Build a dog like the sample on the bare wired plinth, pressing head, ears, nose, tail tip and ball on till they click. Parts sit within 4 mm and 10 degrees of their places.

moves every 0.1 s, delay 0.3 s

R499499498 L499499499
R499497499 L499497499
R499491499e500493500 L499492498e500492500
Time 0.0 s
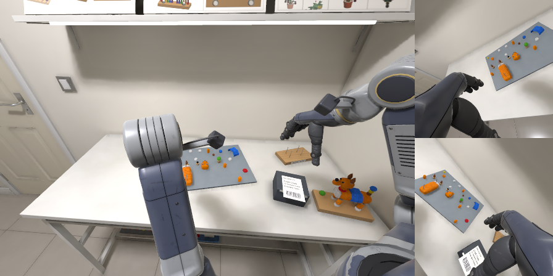C534 R563567338500600500472500596096t515488623i521606624m504606625r487607622l472604602e610578291 L477583323500600500528500404096t515512623i521394624m504394625r487393622l472396602e498599265 E484534

R499484498e500485499 L499484498e500485499
R499478498e500479500 L499478498e500479500
R499473498e500476502 L499474498e501475503
R499476499e500479501 L499477499e500478502
R499479499e500481500 L500480499e500480500
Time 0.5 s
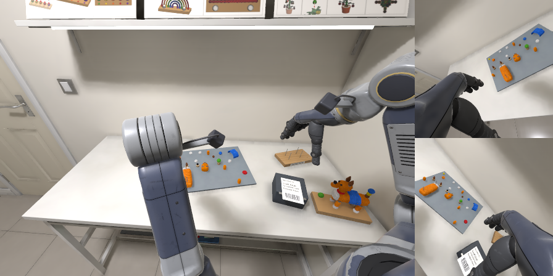C534 R563567337500600500472500596096t515488623i521606624m504606625r487607622l472604602e610579291 L477583323500600500528500404096t515512623i521394624m504394625r487393622l472396602e498599265 E484534

R500481499e500482499 L500480499e500481500
R500479498e500481500 L499479499e500480500
R499479498e500481500 L499479498e500480500
R498479498e500481500 L499480498e500480500
R499480498e500481500 L499480499e500481500
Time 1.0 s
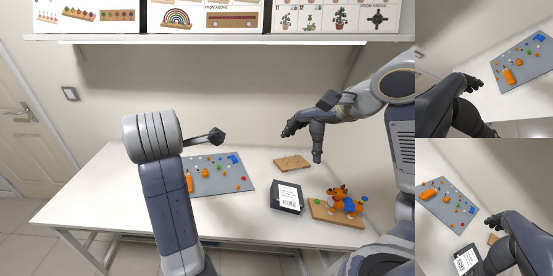C534 R563566338500600500472500596096t515488623i521606624m504606625r487607622l472604602e610578291 L478581323500600500528500404096t515512623i521394624m504394625r487393622l472396602e499598266 E484534

R499483499e500484499 L499483499e499483498
R499490499e500490497 L499490498e499489496
R499496498
hold
hold
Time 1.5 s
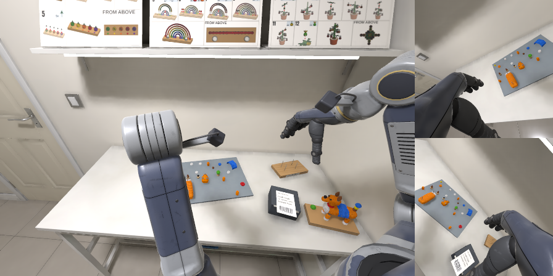C534 R563567338500600500472500596096t515488623i521606624m504606625r487607622l472604602e610578291 L477582323500600500528500404096t515512623i521394624m504394625r487393622l472396602e498599266 E484534

hold
hold
Re504496495
Re512487483
Re517478473
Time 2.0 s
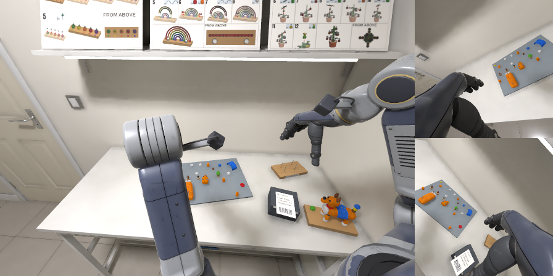C534 R563567337500600500472500596096t515488623i521606624m504606625r487607622l472604602e610578291 L477583323500600500528500404096t515512623i521394624m504394625r487393622l472396602e498599265 E484534

Re517474469
Re514472469
Re511470468 L499499499
Re506480479
hold
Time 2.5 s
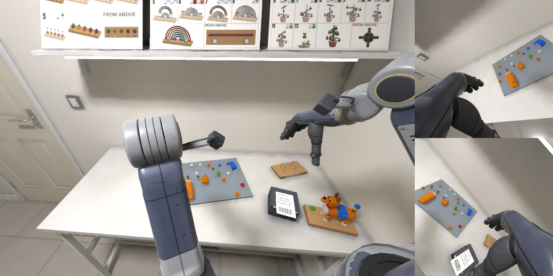C534 R563567337501600500472500596096t515488623i521606624m504606625r487607622l472604602e617569281 L477583323500600500528500404096t515512623i521394624m504394625r487393622l472396602e498598265 E484534

R499499499
hold
hold
hold
B505500498
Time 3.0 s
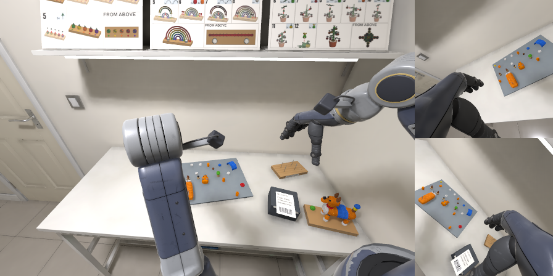C534 R563567338500600500472500596096t515488623i521606624m504606625r487607622l472604602e620561272 L477583323500600500528500404096t515512623i521394624m504394625r487393622l472396602e498598265 E484534

B513501494
B523502489
B533502484
B541502481
B547502478
B551502476
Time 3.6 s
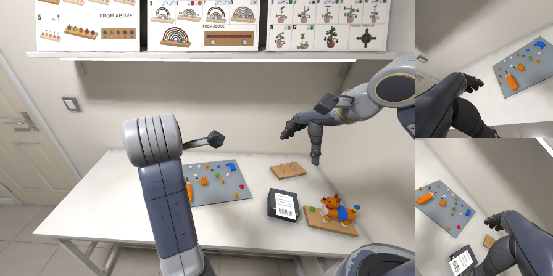C534 R563567338500600500472500596096t515488623i521606624m504606625r487607622l472604602e619561274 L477583323500600500528500404096t515512623i521394624m504394625r487393622l472396602e498599267 E484534

B554502474
B556503473
B555503474
B552502476
B548502478
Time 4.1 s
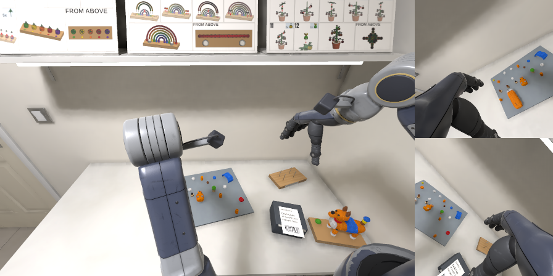C534 R563567338500600500472500596096t515488623i521606624m504606625r487607622l472604602e620561272 L477583323500600500528500404096t515512623i521394624m504394625r487393622l472396602e498598266 E484534

B541502480
B533502484
B525501488
B515501493
hold
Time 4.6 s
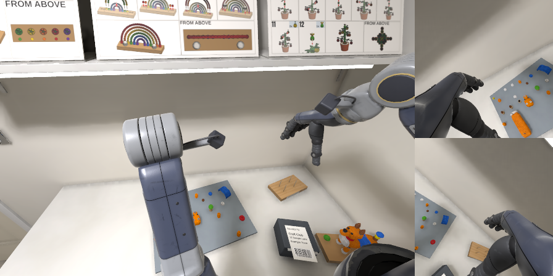C535 R563567337500600500472500596096t515488623i521606624m504606625r487607622l472604602e620561271 L478583322500600499528499404096t515512623i521394624m504394625r487393622l472396602e499598264 E484534

hold
hold
hold
hold
hold
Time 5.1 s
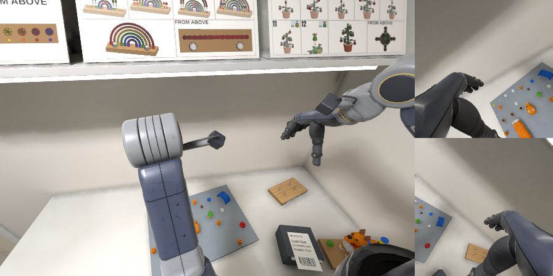C535 R563567337500600500472500596096t515488623i521606624m504606625r487607622l472604602e620561271 L478583322500600499528499404096t515512623i521394624m504394625r487393622l472396602e499598264 E484534

hold
hold
hold
R499499498 E490510
L499500499 E466532
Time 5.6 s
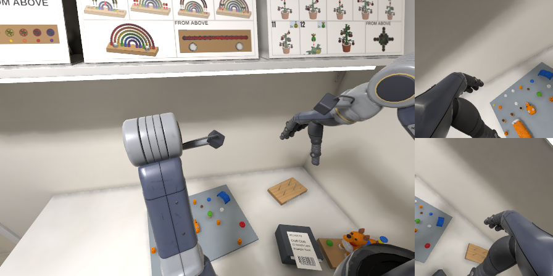C534 R563567338500600500472500596096t515488623i521606624m504606625r487607622l472604602e620561272 L477583323500600499528499404096t515512623i521394624m504394625r487393622l472396602e498598265 E484534

E438559
E420575
E423572
E447549
hold
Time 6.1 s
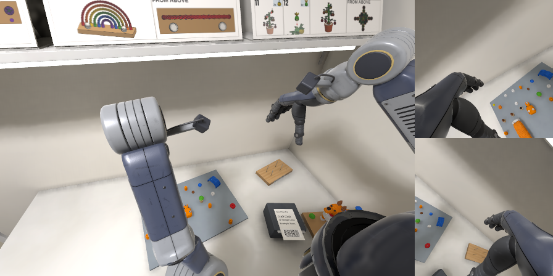C541 R549565345500600500461500592096t515488623i521606624m504606625r487607622l472604602e613558287 L466580321500600500539500408096t515512623i521394624m504394625r487393622l472396602e494596266 E477541

hold
hold
hold
hold
hold
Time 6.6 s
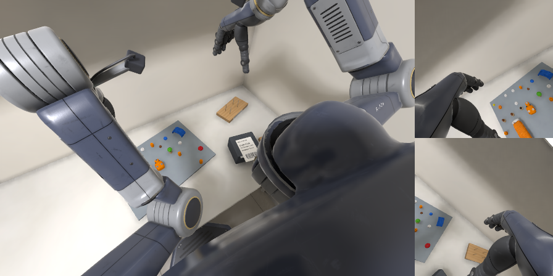C556 R516559358500600500437500578096t515488623i521606624m504606625r487607622l472604602e593553319 L442575311500600500563500422096t515512623i521394624m504394625r487393622l472396602e484591266 E461555

hold
Rr500499500
Ri501500500m501500500r500482501l500495503
Ri502500500r501452490l503467506
Ri502500500m502500500r502439461l507440489
Rr502458450l507444459
Rl502473455
Rr501498482l501496474
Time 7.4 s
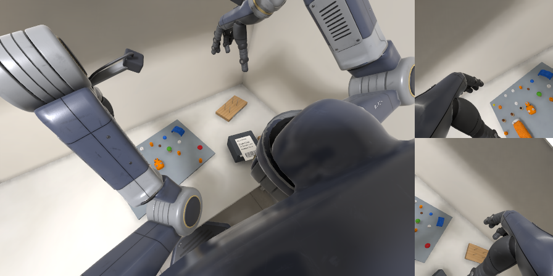C556 R515559358500600500437500578096t515488623i523605624m505606625r488569617l474581609e593553319 L442575311500600500563500423096t515512623i521394624m504394625r487393622l472396602e484591266 E461556

hold
R499501498t500503501i500494501m500497500r500500495l501501496 L499499498
R494510498500499500500t500511501i500485501m500488500 L491499491e503498500
R488522498t500511501i501486501m500488500l500500497 L481499481e507493500
R482534498500498500500t500512500i501489500m500488500 L472500472e510487501
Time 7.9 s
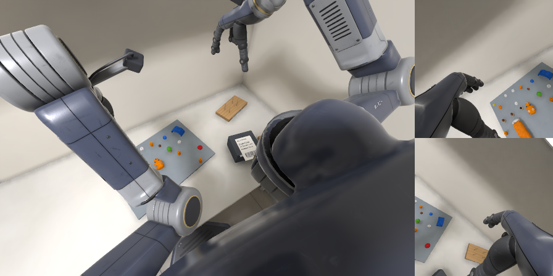C556 R515559358500600500437500578096t515488623i523605624m506606625r490540568l479539563e593553319 L442575311500600500563500423096t515512623i521394624m504394625r487393622l472396602e484591266 E461556

R477542499500497500500t500511500i500489500m500488500 L465500466e511480504
R475546499501497500500t500512500i500489500m500488500 L462500464e509473507
R475547498501497500500t500513500i500489500m500488500 L461499463e506466510
R475547498500497500500t500511500i500488500m500488500 L460499462e500459513
R475547498500497501500t500510500i500494500m500488500 L460500462e494454514
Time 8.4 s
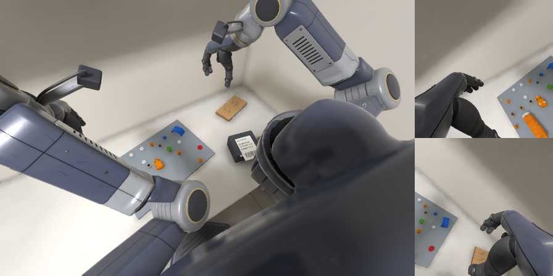C556 R506576358500600499434501575065t515506624i524583626m506587625r490540566l479539560e591561322 L428575298501600500563500422096t515512623i521394624m504394625r487393622l472396602e487585267 E461556

R475546498501497501500t500509500i500494500m500495500 L460500462e490447513
R475546498501497500500t500503500m500496500 L460499462e481445513
R475547498501497500500t500503500 L461499462e468455514
R475548499501497500500t500505499i499496499m500496499 L461500462
R475547500500497500500t500502500i500500499m500499500 L460500463e441483514
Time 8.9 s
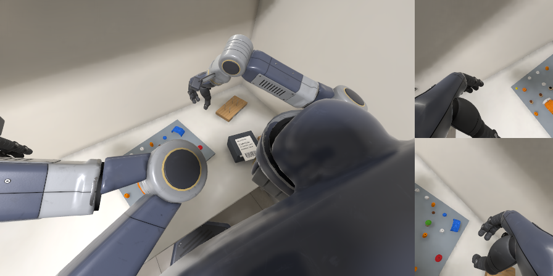C556 R492604358500600500429500571034t515522625i524570626m506571625r490540566l479539560e585575324 L407576278501600500563500422096t515512623i521394624m504394625r487393622l472396602e486561274 E461556

R475547499500497500500i500501500 L460499463e440478507
R475547499501497500500 L461499462e442473499
R476546498501497501500 L462499462e442477494
R477545498501498501500 L463499463e444484491
R477544499501498500500 L465500466e448488487
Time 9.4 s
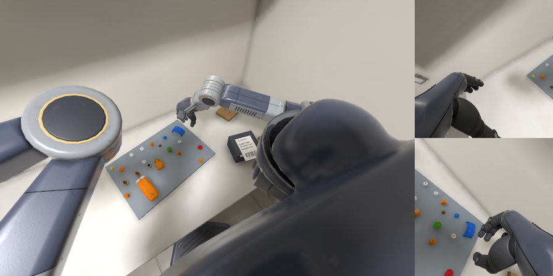C556 R479630357501600499425501566029t515525624i524569625m506569625r490540566l479539560e576589326 L385575258501600500563500422096t515512623i521394624m504394625r487393622l472396602e459542280 E461556

R481537499500498500500 L472500473
R487526499500498500500 L480499481
R494513500 L491499489
R499504500
hold
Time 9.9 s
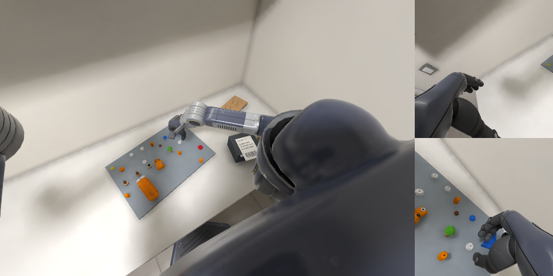C556 R467653357501600499422501563030t515524624i524569625m506569625r490540566l479539560e566600326 L367575241501600500563500422096t515512623i521394624m504394625r487393622l472396602e431533275 E461556

hold
L500500499
R500499499
L499500498
R500498498
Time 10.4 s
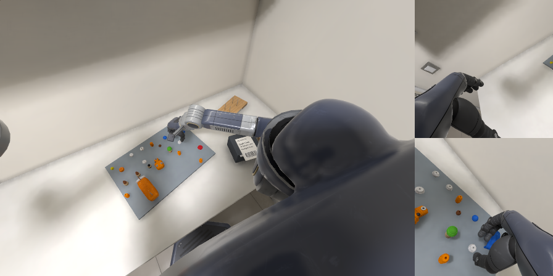C556 R466656358500600500422500562030t515524624i524569625m506569625r490540566l479539560e563601326 L366575240500600500563500422096t515512623i521394624m504394625r487393622l472396602e427533274 E461556

hold
hold
hold
R501506500
R501514501
R500518500
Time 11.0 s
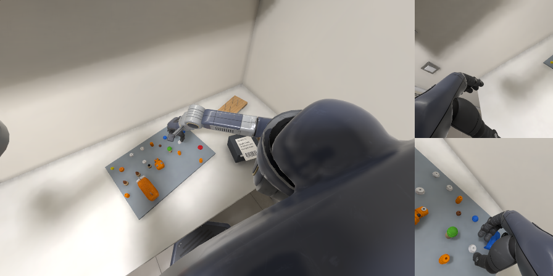C556 R465655357500600500422500562030t515524624i524569625m506569625r490540566l479539560e564601326 L366575239500600500563500422096t515512623i521394624m504394625r487393622l472396602e427533273 E461556

R500517499e497505498
R500514499e498503499
R501511499e498503498
R501506499
hold
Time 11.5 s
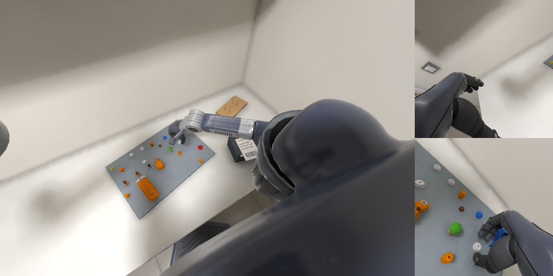C556 R466662358500600500422500562030t515524624i524569625m506569625r490540566l479539560e563604324 L366575239500600500563500422096t515512623i521394624m504394625r487393622l472396602e427533273 E461556

hold
R500499499
Rt500505500i500496500m500496500
Ri500495500m500495500
Rt500505500i500495500m500495500
Rt500505500i500494500m500495500
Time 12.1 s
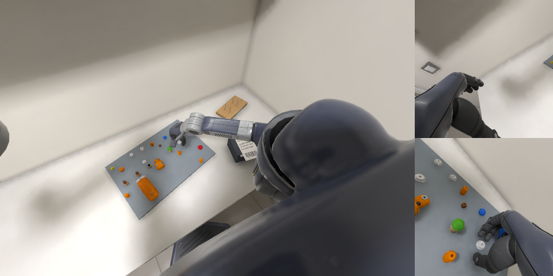C556 R466665358500600500422500562029t515525624i524569625m506569625r490540566l479539560e562605324 L366575239500600500563500422096t515512623i521394624m504394625r487393622l472396602e427533273 E461556

Rt500504500i500495500m500495500
Rt500505500i500494500m500495500
Rt500503499i500498499m500498499
Rt501510497i499496498m500496498r500500498l500500499
Rt501517494i498494497m500493496r500500497l501500497
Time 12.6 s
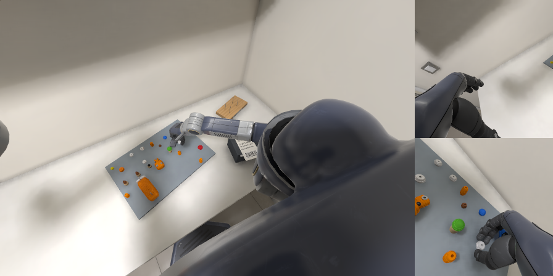C556 R466665358500600500422500562016t515531625i524561626m506561626r490540566l479539560e562605324 L366575239500600500563500422096t515512623i521394624m504394625r487393622l472396602e427533273 E461556

Rt501516495r500500497
Rt501511496m500494497r500500497l501501497
R500498499t501511497i500495499r500500497
R500490499r500500497l500500498
R501480500r500500497l500500498
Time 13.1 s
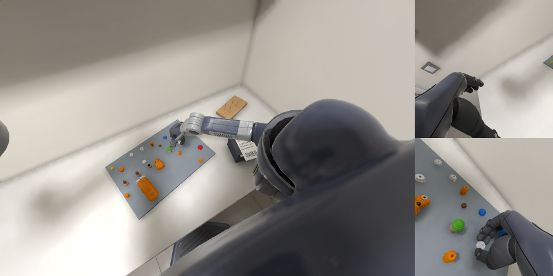C556 R466665358500600500422500562013t515533624i523560625m506561625r490540563l479539557e562605324 L366575239500600500563500422096t515512623i521394624m504394625r487393622l472396602e427533273 E461556

R505471503
R510468507500502500500r500501498l500501498
R520476517500507500500e513487503
R530486526500511500500r500501498l500501498e516490498
R536491531500513500500e517493494
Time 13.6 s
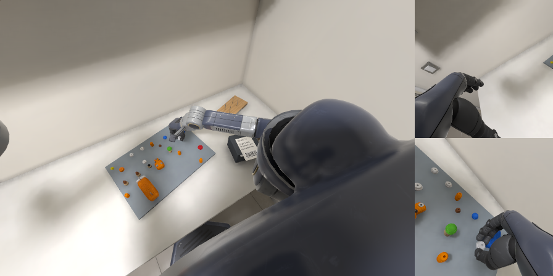C556 R467656359500600500422500563013t515532624i524559625m507561625r490540559l479540554e564602325 L366575239500600500563500422096t515512623i521394624m504394625r487393622l472396602e427533273 E461556

R537493532500513500500r500501499l500501499e516494493
R537493533500513500500e514494494
R538493533500512500500r499502499e512493496
R538493533501512500500e510493497
R537492533501513500500e508493498
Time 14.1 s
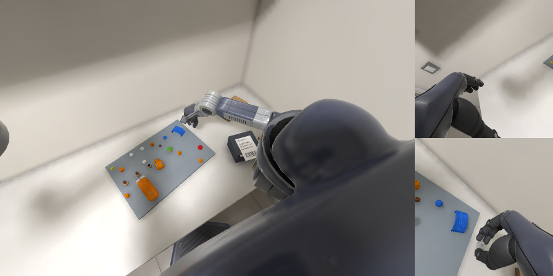C556 R484649375500600500437500578013t515532624i524559625m507561625r490541557l478541551e573597324 L366575239500600500563500422096t515512623i521394624m504394625r487393622l472396602e426533273 E461556

R537493532500513500500e506493500
R538493532500513499500e504493502
R537492533501512499500e503493503
R536493532500512500500e501492504
R534495530500513500500e499493505
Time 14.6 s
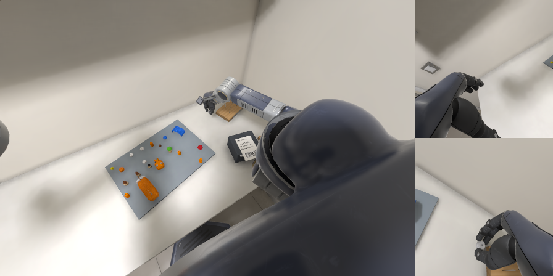C556 R505646394500600500458500591013t515532624i524559625m507561625r490543556l478542551e579593322 L366575239500600500563500422096t515512623i521394624m504394625r487393622l472396602e426533273 E461556

R530498526501512500500e497496505
R520507517501507500500t502513496i498494498m499493497e496501503
R511515508t502512496i499495498m499494497e496505501
R504512502t502513496i499494498m500493497
Rt501511497i499495498m500494498
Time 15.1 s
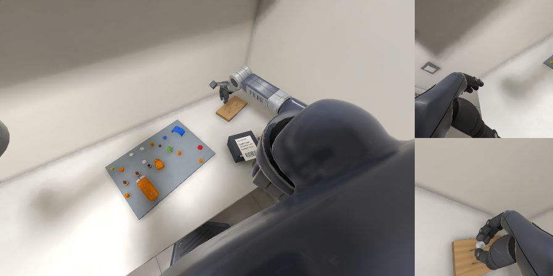C556 R523644411500600500479500598013t515533624i524559625m507561625r490543556l478542551e579590323 L365575239500600500563500422096t515512623i521394624m504394625r487393622l472396602e426533273 E461556

hold
hold
L500500498
hold
R500501499
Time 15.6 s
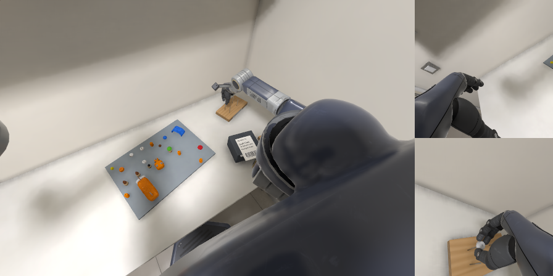C556 R525648412500600500480500598013t516532624i524560625m506561625r490543556l478542551e578591323 L366575239500600500563500422096t515512623i521394624m504394625r487393622l472396602e426533273 E461556

R500503500
R500504500
R500504499
R500505499
R500505499
R500504499
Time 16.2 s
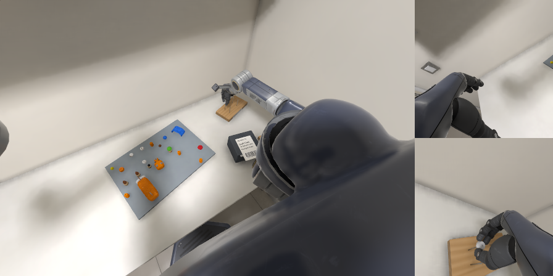C556 R525649412500600500480500598013t516532624i524560625m506561625r490543556l478542551e578591323 L366575239500600500563500422096t515512623i521394624m504394625r487393622l472396602e426533273 E461556

R500504498
R500504498
R500504499
R500505499
R500505499
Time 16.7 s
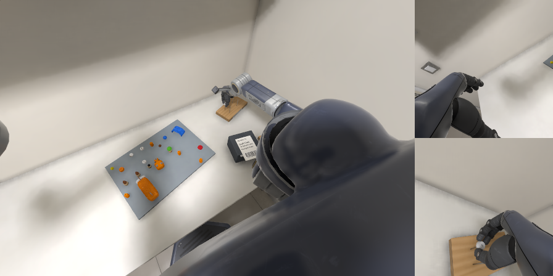C556 R525653412500600500480500598013t516532624i524560625m506561625r490543556l478542551e577593323 L366575239500600500563500422096t515512623i521394624m504394625r487393622l472396602e426533273 E461556

R500504499
R500504498
R500504498
R500504499
R500505499
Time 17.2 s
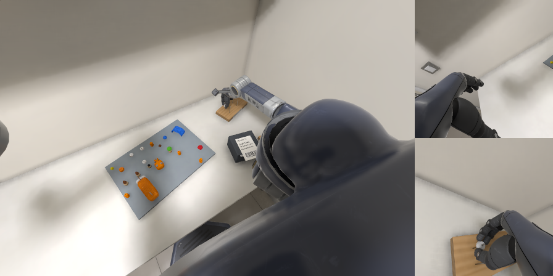C556 R525656413500600500480500598013t516532624i524560625m506561625r490543556l478542551e576594323 L366575239500600500563500422096t515512623i521394624m504394625r487393622l472396602e426533273 E461556

R500505499
R500504499
R500504498
R500504498
R500504499
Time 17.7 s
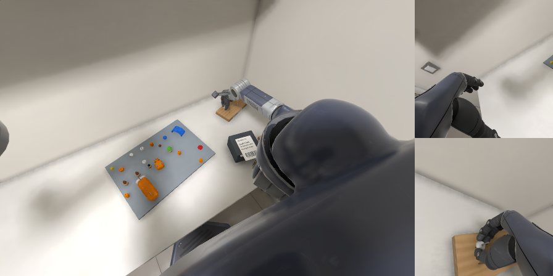C556 R525659413500600500480500598013t516532624i524560625m506561625r490543556l478542551e575596322 L366575239500600500563500422096t515512623i521394624m504394625r487393622l472396602e426533273 E461556

R500504499t500512497
R500504499e498499503
hold
R500500499
hold
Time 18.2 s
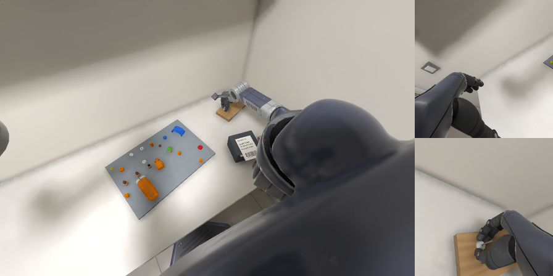C556 R525662413500600500480500598013t515533624i524560625m506561625r490543556l478542551e574597322 L366575239500600500563500422096t515512623i521394624m504394625r487393622l472396602e426533273 E461556

hold
Rt500509497i499497499m500495498
Rt500503499i500499499m500498499
Rt500499500i500501500m500501500
Rt500498500i500502500m500502500
Rt500497500i500503500m500503500
Rt500496500i500504500m500504500
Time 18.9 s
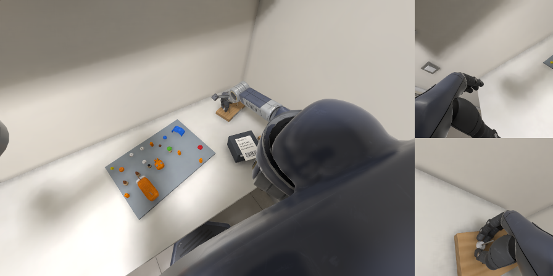C556 R525662413500600500480500598014t515532624i524560625m506561625r490543556l478542551e574596323 L366575239500600500563500422096t515512623i521394624m504394625r487393622l472396602e426533273 E461556

Rt500493500i500506500m500506500r500498504l501498502
Rt500492500r500499504l501497503
Ri500503500r500498507l501498505
hold
R500497498r500499505l500500503
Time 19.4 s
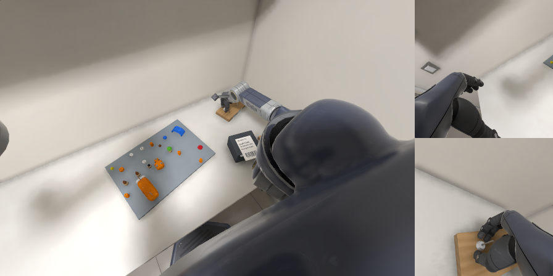C556 R525663413500600500480500598026t515527624i524566625m506568625r490541558l478540552e574596323 L366575239500600500563500422096t515512623i521394624m504394625r487393622l472396602e426533273 E461556

R500487498t499499500r500500502
R500475499t500502500r500500502l500500502
R500464499
R497460497l501500502e508482506
R484468489t500501500
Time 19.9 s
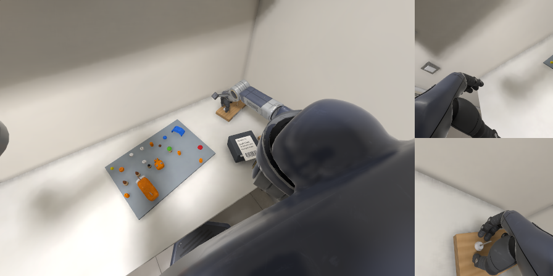C556 R525659412500600500480500598032t515522624i524568625m506569625r490540565l478539558e575596322 L366575239500600500563500422096t515512623i521394624m504394625r487393622l472396602e426533273 E461556

R470481480
R460493474
R455501471e486507507
R453504469e483507508
R454504469e479509509
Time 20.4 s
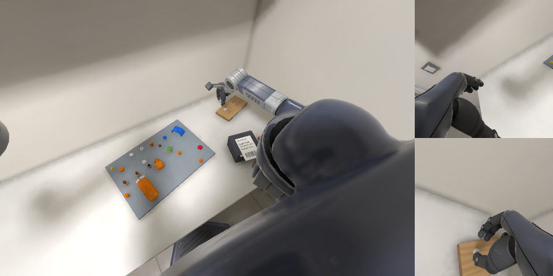C556 R516644407500600501480499598030t515524624i524568625m506569625r490540566l479539560e578591324 L365575239500600500563500422096t515512623i521394624m504394625r487393622l472396602e426533273 E461556

R454505470e476510510
R454505470e473509511
R454505469e470508510
R454505470e468507510
R454505470e465507510
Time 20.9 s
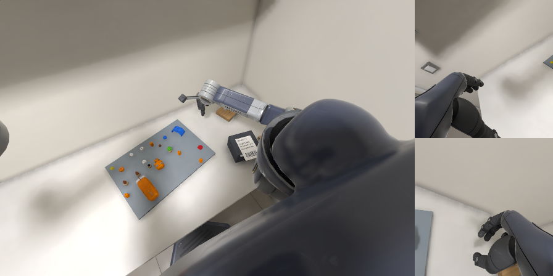C556 R490646391500600501480499598030t515524624i524568625m506569625r490540566l479539560e568595328 L366575239500600500563500422096t515512623i521394624m504394625r487393622l472396602e426532273 E461556

R455504470e463506509
R455504470e460504508
R455504470e458503506
R455505470e456502504
R455505470500500500500e454500502
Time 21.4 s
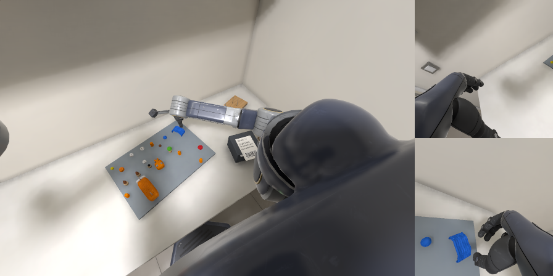C556 R465649374500600501480499598030t515524624i524568625m506569625r490540566l479539560e551600333 L366575239500600500563500422096t515512623i521394624m504394625r487393622l472396602e427533273 E461556

R455504470e453499499
R454504470e452498495
R455505470e452496492
R455504471e452495489
R456504471e452494486
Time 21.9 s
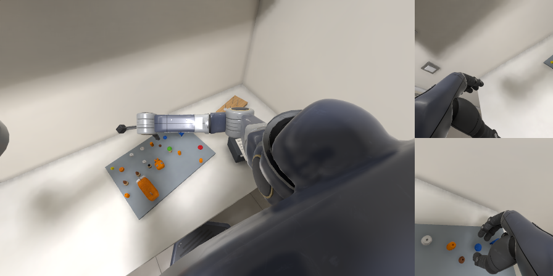C556 R440652358500600500480500598030t515524624i524568625m506569625r490540566l479539560e527600334 L366575239500600500563500422096t515512623i521394624m504394625r487393622l472396602e427533273 E461556

R458504472e455492483
R466502477
R477502483
R489500492
R498499498
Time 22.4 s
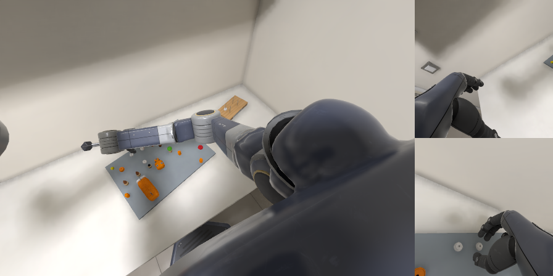C556 R415655342500600500480500598030t515524624i524568625m506569625r490540566l479539560e501597327 L366575239500600500563500422096t515512623i521394624m504394625r487393622l472396602e427533273 E461556

hold
hold
hold
hold
hold
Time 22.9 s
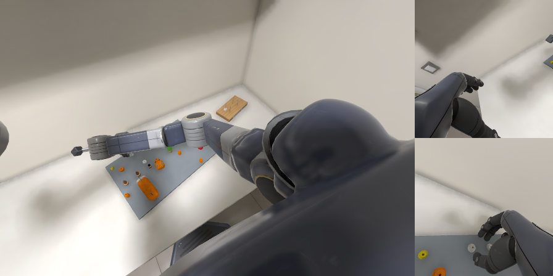C556 R411656339500600500480500598030t515524624i524568625m506569625r490540566l479539560e494596323 L366575239500600500563500422096t515512623i521394624m504394625r487393622l472396602e427533273 E461556

R502500500
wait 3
R501506499
R501513499
R501516500
R502516500
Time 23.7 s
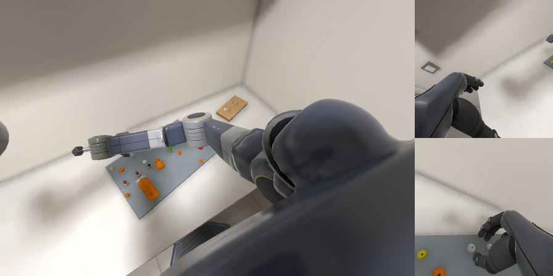C556 R411656339500600500480500598030t515524624i524568625m506569625r490540566l479539560e495596323 L366575239500600500563500422096t515512623i521394624m504394625r487393622l472396602e427533273 E461556

R502514499
R501510499
R501505500
hold
hold
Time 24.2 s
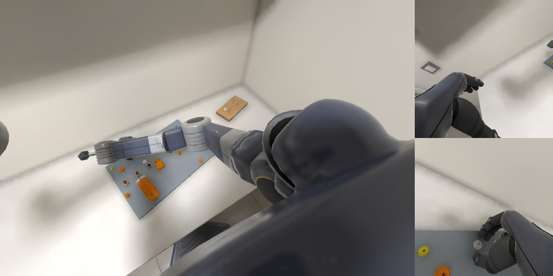C556 R411664339500600500480500598030t515524624i524568625m506569625r490540566l479539560e494599321 L366575239500600500563500422096t515512623i521394624m504394625r487393622l472396602e427533274 E461556

Rt500504500i500497500m500496500
Rm500495500
Rt500504500i500496500m500495500
Rt500504500i500496500m500495500
Rt500504500i500496500m500495500
Rt500504500i500496500m500495500
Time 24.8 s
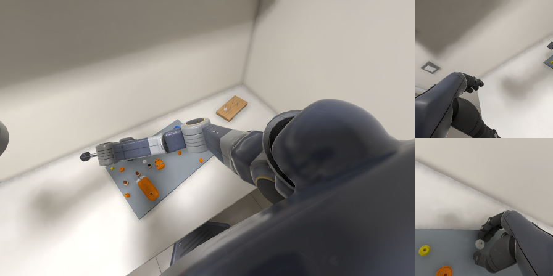C556 R411666339500600500480500598024t515527624i524566625m506566625r490540566l479539560e494599320 L366575239500600500563500422096t515512623i521394624m504394625r487393622l472396602e427533274 E461556

Rt500504500i500496500m500495500
Rt500499500i500496500m500494500
Rt500504499i500499500m500498499
Rt501512496i499497498m500496497r500500498l500501498
Rt501520494i499495498m500495496r500500497l500500497
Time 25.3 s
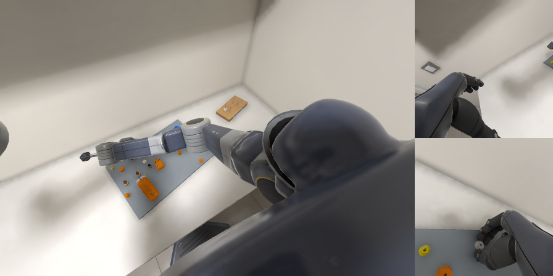C556 R411666339500600500480500598015t515530625i524561625m506559626r490540566l479539560e494599320 L366575239500600500563500422096t515512623i521394624m504394625r487393622l472396602e427533274 E461556

Rt501519494i498493497m499493496l501500497
Rt501517495r500500497l501501497
Rt501516495i498491497r500500497l501501498
Rt501515495r500500497l500500498
Rr500500497l500500498
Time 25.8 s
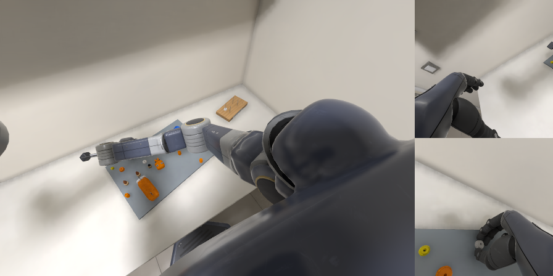C556 R411666339500600500480500598012t516533624i524561625m506558625r490540563l479539557e494599320 L366575239500600500563500422096t515512623i521394624m504394625r487393622l472396602e427533274 E461556

hold
R501497500r500501497l500501498
R501488500
R503479501e502492509
R513475508r500501499l500501499
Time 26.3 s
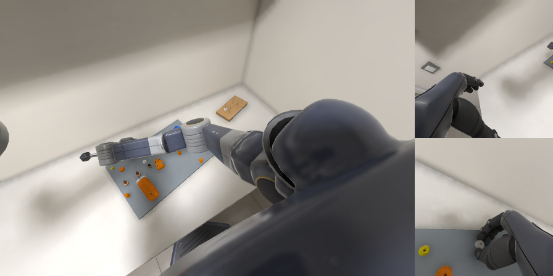C556 R411666339500600500480500598012t516533624i523561625m505558625r490540559l479540554e494599320 L366575239500600500563500422096t515512623i521394624m504394625r487393622l472396602e427533274 E461556

R526476516
R537484524
R543492528t500515495r500501499e542505517
R545495530e544504515
R545495530e544504511
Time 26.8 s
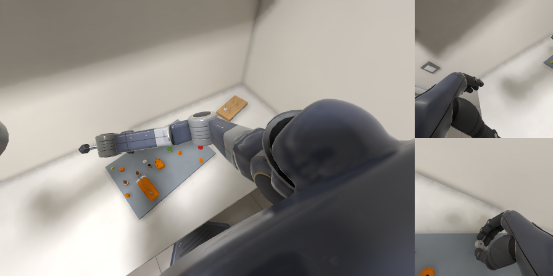C556 R417655343500600501480499598012t516533624i523561625m505558625r490541557l478541551e501598327 L366575239500600500563500422096t515512623i521394624m504394625r487393622l472396602e427532274 E461556

R545495529e544503507
R545495529e543501505
R546495530t501513496m501494498r499501500e542500502
R545495530t500510497i499493498m501496499e540499500
R545495529e538498498
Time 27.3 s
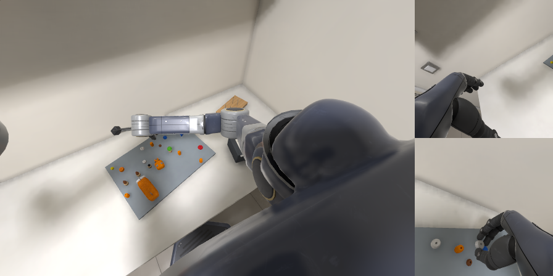C556 R440652360499600500480499598012t515533624i523561625m505558625r490542556l478542551e526600334 L366575239500600500563500422096t515512623i521394624m504394625r487393622l472396602e427532273 E461556

R545495529t500511497m499494498e536497496
R545495529e534495495
R545495530e532494494
R545495530e529493493
R545495529e526493493
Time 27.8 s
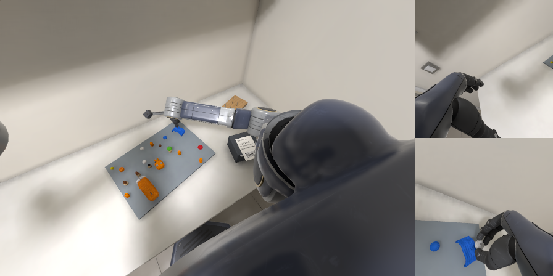C556 R465650376500600500480500598013t515532624i523561625m506559626r489543556l478542551e548600333 L366575239500600500563500422096t515512623i521394624m504394625r487393622l472396602e427532273 E461556

R544494529e524492494
R544494529t501511497m500496498e521491495
R545494529e518491495
R545495529e516490496
R545495529t501513496m500495498
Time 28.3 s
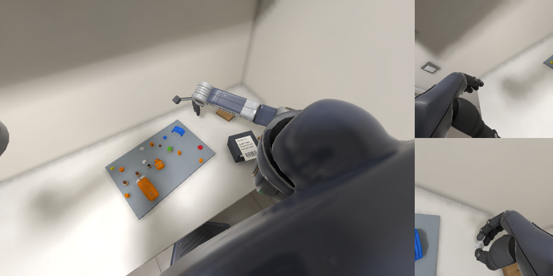C556 R490647394500600500480500598013t515532624i523561625m506558625r489543556l478542551e565596329 L366575239500600500563500422096t515512623i521394624m504394625r487393622l472396602e426533273 E461556

R544494529t501515495i499492497m500494497
R544494529t502516495i499491497m500493497
R545495529e505488504
R544496528
R540498526
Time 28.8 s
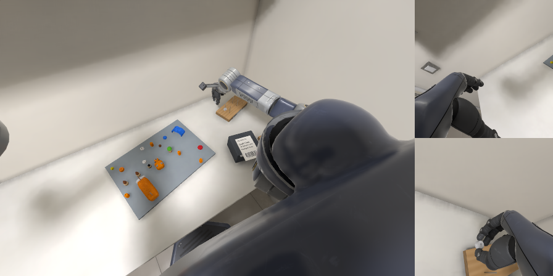C556 R514645411500600500480500598012t515532624i524561625m506558625r489543556l478542551e574591327 L366575239500600500563500422096t515512623i521394624m504394625r487393622l472396602e426533273 E461556

R528508518
R514516509
R505512502
R501503499t501513496i498492498m500495498
Rt501511497i498494498m500496498
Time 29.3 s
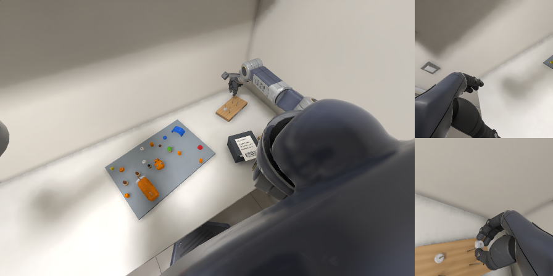C556 R535644425500600500480500598012t515533624i524560625m506558625r489543556l478542551e574587329 L366575239500600500563500422096t515512623i521394624m504394625r487393622l472396602e426533273 E461556

hold
hold
Rt501511497i499493498
R498499498
hold
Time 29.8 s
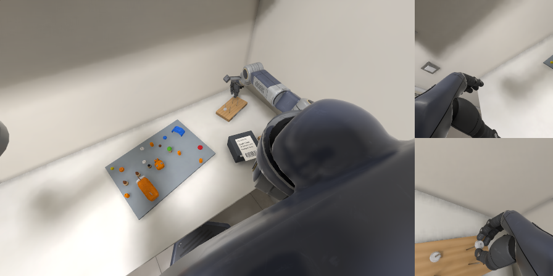C556 R538649426500600500480500598012t515532624i523561625m506558625r489543556l478542551e573589329 L366575239500600500563500422096t515512623i521394624m504394625r487393622l472396602e426533273 E461556

R499498498
hold
hold
hold
R500500499
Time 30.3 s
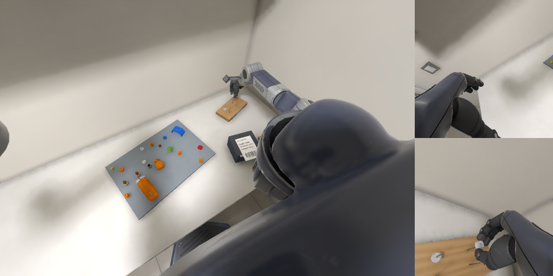C556 R537649426500600500480500598013t515532624i523561625m506558625r489543556l478542551e573589328 L366575239500600500563500422096t515512623i521394624m504394625r487393622l472396602e426533273 E461556

R501502500
R501503500
R500504499
R500504498
R500504498
R500504498
R500504499
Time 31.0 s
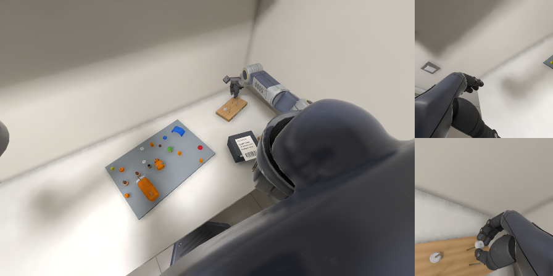C556 R537650427500600500480500598013t515532624i523561625m506558625r489543556l478542551e572589329 L366575239500600500563500422096t515512623i521394624m504394625r487393622l472396602e426533273 E461556

R500504499
R499504499
R500504498
R500504498m500497499
R500504499
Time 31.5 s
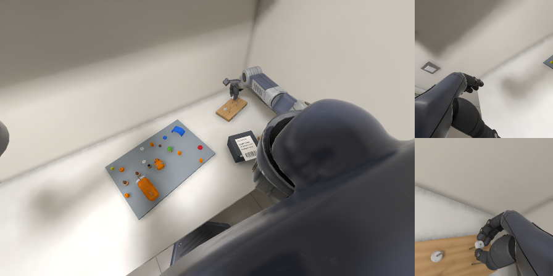C556 R537653427500600500480500598012t515532624i523561625m506558625r489543556l478542551e572591329 L366575239500600500563500422096t515512623i521394624m504394625r487393622l472396602e426533273 E461556

R500504499
R500504498500500500500e499498503
R500504498
R500503499
R499504499
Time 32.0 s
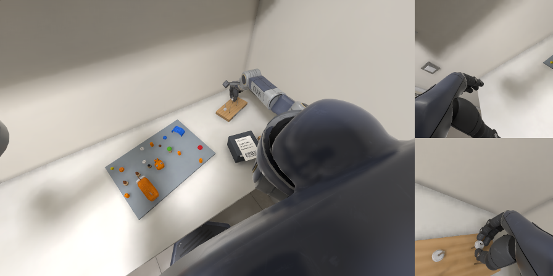C556 R537656427500600500480500598013t515532624i523561625m506558625r489543556l478542551e571592328 L366575239500600500563500422096t515512623i521394624m504394625r487393622l472396602e426533273 E461556

R499504499
R500504498
R500504498
R500504499
R500504499
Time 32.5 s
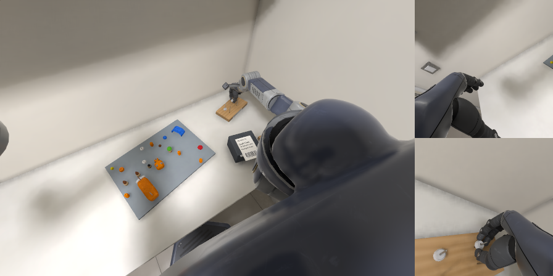C556 R537659427500600500480500598013t515532624i523561625m506558625r489543556l478542551e570592329 L366575239500600500563500422096t515512623i521394624m504394625r487393622l472396602e426532273 E461556

R500504498
R500503498
hold
hold
hold
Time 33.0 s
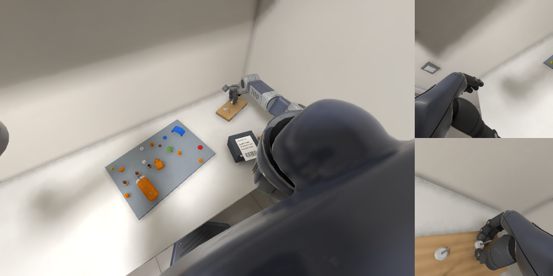C556 R537662426500600500480500598013t515532624i523561625m506558625r489543556l478542551e569593329 L366575239500600500563500422096t515512623i521394624m504394625r487393622l472396602e426533273 E461556

Rt501505499i499496499m500498500
Rt500499500i500499500m500499500
Rt500499500i500502500m500501500
Rt500498500i500503500m500503500
Rt500497500i500504500m500505500
Rt500494500i500506500m500509500r500499502l500499501
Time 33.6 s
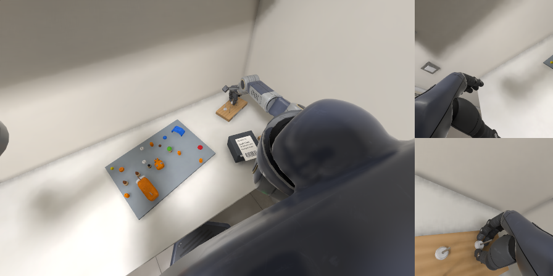C556 R537662426500600500480500598014t515531624i523561626m506558626r489543556l478542551e569593329 L366575239500600500563500422096t515512623i521394624m504394625r487393622l472396602e426533273 E461556

Rt500496500r500498504l500500503
Rr500499503l500499503
Rr500499506l501497504
Rl501498504
R500493499r500499505l501499503
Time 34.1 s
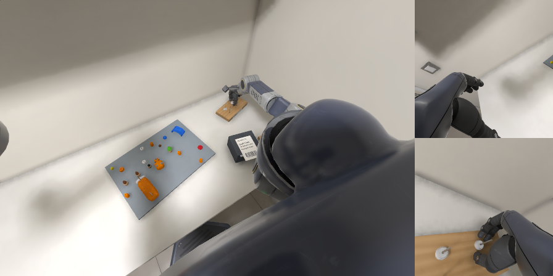C556 R537662426500600500480500598028t515525625i523568625m506567626r490542558l478541553e569593329 L366575239500600500563500422096t515512623i521394624m504394625r487393622l472396602e426533273 E461556

R500482499r500500502
R500470499r500500502l501500502
R500461499
R493462494l500500501e510485502
R482470486e510488500
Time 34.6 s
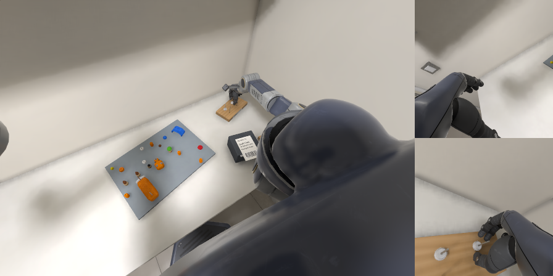C556 R537659426500600500480500598029t515525624i523569626m506569626r490540565l479539558e570592329 L366575239500600500563500422096t515512623i521394624m504394625r487393622l472396602e426532273 E461556

R470483479
R462495474
R457503470
R456505469e493508501
R456504470e490506503
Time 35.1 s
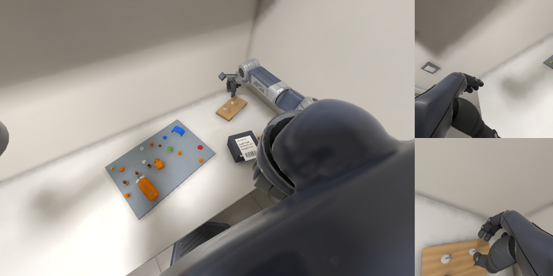C556 R530643422500600500480500598029t515525624i523569626m506569626r490540566l478539559e575587328 L365575239500600500563500422096t515512623i521394624m504394625r487393622l472396602e426533273 E461556

R456504470e487508504
R456504469e484509505
R456504470e481509507
R456504470e479508508
R457505469e476508508
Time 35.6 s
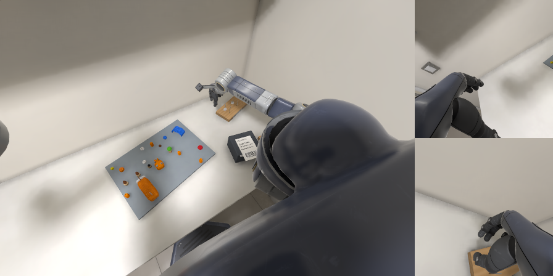C556 R506646406500600500480500598029t515525624i523569626m506569626r490540566l478539559e572592328 L366575239500600500563500422096t515512623i521394624m504394625r487393622l472396602e426533273 E461556

R457504470e474507508
R457504470e471507508
R456504470e468506508
R457504470e466505507
R457504470e464504506
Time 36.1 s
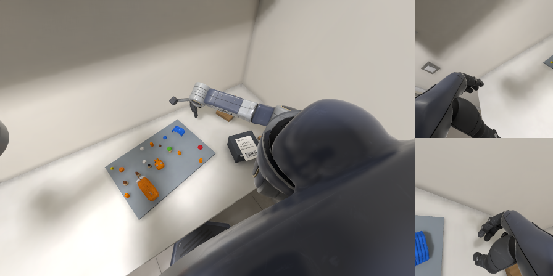C556 R482648389500600500480500598029t515525624i523569626m506569626r490540566l478539559e560597331 L366575239500600500563500422096t515512623i521394624m504394625r487393622l472396602e427533273 E461556

R457505470e462504505
R457505470e460503504
R457504470e458501502
R457503470e457499499
R457504470e456498496
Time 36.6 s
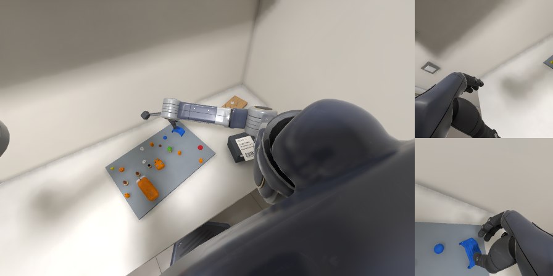C556 R458651373500600500480500598029t515525624i523569626m506569626r490540566l478539559e542600334 L366576239500600500563500422096t515512623i521394624m504394625r487393622l472396602e427533273 E461556

R458504470e456498494
R459504471e456497491
R465503475e462496490
R473502481e470496490
R484501488
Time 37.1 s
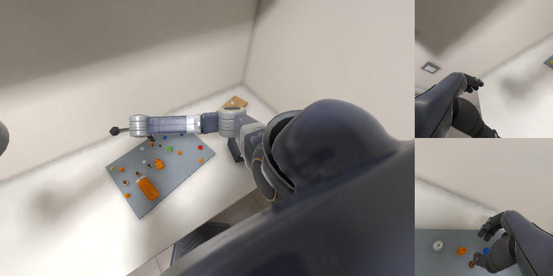C556 R434654357500600500480500598029t515525624i523569626m506569626r490540566l478539559e518599333 L366575239500600500563500422096t515512623i521394624m504394625r487393622l472396602e427533273 E461556

R494500495
hold
hold
hold
hold
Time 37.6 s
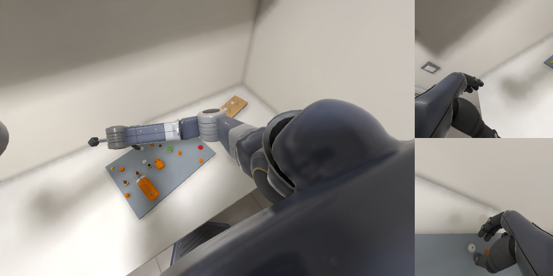C556 R421655348500600500480500598029t515525624i523569626m506569626r490540566l478539559e505598329 L366575239500600500563500422096t515512623i521394624m504394625r487393622l472396602e427532274 E461556

hold
R502500500
R503500500
hold
hold
hold
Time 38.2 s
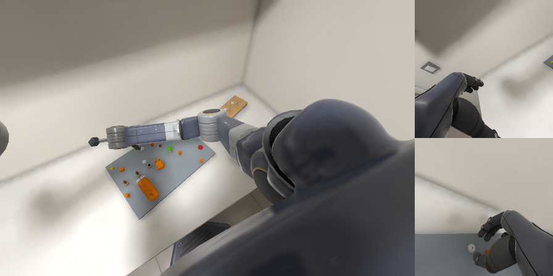C556 R421655348500600500480500598029t515525624i523569626m506569626r490540566l478539559e506598329 L366575239500600500563500422096t515512623i521394624m504394625r487393622l472396602e427533273 E461556

R501506499
R501513499
R501517499
R501517500
R501514500
R501510500500500500500
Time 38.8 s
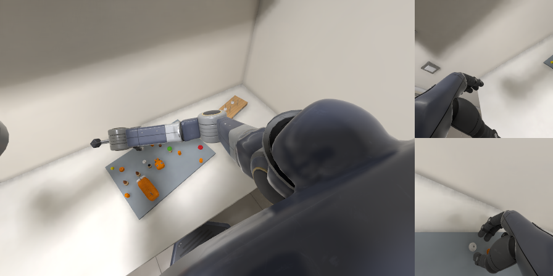C556 R421657348500600500480500598029t515525624i523569626m506569626r490540566l478539559e506599328 L366575239500600500563500422096t515512623i521394624m504394625r487393622l472396602e427533273 E461556

R501506499
hold
hold
hold
Rt500506500i500495500m501494500
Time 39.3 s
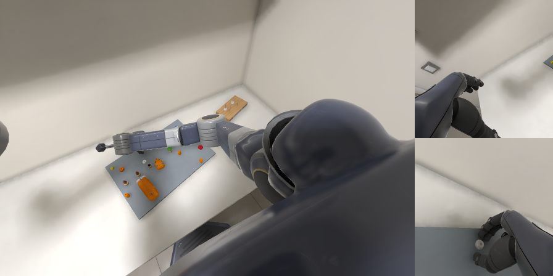C556 R421665348500600500480500598029t515525624i523569626m506569626r490540566l478539559e505601326 L366575239500600500563500422096t515512623i521394624m504394625r487393622l472396602e427532273 E461556

hold
Rt500505500i500494500m500494500
Rt500504500i500494500m500494500
Rt500504500i500494500m500494500
Rt500500499i500499500m500494500
Rt501507498i499497499m500497498r500500499
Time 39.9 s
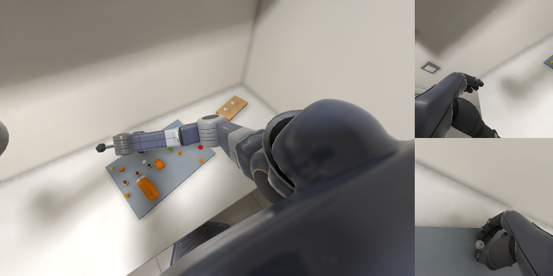C556 R421665348500600500480500598017t515531625i524563626m506562626r490540566l478539559e505601326 L366575239500600500563500422096t515512623i521394624m504394625r487393622l472396602e427533273 E461556

Rt502514496i499494498m499495497r500500497l501501498
Rt502517495i499493497m499495496
Rt501513496i499494498r500500497l501501497
Rr500500497
R501493500i499493498l500500498
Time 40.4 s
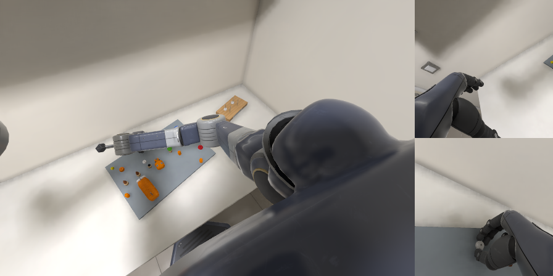C556 R421665348500600500480500598013t515532624i524560626m506559626r490540564l479539558e505601326 L366575239500600500563500422096t515512623i521394624m504394625r487393622l472396602e427532273 E461556

R501483500r500500497l500500498e500493506
R507476503500501500500t500512496l500500498e505491510
R518473509500503500500t500513496m500494498r500501497l500501498
R530477515500505500500t501514496r500501497l500501498
R540486521500507500500t501515495i498492497m500493497l500501498
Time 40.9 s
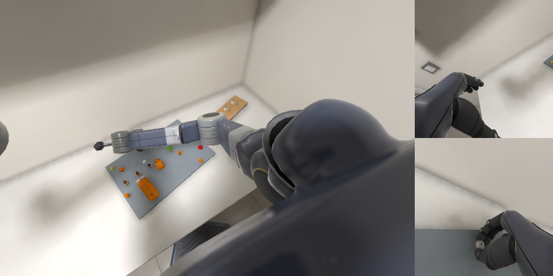C556 R422661348500600500480500598012t515533624i524560626m506559625r490540560l479540554e506600327 L366575239500600500563500422096t515512623i521394624m504394625r487393622l472396602e427532273 E461556

R546493523499508500500t502516495i498491497m500492496r500501498l500501498e536504508
R548494524500509500500e537502506
R548494525500509500500r500501499e536502503
R547494524500508499500r500501499e535503501
R547494523500508499500e534502499
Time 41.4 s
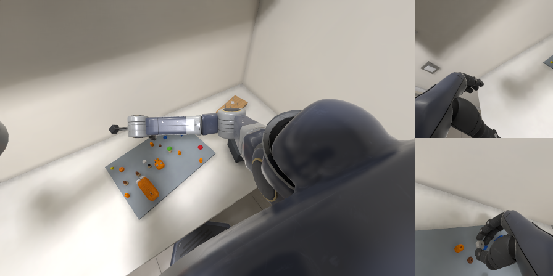C556 R441652359500600500492500600012t515533624i524560625m506559625r490542557l478541551e521600333 L366575239500600500563500422096t515512623i521394624m504394625r487393622l472396602e427532273 E461556

R547494524500509500500e533501498
R547494524500509500500e532500496
R547494524500508499500e530499495
R546494524500508499500e528498494
R546495524500509500500e527497494
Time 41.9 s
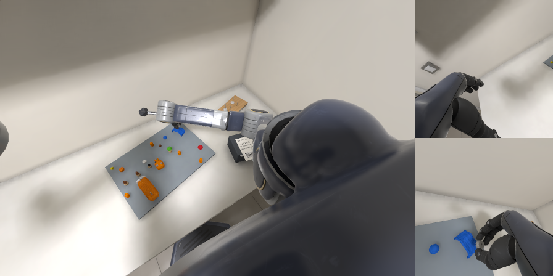C556 R467649373499600500509500600012t515533624i524560625m506559625r490543556l478542551e541601333 L366575239500600500563500422096t515512623i521394624m504394625r487393622l472396602e427532273 E461556

R547494524500509500500e526496493
R547494524500508499500e523496493
R547494523500508500500e521496493
R546495523501509500500e520495494
R547494524501509499500e517494495
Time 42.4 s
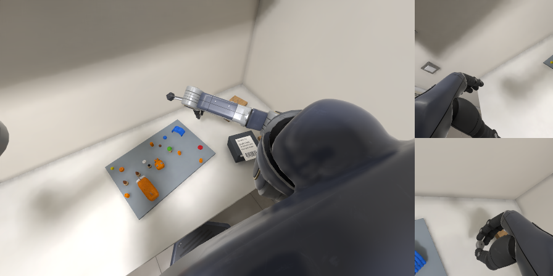C556 R493646387500600500525500597012t515533624i524560625m506559625r490543556l478542551e558601329 L366575239500600500563500422096t515512623i521394624m504394625r487393622l472396602e426533273 E461556

R547494524500508500500e515494496
R545495523500509500500e513493497
R544497522500509500500e509493499
R535503517500507500500
R522513510
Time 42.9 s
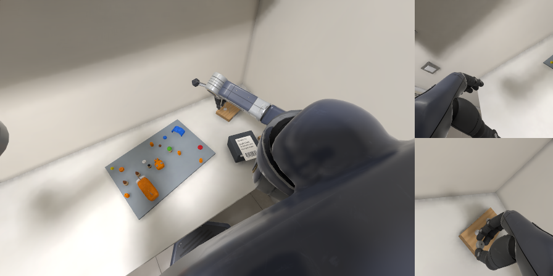C556 R519643400500600500540500591012t515533624i524560625m506559625r490543556l478542551e569598326 L366575239500600500563500422096t515512623i521394624m504394625r487393622l472396602e426532273 E461556

R509515503501501499500
R503507500
hold
hold
hold
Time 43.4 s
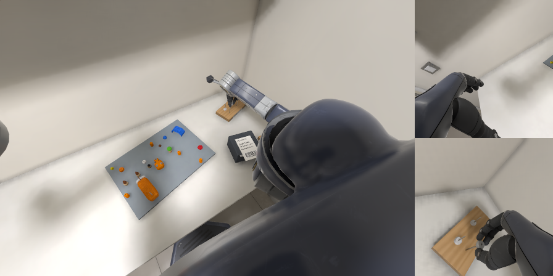C556 R532648407500600500548500588012t515533624i524560625m506559625r490543556l478542551e571598324 L366575239500600500563500422096t515512623i521394624m504394625r487393622l472396602e426533273 E461556

hold
R499499499
R498499498
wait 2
R500498499
hold
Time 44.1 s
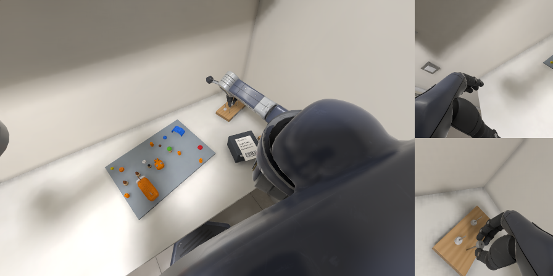C556 R531648407500600500548500588012t515533624i524560625m506559625r490543556l478542551e571598324 L366575239500600500563500422096t515512623i521394624m504394625r487393622l472396602e426533273 E461556

R500500499i498491497m500493498
R500503499
R500504499
R499504499
R499504499
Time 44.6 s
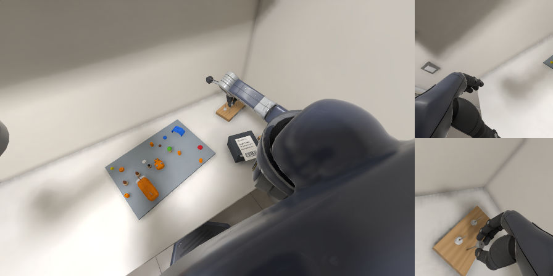C556 R531649407500600500548500588012t515533624i524560625m506559626r490543556l478542551e571598324 L366575239500600500563500422096t515512623i521394624m504394625r487393622l472396602e426533273 E461556

R500504499
R500504499
R500505499
R500505499
R500504498
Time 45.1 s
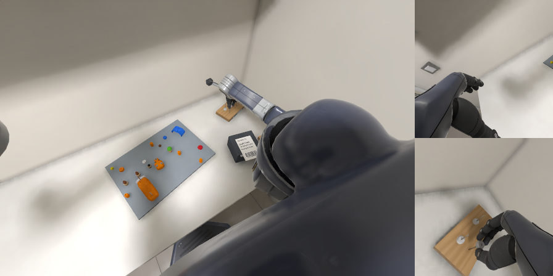C556 R531651408501600500548500588012t515533624i524560625m507559626r490543556l478542551e570599324 L366575239500600500563500422096t515512623i521394624m504394625r487393622l472396602e426533273 E461556

R500504498
R500504499e500499501
R500504499e500498502
R500504499
R500505499
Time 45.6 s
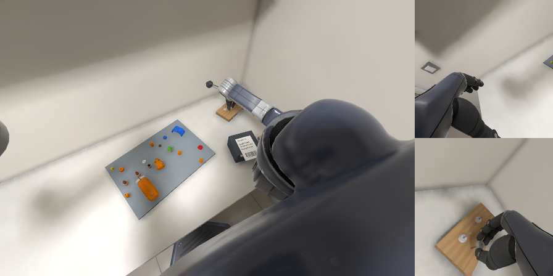C556 R531655407500600500548500588012t515533624i524560625m507559626r490543556l478542551e570600323 L366575239500600500563500422096t515512623i521394624m504394625r487393622l472396602e426533273 E461556

R500505499
R500504498
R500504498
R500504499
R500504499
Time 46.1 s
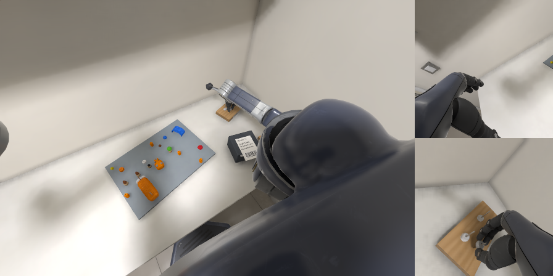C556 R531658407500600500548500588012t515533624i524560625m507559626r490543556l478542551e569600323 L366575239500600500563500422096t515512623i521394624m504394625r487393622l472396602e426532273 E461556

R500504499
R500505499
R500505498
R500504498
R501502499
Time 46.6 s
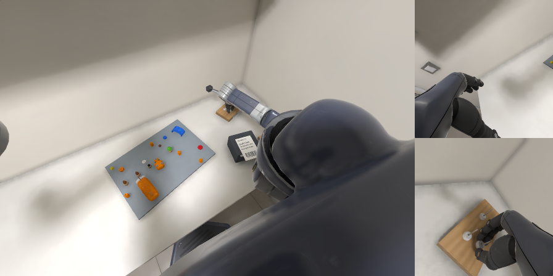C556 R531660408500600500548500588012t515533624i524560625m507559626r490543556l478542551e569601323 L366575239500600500563500422096t515512623i521394624m504394625r487393622l472396602e426533273 E461556

hold
hold
R500499499m499492496
hold
Rt501508498i499495498m500496498
Rt499500500i501500500m501500500
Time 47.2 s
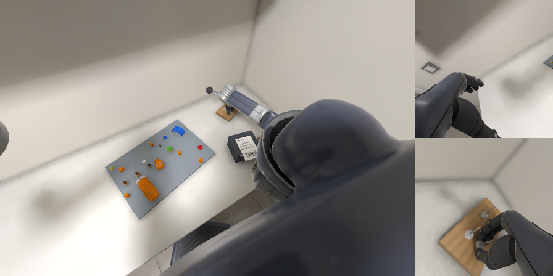C556 R531662407500600500548500588012t515533624i524560625m507559626r490543556l478542551e568602322 L366575239500600500563500422096t515512623i521394624m504394625r487393622l472396602e426533273 E461556

Rt500499500i500502500m501502500
Rt500498500i500503500m500503500
Rt500497500i499504500m500504500
Rt500493500i500507500m500509500r500499502l500499501
Rt500495500i500505500m500507500r500497503l501497503
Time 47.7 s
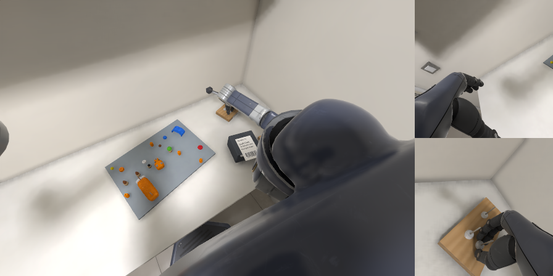C556 R531662407500600500548500588015t515531624i524561626m507560626r490543556l478542551e568602322 L366575239500600500563500422096t515512623i521394624m504394625r487393622l472396602e426532273 E461556

Rr500498506l501498505
Rr500499504
Rr500500503l500500502
R500493499r500500502l500500502
R500483499r500500502
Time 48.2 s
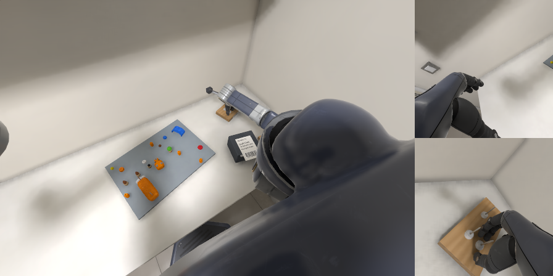C556 R531662407500600500548500588029t514525624i524569625m507569626r490540559l479539554e568602322 L366575239500600500563500422096t515512623i521394624m504394625r487393622l472396602e426533273 E461556

R500471499r500500502
R500463498r500500502l501500502e508486506
R493464493500499501500r500500502e506486507
R481472485500498501500r500500502l500500502
R470484477500497500500l500500501
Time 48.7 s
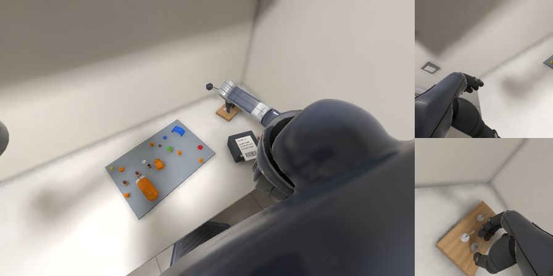C556 R531655408500600500548500588030t514525624i524569625m507569626r490540564l478539557e569600323 L366575239500600500563500422096t515512623i521394624m504394625r487393622l472396602e426532273 E461556

R462496471499496500500
R458503468499496500500e486507504
R457505468500496500500e484506506
R458505468500496499500e481507506
R459505468500496500500e479507506
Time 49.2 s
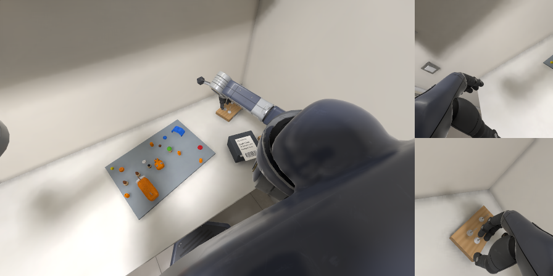C556 R519644399500600500544500590030t514525624i524569625m507569626r490540566l479539560e569599324 L366575239500600500563500422096t515512623i521394624m504394625r487393622l472396602e426533273 E461556

R458504468500496500500e477507506
R458504468500496500500e474507506
R458504468500496500500e472506506
R458505468499495500500e471505506
R459505468499495500500e469504505
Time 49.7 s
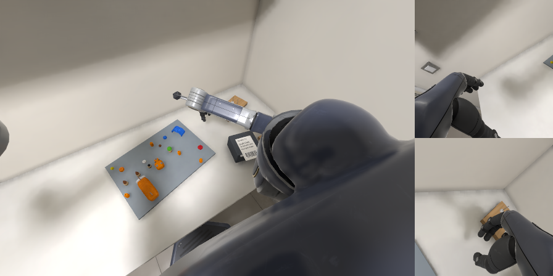C556 R496647381500600500537500593030t514525624i524569625m507569626r490540566l479539560e559603327 L366575239500600500563500422096t515512623i521394624m504394625r487393622l472396602e426533273 E461556

R459504469500496500500e466504504
R458504469500497500500e464503503
R459505468500496500500e463501502
R459505468500496501500e463500500
R459504469500496501500e461499498
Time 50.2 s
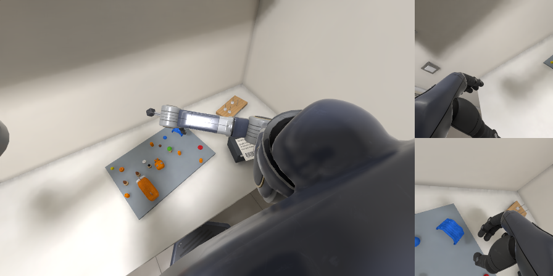C556 R473649364500600500529500596030t514525624i524569625m507569626r490540566l479539560e543606329 L366575239500600500563500422096t515512623i521394624m504394625r487393622l472396602e427533273 E461556

R459504469500496500500e459498495
R459504468500496500500e459497493
R459505469500496501500e459496491
R460504470500496501500e460495488
R466504473500496500500e465494488
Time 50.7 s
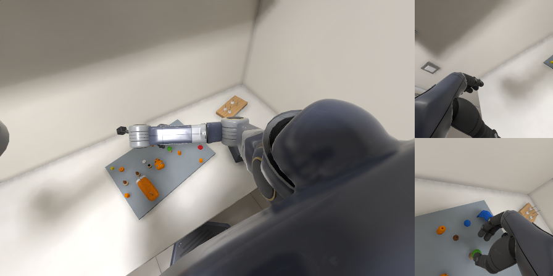C556 R450652347500600500522500597030t514525624i524569625m507569626r490540566l479539560e521606329 L366575239500600500563500422096t515512623i521394624m504394625r487393622l472396602e427533273 E461556

R474503479500497500500
R484501487500498501500
R494500495
hold
R502499500
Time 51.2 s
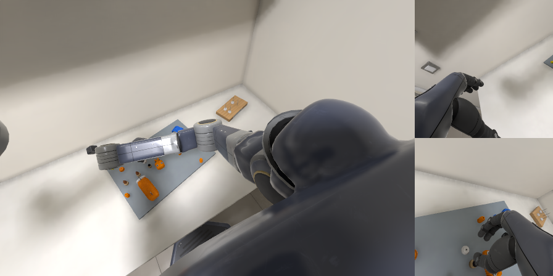C556 R430655332501600500516500599030t514525624i524569625m507569626r490540566l479539560e502603323 L366575239500600500563500422096t515512623i521394624m504394625r487393622l472396602e427532274 E461556

hold
R501503500
R502510500
R502515500
R502517500
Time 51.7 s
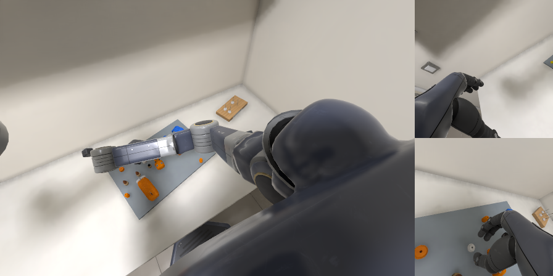C556 R428655330500600500515500599030t514525624i524569625m507569626r490540566l479539560e500603322 L366575239500600500563500422096t515512623i521394624m504394625r487393622l472396602e427532273 E461556

R502516500
R501513499
R501508499
R501503499
R501500500
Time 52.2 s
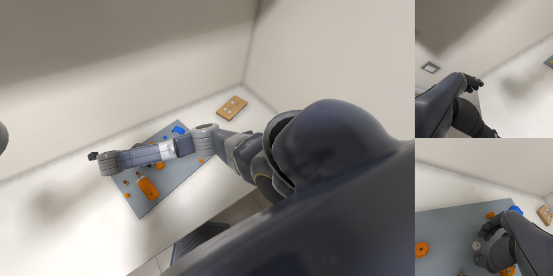C556 R428663331500600500515500599030t514525624i524569625m507569626r490540566l479539560e501605320 L366575239500600500563500422096t515512623i521394624m504394625r487393622l472396602e427532274 E461556

hold
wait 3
R502499500
hold
R502500500
hold
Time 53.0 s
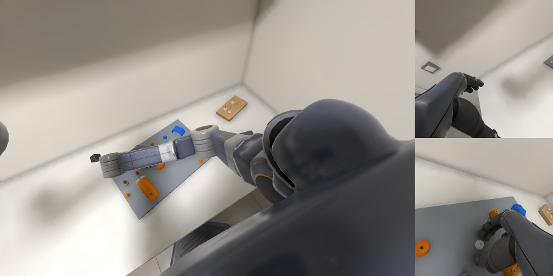C556 R428665330500600500515500599030t514525624i524569625m507569626r490540566l479539560e501606319 L366575239500600500563500422096t515512623i521394624m504394625r487393622l472396602e427532274 E461556

hold
Rt501504500i500496500m500495500
Rt501505500i500495500m500494500
Rt500505500i500495500m500494500
Rt500504500i500495500m500494500
Rt500504500i500495500m500494500
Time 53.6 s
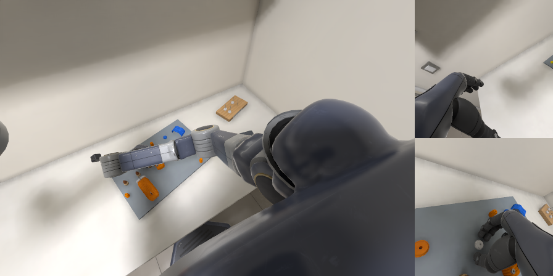C556 R428665331500600500515500599025t515527624i524567626m507567626r490540566l479539560e501606319 L366575239500600500563500422096t515512623i521394624m504394625r487393622l472396602e427532274 E461556

Rt500502500m500494500
Rt500499500i500500499m500494500
Rt501506499i499497499m500498499
Rt501513496i499494498m499496497r500500498l500500498
Rt501515496i499493499r500500497l501500497
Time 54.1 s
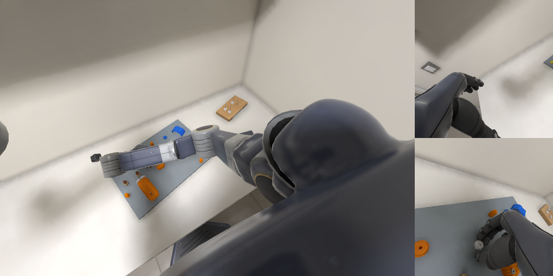C556 R428665331500600500515500599015t515530625i524561626m507558626r490540566l479539560e501606319 L366575239500600500563500422096t515512623i521394624m504394625r487393622l472396602e427532274 E461556

Ri499493498m499495497r500500497
R501498500i499492497m500494497r500500497l501501497
R501489500t502513496r500500497
R503480501r500500497l500500498e500492508
R511475508500501500500t502514496r500500497l500500498
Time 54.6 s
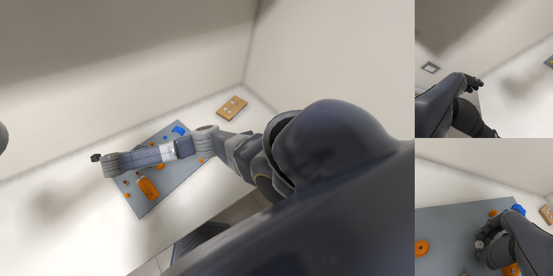C556 R428665331500600500515500599012t514532624i524561626m506558625r490540563l479539557e501606319 L366575239500600500563500422096t515512623i521394624m504394625r487393622l472396602e427532274 E461556

R522475516500502500500i498492498l500500498
R532482524500503500500t502515495m500494497r500501497l500501498
R540491529499503500500t503517495i498490497m499493497l500501498
R542495531499503500500e540503512
R542495531500503500500r499501499l500501499e539500510
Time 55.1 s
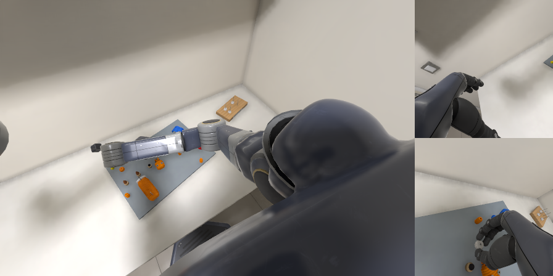C556 R435654336500600500517500599012t514532624i525560625m506557625r491540559l479540553e506604324 L366575239500600500563500422096t515512623i521394624m504394625r487393622l472396602e427532274 E461556

R541494531501504499500m500493497e538500507
R541495531500504499500e536500504
R541495531500504500500t503517494i497489496r500502499e536500502
R542495531500504500500e536498500
R542495531500503499500e534497499
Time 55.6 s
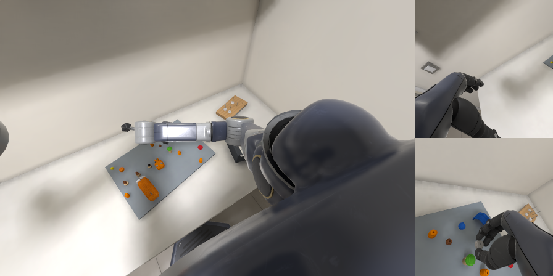C556 R457651353500600500523500597011t515533624i525560626m506557625r490541557l478541551e527606330 L366575239500600500563500422096t515512623i521394624m504394625r487393622l472396602e427532273 E461556

R541495531500503499500e532496498
R541495531501504500500e530496497
R541495531501504500500e529495496
R541495530500504500500e526494495
R542495531500504500500e523493496
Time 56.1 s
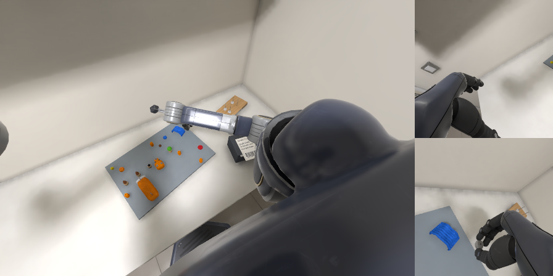C556 R480649371500600499530500596011t515533624i524560626m506557625r490543556l478542551e547605329 L366575239500600500563500422096t515512623i521394624m504394625r487393622l472396602e426532273 E461556

R541495531500504500500e521493496
R541495530501503500500e519492497
R541494531501503500500e517491498
R541495531500504500500e514491499
R541495530500504500500e511491500
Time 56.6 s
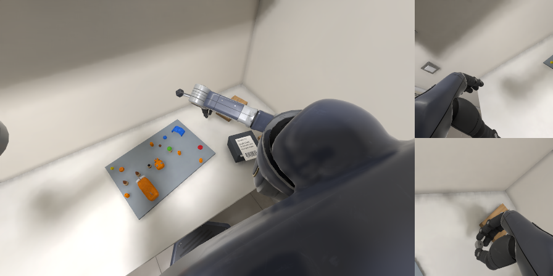C556 R502647389500600499537501593011t515533624i524560626m506557625r490543556l478542551e561602327 L366575239500600500563500422096t515512623i521394624m504394625r487393622l472396602e426533273 E461556

R541494530501504500500e510491500
R541494530501504500500e508490502
R540495530500503500500i497488496m500494498e505489505
R540496530500503500500e502489506
R537499527501504500500e500490507
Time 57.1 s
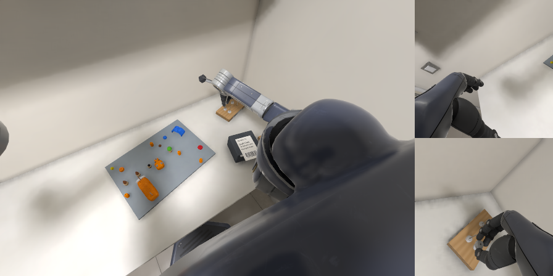C556 R525644407500600500543500590011t515533624i524560626m506557625r490543556l478542551e569597326 L366575239500600500563500422096t515512623i521394624m504394625r487393622l472396602e426533273 E461556

R525508518
R513515508501501499500
R504512502
hold
Rt501516494
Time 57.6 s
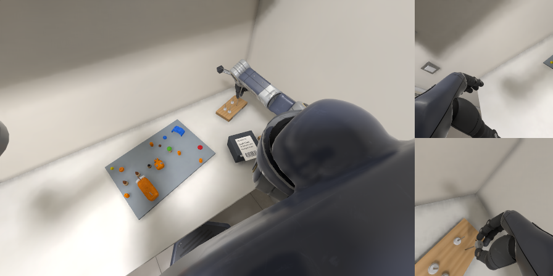C556 R543646421500600499548501588011t515533624i524561626m506557626r490543556l478542551e571592328 L366575239500600500563500422096t515512623i521394624m504394625r487393622l472396602e426533273 E461556

hold
hold
hold
R499499498
hold
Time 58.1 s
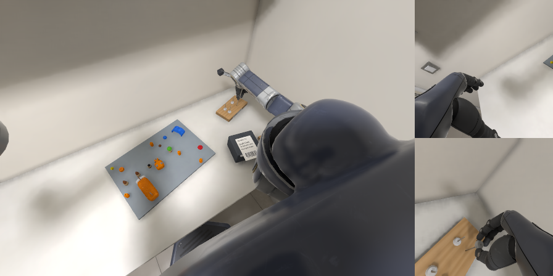C556 R544648421500600500548500588011t514533624i524561626m506557626r490543556l478542551e570593328 L366575239500600500563500422096t515512623i521394624m504394625r487393622l472396602e426532273 E461556

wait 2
R499500498
R499502497
R499503497
R499503498
R499504499
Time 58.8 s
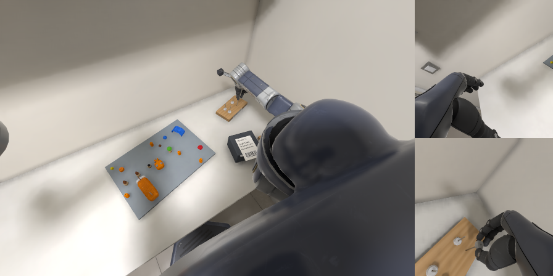C556 R544648421500600500548500588011t514533624i524561626m506557626r490543556l478542551e570593328 L366575239500600500563500422096t515512623i521394624m504394625r487393622l472396602e426532273 E461556

R500505499
R500504498
R500504498
R500504498
R500504498
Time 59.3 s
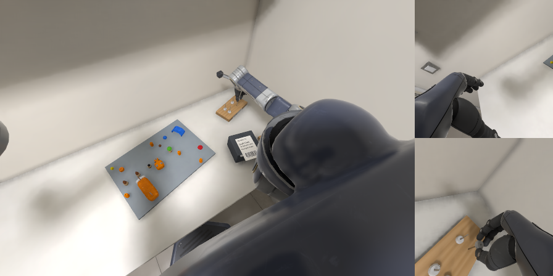C556 R543651421500600500548500588011t514533624i524561626m506557626r490543556l478542551e569594328 L366575239500600500563500422096t515512623i521394624m504394625r487393622l472396602e426532273 E461556

R500504499
R500504499t502516495i498487495m500495497
R500504498
R499504498
R500504498
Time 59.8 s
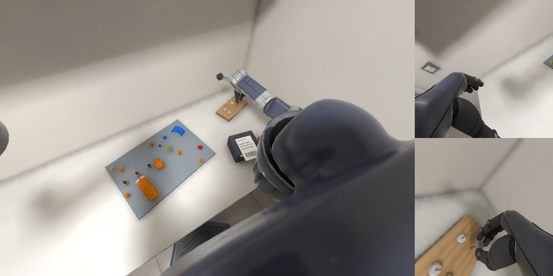C556 R543654421500600500548500588011t514533624i524561626m506557626r490543556l478542551e569595328 L366575239500600500563500422096t515512623i521394624m504394625r487393622l472396602e426532273 E461556

R500505498
R500505498
R500504499
R500504499
R500504498
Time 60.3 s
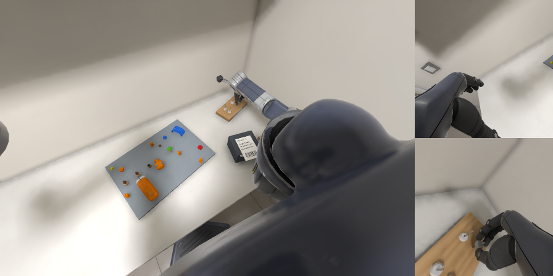C556 R543657421500600500548500588011t514533624i524560625m506557625r490543556l478542551e568596327 L366575239500600500563500422096t515512623i521394624m504394625r487393622l472396602e426532273 E461556

R500504498
R500504498
R500504498
R500504498
R500503498
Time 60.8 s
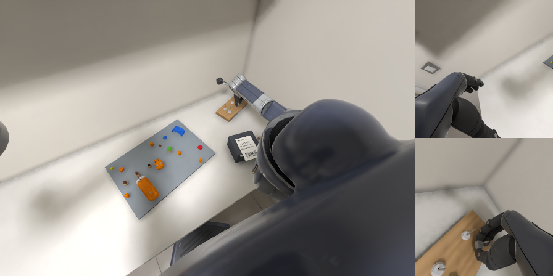C556 R543660421500600500548500588011t514532624i524560625m506557625r490543556l478542551e567597327 L366575239500600500563500422096t515512623i521394624m504394625r487393622l472396602e426532273 E461556

hold
R500500498
hold
hold
Rt502508498i498493498m500498499
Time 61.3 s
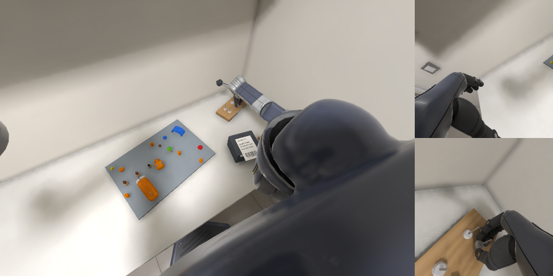C556 R543662421500600500548500588011t514533624i524560625m506557625r490543556l478542551e566598327 L366575239500600500563500422096t515512623i521394624m504394625r487393622l472396602e426532273 E461556

Rt500499500i500499500m500499500
Rt500499500i500501500m500501500
Rt500498500i500502500m500503500
Rt500497500i500503500m500504500
Rt500493500i500507500m500511500r500499502l500499501
Rt500495500i499506499r500497503l501497503
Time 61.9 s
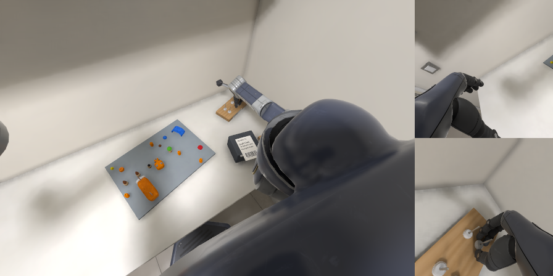C556 R543662421500600500548500588015t515531624i525562626m506558625r490543556l478542551e566598327 L366575239500600500563500422096t515512623i521394624m504394625r487393622l472396602e426532273 E461556

Rm500506500r500498506l500498505
Rr500499504l500499503
Rl500500502
R500493499r500500502l501500502
R500483499e505492503
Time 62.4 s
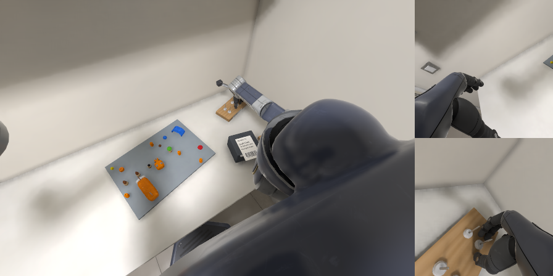C556 R543662420500600500548500588030t514525624i524569625m506569625r490540561l478539555e566598327 L366575239500600500563500422096t515512623i521394624m504394625r487393622l472396602e426532273 E461556

R500472499r500500502e508488504
R499463499r500500502l500500502
R495463491500499501500r500500502
R489471479500498501500i500499500r500500502
R482482468500496500500l500500501e512503488
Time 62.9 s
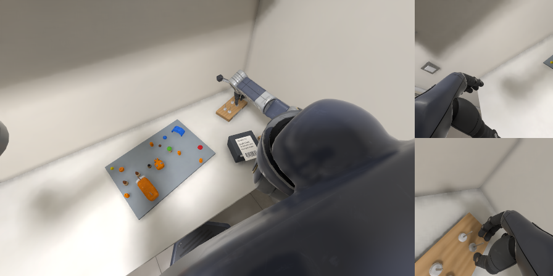C556 R543654421501600500548500588030t514525624i524569625m506569625r490540564l479539557e569595327 L366575239500600500563500422096t515512623i521394624m504394625r487393622l472396602e426532273 E461556

R477493459499495500500e510508485
R475500455499495500500e508513483
R474502454500495500500e505515483
R474502454500495500500e503513484
R474502454499495500500e501512486
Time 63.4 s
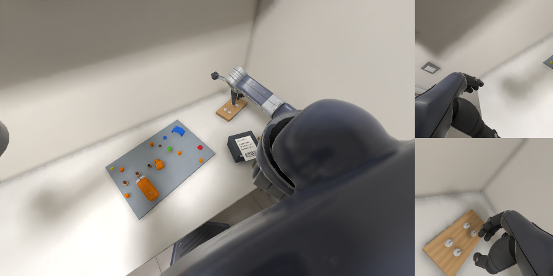C556 R535643406500600500543500591030t514525624i524568625m506569625r490540566l478539559e575596322 L366575239500600500563500422096t515512623i521394624m504394625r487393622l472396602e426533273 E461556

R474502454499495500500e499512487
R474502454499495500500e498512488
R474502454499494500500e497511490
R474502454500495500500e495511492
R474503455500495500500e493511494
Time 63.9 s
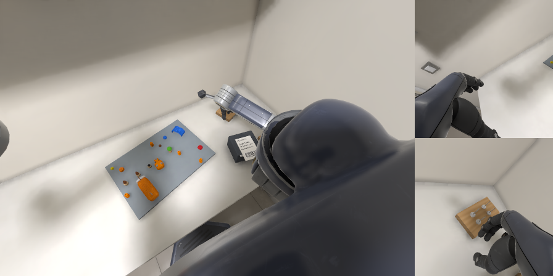C556 R521644381500600500534500594030t514525624i524568625m506569625r490540566l478539560e578603313 L366575239500600500563500422096t515512623i521394624m504394625r487393622l472396602e426533273 E461556

R474505455499495500500e491511495
R475508455499495500500e489511495
R475511456500495500500e488510496
R476512457500495500500e487510497
R477513458499495500500e485511498
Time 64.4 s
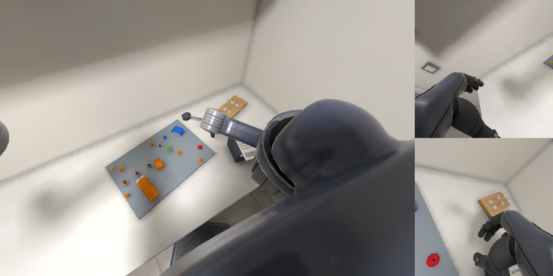C556 R507646356500600500524500597030t514525624i524568625m506569625r490540566l478539560e575609308 L365575239500600500563500422096t515512623i521394624m504394625r487393622l472396602e426533274 E461556

R480511463499496500500e485510499
R485508472500497500500
R491505482500498500500
R497502492
hold
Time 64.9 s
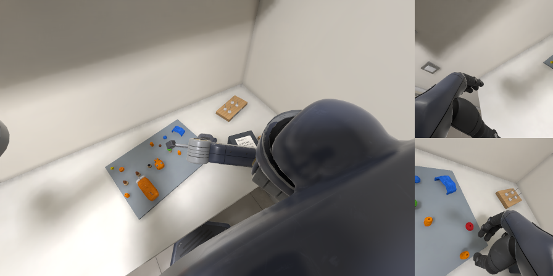C556 R494652335500600500516500599030t514525624i524568625m506569625r490540566l478539560e568615306 L366575239500600500563500422096t515512623i521394624m504394625r487393622l472396602e427533274 E461556

hold
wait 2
R501500500
R501501500
hold
hold
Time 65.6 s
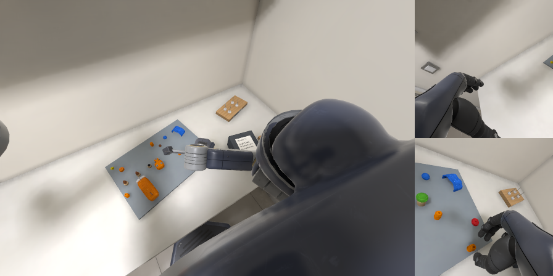C556 R493653332500600500515500599030t514525624i524568625m506569625r490540566l478539560e566616306 L365575239500600500563500422096t515512623i521394624m504394625r487393622l472396602e427533274 E461556

hold
R500506499t501502500i500501500m500499500
R500514499t501507499i500498500m500497499r500500499l501500499
R501517499t501502500i500500501m500499500r499500500l501500500
R501516499t501507499i500496500m500496499r500500499l500500499
R501514499t500498501i500499500m500500501r500500501l500500501
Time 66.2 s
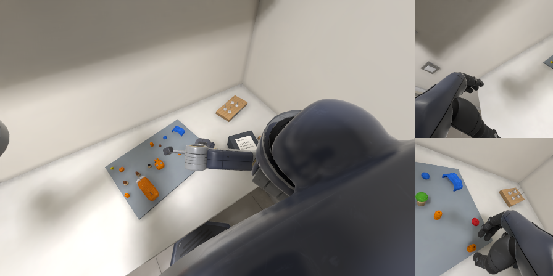C556 R493655332500600500515500599029t515525624i524569625m506569625r490540566l478539560e567616306 L365575239500600500563500422096t515512623i521394624m504394625r487393622l472396602e427533274 E461556

R501511499
R500506499i500501500
Rm500501500
Rt500499500
hold
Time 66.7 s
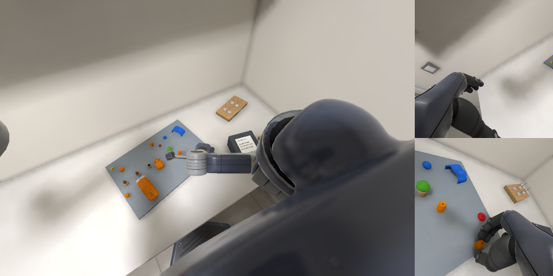C556 R493663332500600500515500599023t515528624i524566625m506567625r490540566l479539560e568616305 L365575239500600500563500422096t515512623i521394624m504394625r487393622l472396602e426533274 E461556

Rt500505500i500496500m500495500
Rt500506500
Ri500495500m500494500
Rt500505500i500495500m500494500
Rt500505500i500495500m500494500
Rt500505500i500495500m500494500
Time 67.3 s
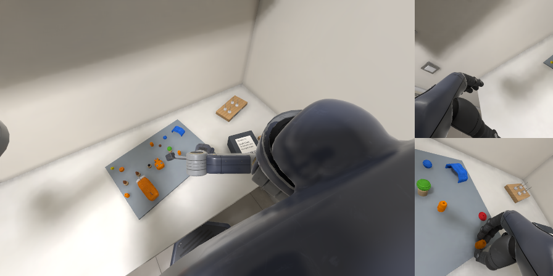C556 R493664332500600500515500599017t515531625i524563625m506563626r490540566l479539560e568616305 L365575239500600500563500422096t515512623i521394624m504394625r487393622l472396602e426533274 E461556

Rt500504498i500498499m500498498l500500499
Rt501511496i499496498m500496497r500500498l500501498
Rt502517493i498494497m500493496r500500497l501500497
Rt502517494i498492497r500500497l501501497
Rm499492496r500500497
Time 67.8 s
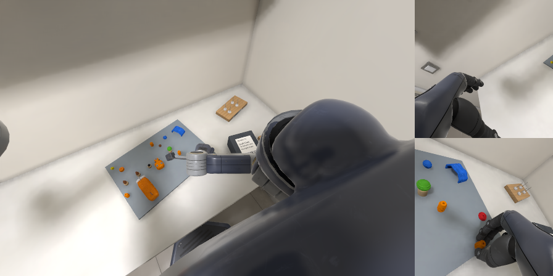C556 R493664332500600500515500599010t515533625i524559626m506558626r490540566l479539560e568616305 L365575239500600500563500422096t515512623i521394624m504394625r487393622l472396602e426533274 E461556

Rt501515495r500500497l501500498
Rr500500497l500500498
Rr500500497l500500498
hold
R501498499r500501497l500501498
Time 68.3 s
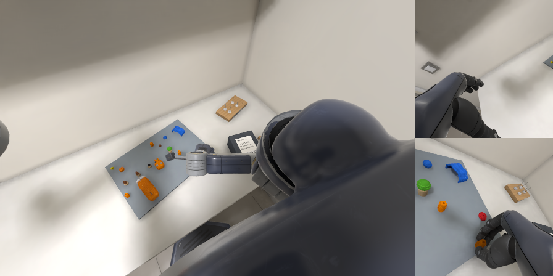C556 R493664332500600500515500599008t515536624i524560625m506558625r490540561l479540555e568616305 L365575239500600500563500422096t515512623i521394624m504394625r487393622l472396602e426533274 E461556

R501489500
R501480502
R504475510r500501498l500501498
R510474522
R515481534
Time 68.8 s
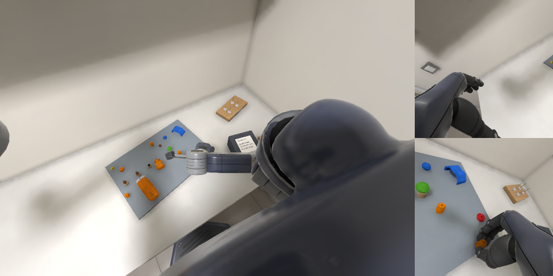C556 R493661332500600500515500599008t515536624i524560625m506558625r490541558l479541552e568616305 L365575239500600500563500422096t515512623i521394624m504394625r487393622l472396602e426533274 E461556

R518489543r499502499
R520492546
R520492546e512486509
R519492546e510485511
R519491546e507486511
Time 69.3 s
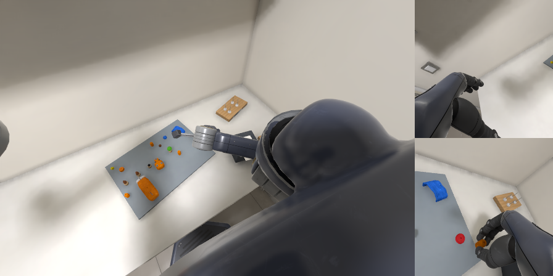C556 R500651349500600500515500599008t515536624i524560625m506558625r490543556l478542551e572612307 L365575239500600500563500422096t515512623i521394624m504394625r487393622l472396602e426533274 E461556

R520491546e505486512
R519492546e504486513
R519492546e502485514
R519491545e500485515
R520491545e499485516
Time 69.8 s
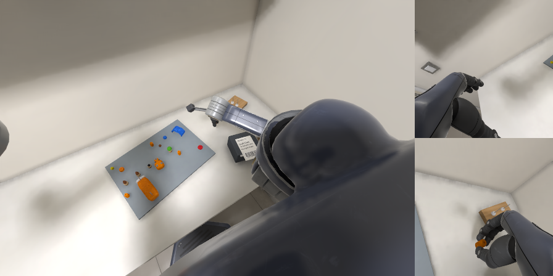C556 R510647375500600500515500599008t515536624i524560625m505558625r490543555l478542551e577604313 L365575239500600500563500422096t515512623i521394624m504394625r487393622l472396602e426533274 E461556

R519492545e496485517
R519493544e494485517
R517497541e492488516
R512507528e492496510
R506515513e493503504
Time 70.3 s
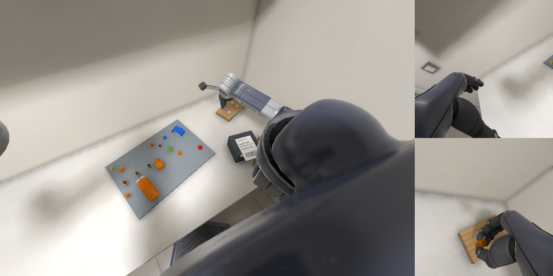C556 R521643401500600499515501599008t515536624i524560625m505558625r490543555l478542551e577596321 L366575239500600500563500422096t515512623i521394624m504394625r487393622l472396602e426533273 E461556

R502511503
R500504499
hold
Rt500515495i498490497m500493497
R500499498
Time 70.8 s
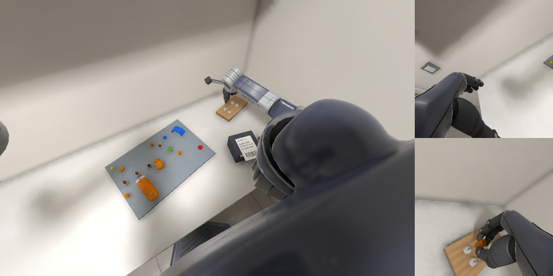C556 R525646412500600500515500599008t515536624i524560625m505558625r490543555l478542551e573593326 L366575239500600500563500422096t515512623i521394624m504394625r487393622l472396602e426532273 E461556

hold
R500500498
R500502498
R500504499
R500505499
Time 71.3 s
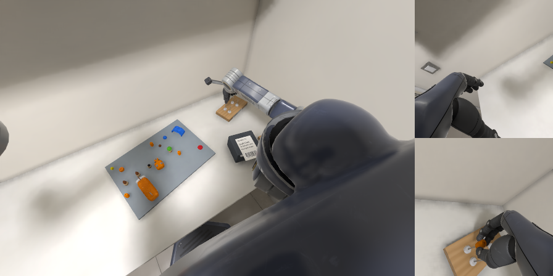C556 R525647412500600500515500599008t514536624i523559625m505558625r490543555l478542551e573593325 L366575239500600500563500422096t515512623i521394624m504394625r487393622l472396602e426532273 E461556

R500505499
R500504499t503515495
R500505498
R500505498
R500505499
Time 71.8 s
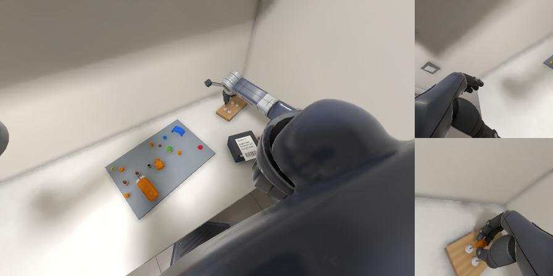C556 R525650412500600500515500599008t514536624i523559625m505558625r490543555l478542551e573595325 L366575239500600500563500422096t515512623i521394624m504394625r487393622l472396602e426532273 E461556

R500505499
R500504498
R500504498
R500505499
R500505499
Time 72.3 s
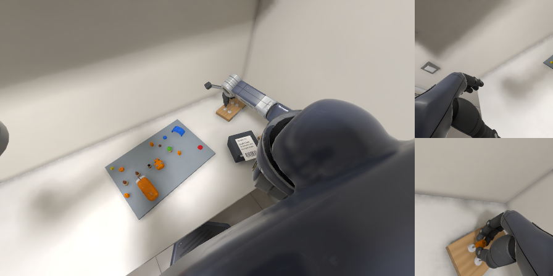C556 R525653412500600500515500599008t514536624i523559625m505558625r490543555l478542551e572596325 L366575239500600500563500422096t515512623i521394624m504394625r487393622l472396602e426532273 E461556

R500504498
R500504498
R500505499
R500505499
R500503498
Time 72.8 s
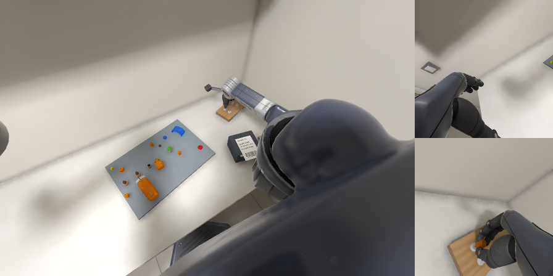C556 R525656412500600500515500599008t515536624i523559625m506558625r490543555l478542551e571597324 L366575239500600500563500422096t515512623i521394624m504394625r487393622l472396602e426532273 E461556

hold
hold
Rt502512496i499493497m500495498
Rt501504499i500498499m500498499
R500499499t500499500i500501500m500501500
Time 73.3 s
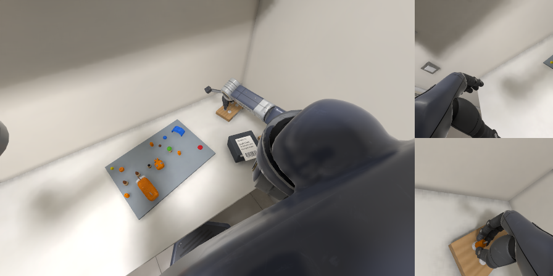C556 R525658412500600500515500599008t515536624i523559625m506558625r490543555l478542551e571598324 L366575239500600500563500422096t515512623i521394624m504394625r487393622l472396602e426532273 E461556

Rt500498500i500502500m500502500
R500499499t500497500i499503500m500503500
Rt500496500i499504500m500504500
Rt500493500i500507500m500508500r500498504l500498504
Ri500504500m500506500l500499503
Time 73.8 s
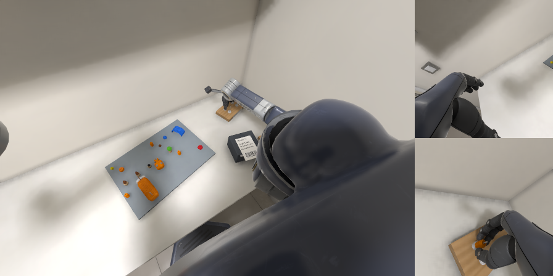C556 R525658412500600500515500599012t515534624i524561625m505560625r490543555l478542551e571598324 L366575239500600500563500422096t515512623i521394624m504394625r487393622l472396602e426532273 E461556

Rm501503500r500498507l501498505
Rr500500504l501499503
R500497499r500500502
R500487499r500500502l500500502e503492504
R499476498
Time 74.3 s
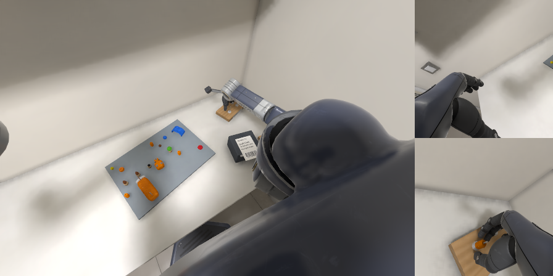C556 R525658412500600500515500599026t514527624i523567625m506567625r490541562l478540555e571598324 L366575239500600500563500422096t515512623i521394624m504394625r487393622l472396602e426532273 E461556

R496468493r500500502
R491467487r500500502l501500502
R480480475e502498500
R471496464r500499501e498506497
R466504459e494512496
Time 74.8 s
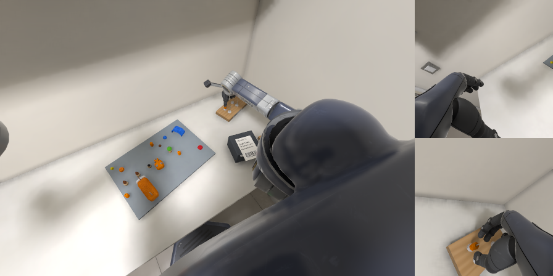C556 R524647410500600500515500599026t514526624i523567625m506567625r490541564l478539558e573595325 L366575239500600500563500422096t515512623i521394624m504394625r487393622l472396602e426533273 E461556

R465506458e491513497
R466506457e488513498
R466506457e485513499
R466506458e483512500
R466506458e480512502
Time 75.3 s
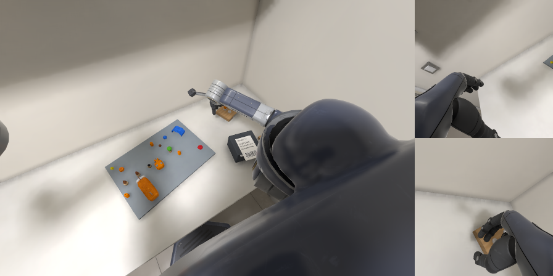C556 R507646391500600501515499599026t514526624i523567625m506567625r490540566l479539559e572598323 L366575239500600500563500422096t515512623i521394624m504394625r487393622l472396602e426533273 E461556

R466506458e477512503
R466506458e475512503
R466506458e472511502
R467506458e469511502
R467506459e467511501
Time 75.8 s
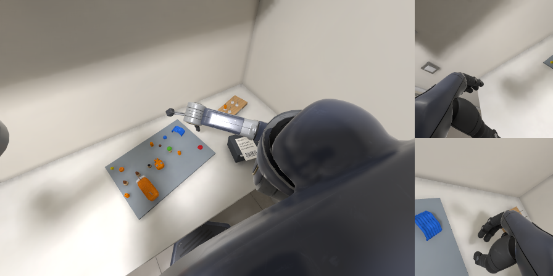C556 R489650368500600501515499599026t514526624i523567625m506567625r490540566l479539559e563606322 L366575239500600500563500422096t515512623i521394624m504394625r487393622l472396602e427533273 E461556

R469506461e467510500
R475504468
R483503477
R491502488
hold
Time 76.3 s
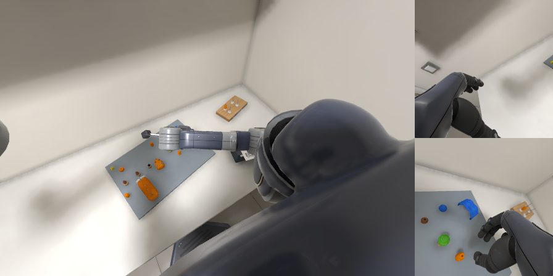C556 R471653346500600500515500599026t514526624i523567625m506567625r490540566l479539559e546612323 L366575239500600500563500422096t515512623i521394624m504394625r487393622l472396602e427533274 E461556

hold
hold
R501506500
R501513499
R501517499
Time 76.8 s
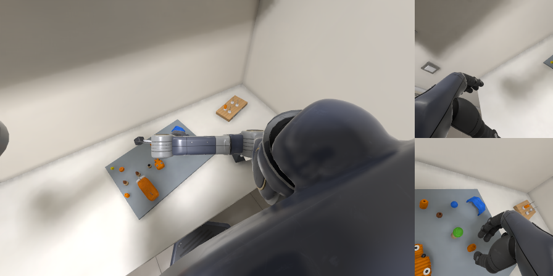C556 R467654341500600500515500599026t514526624i523567625m506567625r490540566l479539559e541614322 L366575239500600500563500422096t515512623i521394624m504394625r487393622l472396602e427533273 E461556

R501516499
R501514500e501500499
R501511499
hold
R501501499
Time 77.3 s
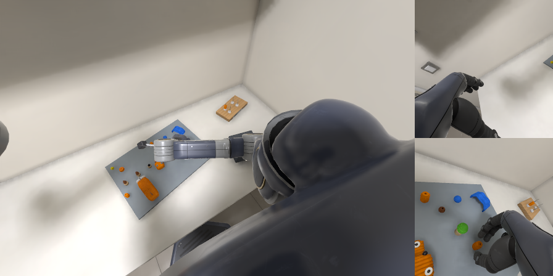C556 R467662341500600500515500599026t514526624i523567625m506567625r490540566l479539559e542615320 L366575239500600500563500422096t515512623i521394624m504394625r487393622l472396602e427533274 E461556

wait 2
Rt501504500i501496500m500496500
hold
Rt500504500i500496500m500496500
Rt500504500i500495500m500496500
Rm500496500
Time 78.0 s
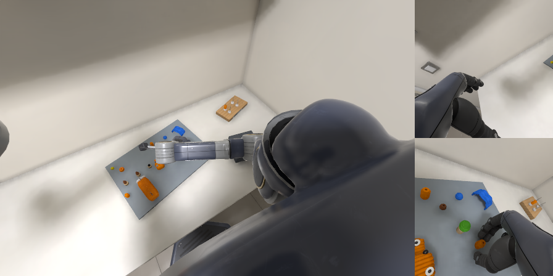C556 R467664341500600500515500599024t515527624i523566625m506566625r490540566l479539559e542615320 L366575239500600500563500422096t515512623i521394624m504394625r487393622l472396602e427533274 E461556

Rt500504500i500495500m500495500
Rt500504500i500495500m500495500
Rt500499500i499500500m500495500
Rt501506498i499497499m500498499
Rt501513496i499495498m499497498r500500497l500500498
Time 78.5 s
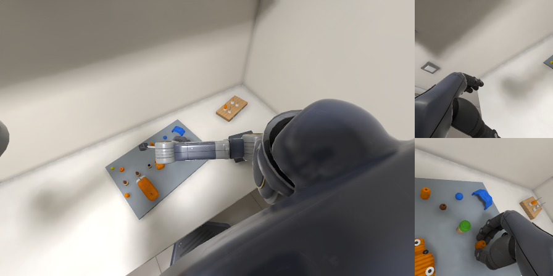C556 R467664341500600500515500599012t515532624i524559626m506559625r490540566l479539559e542615320 L366575239500600500563500422096t515512623i521394624m504394625r487393622l472396602e427533274 E461556

Rt501514496
Rt501511497i499494498m500496498r500500497l501500497
Rt501511497i498493498m500494497r500500497
R500494500l501501498
R500485500t502512496r500500497l500500498
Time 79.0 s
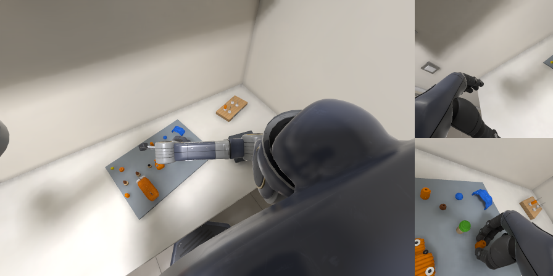C556 R467664341500600500515500599009t515535624i524558626m506558625r490540564l479539558e542615320 L366575239500600500563500422096t515512623i521394624m504394625r487393622l472396602e427533274 E461556

R505477504t502513496i499493497l500500498
R513474513r500501497l500500498
R521478524t502513496i499492497m500494497l500501498e519489509
R528486533r500501498l500501498e527488507
R532492538t502514495r500501498e530489502
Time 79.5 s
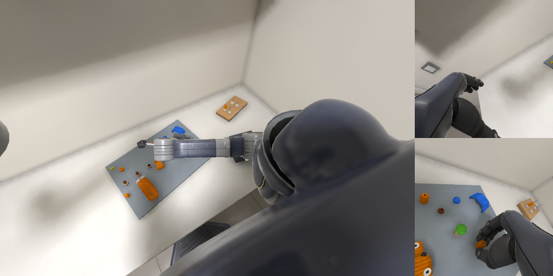C556 R468658342500600500515500599009t515534624i524558626m506558625r490540560l479539554e542614321 L366576239500600500563500422096t515512623i521394624m504394625r487393622l472396602e427533274 E461556

R533494539l500501499e529489500
R533494538r500501499l500501499e527489499
R533493538m499493497r500502499e525489499
R533493538e522488499
R533493538e519488500
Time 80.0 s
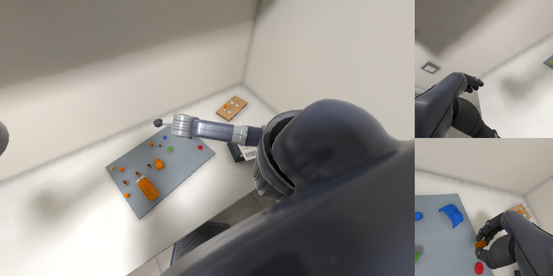C556 R483651360500600500515500599008t515535624i525558625m506558625r490541557l478541552e557608323 L366575239500600500563500422096t515512623i521394624m504394625r487393622l472396602e426533273 E461556

R533493538e517488500
R533493538t502515495i497491497e514488501
R533493538e512487502
R532493538e509487504
R532493538m500493497e507487505
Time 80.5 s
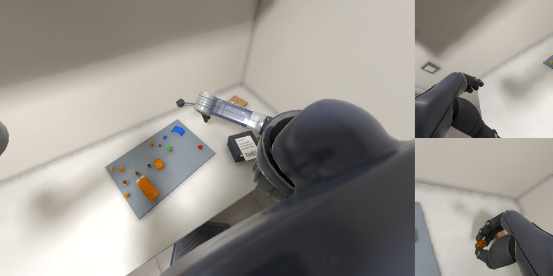C556 R499648380500600500515500599008t515535624i525558625m506557625r490543556l478542551e569602322 L366575239500600500563500422096t515512623i521394624m504394625r487393622l472396602e426532273 E461556

R532493538e505487506
R533493538e502487508
R533493537e500487509
R532494537e497487511
R531495536e494488513
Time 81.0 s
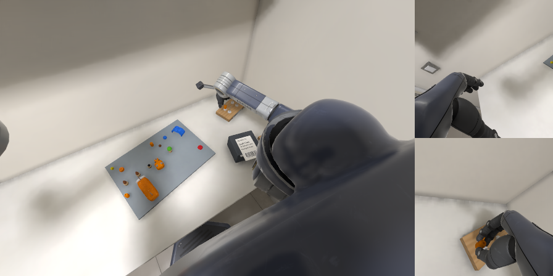C556 R519644404500600500515500599008t515535624i523558626m506557625r490543556l478542551e574594324 L366575239500600500563500422096t515512623i521394624m504394625r487393622l472396602e426533273 E461556

R525502529e492492510
R514512516
R506514506
hold
R500501498
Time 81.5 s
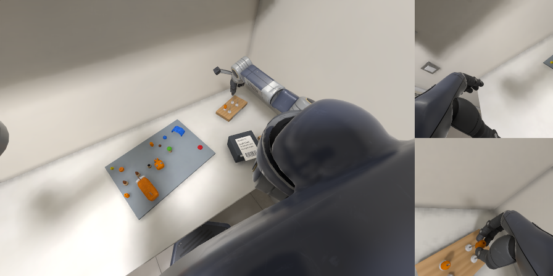C556 R535643424500600499515501599008t515535624i523558626m506557625r490543556l478542551e572588330 L366575239500600500563500422096t515512623i521394624m504394625r487393622l472396602e426532273 E461556

hold
R500499498
hold
hold
R499498498
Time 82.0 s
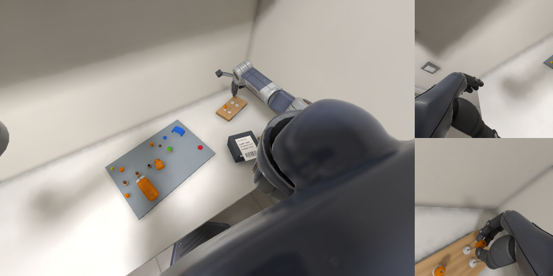C556 R537647426500600500515500599008t515535624i523558626m506557625r490543556l478542551e570589330 L366575239500600500563500422096t515512623i521394624m504394625r487393622l472396602e426533273 E461556

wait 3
R499500498
R499502498
R500503499
R500504499
R500504498
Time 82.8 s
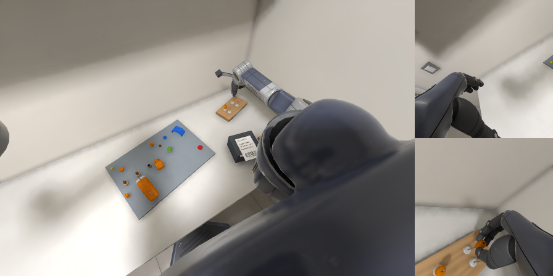C556 R537647426500600500515500599008t515535624i523558626m506557625r490543556l478542551e571589330 L366575239500600500563500422096t515512623i521394624m504394625r487393622l472396602e426533273 E461556

R500504498
R500504499
R499504499
R500503498
R500504498
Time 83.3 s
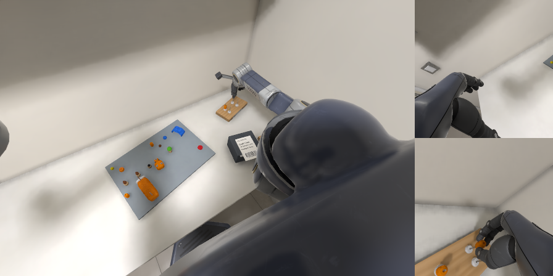C556 R537650426500600500515500599008t515535624i523558626m506557625r490543556l478542551e570590330 L366575239500600500563500422096t515512623i521394624m504394625r487393622l472396602e426533273 E461556

R500504498
R499504499
R499504499
R500504498t501515495i498489496
R500504498
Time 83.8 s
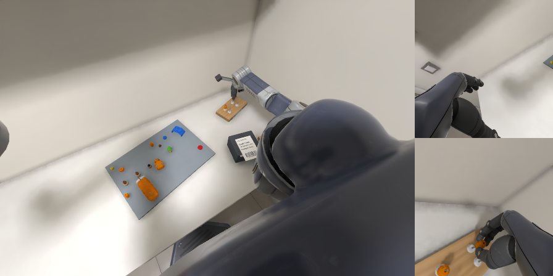C556 R537653426500600500515500599008t515535624i523558626m506557625r490543556l478542551e569592330 L366575239500600500563500422096t515512623i521394624m504394625r487393622l472396602e426533273 E461556

R500504499
R499504499
R500503498
R500503498
R500504498
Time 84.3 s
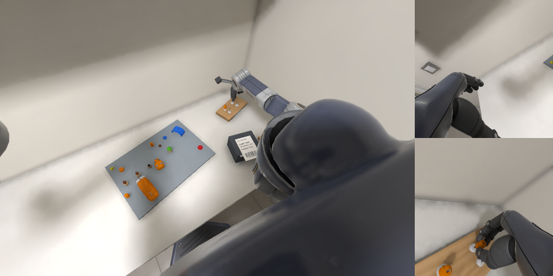C556 R537656426500600500515500599008t514535624i524558625m506557625r490543556l478542551e568593329 L366575239500600500563500422096t515512623i521394624m504394625r487393622l472396602e426533273 E461556

R500503498
hold
hold
hold
Rt501508498i499495498m500496498
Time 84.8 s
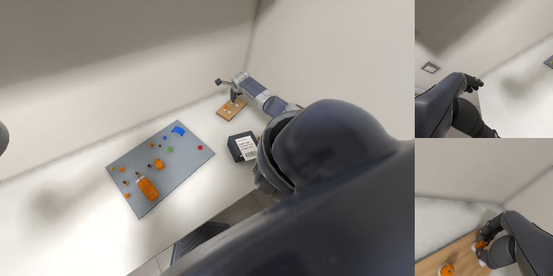C556 R537658426500600500515500599008t514535624i524558625m506557625r490543556l478542551e567594329 L366575239500600500563500422096t515512623i521394624m504394625r487393622l472396602e426533273 E461556

Rt500499500i500499500m500499500
Rt500499500i500502500m500502500
Rt500498500i500503500m500503500
Rt500497500i500504500m500504500
Rt500493500i500508500m500508500r500499502l500499501
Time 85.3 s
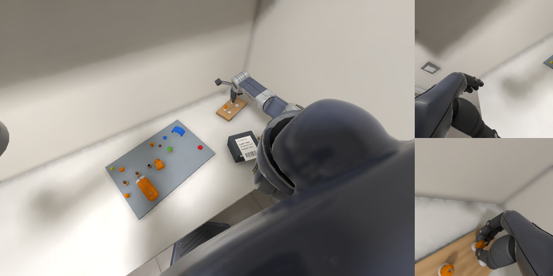C556 R537658426500600500515500599010t514533624i524558626m506558625r490543556l478542551e567594329 L366575239500600500563500422096t515512623i521394624m504394625r487393622l472396602e426533273 E461556

Rt501495500m500507500r500497503l501497503
Rr500499505l501498505
Rt501499500i500501500r500499504
Rl500500502
R500493499r500500502l500500502
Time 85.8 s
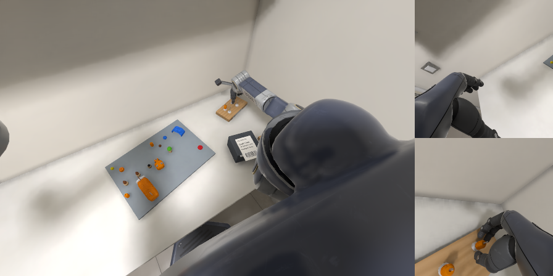C556 R537658426500600500515500599025t514527624i524567626m506567625r490541558l478539553e567594329 L366575239500600500563500422096t515512623i521394624m504394625r487393622l472396602e426533273 E461556

R500482499r500500502e505491503
R497471497l500500502
R492463494r500500502
R482470486l501500502
R468486477r500500502
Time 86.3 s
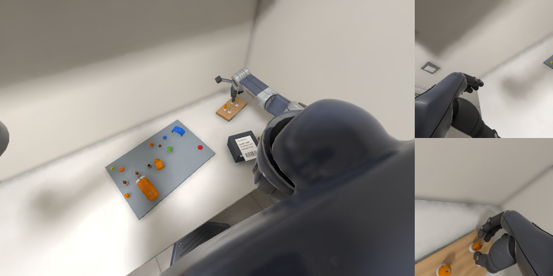C556 R537655426500600500515500599026t515527624i524568626m506567625r490541563l478539557e569592329 L366575239500600500563500422096t515512623i521394624m504394625r487393622l472396602e426533273 E461556

R458500470e495506500
R455503469e492506502
R455504468e488508503
R455505468e484509503
R456504468e482508505
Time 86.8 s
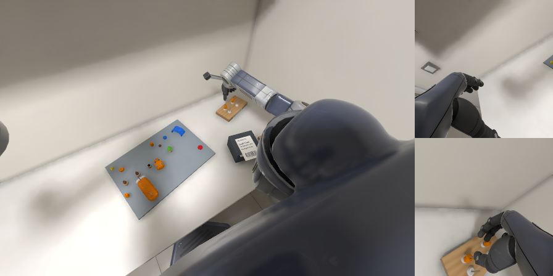C556 R521644415500600501515499599026t515527624i524568626m506567625r491541565l479539560e571591329 L365575239500600500563500422096t515512623i521394624m504394625r487393622l472396602e426532273 E461556

R456504468e479508506
R456504469e476507507
R456504469e474506507
R456504468e471506507
R456504468e469506507
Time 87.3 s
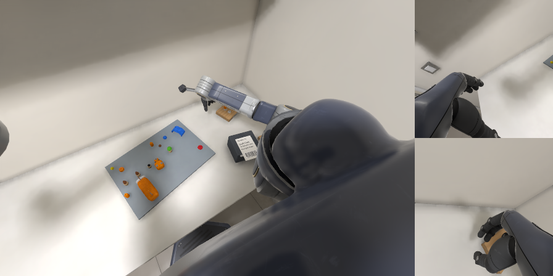C556 R497647398500600500515500599026t515527624i524568626m506567625r491541565l479539560e563596331 L366575239500600500563500422096t515512623i521394624m504394625r487393622l472396602e426533273 E461556

R456504469e466504507
R456504469e464503505
R456504469e462503503
R456504468e460502502
R456504468e458500500
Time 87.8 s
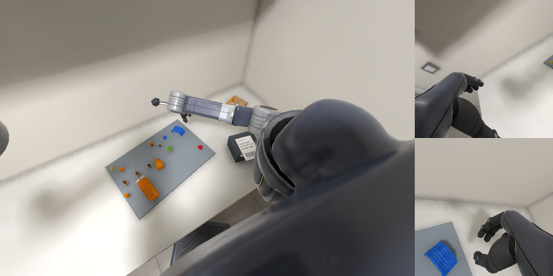C556 R472649381500600500515500599026t515527624i524568626m506567625r490541565l479539560e547599334 L366575239500600500563500422096t515512623i521394624m504394625r487393622l472396602e427533273 E461556

R457504469e457499497
R457504470e456498494
R458504470e456497492
R464503473e462496491
R472502479
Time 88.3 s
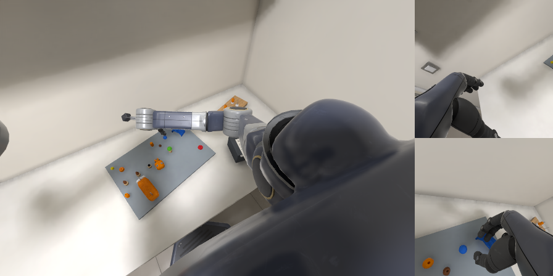C556 R448652364500600500515500599026t515527624i524568626m506567625r491541565l479539560e525600334 L366575239500600500563500422096t515512623i521394624m504394625r487393622l472396602e427533273 E461556

R483501487
R494500495
R500499499
hold
hold
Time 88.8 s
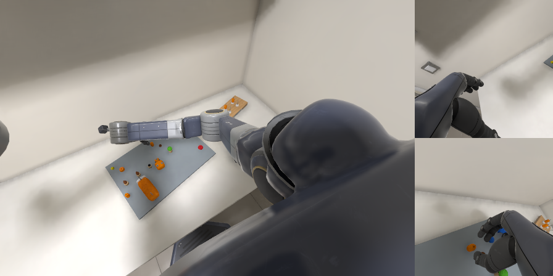C556 R432654353500600500515500599026t515527624i524568626m506567625r490541565l479539560e507598330 L366576239500600500563500422096t515512623i521394624m504394625r487393622l472396602e427533274 E461556

hold
hold
R502500500
hold
hold
hold
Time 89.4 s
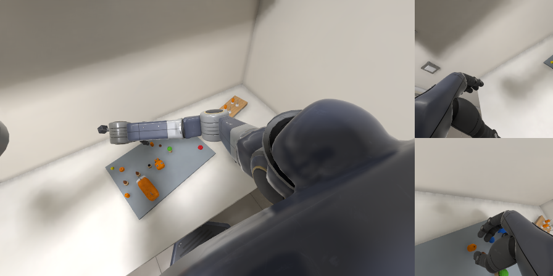C556 R432654353500600500515500599026t515527624i524568626m506567625r490541565l479539560e507598330 L366576239500600500563500422096t515512623i521394624m504394625r487393622l472396602e427533273 E461556

R501507500
R501514500
R501517499
R501516499
R502514499500500500500
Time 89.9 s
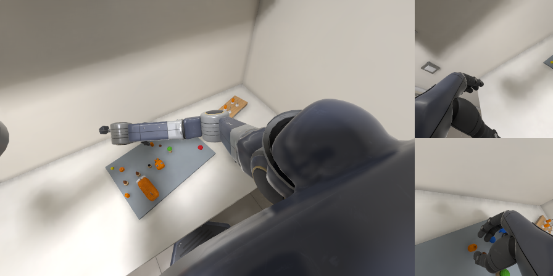C556 R432656353500600500515500599026t515527624i524568626m506567625r490541565l479539560e507599329 L366576239500600500563500422096t515512623i521394624m504394625r487393622l472396602e427533273 E461556

R501511499
hold
hold
hold
hold
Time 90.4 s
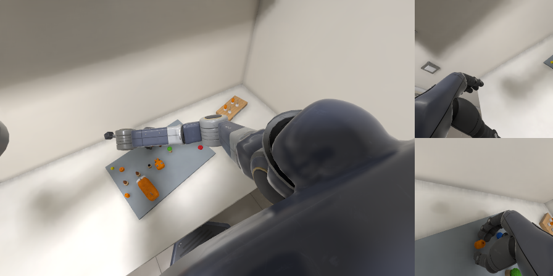C556 R433664353500600500515500599026t515527624i524568626m506567625r490541566l479539560e507602327 L366576239500600500563500422096t515512623i521394624m504394625r487393622l472396602e427533273 E461556

Rt500503500i500495500m500496500
R501500500t500504500i500494500
Rt500504500i500494500m500496500
Rt500504500i500494500m500496500
R501499499t500503500i500494499m500496500
Rt500503500i500494499m500495500
Rt500499500i500499500m500495500
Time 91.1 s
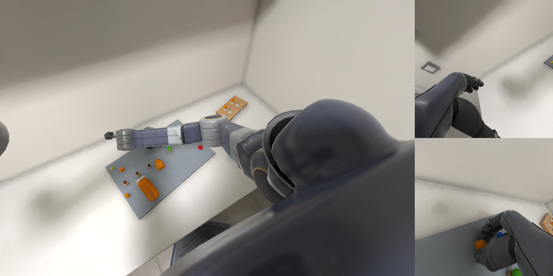C556 R432664353500600500515500599018t515530624i524562626m506564625r490541565l479539560e507602327 L366576239500600500563500422096t515512623i521394624m504394625r487393622l472396602e427533273 E461556

Ri499500500m500495500
Rm500495500
Rt500502500i499498500m501500500
Rt501508498i499495499m500499499l500500499
Rt501512497i499494498m500497498r499500497l500500497
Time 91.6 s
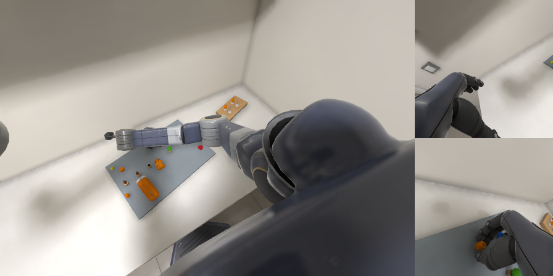C556 R432664353500600500515500599012t515530624i524558626m506557625r490541565l479539560e507602327 L366576239500600500563500422096t515512623i521394624m504394625r487393622l472396602e427533273 E461556

Rt501510497
Rt501510497i499494498m500496498r500500497l501500497
Rt501512497i499493498m500495498r500500497l501501497
Rt501511497
Ri499493497r500500497l500500498
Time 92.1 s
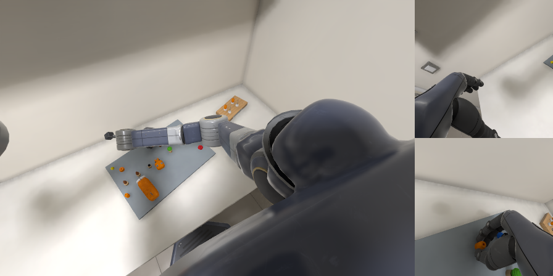C556 R432664353500600500515500599010t515532624i524557626m506556625r490541563l479539557e507602327 L366576239500600500563500422096t515512623i521394624m504394625r487393622l472396602e427533273 E461556

Rm499495497r500501497l500500498
R501498499
R501489500
R503479501i498494498m500496498r500501498l500501499e502492508
R513475506500501500500
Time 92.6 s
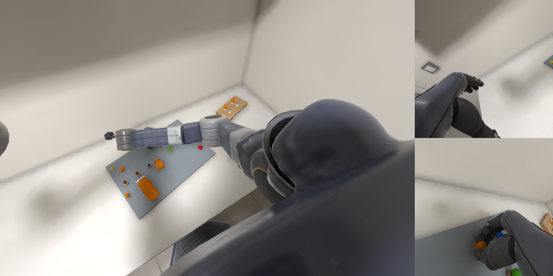C556 R432664353500600500515500599009t515532624i524557625m506555625r490541559l479540553e507602327 L366576239500600500563500422096t515512623i521394624m504394625r487393622l472396602e427533273 E461556

R525475513500503500500
R536482519500504500500t501513496i499493498m500495498r499501499l500501499
R544490523500504500500t501515495i498492497e537502509
R547494524500504500500t501516495i498491497m500493497e540502507
R547494524500505500500t500510497i498493498m500495498e539502504
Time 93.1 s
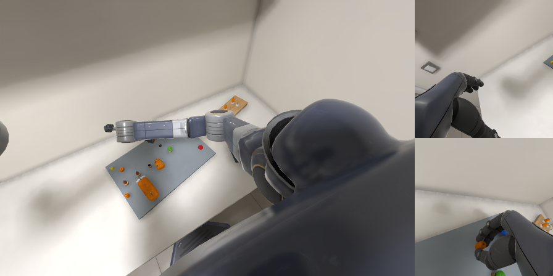C556 R438654356500600500517500599009t515532624i524557625m506555625r490542557l478541552e513600331 L366575239500600500563500422096t515512623i521394624m504394625r487393622l472396602e427532274 E461556

R546494524500505499500t501512496i499492497e537501501
R546494524500504499500t500510497i499493497e536500500
R546494524500504500500t500512496i498492497e535499498
R546493524500505500500t500511497i498494498e533498496
R546493524500505500500t501511497e531497495
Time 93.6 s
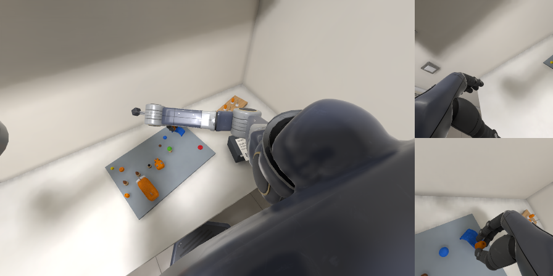C556 R460650368500600500525500597009t515533624i524557626m506555625r489543556l478542551e534601334 L366575239500600500563500422096t515512623i521394624m504394625r487393622l472396602e427532273 E461556

R546494524500505500500e530496495
R546494524500505499500
R546493524500505499500
R546493524500505500500e524494493
R546493523500504500500e523493494
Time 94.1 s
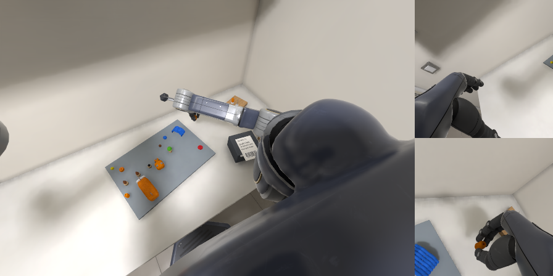C556 R488647384500600500534500594009t515533624i524557626m506555625r489543556l478542551e553600332 L366575239500600500563500422096t515512623i521394624m504394625r487393622l472396602e426533273 E461556

R546493523501505500500e521493494
R546493524501505500500e518492495
R545494524500505500500e514493496
R541498521500505500500e511494496
R528508514
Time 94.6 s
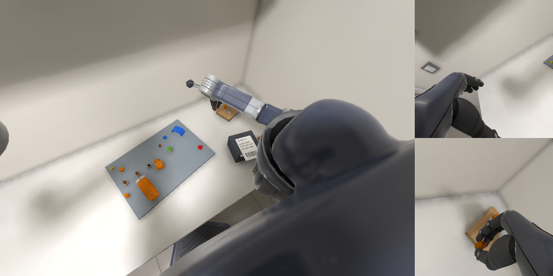C556 R511644396500600499541500591009t515533624i524557626m506555625r489543556l478542551e567597328 L366575239500600500563500422096t515512623i521394624m504394625r487393622l472396602e426532273 E461556

R515515507
R506511501
R501503499
hold
hold
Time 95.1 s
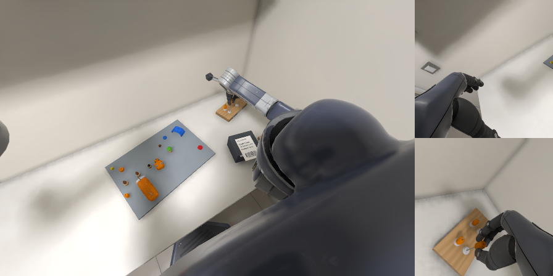C556 R531646408500600499548501588009t515533624i524557626m506555625r489543556l478542551e572596325 L365575239500600500563500422096t515512623i521394624m504394625r487393622l472396602e426533273 E461556

hold
hold
hold
R499498498
hold
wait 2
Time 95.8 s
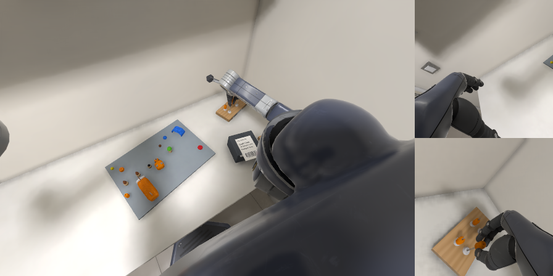C556 R532647408500600500548500588009t515533624i524557626m506555625r489543556l478542551e572596325 L366575239500600500563500422096t515512623i521394624m504394625r487393622l472396602e426533273 E461556

R500500499
R500503499
R500504498
R500504498
R500504499
R500504499
R499504498
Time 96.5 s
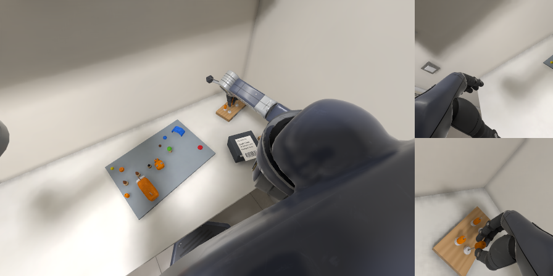C556 R531648408500600500548500588009t515533624i524557626m506555625r489543556l478542551e571597324 L366575239500600500563500422096t515512623i521394624m504394625r487393622l472396602e426533273 E461556

R499505498
R500505499
R500504499
R500504499
R500504498
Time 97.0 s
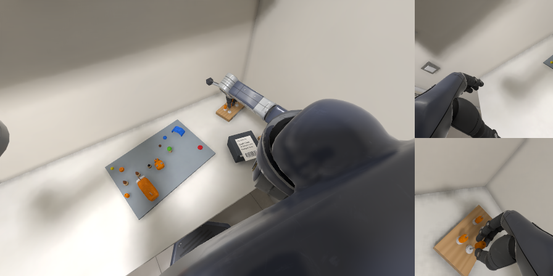C556 R531651408500600500548500588009t515533624i524557626m506555625r489543556l478542551e571598324 L366575239500600500563500422096t515512623i521394624m504394625r487393622l472396602e426533273 E461556

R500504498
R500504499
R500504499
R500504499
R500504498
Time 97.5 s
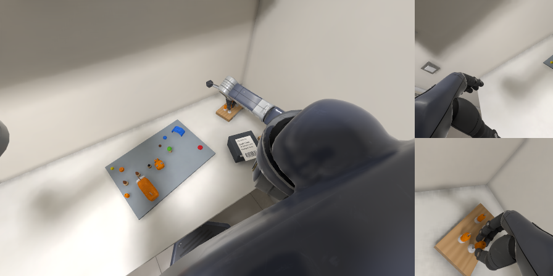C556 R531654408500600500548500588009t515533624i524557626m506555625r489543556l478542551e570599323 L366575239500600500563500422096t515512623i521394624m504394625r487393622l472396602e426533273 E461556

R500504498
R500504499
R500504499e499499502
R500502499e500498502
hold
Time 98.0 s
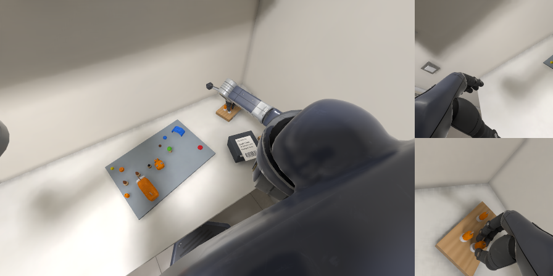C556 R531657408500600500548500588009t515533624i524557626m506555625r489543556l478542551e570600323 L366575239500600500563500422096t515512623i521394624m504394625r487393622l472396602e426533273 E461556

hold
Rt500505499i499496499m500498499
Rt500499500i500499500m500499500
Rt500499500i500502500m500502500
Rt500498500i500503500m500503500
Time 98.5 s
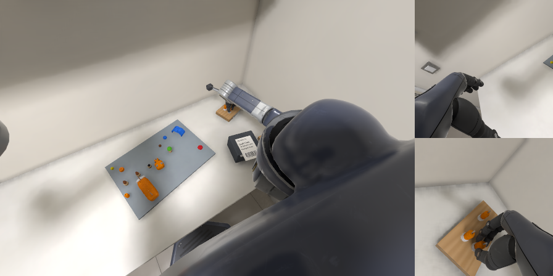C556 R531658408500600500548500588009t515533624i524557626m506555625r489543556l478542551e570600323 L366575239500600500563500422096t515512623i521394624m504394625r487393622l472396602e426533273 E461556

Rt500497500i500504500m500504500
Rt500493500i500509500m500511500r500499502l500499501
Rt500496500m500509500r500500504l500499503
Rt500499500i500505500r500499503
Rr500498506l501499505
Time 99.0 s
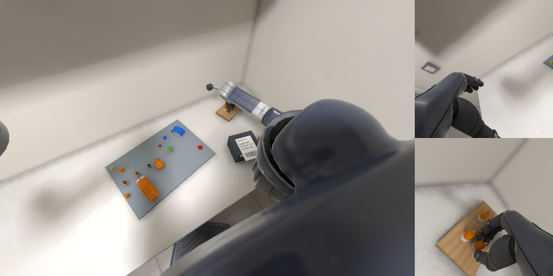C556 R531658408500600500548500588015t515529624i524560626m507558625r489543556l478542551e570600323 L366575239500600500563500422096t515512623i521394624m504394625r487393622l472396602e426533273 E461556

hold
R500494499r500499505l500500503
R500483499l500500502
R499472497
R496464495e505488506
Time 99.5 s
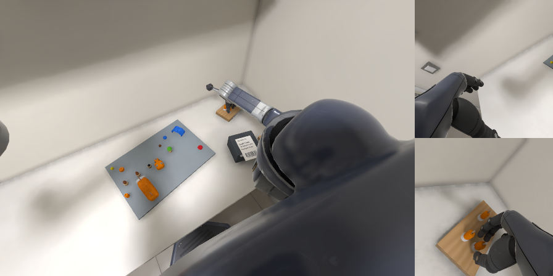C556 R531658408500600500548500588027t515526624i524568626m507567625r490540563l478540557e570600323 L366575239500600500563500422096t515512623i521394624m504394625r487393622l472396602e426533273 E461556

R490467489500497500500l501500501e506489504
R482481480500491500500e506497498
R474492472500487500500l501499501e505504493
R467498465500485500500e503507492
R464500462500484500500e501507493
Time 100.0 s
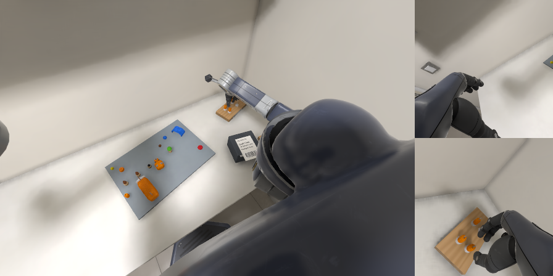C556 R529644405500600500546500589027t515526624i524568626m507567625r490540566l478540559e572596324 L366575239500600500563500422096t515512623i521394624m504394625r487393622l472396602e426533273 E461556

R463500462499483500500e499507495
R464500462499484500500e498506497
R464500461500484501500e496505499
R464500462500484500500e495504501
R464500462500484500500e491504503
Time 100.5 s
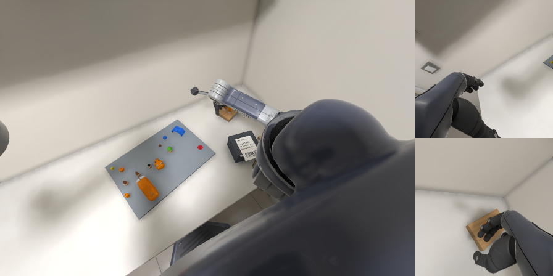C556 R512642387500600500519500598027t515526624i524568626m507567625r490540566l479539560e574599320 L366575239500600500563500422096t515512623i521394624m504394625r487393622l472396602e426533273 E461556

R463500462499483500500e490504504
R463500462499483500500e487503507
R464500462500484501500e486503508
R465500462500483501500e484503508
R465500462500483500500e481503510
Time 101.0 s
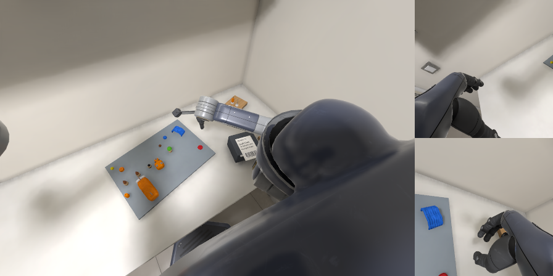C556 R491643367501600500487500599027t515526624i524568626m507567625r490540566l479539560e571602321 L366575239500600500563500422096t515512623i521394624m504394625r487393622l472396602e426533274 E461556

R464500463500484500500e476503511
R464500463499485500500e473503511
R464499462499485500500e471502511
R464499462500484501500e469502510
R464499462500484501500e468502508
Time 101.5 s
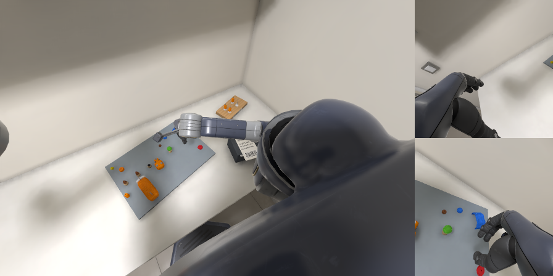C556 R471643346500600500457500590027t515526624i524568626m507567625r490540566l479539560e561603326 L366575239500600500563500422096t515512623i521394624m504394625r487393622l472396602e426533274 E461556

R464500462500484501500e465501507
R464500462500484500500e464500506
R466500463500483500500e464499504
R467500465500483501500e467497503
R468503466500484501500e467497501
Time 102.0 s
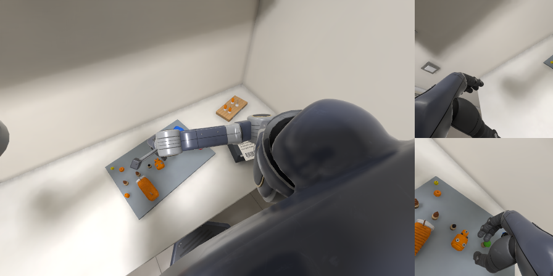C556 R451643325500600500432500573027t515526624i524568626m507567625r490540566l479539560e543604331 L366575239500600500563500422096t515512623i521394624m504394625r487393622l472396602e427533274 E461556

R468507466500486501500e466499497
R468512466499487501500e467500494
R469517467500487500500e469500492
R474518472500488501500e474501491
R482516479500491501500
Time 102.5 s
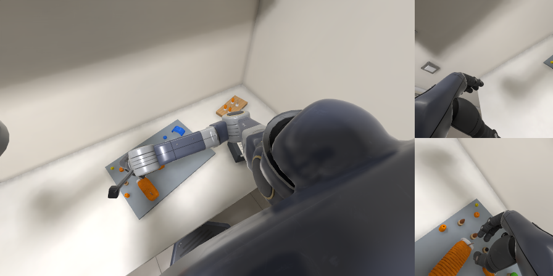C556 R432645305500600500413500549027t515526624i524568626m507567625r490540566l479539560e523603332 L366575239500600500563500422096t515512623i521394624m504394625r487393622l472396602e427533274 E461556

R490511488500495501500
hold
R501501500
hold
hold
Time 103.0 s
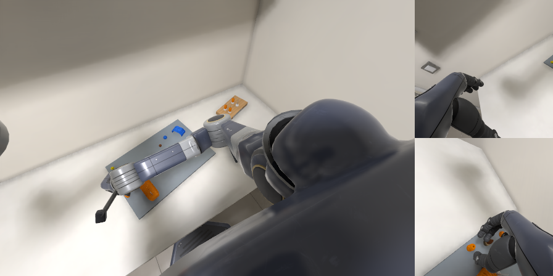C556 R420653292500600500405500532027t515526624i524568626m507567625r490540566l479539560e511603328 L366575239500600500563500422096t515512623i521394624m504394625r487393622l472396602e427532274 E461556

hold
hold
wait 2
R502507500
R502514500
R502516499
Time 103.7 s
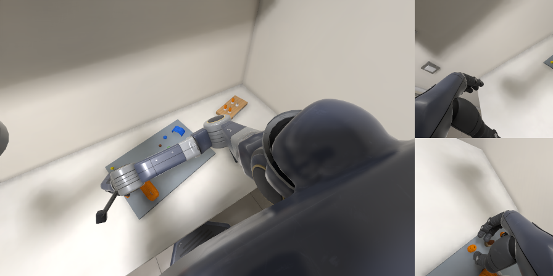C556 R420654292500600500405500532027t515526624i524568626m507567625r490540566l479539560e511604327 L366575239500600500563500422096t515512623i521394624m504394625r487393622l472396602e427532274 E461556

R501516500
R501514500
R501511499e500501499
R501505499500500500500
R501501500
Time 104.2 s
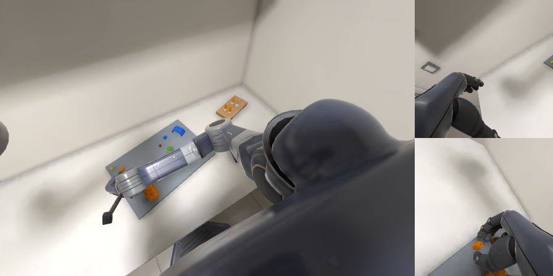C556 R420662292500600500405500532027t515526624i524568626m507567625r490540566l479539560e513606325 L366575239500600500563500422096t515512623i521394624m504394625r487393622l472396602e427532274 E461556

hold
hold
Rt500504500i500494499m500496500
Rt500505500i500493499m500495500
Rt500505500i500494500m500495500
Rt500504500i500496500m500495500
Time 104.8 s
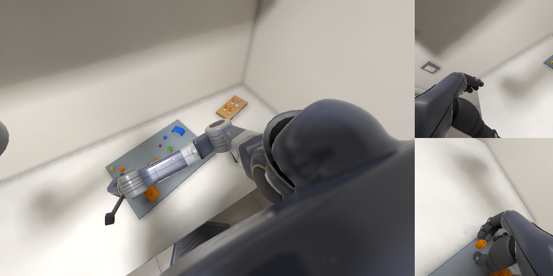C556 R420664292500600500405500532026t515526624i524568626m507567625r490540566l479539560e513607325 L366575239500600500563500422096t515512623i521394624m504394625r487393622l472396602e427532274 E461556

Rt500504500i500496500m500495500
Rt500504500i500495500m500495500
Rt500499500i500495500m500499500
Rt500504499i499499499m500498499
Rt501512496i498497498m499496497r500500498l500501498
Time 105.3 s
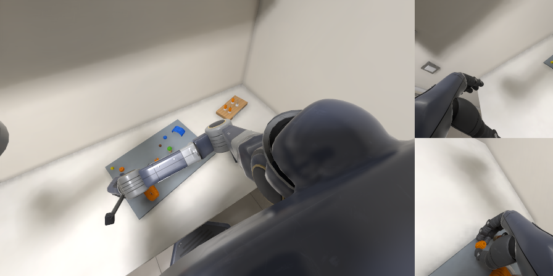C556 R420664292500600500405500532012t515533625i524559625m507559625r490540566l479539560e513607325 L366575239500600500563500422096t515512623i521394624m504394625r487393622l472396602e427532274 E461556

Rt501515495i499497498m499495497r500500497l501500497
Rt501513496i499495498l501500497
R501498499t501511497i499494498r500500497l501500497
R501489500m500494498r500500497
R502478501l500500498
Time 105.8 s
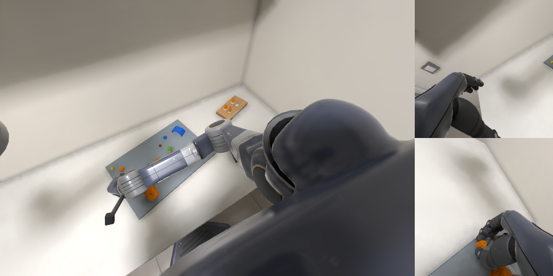C556 R420664292500600500405500532009t515535624i524558625m506558625r490540564l479539557e513607325 L366575239500600500563500422096t515512623i521394624m504394625r487393622l472396602e427532274 E461556

R507468506500502500500r500501497l500500498
R514462513500505500500e508489513
R522463521500508500500i499494498r500501497l500501498e516489515
R528469528500510500500t501513496i499493498e525492513
R532479531500512500500t501515495i498492497m500493497r500501498l500501498e530497509
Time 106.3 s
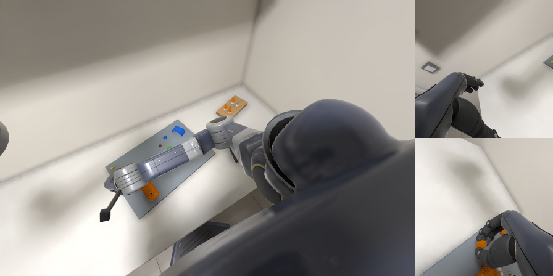C556 R422653294500600500406500534009t515535624i524558625m506558625r490540559l479539554e514605327 L366575239500600500563500422096t515512623i521394624m504394625r487393622l472396602e427532274 E461556

R533489532500514499500t501516494l500501499e532501505
R535495534500515499500i498492497m500492497r500501499l500501499e535502502
R537497537500515499500r500502499e539501500
R538498538500515499500e540501497
R538499538500515500500e539500495
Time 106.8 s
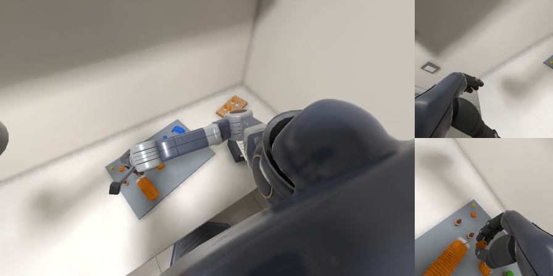C556 R438641311500600500416500554008t515535624i524558625m506558625r490541557l478541551e527602333 L366575239500600500563500422096t515512623i521394624m504394625r487393622l472396602e427533273 E461556

R538499538500515500500e538498494
R538498538500515499500e535497492
R538498537500515499500e532497491
R537498537500515500500e530496490
R537498537500515500500e527496490
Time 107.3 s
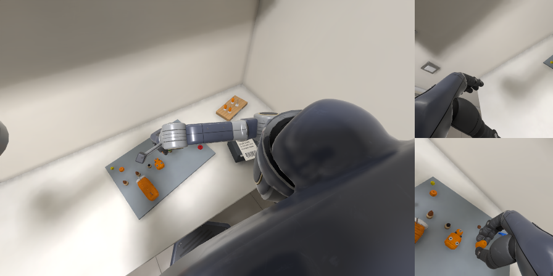C556 R458640332499600500435500576008t515535624i524558625m506558625r490543556l478541551e550602331 L366575239500600500563500422096t515512623i521394624m504394625r487393622l472396602e426533273 E461556

R538498538501515499500e524495490
R538498538501515499500e521495490
R537499538500515500500t501515495m499492496e519496490
R537500537500515500500e516496491
R537500537500515500500e513496493
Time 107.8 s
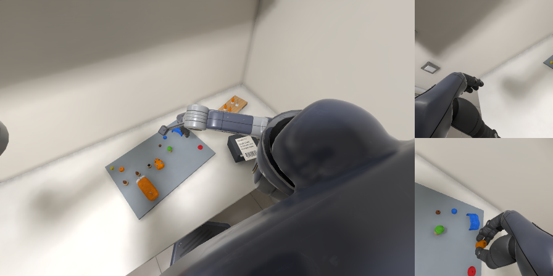C556 R479639354500600500459500591008t515535624i524558625m506558625r490543556l478541551e567600325 L366575239500600500563500422096t515512623i521394624m504394625r487393622l472396602e426533273 E461556

R537500537500515499500e510496495
R538500538501515499500e507496497
R537500537501515500500e506496498
R537500537500515500500e504496501
R537500537500515500500e501495503
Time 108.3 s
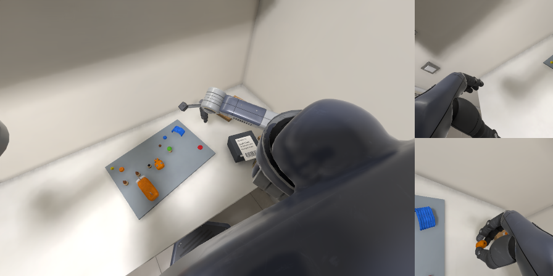C556 R499640375500600499487501599008t515535624i524558625m505558625r490543556l478541551e576598320 L366575239500600500563500422096t515512623i521394624m504394625r487393622l472396602e426533273 E461556

R537500537501515500500e499494505
R537500537501516499500e498493508
R537500537501515499500e495493510
R537500537501515500500e494492511
R537500536501515500500e492491514
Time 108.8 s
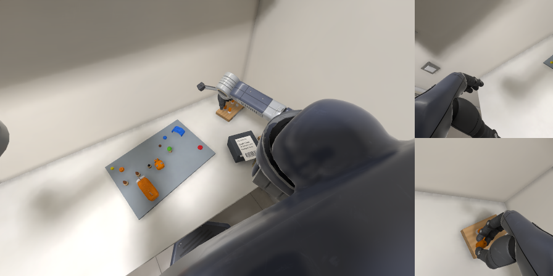C556 R520640397500600499516501599008t515535624i524558625m505558625r490543556l478541551e578595320 L366575239500600500563500422096t515512623i521394624m504394625r487393622l472396602e426533273 E461556

R533501532501515500500t500514495e489492515
R527503527501513500500e487493515
R518512518501508499500
R510517509
R504512503
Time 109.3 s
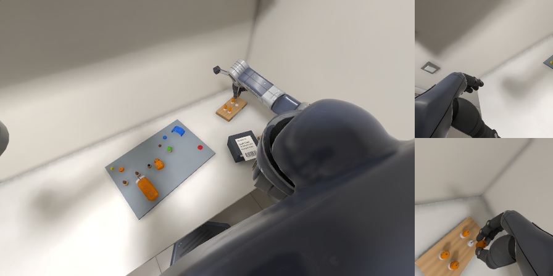C556 R539641417499600499544501590008t515535624i524558625m505558625r490543556l478541551e574591327 L366575239500600500563500422096t515512623i521394624m504394625r487393622l472396602e426533273 E461556

hold
R499500498
hold
hold
hold
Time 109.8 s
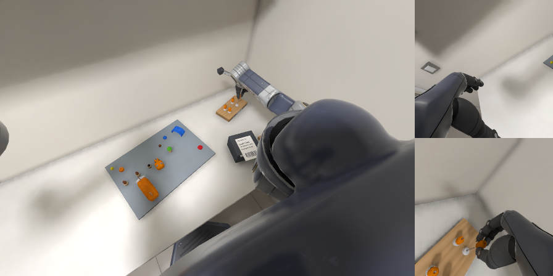C556 R544647421500600500548500588008t515535624i524558625m505558625r490543556l478541551e571591329 L366575239500600500563500422096t515512623i521394624m504394625r487393622l472396602e426533273 E461556

R499498498
hold
R499498498
hold
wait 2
R500500499
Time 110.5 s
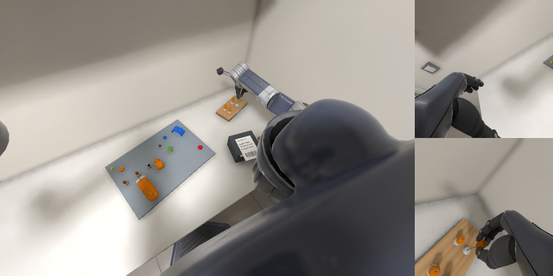C556 R543647421500600500548500588008t515535624i524558625m505558625r490543556l478541551e571591329 L366575239500600500563500422096t515512623i521394624m504394625r487393622l472396602e426533273 E461556

R499502499
R498504499
R499504499
R500504498
R500504498
R500504499
R500504499
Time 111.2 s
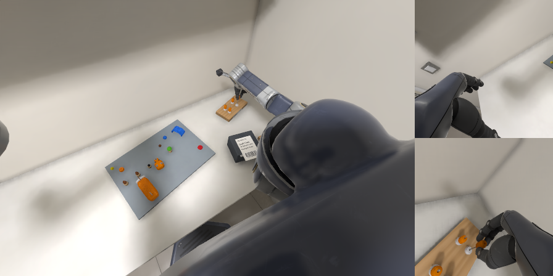C556 R543649421500600500548500588008t515535624i524558625m505558625r490543556l478541551e570592329 L366575239500600500563500422096t515512623i521394624m504394625r487393622l472396602e426533273 E461556

R500504499
R500504498
R500503498
R500504499
R500504499
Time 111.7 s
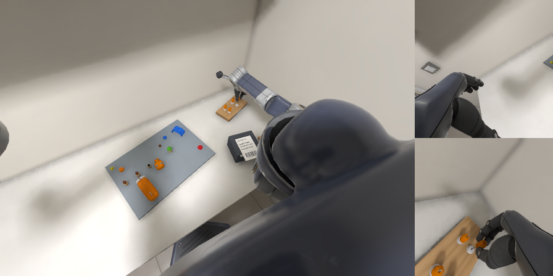C556 R543652421500600500548500588008t514535624i524558625m505558625r490543556l478541551e569593328 L366575239500600500563500422096t515512623i521394624m504394625r487393622l472396602e426533273 E461556

R500504498
R500504498
R500504499
R500503499
R500503499
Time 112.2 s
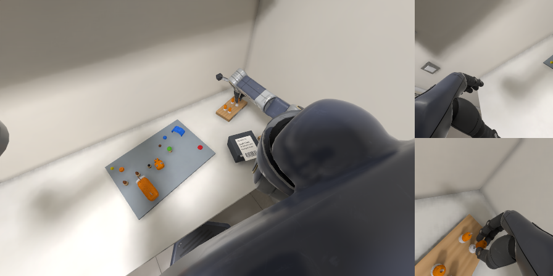C556 R543654421500600500548500588008t514535624i524558625m505558625r490543556l478541551e569594328 L366575239500600500563500422096t515512623i521394624m504394625r487393622l472396602e426533273 E461556

R500504499
R500505499
hold
R500501498
hold
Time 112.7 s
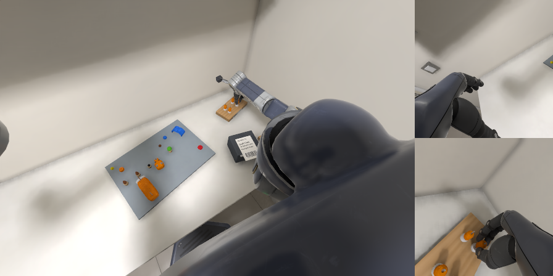C556 R543657421500600500548500588008t514535624i524557625m505558625r490543556l478541551e568595328 L366575239500600500563500422096t515512623i521394624m504394625r487393622l472396602e426533273 E461556

hold
Rt500511497i499493498m500494498
Rt500504499i500498499m500498499
R500499499t500499500i500501500m500501500
Rt500498500i500503500m500502500
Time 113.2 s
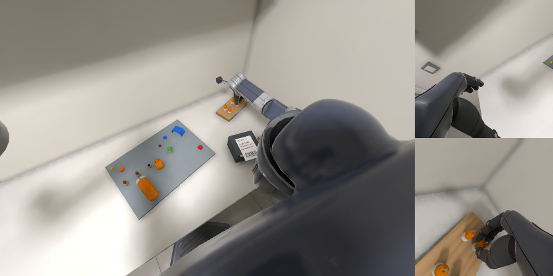C556 R543658421500600500548500588008t514535624i524557625m505558625r490543556l478541551e568596328 L366575239500600500563500422096t515512623i521394624m504394625r487393622l472396602e426533273 E461556

Rt500497500i500504500m500503500
Rt500496500i500504500m500504500
Rt501494500i500507500m500507500r500498504l500500503
Rt501496500l500499503
Rm501504500r500498506l501498506
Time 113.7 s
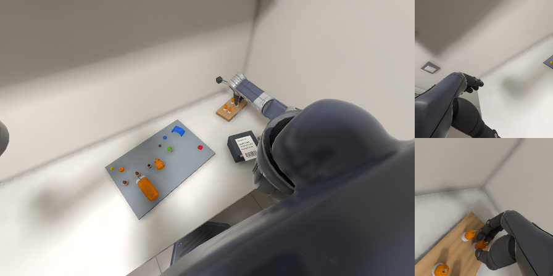C556 R543658421500600500548500588013t514532624i524560625m505560625r490543556l478541551e567596328 L366575239500600500563500422096t515512623i521394624m504394625r487393622l472396602e426533273 E461556

Rt500499500l500499503
R499497499r500500504l500500503
R499487499r500500502l500500502e503493503
R499476498r500500502e507489503
R498467495r500500502
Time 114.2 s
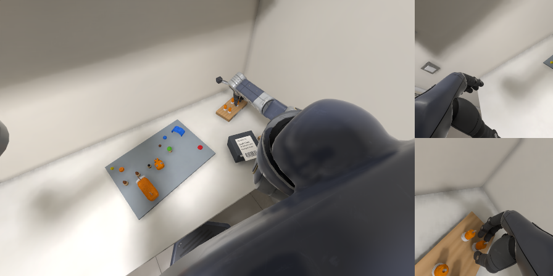C556 R543658421500600500548500588025t515527624i524567625m506567625r490540562l478540556e567596328 L366575239500600500563500422096t515512623i521394624m504394625r487393622l472396602e426533273 E461556

R494464490500499500500l501500501
R490474486500493500500
R487489483499486500500
R482498478499483500500l500499501e513504487
R479500473500482501500e513505486
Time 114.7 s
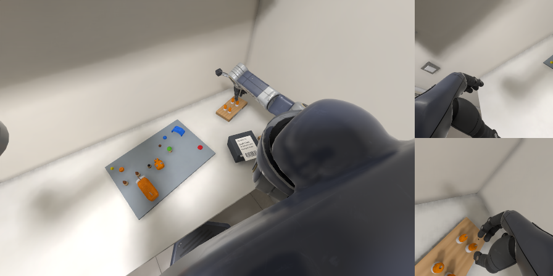C556 R542647420500600500548499588026t515527624i524567625m506567625r490541565l478540558e571592328 L366575239500600500563500422096t515512623i521394624m504394625r487393622l472396602e426532273 E461556

R478500471500482501500e512506485
R477500471500482500500e509505486
R477500471500481500500e508504488
R477500472500481500500e508503489
R477501472499482500500e507503490
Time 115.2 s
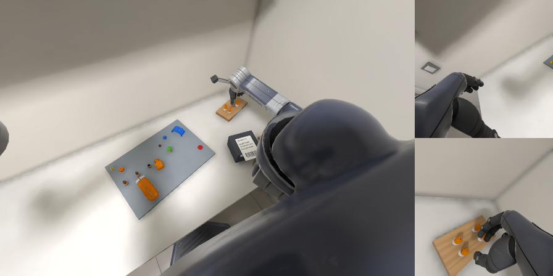C556 R531643407500600500518500598026t515527624i524567625m506567625r490541566l479539560e579594320 L366575239500600500563500422096t515512623i521394624m504394625r487393622l472396602e426532273 E461556

R477501472499482501500e506502491
R478500472500482501500e506500492
R478500472500482500500
R478500471500482500500
R478500471500482500500
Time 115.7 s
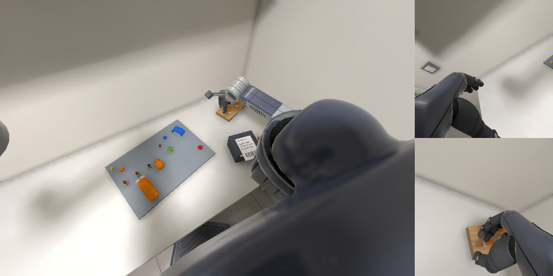C556 R519644392500600500483500598026t515527624i524567625m506567625r490541566l479539560e583596314 L365575239500600500563500422096t515512623i521394624m504394625r487393622l472396602e426533273 E461556

R478500472499482500500e503496500
R477501472499482500500e503494503
R478501472500482500500e502495503
R478500472500482501500e501496503
R477500471500482501500e499496505
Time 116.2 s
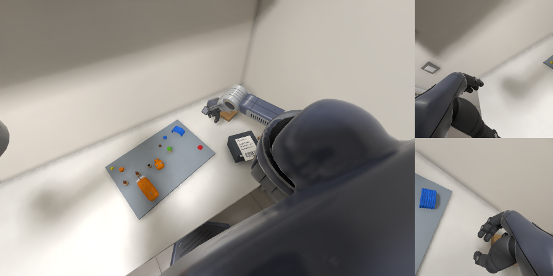C556 R506644377500600500450500587026t515527624i524567625m506567625r490541566l479539560e586595311 L365575239500600500563500422096t515512623i521394624m504394625r487393622l472396602e426533274 E461556

R477500471500482500500
R478500472500482500500
R478500472499482500500
R478501472499482500500
R478501472500482501500
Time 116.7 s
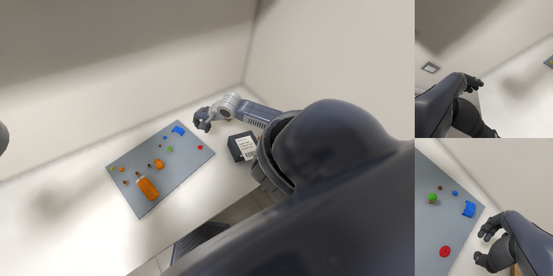C556 R495645363500600500426500567026t515527624i524567625m506567625r490541566l479539560e586593313 L365575239500600500563500422096t515512623i521394624m504394625r487393622l472396602e426533274 E461556

R477500471500482501500e490495515
R477500471500482500500
R478500472500482500500
R478501472500482500500
R478501472500482500500
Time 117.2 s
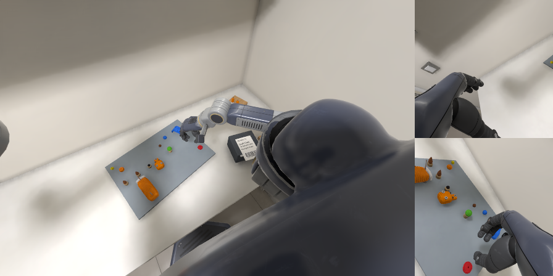C556 R483645347500600500407500537026t515527624i524567625m506567625r490541566l479539560e582591320 L365575239500600500563500422096t515512623i521394624m504394625r487393622l472396602e426533273 E461556

R478501472500482500500
R478500472500482501500
R478500471499482501500e475497517
R478500471500482500500
R478501472500482500500
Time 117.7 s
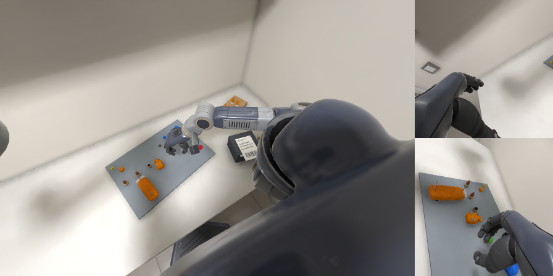C556 R469646331501600500400501499026t515527624i524567625m506567625r490541566l479539560e572590329 L366575239500600500563500422096t515512623i521394624m504394625r487393622l472396602e426533273 E461556

R478501472500482500500
R478500472500482500500
R478500472500483501500
R478500472500483501500e464501507
R479501472500482500500e462499506
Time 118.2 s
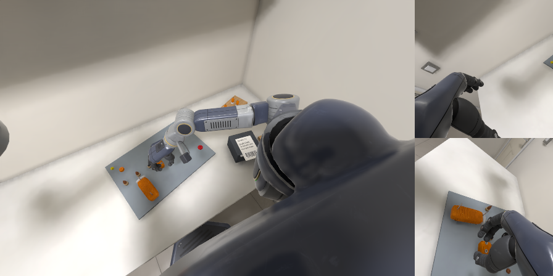C556 R457647315501600500406501465026t515527624i524567625m506567625r490541566l479539560e556589337 L366575239500600500563500422096t515512623i521394624m504394625r487393622l472396602e427533273 E461556

R480500474500483500500e464501503
R484500479499487500500e471501501
R489500485499491501500
R495500493500495501500
hold
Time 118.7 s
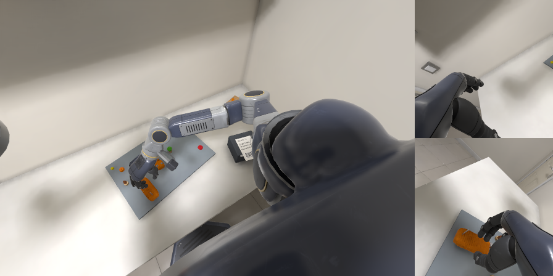C556 R445647300501600500424501436026t515527624i524567625m506567625r490541566l479539560e536590341 L366576239500600500563500422096t515512623i521394624m504394625r487393622l472396602e427533274 E461556

hold
hold
R501500499
hold
R502501499
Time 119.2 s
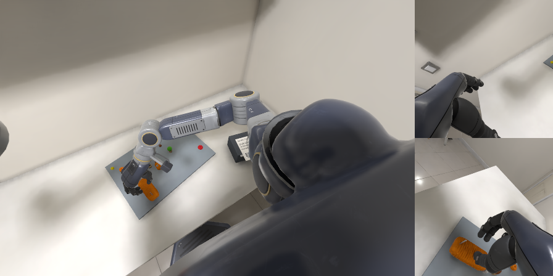C556 R441647297500600500430500429026t515527624i524567625m506567625r490541566l479539560e531590341 L366575239500600500563500422096t515512623i521394624m504394625r487393622l472396602e427533273 E461556

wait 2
R501499500
hold
R501503500t500491500i500509500m500509500
R501510500t500482500i500518500m500517500
R500516500t500483500i500516500m500516500
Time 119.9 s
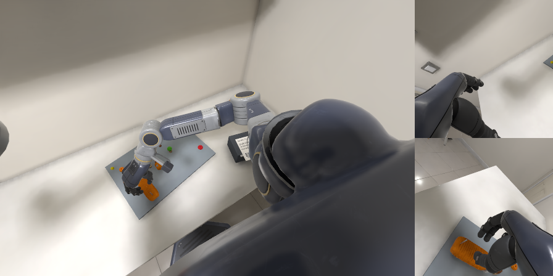C556 R442648297500600500429500429026t515527624i524567625m506567625r490541566l479539560e531590341 L366575239500600500563500422096t515512623i521394624m504394625r487393622l472396602e427533273 E461556

R500519500
R501519499
R501519499e499507496
R501519500e498506497
R501516499
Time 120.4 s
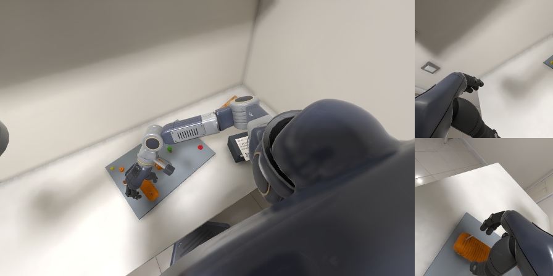C556 R442654297500600500429500429061t515509624i524585625m506585625r490541566l479539560e531594339 L366575239500600500563500422096t515512623i521394624m504394625r487393622l472396602e427533273 E461556

R501510499
hold
hold
hold
hold
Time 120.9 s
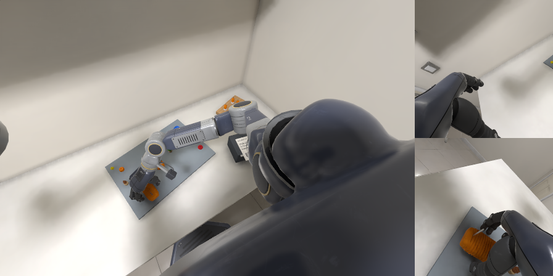C556 R442663297500600500429500429063t515507624i524585625m506585625r490541566l479539560e531597337 L366575239500600500563500422096t515512623i521394624m504394625r487393622l472396602e427532273 E461556

hold
R500499500
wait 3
Rt500506500i500494500m500495500
hold
Rt500506500i500494500m500495500
Rt500505500i500495500m500495500
Rt500504500i500495500m500495500
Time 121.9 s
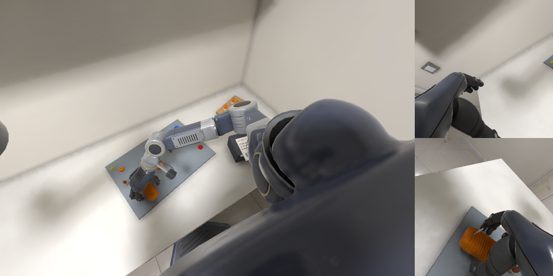C556 R442663297500600500429500429061t515509624i524584625m506584625r490541566l479539560e531597337 L366575239500600500563500422096t515512623i521394624m504394625r487393622l472396602e427532273 E461556

Rt500504500i500495500m500495500
Rt500504500i500495500m500495500
Rt500499500i500501500m500495500
Rt501504500i499499500m500499500
Rt501514498i499495499m500496498r500500498l500501498
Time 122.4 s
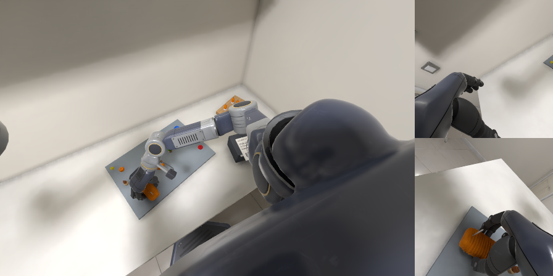C556 R442663297500600500429500429045t515516624i524575625m506576625r490541566l479539560e531597337 L366575239500600500563500422096t515512623i521394624m504394625r487393622l472396602e427532273 E461556

Rt502522495i499490498m500493497r500500497l501500497
Rt501522495i499490498m499491497l501500497
Rt501521495i499488498m499489497r500500497l501501497
R500493499t501521496r500500497l501500497
R501483499l500500498
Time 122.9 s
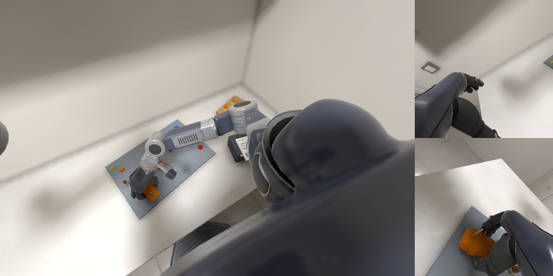C556 R442663297500600500429500429041t515518624i524574625m507575625r490541564l479539558e531597337 L366575239500600500563500422096t515512623i521394624m504394625r487393622l472396602e427532273 E461556

R504475504500501500500r499500497l500500498
R509472511500503500500
R517476521500507500500r500501497l500501498e524487506
R526486531500512500500e537489502
R531492537500516500500e545493497
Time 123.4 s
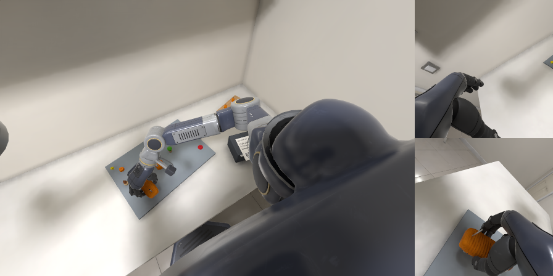C556 R443655299500600500429500430041t515518624i524573625m506574625r490540559l479540554e532594338 L366575239500600500563500422096t515512623i521394624m504394625r487393622l472396602e427532273 E461556

R533494540500516500500t502522495r499501499l500501499e545495493
R534494542500515499500e543495490
R534495541500516499500e539494488
R533495541500516500500r500501499e536493486
R533494542500515500500e533494485
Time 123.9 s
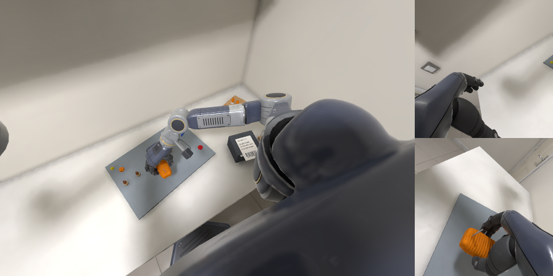C556 R457649318499600500413499450041t515518624i524573625m506574625r490542557l478541552e553590338 L366575239500600500563500422096t515512623i521394624m504394625r487393622l472396602e426532273 E461556

R533494542500515499500e528494486
R533495541500516499500e524495486
R533494541501516500500e521495486
R533495542501515500500e518495488
R533495542500515500500e514495490
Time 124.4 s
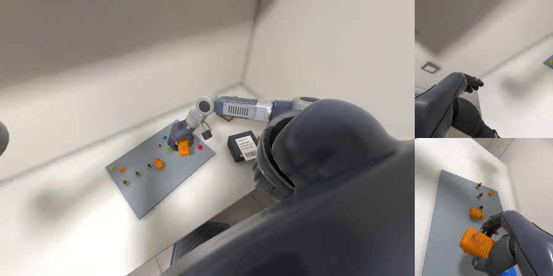C556 R476646342500600499402500479041t515518624i524573625m506574625r490543556l478541551e573586330 L366575239500600500563500422096t515512623i521394624m504394625r487393622l472396602e426533273 E461556

R533495542500516499500e511496492
R533496541500516499500e509496493
R533496541500516500500e507496495
R533496541501516500500e505496497
R533496541501515500500e502496500
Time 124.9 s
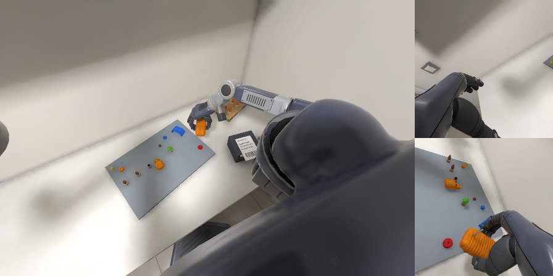C556 R494643365500600500400500509041t515518624i524573625m506574625r490543556l478541551e583584323 L366575239500600500563500422096t515512623i521394624m504394625r487393622l472396602e426532273 E461556

R533496541500515500500e500496502
R533496541500516499500e498496504
R533496541501516499500e496496506
R533496541501516500500e494495509
R531497538501515500500e493495510
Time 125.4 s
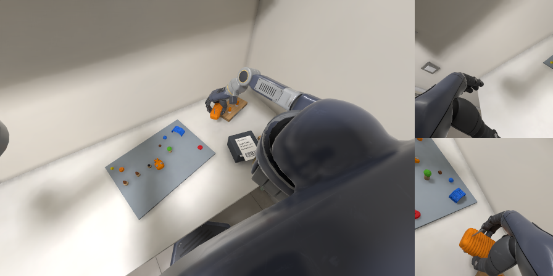C556 R512642389499600499408500538041t515518624i524573625m506574625r490543556l478541551e585582322 L365575239500600500563500422096t515512623i521394624m504394625r487393622l472396602e426533273 E461556

R528498534501515499500e492496510
R520504526501512499500e491500509
R513514515e490505507
R506515507500501500500
R502507502
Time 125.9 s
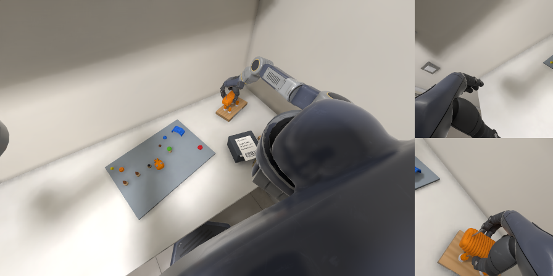C556 R529641411500600500423500563041t515518624i524573625m506574625r490543556l478541551e582580326 L365575239500600500563500422096t515512623i521394624m504394625r487393622l472396602e426533273 E461556

hold
R500499498
hold
hold
hold
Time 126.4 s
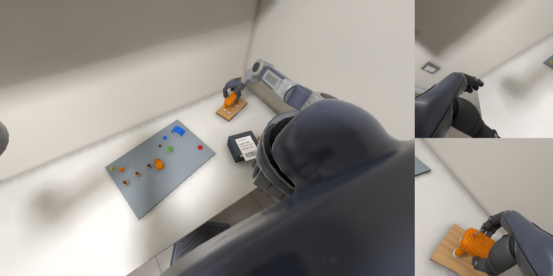C556 R532646414500600499424500565041t515518624i524573625m506574625r490543556l478541551e579582327 L365575239500600500563500422096t515512623i521394624m504394625r487393622l472396602e426533273 E461556

R499499498
hold
hold
R500498498
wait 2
R499501499501501500500
R499503499
R499504499500501500500
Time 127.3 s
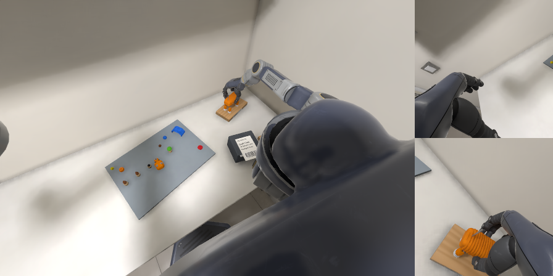C556 R531646414500600500424500565041t515518624i524573625m506574625r490543556l478541551e579582327 L365575239500600500563500422096t515512623i521394624m504394625r487393622l472396602e426533273 E461556

R499504499
R500504498
R500504498
R500504498
R500504499
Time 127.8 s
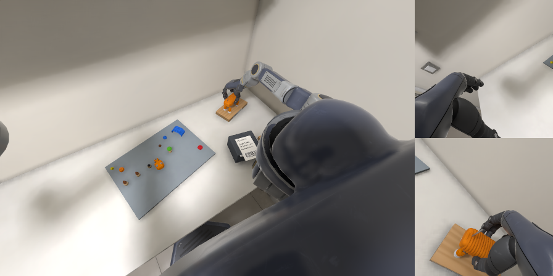C556 R531648414500600500425500566041t515518624i524573625m506574625r490543556l478541551e579583327 L365575239500600500563500422096t515512623i521394624m504394625r487393622l472396602e426533273 E461556

hold
hold
hold
Rt501515497i499492498m500493498
Rt500504500i500498500m500498500
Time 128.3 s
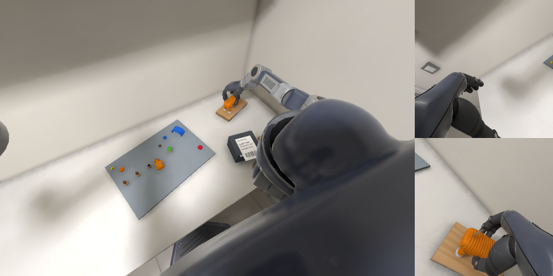C556 R531651414500600500425500566041t515518624i524573625m506574625r490543556l478541551e578584327 L365575239500600500563500422096t515512623i521394624m504394625r487393622l472396602e426533273 E461556

Rt500499500i500501500m500501500
Rt500498500i500502500m500502500
Rt500497500i500503500m500503500
Rt500496500i500505500m500504500r500500501
Rt500492500i500510500m500509500r500498503l500499504
Rr500498506l500499503
Rr500499504l501497504
Rt501499500m500502500l501499504
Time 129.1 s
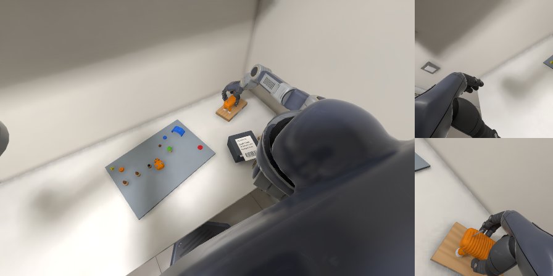C556 R531651414500600500425500566051t514513624i524579625m506579625r490542557l478541551e578584327 L365575239500600500563500422096t515512623i521394624m504394625r487393622l472396602e426533273 E461556

R500497498r500500502l501500504
R500488498
R499477498r500500502l500500502
R497468497r500500502
R491467494500499500500r500500502e507481502
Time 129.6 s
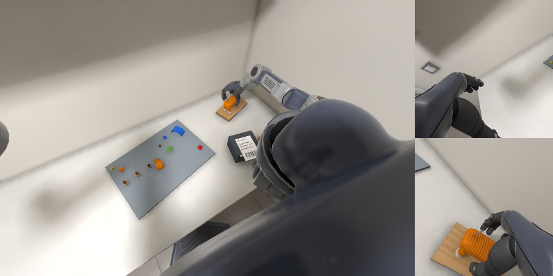C556 R531650414500600500425500566063t515508624i524586625m506586625r490541563l479539558e578584327 L365575239500600500563500422096t515512623i521394624m504394625r487393622l472396602e426533273 E461556

R477480486500498500500r500500502e504487502
R465497478500496500500e500497501
R459507475500496500500e497502502
R457510474500496500500e494504504
R457510474500496500500e492503506
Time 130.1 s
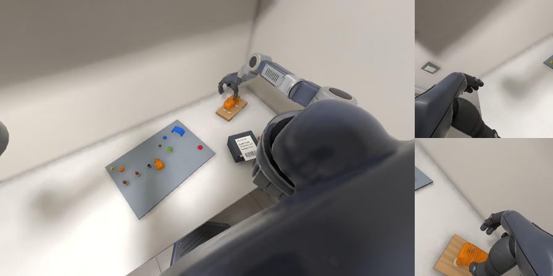C556 R524637410500600500424500565063t515508624i524586625m506586625r490541566l479539560e582577327 L365575239500600500563500422096t515512623i521394624m504394625r487393622l472396602e426533273 E461556

R458510474500496501500e490502508
R458511474500496501500
R458511474500496500500
R458511474500495500500
R458511474500495500500e480504512
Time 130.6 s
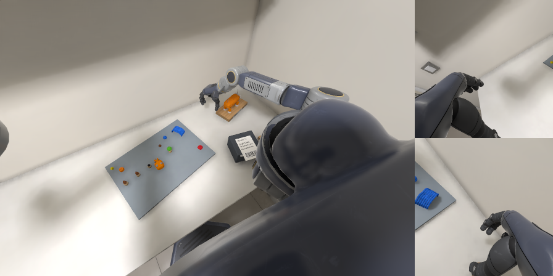C556 R501643396500600500419500558063t515508624i524586625m506586625r490541566l479539560e579578329 L366575239500600500563500422096t515512623i521394624m504394625r487393622l472396602e426532273 E461556

R458512474500496500500e477503513
R458512474500496500500e475506512
R460512475500496500500e475508510
R463510477500497500500e474509509
R470507482501498500500e479507506
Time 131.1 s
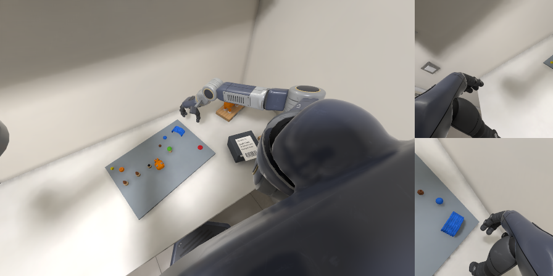C556 R477650382500600500414500551063t515508624i524586625m506586625r490541566l479539560e570581335 L366575239500600500563500422096t515512623i521394624m504394625r487393622l472396602e426533273 E461556

R479505487501498501500e484505504
R490503493e491503502
Re497503500
R501499499500500500500
hold
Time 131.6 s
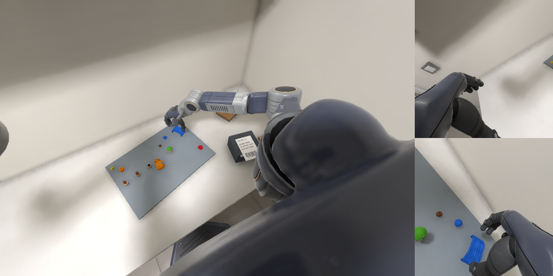C556 R461655373500600500412500547063t515508624i524586625m506586625r490541566l479539560e558584339 L366575239500600500563500422096t515512623i521394624m504394625r487393622l472396602e427532273 E461556

R501500499t500495500i500505500m500505500
R501507499500499500500m500506500
R502514500i500504500
R501516500t500498500
R501516500
R501514498
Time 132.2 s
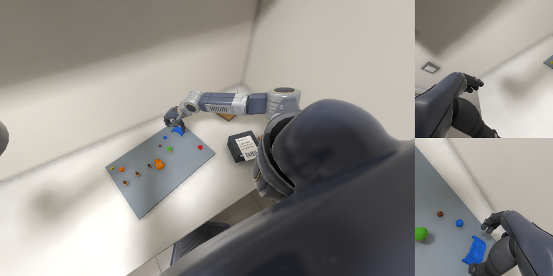C556 R461656373500600500411500546071t515504624i524590625m506590625r490541566l479539560e557585339 L366575239500600500563500422096t515512623i521394624m504394625r487393622l472396602e427532273 E461556

R501510498
R500505499
hold
hold
Rt500501500i500499500m500499500
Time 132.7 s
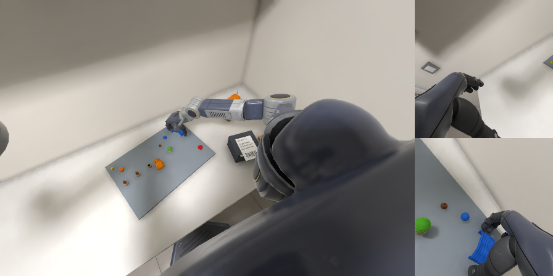C556 R462665373500600500411500546074t515502624i524591625m506591625r490541566l479539560e556590337 L366575239500600500563500422096t515512623i521394624m504394625r487393622l472396602e427532273 E461556

Rt500505500i500495500m500495500
hold
Rt500505500i500495500m500495500
Rt500505500i500495500m500495500
Ri500495500m500495500
Rt500499500i500495500m500495500
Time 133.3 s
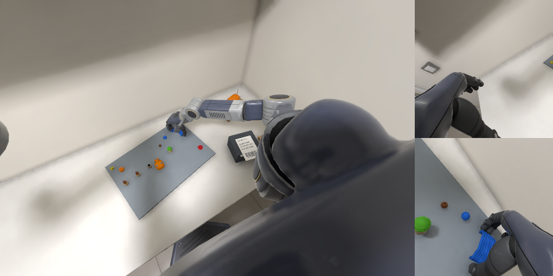C556 R462665373500600500411500546066t515506624i524586625m506587625r490541566l479539560e556590337 L366575239500600500563500422096t515512623i521394624m504394625r487393622l472396602e427532273 E461556

Rt500504500i500499500m500499500
Rt500512500i500497500m500498500r500500497l500500498
Rt501518499i499495500m500496499l501500497
Rm500494499r500500497
Ri499492500m500492499r500500497l501501497
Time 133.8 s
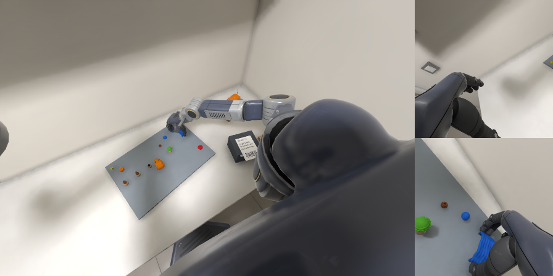C556 R462665373500600500411500546061t515507624i524582625m506583625r490541566l479539560e556590337 L366575239500600500563500422096t515512623i521394624m504394625r487393622l472396602e427532273 E461556

R500493499r500500497e499493504
R500482499i500491499r500500497l500500498
R507473503r500500497l500500498
R517469508500501500500
R529471515500503500500r500501497l500501498
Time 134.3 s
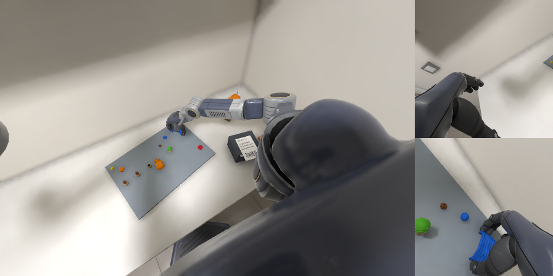C556 R462663373500600500411500546059t515510625i524583626m506584625r490540561l479540555e556589338 L366575239500600500563500422096t515512623i521394624m504394625r487393622l472396602e427532273 E461556

R538476521500504500500e525485494
R542480524500504500500e524486493
R543481524499504500500r499501499l500501499e523489491
R543480524499505500500e521491490
R543479524500505500500e519491490
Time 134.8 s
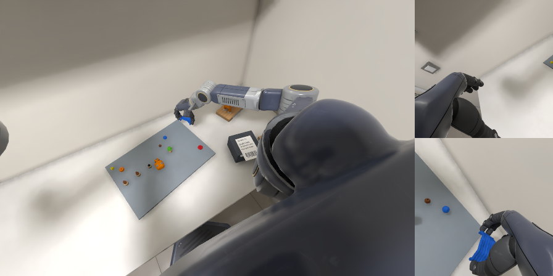C556 R476649381500600501414500550058t515510625i524583625m506583625r490541557l478541552e566581337 L366575239500600500563500422096t515512623i521394624m504394625r487393622l472396602e426533273 E461556

R543479524500505499500e516492491
R541477524500504500500e513491493
R541476524500504500500
R541476523500504500500
R543482523500505500500
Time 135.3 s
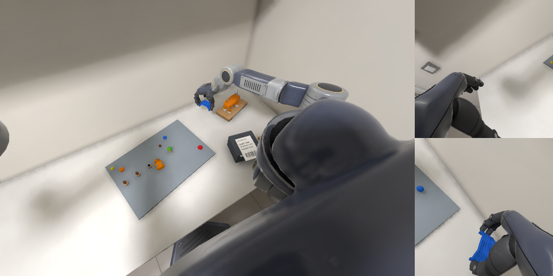C556 R499638395500600500418500558058t515510625i524583625m506583625r490542556l478542551e578576331 L366575239500600500563500422096t515512623i521394624m504394625r487393622l472396602e426533273 E461556

R544492524500505499500e503497498
R542506524500504499500e499503499
R537519521501504500500e495512501
R526527514500503500500e493515500
R513527507e492513501
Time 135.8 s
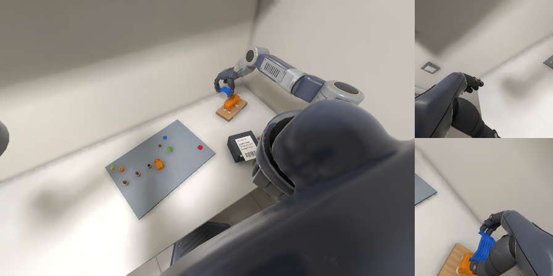C556 R523630409500600500424500564058t515510625i524583625m506583625r490542556l478542551e583573328 L366575239500600500563500422096t515512623i521394624m504394625r487393622l472396602e426533273 E461556

R504519501
R500508499
hold
hold
hold
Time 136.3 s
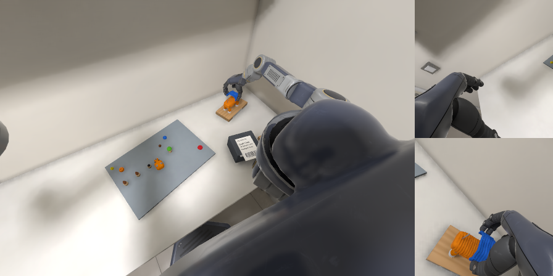C556 R533642415500600499426500567058t515510625i524583625m506583625r490542556l478542551e580579328 L365575239500600500563500422096t515512623i521394624m504394625r487393622l472396602e426532273 E461556

R500500498
R500502498501501500500
R500503498
R500504498500500500500
R500504498
R499504499
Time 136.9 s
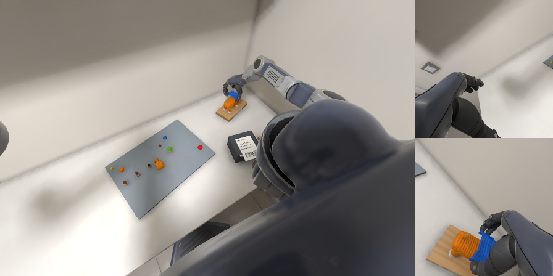C556 R533643415500600500426500567058t515510625i524583625m506583625r490542556l478542551e580580328 L365575239500600500563500422096t515512623i521394624m504394625r487393622l472396602e426533273 E461556

R499503499
R500503499
R500504498
R500504498
R500504499
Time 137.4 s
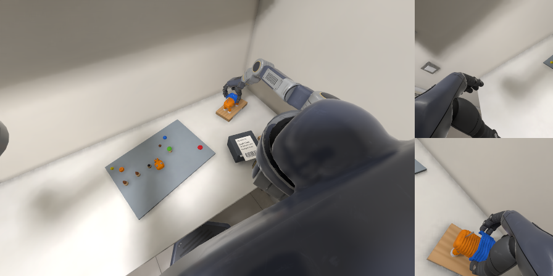C556 R532645415500600500426500567058t515510625i524583625m506583625r490542556l478542551e579581328 L365575239500600500563500422096t515512623i521394624m504394625r487393622l472396602e426533273 E461556

R500504499
hold
R500500498
Rt502515499i499492500r500501499
hold
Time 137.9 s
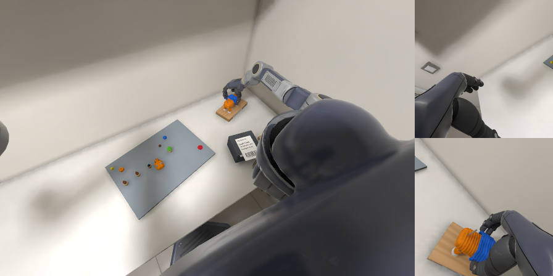C556 R532648415500600500426500567058t515510625i524583625m506583625r490542556l478542551e578583328 L365575239500600500563500422096t515512623i521394624m504394625r487393622l472396602e426533273 E461556

Ri499493500
Rt500507500i500496500m500497500
Rt499500500i501500500m500501500r500499500
Rt499498500i500501500m500502500
Rt500497500i500503500m500503500
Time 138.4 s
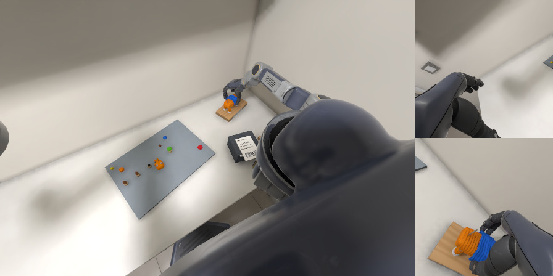C556 R532648415500600500426500567059t516510625i524583626m506583625r490543556l478542551e579583327 L365575239500600500563500422096t515512623i521394624m504394625r487393622l472396602e426533273 E461556

Rt500497500i500504500m500504500
Rt500494500i500507500m500506500r500499502l500499502
Rt500496500r500499506l501498503
Rr500499505l501498505
R500491499l500500504
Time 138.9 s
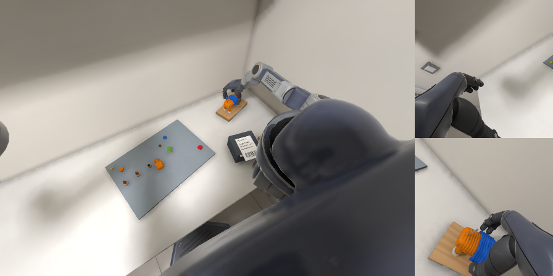C556 R532649415500600500426500567067t515506625i524587626m506588626r490542556l478542551e579583327 L365575239500600500563500422096t515512623i521394624m504394625r487393622l472396602e426533273 E461556

R500480499r500500502l500500502
R498471495r500500502l500500502e508484501
R494466490500501500500r500500502e512480497
R487475479500503500500r500500502l500500502e515485492
R478494465500504500500r500500502e517493486
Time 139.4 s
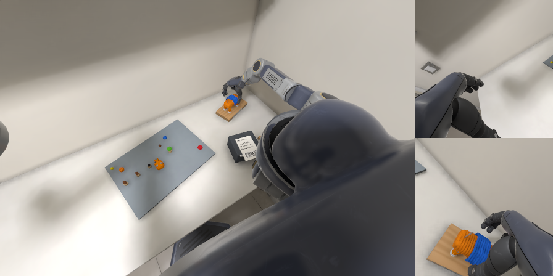C556 R532645415500600500426500567074t515502625i524591626m506591625r490540562l478540557e580581327 L365575239500600500563500422096t515512623i521394624m504394625r487393622l472396602e426533273 E461556

R473507457500505500500r500500502l501500501e516497484
R472511455500506500500e512498487
R471512455500506501500r500500501l501499501e509498490
R471512455500506501500e505502493
R471512454499506500500e501511494
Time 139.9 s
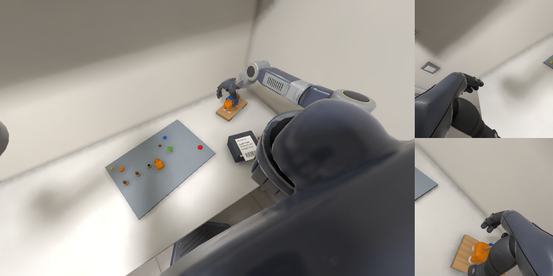C556 R522638399501600500431500572074t515502625i524592626m506591625r490540565l479540559e588575322 L365575239500600500563500422096t515512623i521394624m504394625r487393622l472396602e426533273 E461556

R471513454499505500500
R472513456500505500500
R473515457500505500500
R474517458500506500500
R474518459500506500500e484535491
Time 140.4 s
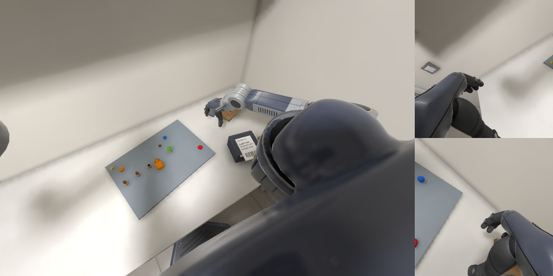C556 R507645374500600500439500579074t515502625i524592626m506591625r490540566l479539560e591579316 L365575239500600500563500422096t515512623i521394624m504394625r487393622l472396602e426533273 E461556

R478516465500504500500
R484513473500503499500
R490508483
R496503493
hold
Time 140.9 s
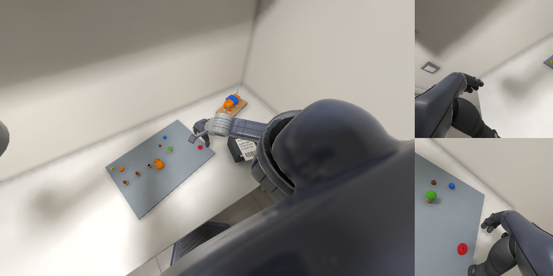C556 R493654353500600500447500585074t515502625i524592626m506591625r490540566l479539560e585598311 L365575239500600500563500422096t515512623i521394624m504394625r487393622l472396602e426533274 E461556

hold
hold
R500500499m500499500
R500505499t500508500i500492500m500491500
R501510499t500511500i500489500m500488500
R501513499t500510500i500490500m500488500
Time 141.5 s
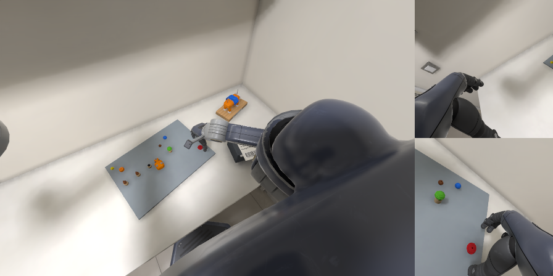C556 R491656351500600500448500585074t515502625i524592626m506591625r490540566l479539560e582601309 L365575239500600500563500422096t515512623i521394624m504394625r487393622l472396602e426533274 E461556

R501514499500500501500t500510500i500489500m500489500
R501516499t500509500i500495500m500495500
R500515499t500502500i500494500m500496500
R500509499t500503500
Rt500502499i499496499m500497499l500500499
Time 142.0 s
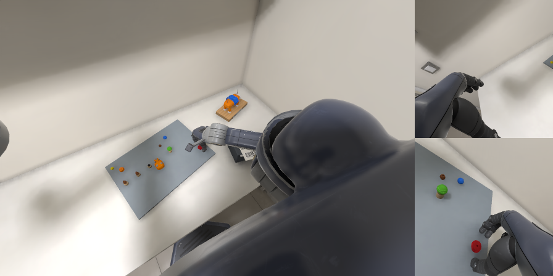C556 R492662351500600500448500585045t515516625i524577626m506575626r490540566l479539560e582603308 L365575239500600500563500422096t515512623i521394624m504394625r487393622l472396602e426533274 E461556

Rt500509499i499495499m500495499r500500498l500500498
Rt501513497i499493498m500494498r500500497l501500497
Rt500499500i500502500m500502500r500500501l500500501
Rr500500502
Rl500500501
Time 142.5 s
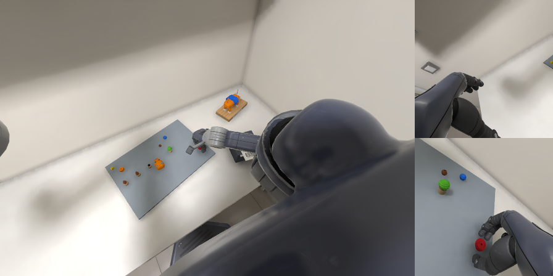C556 R492666351500600500448500585032t515523624i523570625m506570625r490540565l479539559e581605306 L365575239500600500563500422096t515512623i521394624m504394625r487393622l472396602e426533274 E461556

R501499500
R501500500
hold
hold
Rt500505500i500496500m500496500
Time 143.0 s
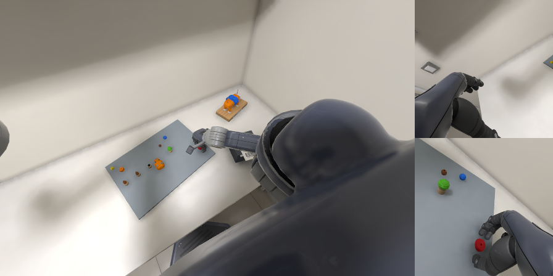C556 R492666351500600500448500585037t515521624i523573625m506573625r490540566l479539559e581605306 L365575239500600500563500422096t515512623i521394624m504394625r487393622l472396602e426533274 E461556

hold
Rm500496500
Rt500504500i500496500m500496500
Rt500504500m500496500
Ri500496500m500496500
Rt500505500i500496500m500496500
Rt500505500i500496500m500496500
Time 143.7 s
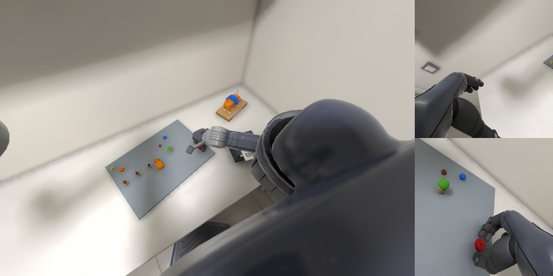C556 R492666351500600500448500585029t515524624i523568625m506568625r490540566l479539559e581604307 L365575240500600500563500422096t515512623i521394624m504394625r487393622l472396602e426533274 E461556

Rt500501500i500496500m500501500
Rt500506499i500499500m500499500
Rt501512497i499497499m500496498r500500498l500501498
Rt501519494i499494497m500492497r500500497l501500497
Ri499493498r500500497l501500497
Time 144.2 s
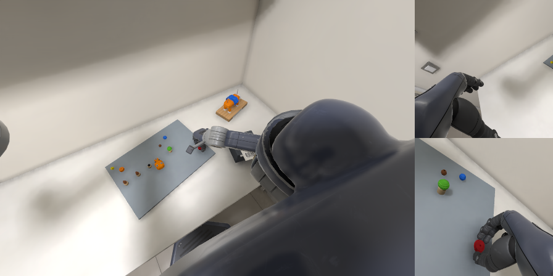C556 R492666351500600500448500585023t515526625i524563625m506564625r490540566l479539559e581604307 L365575240500600500563500422096t515512623i521394624m504394625r487393622l472396602e426533274 E461556

Rt501517495i499491498m499491497r500500497l501500497
R500497499r500500497
R500488499r500500497l500500498
R502478502t501514496i499493497m500492497r500500497l500500498
R507471509t501512497i499494498m500494498l500501498
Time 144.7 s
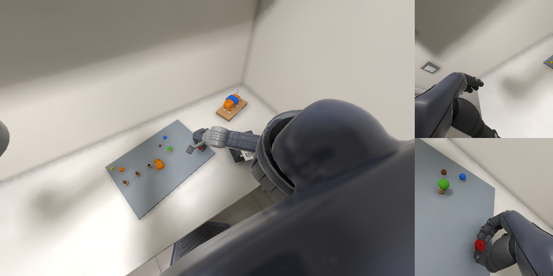C556 R492666351500600500448500585020t515529624i524563625m506563625r490540562l479539556e581604307 L365575240500600500563500422096t515512623i521394624m504394625r487393622l472396602e426533274 E461556

R514469519i499495498r500501498l500501498e511476514
R521473530r500501498e513471514
R526477537l500501499e513470511
R528479540e512469510
R528479540r499501499l500501499e509470510
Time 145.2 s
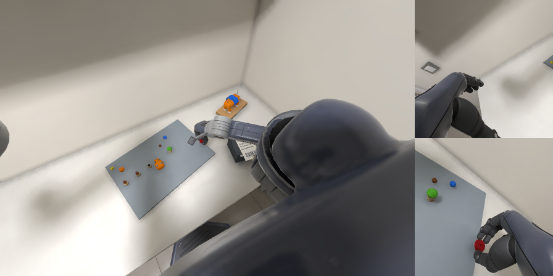C556 R495654356500600500448500585020t515528624i524563625m506563625r490540558l479540552e585598310 L366575239500600500563500422096t515512623i521394624m504394625r487393622l472396602e426533274 E461556

R528479540e507472509
R527479539t501514497i499493498m500493497r500502499e505473509
R527479539t501515496m500492497
R527479539t501517495i499492498m500491496
R527479539
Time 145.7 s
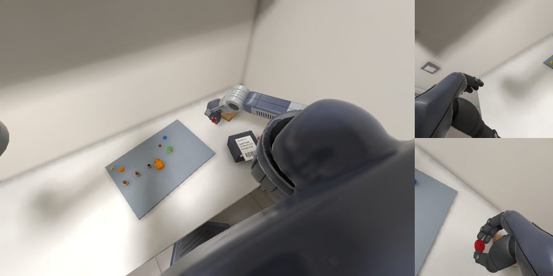C556 R510642378500600500448500585020t515528624i524563625m506563625r490541557l478541551e591581315 L365575239500600500563500422096t515512623i521394624m504394625r487393622l472396602e426533273 E461556

R528482540
R529488541e491493513
R529494541
R529497541
R526499538
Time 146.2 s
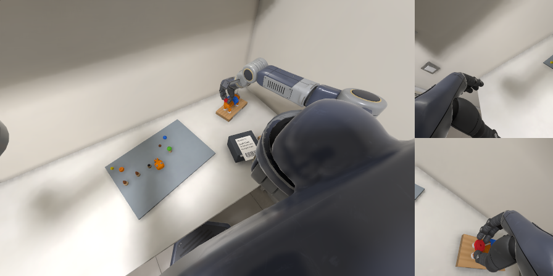C556 R525632400500600500448500585020t515528624i524562625m507563625r490543556l478542551e591572320 L365575239500600500563500422096t515512623i521394624m504394625r487393622l472396602e426532273 E461556

R521501529
R514503519
R507502509
R502499501
Rt501514496i498494498m499492497
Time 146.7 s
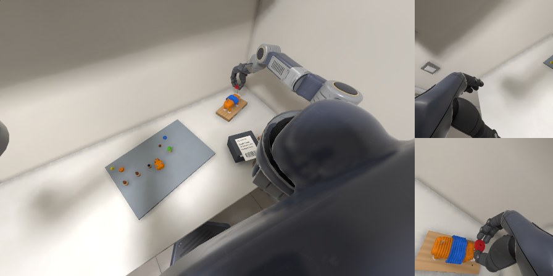C556 R539631422499600499448500585020t515528624i524562625m507563625r490543556l478542551e582573328 L365575239500600500563500422096t515512623i521394624m504394625r487393622l472396602e426533273 E461556

Rt501512497i499495498m499494497
hold
Rm500494498
R500500499
R500503499
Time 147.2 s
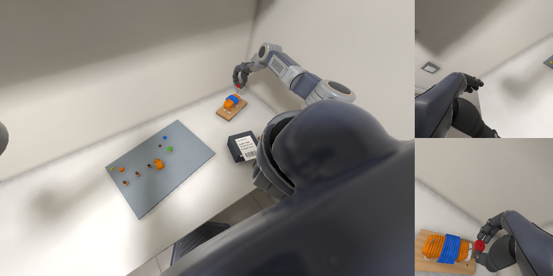C556 R541631425500600500448500585020t515528624i523563625m506563625r490543556l478542551e580574330 L365575239500600500563500422096t515512623i521394624m504394625r487393622l472396602e426533273 E461556

R500504498
R500504498e499499501
R500504499
R499504499
R499504498
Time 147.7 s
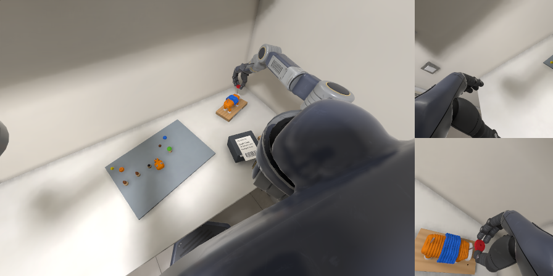C556 R541633425500600500448500585020t515528624i524563625m506563625r490543556l478542551e580575330 L365575239500600500563500422096t515512623i521394624m504394625r487393622l472396602e426533273 E461556

R500504498
R500504499
R499504499
R499504498
R500504498
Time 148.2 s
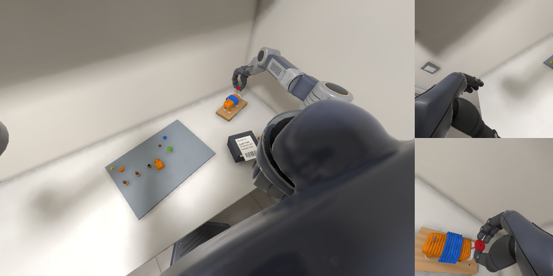C556 R541636425500600500448500585020t515528624i524563625m506563625r490543556l478542551e580575330 L365575239500600500563500422096t515512623i521394624m504394625r487393622l472396602e426533273 E461556

R501504498
R500504499
R500504499
R499504498
R500504498
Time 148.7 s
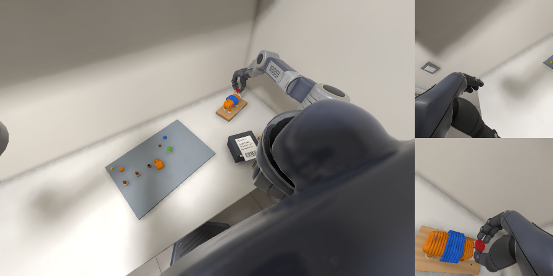C556 R541639424500600500448500585020t515528624i524563625m506563625r490543556l478542551e579577330 L365575239500600500563500422096t515512623i521394624m504394625r487393622l472396602e426533273 E461556

R500504499
R500504499
R500504499
R500504498
R499503498
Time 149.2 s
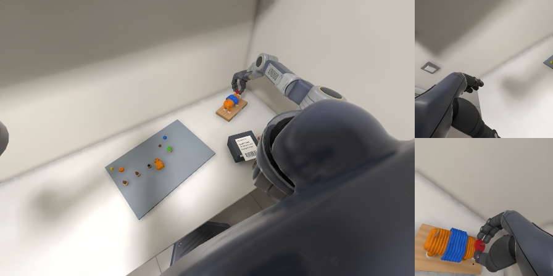C556 R541642425500600500448500585020t515528624i524563625m506563625r490543556l478542551e578579330 L365575239500600500563500422096t515512623i521394624m504394625r487393622l472396602e426533273 E461556

R500502498
hold
hold
hold
hold
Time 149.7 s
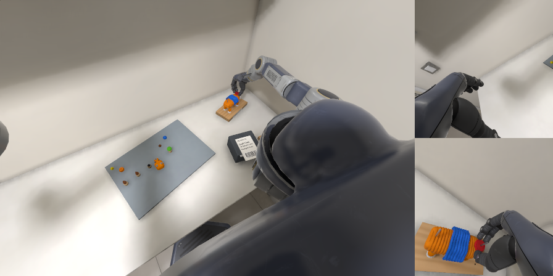C556 R541644425500600500448500585020t515528624i524563625m506563625r490543556l478542551e577580330 L365575239500600500563500422096t515512623i521394624m504394625r487393622l472396602e426533273 E461556

hold
R500500498
hold
Rm500493497
Rt501513497i498493499m500492497
Rt501514496i498493498
Rt501507499i499497499m500496499
R500500498t500499500i501500500m500501500
Rt500498500i501502500m500502500
Rt500497500i500503500m500503500
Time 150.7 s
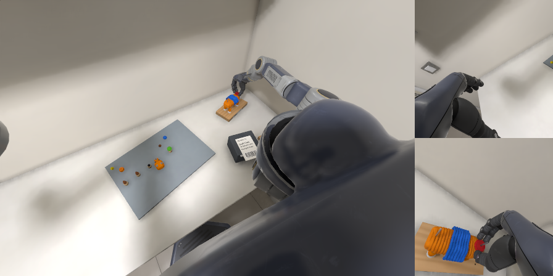C556 R541644425500600500448500585021t515528625i523563625m506563625r490543556l478542551e577580330 L366575239500600500563500422096t515512623i521394624m504394625r487393622l472396602e426533273 E461556

Rt500497500i500504500m500504500
Rt500494500i500507500m500508500r500499502l500499502
Rt500496500m500509501r500499504l500499503
Ri500504500m500508501r500497505l501498506
Rm500506501r500499506l500499504
Rm499500500
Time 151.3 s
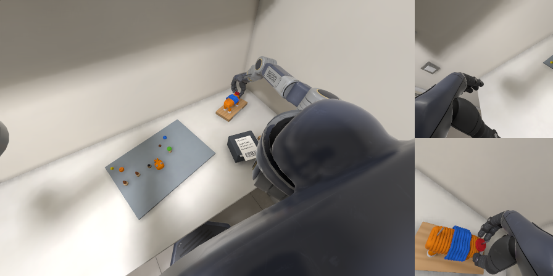C556 R541644424500600500448500585033t515522625i524570625m506570624r490542557l478541552e577580330 L365575239500600500563500422096t515512623i521394624m504394625r487393622l472396602e426533273 E461556

R500491499m500498500r500501503l500500502
R500480498m500497500r500500502
R496471495e508483500
R490466491r500500501l500500502
R478474482
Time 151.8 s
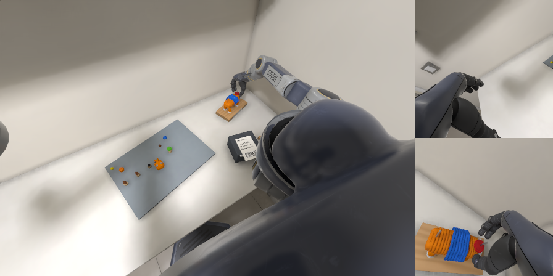C556 R541642424500600500448500585038t515521625i524572625m506574625r490541564l478539557e578580330 L365575239500600500563500422096t515512623i521394624m504394625r487393622l472396602e426533273 E461556

R466488473l501500501
R459499469e506491497
R458503467
R458505467
R458506467
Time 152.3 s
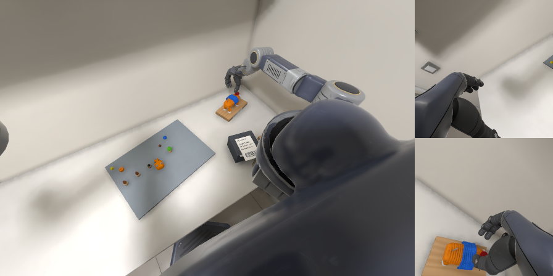C556 R529631416500600500448500585037t515521625i524572625m506573625r490541566l479539560e583572327 L365575239500600500563500422096t515512623i521394624m504394625r487393622l472396602e426532273 E461556

R458507467e492501507
R458508468e489502509
R458508468e486507510
R458508467e483510511
R459508467e480512512
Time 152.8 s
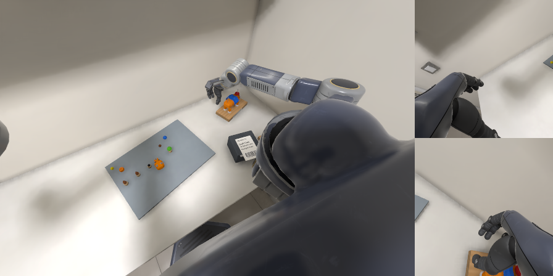C556 R508634400500600500448500585037t515521625i524572625m506573625r491541566l479539559e583571328 L366575239500600500563500422096t515512623i521394624m504394625r487393622l472396602e426533273 E461556

R459507468e477513512
R458508467e473514513
R458508467e470516512
R459508467e467515512
R459508468e464513511
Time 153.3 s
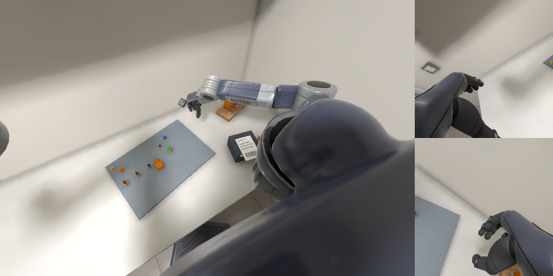C556 R483639380500600500448500585037t515521625i524572625m506573625r491541566l479539559e574576334 L366575239500600500563500422096t515512623i521394624m504394625r487393622l472396602e426533273 E461556

R459508468e461513510
R459507468e458512508
R459508467e456512505
R459508468e454511503
R459508468e453510500
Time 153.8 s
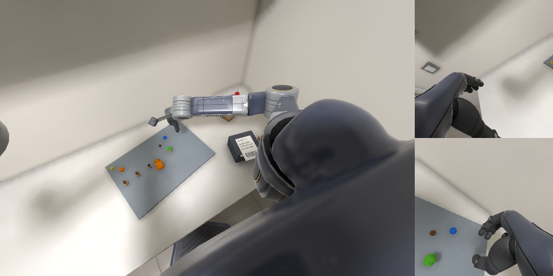C556 R460644363500600500448500585037t515521625i524572625m506573625r491541566l479539559e556584340 L366575239500600500563500422096t515512623i521394624m504394625r487393622l472396602e427532273 E461556

R459508468e452509497
R460508468e452507494
R460508467e452506490
R459508467e451504487
R459508468e452503484
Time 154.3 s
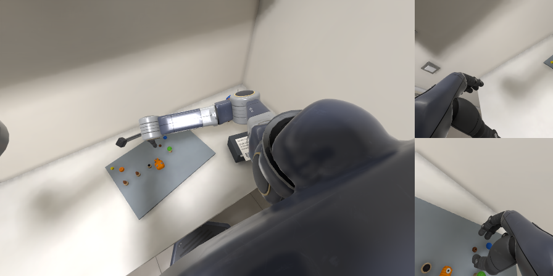C556 R437649345500600500448500585037t515521625i524572625m506573625r491541566l479539559e531589341 L366575239500600500563500422096t515512623i521394624m504394625r487393622l472396602e427532273 E461556

R460507469e454503480
R462507470e456500478
R468506474
R475504480
R486502488
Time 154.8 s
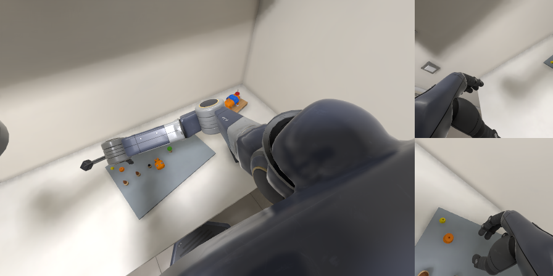C556 R414654328500600500448500585037t515521625i524572625m506573625r491541566l479539559e505592333 L366575239500600500563500422096t515512623i521394624m504394625r487393622l472396602e427533273 E461556

R496500495
hold
R502499501500500500500
hold
hold
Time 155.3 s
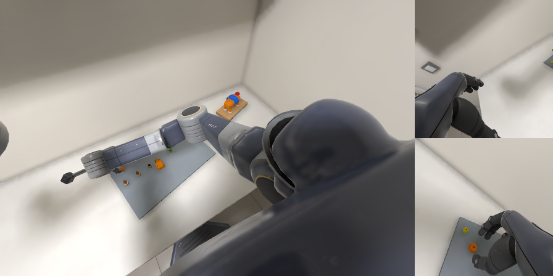C556 R405656320500600500448500585037t515521625i524572625m506573625r491541566l479539559e493592325 L366575239500600500563500422096t515512623i521394624m504394625r487393622l472396602e427532274 E461556

hold
hold
R502500501
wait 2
R501500500t500501500m500499500
R501506500t500504499i500499500m500498499
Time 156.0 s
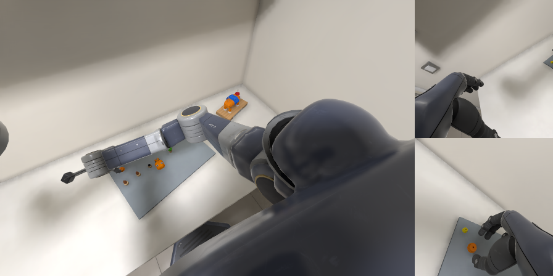C556 R405656321500600500448500585037t515521625i524572625m506573625r491541566l479539559e493592325 L366575239500600500563500422096t515512623i521394624m504394625r487393622l472396602e427532274 E461556

R501512499t500509499i499496500m500496499r500500499l500500499
R501515499t500503500i500499500m500499500r499500500l500499500
R501516499t500507498i499496499m500496499r500500499l500500499
R501514500t500496500i500501500m500500501r500500501l500500501
R501510499t500496501e497501497
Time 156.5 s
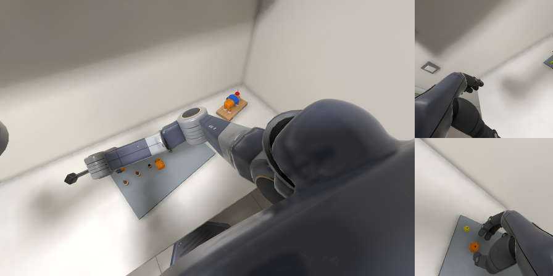C556 R405659321500600500448500585029t515527624i523570625m506570625r490541565l479539559e493593324 L366575239500600500563500422096t515512623i521394624m504394625r487393622l472396602e427532274 E461556

R501505499
R501501500m500501500
hold
hold
Rt500505500i500497500m500495500
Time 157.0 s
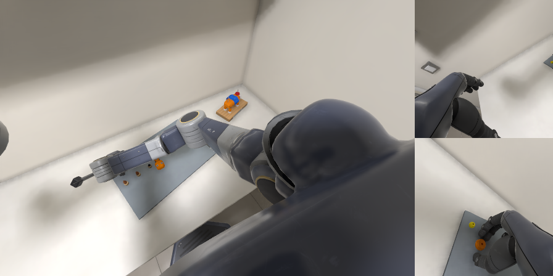C556 R405665321500600500448500585032t515524625i523571625m506570626r490540566l479539560e492595323 L366575239500600500563500422096t515512623i521394624m504394625r487393622l472396602e427532274 E461556

Rt500506500i500496500
Rt500506500i500496500m500495500
Rt500505500i500496500m500494500
Rt500504500i500496500m500495500
Rt500500499i500496500m500499499
Rt500500499i500495500m500500499
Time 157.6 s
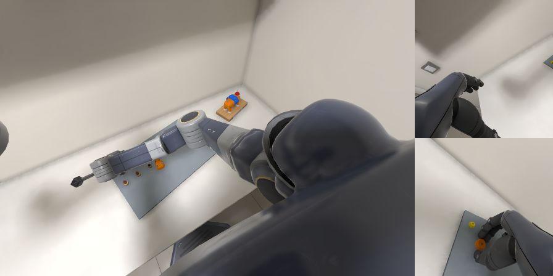C556 R405665321500600500448500585021t515530625i523566625m506565626r490540566l479539560e492595323 L366575239500600500563500422096t515512623i521394624m504394625r487393622l472396602e427532274 E461556

Rt500506499i500499500m500497499
Rt501513497i499497499m500493498r500500498l500500498
Rt501516496i499496498m500493498r500500497
Rt501514496l501500497
R501498500i499495498m500492497r500500497
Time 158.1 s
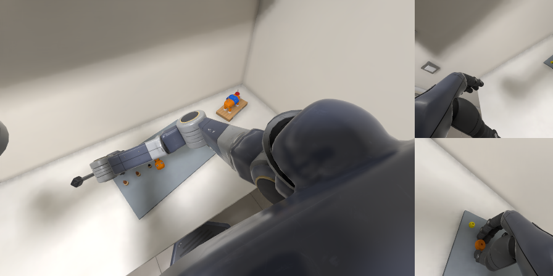C556 R405665321500600500448500585018t515530625i524563626m506563625r490540566l479539560e492595323 L366575239500600500563500422096t515512623i521394624m504394625r487393622l472396602e427532274 E461556

R501489500i499494498r500500497l501501497
R503479501r500500497
R511474507t501514496r500500497l500500498
R521473514r500500497l500500498e520492520
R532480522500499500500t501515495m499491496l500500498e532494524
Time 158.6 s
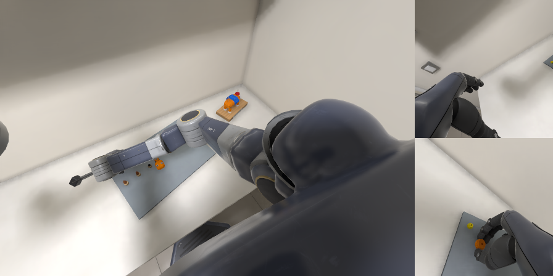C556 R405662321500600500448500585017t515532624i523563625m507563626r490540561l479540555e492594323 L366575239500600500563500422096t515512623i521394624m504394625r487393622l472396602e427532274 E461556

R539488528500498500500t501517495i499493498m499490496r499501498l500501498e541498524
R542491531500498500500t501518494e546499521
R542491531r500501499l500501499e547498517
R542491530500499500500r500501499l500501499e547496513
R542491530500498499500e546495510
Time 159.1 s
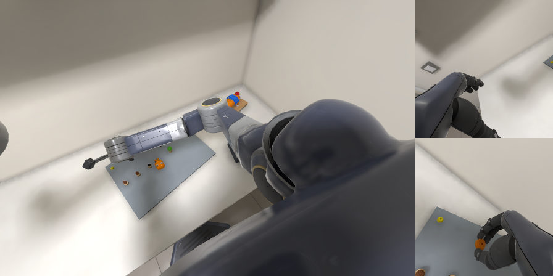C556 R420652332500600500446500584016t516532624i523563625m506562625r490541558l479540552e507591334 L366575239500600500563500422096t515512623i521394624m504394625r487393622l472396602e427532273 E461556

R541491530500498499500e546494507
R541492530t501517495r500501499e546491505
R542491530500499500500e545489502
R542491530500498500500e544489498
R541491530e542488496
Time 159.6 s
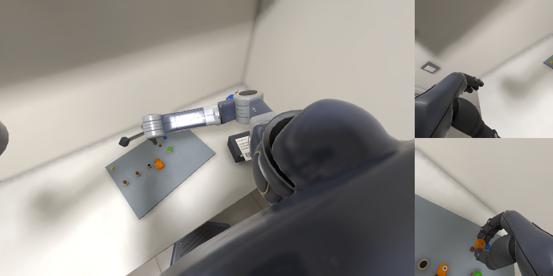C556 R443647349500600500444500583016t516532624i523563625m506563625r490542557l478542551e533589341 L366575239500600500563500422096t515512623i521394624m504394625r487393622l472396602e427532273 E461556

R541491530500499500500e539486494
R541491530500498500500e537485492
R541491530e535484491
R542491530500499500500
R542490530500499500500
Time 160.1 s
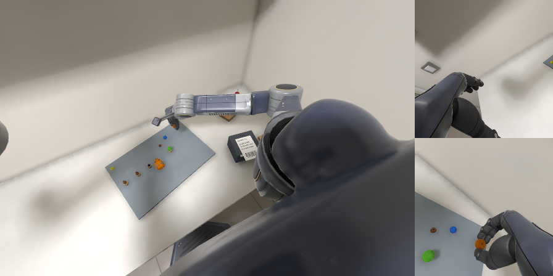C556 R465643367500600501442499581016t516532625i523563625m506562625r490543556l478542551e558583340 L366575239500600500563500422096t515512623i521394624m504394625r487393622l472396602e427533273 E461556

R541490530500498500500
R541491529e519484491
R541491530500499500500e518483491
R541491530500499500500
R541490530500498500500
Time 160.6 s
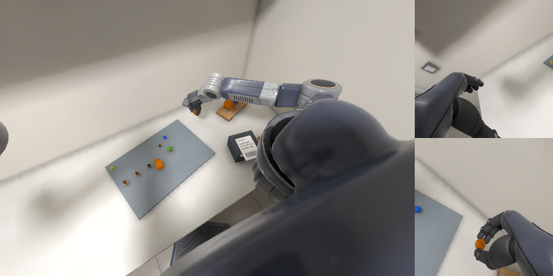C556 R488638384500600500439500579016t516532625i523563625m506562625r490543556l478542551e575575333 L366575239500600500563500422096t515512623i521394624m504394625r487393622l472396602e426532273 E461556

R541490529
R541491529500498500500e506498495
R541492529
R541493530501498499500
R541495529
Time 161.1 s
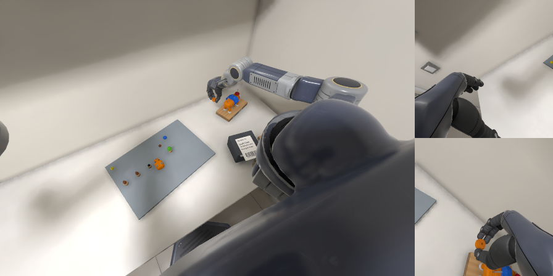C556 R511633401499600500437500578016t516532625i523563625m506562625r490543556l478542551e584570328 L366575239500600500563500422096t515512623i521394624m504394625r487393622l472396602e426532273 E461556

R540497528m499489495e492505506
R538498527500499500500e488502510
R530499521501498500500e488502510
R521500514
R511499507
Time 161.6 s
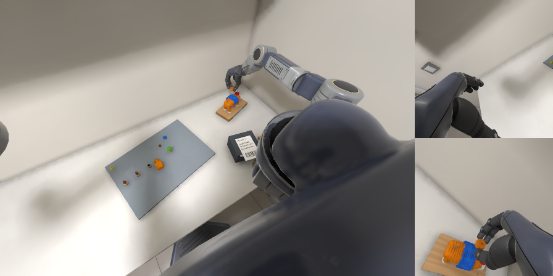C556 R534631418500600500435500576016t516532625i523563625m506562625r490543556l478542551e583572328 L365575239500600500563500422096t515512623i521394624m504394625r487393622l472396602e426532273 E461556

hold
hold
hold
hold
hold
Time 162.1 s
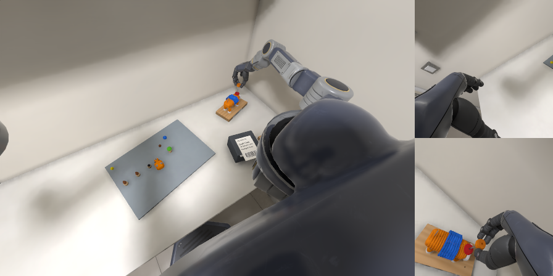C556 R541631424500600500434499575016t516532625i523563625m505562625r490543556l478542551e579573331 L365575239500600500563500422096t515512623i521394624m504394625r487393622l472396602e426532273 E461556

R500499498
hold
Rt500517495
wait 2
R499500498
R499502498
R500503498
R500504499
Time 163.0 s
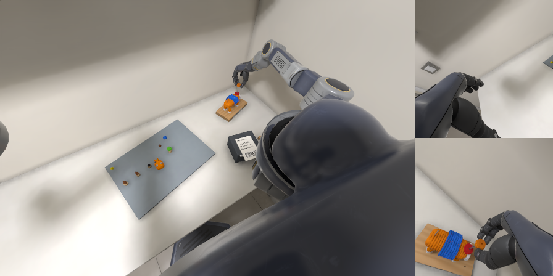C556 R541631424500600501434499575016t516532625i523563625m505562625r490543556l478542551e579573331 L365575239500600500563500422096t515512623i521394624m504394625r487393622l472396602e426532273 E461556

R500504499
R499504498
R499504498
R500504498
R500504499t499517494
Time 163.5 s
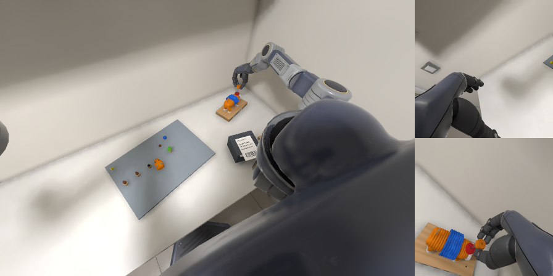C556 R541633424500600501434499575016t516532625i523563625m505562625r490543556l478542551e578574331 L365575239500600500563500422096t515512623i521394624m504394625r487393622l472396602e426532273 E461556

R499504499
R499504499
R500504498
R500504498
R500504499
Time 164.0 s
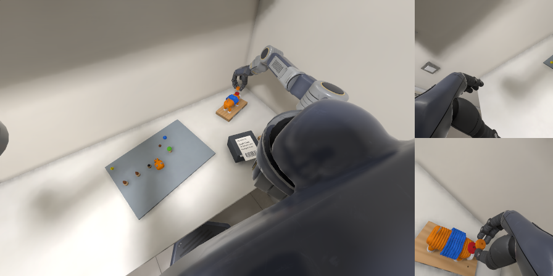C556 R541636424500600501434499575016t515532625i523563625m505562625r490543556l478542551e578576331 L365575239500600500563500422096t515512623i521394624m504394625r487393622l472396602e426532273 E461556

R500504499
R499504498
R499504498
R500504498
R500503499
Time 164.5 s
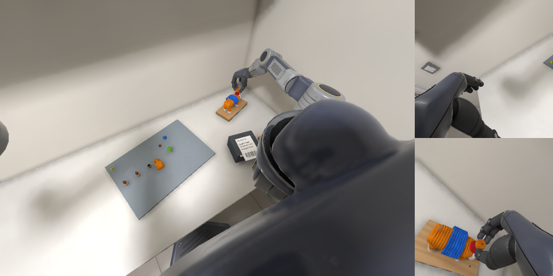C556 R541639424500600501434499575016t515532624i523563625m505562625r490543556l478542551e577578331 L365575239500600500563500422096t515512623i521394624m504394625r487393622l472396602e426532273 E461556

R500501499
hold
hold
Rt500508498i500497499m500495498
Rt500501500i500499500m500499500
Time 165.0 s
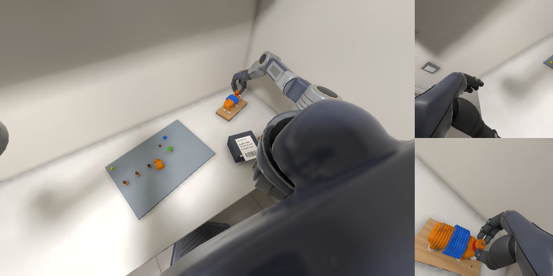C556 R541641424500600501434499575016t515532624i523563625m505562625r490543556l478542551e576579331 L365575239500600500563500422096t515512623i521394624m504394625r487393622l472396602e426532273 E461556

Rt500499500i500502500m500501500
Rt500498500i500503500m500503500
Rt500497500i500504500m500504500
Rt500493499i500506500m500507499r500499502l500499501
Ri500504500m500505500r500497503l500498504
Rt500496500m501503500r500498506l500499503
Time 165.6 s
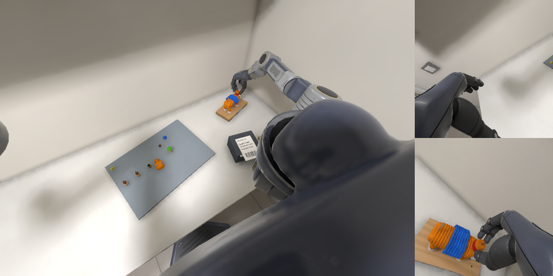C556 R541641424500600501434499575021t515529625i524565625m505565625r490543556l478542551e576579331 L365575239500600500563500422096t515512623i521394624m504394625r487393622l472396602e426532273 E461556

Rr500499504l501499505
Rr500500503
R500493498r500500502l501499504
R500482498r500500502l500500502
R496474494500498500500r500500502l500500502e507484501
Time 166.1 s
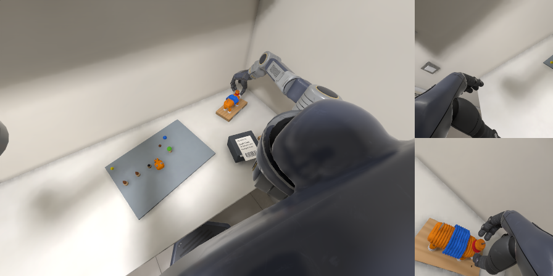C556 R541641424500600501434499575033t514523624i524570625m506570625r490540561l478540555e576579331 L365575239500600500563500422096t515512623i521394624m504394625r487393622l472396602e426532273 E461556

R489473488500495500500r500500502e509484498
R481481478500491500500r500500502
R471495468500487500500
R465505463499485500500
R464507462499485500500e505506493
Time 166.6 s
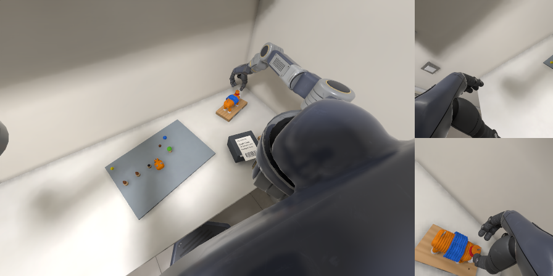C556 R538631421500600501430499572033t514523625i524570625m506571625r490540565l479539560e580574330 L365575239500600500563500422096t515512623i521394624m504394625r487393622l472396602e426533273 E461556

R465507462500485500500e504505495
R465508462500484500500e501506497
R464508462500483500500e498507499
R464507461500483501500e496507501
R464508461499483501500
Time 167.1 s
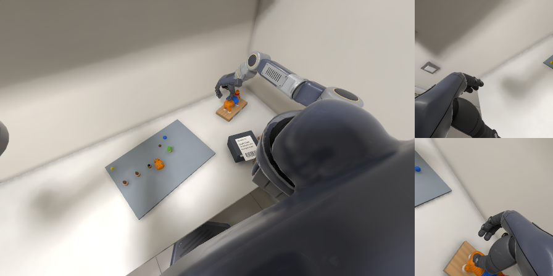C556 R519634401500600501413500549033t514523625i524570625m506571625r490540566l479539560e584576325 L365575239500600500563500422096t515512623i521394624m504394625r487393622l472396602e426532273 E461556

R464508461499484500500
R464508461500485500500e490507506
R464508462500485500500e489506507
R464508462500484500500e486506509
R465509462500483500500e483506511
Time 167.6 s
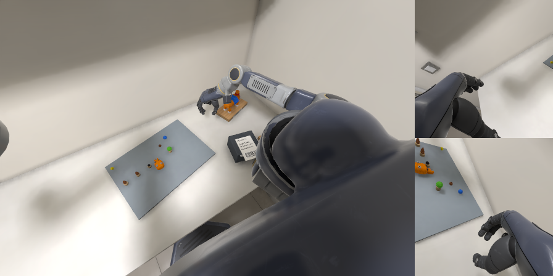C556 R499639380500600500402500519033t514523625i524570625m506571625r490540566l479539560e582581325 L366575239500600500563500422096t515512623i521394624m504394625r487393622l472396602e426533273 E461556

R465509462500483501500e481506512
R464509461500484501500
R464509461500484500500
R464509461500484500500e471507514
R464509461500484500500e469505514
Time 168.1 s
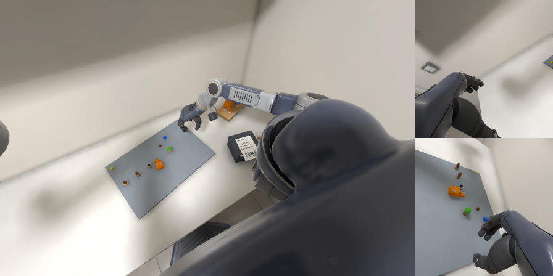C556 R480644359500600500401500488033t514523625i524570625m506571625r490540566l479539560e575583330 L366575239500600500563500422096t515512623i521394624m504394625r487393622l472396602e426533273 E461556

R464509461500484500500e466507512
R465509462500484500500e463507511
R465509463500484501500e461506509
R470508467500486501500
R477507474500490500500
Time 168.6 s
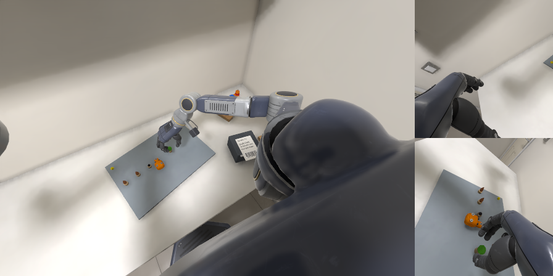C556 R460650338500600500409501458033t514523625i524570625m506571625r490540566l479539560e559587337 L366575239500600500563500422096t515512623i521394624m504394625r487393622l472396602e427532273 E461556

R486505484500494500500
hold
hold
hold
hold
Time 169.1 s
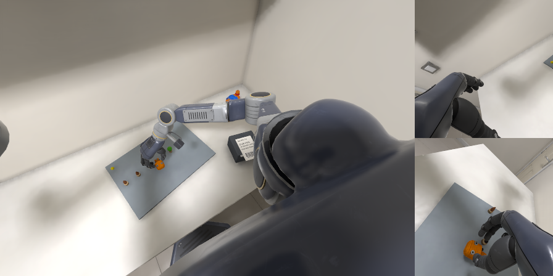C556 R447654325501600500419501441033t514523625i524570625m506571625r490540566l479539560e542590340 L366576239500600500563500422096t515512623i521394624m504394625r487393622l472396602e427533273 E461556

R500507500t501492500i500509500m500508500
R500514501m500509500
R501516500t500493500
R501516500e497506497
R501515500e497505498
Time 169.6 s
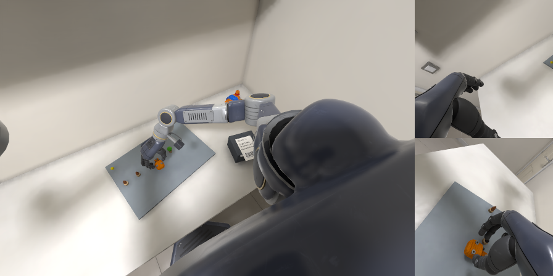C556 R447656325500600500419500441042t515519625i524575625m506575625r490540566l479539560e542591340 L366575239500600500563500422096t515512623i521394624m504394625r487393622l472396602e427533273 E461556

R501511499
R501506499
hold
hold
hold
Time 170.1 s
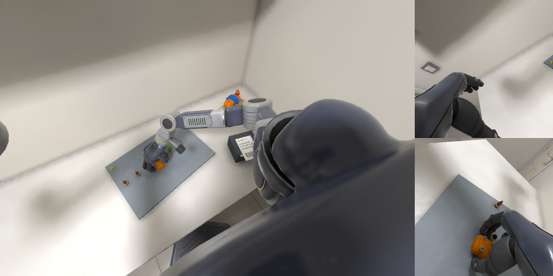C556 R447664325500600500419500441050t515514625i524579625m506579625r490540566l479539560e541595338 L366575239500600500563500422096t515512623i521394624m504394625r487393622l472396602e427532273 E461556

Rt500506499i500495500m500495500
hold
Rt500505500i500495500m500495500
Rt500504500i500496500m500495500
Ri500496500m500495500
Rt500504500i500496500m500495500
Rt500500501i500496500m500495500
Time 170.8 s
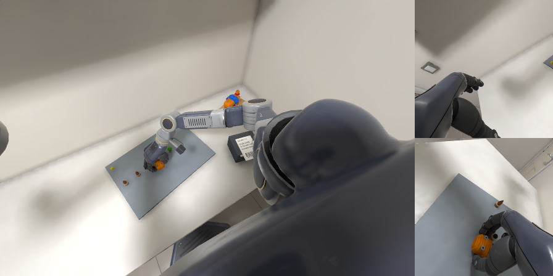C556 R447664325500600500419500441040t515520624i524574625m506574625r490540566l479539560e541595338 L366575239500600500563500422096t515512623i521394624m504394625r487393622l472396602e427532273 E461556

Ri500501500m500499500
Rt501510498i500497499m500496498r500500499l500500499
Rt502521494i499492498m500493497r500500497l500500497
Rt502527492i499488497m499489496l501500497
Rt502524493m499488496r500500497
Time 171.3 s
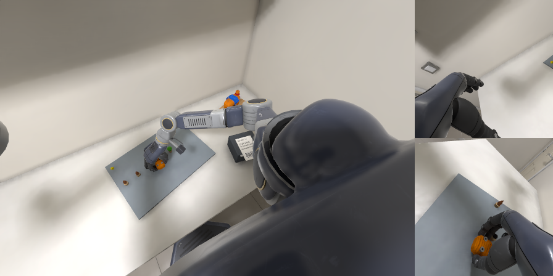C556 R447664325500600500419500441034t515520625i524570625m506569626r490540566l479539560e541595338 L366575239500600500563500422096t515512623i521394624m504394625r487393622l472396602e427532273 E461556

Rt502524493i498487497m499486496r500500497l501501498
Rr500500497l500500498
Rt502525492r500500497l500500498
Rr500500497l500500498
hold
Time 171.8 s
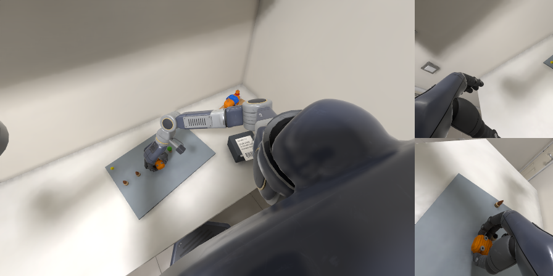C556 R447664325500600500419500441031t515524624i524569625m506569625r490540562l479540556e541595338 L366575239500600500563500422096t515512623i521394624m504394625r487393622l472396602e427532273 E461556

Rr500501498l500501498
R500498499
R500489499
R502478500t501525492m500487495r499501499l500501499
R508473507500503500500
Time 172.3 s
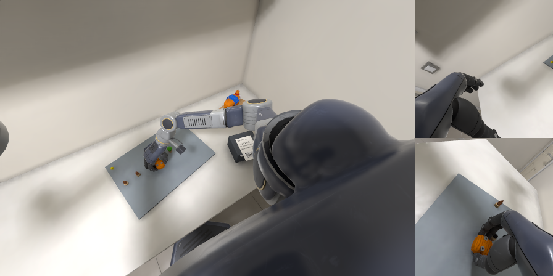C556 R447664325500600500419500441031t515524624i523569625m506569626r491540558l479540553e541595338 L366575239500600500563500422096t515512623i521394624m504394625r487393622l472396602e427532273 E461556

R515473515500506500500e519486504
R525478525500510500500r500502499e529486501
R534484533500513500500e536491495
R537487537499515500500e537494491
R537488538499515500500e534493490
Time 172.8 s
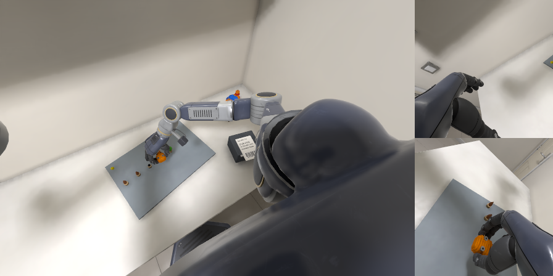C556 R452652330500600501416500446031t515524624i523569625m506569626r490541557l478542552e546590340 L366575239500600500563500422096t515512623i521394624m504394625r487393622l472396602e427533273 E461556

R537488537500515500500e531493489
R537488537500515500500e528493489
R537488537500514499500e524492490
R536488538501514499500e520493490
R536488537500516500500e518491491
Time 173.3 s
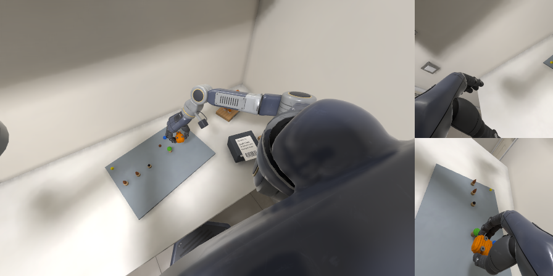C556 R472645351499600500404499472031t515524624i523569625m506569626r490543556l478542551e566586335 L366575239500600500563500422096t515512623i521394624m504394625r487393622l472396602e426532273 E461556

R537488537500516500500
R537487537501515500500
R536487537500514499500
R536487537500514499500e507490498
R536488537500514500500e506489499
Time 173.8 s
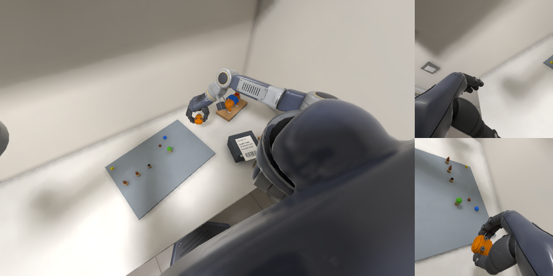C556 R492639373499600500400499501031t515524624i523569625m506569626r490543556l478542551e578581329 L366575239500600500563500422096t515512623i521394624m504394625r487393622l472396602e426533273 E461556

R537488537501515500500e504492500
R537487537501515500500e502493501
R537488536500515500500e499491505
R536489537500515499500e496492506
R536491537501515499500e494492508
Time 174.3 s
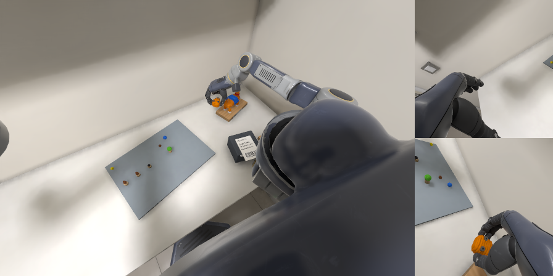C556 R512632394500600500404500529031t515524624i523569625m506569626r490543556l478542551e583577327 L366575239500600500563500422096t515512623i521394624m504394625r487393622l472396602e426533273 E461556

R536492537501515500500e492491510
R535493535501515500500
R531496531500514500500
R522505521500509499500
R512514511501504499500
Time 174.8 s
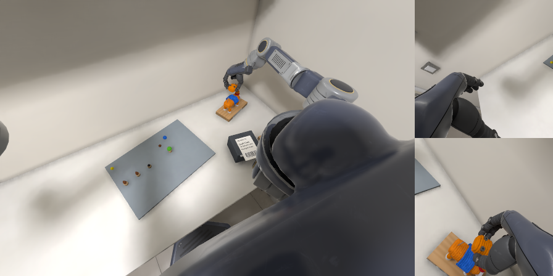C556 R533627416499600500417500555031t515524624i523569625m506569626r490543556l478542551e581572330 L365575239500600500563500422096t515512623i521394624m504394625r487393622l472396602e426532273 E461556

R504511503
hold
R500499498
hold
hold
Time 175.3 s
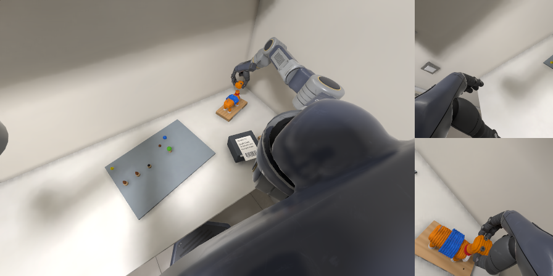C556 R541631424500600500423500564031t515524624i523569625m506569626r490543556l478542551e575573334 L365575239500600500563500422096t515512623i521394624m504394625r487393622l472396602e426532273 E461556

R499501498
R498503498
R498504499
R499504499
R500504498
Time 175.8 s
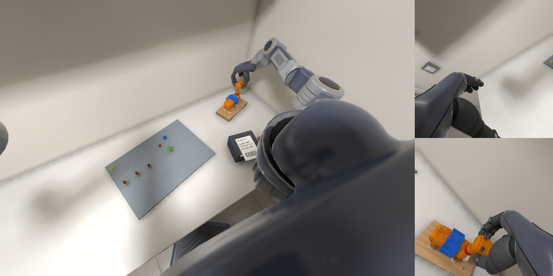C556 R541632424500600500423500564031t515524624i523569625m506569626r490543556l478542551e575574334 L365575239500600500563500422096t515512623i521394624m504394625r487393622l472396602e426532273 E461556

R500504498
R500504499
R500504499
R500504498
R500506498
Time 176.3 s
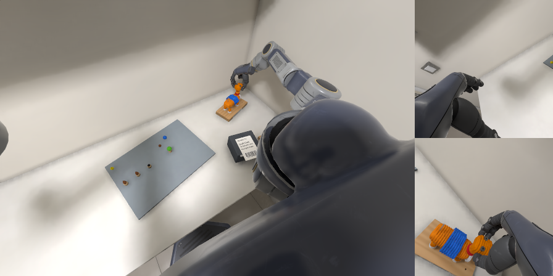C556 R540635424500600500423500564031t515524624i523569625m506569626r490543556l478542551e574575334 L365575239500600500563500422096t515512623i521394624m504394625r487393622l472396602e426532273 E461556

R500507498
R500508498
hold
hold
R500499499500500500500
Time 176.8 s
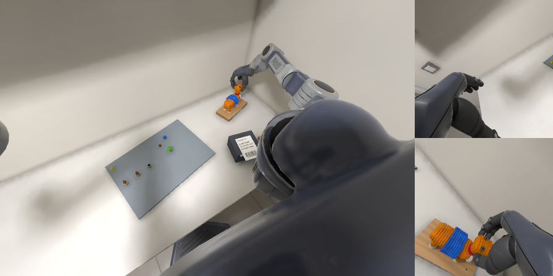C556 R541636425500600501423500564031t515524624i523569625m506569625r490543556l478542551e573576334 L366575239500600500563500422096t515512623i521394624m504394625r487393622l472396602e426532274 E461556

hold
hold
hold
hold
R500499498
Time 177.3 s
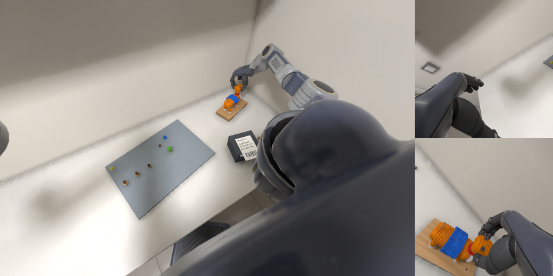C556 R540637425500600500423500564031t515523624i523569625m506569625r490543556l478542551e573576334 L365575239500600500563500422096t515512623i521394624m504394625r487393622l472396602e426532273 E461556

hold
R500499499
hold
Rt501519495i500491498m500490496
Rt500507499i500497500m500497499
Rt500499500i500501500m500501500
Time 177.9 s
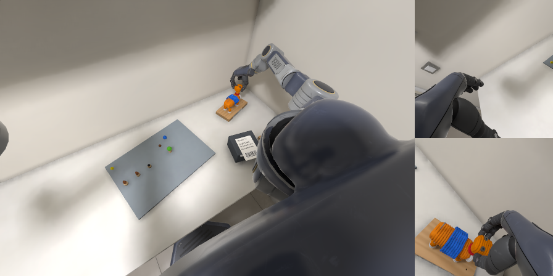C556 R541637425500600500423500564031t515523624i523569625m506569625r490543556l478542551e573576334 L366575239500600500563500422096t515512623i521394624m504394625r487393622l472396602e426532273 E461556

Rt500498500i499502500m500502500
Rt500497500i499503500m500503500
Rt500496500i500504500m500504500
Rt500493500i500507500m500508500r500498504l500499502
Ri501506500r500499504l501498506
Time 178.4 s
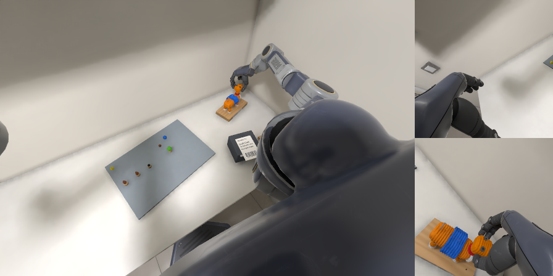C556 R541636425500600500423500564035t515521624i523571625m506571626r490543556l478542551e573576334 L366575239500600500563500422096t515512623i521394624m504394625r487393622l472396602e426532273 E461556

Rr500498507
Rt501499500l500500502
R500497498i500501500r500499505l500500502
R500490498r500500502
R499481497r500500502
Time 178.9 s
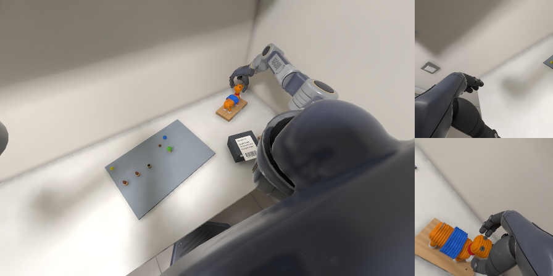C556 R541637425500600501423500564050t514514624i524578625m507579626r490541562l479540557e573577334 L365575239500600500563500422096t515512623i521394624m504394625r487393622l472396602e426532273 E461556

R497469495l500500501
R493464491l500500501
R481477480e515489493
R469495470499501500500
R462506464
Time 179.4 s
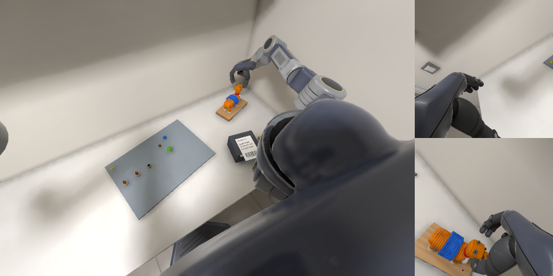C556 R540629424500600501424499564051t515514624i524579625m507579626r490540566l479539558e576573333 L365575239500600500563500422096t515512623i521394624m504394625r487393622l472396602e426532273 E461556

R461509463500502500500e512503488
R461510462e509498492
R461509462500501501500
R461509463500501501500
R461509463500502500500e497499503
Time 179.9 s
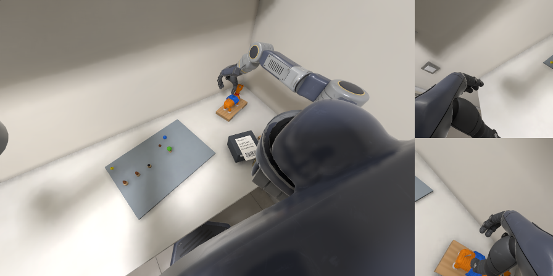C556 R522626407500600500425500566051t515514624i524579625m507579626r490540566l478539559e585572327 L365575239500600500563500422096t515512623i521394624m504394625r487393622l472396602e426532273 E461556

R461509463e494496507
R461509463499501500500
R461510463499502501500
R461510463
R461510462500501500500e481513512
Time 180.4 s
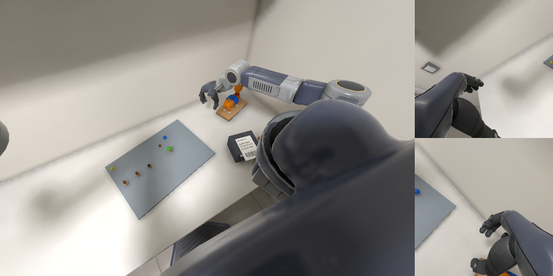C556 R500632387500600501427500568051t515514624i524579625m507579626r490540566l478539559e585571326 L366575239500600500563500422096t515512623i521394624m504394625r487393622l472396602e426532273 E461556

R461509463500502500500e476514514
R461509463500502500500
R461510463
R462510463500501500500
R462510463500502500500e461520510
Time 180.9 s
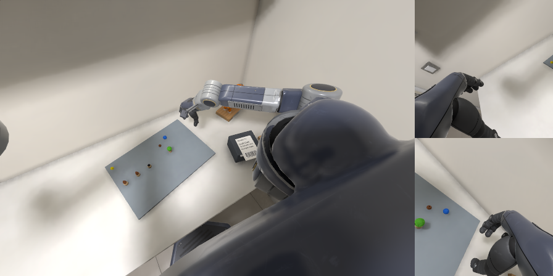C556 R479638367500600500429500570051t515514624i524579625m507579626r490540566l478539559e576577332 L366575239500600500563500422096t515512623i521394624m504394625r487393622l472396602e426532273 E461556

R462510463e458517510
R461510463500501500500e455517507
R461510463500502500500e453518503
R462510463e451516500
R462510463500501500500e451514497
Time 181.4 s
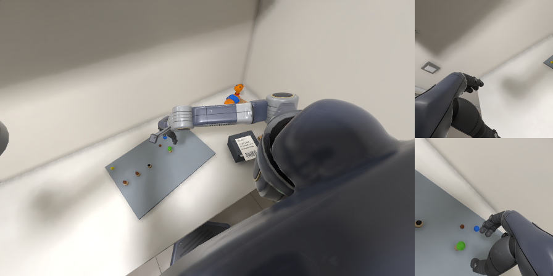C556 R457644346500600500430500572051t515514624i524579625m507579626r490540566l478539559e557588337 L366575239500600500563500422096t515512623i521394624m504394625r487393622l472396602e427532273 E461556

R462509464500501500500e450512494
R463509464501502500500e450509491
R465509466e453507488
R472507472e464505489
R481505480e475503491
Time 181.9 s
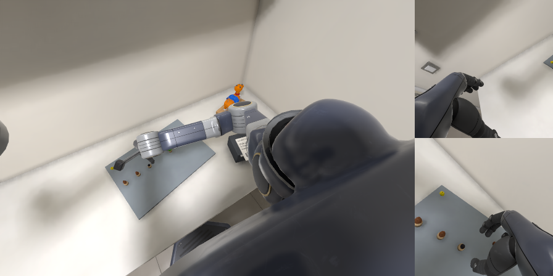C556 R436649326500600500433500574051t515514624i524579625m507579626r490540566l478539559e530597337 L366575239500600500563500422096t515512623i521394624m504394625r487393622l472396602e427532273 E461556

R490502490500501501500e487501495
R498500497
hold
hold
hold
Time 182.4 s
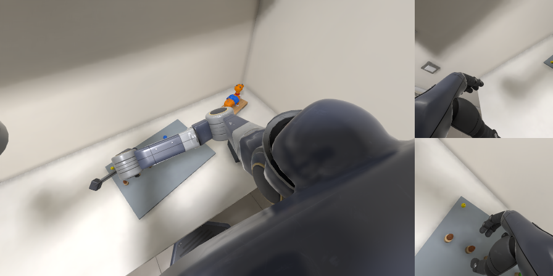C556 R424652316500600500434500575051t515514624i524579625m507579626r490540566l478539559e513599332 L366575239500600500563500422096t515512623i521394624m504394625r487393622l472396602e427532274 E461556

hold
hold
R501500500
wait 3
Ri500502500m500499499
Rt499494501i498508501m499489495
Rt499485501i495517501m498474480
Rt500478499i494521499m499468462
Rt501481498i494517497m501479459
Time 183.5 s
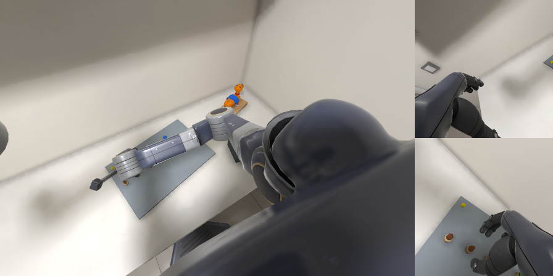C556 R424653316500600500434500575051t515514624i524579625m506579625r490540566l478539559e513599331 L366575239500600500563500422096t515512623i521394624m504394625r487393622l472396602e427532273 E461556

Rm501492473
hold
Rm500499496
hold
R501501500t500507501i500487501
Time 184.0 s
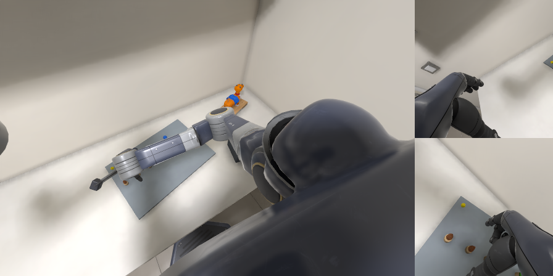C556 R424653316500600500434500575071t515489623i516605624m506544578r490540566l478539559e513599331 L366575239500600500563500422096t515512623i521394624m504394625r487393622l472396602e427532273 E461556

R501503500t500511501i500483501
R501505499t500515501i500485501
R501505499t500512500i500487500
R501505500t499512500i499487500
R501505500t500513500i500488500
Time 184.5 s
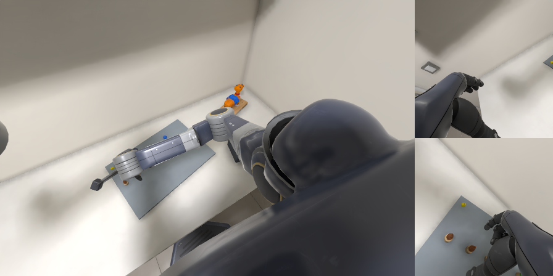C556 R424653316500600500434500575058t516495624i515593625m506543575r490540566l478539559e513600331 L366575239500600500563500422096t515512623i521394624m504394625r487393622l472396602e427532273 E461556

R501507499t500512500i500488500
R500510499t500510500i500489500
R500512499t500509500i500495500
R501513500t500509500i500496500
R501510500t500504499i500493499m500501499r500500499
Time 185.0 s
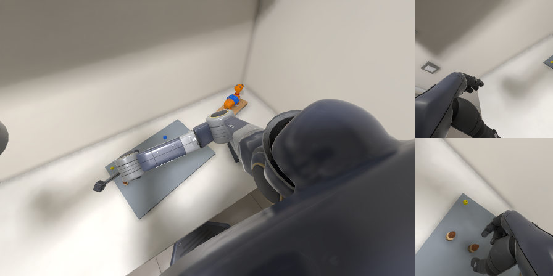C556 R424657316500600500434500575026t515517625i515572625m506543574r490540566l478539559e513601330 L366575239500600500563500422096t515512623i521394624m504394625r487393622l472396602e427532273 E461556

R501504500500500500500t500502500i500498500m500501500r499500500
R501500499t500505499i500496499r499500500
Rt501514497i502489497m500500498r500501498l501500498
Rt500501500i500502500m500500501r501500500l501500501
Rt499501501i499500501m500500501
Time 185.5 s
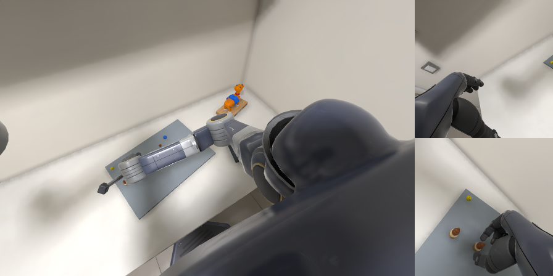C556 R424662316500600500434500575014t515525624i515565625m506544574r490540566l478539559e514603329 L366575239500600500563500422096t515512623i521394624m504394625r487393622l472396602e427532273 E461556

Rt499498501i499502501m500500501r500500501l500500501
Rt500505499i500494499m500500498r500500498l500500498
Rt500502500i500498500m501500500r499500500l500499500
Rt500503501i500497501m500500501r500500501
Rt500501500i500500499m500500501l500500501
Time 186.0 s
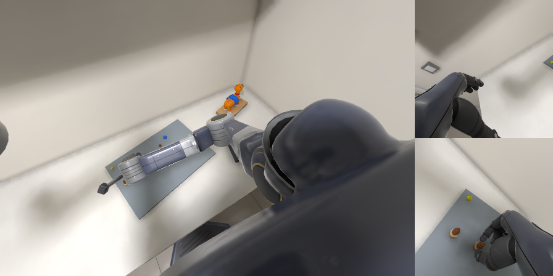C556 R424662316500600500434500575007t515531624i516562625m506544574r490540566l479539559e514603329 L366575239500600500563500422096t515512623i521394624m504394625r487393622l472396602e427532273 E461556

Rt501505498i501496498m500500498r500501499l500501499
Rt501508497i501493497m500500497r500500497l501500497
Rm500500497l501500497
Ri501493498m500500497r500500497
Rm500500497r500500497l501500497
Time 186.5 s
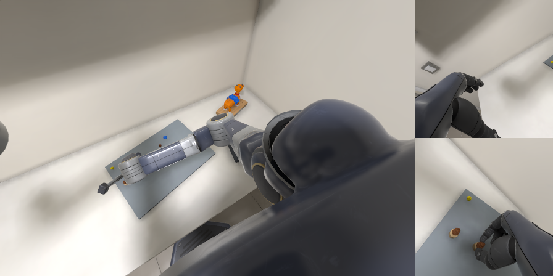C556 R424662316500600500434500575003t515534624i516559624m506544573r490541565l479539559e514603329 L366575239500600500563500422096t515512623i521394624m504394625r487393622l472396602e427532274 E461556

Rm500500497r500500497
Rm500500497r500500497l500500498
R501494500m500500497r500500497l500500498e499495503
R501484500e498492506
R504474503m500500497r500501498l500501498e502491508
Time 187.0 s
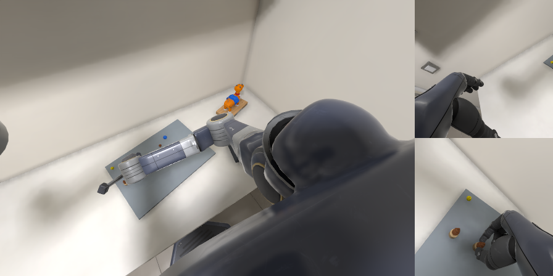C556 R424662316500600500434500575003t515534624i516559624m507544569r490540561l480539555e514603329 L366575239500600500563500422096t515512623i521394624m504394625r487393622l472396602e427532273 E461556

R511468508e509490511
R521471517e522490514
R532481527t500507498m500501498r499501499l500501499e536492514
R538488533e546493511
R540489534e549492508
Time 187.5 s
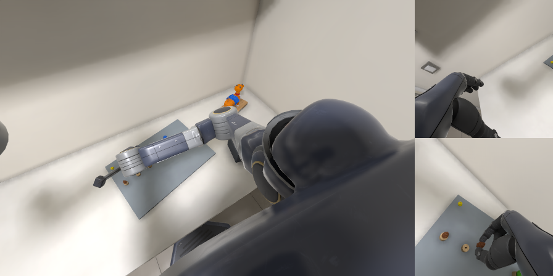C556 R427651319500600500434499575003t515534624i516559624m507544564r491541557l479540552e516599332 L366575239500600500563500422096t515512623i521394624m504394625r487393622l472396602e427532274 E461556

R540490534t501507498r500502499l500501500e549490506
R540490534e548489502
R539489534e546487499
R539489534e544485497
R540490535e543484494
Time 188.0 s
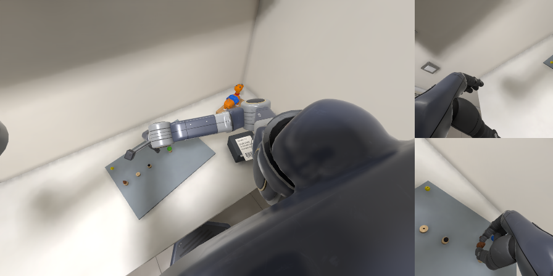C556 R448644337500600500434500575003t515534624i516559624m507545563r490542556l478542551e540595338 L366575239500600500563500422096t515512623i521394624m504394625r487393622l472396602e427532273 E461556

R540490535e540483492
R539489534e537482490
R539489534e533482489
R539490534e530483488
R539490534e527483488
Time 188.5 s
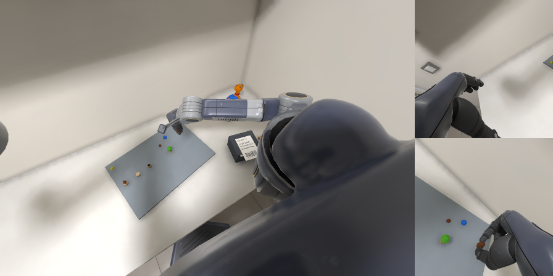C556 R470639357500600500434500575003t515534624i516559624m507545563r490543556l478542551e565587335 L366575239500600500563500422096t515512623i521394624m504394625r487393622l472396602e426532273 E461556

R539489534e523482489
R539489534e519483490
R539489534e516486490
R540489534e512488492
R540489534500500500500
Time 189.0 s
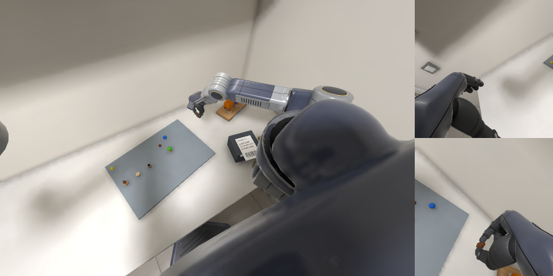C556 R489634374500600500434500575003t515534624i516559624m507545563r490543556l478542551e581577328 L366575239500600500563500422096t515512623i521394624m504394625r487393622l472396602e426532273 E461556

R539489534
R539490534
R539490534e500496501
R539489533
R539489533
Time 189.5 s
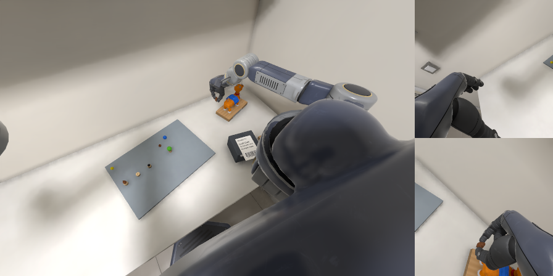C556 R513627396500600500434500575003t515534624i516559624m507545563r490543556l478542551e588571324 L366575239500600500563500422096t515512623i521394624m504394625r487393622l472396602e426532273 E461556

R538490533
R537490533e487496513
R531496526e487496513
R521508516e489503509
R510512507
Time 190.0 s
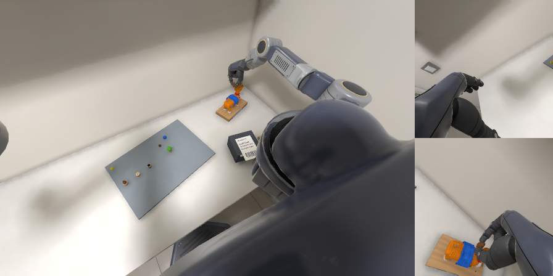C556 R534622416500600499434500575003t515534624i516559624m507545563r490543556l478542551e585571326 L365575239500600500563500422096t515512623i521394624m504394625r487393622l472396602e426532273 E461556

R503506502
R501500499
hold
hold
hold
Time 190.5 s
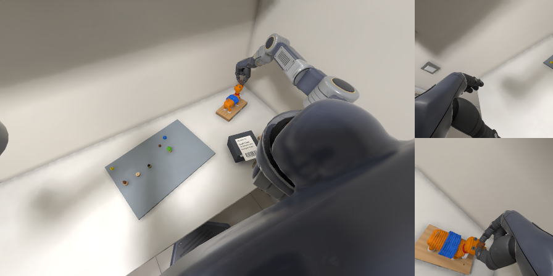C556 R542625423500600500434500575003t515534624i516559624m507545563r490543556l478542551e581572330 L365575239500600500563500422096t515512623i521394624m504394625r487393622l472396602e426532273 E461556

hold
R499498498
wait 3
R500500498
R499502498
R499503498
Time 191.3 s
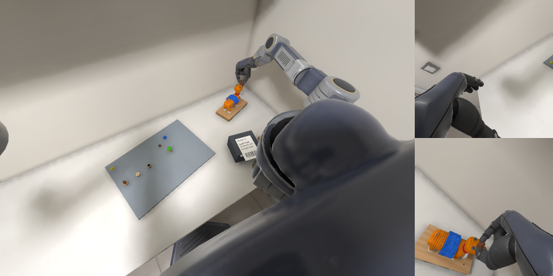C556 R542625422500600500434500575003t515534624i516559624m507545563r490543556l478542551e581572330 L365575239500600500563500422096t515512623i521394624m504394625r487393622l472396602e426532273 E461556

R499503498
R500504498
R500504498
R500504499
R500504499
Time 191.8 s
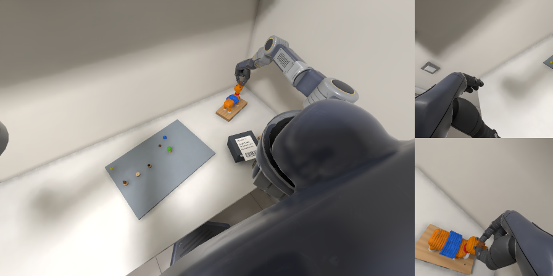C556 R542627422500600500434500575003t515534624i516559624m507545563r490543556l478542551e581573330 L365575239500600500563500422096t515512623i521394624m504394625r487393622l472396602e426532273 E461556

R500503498
R500503498
R500502498
hold
R499500499
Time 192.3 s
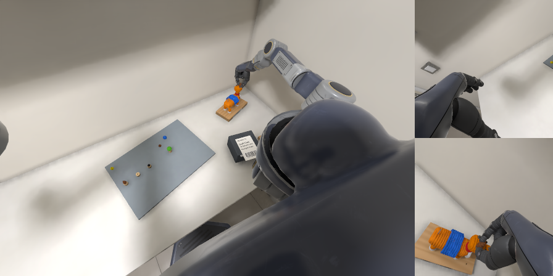C556 R542630422500600500434500575003t515534624i516559624m507545563r490543556l478542551e580574329 L365575239500600500563500422096t515512623i521394624m504394625r487393622l472396602e426532273 E461556

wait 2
Rt501506499i500496499
Rt500502500i500499500
Rt500499500i500501500
Rt500498500i500502500
Rt500497500i500503500
hold
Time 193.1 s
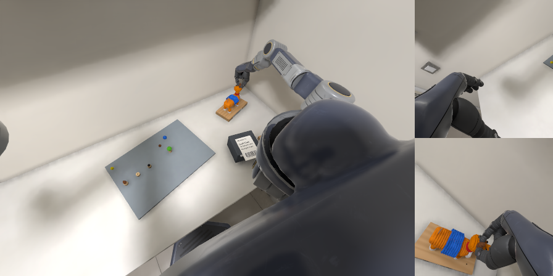C556 R542630422500600500434500575004t515534624i516559625m507545563r490543556l478542551e580575330 L365575239500600500563500422096t515512623i521394624m504394625r487393622l472396602e426532273 E461556

hold
R500499498i499502500
R500497498
R500486499i500502500
R499475498t500498500m500499503r500498502l500499502
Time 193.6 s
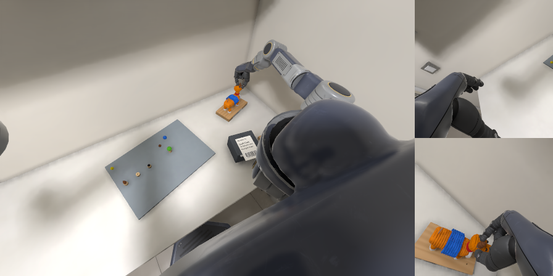C556 R542630422500600500434500575008t515531624i516562625m507545563r490543556l478542551e580575330 L365575239500600500563500422096t515512623i521394624m504394625r487393622l472396602e426532273 E461556

R495467493i500502500m500499504r500499504l501498503e507483498
R488468487t500498500m500500506r500497505l501498506e509483496
R475484476i499501501m500500504r500499506l500499504e511490492
R465502467i500501501m500498505r500500504e511499490
R461509464t501499500m500498504r500501503l500500502e508502492
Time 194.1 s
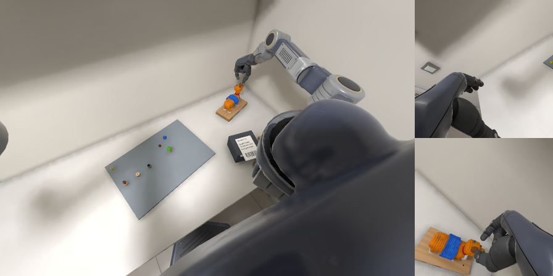C556 R540619421500600500434500575011t515529624i515565625m507544566r490542559l478540553e582570329 L365575239500600500563500422096t515512623i521394624m504394625r487393622l472396602e426532273 E461556

R460510464m499500505r500500502e506502493
R460511463m499500502r500500502e503502496
R461511463m500501501l501500501
R461510463m500501501r500500501e497501503
R460510463l500500501e494499507
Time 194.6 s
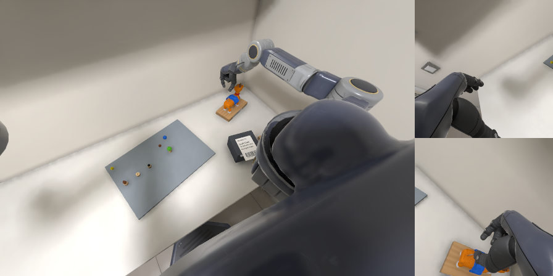C556 R521621403500600500434500575012t515528624i515566626m506543573r490541565l478540558e588568324 L365575239500600500563500422096t515512623i521394624m504394625r487393622l472396602e426532273 E461556

R460510463e491502509
R460510463e488505511
R461511463
R461511464
R461511464
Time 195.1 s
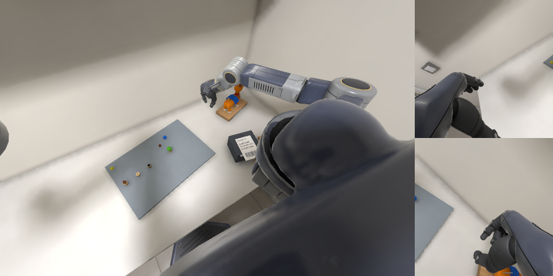C556 R499627383500600500434500575013t515528624i516566626m506544574r490541566l478539559e586569326 L365575239500600500563500422096t515512623i521394624m504394625r487393622l472396602e426533273 E461556

R460511463e473516516
R460511463e470516516
R461510463e465517515
R461510463e462517514
R461511463
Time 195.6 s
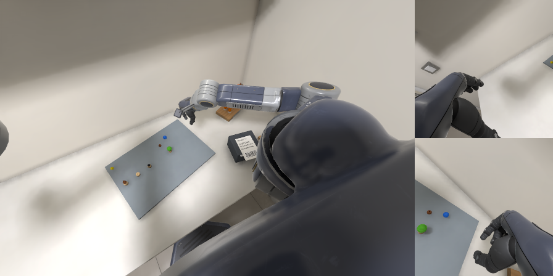C556 R477634363500600500434500575013t515528624i516566626m506544574r490541566l478539559e575576333 L366575239500600500563500422096t515512623i521394624m504394625r487393622l472396602e426532273 E461556

R461511464
R461511464e453517506
R461511463e451513504
R462511464e450512500
R462510464e450512496
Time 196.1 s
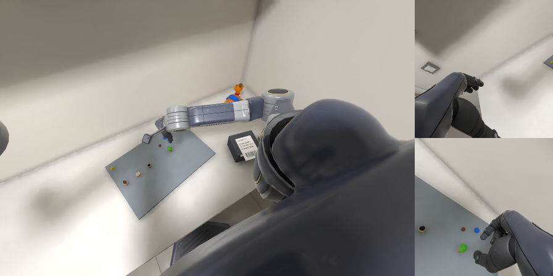C556 R455640343500600500434500575013t515528624i516566626m506544574r490541566l478539559e554587339 L366575239500600500563500422096t515512623i521394624m504394625r487393622l472396602e427532273 E461556

R461510464e449511492
R461511463e450509488
R462511464e451507485
R463510464e453505482
R465509467e457503481
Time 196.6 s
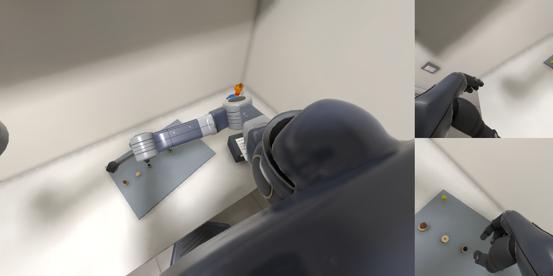C556 R434646324500600500434500575013t515528624i516566626m506544574r490541566l478539559e526593338 L366575239500600500563500422096t515512623i521394624m504394625r487393622l472396602e427532273 E461556

R472508474e467501483
R481505481
R492502490
R499500497
hold
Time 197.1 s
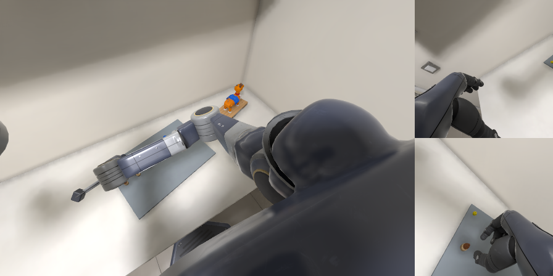C556 R416652307500600500434500575013t515528624i516566626m506544574r490541566l478539559e502596329 L366575239500600500563500422096t515512623i521394624m504394625r487393622l472396602e427532274 E461556

hold
hold
hold
R502500501
hold
hold
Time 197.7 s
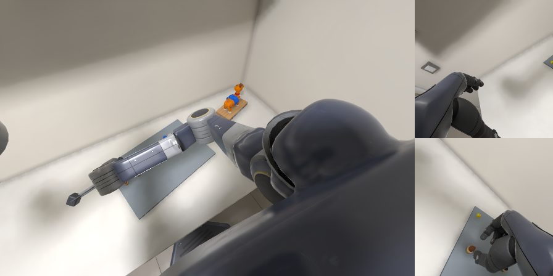C556 R414652305500600500434500575013t515528624i516566626m506544574r490541566l478539559e499596327 L366575239500600500563500422096t515512623i521394624m504394625r487393622l472396602e427532274 E461556

R502501500
R501507500
R501513500
R501516499
R501516500
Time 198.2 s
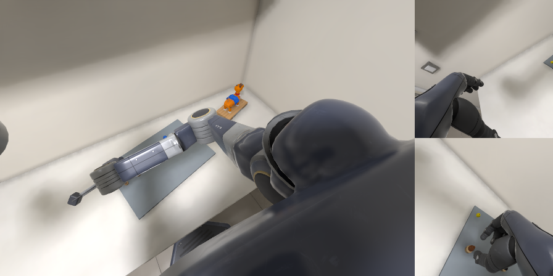C556 R414653306500600500434500575013t515528624i516566626m506544574r490541566l478539559e499596327 L366575239500600500563500422096t515512623i521394624m504394625r487393622l472396602e427532274 E461556

R501514500
R501511500
Re498499500
R501501499
hold
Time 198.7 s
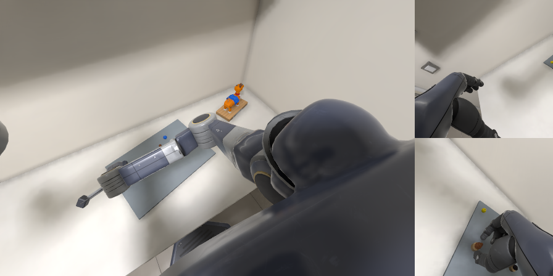C556 R414662306500600500434500575013t515528624i516566626m506544574r490541566l478539559e500600325 L366575239500600500563500422096t515512623i521394624m504394625r487393622l472396602e427532274 E461556

hold
Rt500503501i500495500
hold
Rt499504500i500494500
Rt499506500i500494500
Ri501494500
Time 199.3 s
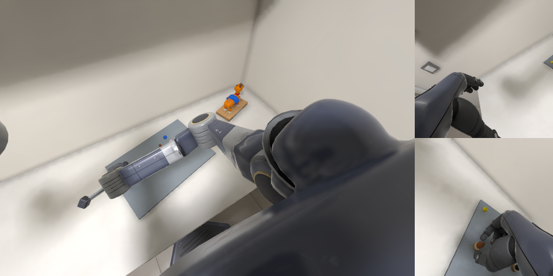C556 R414662306500600500434500575010t516529625i516564626m506544574r490541566l478539559e500599325 L366575239500600500563500422096t515512623i521394624m504394625r487393622l472396602e427532274 E461556

Rt500505500
Rt501504498i501495498
Rt501508497i501491497m500500497r500500498l501500498
Rt501510496i501489496r500500497
Rm500500497l501500497
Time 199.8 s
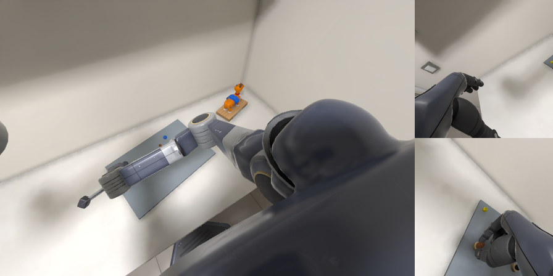C556 R414662306500600500434500575003t515533625i516559626m506544574r490541566l478539559e500599325 L366575239500600500563500422096t515512623i521394624m504394625r487393622l472396602e427532274 E461556

Rt501511497i502489496m500500497r500500497
Rm500500497r500500497l500500498
Rm500500497r500500497l500500498
R501497499
R501489499m500500497r500500497l500501498
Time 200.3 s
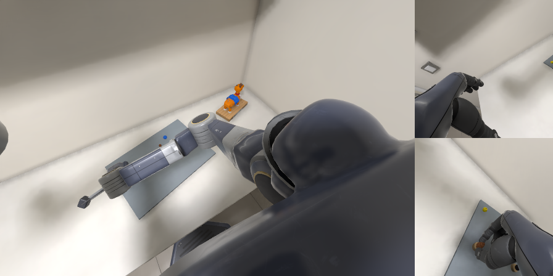C556 R414662306500600500434500575002t515534624i516558626m506544570r490541562l479540556e500599325 L366575239500600500563500422096t515512623i521394624m504394625r487393622l472396602e427532273 E461556

R502479500
R506472505t501510497m500500497r500501497l500501498
R513469511500502500500e509489513
R523475521500506500500m500500497l500501498e518491516
R532485530500510500500m500501498r499501499e528498515
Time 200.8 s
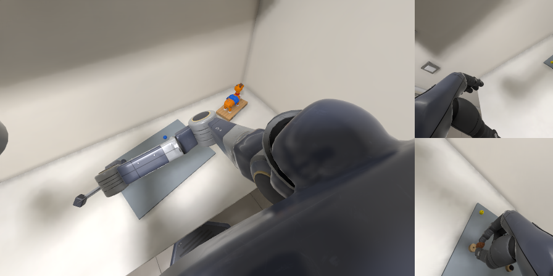C556 R415656306500600500434500575002t515534624i516558626m506544566r490540558l479541553e500598326 L366575239500600500563500422096t515512623i521394624m504394625r487393622l472396602e427532274 E461556

R537490534500511500500e534501514
R538490534500510499500e536500513
R538490535500510499500e537499511
R538490535500511500500e537497509
R538490535500511500500e537497506
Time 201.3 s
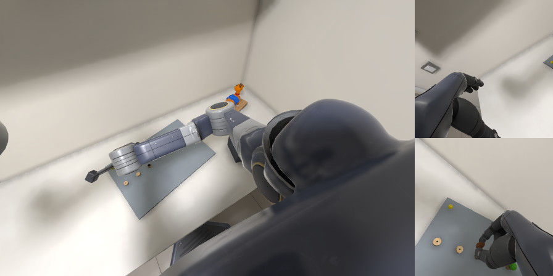C556 R430646321499600500446499584003t515534624i516558626m506545563r490542556l478542551e513596334 L366575239500600500563500422096t515512623i521394624m504394625r487393622l472396602e427532273 E461556

R538490534500510499500e536496504
R538490534500510499500e535495503
R538490535500511500500e534495501
R537490535500511500500e533495499
R537489534500510499500e531494497
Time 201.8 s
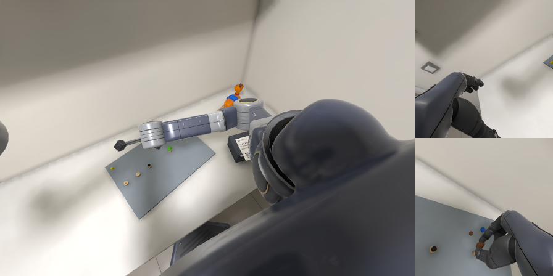C556 R450641340500600500463500593003t515534624i516558626m506545563r490542556l478542551e534595338 L366575239500600500563500422096t515512623i521394624m504394625r487393622l472396602e427532273 E461556

R538489534500510499500e530493496
R538490534500510500500e529493495
R537490535500510500500e526493495
R537490535501511499500e523493495
R537490534501511500500e521493494
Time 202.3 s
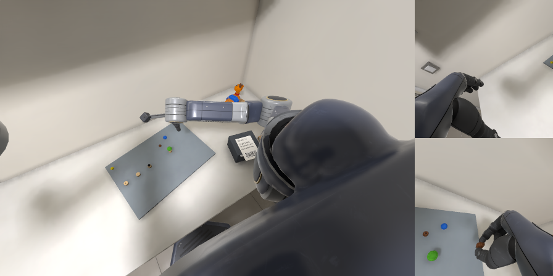C556 R471635360500600499483500599003t515534624i516558626m506545563r490542556l478542551e553592337 L366575239500600500563500422096t515512623i521394624m504394625r487393622l472396602e427532273 E461556

R537489534500510500500e520493494
R538489534500510500500e516492495
R538489534501511500500e514491496
R537490535501511500500e511491498
R537490534500510500500e509491499
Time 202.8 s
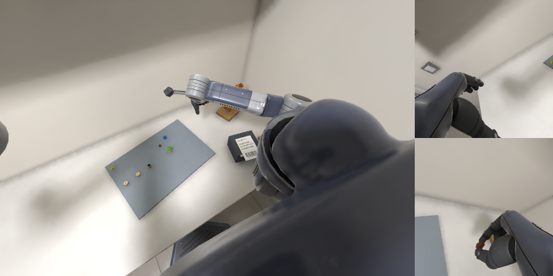C556 R491630380500600500503500600003t515534624i516558626m506545563r490542556l478542551e566588334 L366575239500600500563500422096t515512623i521394624m504394625r487393622l472396602e426532273 E461556

R537489534500510499500e507491500
R537489534501510499500e504491501
R537489534501511500500e502491502
R537489534500511500500e500490504
R537490534500510500500e498489506
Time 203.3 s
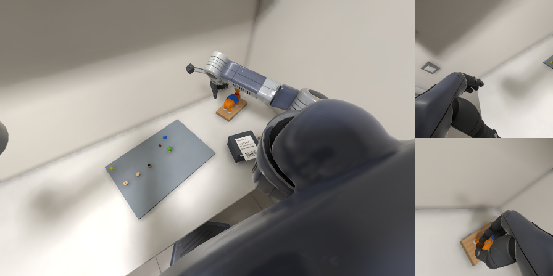C556 R510625398500600500521500598003t515534624i516558626m506545563r490542556l478542551e573582332 L366575239500600500563500422096t515512623i521394624m504394625r487393622l472396602e426532273 E461556

R536490533501510500500e496488507
R534493531501510500500
R530499526501509500500
R518510515501505499500
R507517505501502499500
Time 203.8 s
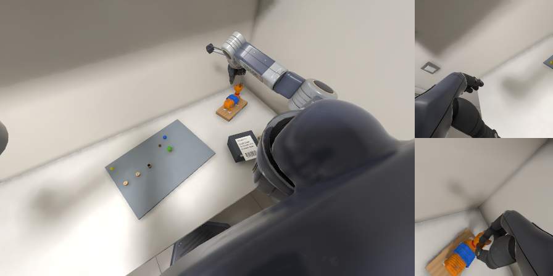C556 R532619419500600500542501591003t515534624i516558626m506545563r490542556l478542551e573577334 L366575239500600500563500422096t515512623i521394624m504394625r487393622l472396602e426532273 E461556

R501513500
hold
R499499498
hold
hold
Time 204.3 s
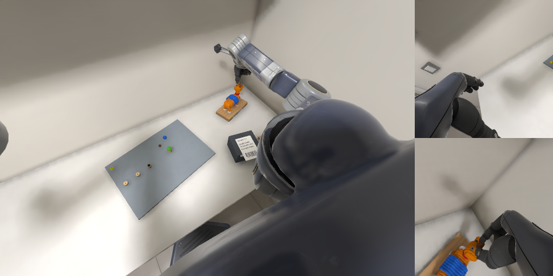C556 R539625426500600500548500588003t515534624i516558626m506545563r490542556l478542551e570578335 L366575239500600500563500422096t515512623i521394624m504394625r487393622l472396602e426532273 E461556

Rt502511497r500501499
R499499498
hold
R499498498
hold
hold
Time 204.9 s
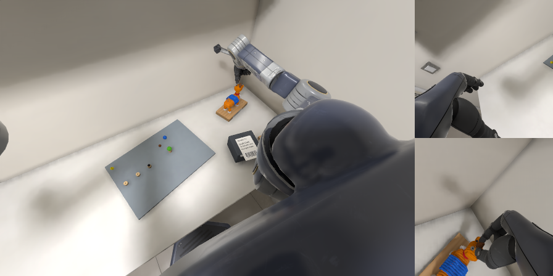C556 R539625426500600500548500588003t515534624i516558626m506545563r490543556l478542551e570578335 L366575239500600500563500422096t515512623i521394624m504394625r487393622l472396602e426532273 E461556

R500499498
R500500498
R500502498
R500503499
R500504499
R499504498
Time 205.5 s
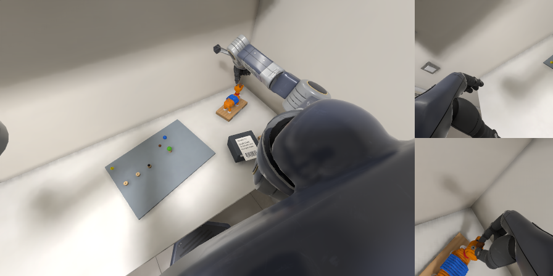C556 R539625426500600500548500588003t515534624i516558626m506545563r490543556l478542551e570578335 L366575239500600500563500422096t515512623i521394624m504394625r487393622l472396602e426532273 E461556

R499504498
R499504498
R500504499
R500503499
R500503498
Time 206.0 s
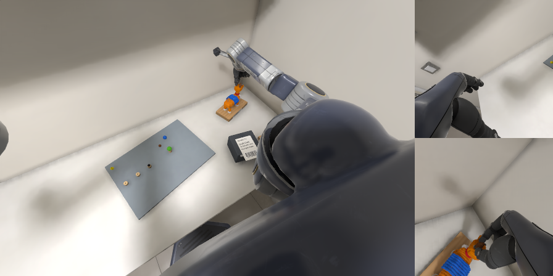C556 R539628426500600500548500588003t515534624i516558626m506545563r490543556l478542551e570579335 L366575239500600500563500422096t515512623i521394624m504394625r487393622l472396602e426532273 E461556

R500503498
hold
hold
Rt501508498i501492498
Rt500503499i500497499
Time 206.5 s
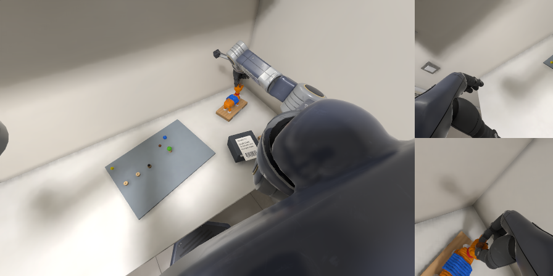C556 R539630426500600500548500588003t515534624i516557625m506545563r490543556l478542551e569581335 L366575239500600500563500422096t515512623i521394624m504394625r487393622l472396602e426532273 E461556

Rt500499500i500501500
Rt500498500i500502500
Rt500497500i500503500
Rt500496500i499504500
Rt500496500i499508500m500498503r500499504l500499504
Ri499508500m500499503l500499503
Ri499506499m500499507r500498506l501498506
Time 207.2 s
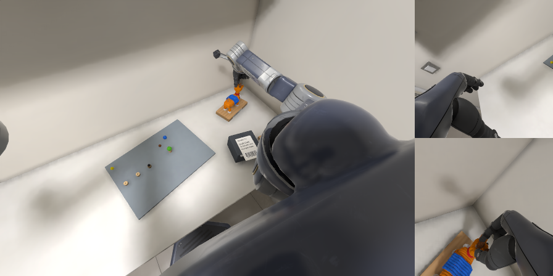C556 R539630426500600500548500588007t515531624i516560626m506545563r490543556l478542551e569581335 L366575239500600500563500422096t515512623i521394624m504394625r487393622l472396602e426532273 E461556

Rm500500505r500499503l500499503
R500497499i500499500m500500503r500500502l500500503e500495502
R500487499m500500502r500500502l500500502
R499476498m500500502
R495467494i500498500m500500502r500500502
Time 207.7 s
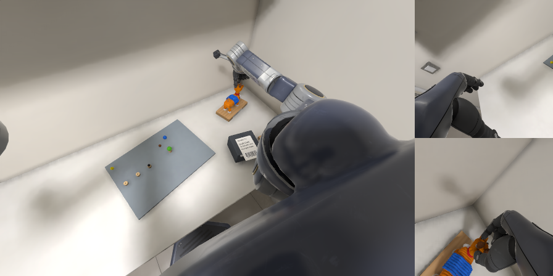C556 R539630426500600500548500588014t515527624i515569625m506543570r490541562l478540557e569581335 L366575239500600500563500422096t515512623i521394624m504394625r487393622l472396602e426532273 E461556

R490467489500499500500m500500502r500500502l501500501
R480482479500496500500m500500502r500500502e504495499
R469501469500493500500m500500502e505505495
R464511464499492500500e502511495
R463513463499493500500e499513496
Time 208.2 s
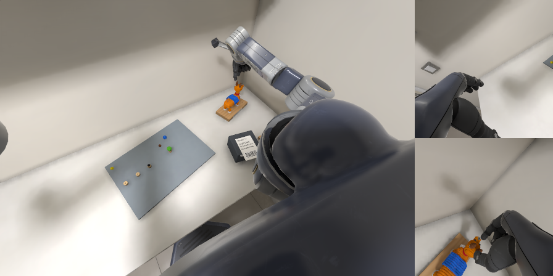C556 R535617423500600501547499588013t515527624i515567625m507543572r490541565l479539559e571575336 L366575239500600500563500422096t515512623i521394624m504394625r487393622l472396602e426532273 E461556

R463513464500493500500e496512498
R463513464500493500500e494512499
R462513463499493501500e491511501
R462513463499493500500e489511502
R463513463500493500500e486511503
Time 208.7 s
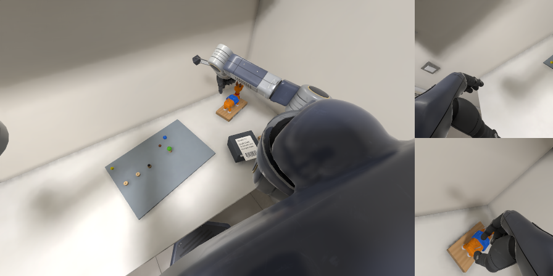C556 R516623403500600501534499594013t515527624i515567625m507543574r490541566l479540559e572580333 L366575239500600500563500422096t515512623i521394624m504394625r487393622l472396602e426532273 E461556

R463513464500493500500e485511503
R463513464500492500500e482510505
R463513463499492500500e479510505
R463513463499493500500e477510505
R463513464500493500500e474510505
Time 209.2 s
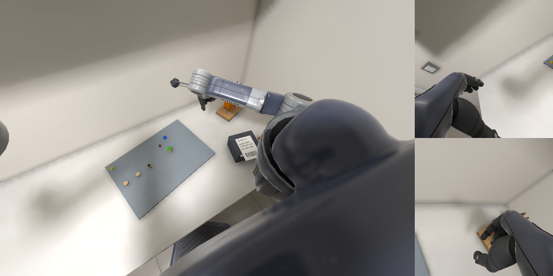C556 R495631383500600500520500598013t515527624i515567625m507543574r490541566l479540559e566587334 L366575239500600500563500422096t515512623i521394624m504394625r487393622l472396602e426532273 E461556

R464514464500493500500e472510505
R463513464500493500500e470510504
R463513464500493500500e468510502
R463514463500493501500e466509501
R464513464500493500500e465508499
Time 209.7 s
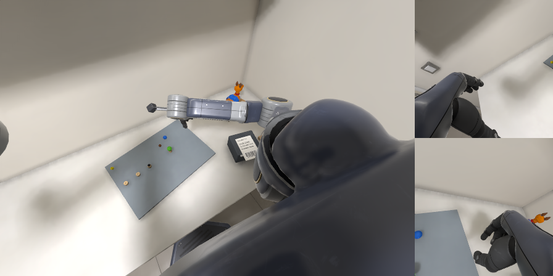C556 R477638366500600500508500600013t515527624i515567625m507543574r490541566l479540559e553592337 L366575239500600500563500422096t515512623i521394624m504394625r487393622l472396602e427532273 E461556

R464513464500493500500e464508497
R464513464500493501500e463507496
R464514464500493500500e462506494
R464513465500493500500e462505491
R466512466500493501500e465504489
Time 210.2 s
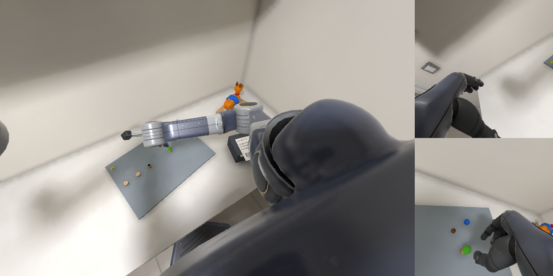C556 R454647344500600500493500600013t515527624i515567625m507543574r490541566l479540559e534597337 L366575239500600500563500422096t515512623i521394624m504394625r487393622l472396602e427532273 E461556

R474509473500494501500e473503491
R482506481500496500500e480502493
R491503490e489501496
hold
hold
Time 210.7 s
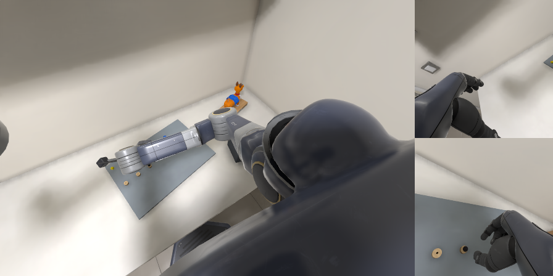C556 R437653327500600500481500598013t515527624i515567625m507543574r490541566l479540559e515600332 L366575239500600500563500422096t515512623i521394624m504394625r487393622l472396602e427532274 E461556

hold
hold
R501500500
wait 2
R502499500
hold
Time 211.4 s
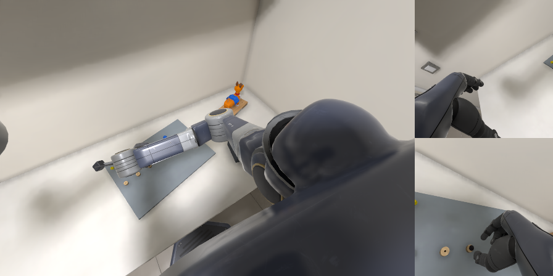C556 R435654325500600500480500598013t515527624i515567625m507543574r490541566l479540559e512600331 L366575239500600500563500422096t515512623i521394624m504394625r487393622l472396602e427532273 E461556

hold
R501507500t500503499i500497499
R501514500t501508498i501493498m500500498r500500498l500500499
R501517500t500502500i500498500m499500500r500499500l500499500
R501517500t500504499i500497499m500500499r500500499l500500499
R501514499t500506499i501494499m500500497r500500497l501500497
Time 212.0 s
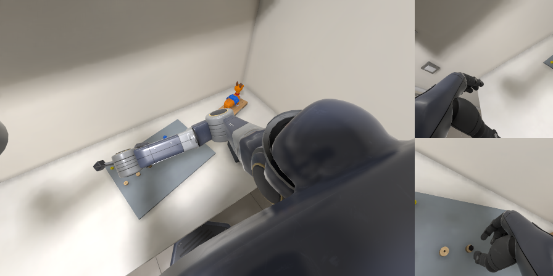C556 R435655326500600500480500598012t515528624i515566625m507543574r490541566l479540559e513600331 L366575239500600500563500422096t515512623i521394624m504394625r487393622l472396602e427532273 E461556

R501511499t500496501i500503501m500501501r500500501l500500501
Rm500500502
R501501499r500500502l500500502
Rm500500501r500500501
hold
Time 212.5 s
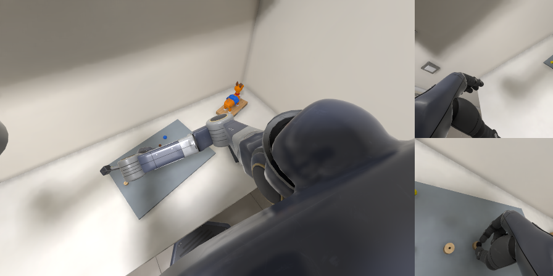C556 R435663326500600500480500598003t515534623i516560624m506543571r490540563l479539557e513604328 L366575239500600500563500422096t515512623i521394624m504394625r487393622l472396602e427532273 E461556

hold
R500499499
R499499499
Re498496502
hold
hold
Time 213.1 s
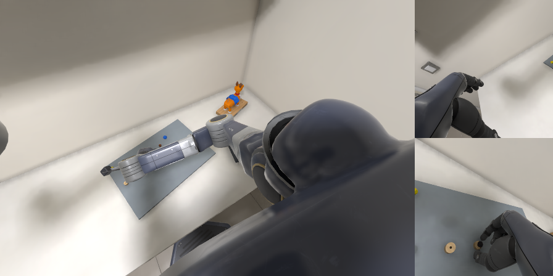C556 R435664326500600500480500598012t515528625i516565625m507543574r490540566l479539559e513604328 L366575239500600500563500422096t515512623i521394624m504394625r487393622l472396602e427532273 E461556

hold
Rt500506500i500496500
hold
Rt500506500i500495500
Rt499505500i500495500
Rt499505500i500495500
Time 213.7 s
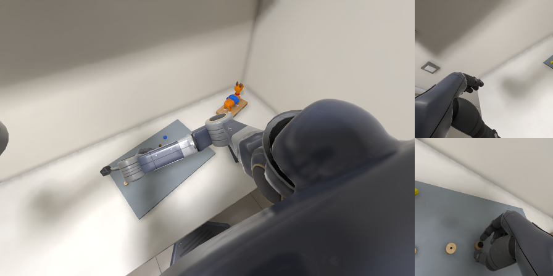C556 R435664326500600500480500598008t515531625i516564625m507543574r490540566l479539559e513603328 L366575239500600500563500422096t515512623i521394624m504394625r487393622l472396602e427532273 E461556

Rt500501499i500498499
Rt501505498i501494498m500500499r500500499l500500499
Rt501507497i501493497m500500497r500500497l501500497
Rt501508498
Rm500500497r500500497l501500497
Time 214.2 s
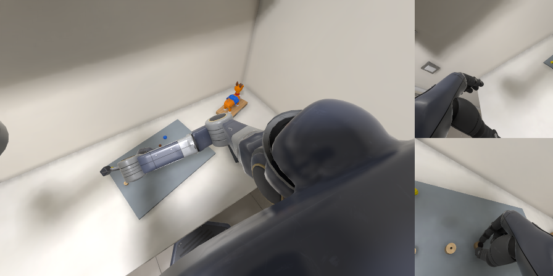C556 R435664326500600500480500598002t515535625i516560626m506543574r490540566l479539559e513603329 L366575239500600500563500422096t515512623i521394624m504394625r487393622l472396602e427532274 E461556

Rm500500497r500500497
Rm500500497r500500497l500500498
hold
R501494500m500500497r500501498l500501498
R501484500
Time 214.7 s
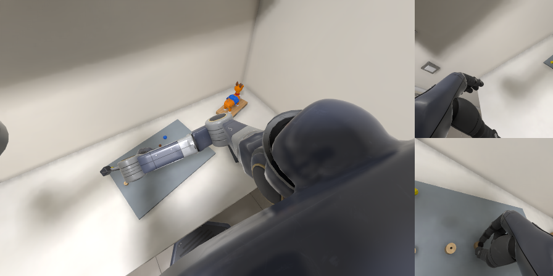C556 R435664326500600500480500598001t515535624i516559625m507544569r490540561l479539555e513603328 L366575239500600500563500422096t515512623i521394624m504394625r487393622l472396602e427532273 E461556

R504474503
R511468508500499500500m500501498r500501499l500501499
R520469518500498500500e523488516
R530475527500497500500e536487518
R536480533499497500500r499501499e545489515
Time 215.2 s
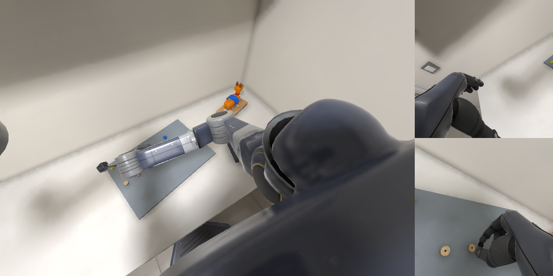C556 R436656327500600500480500598001t515536624i516559625m507544566r490541559l479540553e513601330 L366575239500600500563500422096t515512623i521394624m504394625r487393622l472396602e427532274 E461556

R538482534499497500500e549489511
R538482534500497500500e549488507
R538482534500497500500e548486504
R538483534500497500500e547484501
R538482534500497500500e545484497
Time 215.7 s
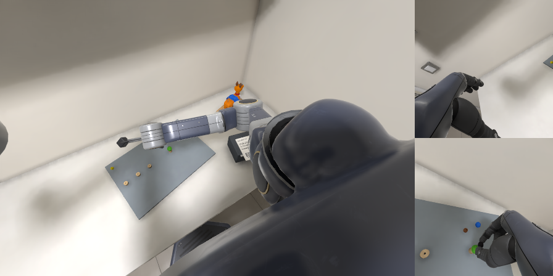C556 R453643343500600500474500597002t515536624i516559625m507545565r490542558l478541552e534595338 L366575239500600500563500422096t515512623i521394624m504394625r487393622l472396602e427532273 E461556

R537482534500496500500e542483494
R537482534500496500500e539483491
R538482534500497500500e536484489
R538483534501497500500e533485488
R538484535501497500500e529485488
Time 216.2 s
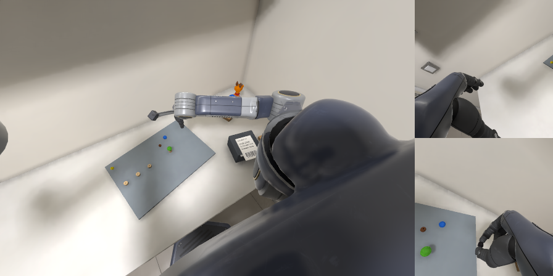C556 R474634363500600500468500595002t515536624i516559625m507545565r490542558l478541552e560587337 L366575239500600500563500422096t515512623i521394624m504394625r487393622l472396602e427532273 E461556

R538486535500497500500e525485488
R538488535500497500500
R538490535500497500500
R539492535500496500500e514491491
R539492536501496500500e511491493
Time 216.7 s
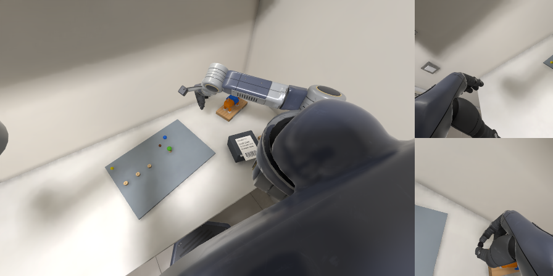C556 R495625383500600500462500593002t515536624i516559625m507545565r490542558l478541552e578578330 L366575239500600500563500422096t515512623i521394624m504394625r487393622l472396602e426532273 E461556

R539493535501497500500e506494496
R539493535501497500500e503496498
R539493535500496500500e499497502
R539492535500496500500e496497505
R538492535501496500500e492496509
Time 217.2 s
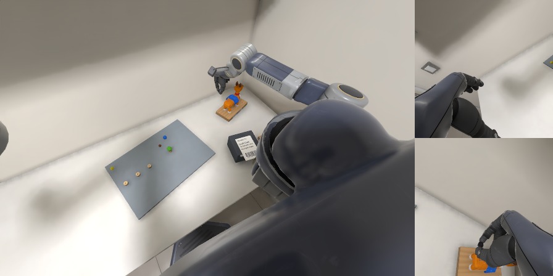C556 R516621403500600500456500590002t515536624i516559625m507545565r490542558l478541552e585574326 L366575239500600500563500422096t515512623i521394624m504394625r487393622l472396602e426532273 E461556

R538492535501496500500
R537500533501497500500
R534513530501497499500t502508498i501494499
R526523521
R513527510
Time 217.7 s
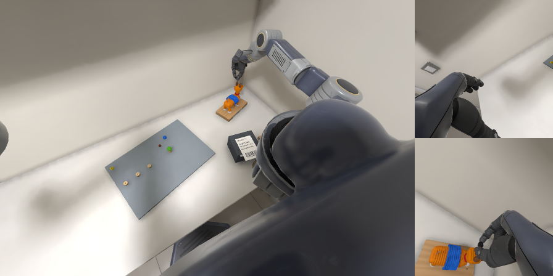C556 R537618424499600500450500587002t515536624i516559625m507545565r490542558l478541552e582571329 L365575239500600500563500422096t515512623i521394624m504394625r487393622l472396602e426532273 E461556

R504521502
hold
R500500498
hold
hold
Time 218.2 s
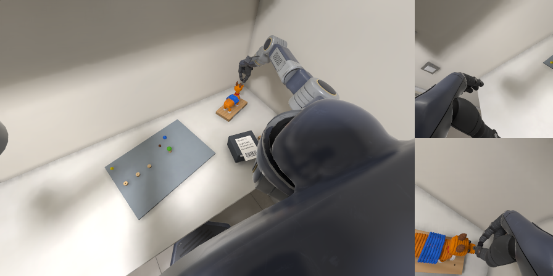C556 R547629432500600500448500585001t516536624i516560626m507545565r490542558l478541552e573576334 L365575239500600500563500422096t515512623i521394624m504394625r487393622l472396602e426532273 E461556

Rt500506498i501492498
hold
R499498497
R498498497
R499499498500499500500
hold
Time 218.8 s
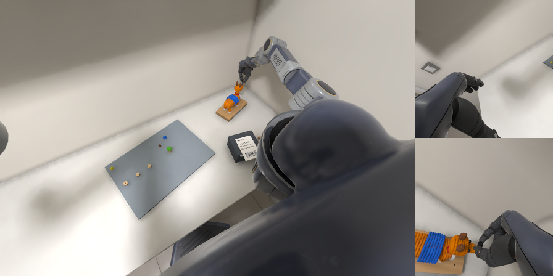C556 R547629432500600500448500586002t516536624i516559626m507545565r490542558l478541552e574576334 L365575239500600500563500422096t515512623i521394624m504394625r487393622l472396602e426532273 E461556

hold
hold
R501500498
R502502498
R502503498
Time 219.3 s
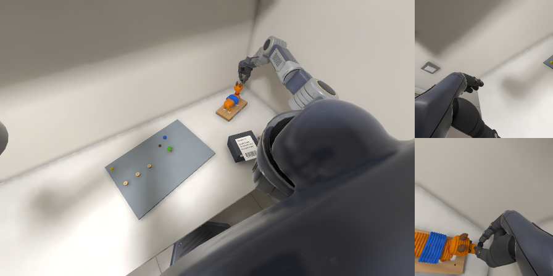C556 R546629431500600500447500585002t516536624i516559626m507545564r490542558l478541552e573576334 L365575239500600500563500422096t515512623i521394624m504394625r487393622l472396602e426532273 E461556

R501503499
R500504499
R499504498
R500503498
R500503498e499498502
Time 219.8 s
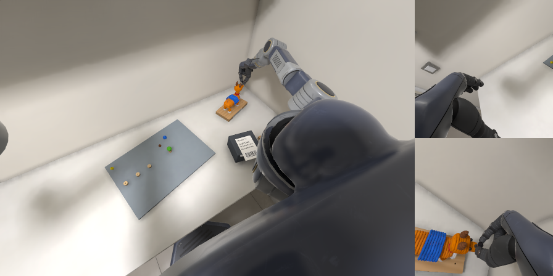C556 R547631432500600500447500585002t516536624i516559626m507545564r490542558l478541552e573577334 L365575239500600500563500422096t515512623i521394624m504394625r487393622l472396602e426532273 E461556

R500504498
R501503499
hold
hold
hold
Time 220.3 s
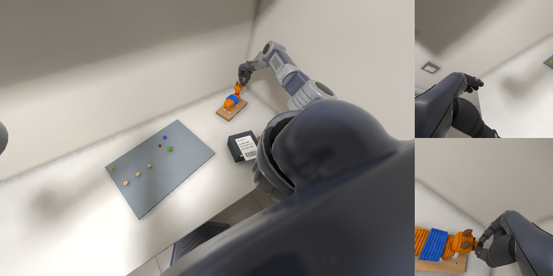C556 R547634432500600500447500585001t515536624i516559626m507545564r490542558l478541552e573577334 L365575239500600500563500422096t515512623i521394624m504394625r487393622l472396602e426532273 E461556

Rt501503499i501496499
Rt500501500i500499500
Rt500499500i500502500
Rt500497500i499503500
Rt500496500i499504500
Rt500494500i499505500m500500502r500500502l500500502
Rm500499505r500499504l500500503
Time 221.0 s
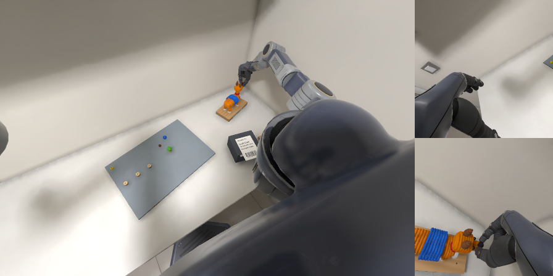C556 R547634432500600500447500585003t515535625i516560626m507545565r490542558l478541552e573578334 L365575239500600500563500422096t515512623i521394624m504394625r487393622l472396602e426532273 E461556

Ri500502499m500500504l500500503
Ri500500499m499499506r500500503l501498503
Rm499499505r500500503l501498503
R499493498l501499503
R499482498m500500502r500500502l500500502
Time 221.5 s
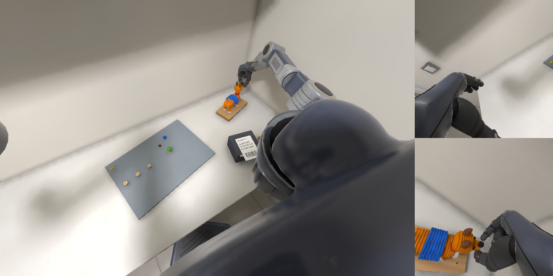C556 R547634431500600500447500585012t515529624i515566626m507544569r490541561l478541555e573578334 L365575239500600500563500422096t515512623i521394624m504394625r487393622l472396602e426532273 E461556

R498471496r500500502
R493464493l500500501
R483469486r500499501
R469483475500499500500e514495491
R461497469500498500500e512501491
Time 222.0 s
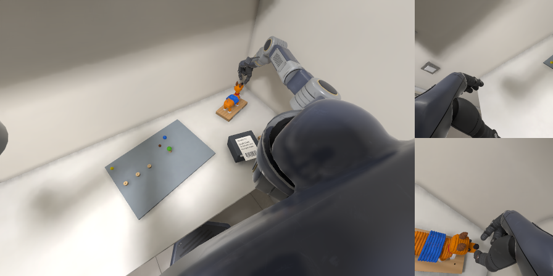C556 R546628431500600500447500585011t515528624i515566625m506543574r490541565l479539559e575575333 L365575239500600500563500422096t515512623i521394624m504394625r487393622l472396602e426532273 E461556

R459507468499498500500e507506492
R459514468499498501500e504507494
R459515469500498501500e501507497
R460515469500498500500e498509499
R460515468500498500500e496508501
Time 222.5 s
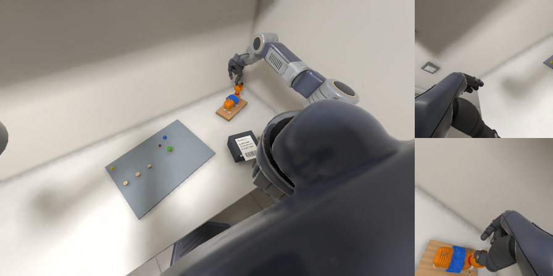C556 R530621419501600500446500584011t515528624i515566625m506543574r490540566l479539560e582574329 L365575239500600500563500422096t515512623i521394624m504394625r487393622l472396602e426532273 E461556

R459516468500498500500e493508503
R459515469500498500500e490509505
R460515469500498500500e488511506
R460515468500497500500e485512507
R460515468e483513507
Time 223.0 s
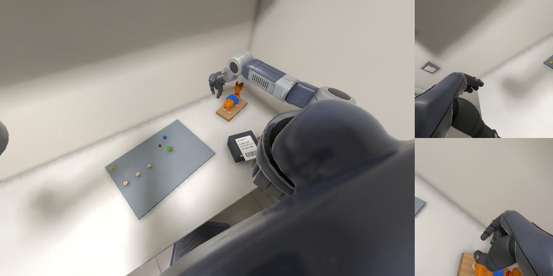C556 R508630402500600500443500582011t515528624i515566625m506543574r490540566l479539560e581578328 L366575239500600500563500422096t515512623i521394624m504394625r487393622l472396602e426532273 E461556

R460514469500498500500e481512508
R459514469500498500500e477513509
R459514468500498500500e475514509
R460515468500498500500e473515508
R460515469500498500500e470515507
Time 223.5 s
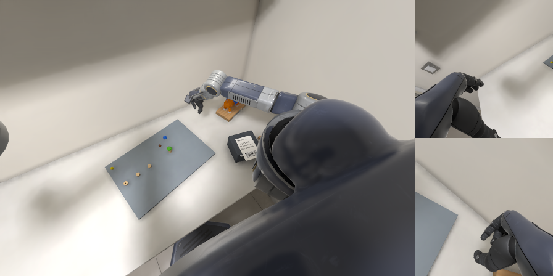C556 R488638387500600500440500580011t515528624i515566625m506543574r490540566l479539560e573584331 L366575239500600500563500422096t515512623i521394624m504394625r487393622l472396602e426532273 E461556

R460514469500498500500e468514506
R460514469500498500500e466514505
R461514469500498500500e465513503
R462514470500498500500e464512502
R466512473e467509501
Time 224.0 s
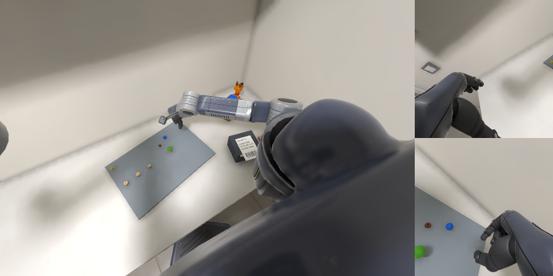C556 R463647368500600500436500577011t515528624i515566625m506543574r490540566l479539560e558592335 L366575239500600500563500422096t515512623i521394624m504394625r487393622l472396602e427532273 E461556

R474509479500499501500e474507500
R485505488
R495502494
R500500498
hold
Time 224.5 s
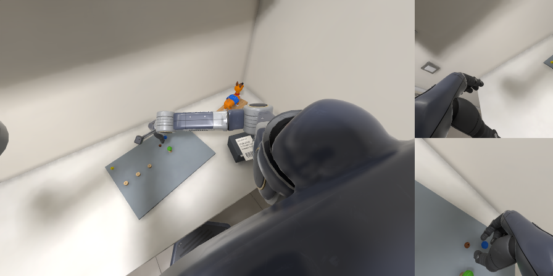C556 R444654353500600500434501575011t515528624i515566625m506543574r490540566l479539560e541598336 L366575239500600500563500422096t515512623i521394624m504394625r487393622l472396602e427532273 E461556

hold
hold
hold
R501499500
hold
R501499500
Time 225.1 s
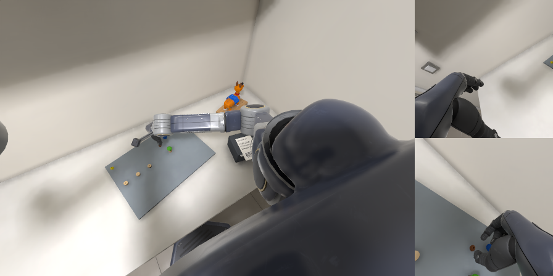C556 R442655352500600500434500575011t515528624i515566625m506543574r490540566l479539560e539599335 L366575239500600500563500422096t515512623i521394624m504394625r487393622l472396602e427532273 E461556

R501500500
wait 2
Rt500496501i500506502m500500505
Rt500484502i499519502m499505523
Rt500470501i505530501m498529544
Rt500466498i506530498m497552543
Rt500476496i508520496m501555524
Rt500488497m502532505
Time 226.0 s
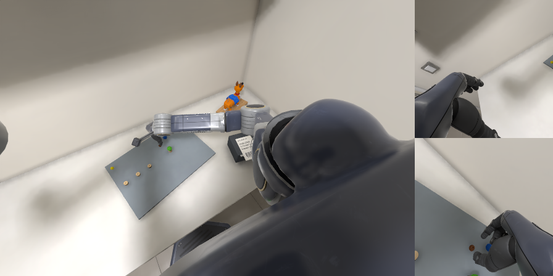C556 R442655352500600500434500575021t515523626i515574627m506543583r490540566l479539560e539599335 L366575239500600500563500422096t515512623i521394624m504394625r487393622l472396602e427532273 E461556

Rm502515500
Rm501506500
Rt500502501i501502500m501499500
R501501499t500514502i501493500m500489500
R501503499t500516501i500490500m500488500
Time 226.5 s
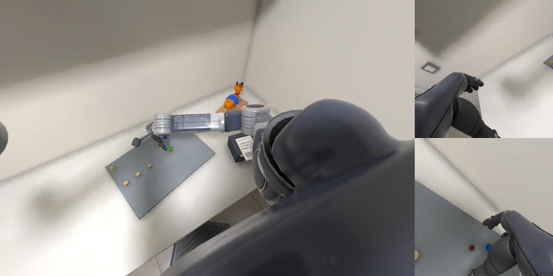C556 R442655352500600500434500575096t515488623i523602626m506603625r490540566l479539560e539599335 L366575239500600500563500422096t515512623i521394624m504394625r487393622l472396602e427532273 E461556

R501505499t500512501i500489500m500488500
R500505500t500505500i500490500m500488500
R500505500i500489500m500488500
R500505499t500501498i500490500m500488500
R501508499501500500500t500507499i500490500m500488500
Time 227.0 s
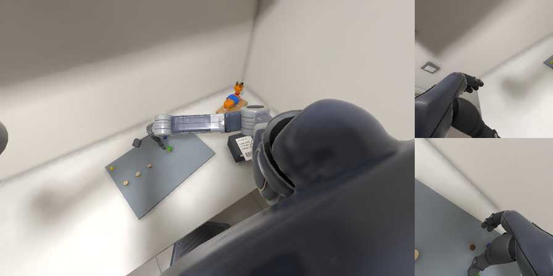C556 R442657352500600500434500575075t515503626i523592626m506593625r490540566l479539560e539599335 L366575239500600500563500422096t515512623i521394624m504394625r487393622l472396602e427532273 E461556

R501511499t500510500i500488500m500488500
R501512499t500511500i500488500m500495500
R500512499t500511500i500493500m500494500
R500510499t500511500i500496500
R501504499t500503500m500499500
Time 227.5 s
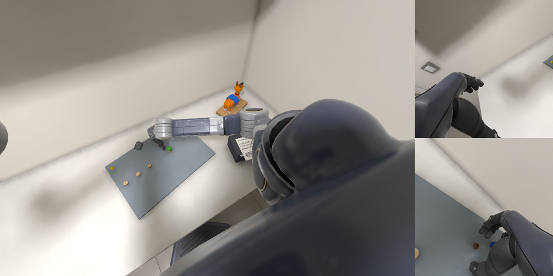C556 R442661352500600500434500575049t515510624i524575626m506573626r490540566l479539560e539601334 L366575239500600500563500422096t515512623i521394624m504394625r487393622l472396602e427532273 E461556

Rt500504499i500497499m500496499r500500499l500500499
Rt500506499i500496499m500496499r500500497l501500497
Ri500495499m500494499
Rt501508498i499491498m500494498r500500497l501501497
Rt500503501i500497501m500496501r500500503l500500502
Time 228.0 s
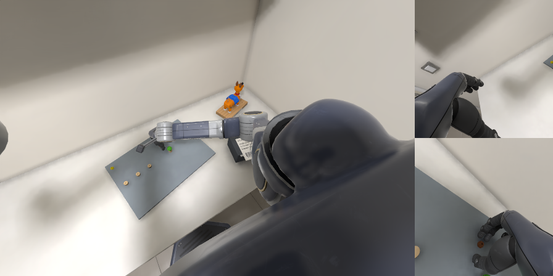C556 R442665352500600500434500575030t515522624i524566626m506567625r490540566l478539559e539603332 L366575239500600500563500422096t515512623i521394624m504394625r487393622l472396602e427532273 E461556

Ri500498501m500497501r500500503
Rt499501501i501498501m500497501
Rt500505500i500495500m500495500l500500501
Rt500506500i500495500m500495500
Rt500501500i500494500m501500500
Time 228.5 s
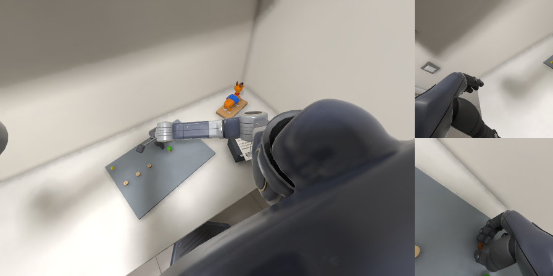C556 R442665352500600500434500575015t515529624i523559625m506560625r490540565l479539558e539603332 L366575239500600500563500422096t515512623i521394624m504394625r487393622l472396602e427532273 E461556

Rt500505499i500498499m500498499
Rt501511497i499496498m500495498r500501498l500500498
Rt501512496m499494497r500500497l501500497
Rr500500497
Rt501511497i499495498m499493497r500500497l501501497
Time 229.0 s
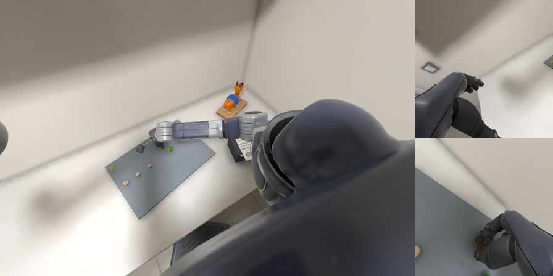C556 R442665352500600500434500575010t515531625i524554626m507557626r490540566l479539559e539603332 L366575239500600500563500422096t515512623i521394624m504394625r487393622l472396602e427532273 E461556

Rt500511497r500500497
Rr500500497l500500498
Rr500500497l500500498
R500493499e498494504
R500483500r500501497l500501498
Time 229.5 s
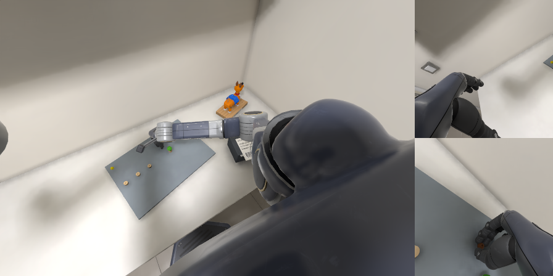C556 R442665352500600500434500575007t516533624i524553625m506556625r490540561l479540555e539603332 L366575239500600500563500422096t515512623i521394624m504394625r487393622l472396602e427532273 E461556

R507475504500499500500
R519471511500498500500
R530473518500496500500t500512497m500493497r500501499l500501499e530483507
R538480524500495500500e537481504
R542485527499495500500t500513496i498495498m500492496r499502499e539482499
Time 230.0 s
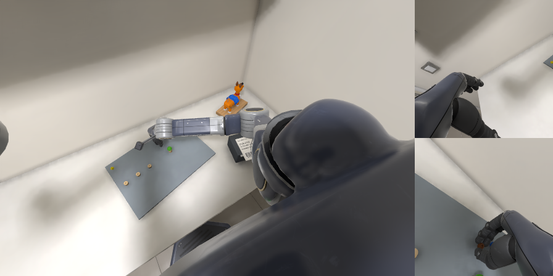C556 R444659353500600501434500575007t516533624i524553625m506556626r490541557l478541552e541600334 L366575239500600500563500422096t515512623i521394624m504394625r487393622l472396602e427532273 E461556

R544485527499495500500t500511497i498496499m500493497e538480497
R544485527500495500500e536478496
R543485527500495500500
R543485527500495500500
R543485528500495500500
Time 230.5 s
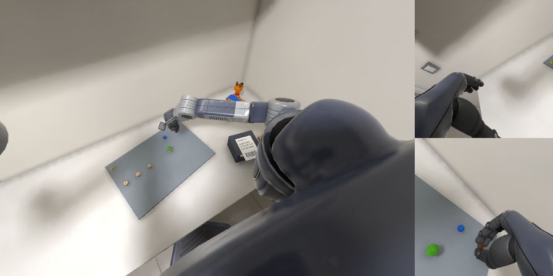C556 R464648367500600500427500569007t516533625i524554625m506556626r490543556l478542551e561590335 L366575239500600500563500422096t515512623i521394624m504394625r487393622l472396602e426532273 E461556

R543485528500495500500
R543485527500495500500e518485492
R542485527500495500500e514489493
R542485527500494500500e511494493
R543485526500494499500e507497495
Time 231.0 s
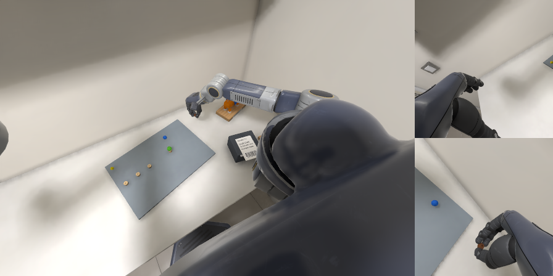C556 R485641381500600500422500562007t516533625i523554626m506556626r490543556l478542551e577580330 L366575239500600500563500422096t515512623i521394624m504394625r487393622l472396602e426532273 E461556

R543485526500495499500t499511497e504497497
R542485526500495500500e500497501
R541486526500495500500t499512496m499492496e497496504
R533494520500495500500t500514496i499495498m499491496e494500506
R521507512t500515495m499490495e494504504
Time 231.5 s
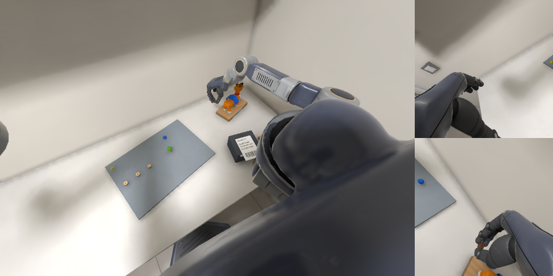C556 R511632398500600500415500553007t516533625i523554626m506557626r490543556l478542551e583577326 L366575239500600500563500422096t515512623i521394624m504394625r487393622l472396602e426532273 E461556

R510510505m500490495
R504505501t500510497i500497499m500492496
R500500499501500499500
Ri499498499
hold
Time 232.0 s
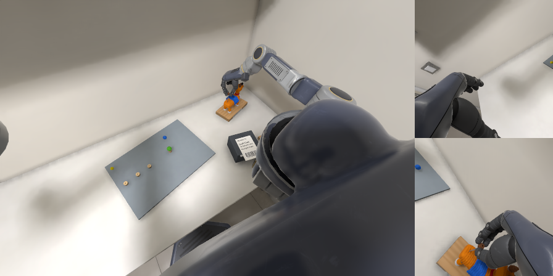C556 R526632408500600499412500548006t515534624i523553625m506557626r490543556l478542551e581577327 L365575239500600500563500422096t515512623i521394624m504394625r487393622l472396602e426532273 E461556

hold
hold
R500498498
hold
hold
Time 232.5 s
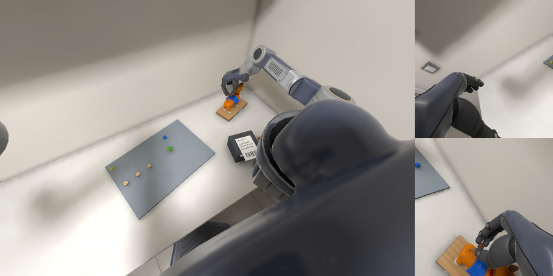C556 R526632408500600500412500548007t515533624i523553625m506556626r490543556l478542551e581577328 L365575239500600500563500422096t515512623i521394624m504394625r487393622l472396602e426532273 E461556

hold
R499500499
R499503499
R499504498
R499504498
R499504498t498510497
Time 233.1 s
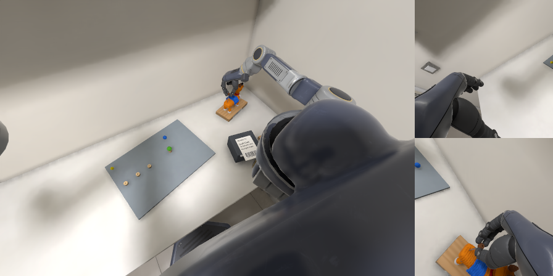C556 R526632408500600500412500548007t515533624i523554625m506556626r490543556l478542551e582577328 L365575239500600500563500422096t515512623i521394624m504394625r487393622l472396602e426532273 E461556

R500505499
R500505499
R500504499
R500504499
R500504498
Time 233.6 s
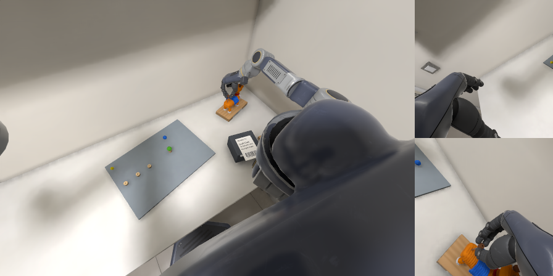C556 R526636408500600500412500548007t515533624i523553625m506557626r490543556l478542551e581579327 L365575239500600500563500422096t515512623i521394624m504394625r487393622l472396602e426532273 E461556

R499504498
R500504498
R500504499
R500504499
R499504498
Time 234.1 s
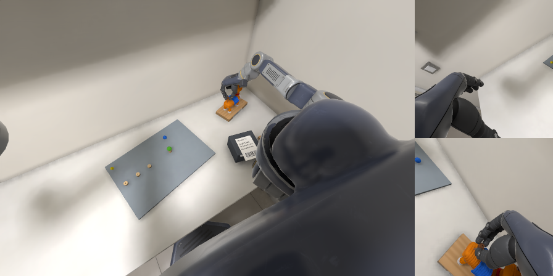C556 R526638408500600500412500548007t515533624i523553625m506557626r490543556l478542551e580580327 L365575239500600500563500422096t515512623i521394624m504394625r487393622l472396602e426532273 E461556

R500504498
R500504499
R500505499
R500505498
R500504498
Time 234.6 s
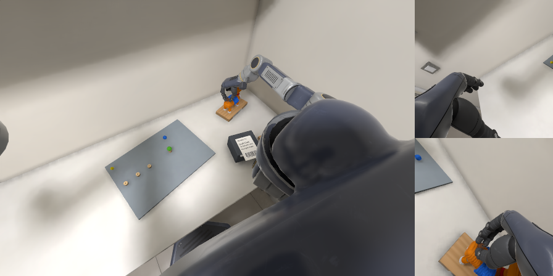C556 R526641408500600500412500548007t515533624i523553625m506557626r490543556l478542551e580582327 L366575239500600500563500422096t515512623i521394624m504394625r487393622l472396602e426532273 E461556

R500502499
hold
hold
hold
hold
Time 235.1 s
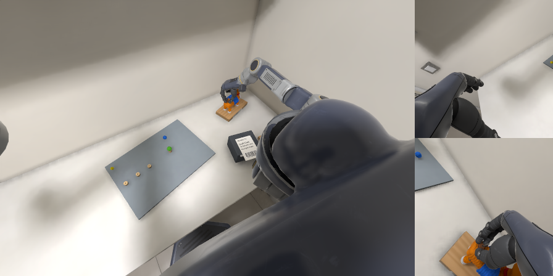C556 R526644408500600500412500548007t515533624i523553625m506556626r490543556l478542551e579584327 L366575239500600500563500422096t515512623i521394624m504394625r487393622l472396602e426532273 E461556

hold
Rt500505499i500499500m500496498
Rt500501500i500500501m500499500
Rt500499500i500502500m500501500
Rt500498500i500503500m500503500
Rt500497500i500505500m500504500
Rt500493499i501512500m500509499r500499502l500499501
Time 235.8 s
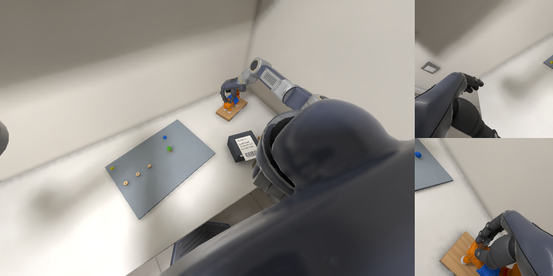C556 R526644408500600500412500548008t515532625i524554626m506557626r490543556l478542551e579584327 L366575239500600500563500422096t515512623i521394624m504394625r487393622l472396602e426532273 E461556

Rt500495500i501512500m500509500r501497503l500500503
Rt500498500i500511500r500498506l500499504
Ri499504500m500501500r500499504l501497504
Ri500499500l501498505
R500493498r500500502e501494503
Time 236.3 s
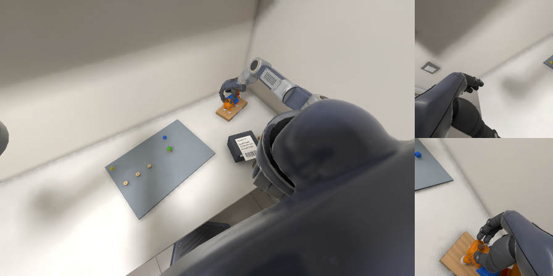C556 R526644408500600500412500548025t515526624i524565625m506566625r490541558l478541552e579584327 L366575239500600500563500422096t515512623i521394624m504394625r487393622l472396602e426532273 E461556

R500482498r500500502e504489502
R499471498r500500502l500500501e505486502
R496462497r500500502e505482503
R486468490r500500502e505486501
R471485480l501500501e504493499
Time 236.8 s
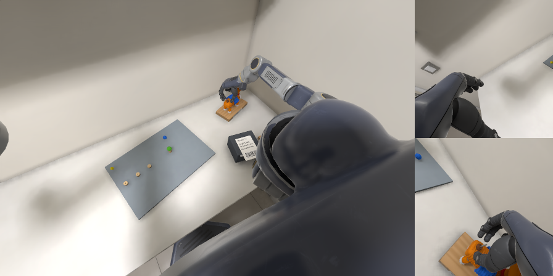C556 R526640408500600500412500548026t515526625i524567625m506567625r490540563l478539559e580581327 L366575239500600500563500422096t515512623i521394624m504394625r487393622l472396602e426532273 E461556

R461499473r500500501e501499500
R457506471e498502501
R455508470e494501505
R455509470e492500507
R456509470e489501509
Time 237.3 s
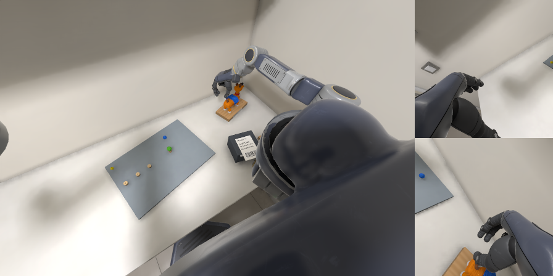C556 R515629401501600500412500548026t515526625i524567625m506567625r490540566l479539560e583575327 L365575239500600500563500422096t515512623i521394624m504394625r487393622l472396602e426532273 E461556

R455508470e486502511
R455508470e482502513
R456509470e479502514
R456509470e476505514
R456509470e473507514
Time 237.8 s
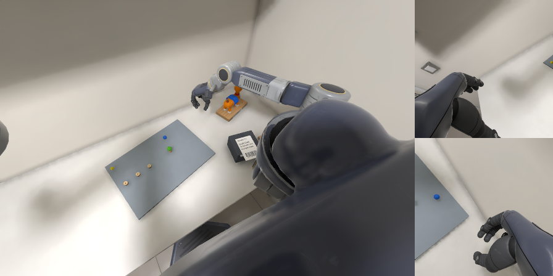C556 R490634385500600500412500548026t515526625i524567625m506567625r490540566l479539560e578576331 L366575239500600500563500422096t515512623i521394624m504394625r487393622l472396602e426532273 E461556

R456508470e469508514
R456508471e466510512
R456509470e463510511
R456509470
R456509471
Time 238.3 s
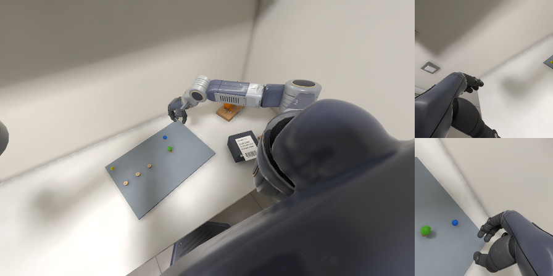C556 R466640369500600500412500548026t515526625i524567625m506567625r490540566l479539560e564578338 L366575239500600500563500422096t515512623i521394624m504394625r487393622l472396602e427532273 E461556

R456508471
R456509470e456509502
R457509471e454505500
R457509471
R457508470
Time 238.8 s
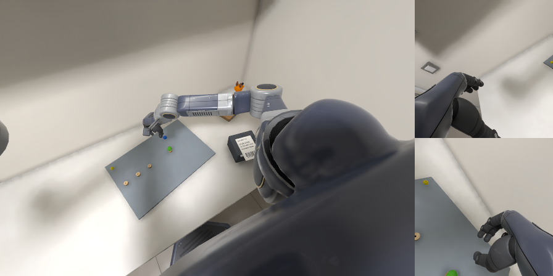C556 R441645353500600500412500548026t515526625i524567625m506567625r490540566l479539560e543585342 L366575239500600500563500422096t515512623i521394624m504394625r487393622l472396602e427532273 E461556

R457509470e453505489
R456509471e452502486
R457508472e453501483
R458508472e455500479
R464506475e461499479
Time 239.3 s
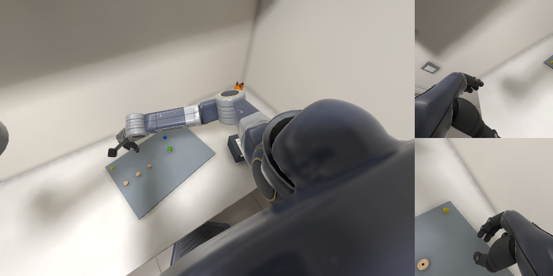C556 R417651337501600500412501548026t515526625i524567625m506567625r490540566l479539560e517589339 L366575239500600500563500422096t515512623i521394624m504394625r487393622l472396602e427532273 E461556

R473505481
R484503489
R494500495
hold
hold
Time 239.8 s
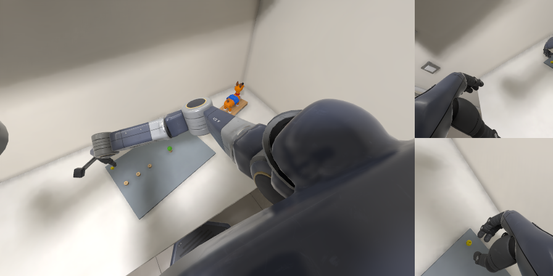C556 R396655323501600500412501548026t515526625i524567625m506567625r490540566l479539560e495588329 L366575239500600500563500422096t515512623i521394624m504394625r487393622l472396602e427532274 E461556

hold
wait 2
R502500501
hold
R502500500
hold
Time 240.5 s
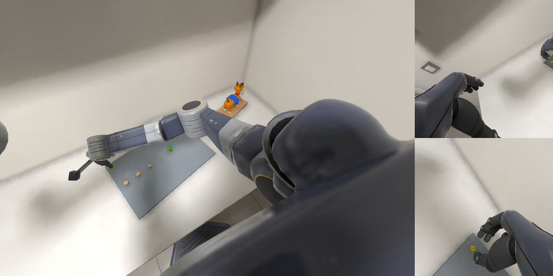C556 R394655322500600500412500548026t515526625i524567625m506567625r490540566l479539560e493588327 L366575239500600500563500422096t515512623i521394624m504394625r487393622l472396602e427532273 E461556

hold
R501506499
R501513499
R501516499
R501516500
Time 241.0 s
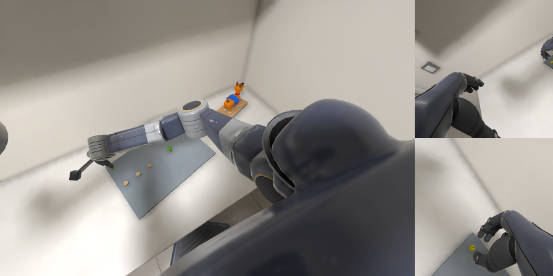C556 R394656322500600500412500548026t515526625i524567625m506567625r490540566l479539560e493589327 L366575239500600500563500422096t515512623i521394624m504394625r487393622l472396602e427532273 E461556

R502514500
R501510500
R501505499
hold
Rt500501500
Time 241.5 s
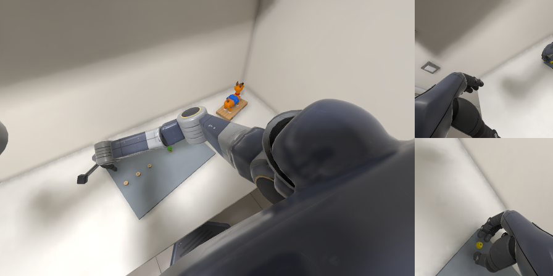C556 R394664322500600500412500548026t515526625i524567625m506567625r490540566l479539560e492592325 L366575239500600500563500422096t515512623i521394624m504394625r487393622l472396602e427532273 E461556

hold
Rt500505500i500495500m501496500
Rt500506500m501495500
Rt500506500i500494500m500495500
Rt500506500i500494500m500495500
Rt500506500i500494500m500495500
Rt500506500i499494500m500495500
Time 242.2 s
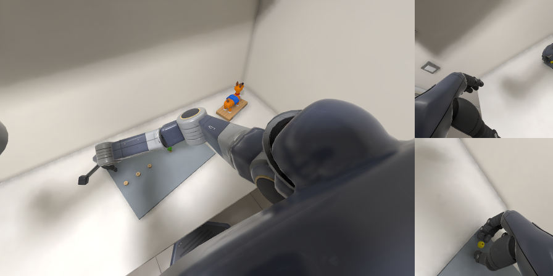C556 R394665322500600500412500548019t515530625i524563626m507564625r490540566l479539560e492593324 L366575239500600500563500422096t515512623i521394624m504394625r487393622l472396602e427532274 E461556

Rt500501499i499494500m499500500
Rt501508497i499497498m500498498l500500499
Rt501513495i499495497m500495497r500500497l500500498
Rl501500497
Rr500500497
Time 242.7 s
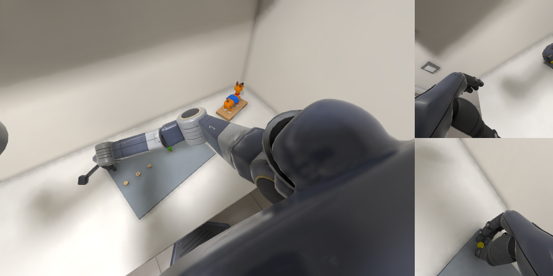C556 R394665322500600500412500548009t515534626i524557627m506559626r490540566l479539560e492593324 L366575239500600500563500422096t515512623i521394624m504394625r487393622l472396602e427532274 E461556

R501498500t501511497r500500497l501501497
R501489500i498494498r500500497e500493504
R503479501e503490509
R512474506500502500500m499494498r500500497l500500498e511491514
R522474512499505500500t501512496l500500498e520493518
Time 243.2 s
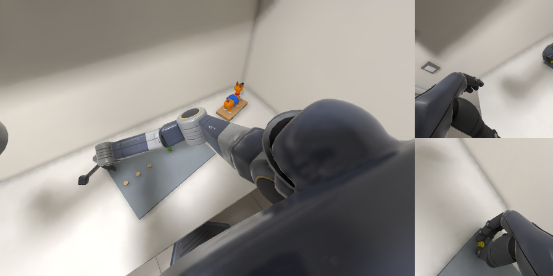C556 R394665322500600500412500548007t515536624i524557625m506559625r490540562l479539556e492593324 L366575239500600500563500422096t515512623i521394624m504394625r487393622l472396602e427532273 E461556

R533480520500507500500t501513496i499493498r500501497l500500498e530497520
R542487526500509500500t501514495i499492497m500494497l500501498e537502519
R545490528499510500500e540503517
R545491528500510500500t501514495m500493497r500501499e540501514
R545491528500510499500l500501499e540501511
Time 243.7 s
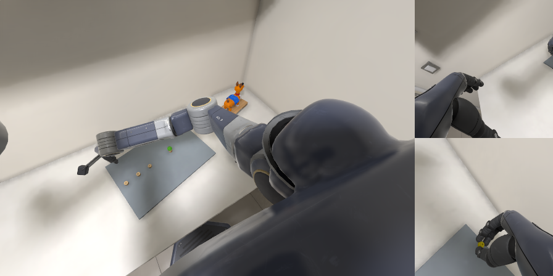C556 R400654326500600500415500552007t515536624i524557626m506558625r490540558l479540553e501589333 L366575239500600500563500422096t515512623i521394624m504394625r487393622l472396602e427532274 E461556

R545491528500510499500e540500508
R545491527500510499500r499501499e539499506
R545491527500510499500e539498504
R545491528500510499500e538498501
R544490528500509500500e538497499
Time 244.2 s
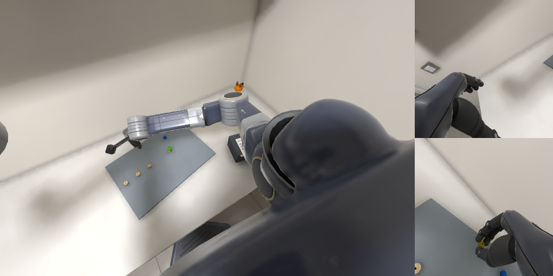C556 R427648343499600500427499569006t515536624i525556625m506558625r490542556l478542551e524590340 L366575239500600500563500422096t515512623i521394624m504394625r487393622l472396602e427532273 E461556

R544490527500509500500e537495498
R544490527500510499500e535495496
R544490527500510499500e533494494
R544491527499510500500e532493493
R544491527500510500500e531494491
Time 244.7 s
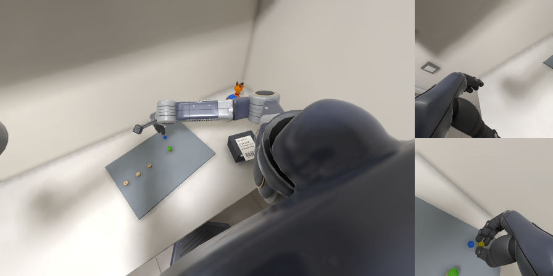C556 R451643359499600500441499581006t515536624i525556625m506558625r490542556l478542551e546589340 L366575239500600500563500422096t515512623i521394624m504394625r487393622l472396602e427532273 E461556

R544490527500510500500e528494490
R544490527500510500500e526493490
R544490528500510499500e523492491
R544490527500510499500t500514495r500501500e522493490
R544490527500510500500e520492490
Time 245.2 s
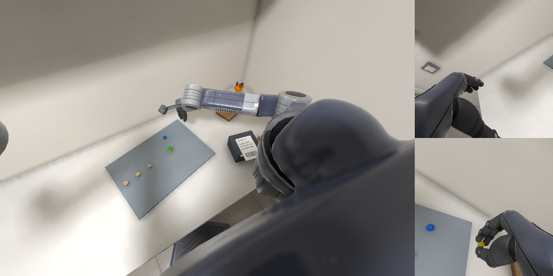C556 R475638375499600500458500591006t515536624i525556625m506558625r490542556l478542551e565586335 L366575239500600500563500422096t515512623i521394624m504394625r487393622l472396602e426532273 E461556

R544490527500510500500e517492491
R544490527500510499500e515492492
R544490527500510499500e513492493
R543489527501510500500e511492494
R541491525501510500500e509493495
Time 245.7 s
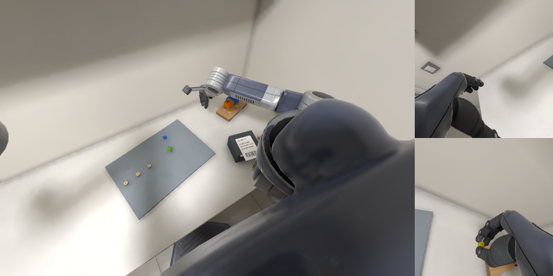C556 R500633391500600500476500597006t514537624i525556625m506558625r490543556l478542551e577581329 L366575239500600500563500422096t515512623i521394624m504394625r487393622l472396602e426532273 E461556

R538493523500509500500e505495497
R527502516500506500500e502500498
R516512509
R506510503
hold
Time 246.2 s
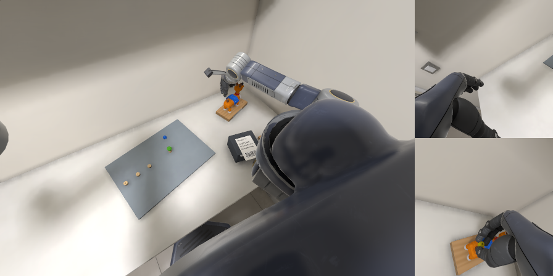C556 R523628406500600500495500600006t514537624i525556625m506558625r490543556l478542551e583578326 L366575239500600500563500422096t515512623i521394624m504394625r487393622l472396602e426532273 E461556

R500499498
hold
hold
hold
R498499498
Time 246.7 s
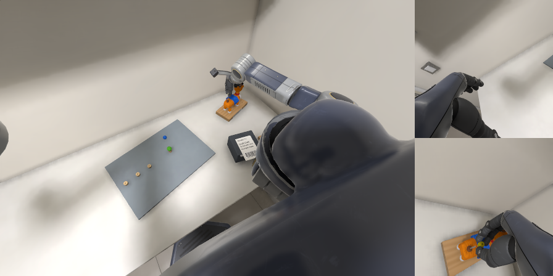C556 R527632408500600500497500600006t514537624i525556625m506558625r490543556l478542551e584579325 L366575239500600500563500422096t515512623i521394624m504394625r487393622l472396602e426532273 E461556

R498498498
hold
hold
R500499498
hold
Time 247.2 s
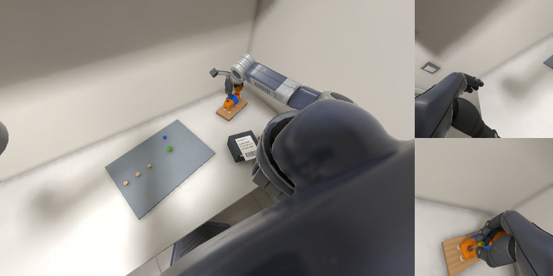C556 R527632408500600500497500600006t514537624i525556625m506558625r490543556l478542551e583579325 L366575239500600500563500422096t515512623i521394624m504394625r487393622l472396602e426532273 E461556

R500500498
R499502498
R499504498
R499504498
R499504498
R499504499
R500504499
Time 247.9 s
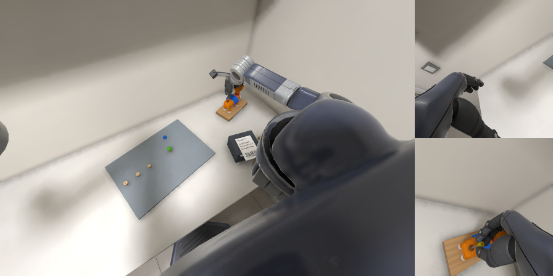C556 R526633408500600500497500600006t514537624i525556625m506558625r490543556l478542551e583580325 L366575239500600500563500422096t515512623i521394624m504394625r487393622l472396602e426532273 E461556

R500503499
R500503499
R500504498t501513496i497492497
R500504498
R500504498
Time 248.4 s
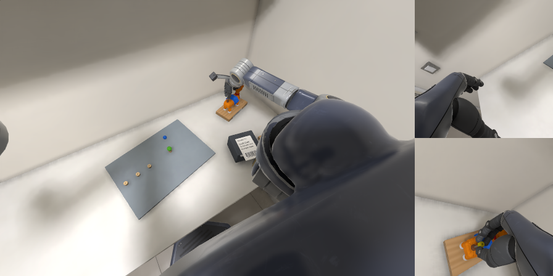C556 R526636408500600500497500600006t514537624i525556625m506558625r490543556l478542551e583581325 L366575239500600500563500422096t515512623i521394624m504394625r487393622l472396602e426532273 E461556

R500504499
R500504499
R500504499
R500504499
R500502498
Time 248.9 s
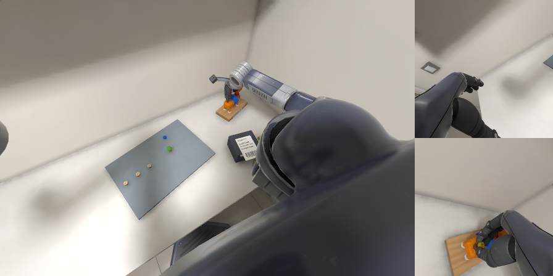C556 R526639408500600500497500600006t514536624i523556625m506558625r490543556l478542551e582583324 L366575239500600500563500422096t515512623i521394624m504394625r487393622l472396602e426532273 E461556

hold
hold
hold
Rt500507498i499496499m500496499
Rt500499500i500499500m500499500
Rt500499500i500501500m500501500
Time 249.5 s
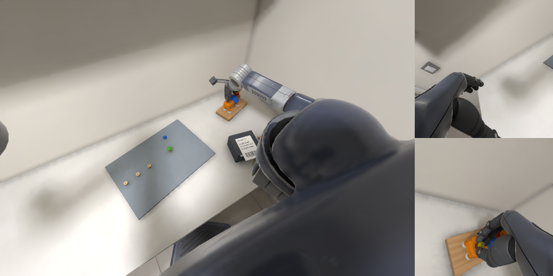C556 R526640408500600500497500600006t514536624i523556625m506558625r490543556l478542551e582584324 L366575239500600500563500422096t515512623i521394624m504394625r487393622l472396602e426532273 E461556

Rt500498500i500503500m500503500
Rt500497500i500504500m500504500
Rt500492500i500509500m500508500r500499502l500499501
Rt501494500r500500504l501497503
Rm500503500r500499504l501498505
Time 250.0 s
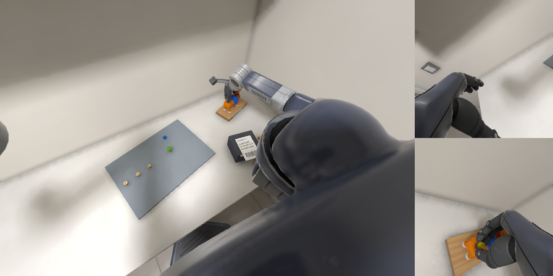C556 R526640408500600500497500600012t514533625i523559626m506560625r490543556l478542551e582584324 L366575239500600500563500422096t515512623i521394624m504394625r487393622l472396602e426532273 E461556

Rr500497504l500499503
Rr500498504l500500502
R500493499r500499505l500500502e500494503
R500482499r500501503e502489504
R495474496r500500502l501500502e501487505
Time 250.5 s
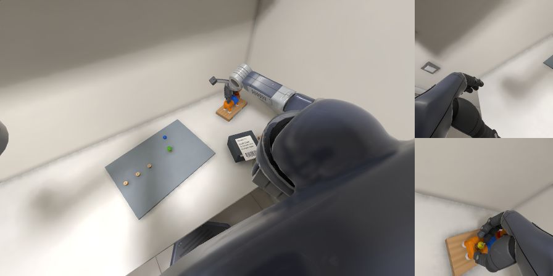C556 R526640408500600500497500600025t515527625i524567626m506567625r490540561l478539555e582584324 L366575239500600500563500422096t515512623i521394624m504394625r487393622l472396602e426532273 E461556

R486472491r500500501e498488507
R474482485l500500502e493494509
R462500478l500500502e486504511
R455512475e480510513
R454515474e477512513
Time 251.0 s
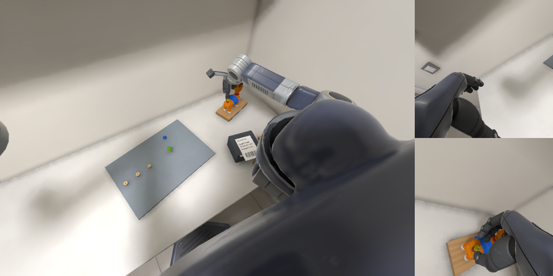C556 R522630406500600500497500600025t515527625i524567626m506566625r490540566l479539558e583579326 L365575239500600500563500422096t515512623i521394624m504394625r487393622l472396602e426532273 E461556

R454515474e474512513
R454515474e471512513
R455515474500501500500e468512513
R455516474e466512512
R455515474e463511511
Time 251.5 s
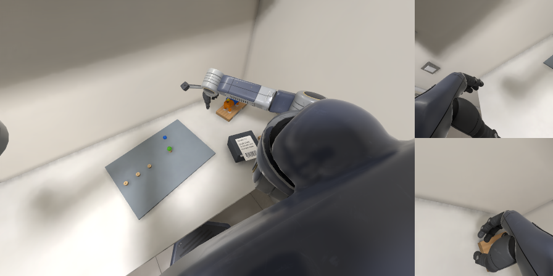C556 R498637392500600500497500600025t515527625i524567626m506566625r490540566l478539560e573584332 L366575239500600500563500422096t515512623i521394624m504394625r487393622l472396602e427532273 E461556

R455515474e461511509
R455515474e459510507
R455515474e458509505
R456514475e456508503
R456514475e456507500
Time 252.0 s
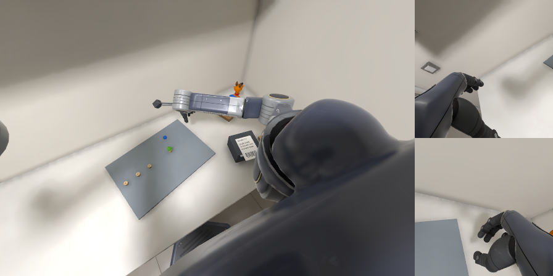C556 R473646378500600500498500600025t515527625i524567626m506566625r490540566l478539560e554590338 L366575239500600500563500422096t515512623i521394624m504394625r487393622l472396602e427532273 E461556

R462513478e460506497
R471510483e469504496
R482505489
hold
R500500499
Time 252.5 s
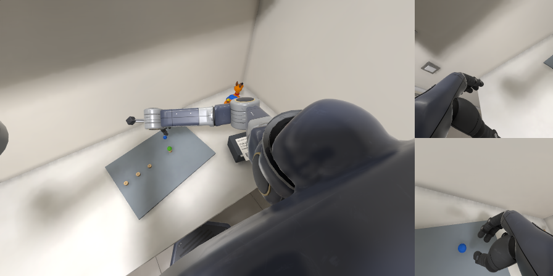C556 R450654366500600500498500600025t515527625i524567626m506566625r490540566l478539560e531594338 L366575239500600500563500422096t515512623i521394624m504394625r487393622l472396602e427532273 E461556

hold
hold
R501499499
R501500499t500497500i500502500m501503500
R501506499
R501513499t500498500m500502500
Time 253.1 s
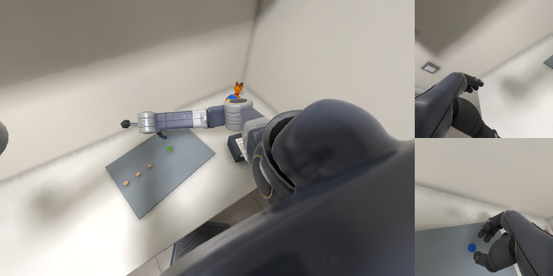C556 R446655364500600500498500600025t515527625i524567626m506566625r490540566l478539560e526595338 L366575239500600500563500422096t515512623i521394624m504394625r487393622l472396602e427532273 E461556

R500516499
R500516500
R501514499
R501511499
R501506499
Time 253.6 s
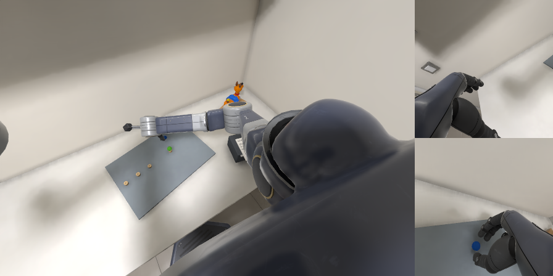C556 R446661364500600500498500600030t515524625i524569626m506569625r490540566l478539560e526597336 L366575239500600500563500422096t515512623i521394624m504394625r487393622l472396602e427532273 E461556

hold
R501499500
Re498496502
hold
hold
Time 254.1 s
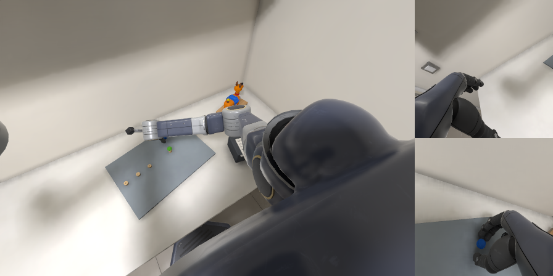C556 R446665364500600500498500600030t515524625i524569626m506569625r490540566l478539560e525599335 L366575239500600500563500422096t515512623i521394624m504394625r487393622l472396602e427532273 E461556

hold
hold
hold
R502499500
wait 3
Rt500507500i500494500m500495500
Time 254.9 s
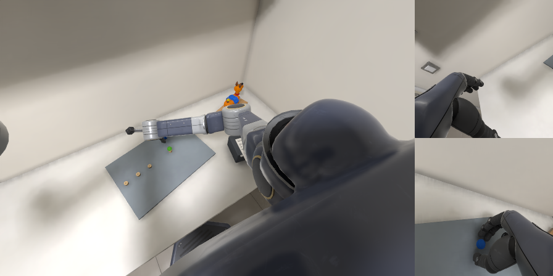C556 R447665364500600500498500600030t515524625i524569626m506569625r490540566l478539560e525598335 L366575239500600500563500422096t515512623i521394624m504394625r487393622l472396602e427532273 E461556

hold
Rt500506500i500494500m500495500
Rt500505500i500494500m500495500
Rt500505500i500494500m500495500
Rt500500499i500499500m500495500
Ri500500499m500494500
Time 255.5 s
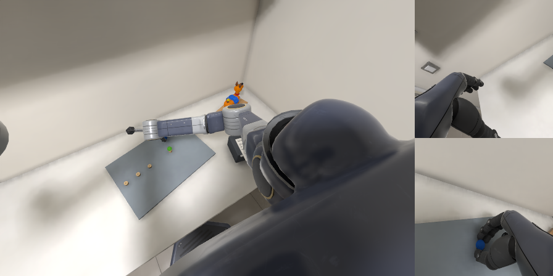C556 R447665364500600500498500600018t515531625i524563626m506564625r490540566l478539560e525598335 L366575239500600500563500422096t515512623i521394624m504394625r487393622l472396602e427532273 E461556

Rt501508498i499494498m500498499
Rt501515497i499491498m500497498r500500498l501500498
Rr500500497
Rt502515496m500496498r500500497l501500497
R501494499t502515495i498491497m500495497r500500497l501500497
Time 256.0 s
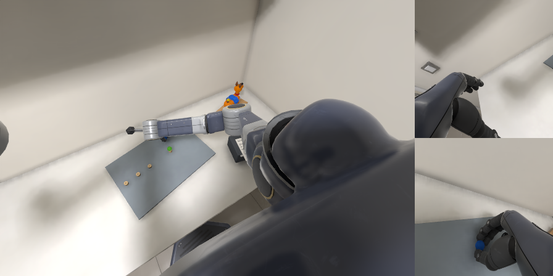C556 R447665364500600500498500600014t515531625i524560626m506559626r490540566l478539560e525598335 L366575239500600500563500422096t515512623i521394624m504394625r487393622l472396602e427532273 E461556

R501484499i498490497m500494497r500500497
R507474503r500500497l500500498
R518470509500501500500t503515495r500500497l500500498
R530472516500502500500t503516495l500500498e528488509
R540478521500502500500t503517495i497489496m499493497r500501497l500501498e536489506
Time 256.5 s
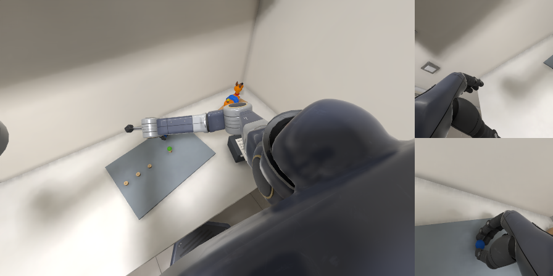C556 R447661364500600500498500600012t514533625i525560626m507559625r490540561l479539555e526597336 L366575239500600500563500422096t515512623i521394624m504394625r487393622l472396602e427532273 E461556

R546483524500503500500t503518494i497488496e540492502
R547484525500503500500t503519494l500501499e539493499
R546484524500502500500r500501499l500501499e537492496
R546483524500502500500e535490495
R546483524500503499500e533490494
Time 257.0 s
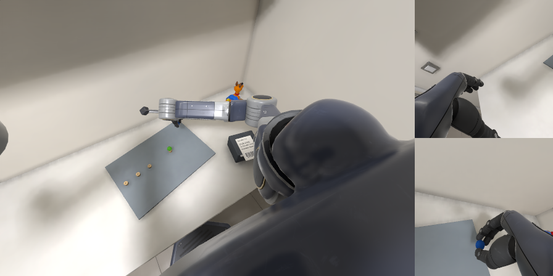C556 R467648375500600500502500600012t514533625i524560626m506559625r490541557l479540552e543592339 L366575239500600500563500422096t515512623i521394624m504394625r487393622l472396602e427532273 E461556

R546483524500503500500i498487495r499501499l500501499e531490492
R546483524500503500500e529490491
R546484524500503500500e526489491
R546484524500503500500e523489491
R546483525500503500500e521489491
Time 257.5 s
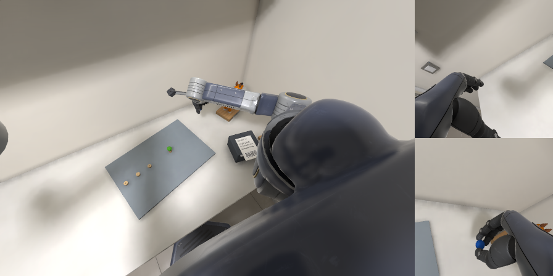C556 R492639389500600500507500600012t514533625i525560626m506559625r490542556l478542551e563587335 L366575239500600500563500422096t515512623i521394624m504394625r487393622l472396602e427532273 E461556

R545483524500503500500e519489491
R545483523500503500500e516490492
R538491519e512493493
R525503512501502500500
R513508506
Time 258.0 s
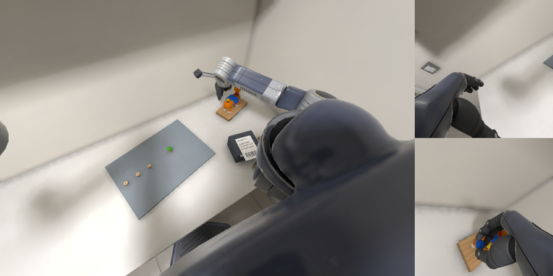C556 R515631402500600500512500599012t514533625i525560626m506559625r490542556l478542551e577581330 L366575239500600500563500422096t515512623i521394624m504394625r487393622l472396602e426532273 E461556

hold
R501500499
hold
Rt505519494r500501500
hold
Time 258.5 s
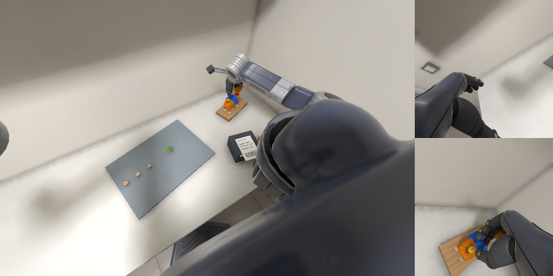C556 R527631409500600500515500599012t514533625i525560626m506559625r490542556l478542551e581581327 L365575239500600500563500422096t515512623i521394624m504394625r487393622l472396602e426532273 E461556

hold
R499499498
hold
hold
Rt503519494i496486495m500495498
hold
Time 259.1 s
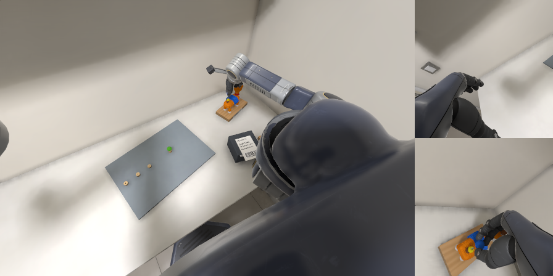C556 R527631409500600500515500599012t515533625i525560626m506558625r490543556l478542551e581581327 L366575239500600500563500422096t515512623i521394624m504394625r487393622l472396602e426532273 E461556

hold
R500500499
R500502499
R499504498
R499504498
R500504499
R500504499
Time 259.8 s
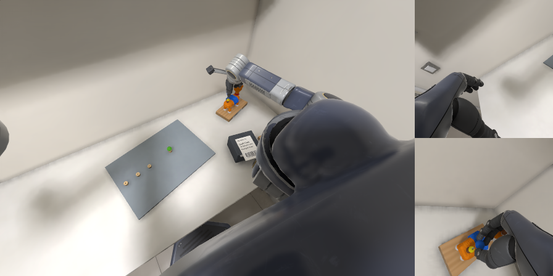C556 R527632409500600500515500599012t515533625i523561626m506559625r490543556l478542551e581581327 L366575239500600500563500422096t515512623i521394624m504394625r487393622l472396602e426532273 E461556

R500504498
R500503498
R500503499
R500503499
R500504499t502519494i498486495
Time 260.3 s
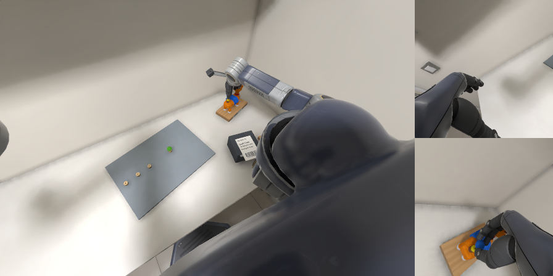C556 R527635409500600500515500599012t515533625i523561626m506559625r490543556l478542551e580583326 L366575239500600500563500422096t515512623i521394624m504394625r487393622l472396602e426532273 E461556

R500504499
hold
hold
hold
hold
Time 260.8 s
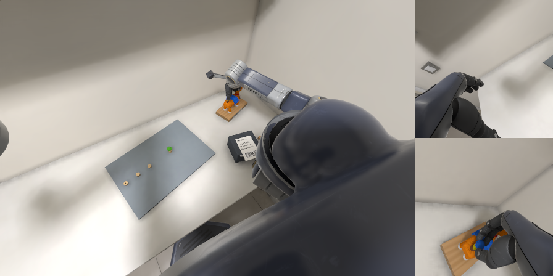C556 R527637409500600500515500599012t514533625i524560626m506559625r490543556l478542551e580584326 L366575239500600500563500422096t515512623i521394624m504394625r487393622l472396602e426532273 E461556

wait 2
Rt502512497i498492497m500497499
Rt500502500i500499500m500499500
Rt500499500i500501500m500501500
Rt500498500i500503500m500503500
Rt500497500i500504500m500504500
Rt500495500i500506500m500506500r500499501l500499501
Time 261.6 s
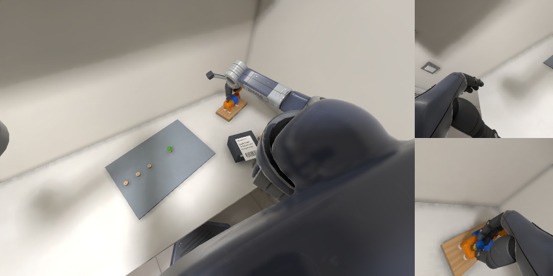C556 R527637409500600500515500599014t514531625i524561626m506559625r490543556l478542551e580584326 L365575239500600500563500422096t515512623i521394624m504394625r487393622l472396602e426533273 E461556

Rt501493499i500507499m500508500r500499502
Rt501496499m500506500r500498506l501498505
Rr500499504l501499503
Ri499500500r500498504l501499506
R500495498i500499500r500498503
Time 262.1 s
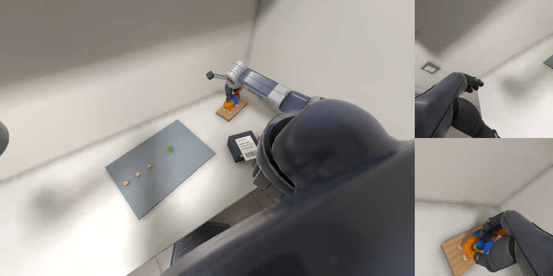C556 R527638409500600500515500599026t514526625i524567626m506566625r490542557l478541551e580584326 L366575239500600500563500422096t515512623i521394624m504394625r487393622l472396602e426532273 E461556

R500485498r500499503l500499504e501491504
R498476497r500500502e502486505
R494469493e501485506
R486474486500500501500r500501501
R474492476500500503500r500501501
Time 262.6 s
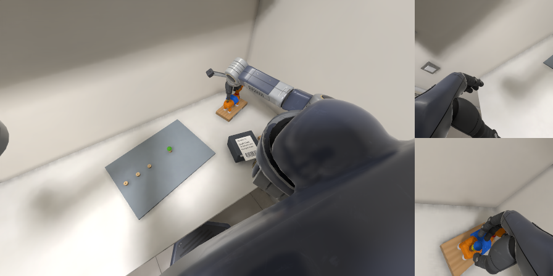C556 R527633408500600500515500599030t515524624i524569625m506569625r490539564l478539559e580582326 L366575239500600500563500422096t515512623i521394624m504394625r487393622l472396602e426532273 E461556

R466507469500500504500r500501501e494511501
R464513467500500504500e492513501
R464513466501500503500e490515501
R464513466501500504500e487516502
R463514466500500504500e485517503
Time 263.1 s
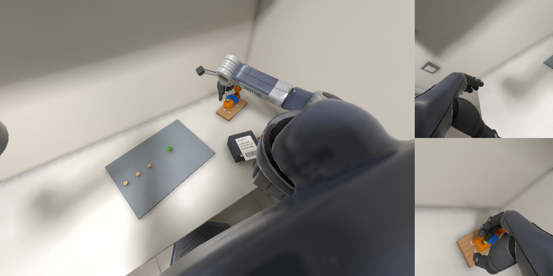C556 R514628397495600501515500599030t515524624i524569625m506569625r490540566l478539560e580581327 L366575239500600500563500422096t515512623i521394624m504394625r487393622l472396602e426532273 E461556

R464514467500500504500e482517504
R464514467501500504500e480516504
R464514466501499503500e478516504
R464513466500499503500e476517503
R464514467500500504500e474517503
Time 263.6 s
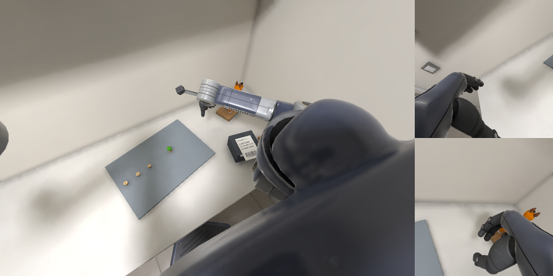C556 R494636379488599502515500599030t515524624i524569625m506569625r490540566l478539560e573590328 L366575239500600500563500422096t515512623i521394624m504394625r487393622l472396602e426532273 E461556

R464514467500500504500e472516502
R465514466501500504500e471516501
R465513467501500504500e470516500
R466513468500500504500e469515499
R469512471500500503500e471512497
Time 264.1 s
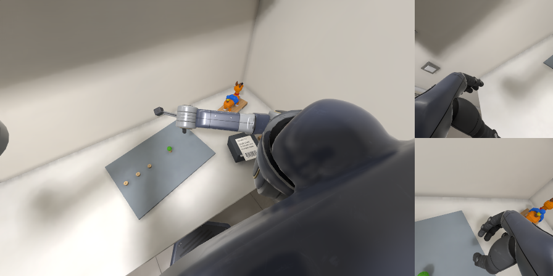C556 R476643363482598503515500599030t515524624i524569625m506569625r490540566l478539560e560599330 L366575239500600500563500422096t515512623i521394624m504394625r487393622l472396602e427532273 E461556

R476510477501500503500e476509497
R485506485
R494502493
R499500498
hold
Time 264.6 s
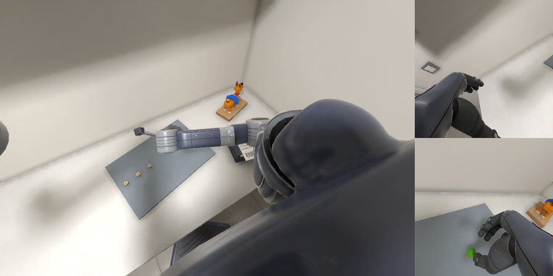C556 R457650346475597504515500599030t515524624i524569625m506569625r490540566l478539560e544606329 L366575239500600500563500422096t515512623i521394624m504394625r487393622l472396602e427532274 E461556

hold
hold
hold
R501499500
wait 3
Rt500498500i499504501m500498499
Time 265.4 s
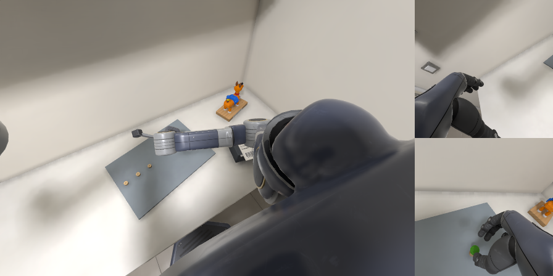C556 R456651346475597504515500599030t515524624i524569625m506569625r490540566l478539560e543607328 L366575239500600500563500422096t515512623i521394624m504394625r487393622l472396602e427532273 E461556

Rt500488502i498515503m499486490
Rt500475501i495525501m499476472
Rt501470499i494528498m500478462
Rt500476497i494521496m501492466
Rt500487497m501498482
Rm501499492
Rm500499495
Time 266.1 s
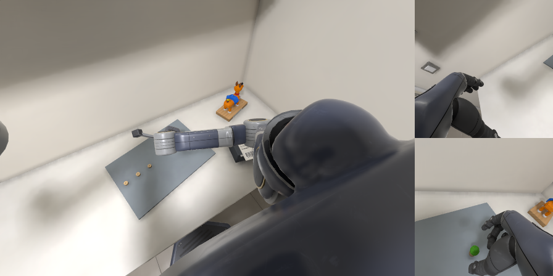C556 R456651346475597504515500599055t515501626i519595627m505545597r490540566l478539560e543607328 L366575239500600500563500422096t515512623i521394624m504394625r487393622l472396602e427532273 E461556

Rt500506501i499498500
R501503499t500515502i499489502
R500506499t500516501i500488501
R500507500t500512500i500486501
R500507499t500511500i500488500
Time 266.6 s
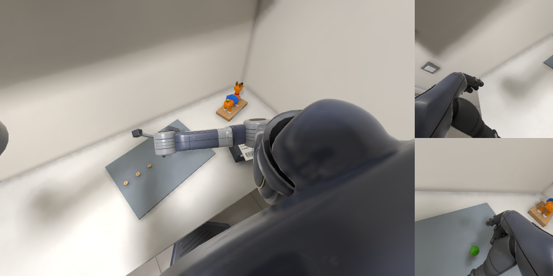C556 R456651346475597504515500599070t515489623i515605624m506543575r490540566l478539560e543607328 L366575239500600500563500422096t515512623i521394624m504394625r487393622l472396602e427532273 E461556

R501509499t500514500i500488500
R501511500t500514500i500489500
R501513500t500510500i500488500
R500515499t500501500i500496500m500500499
R501510499i500498500e500500499
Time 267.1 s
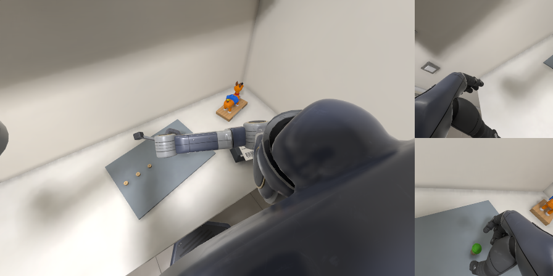C556 R456655346475597504515500599037t515512625i515583625m506543575r490540566l478539560e543608327 L366575239500600500563500422096t515512623i521394624m504394625r487393622l472396602e427532273 E461556

R501503499t500500499i500497499
Rt501508498i501490498m500500499r500500499l501501499
Rt500501500i500499500m500500501r500500501l501500500
Rt500504500i500497500m500500499r500500499l500500499
Rt499502501i499498501m500501501r500500501l500500501
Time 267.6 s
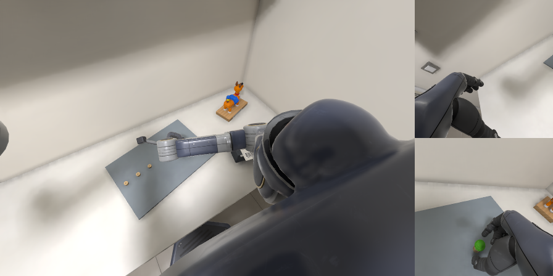C556 R456661346475597504515500599026t515519625i515575626m506543574r490540566l478539560e543610326 L366575239500600500563500422096t515512623i521394624m504394625r487393622l472396602e427532273 E461556

hold
Rt500503500i500496500
Rt500505500i500495500
Ri500495500
Rt500504500i500495500
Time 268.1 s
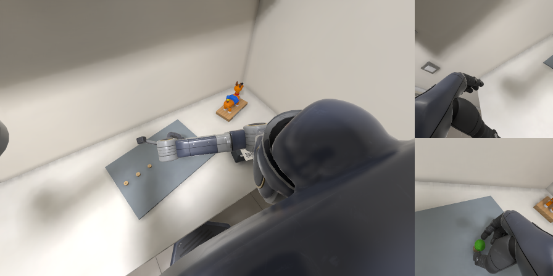C556 R456661346475597504515500599016t515525624i515568625m506544574r490540566l479539560e543610326 L366575239500600500563500422096t515512623i521394624m504394625r487393622l472396602e427532273 E461556

Rt500501499i500498499l500500499
Rt500505498i501495498m500500498r500500498l500500498
Rm500500497r500500497l501500497
Rm500500497r500500497
Rm500500497r500500497l501500497
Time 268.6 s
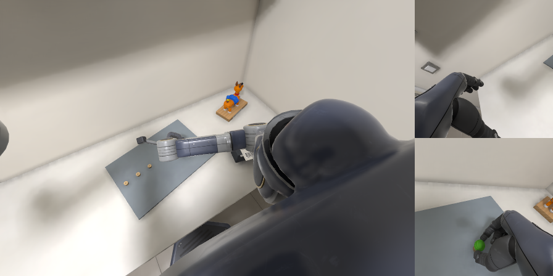C556 R456661346475597504515500599011t515528624i515563625m506544574r490540566l479539560e543610326 L366575239500600500563500422096t515512623i521394624m504394625r487393622l472396602e427532274 E461556

Rt501505499i500495499m500500497r500500497
Rt501506499m500500497
R500491499m500500497r500501498l500501498
R501480500
R505470503m500500498r500501498
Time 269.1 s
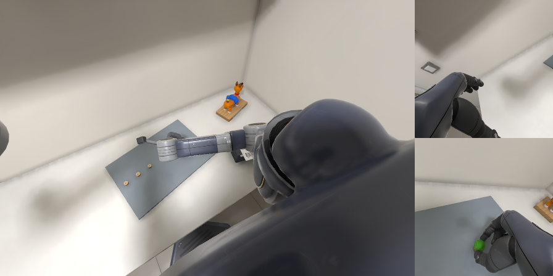C556 R456661346475597504515500599010t515529624i515563625m506544569r490540561l479539555e543610326 L366575239500600500563500422096t515512623i521394624m504394625r487393622l472396602e427532273 E461556

R511465506l500501499e508489510
R523471515500501500500i501494499r499501499e521487508
R536481524500502500500t501507499m500500499r499501499e535489500
R543487529499502500500r500501499l500500499e542489494
R545489530500502500500i501493498m500500499e542488492
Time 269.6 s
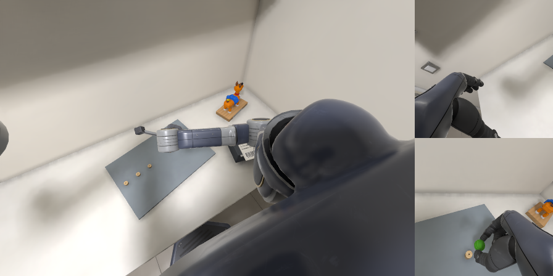C556 R460647348475597504515499599010t515529624i515563625m506544566r490541559l479541553e545606329 L366575239500600500563500422096t515512623i521394624m504394625r487393622l472396602e427532274 E461556

R545489530500502500500e540487490
R545489530500502500500e537486488
R544489530500502500500e534485486
R544489530500502500500e531485486
R544489530500502500500e527485487
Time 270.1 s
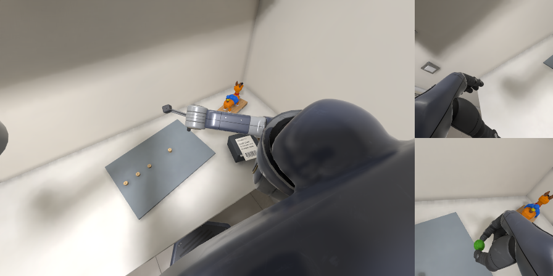C556 R483640365475597505519500598010t515529624i515562625m506544565r490542558l478541552e567600325 L366575239500600500563500422096t515512623i521394624m504394625r487393622l472396602e426532273 E461556

R544489529500503500500e524485487
R544489530e521485488
R544489530501502500500e519485489
R544489529501502500500e515486491
R544490529500502500500e513486493
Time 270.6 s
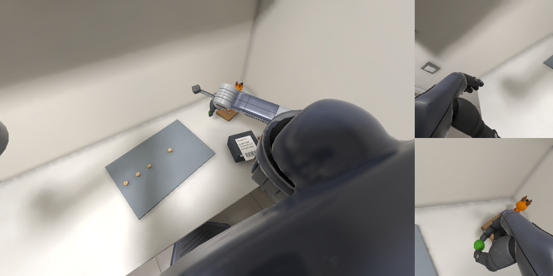C556 R507635382475597505523501597009t515529624i516562625m506544565r490542558l478541552e584592318 L365575239500600500563500422096t515512623i521394624m504394625r487393622l472396602e426533273 E461556

R545493530500502500500e510487495
R545497530501502500500e507491496
R544503529501503500500e503495498
R543509529e500498501
R542515528500502500500e497501504
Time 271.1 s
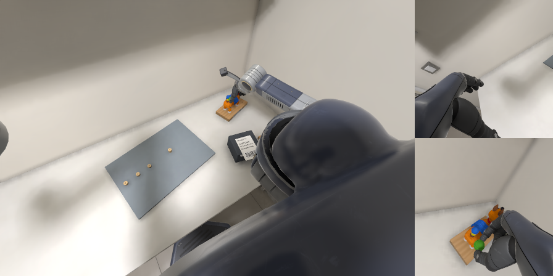C556 R532631400475597506526500596009t515529624i516562625m506544565r490542558l478541552e592583313 L365575239500600500563500422096t515512623i521394624m504394625r487393622l472396602e426532273 E461556

R540520527500502500500e494504507
R535523525501502500500e491505510
R529524523501502499500
R516523519501502499500
R500522514
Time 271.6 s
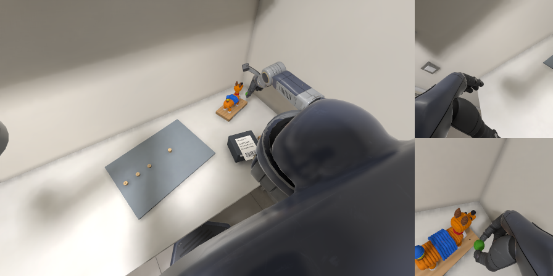C556 R555639416475597507530501595009t515529624i516562625m506544565r490542558l478541552e592582314 L365575239500600500563500422096t515512623i521394624m504394625r487393622l472396602e426532273 E461556

R488520510
R482518507
R481516505
R483513504
R489508502
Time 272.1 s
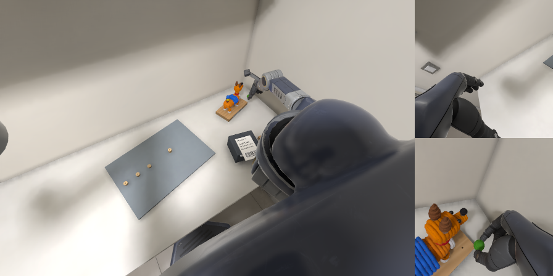C556 R558651425476597508532500595009t515529624i516562625m506544565r490542558l478541552e584587320 L365575239500600500563500422096t515512623i521394624m504394625r487393622l472396602e426532273 E461556

hold
hold
hold
hold
hold
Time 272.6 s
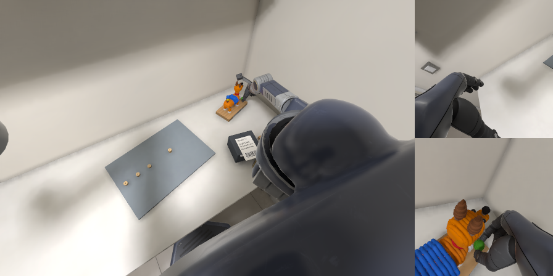C556 R552656427476597508532500595009t515529624i516562625m506544565r490542558l478541552e579589324 L365575239500600500563500422096t515512623i521394624m504394625r487393622l472396602e426532273 E461556

R499498499
hold
hold
R500498498
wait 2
R500501498
R501503498
R501504498e499499502
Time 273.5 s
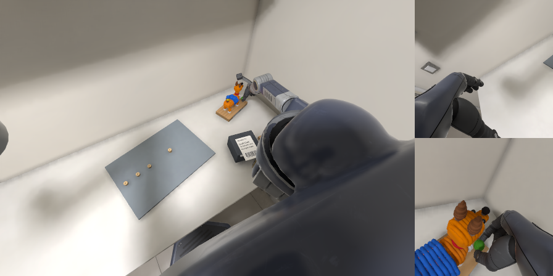C556 R552656427476597508532500595009t515529624i516562625m506544565r490542558l478541552e579589324 L365575239500600500563500422096t515512623i521394624m504394625r487393622l472396602e426532273 E461556

R500504498
R500503499
R500504498
R500504499
R500504499
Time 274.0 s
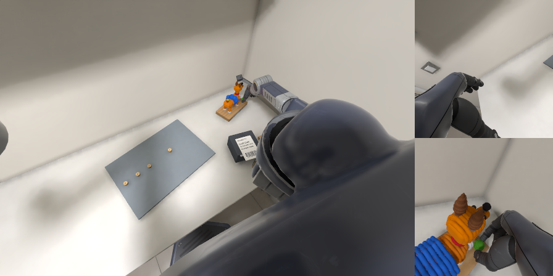C556 R553658427476597508532500595009t515529624i516562625m506544565r490542558l478541552e579589324 L365575239500600500563500422096t515512623i521394624m504394625r487393622l472396602e426532273 E461556

R499504499t500508498r500500499
R500504499
R500503498
R500501498
hold
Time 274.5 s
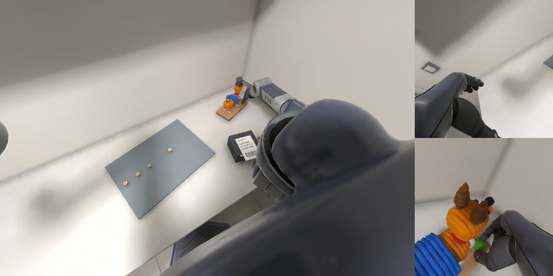C556 R553661427476597508532500595009t516529624i516562625m506544565r490542558l478541552e577591324 L365575239500600500563500422096t515512623i521394624m504394625r487393622l472396602e426532273 E461556

hold
hold
Rt500504499i500496499
Rt500501500i500499500
Rt500499500i500501500
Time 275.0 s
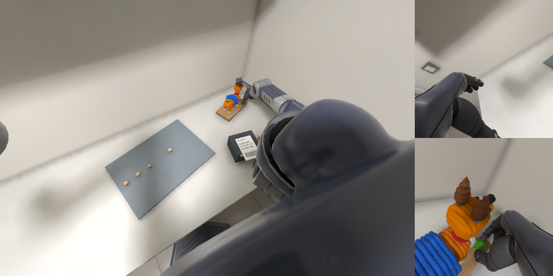C556 R553662427476597508532500595009t515530624i515563625m506544565r490542557l478541552e577591324 L365575239500600500563500422096t515512623i521394624m504394625r487393622l472396602e426532273 E461556

Rt500497500i500502500
Rt500496500i500503500
Rt500494500i500505500m500500501r500500501l500500501
Ri500505500m500498503r500499504l500499504
Rm500498504l500499503
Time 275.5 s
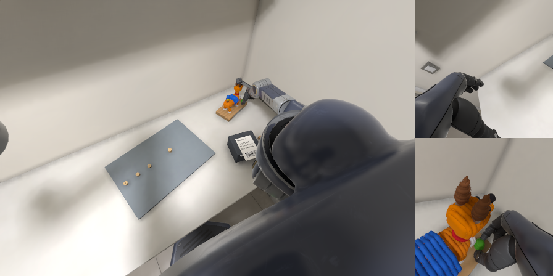C556 R553662427476597508532500595011t515529624i515565626m506544565r490542557l478541552e577591324 L365575239500600500563500422096t515512623i521394624m504394625r487393622l472396602e426532273 E461556

Rm500500506r500500504l500500503
Rm500501506r500500503l500500503
R500496499m500501504l500500502
R501488498m500500502r500500502l500500502
R504480497l501500501
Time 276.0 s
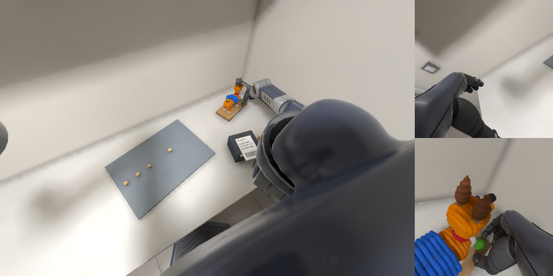C556 R553662427476597508532500595019t515523624i515571626m506543570r490541562l478540556e577591324 L365575239500600500563500422096t515512623i521394624m504394625r487393622l472396602e426532273 E461556

R513476494m500500501r500500502
R521474490r500499501l501499501e518488490
R522472485
R515471480499500500500r500499501
R498473471498500497500
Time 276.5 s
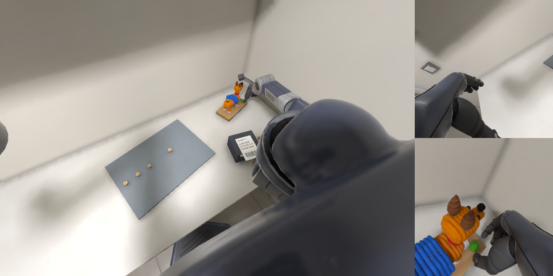C556 R555655426476597509532500595020t515523624i515571626m506543574r490541565l479540559e581589322 L365575239500600500563500422096t515512623i521394624m504394625r487393622l472396602e426532273 E461556

R482475465498499494500
R473477463498499494500e512489489
R470478462497500494500e509489493
R469479462497500494500e506491497
R469480462497500495500e503491501
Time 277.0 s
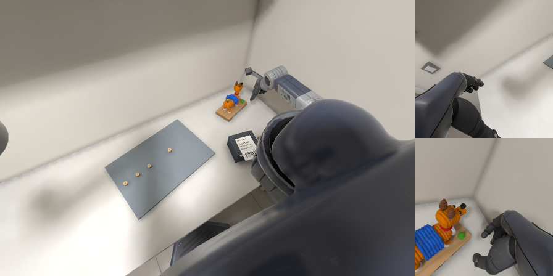C556 R560642415479598507532500595020t515523624i515571626m507543574r490540566l479539559e592584312 L365575239500600500563500422096t515512623i521394624m504394625r487393622l472396602e426532273 E461556

R470479462497500495500e501489505
R470479463498500494500e498489509
R470480464498500494500e495490513
R472482466497500495500e493490516
R477485473498499496500
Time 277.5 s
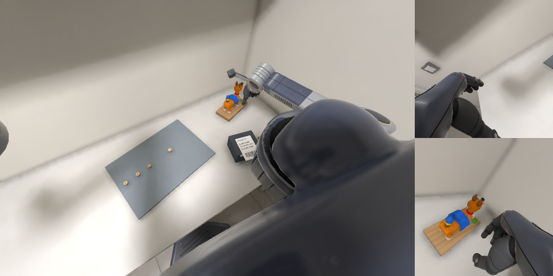C556 R543629393491600503532500595020t515523624i515571626m507543574r490540566l479539559e596578310 L365575239500600500563500422096t515512623i521394624m504394625r487393622l472396602e426532273 E461556

R484489481498499497500
R492495490
hold
hold
R500499499
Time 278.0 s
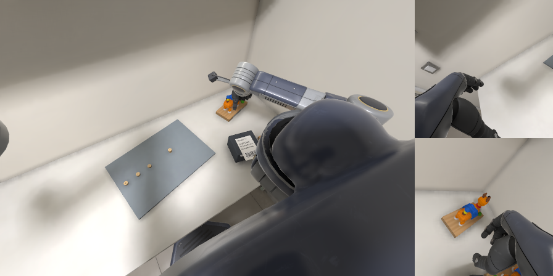C556 R531621378499600501532499595020t515523624i515571626m507543574r490540566l479539559e593574316 L365575239500600500563500422096t515512623i521394624m504394625r487393622l472396602e426532273 E461556

hold
hold
hold
hold
hold
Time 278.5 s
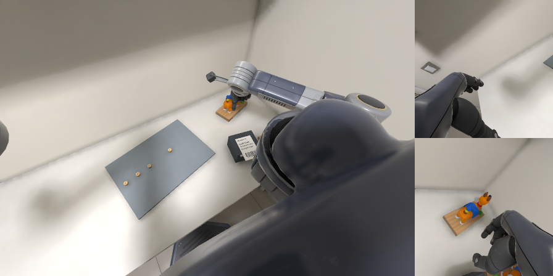C556 R530620377500600500531500595020t515523624i515571626m507543574r490540566l479539559e593574317 L365575239500600500563500422096t515512623i521394624m504394625r487393622l472396602e426532273 E461556

hold
hold
hold
hold
hold
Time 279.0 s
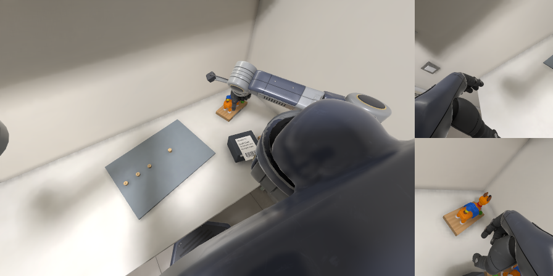C556 R530620377500600500531500595020t515523624i515571626m507543574r490540566l479539559e593574317 L365575239500600500563500422096t515512623i521394624m504394625r487393622l472396602e426532273 E461556

done
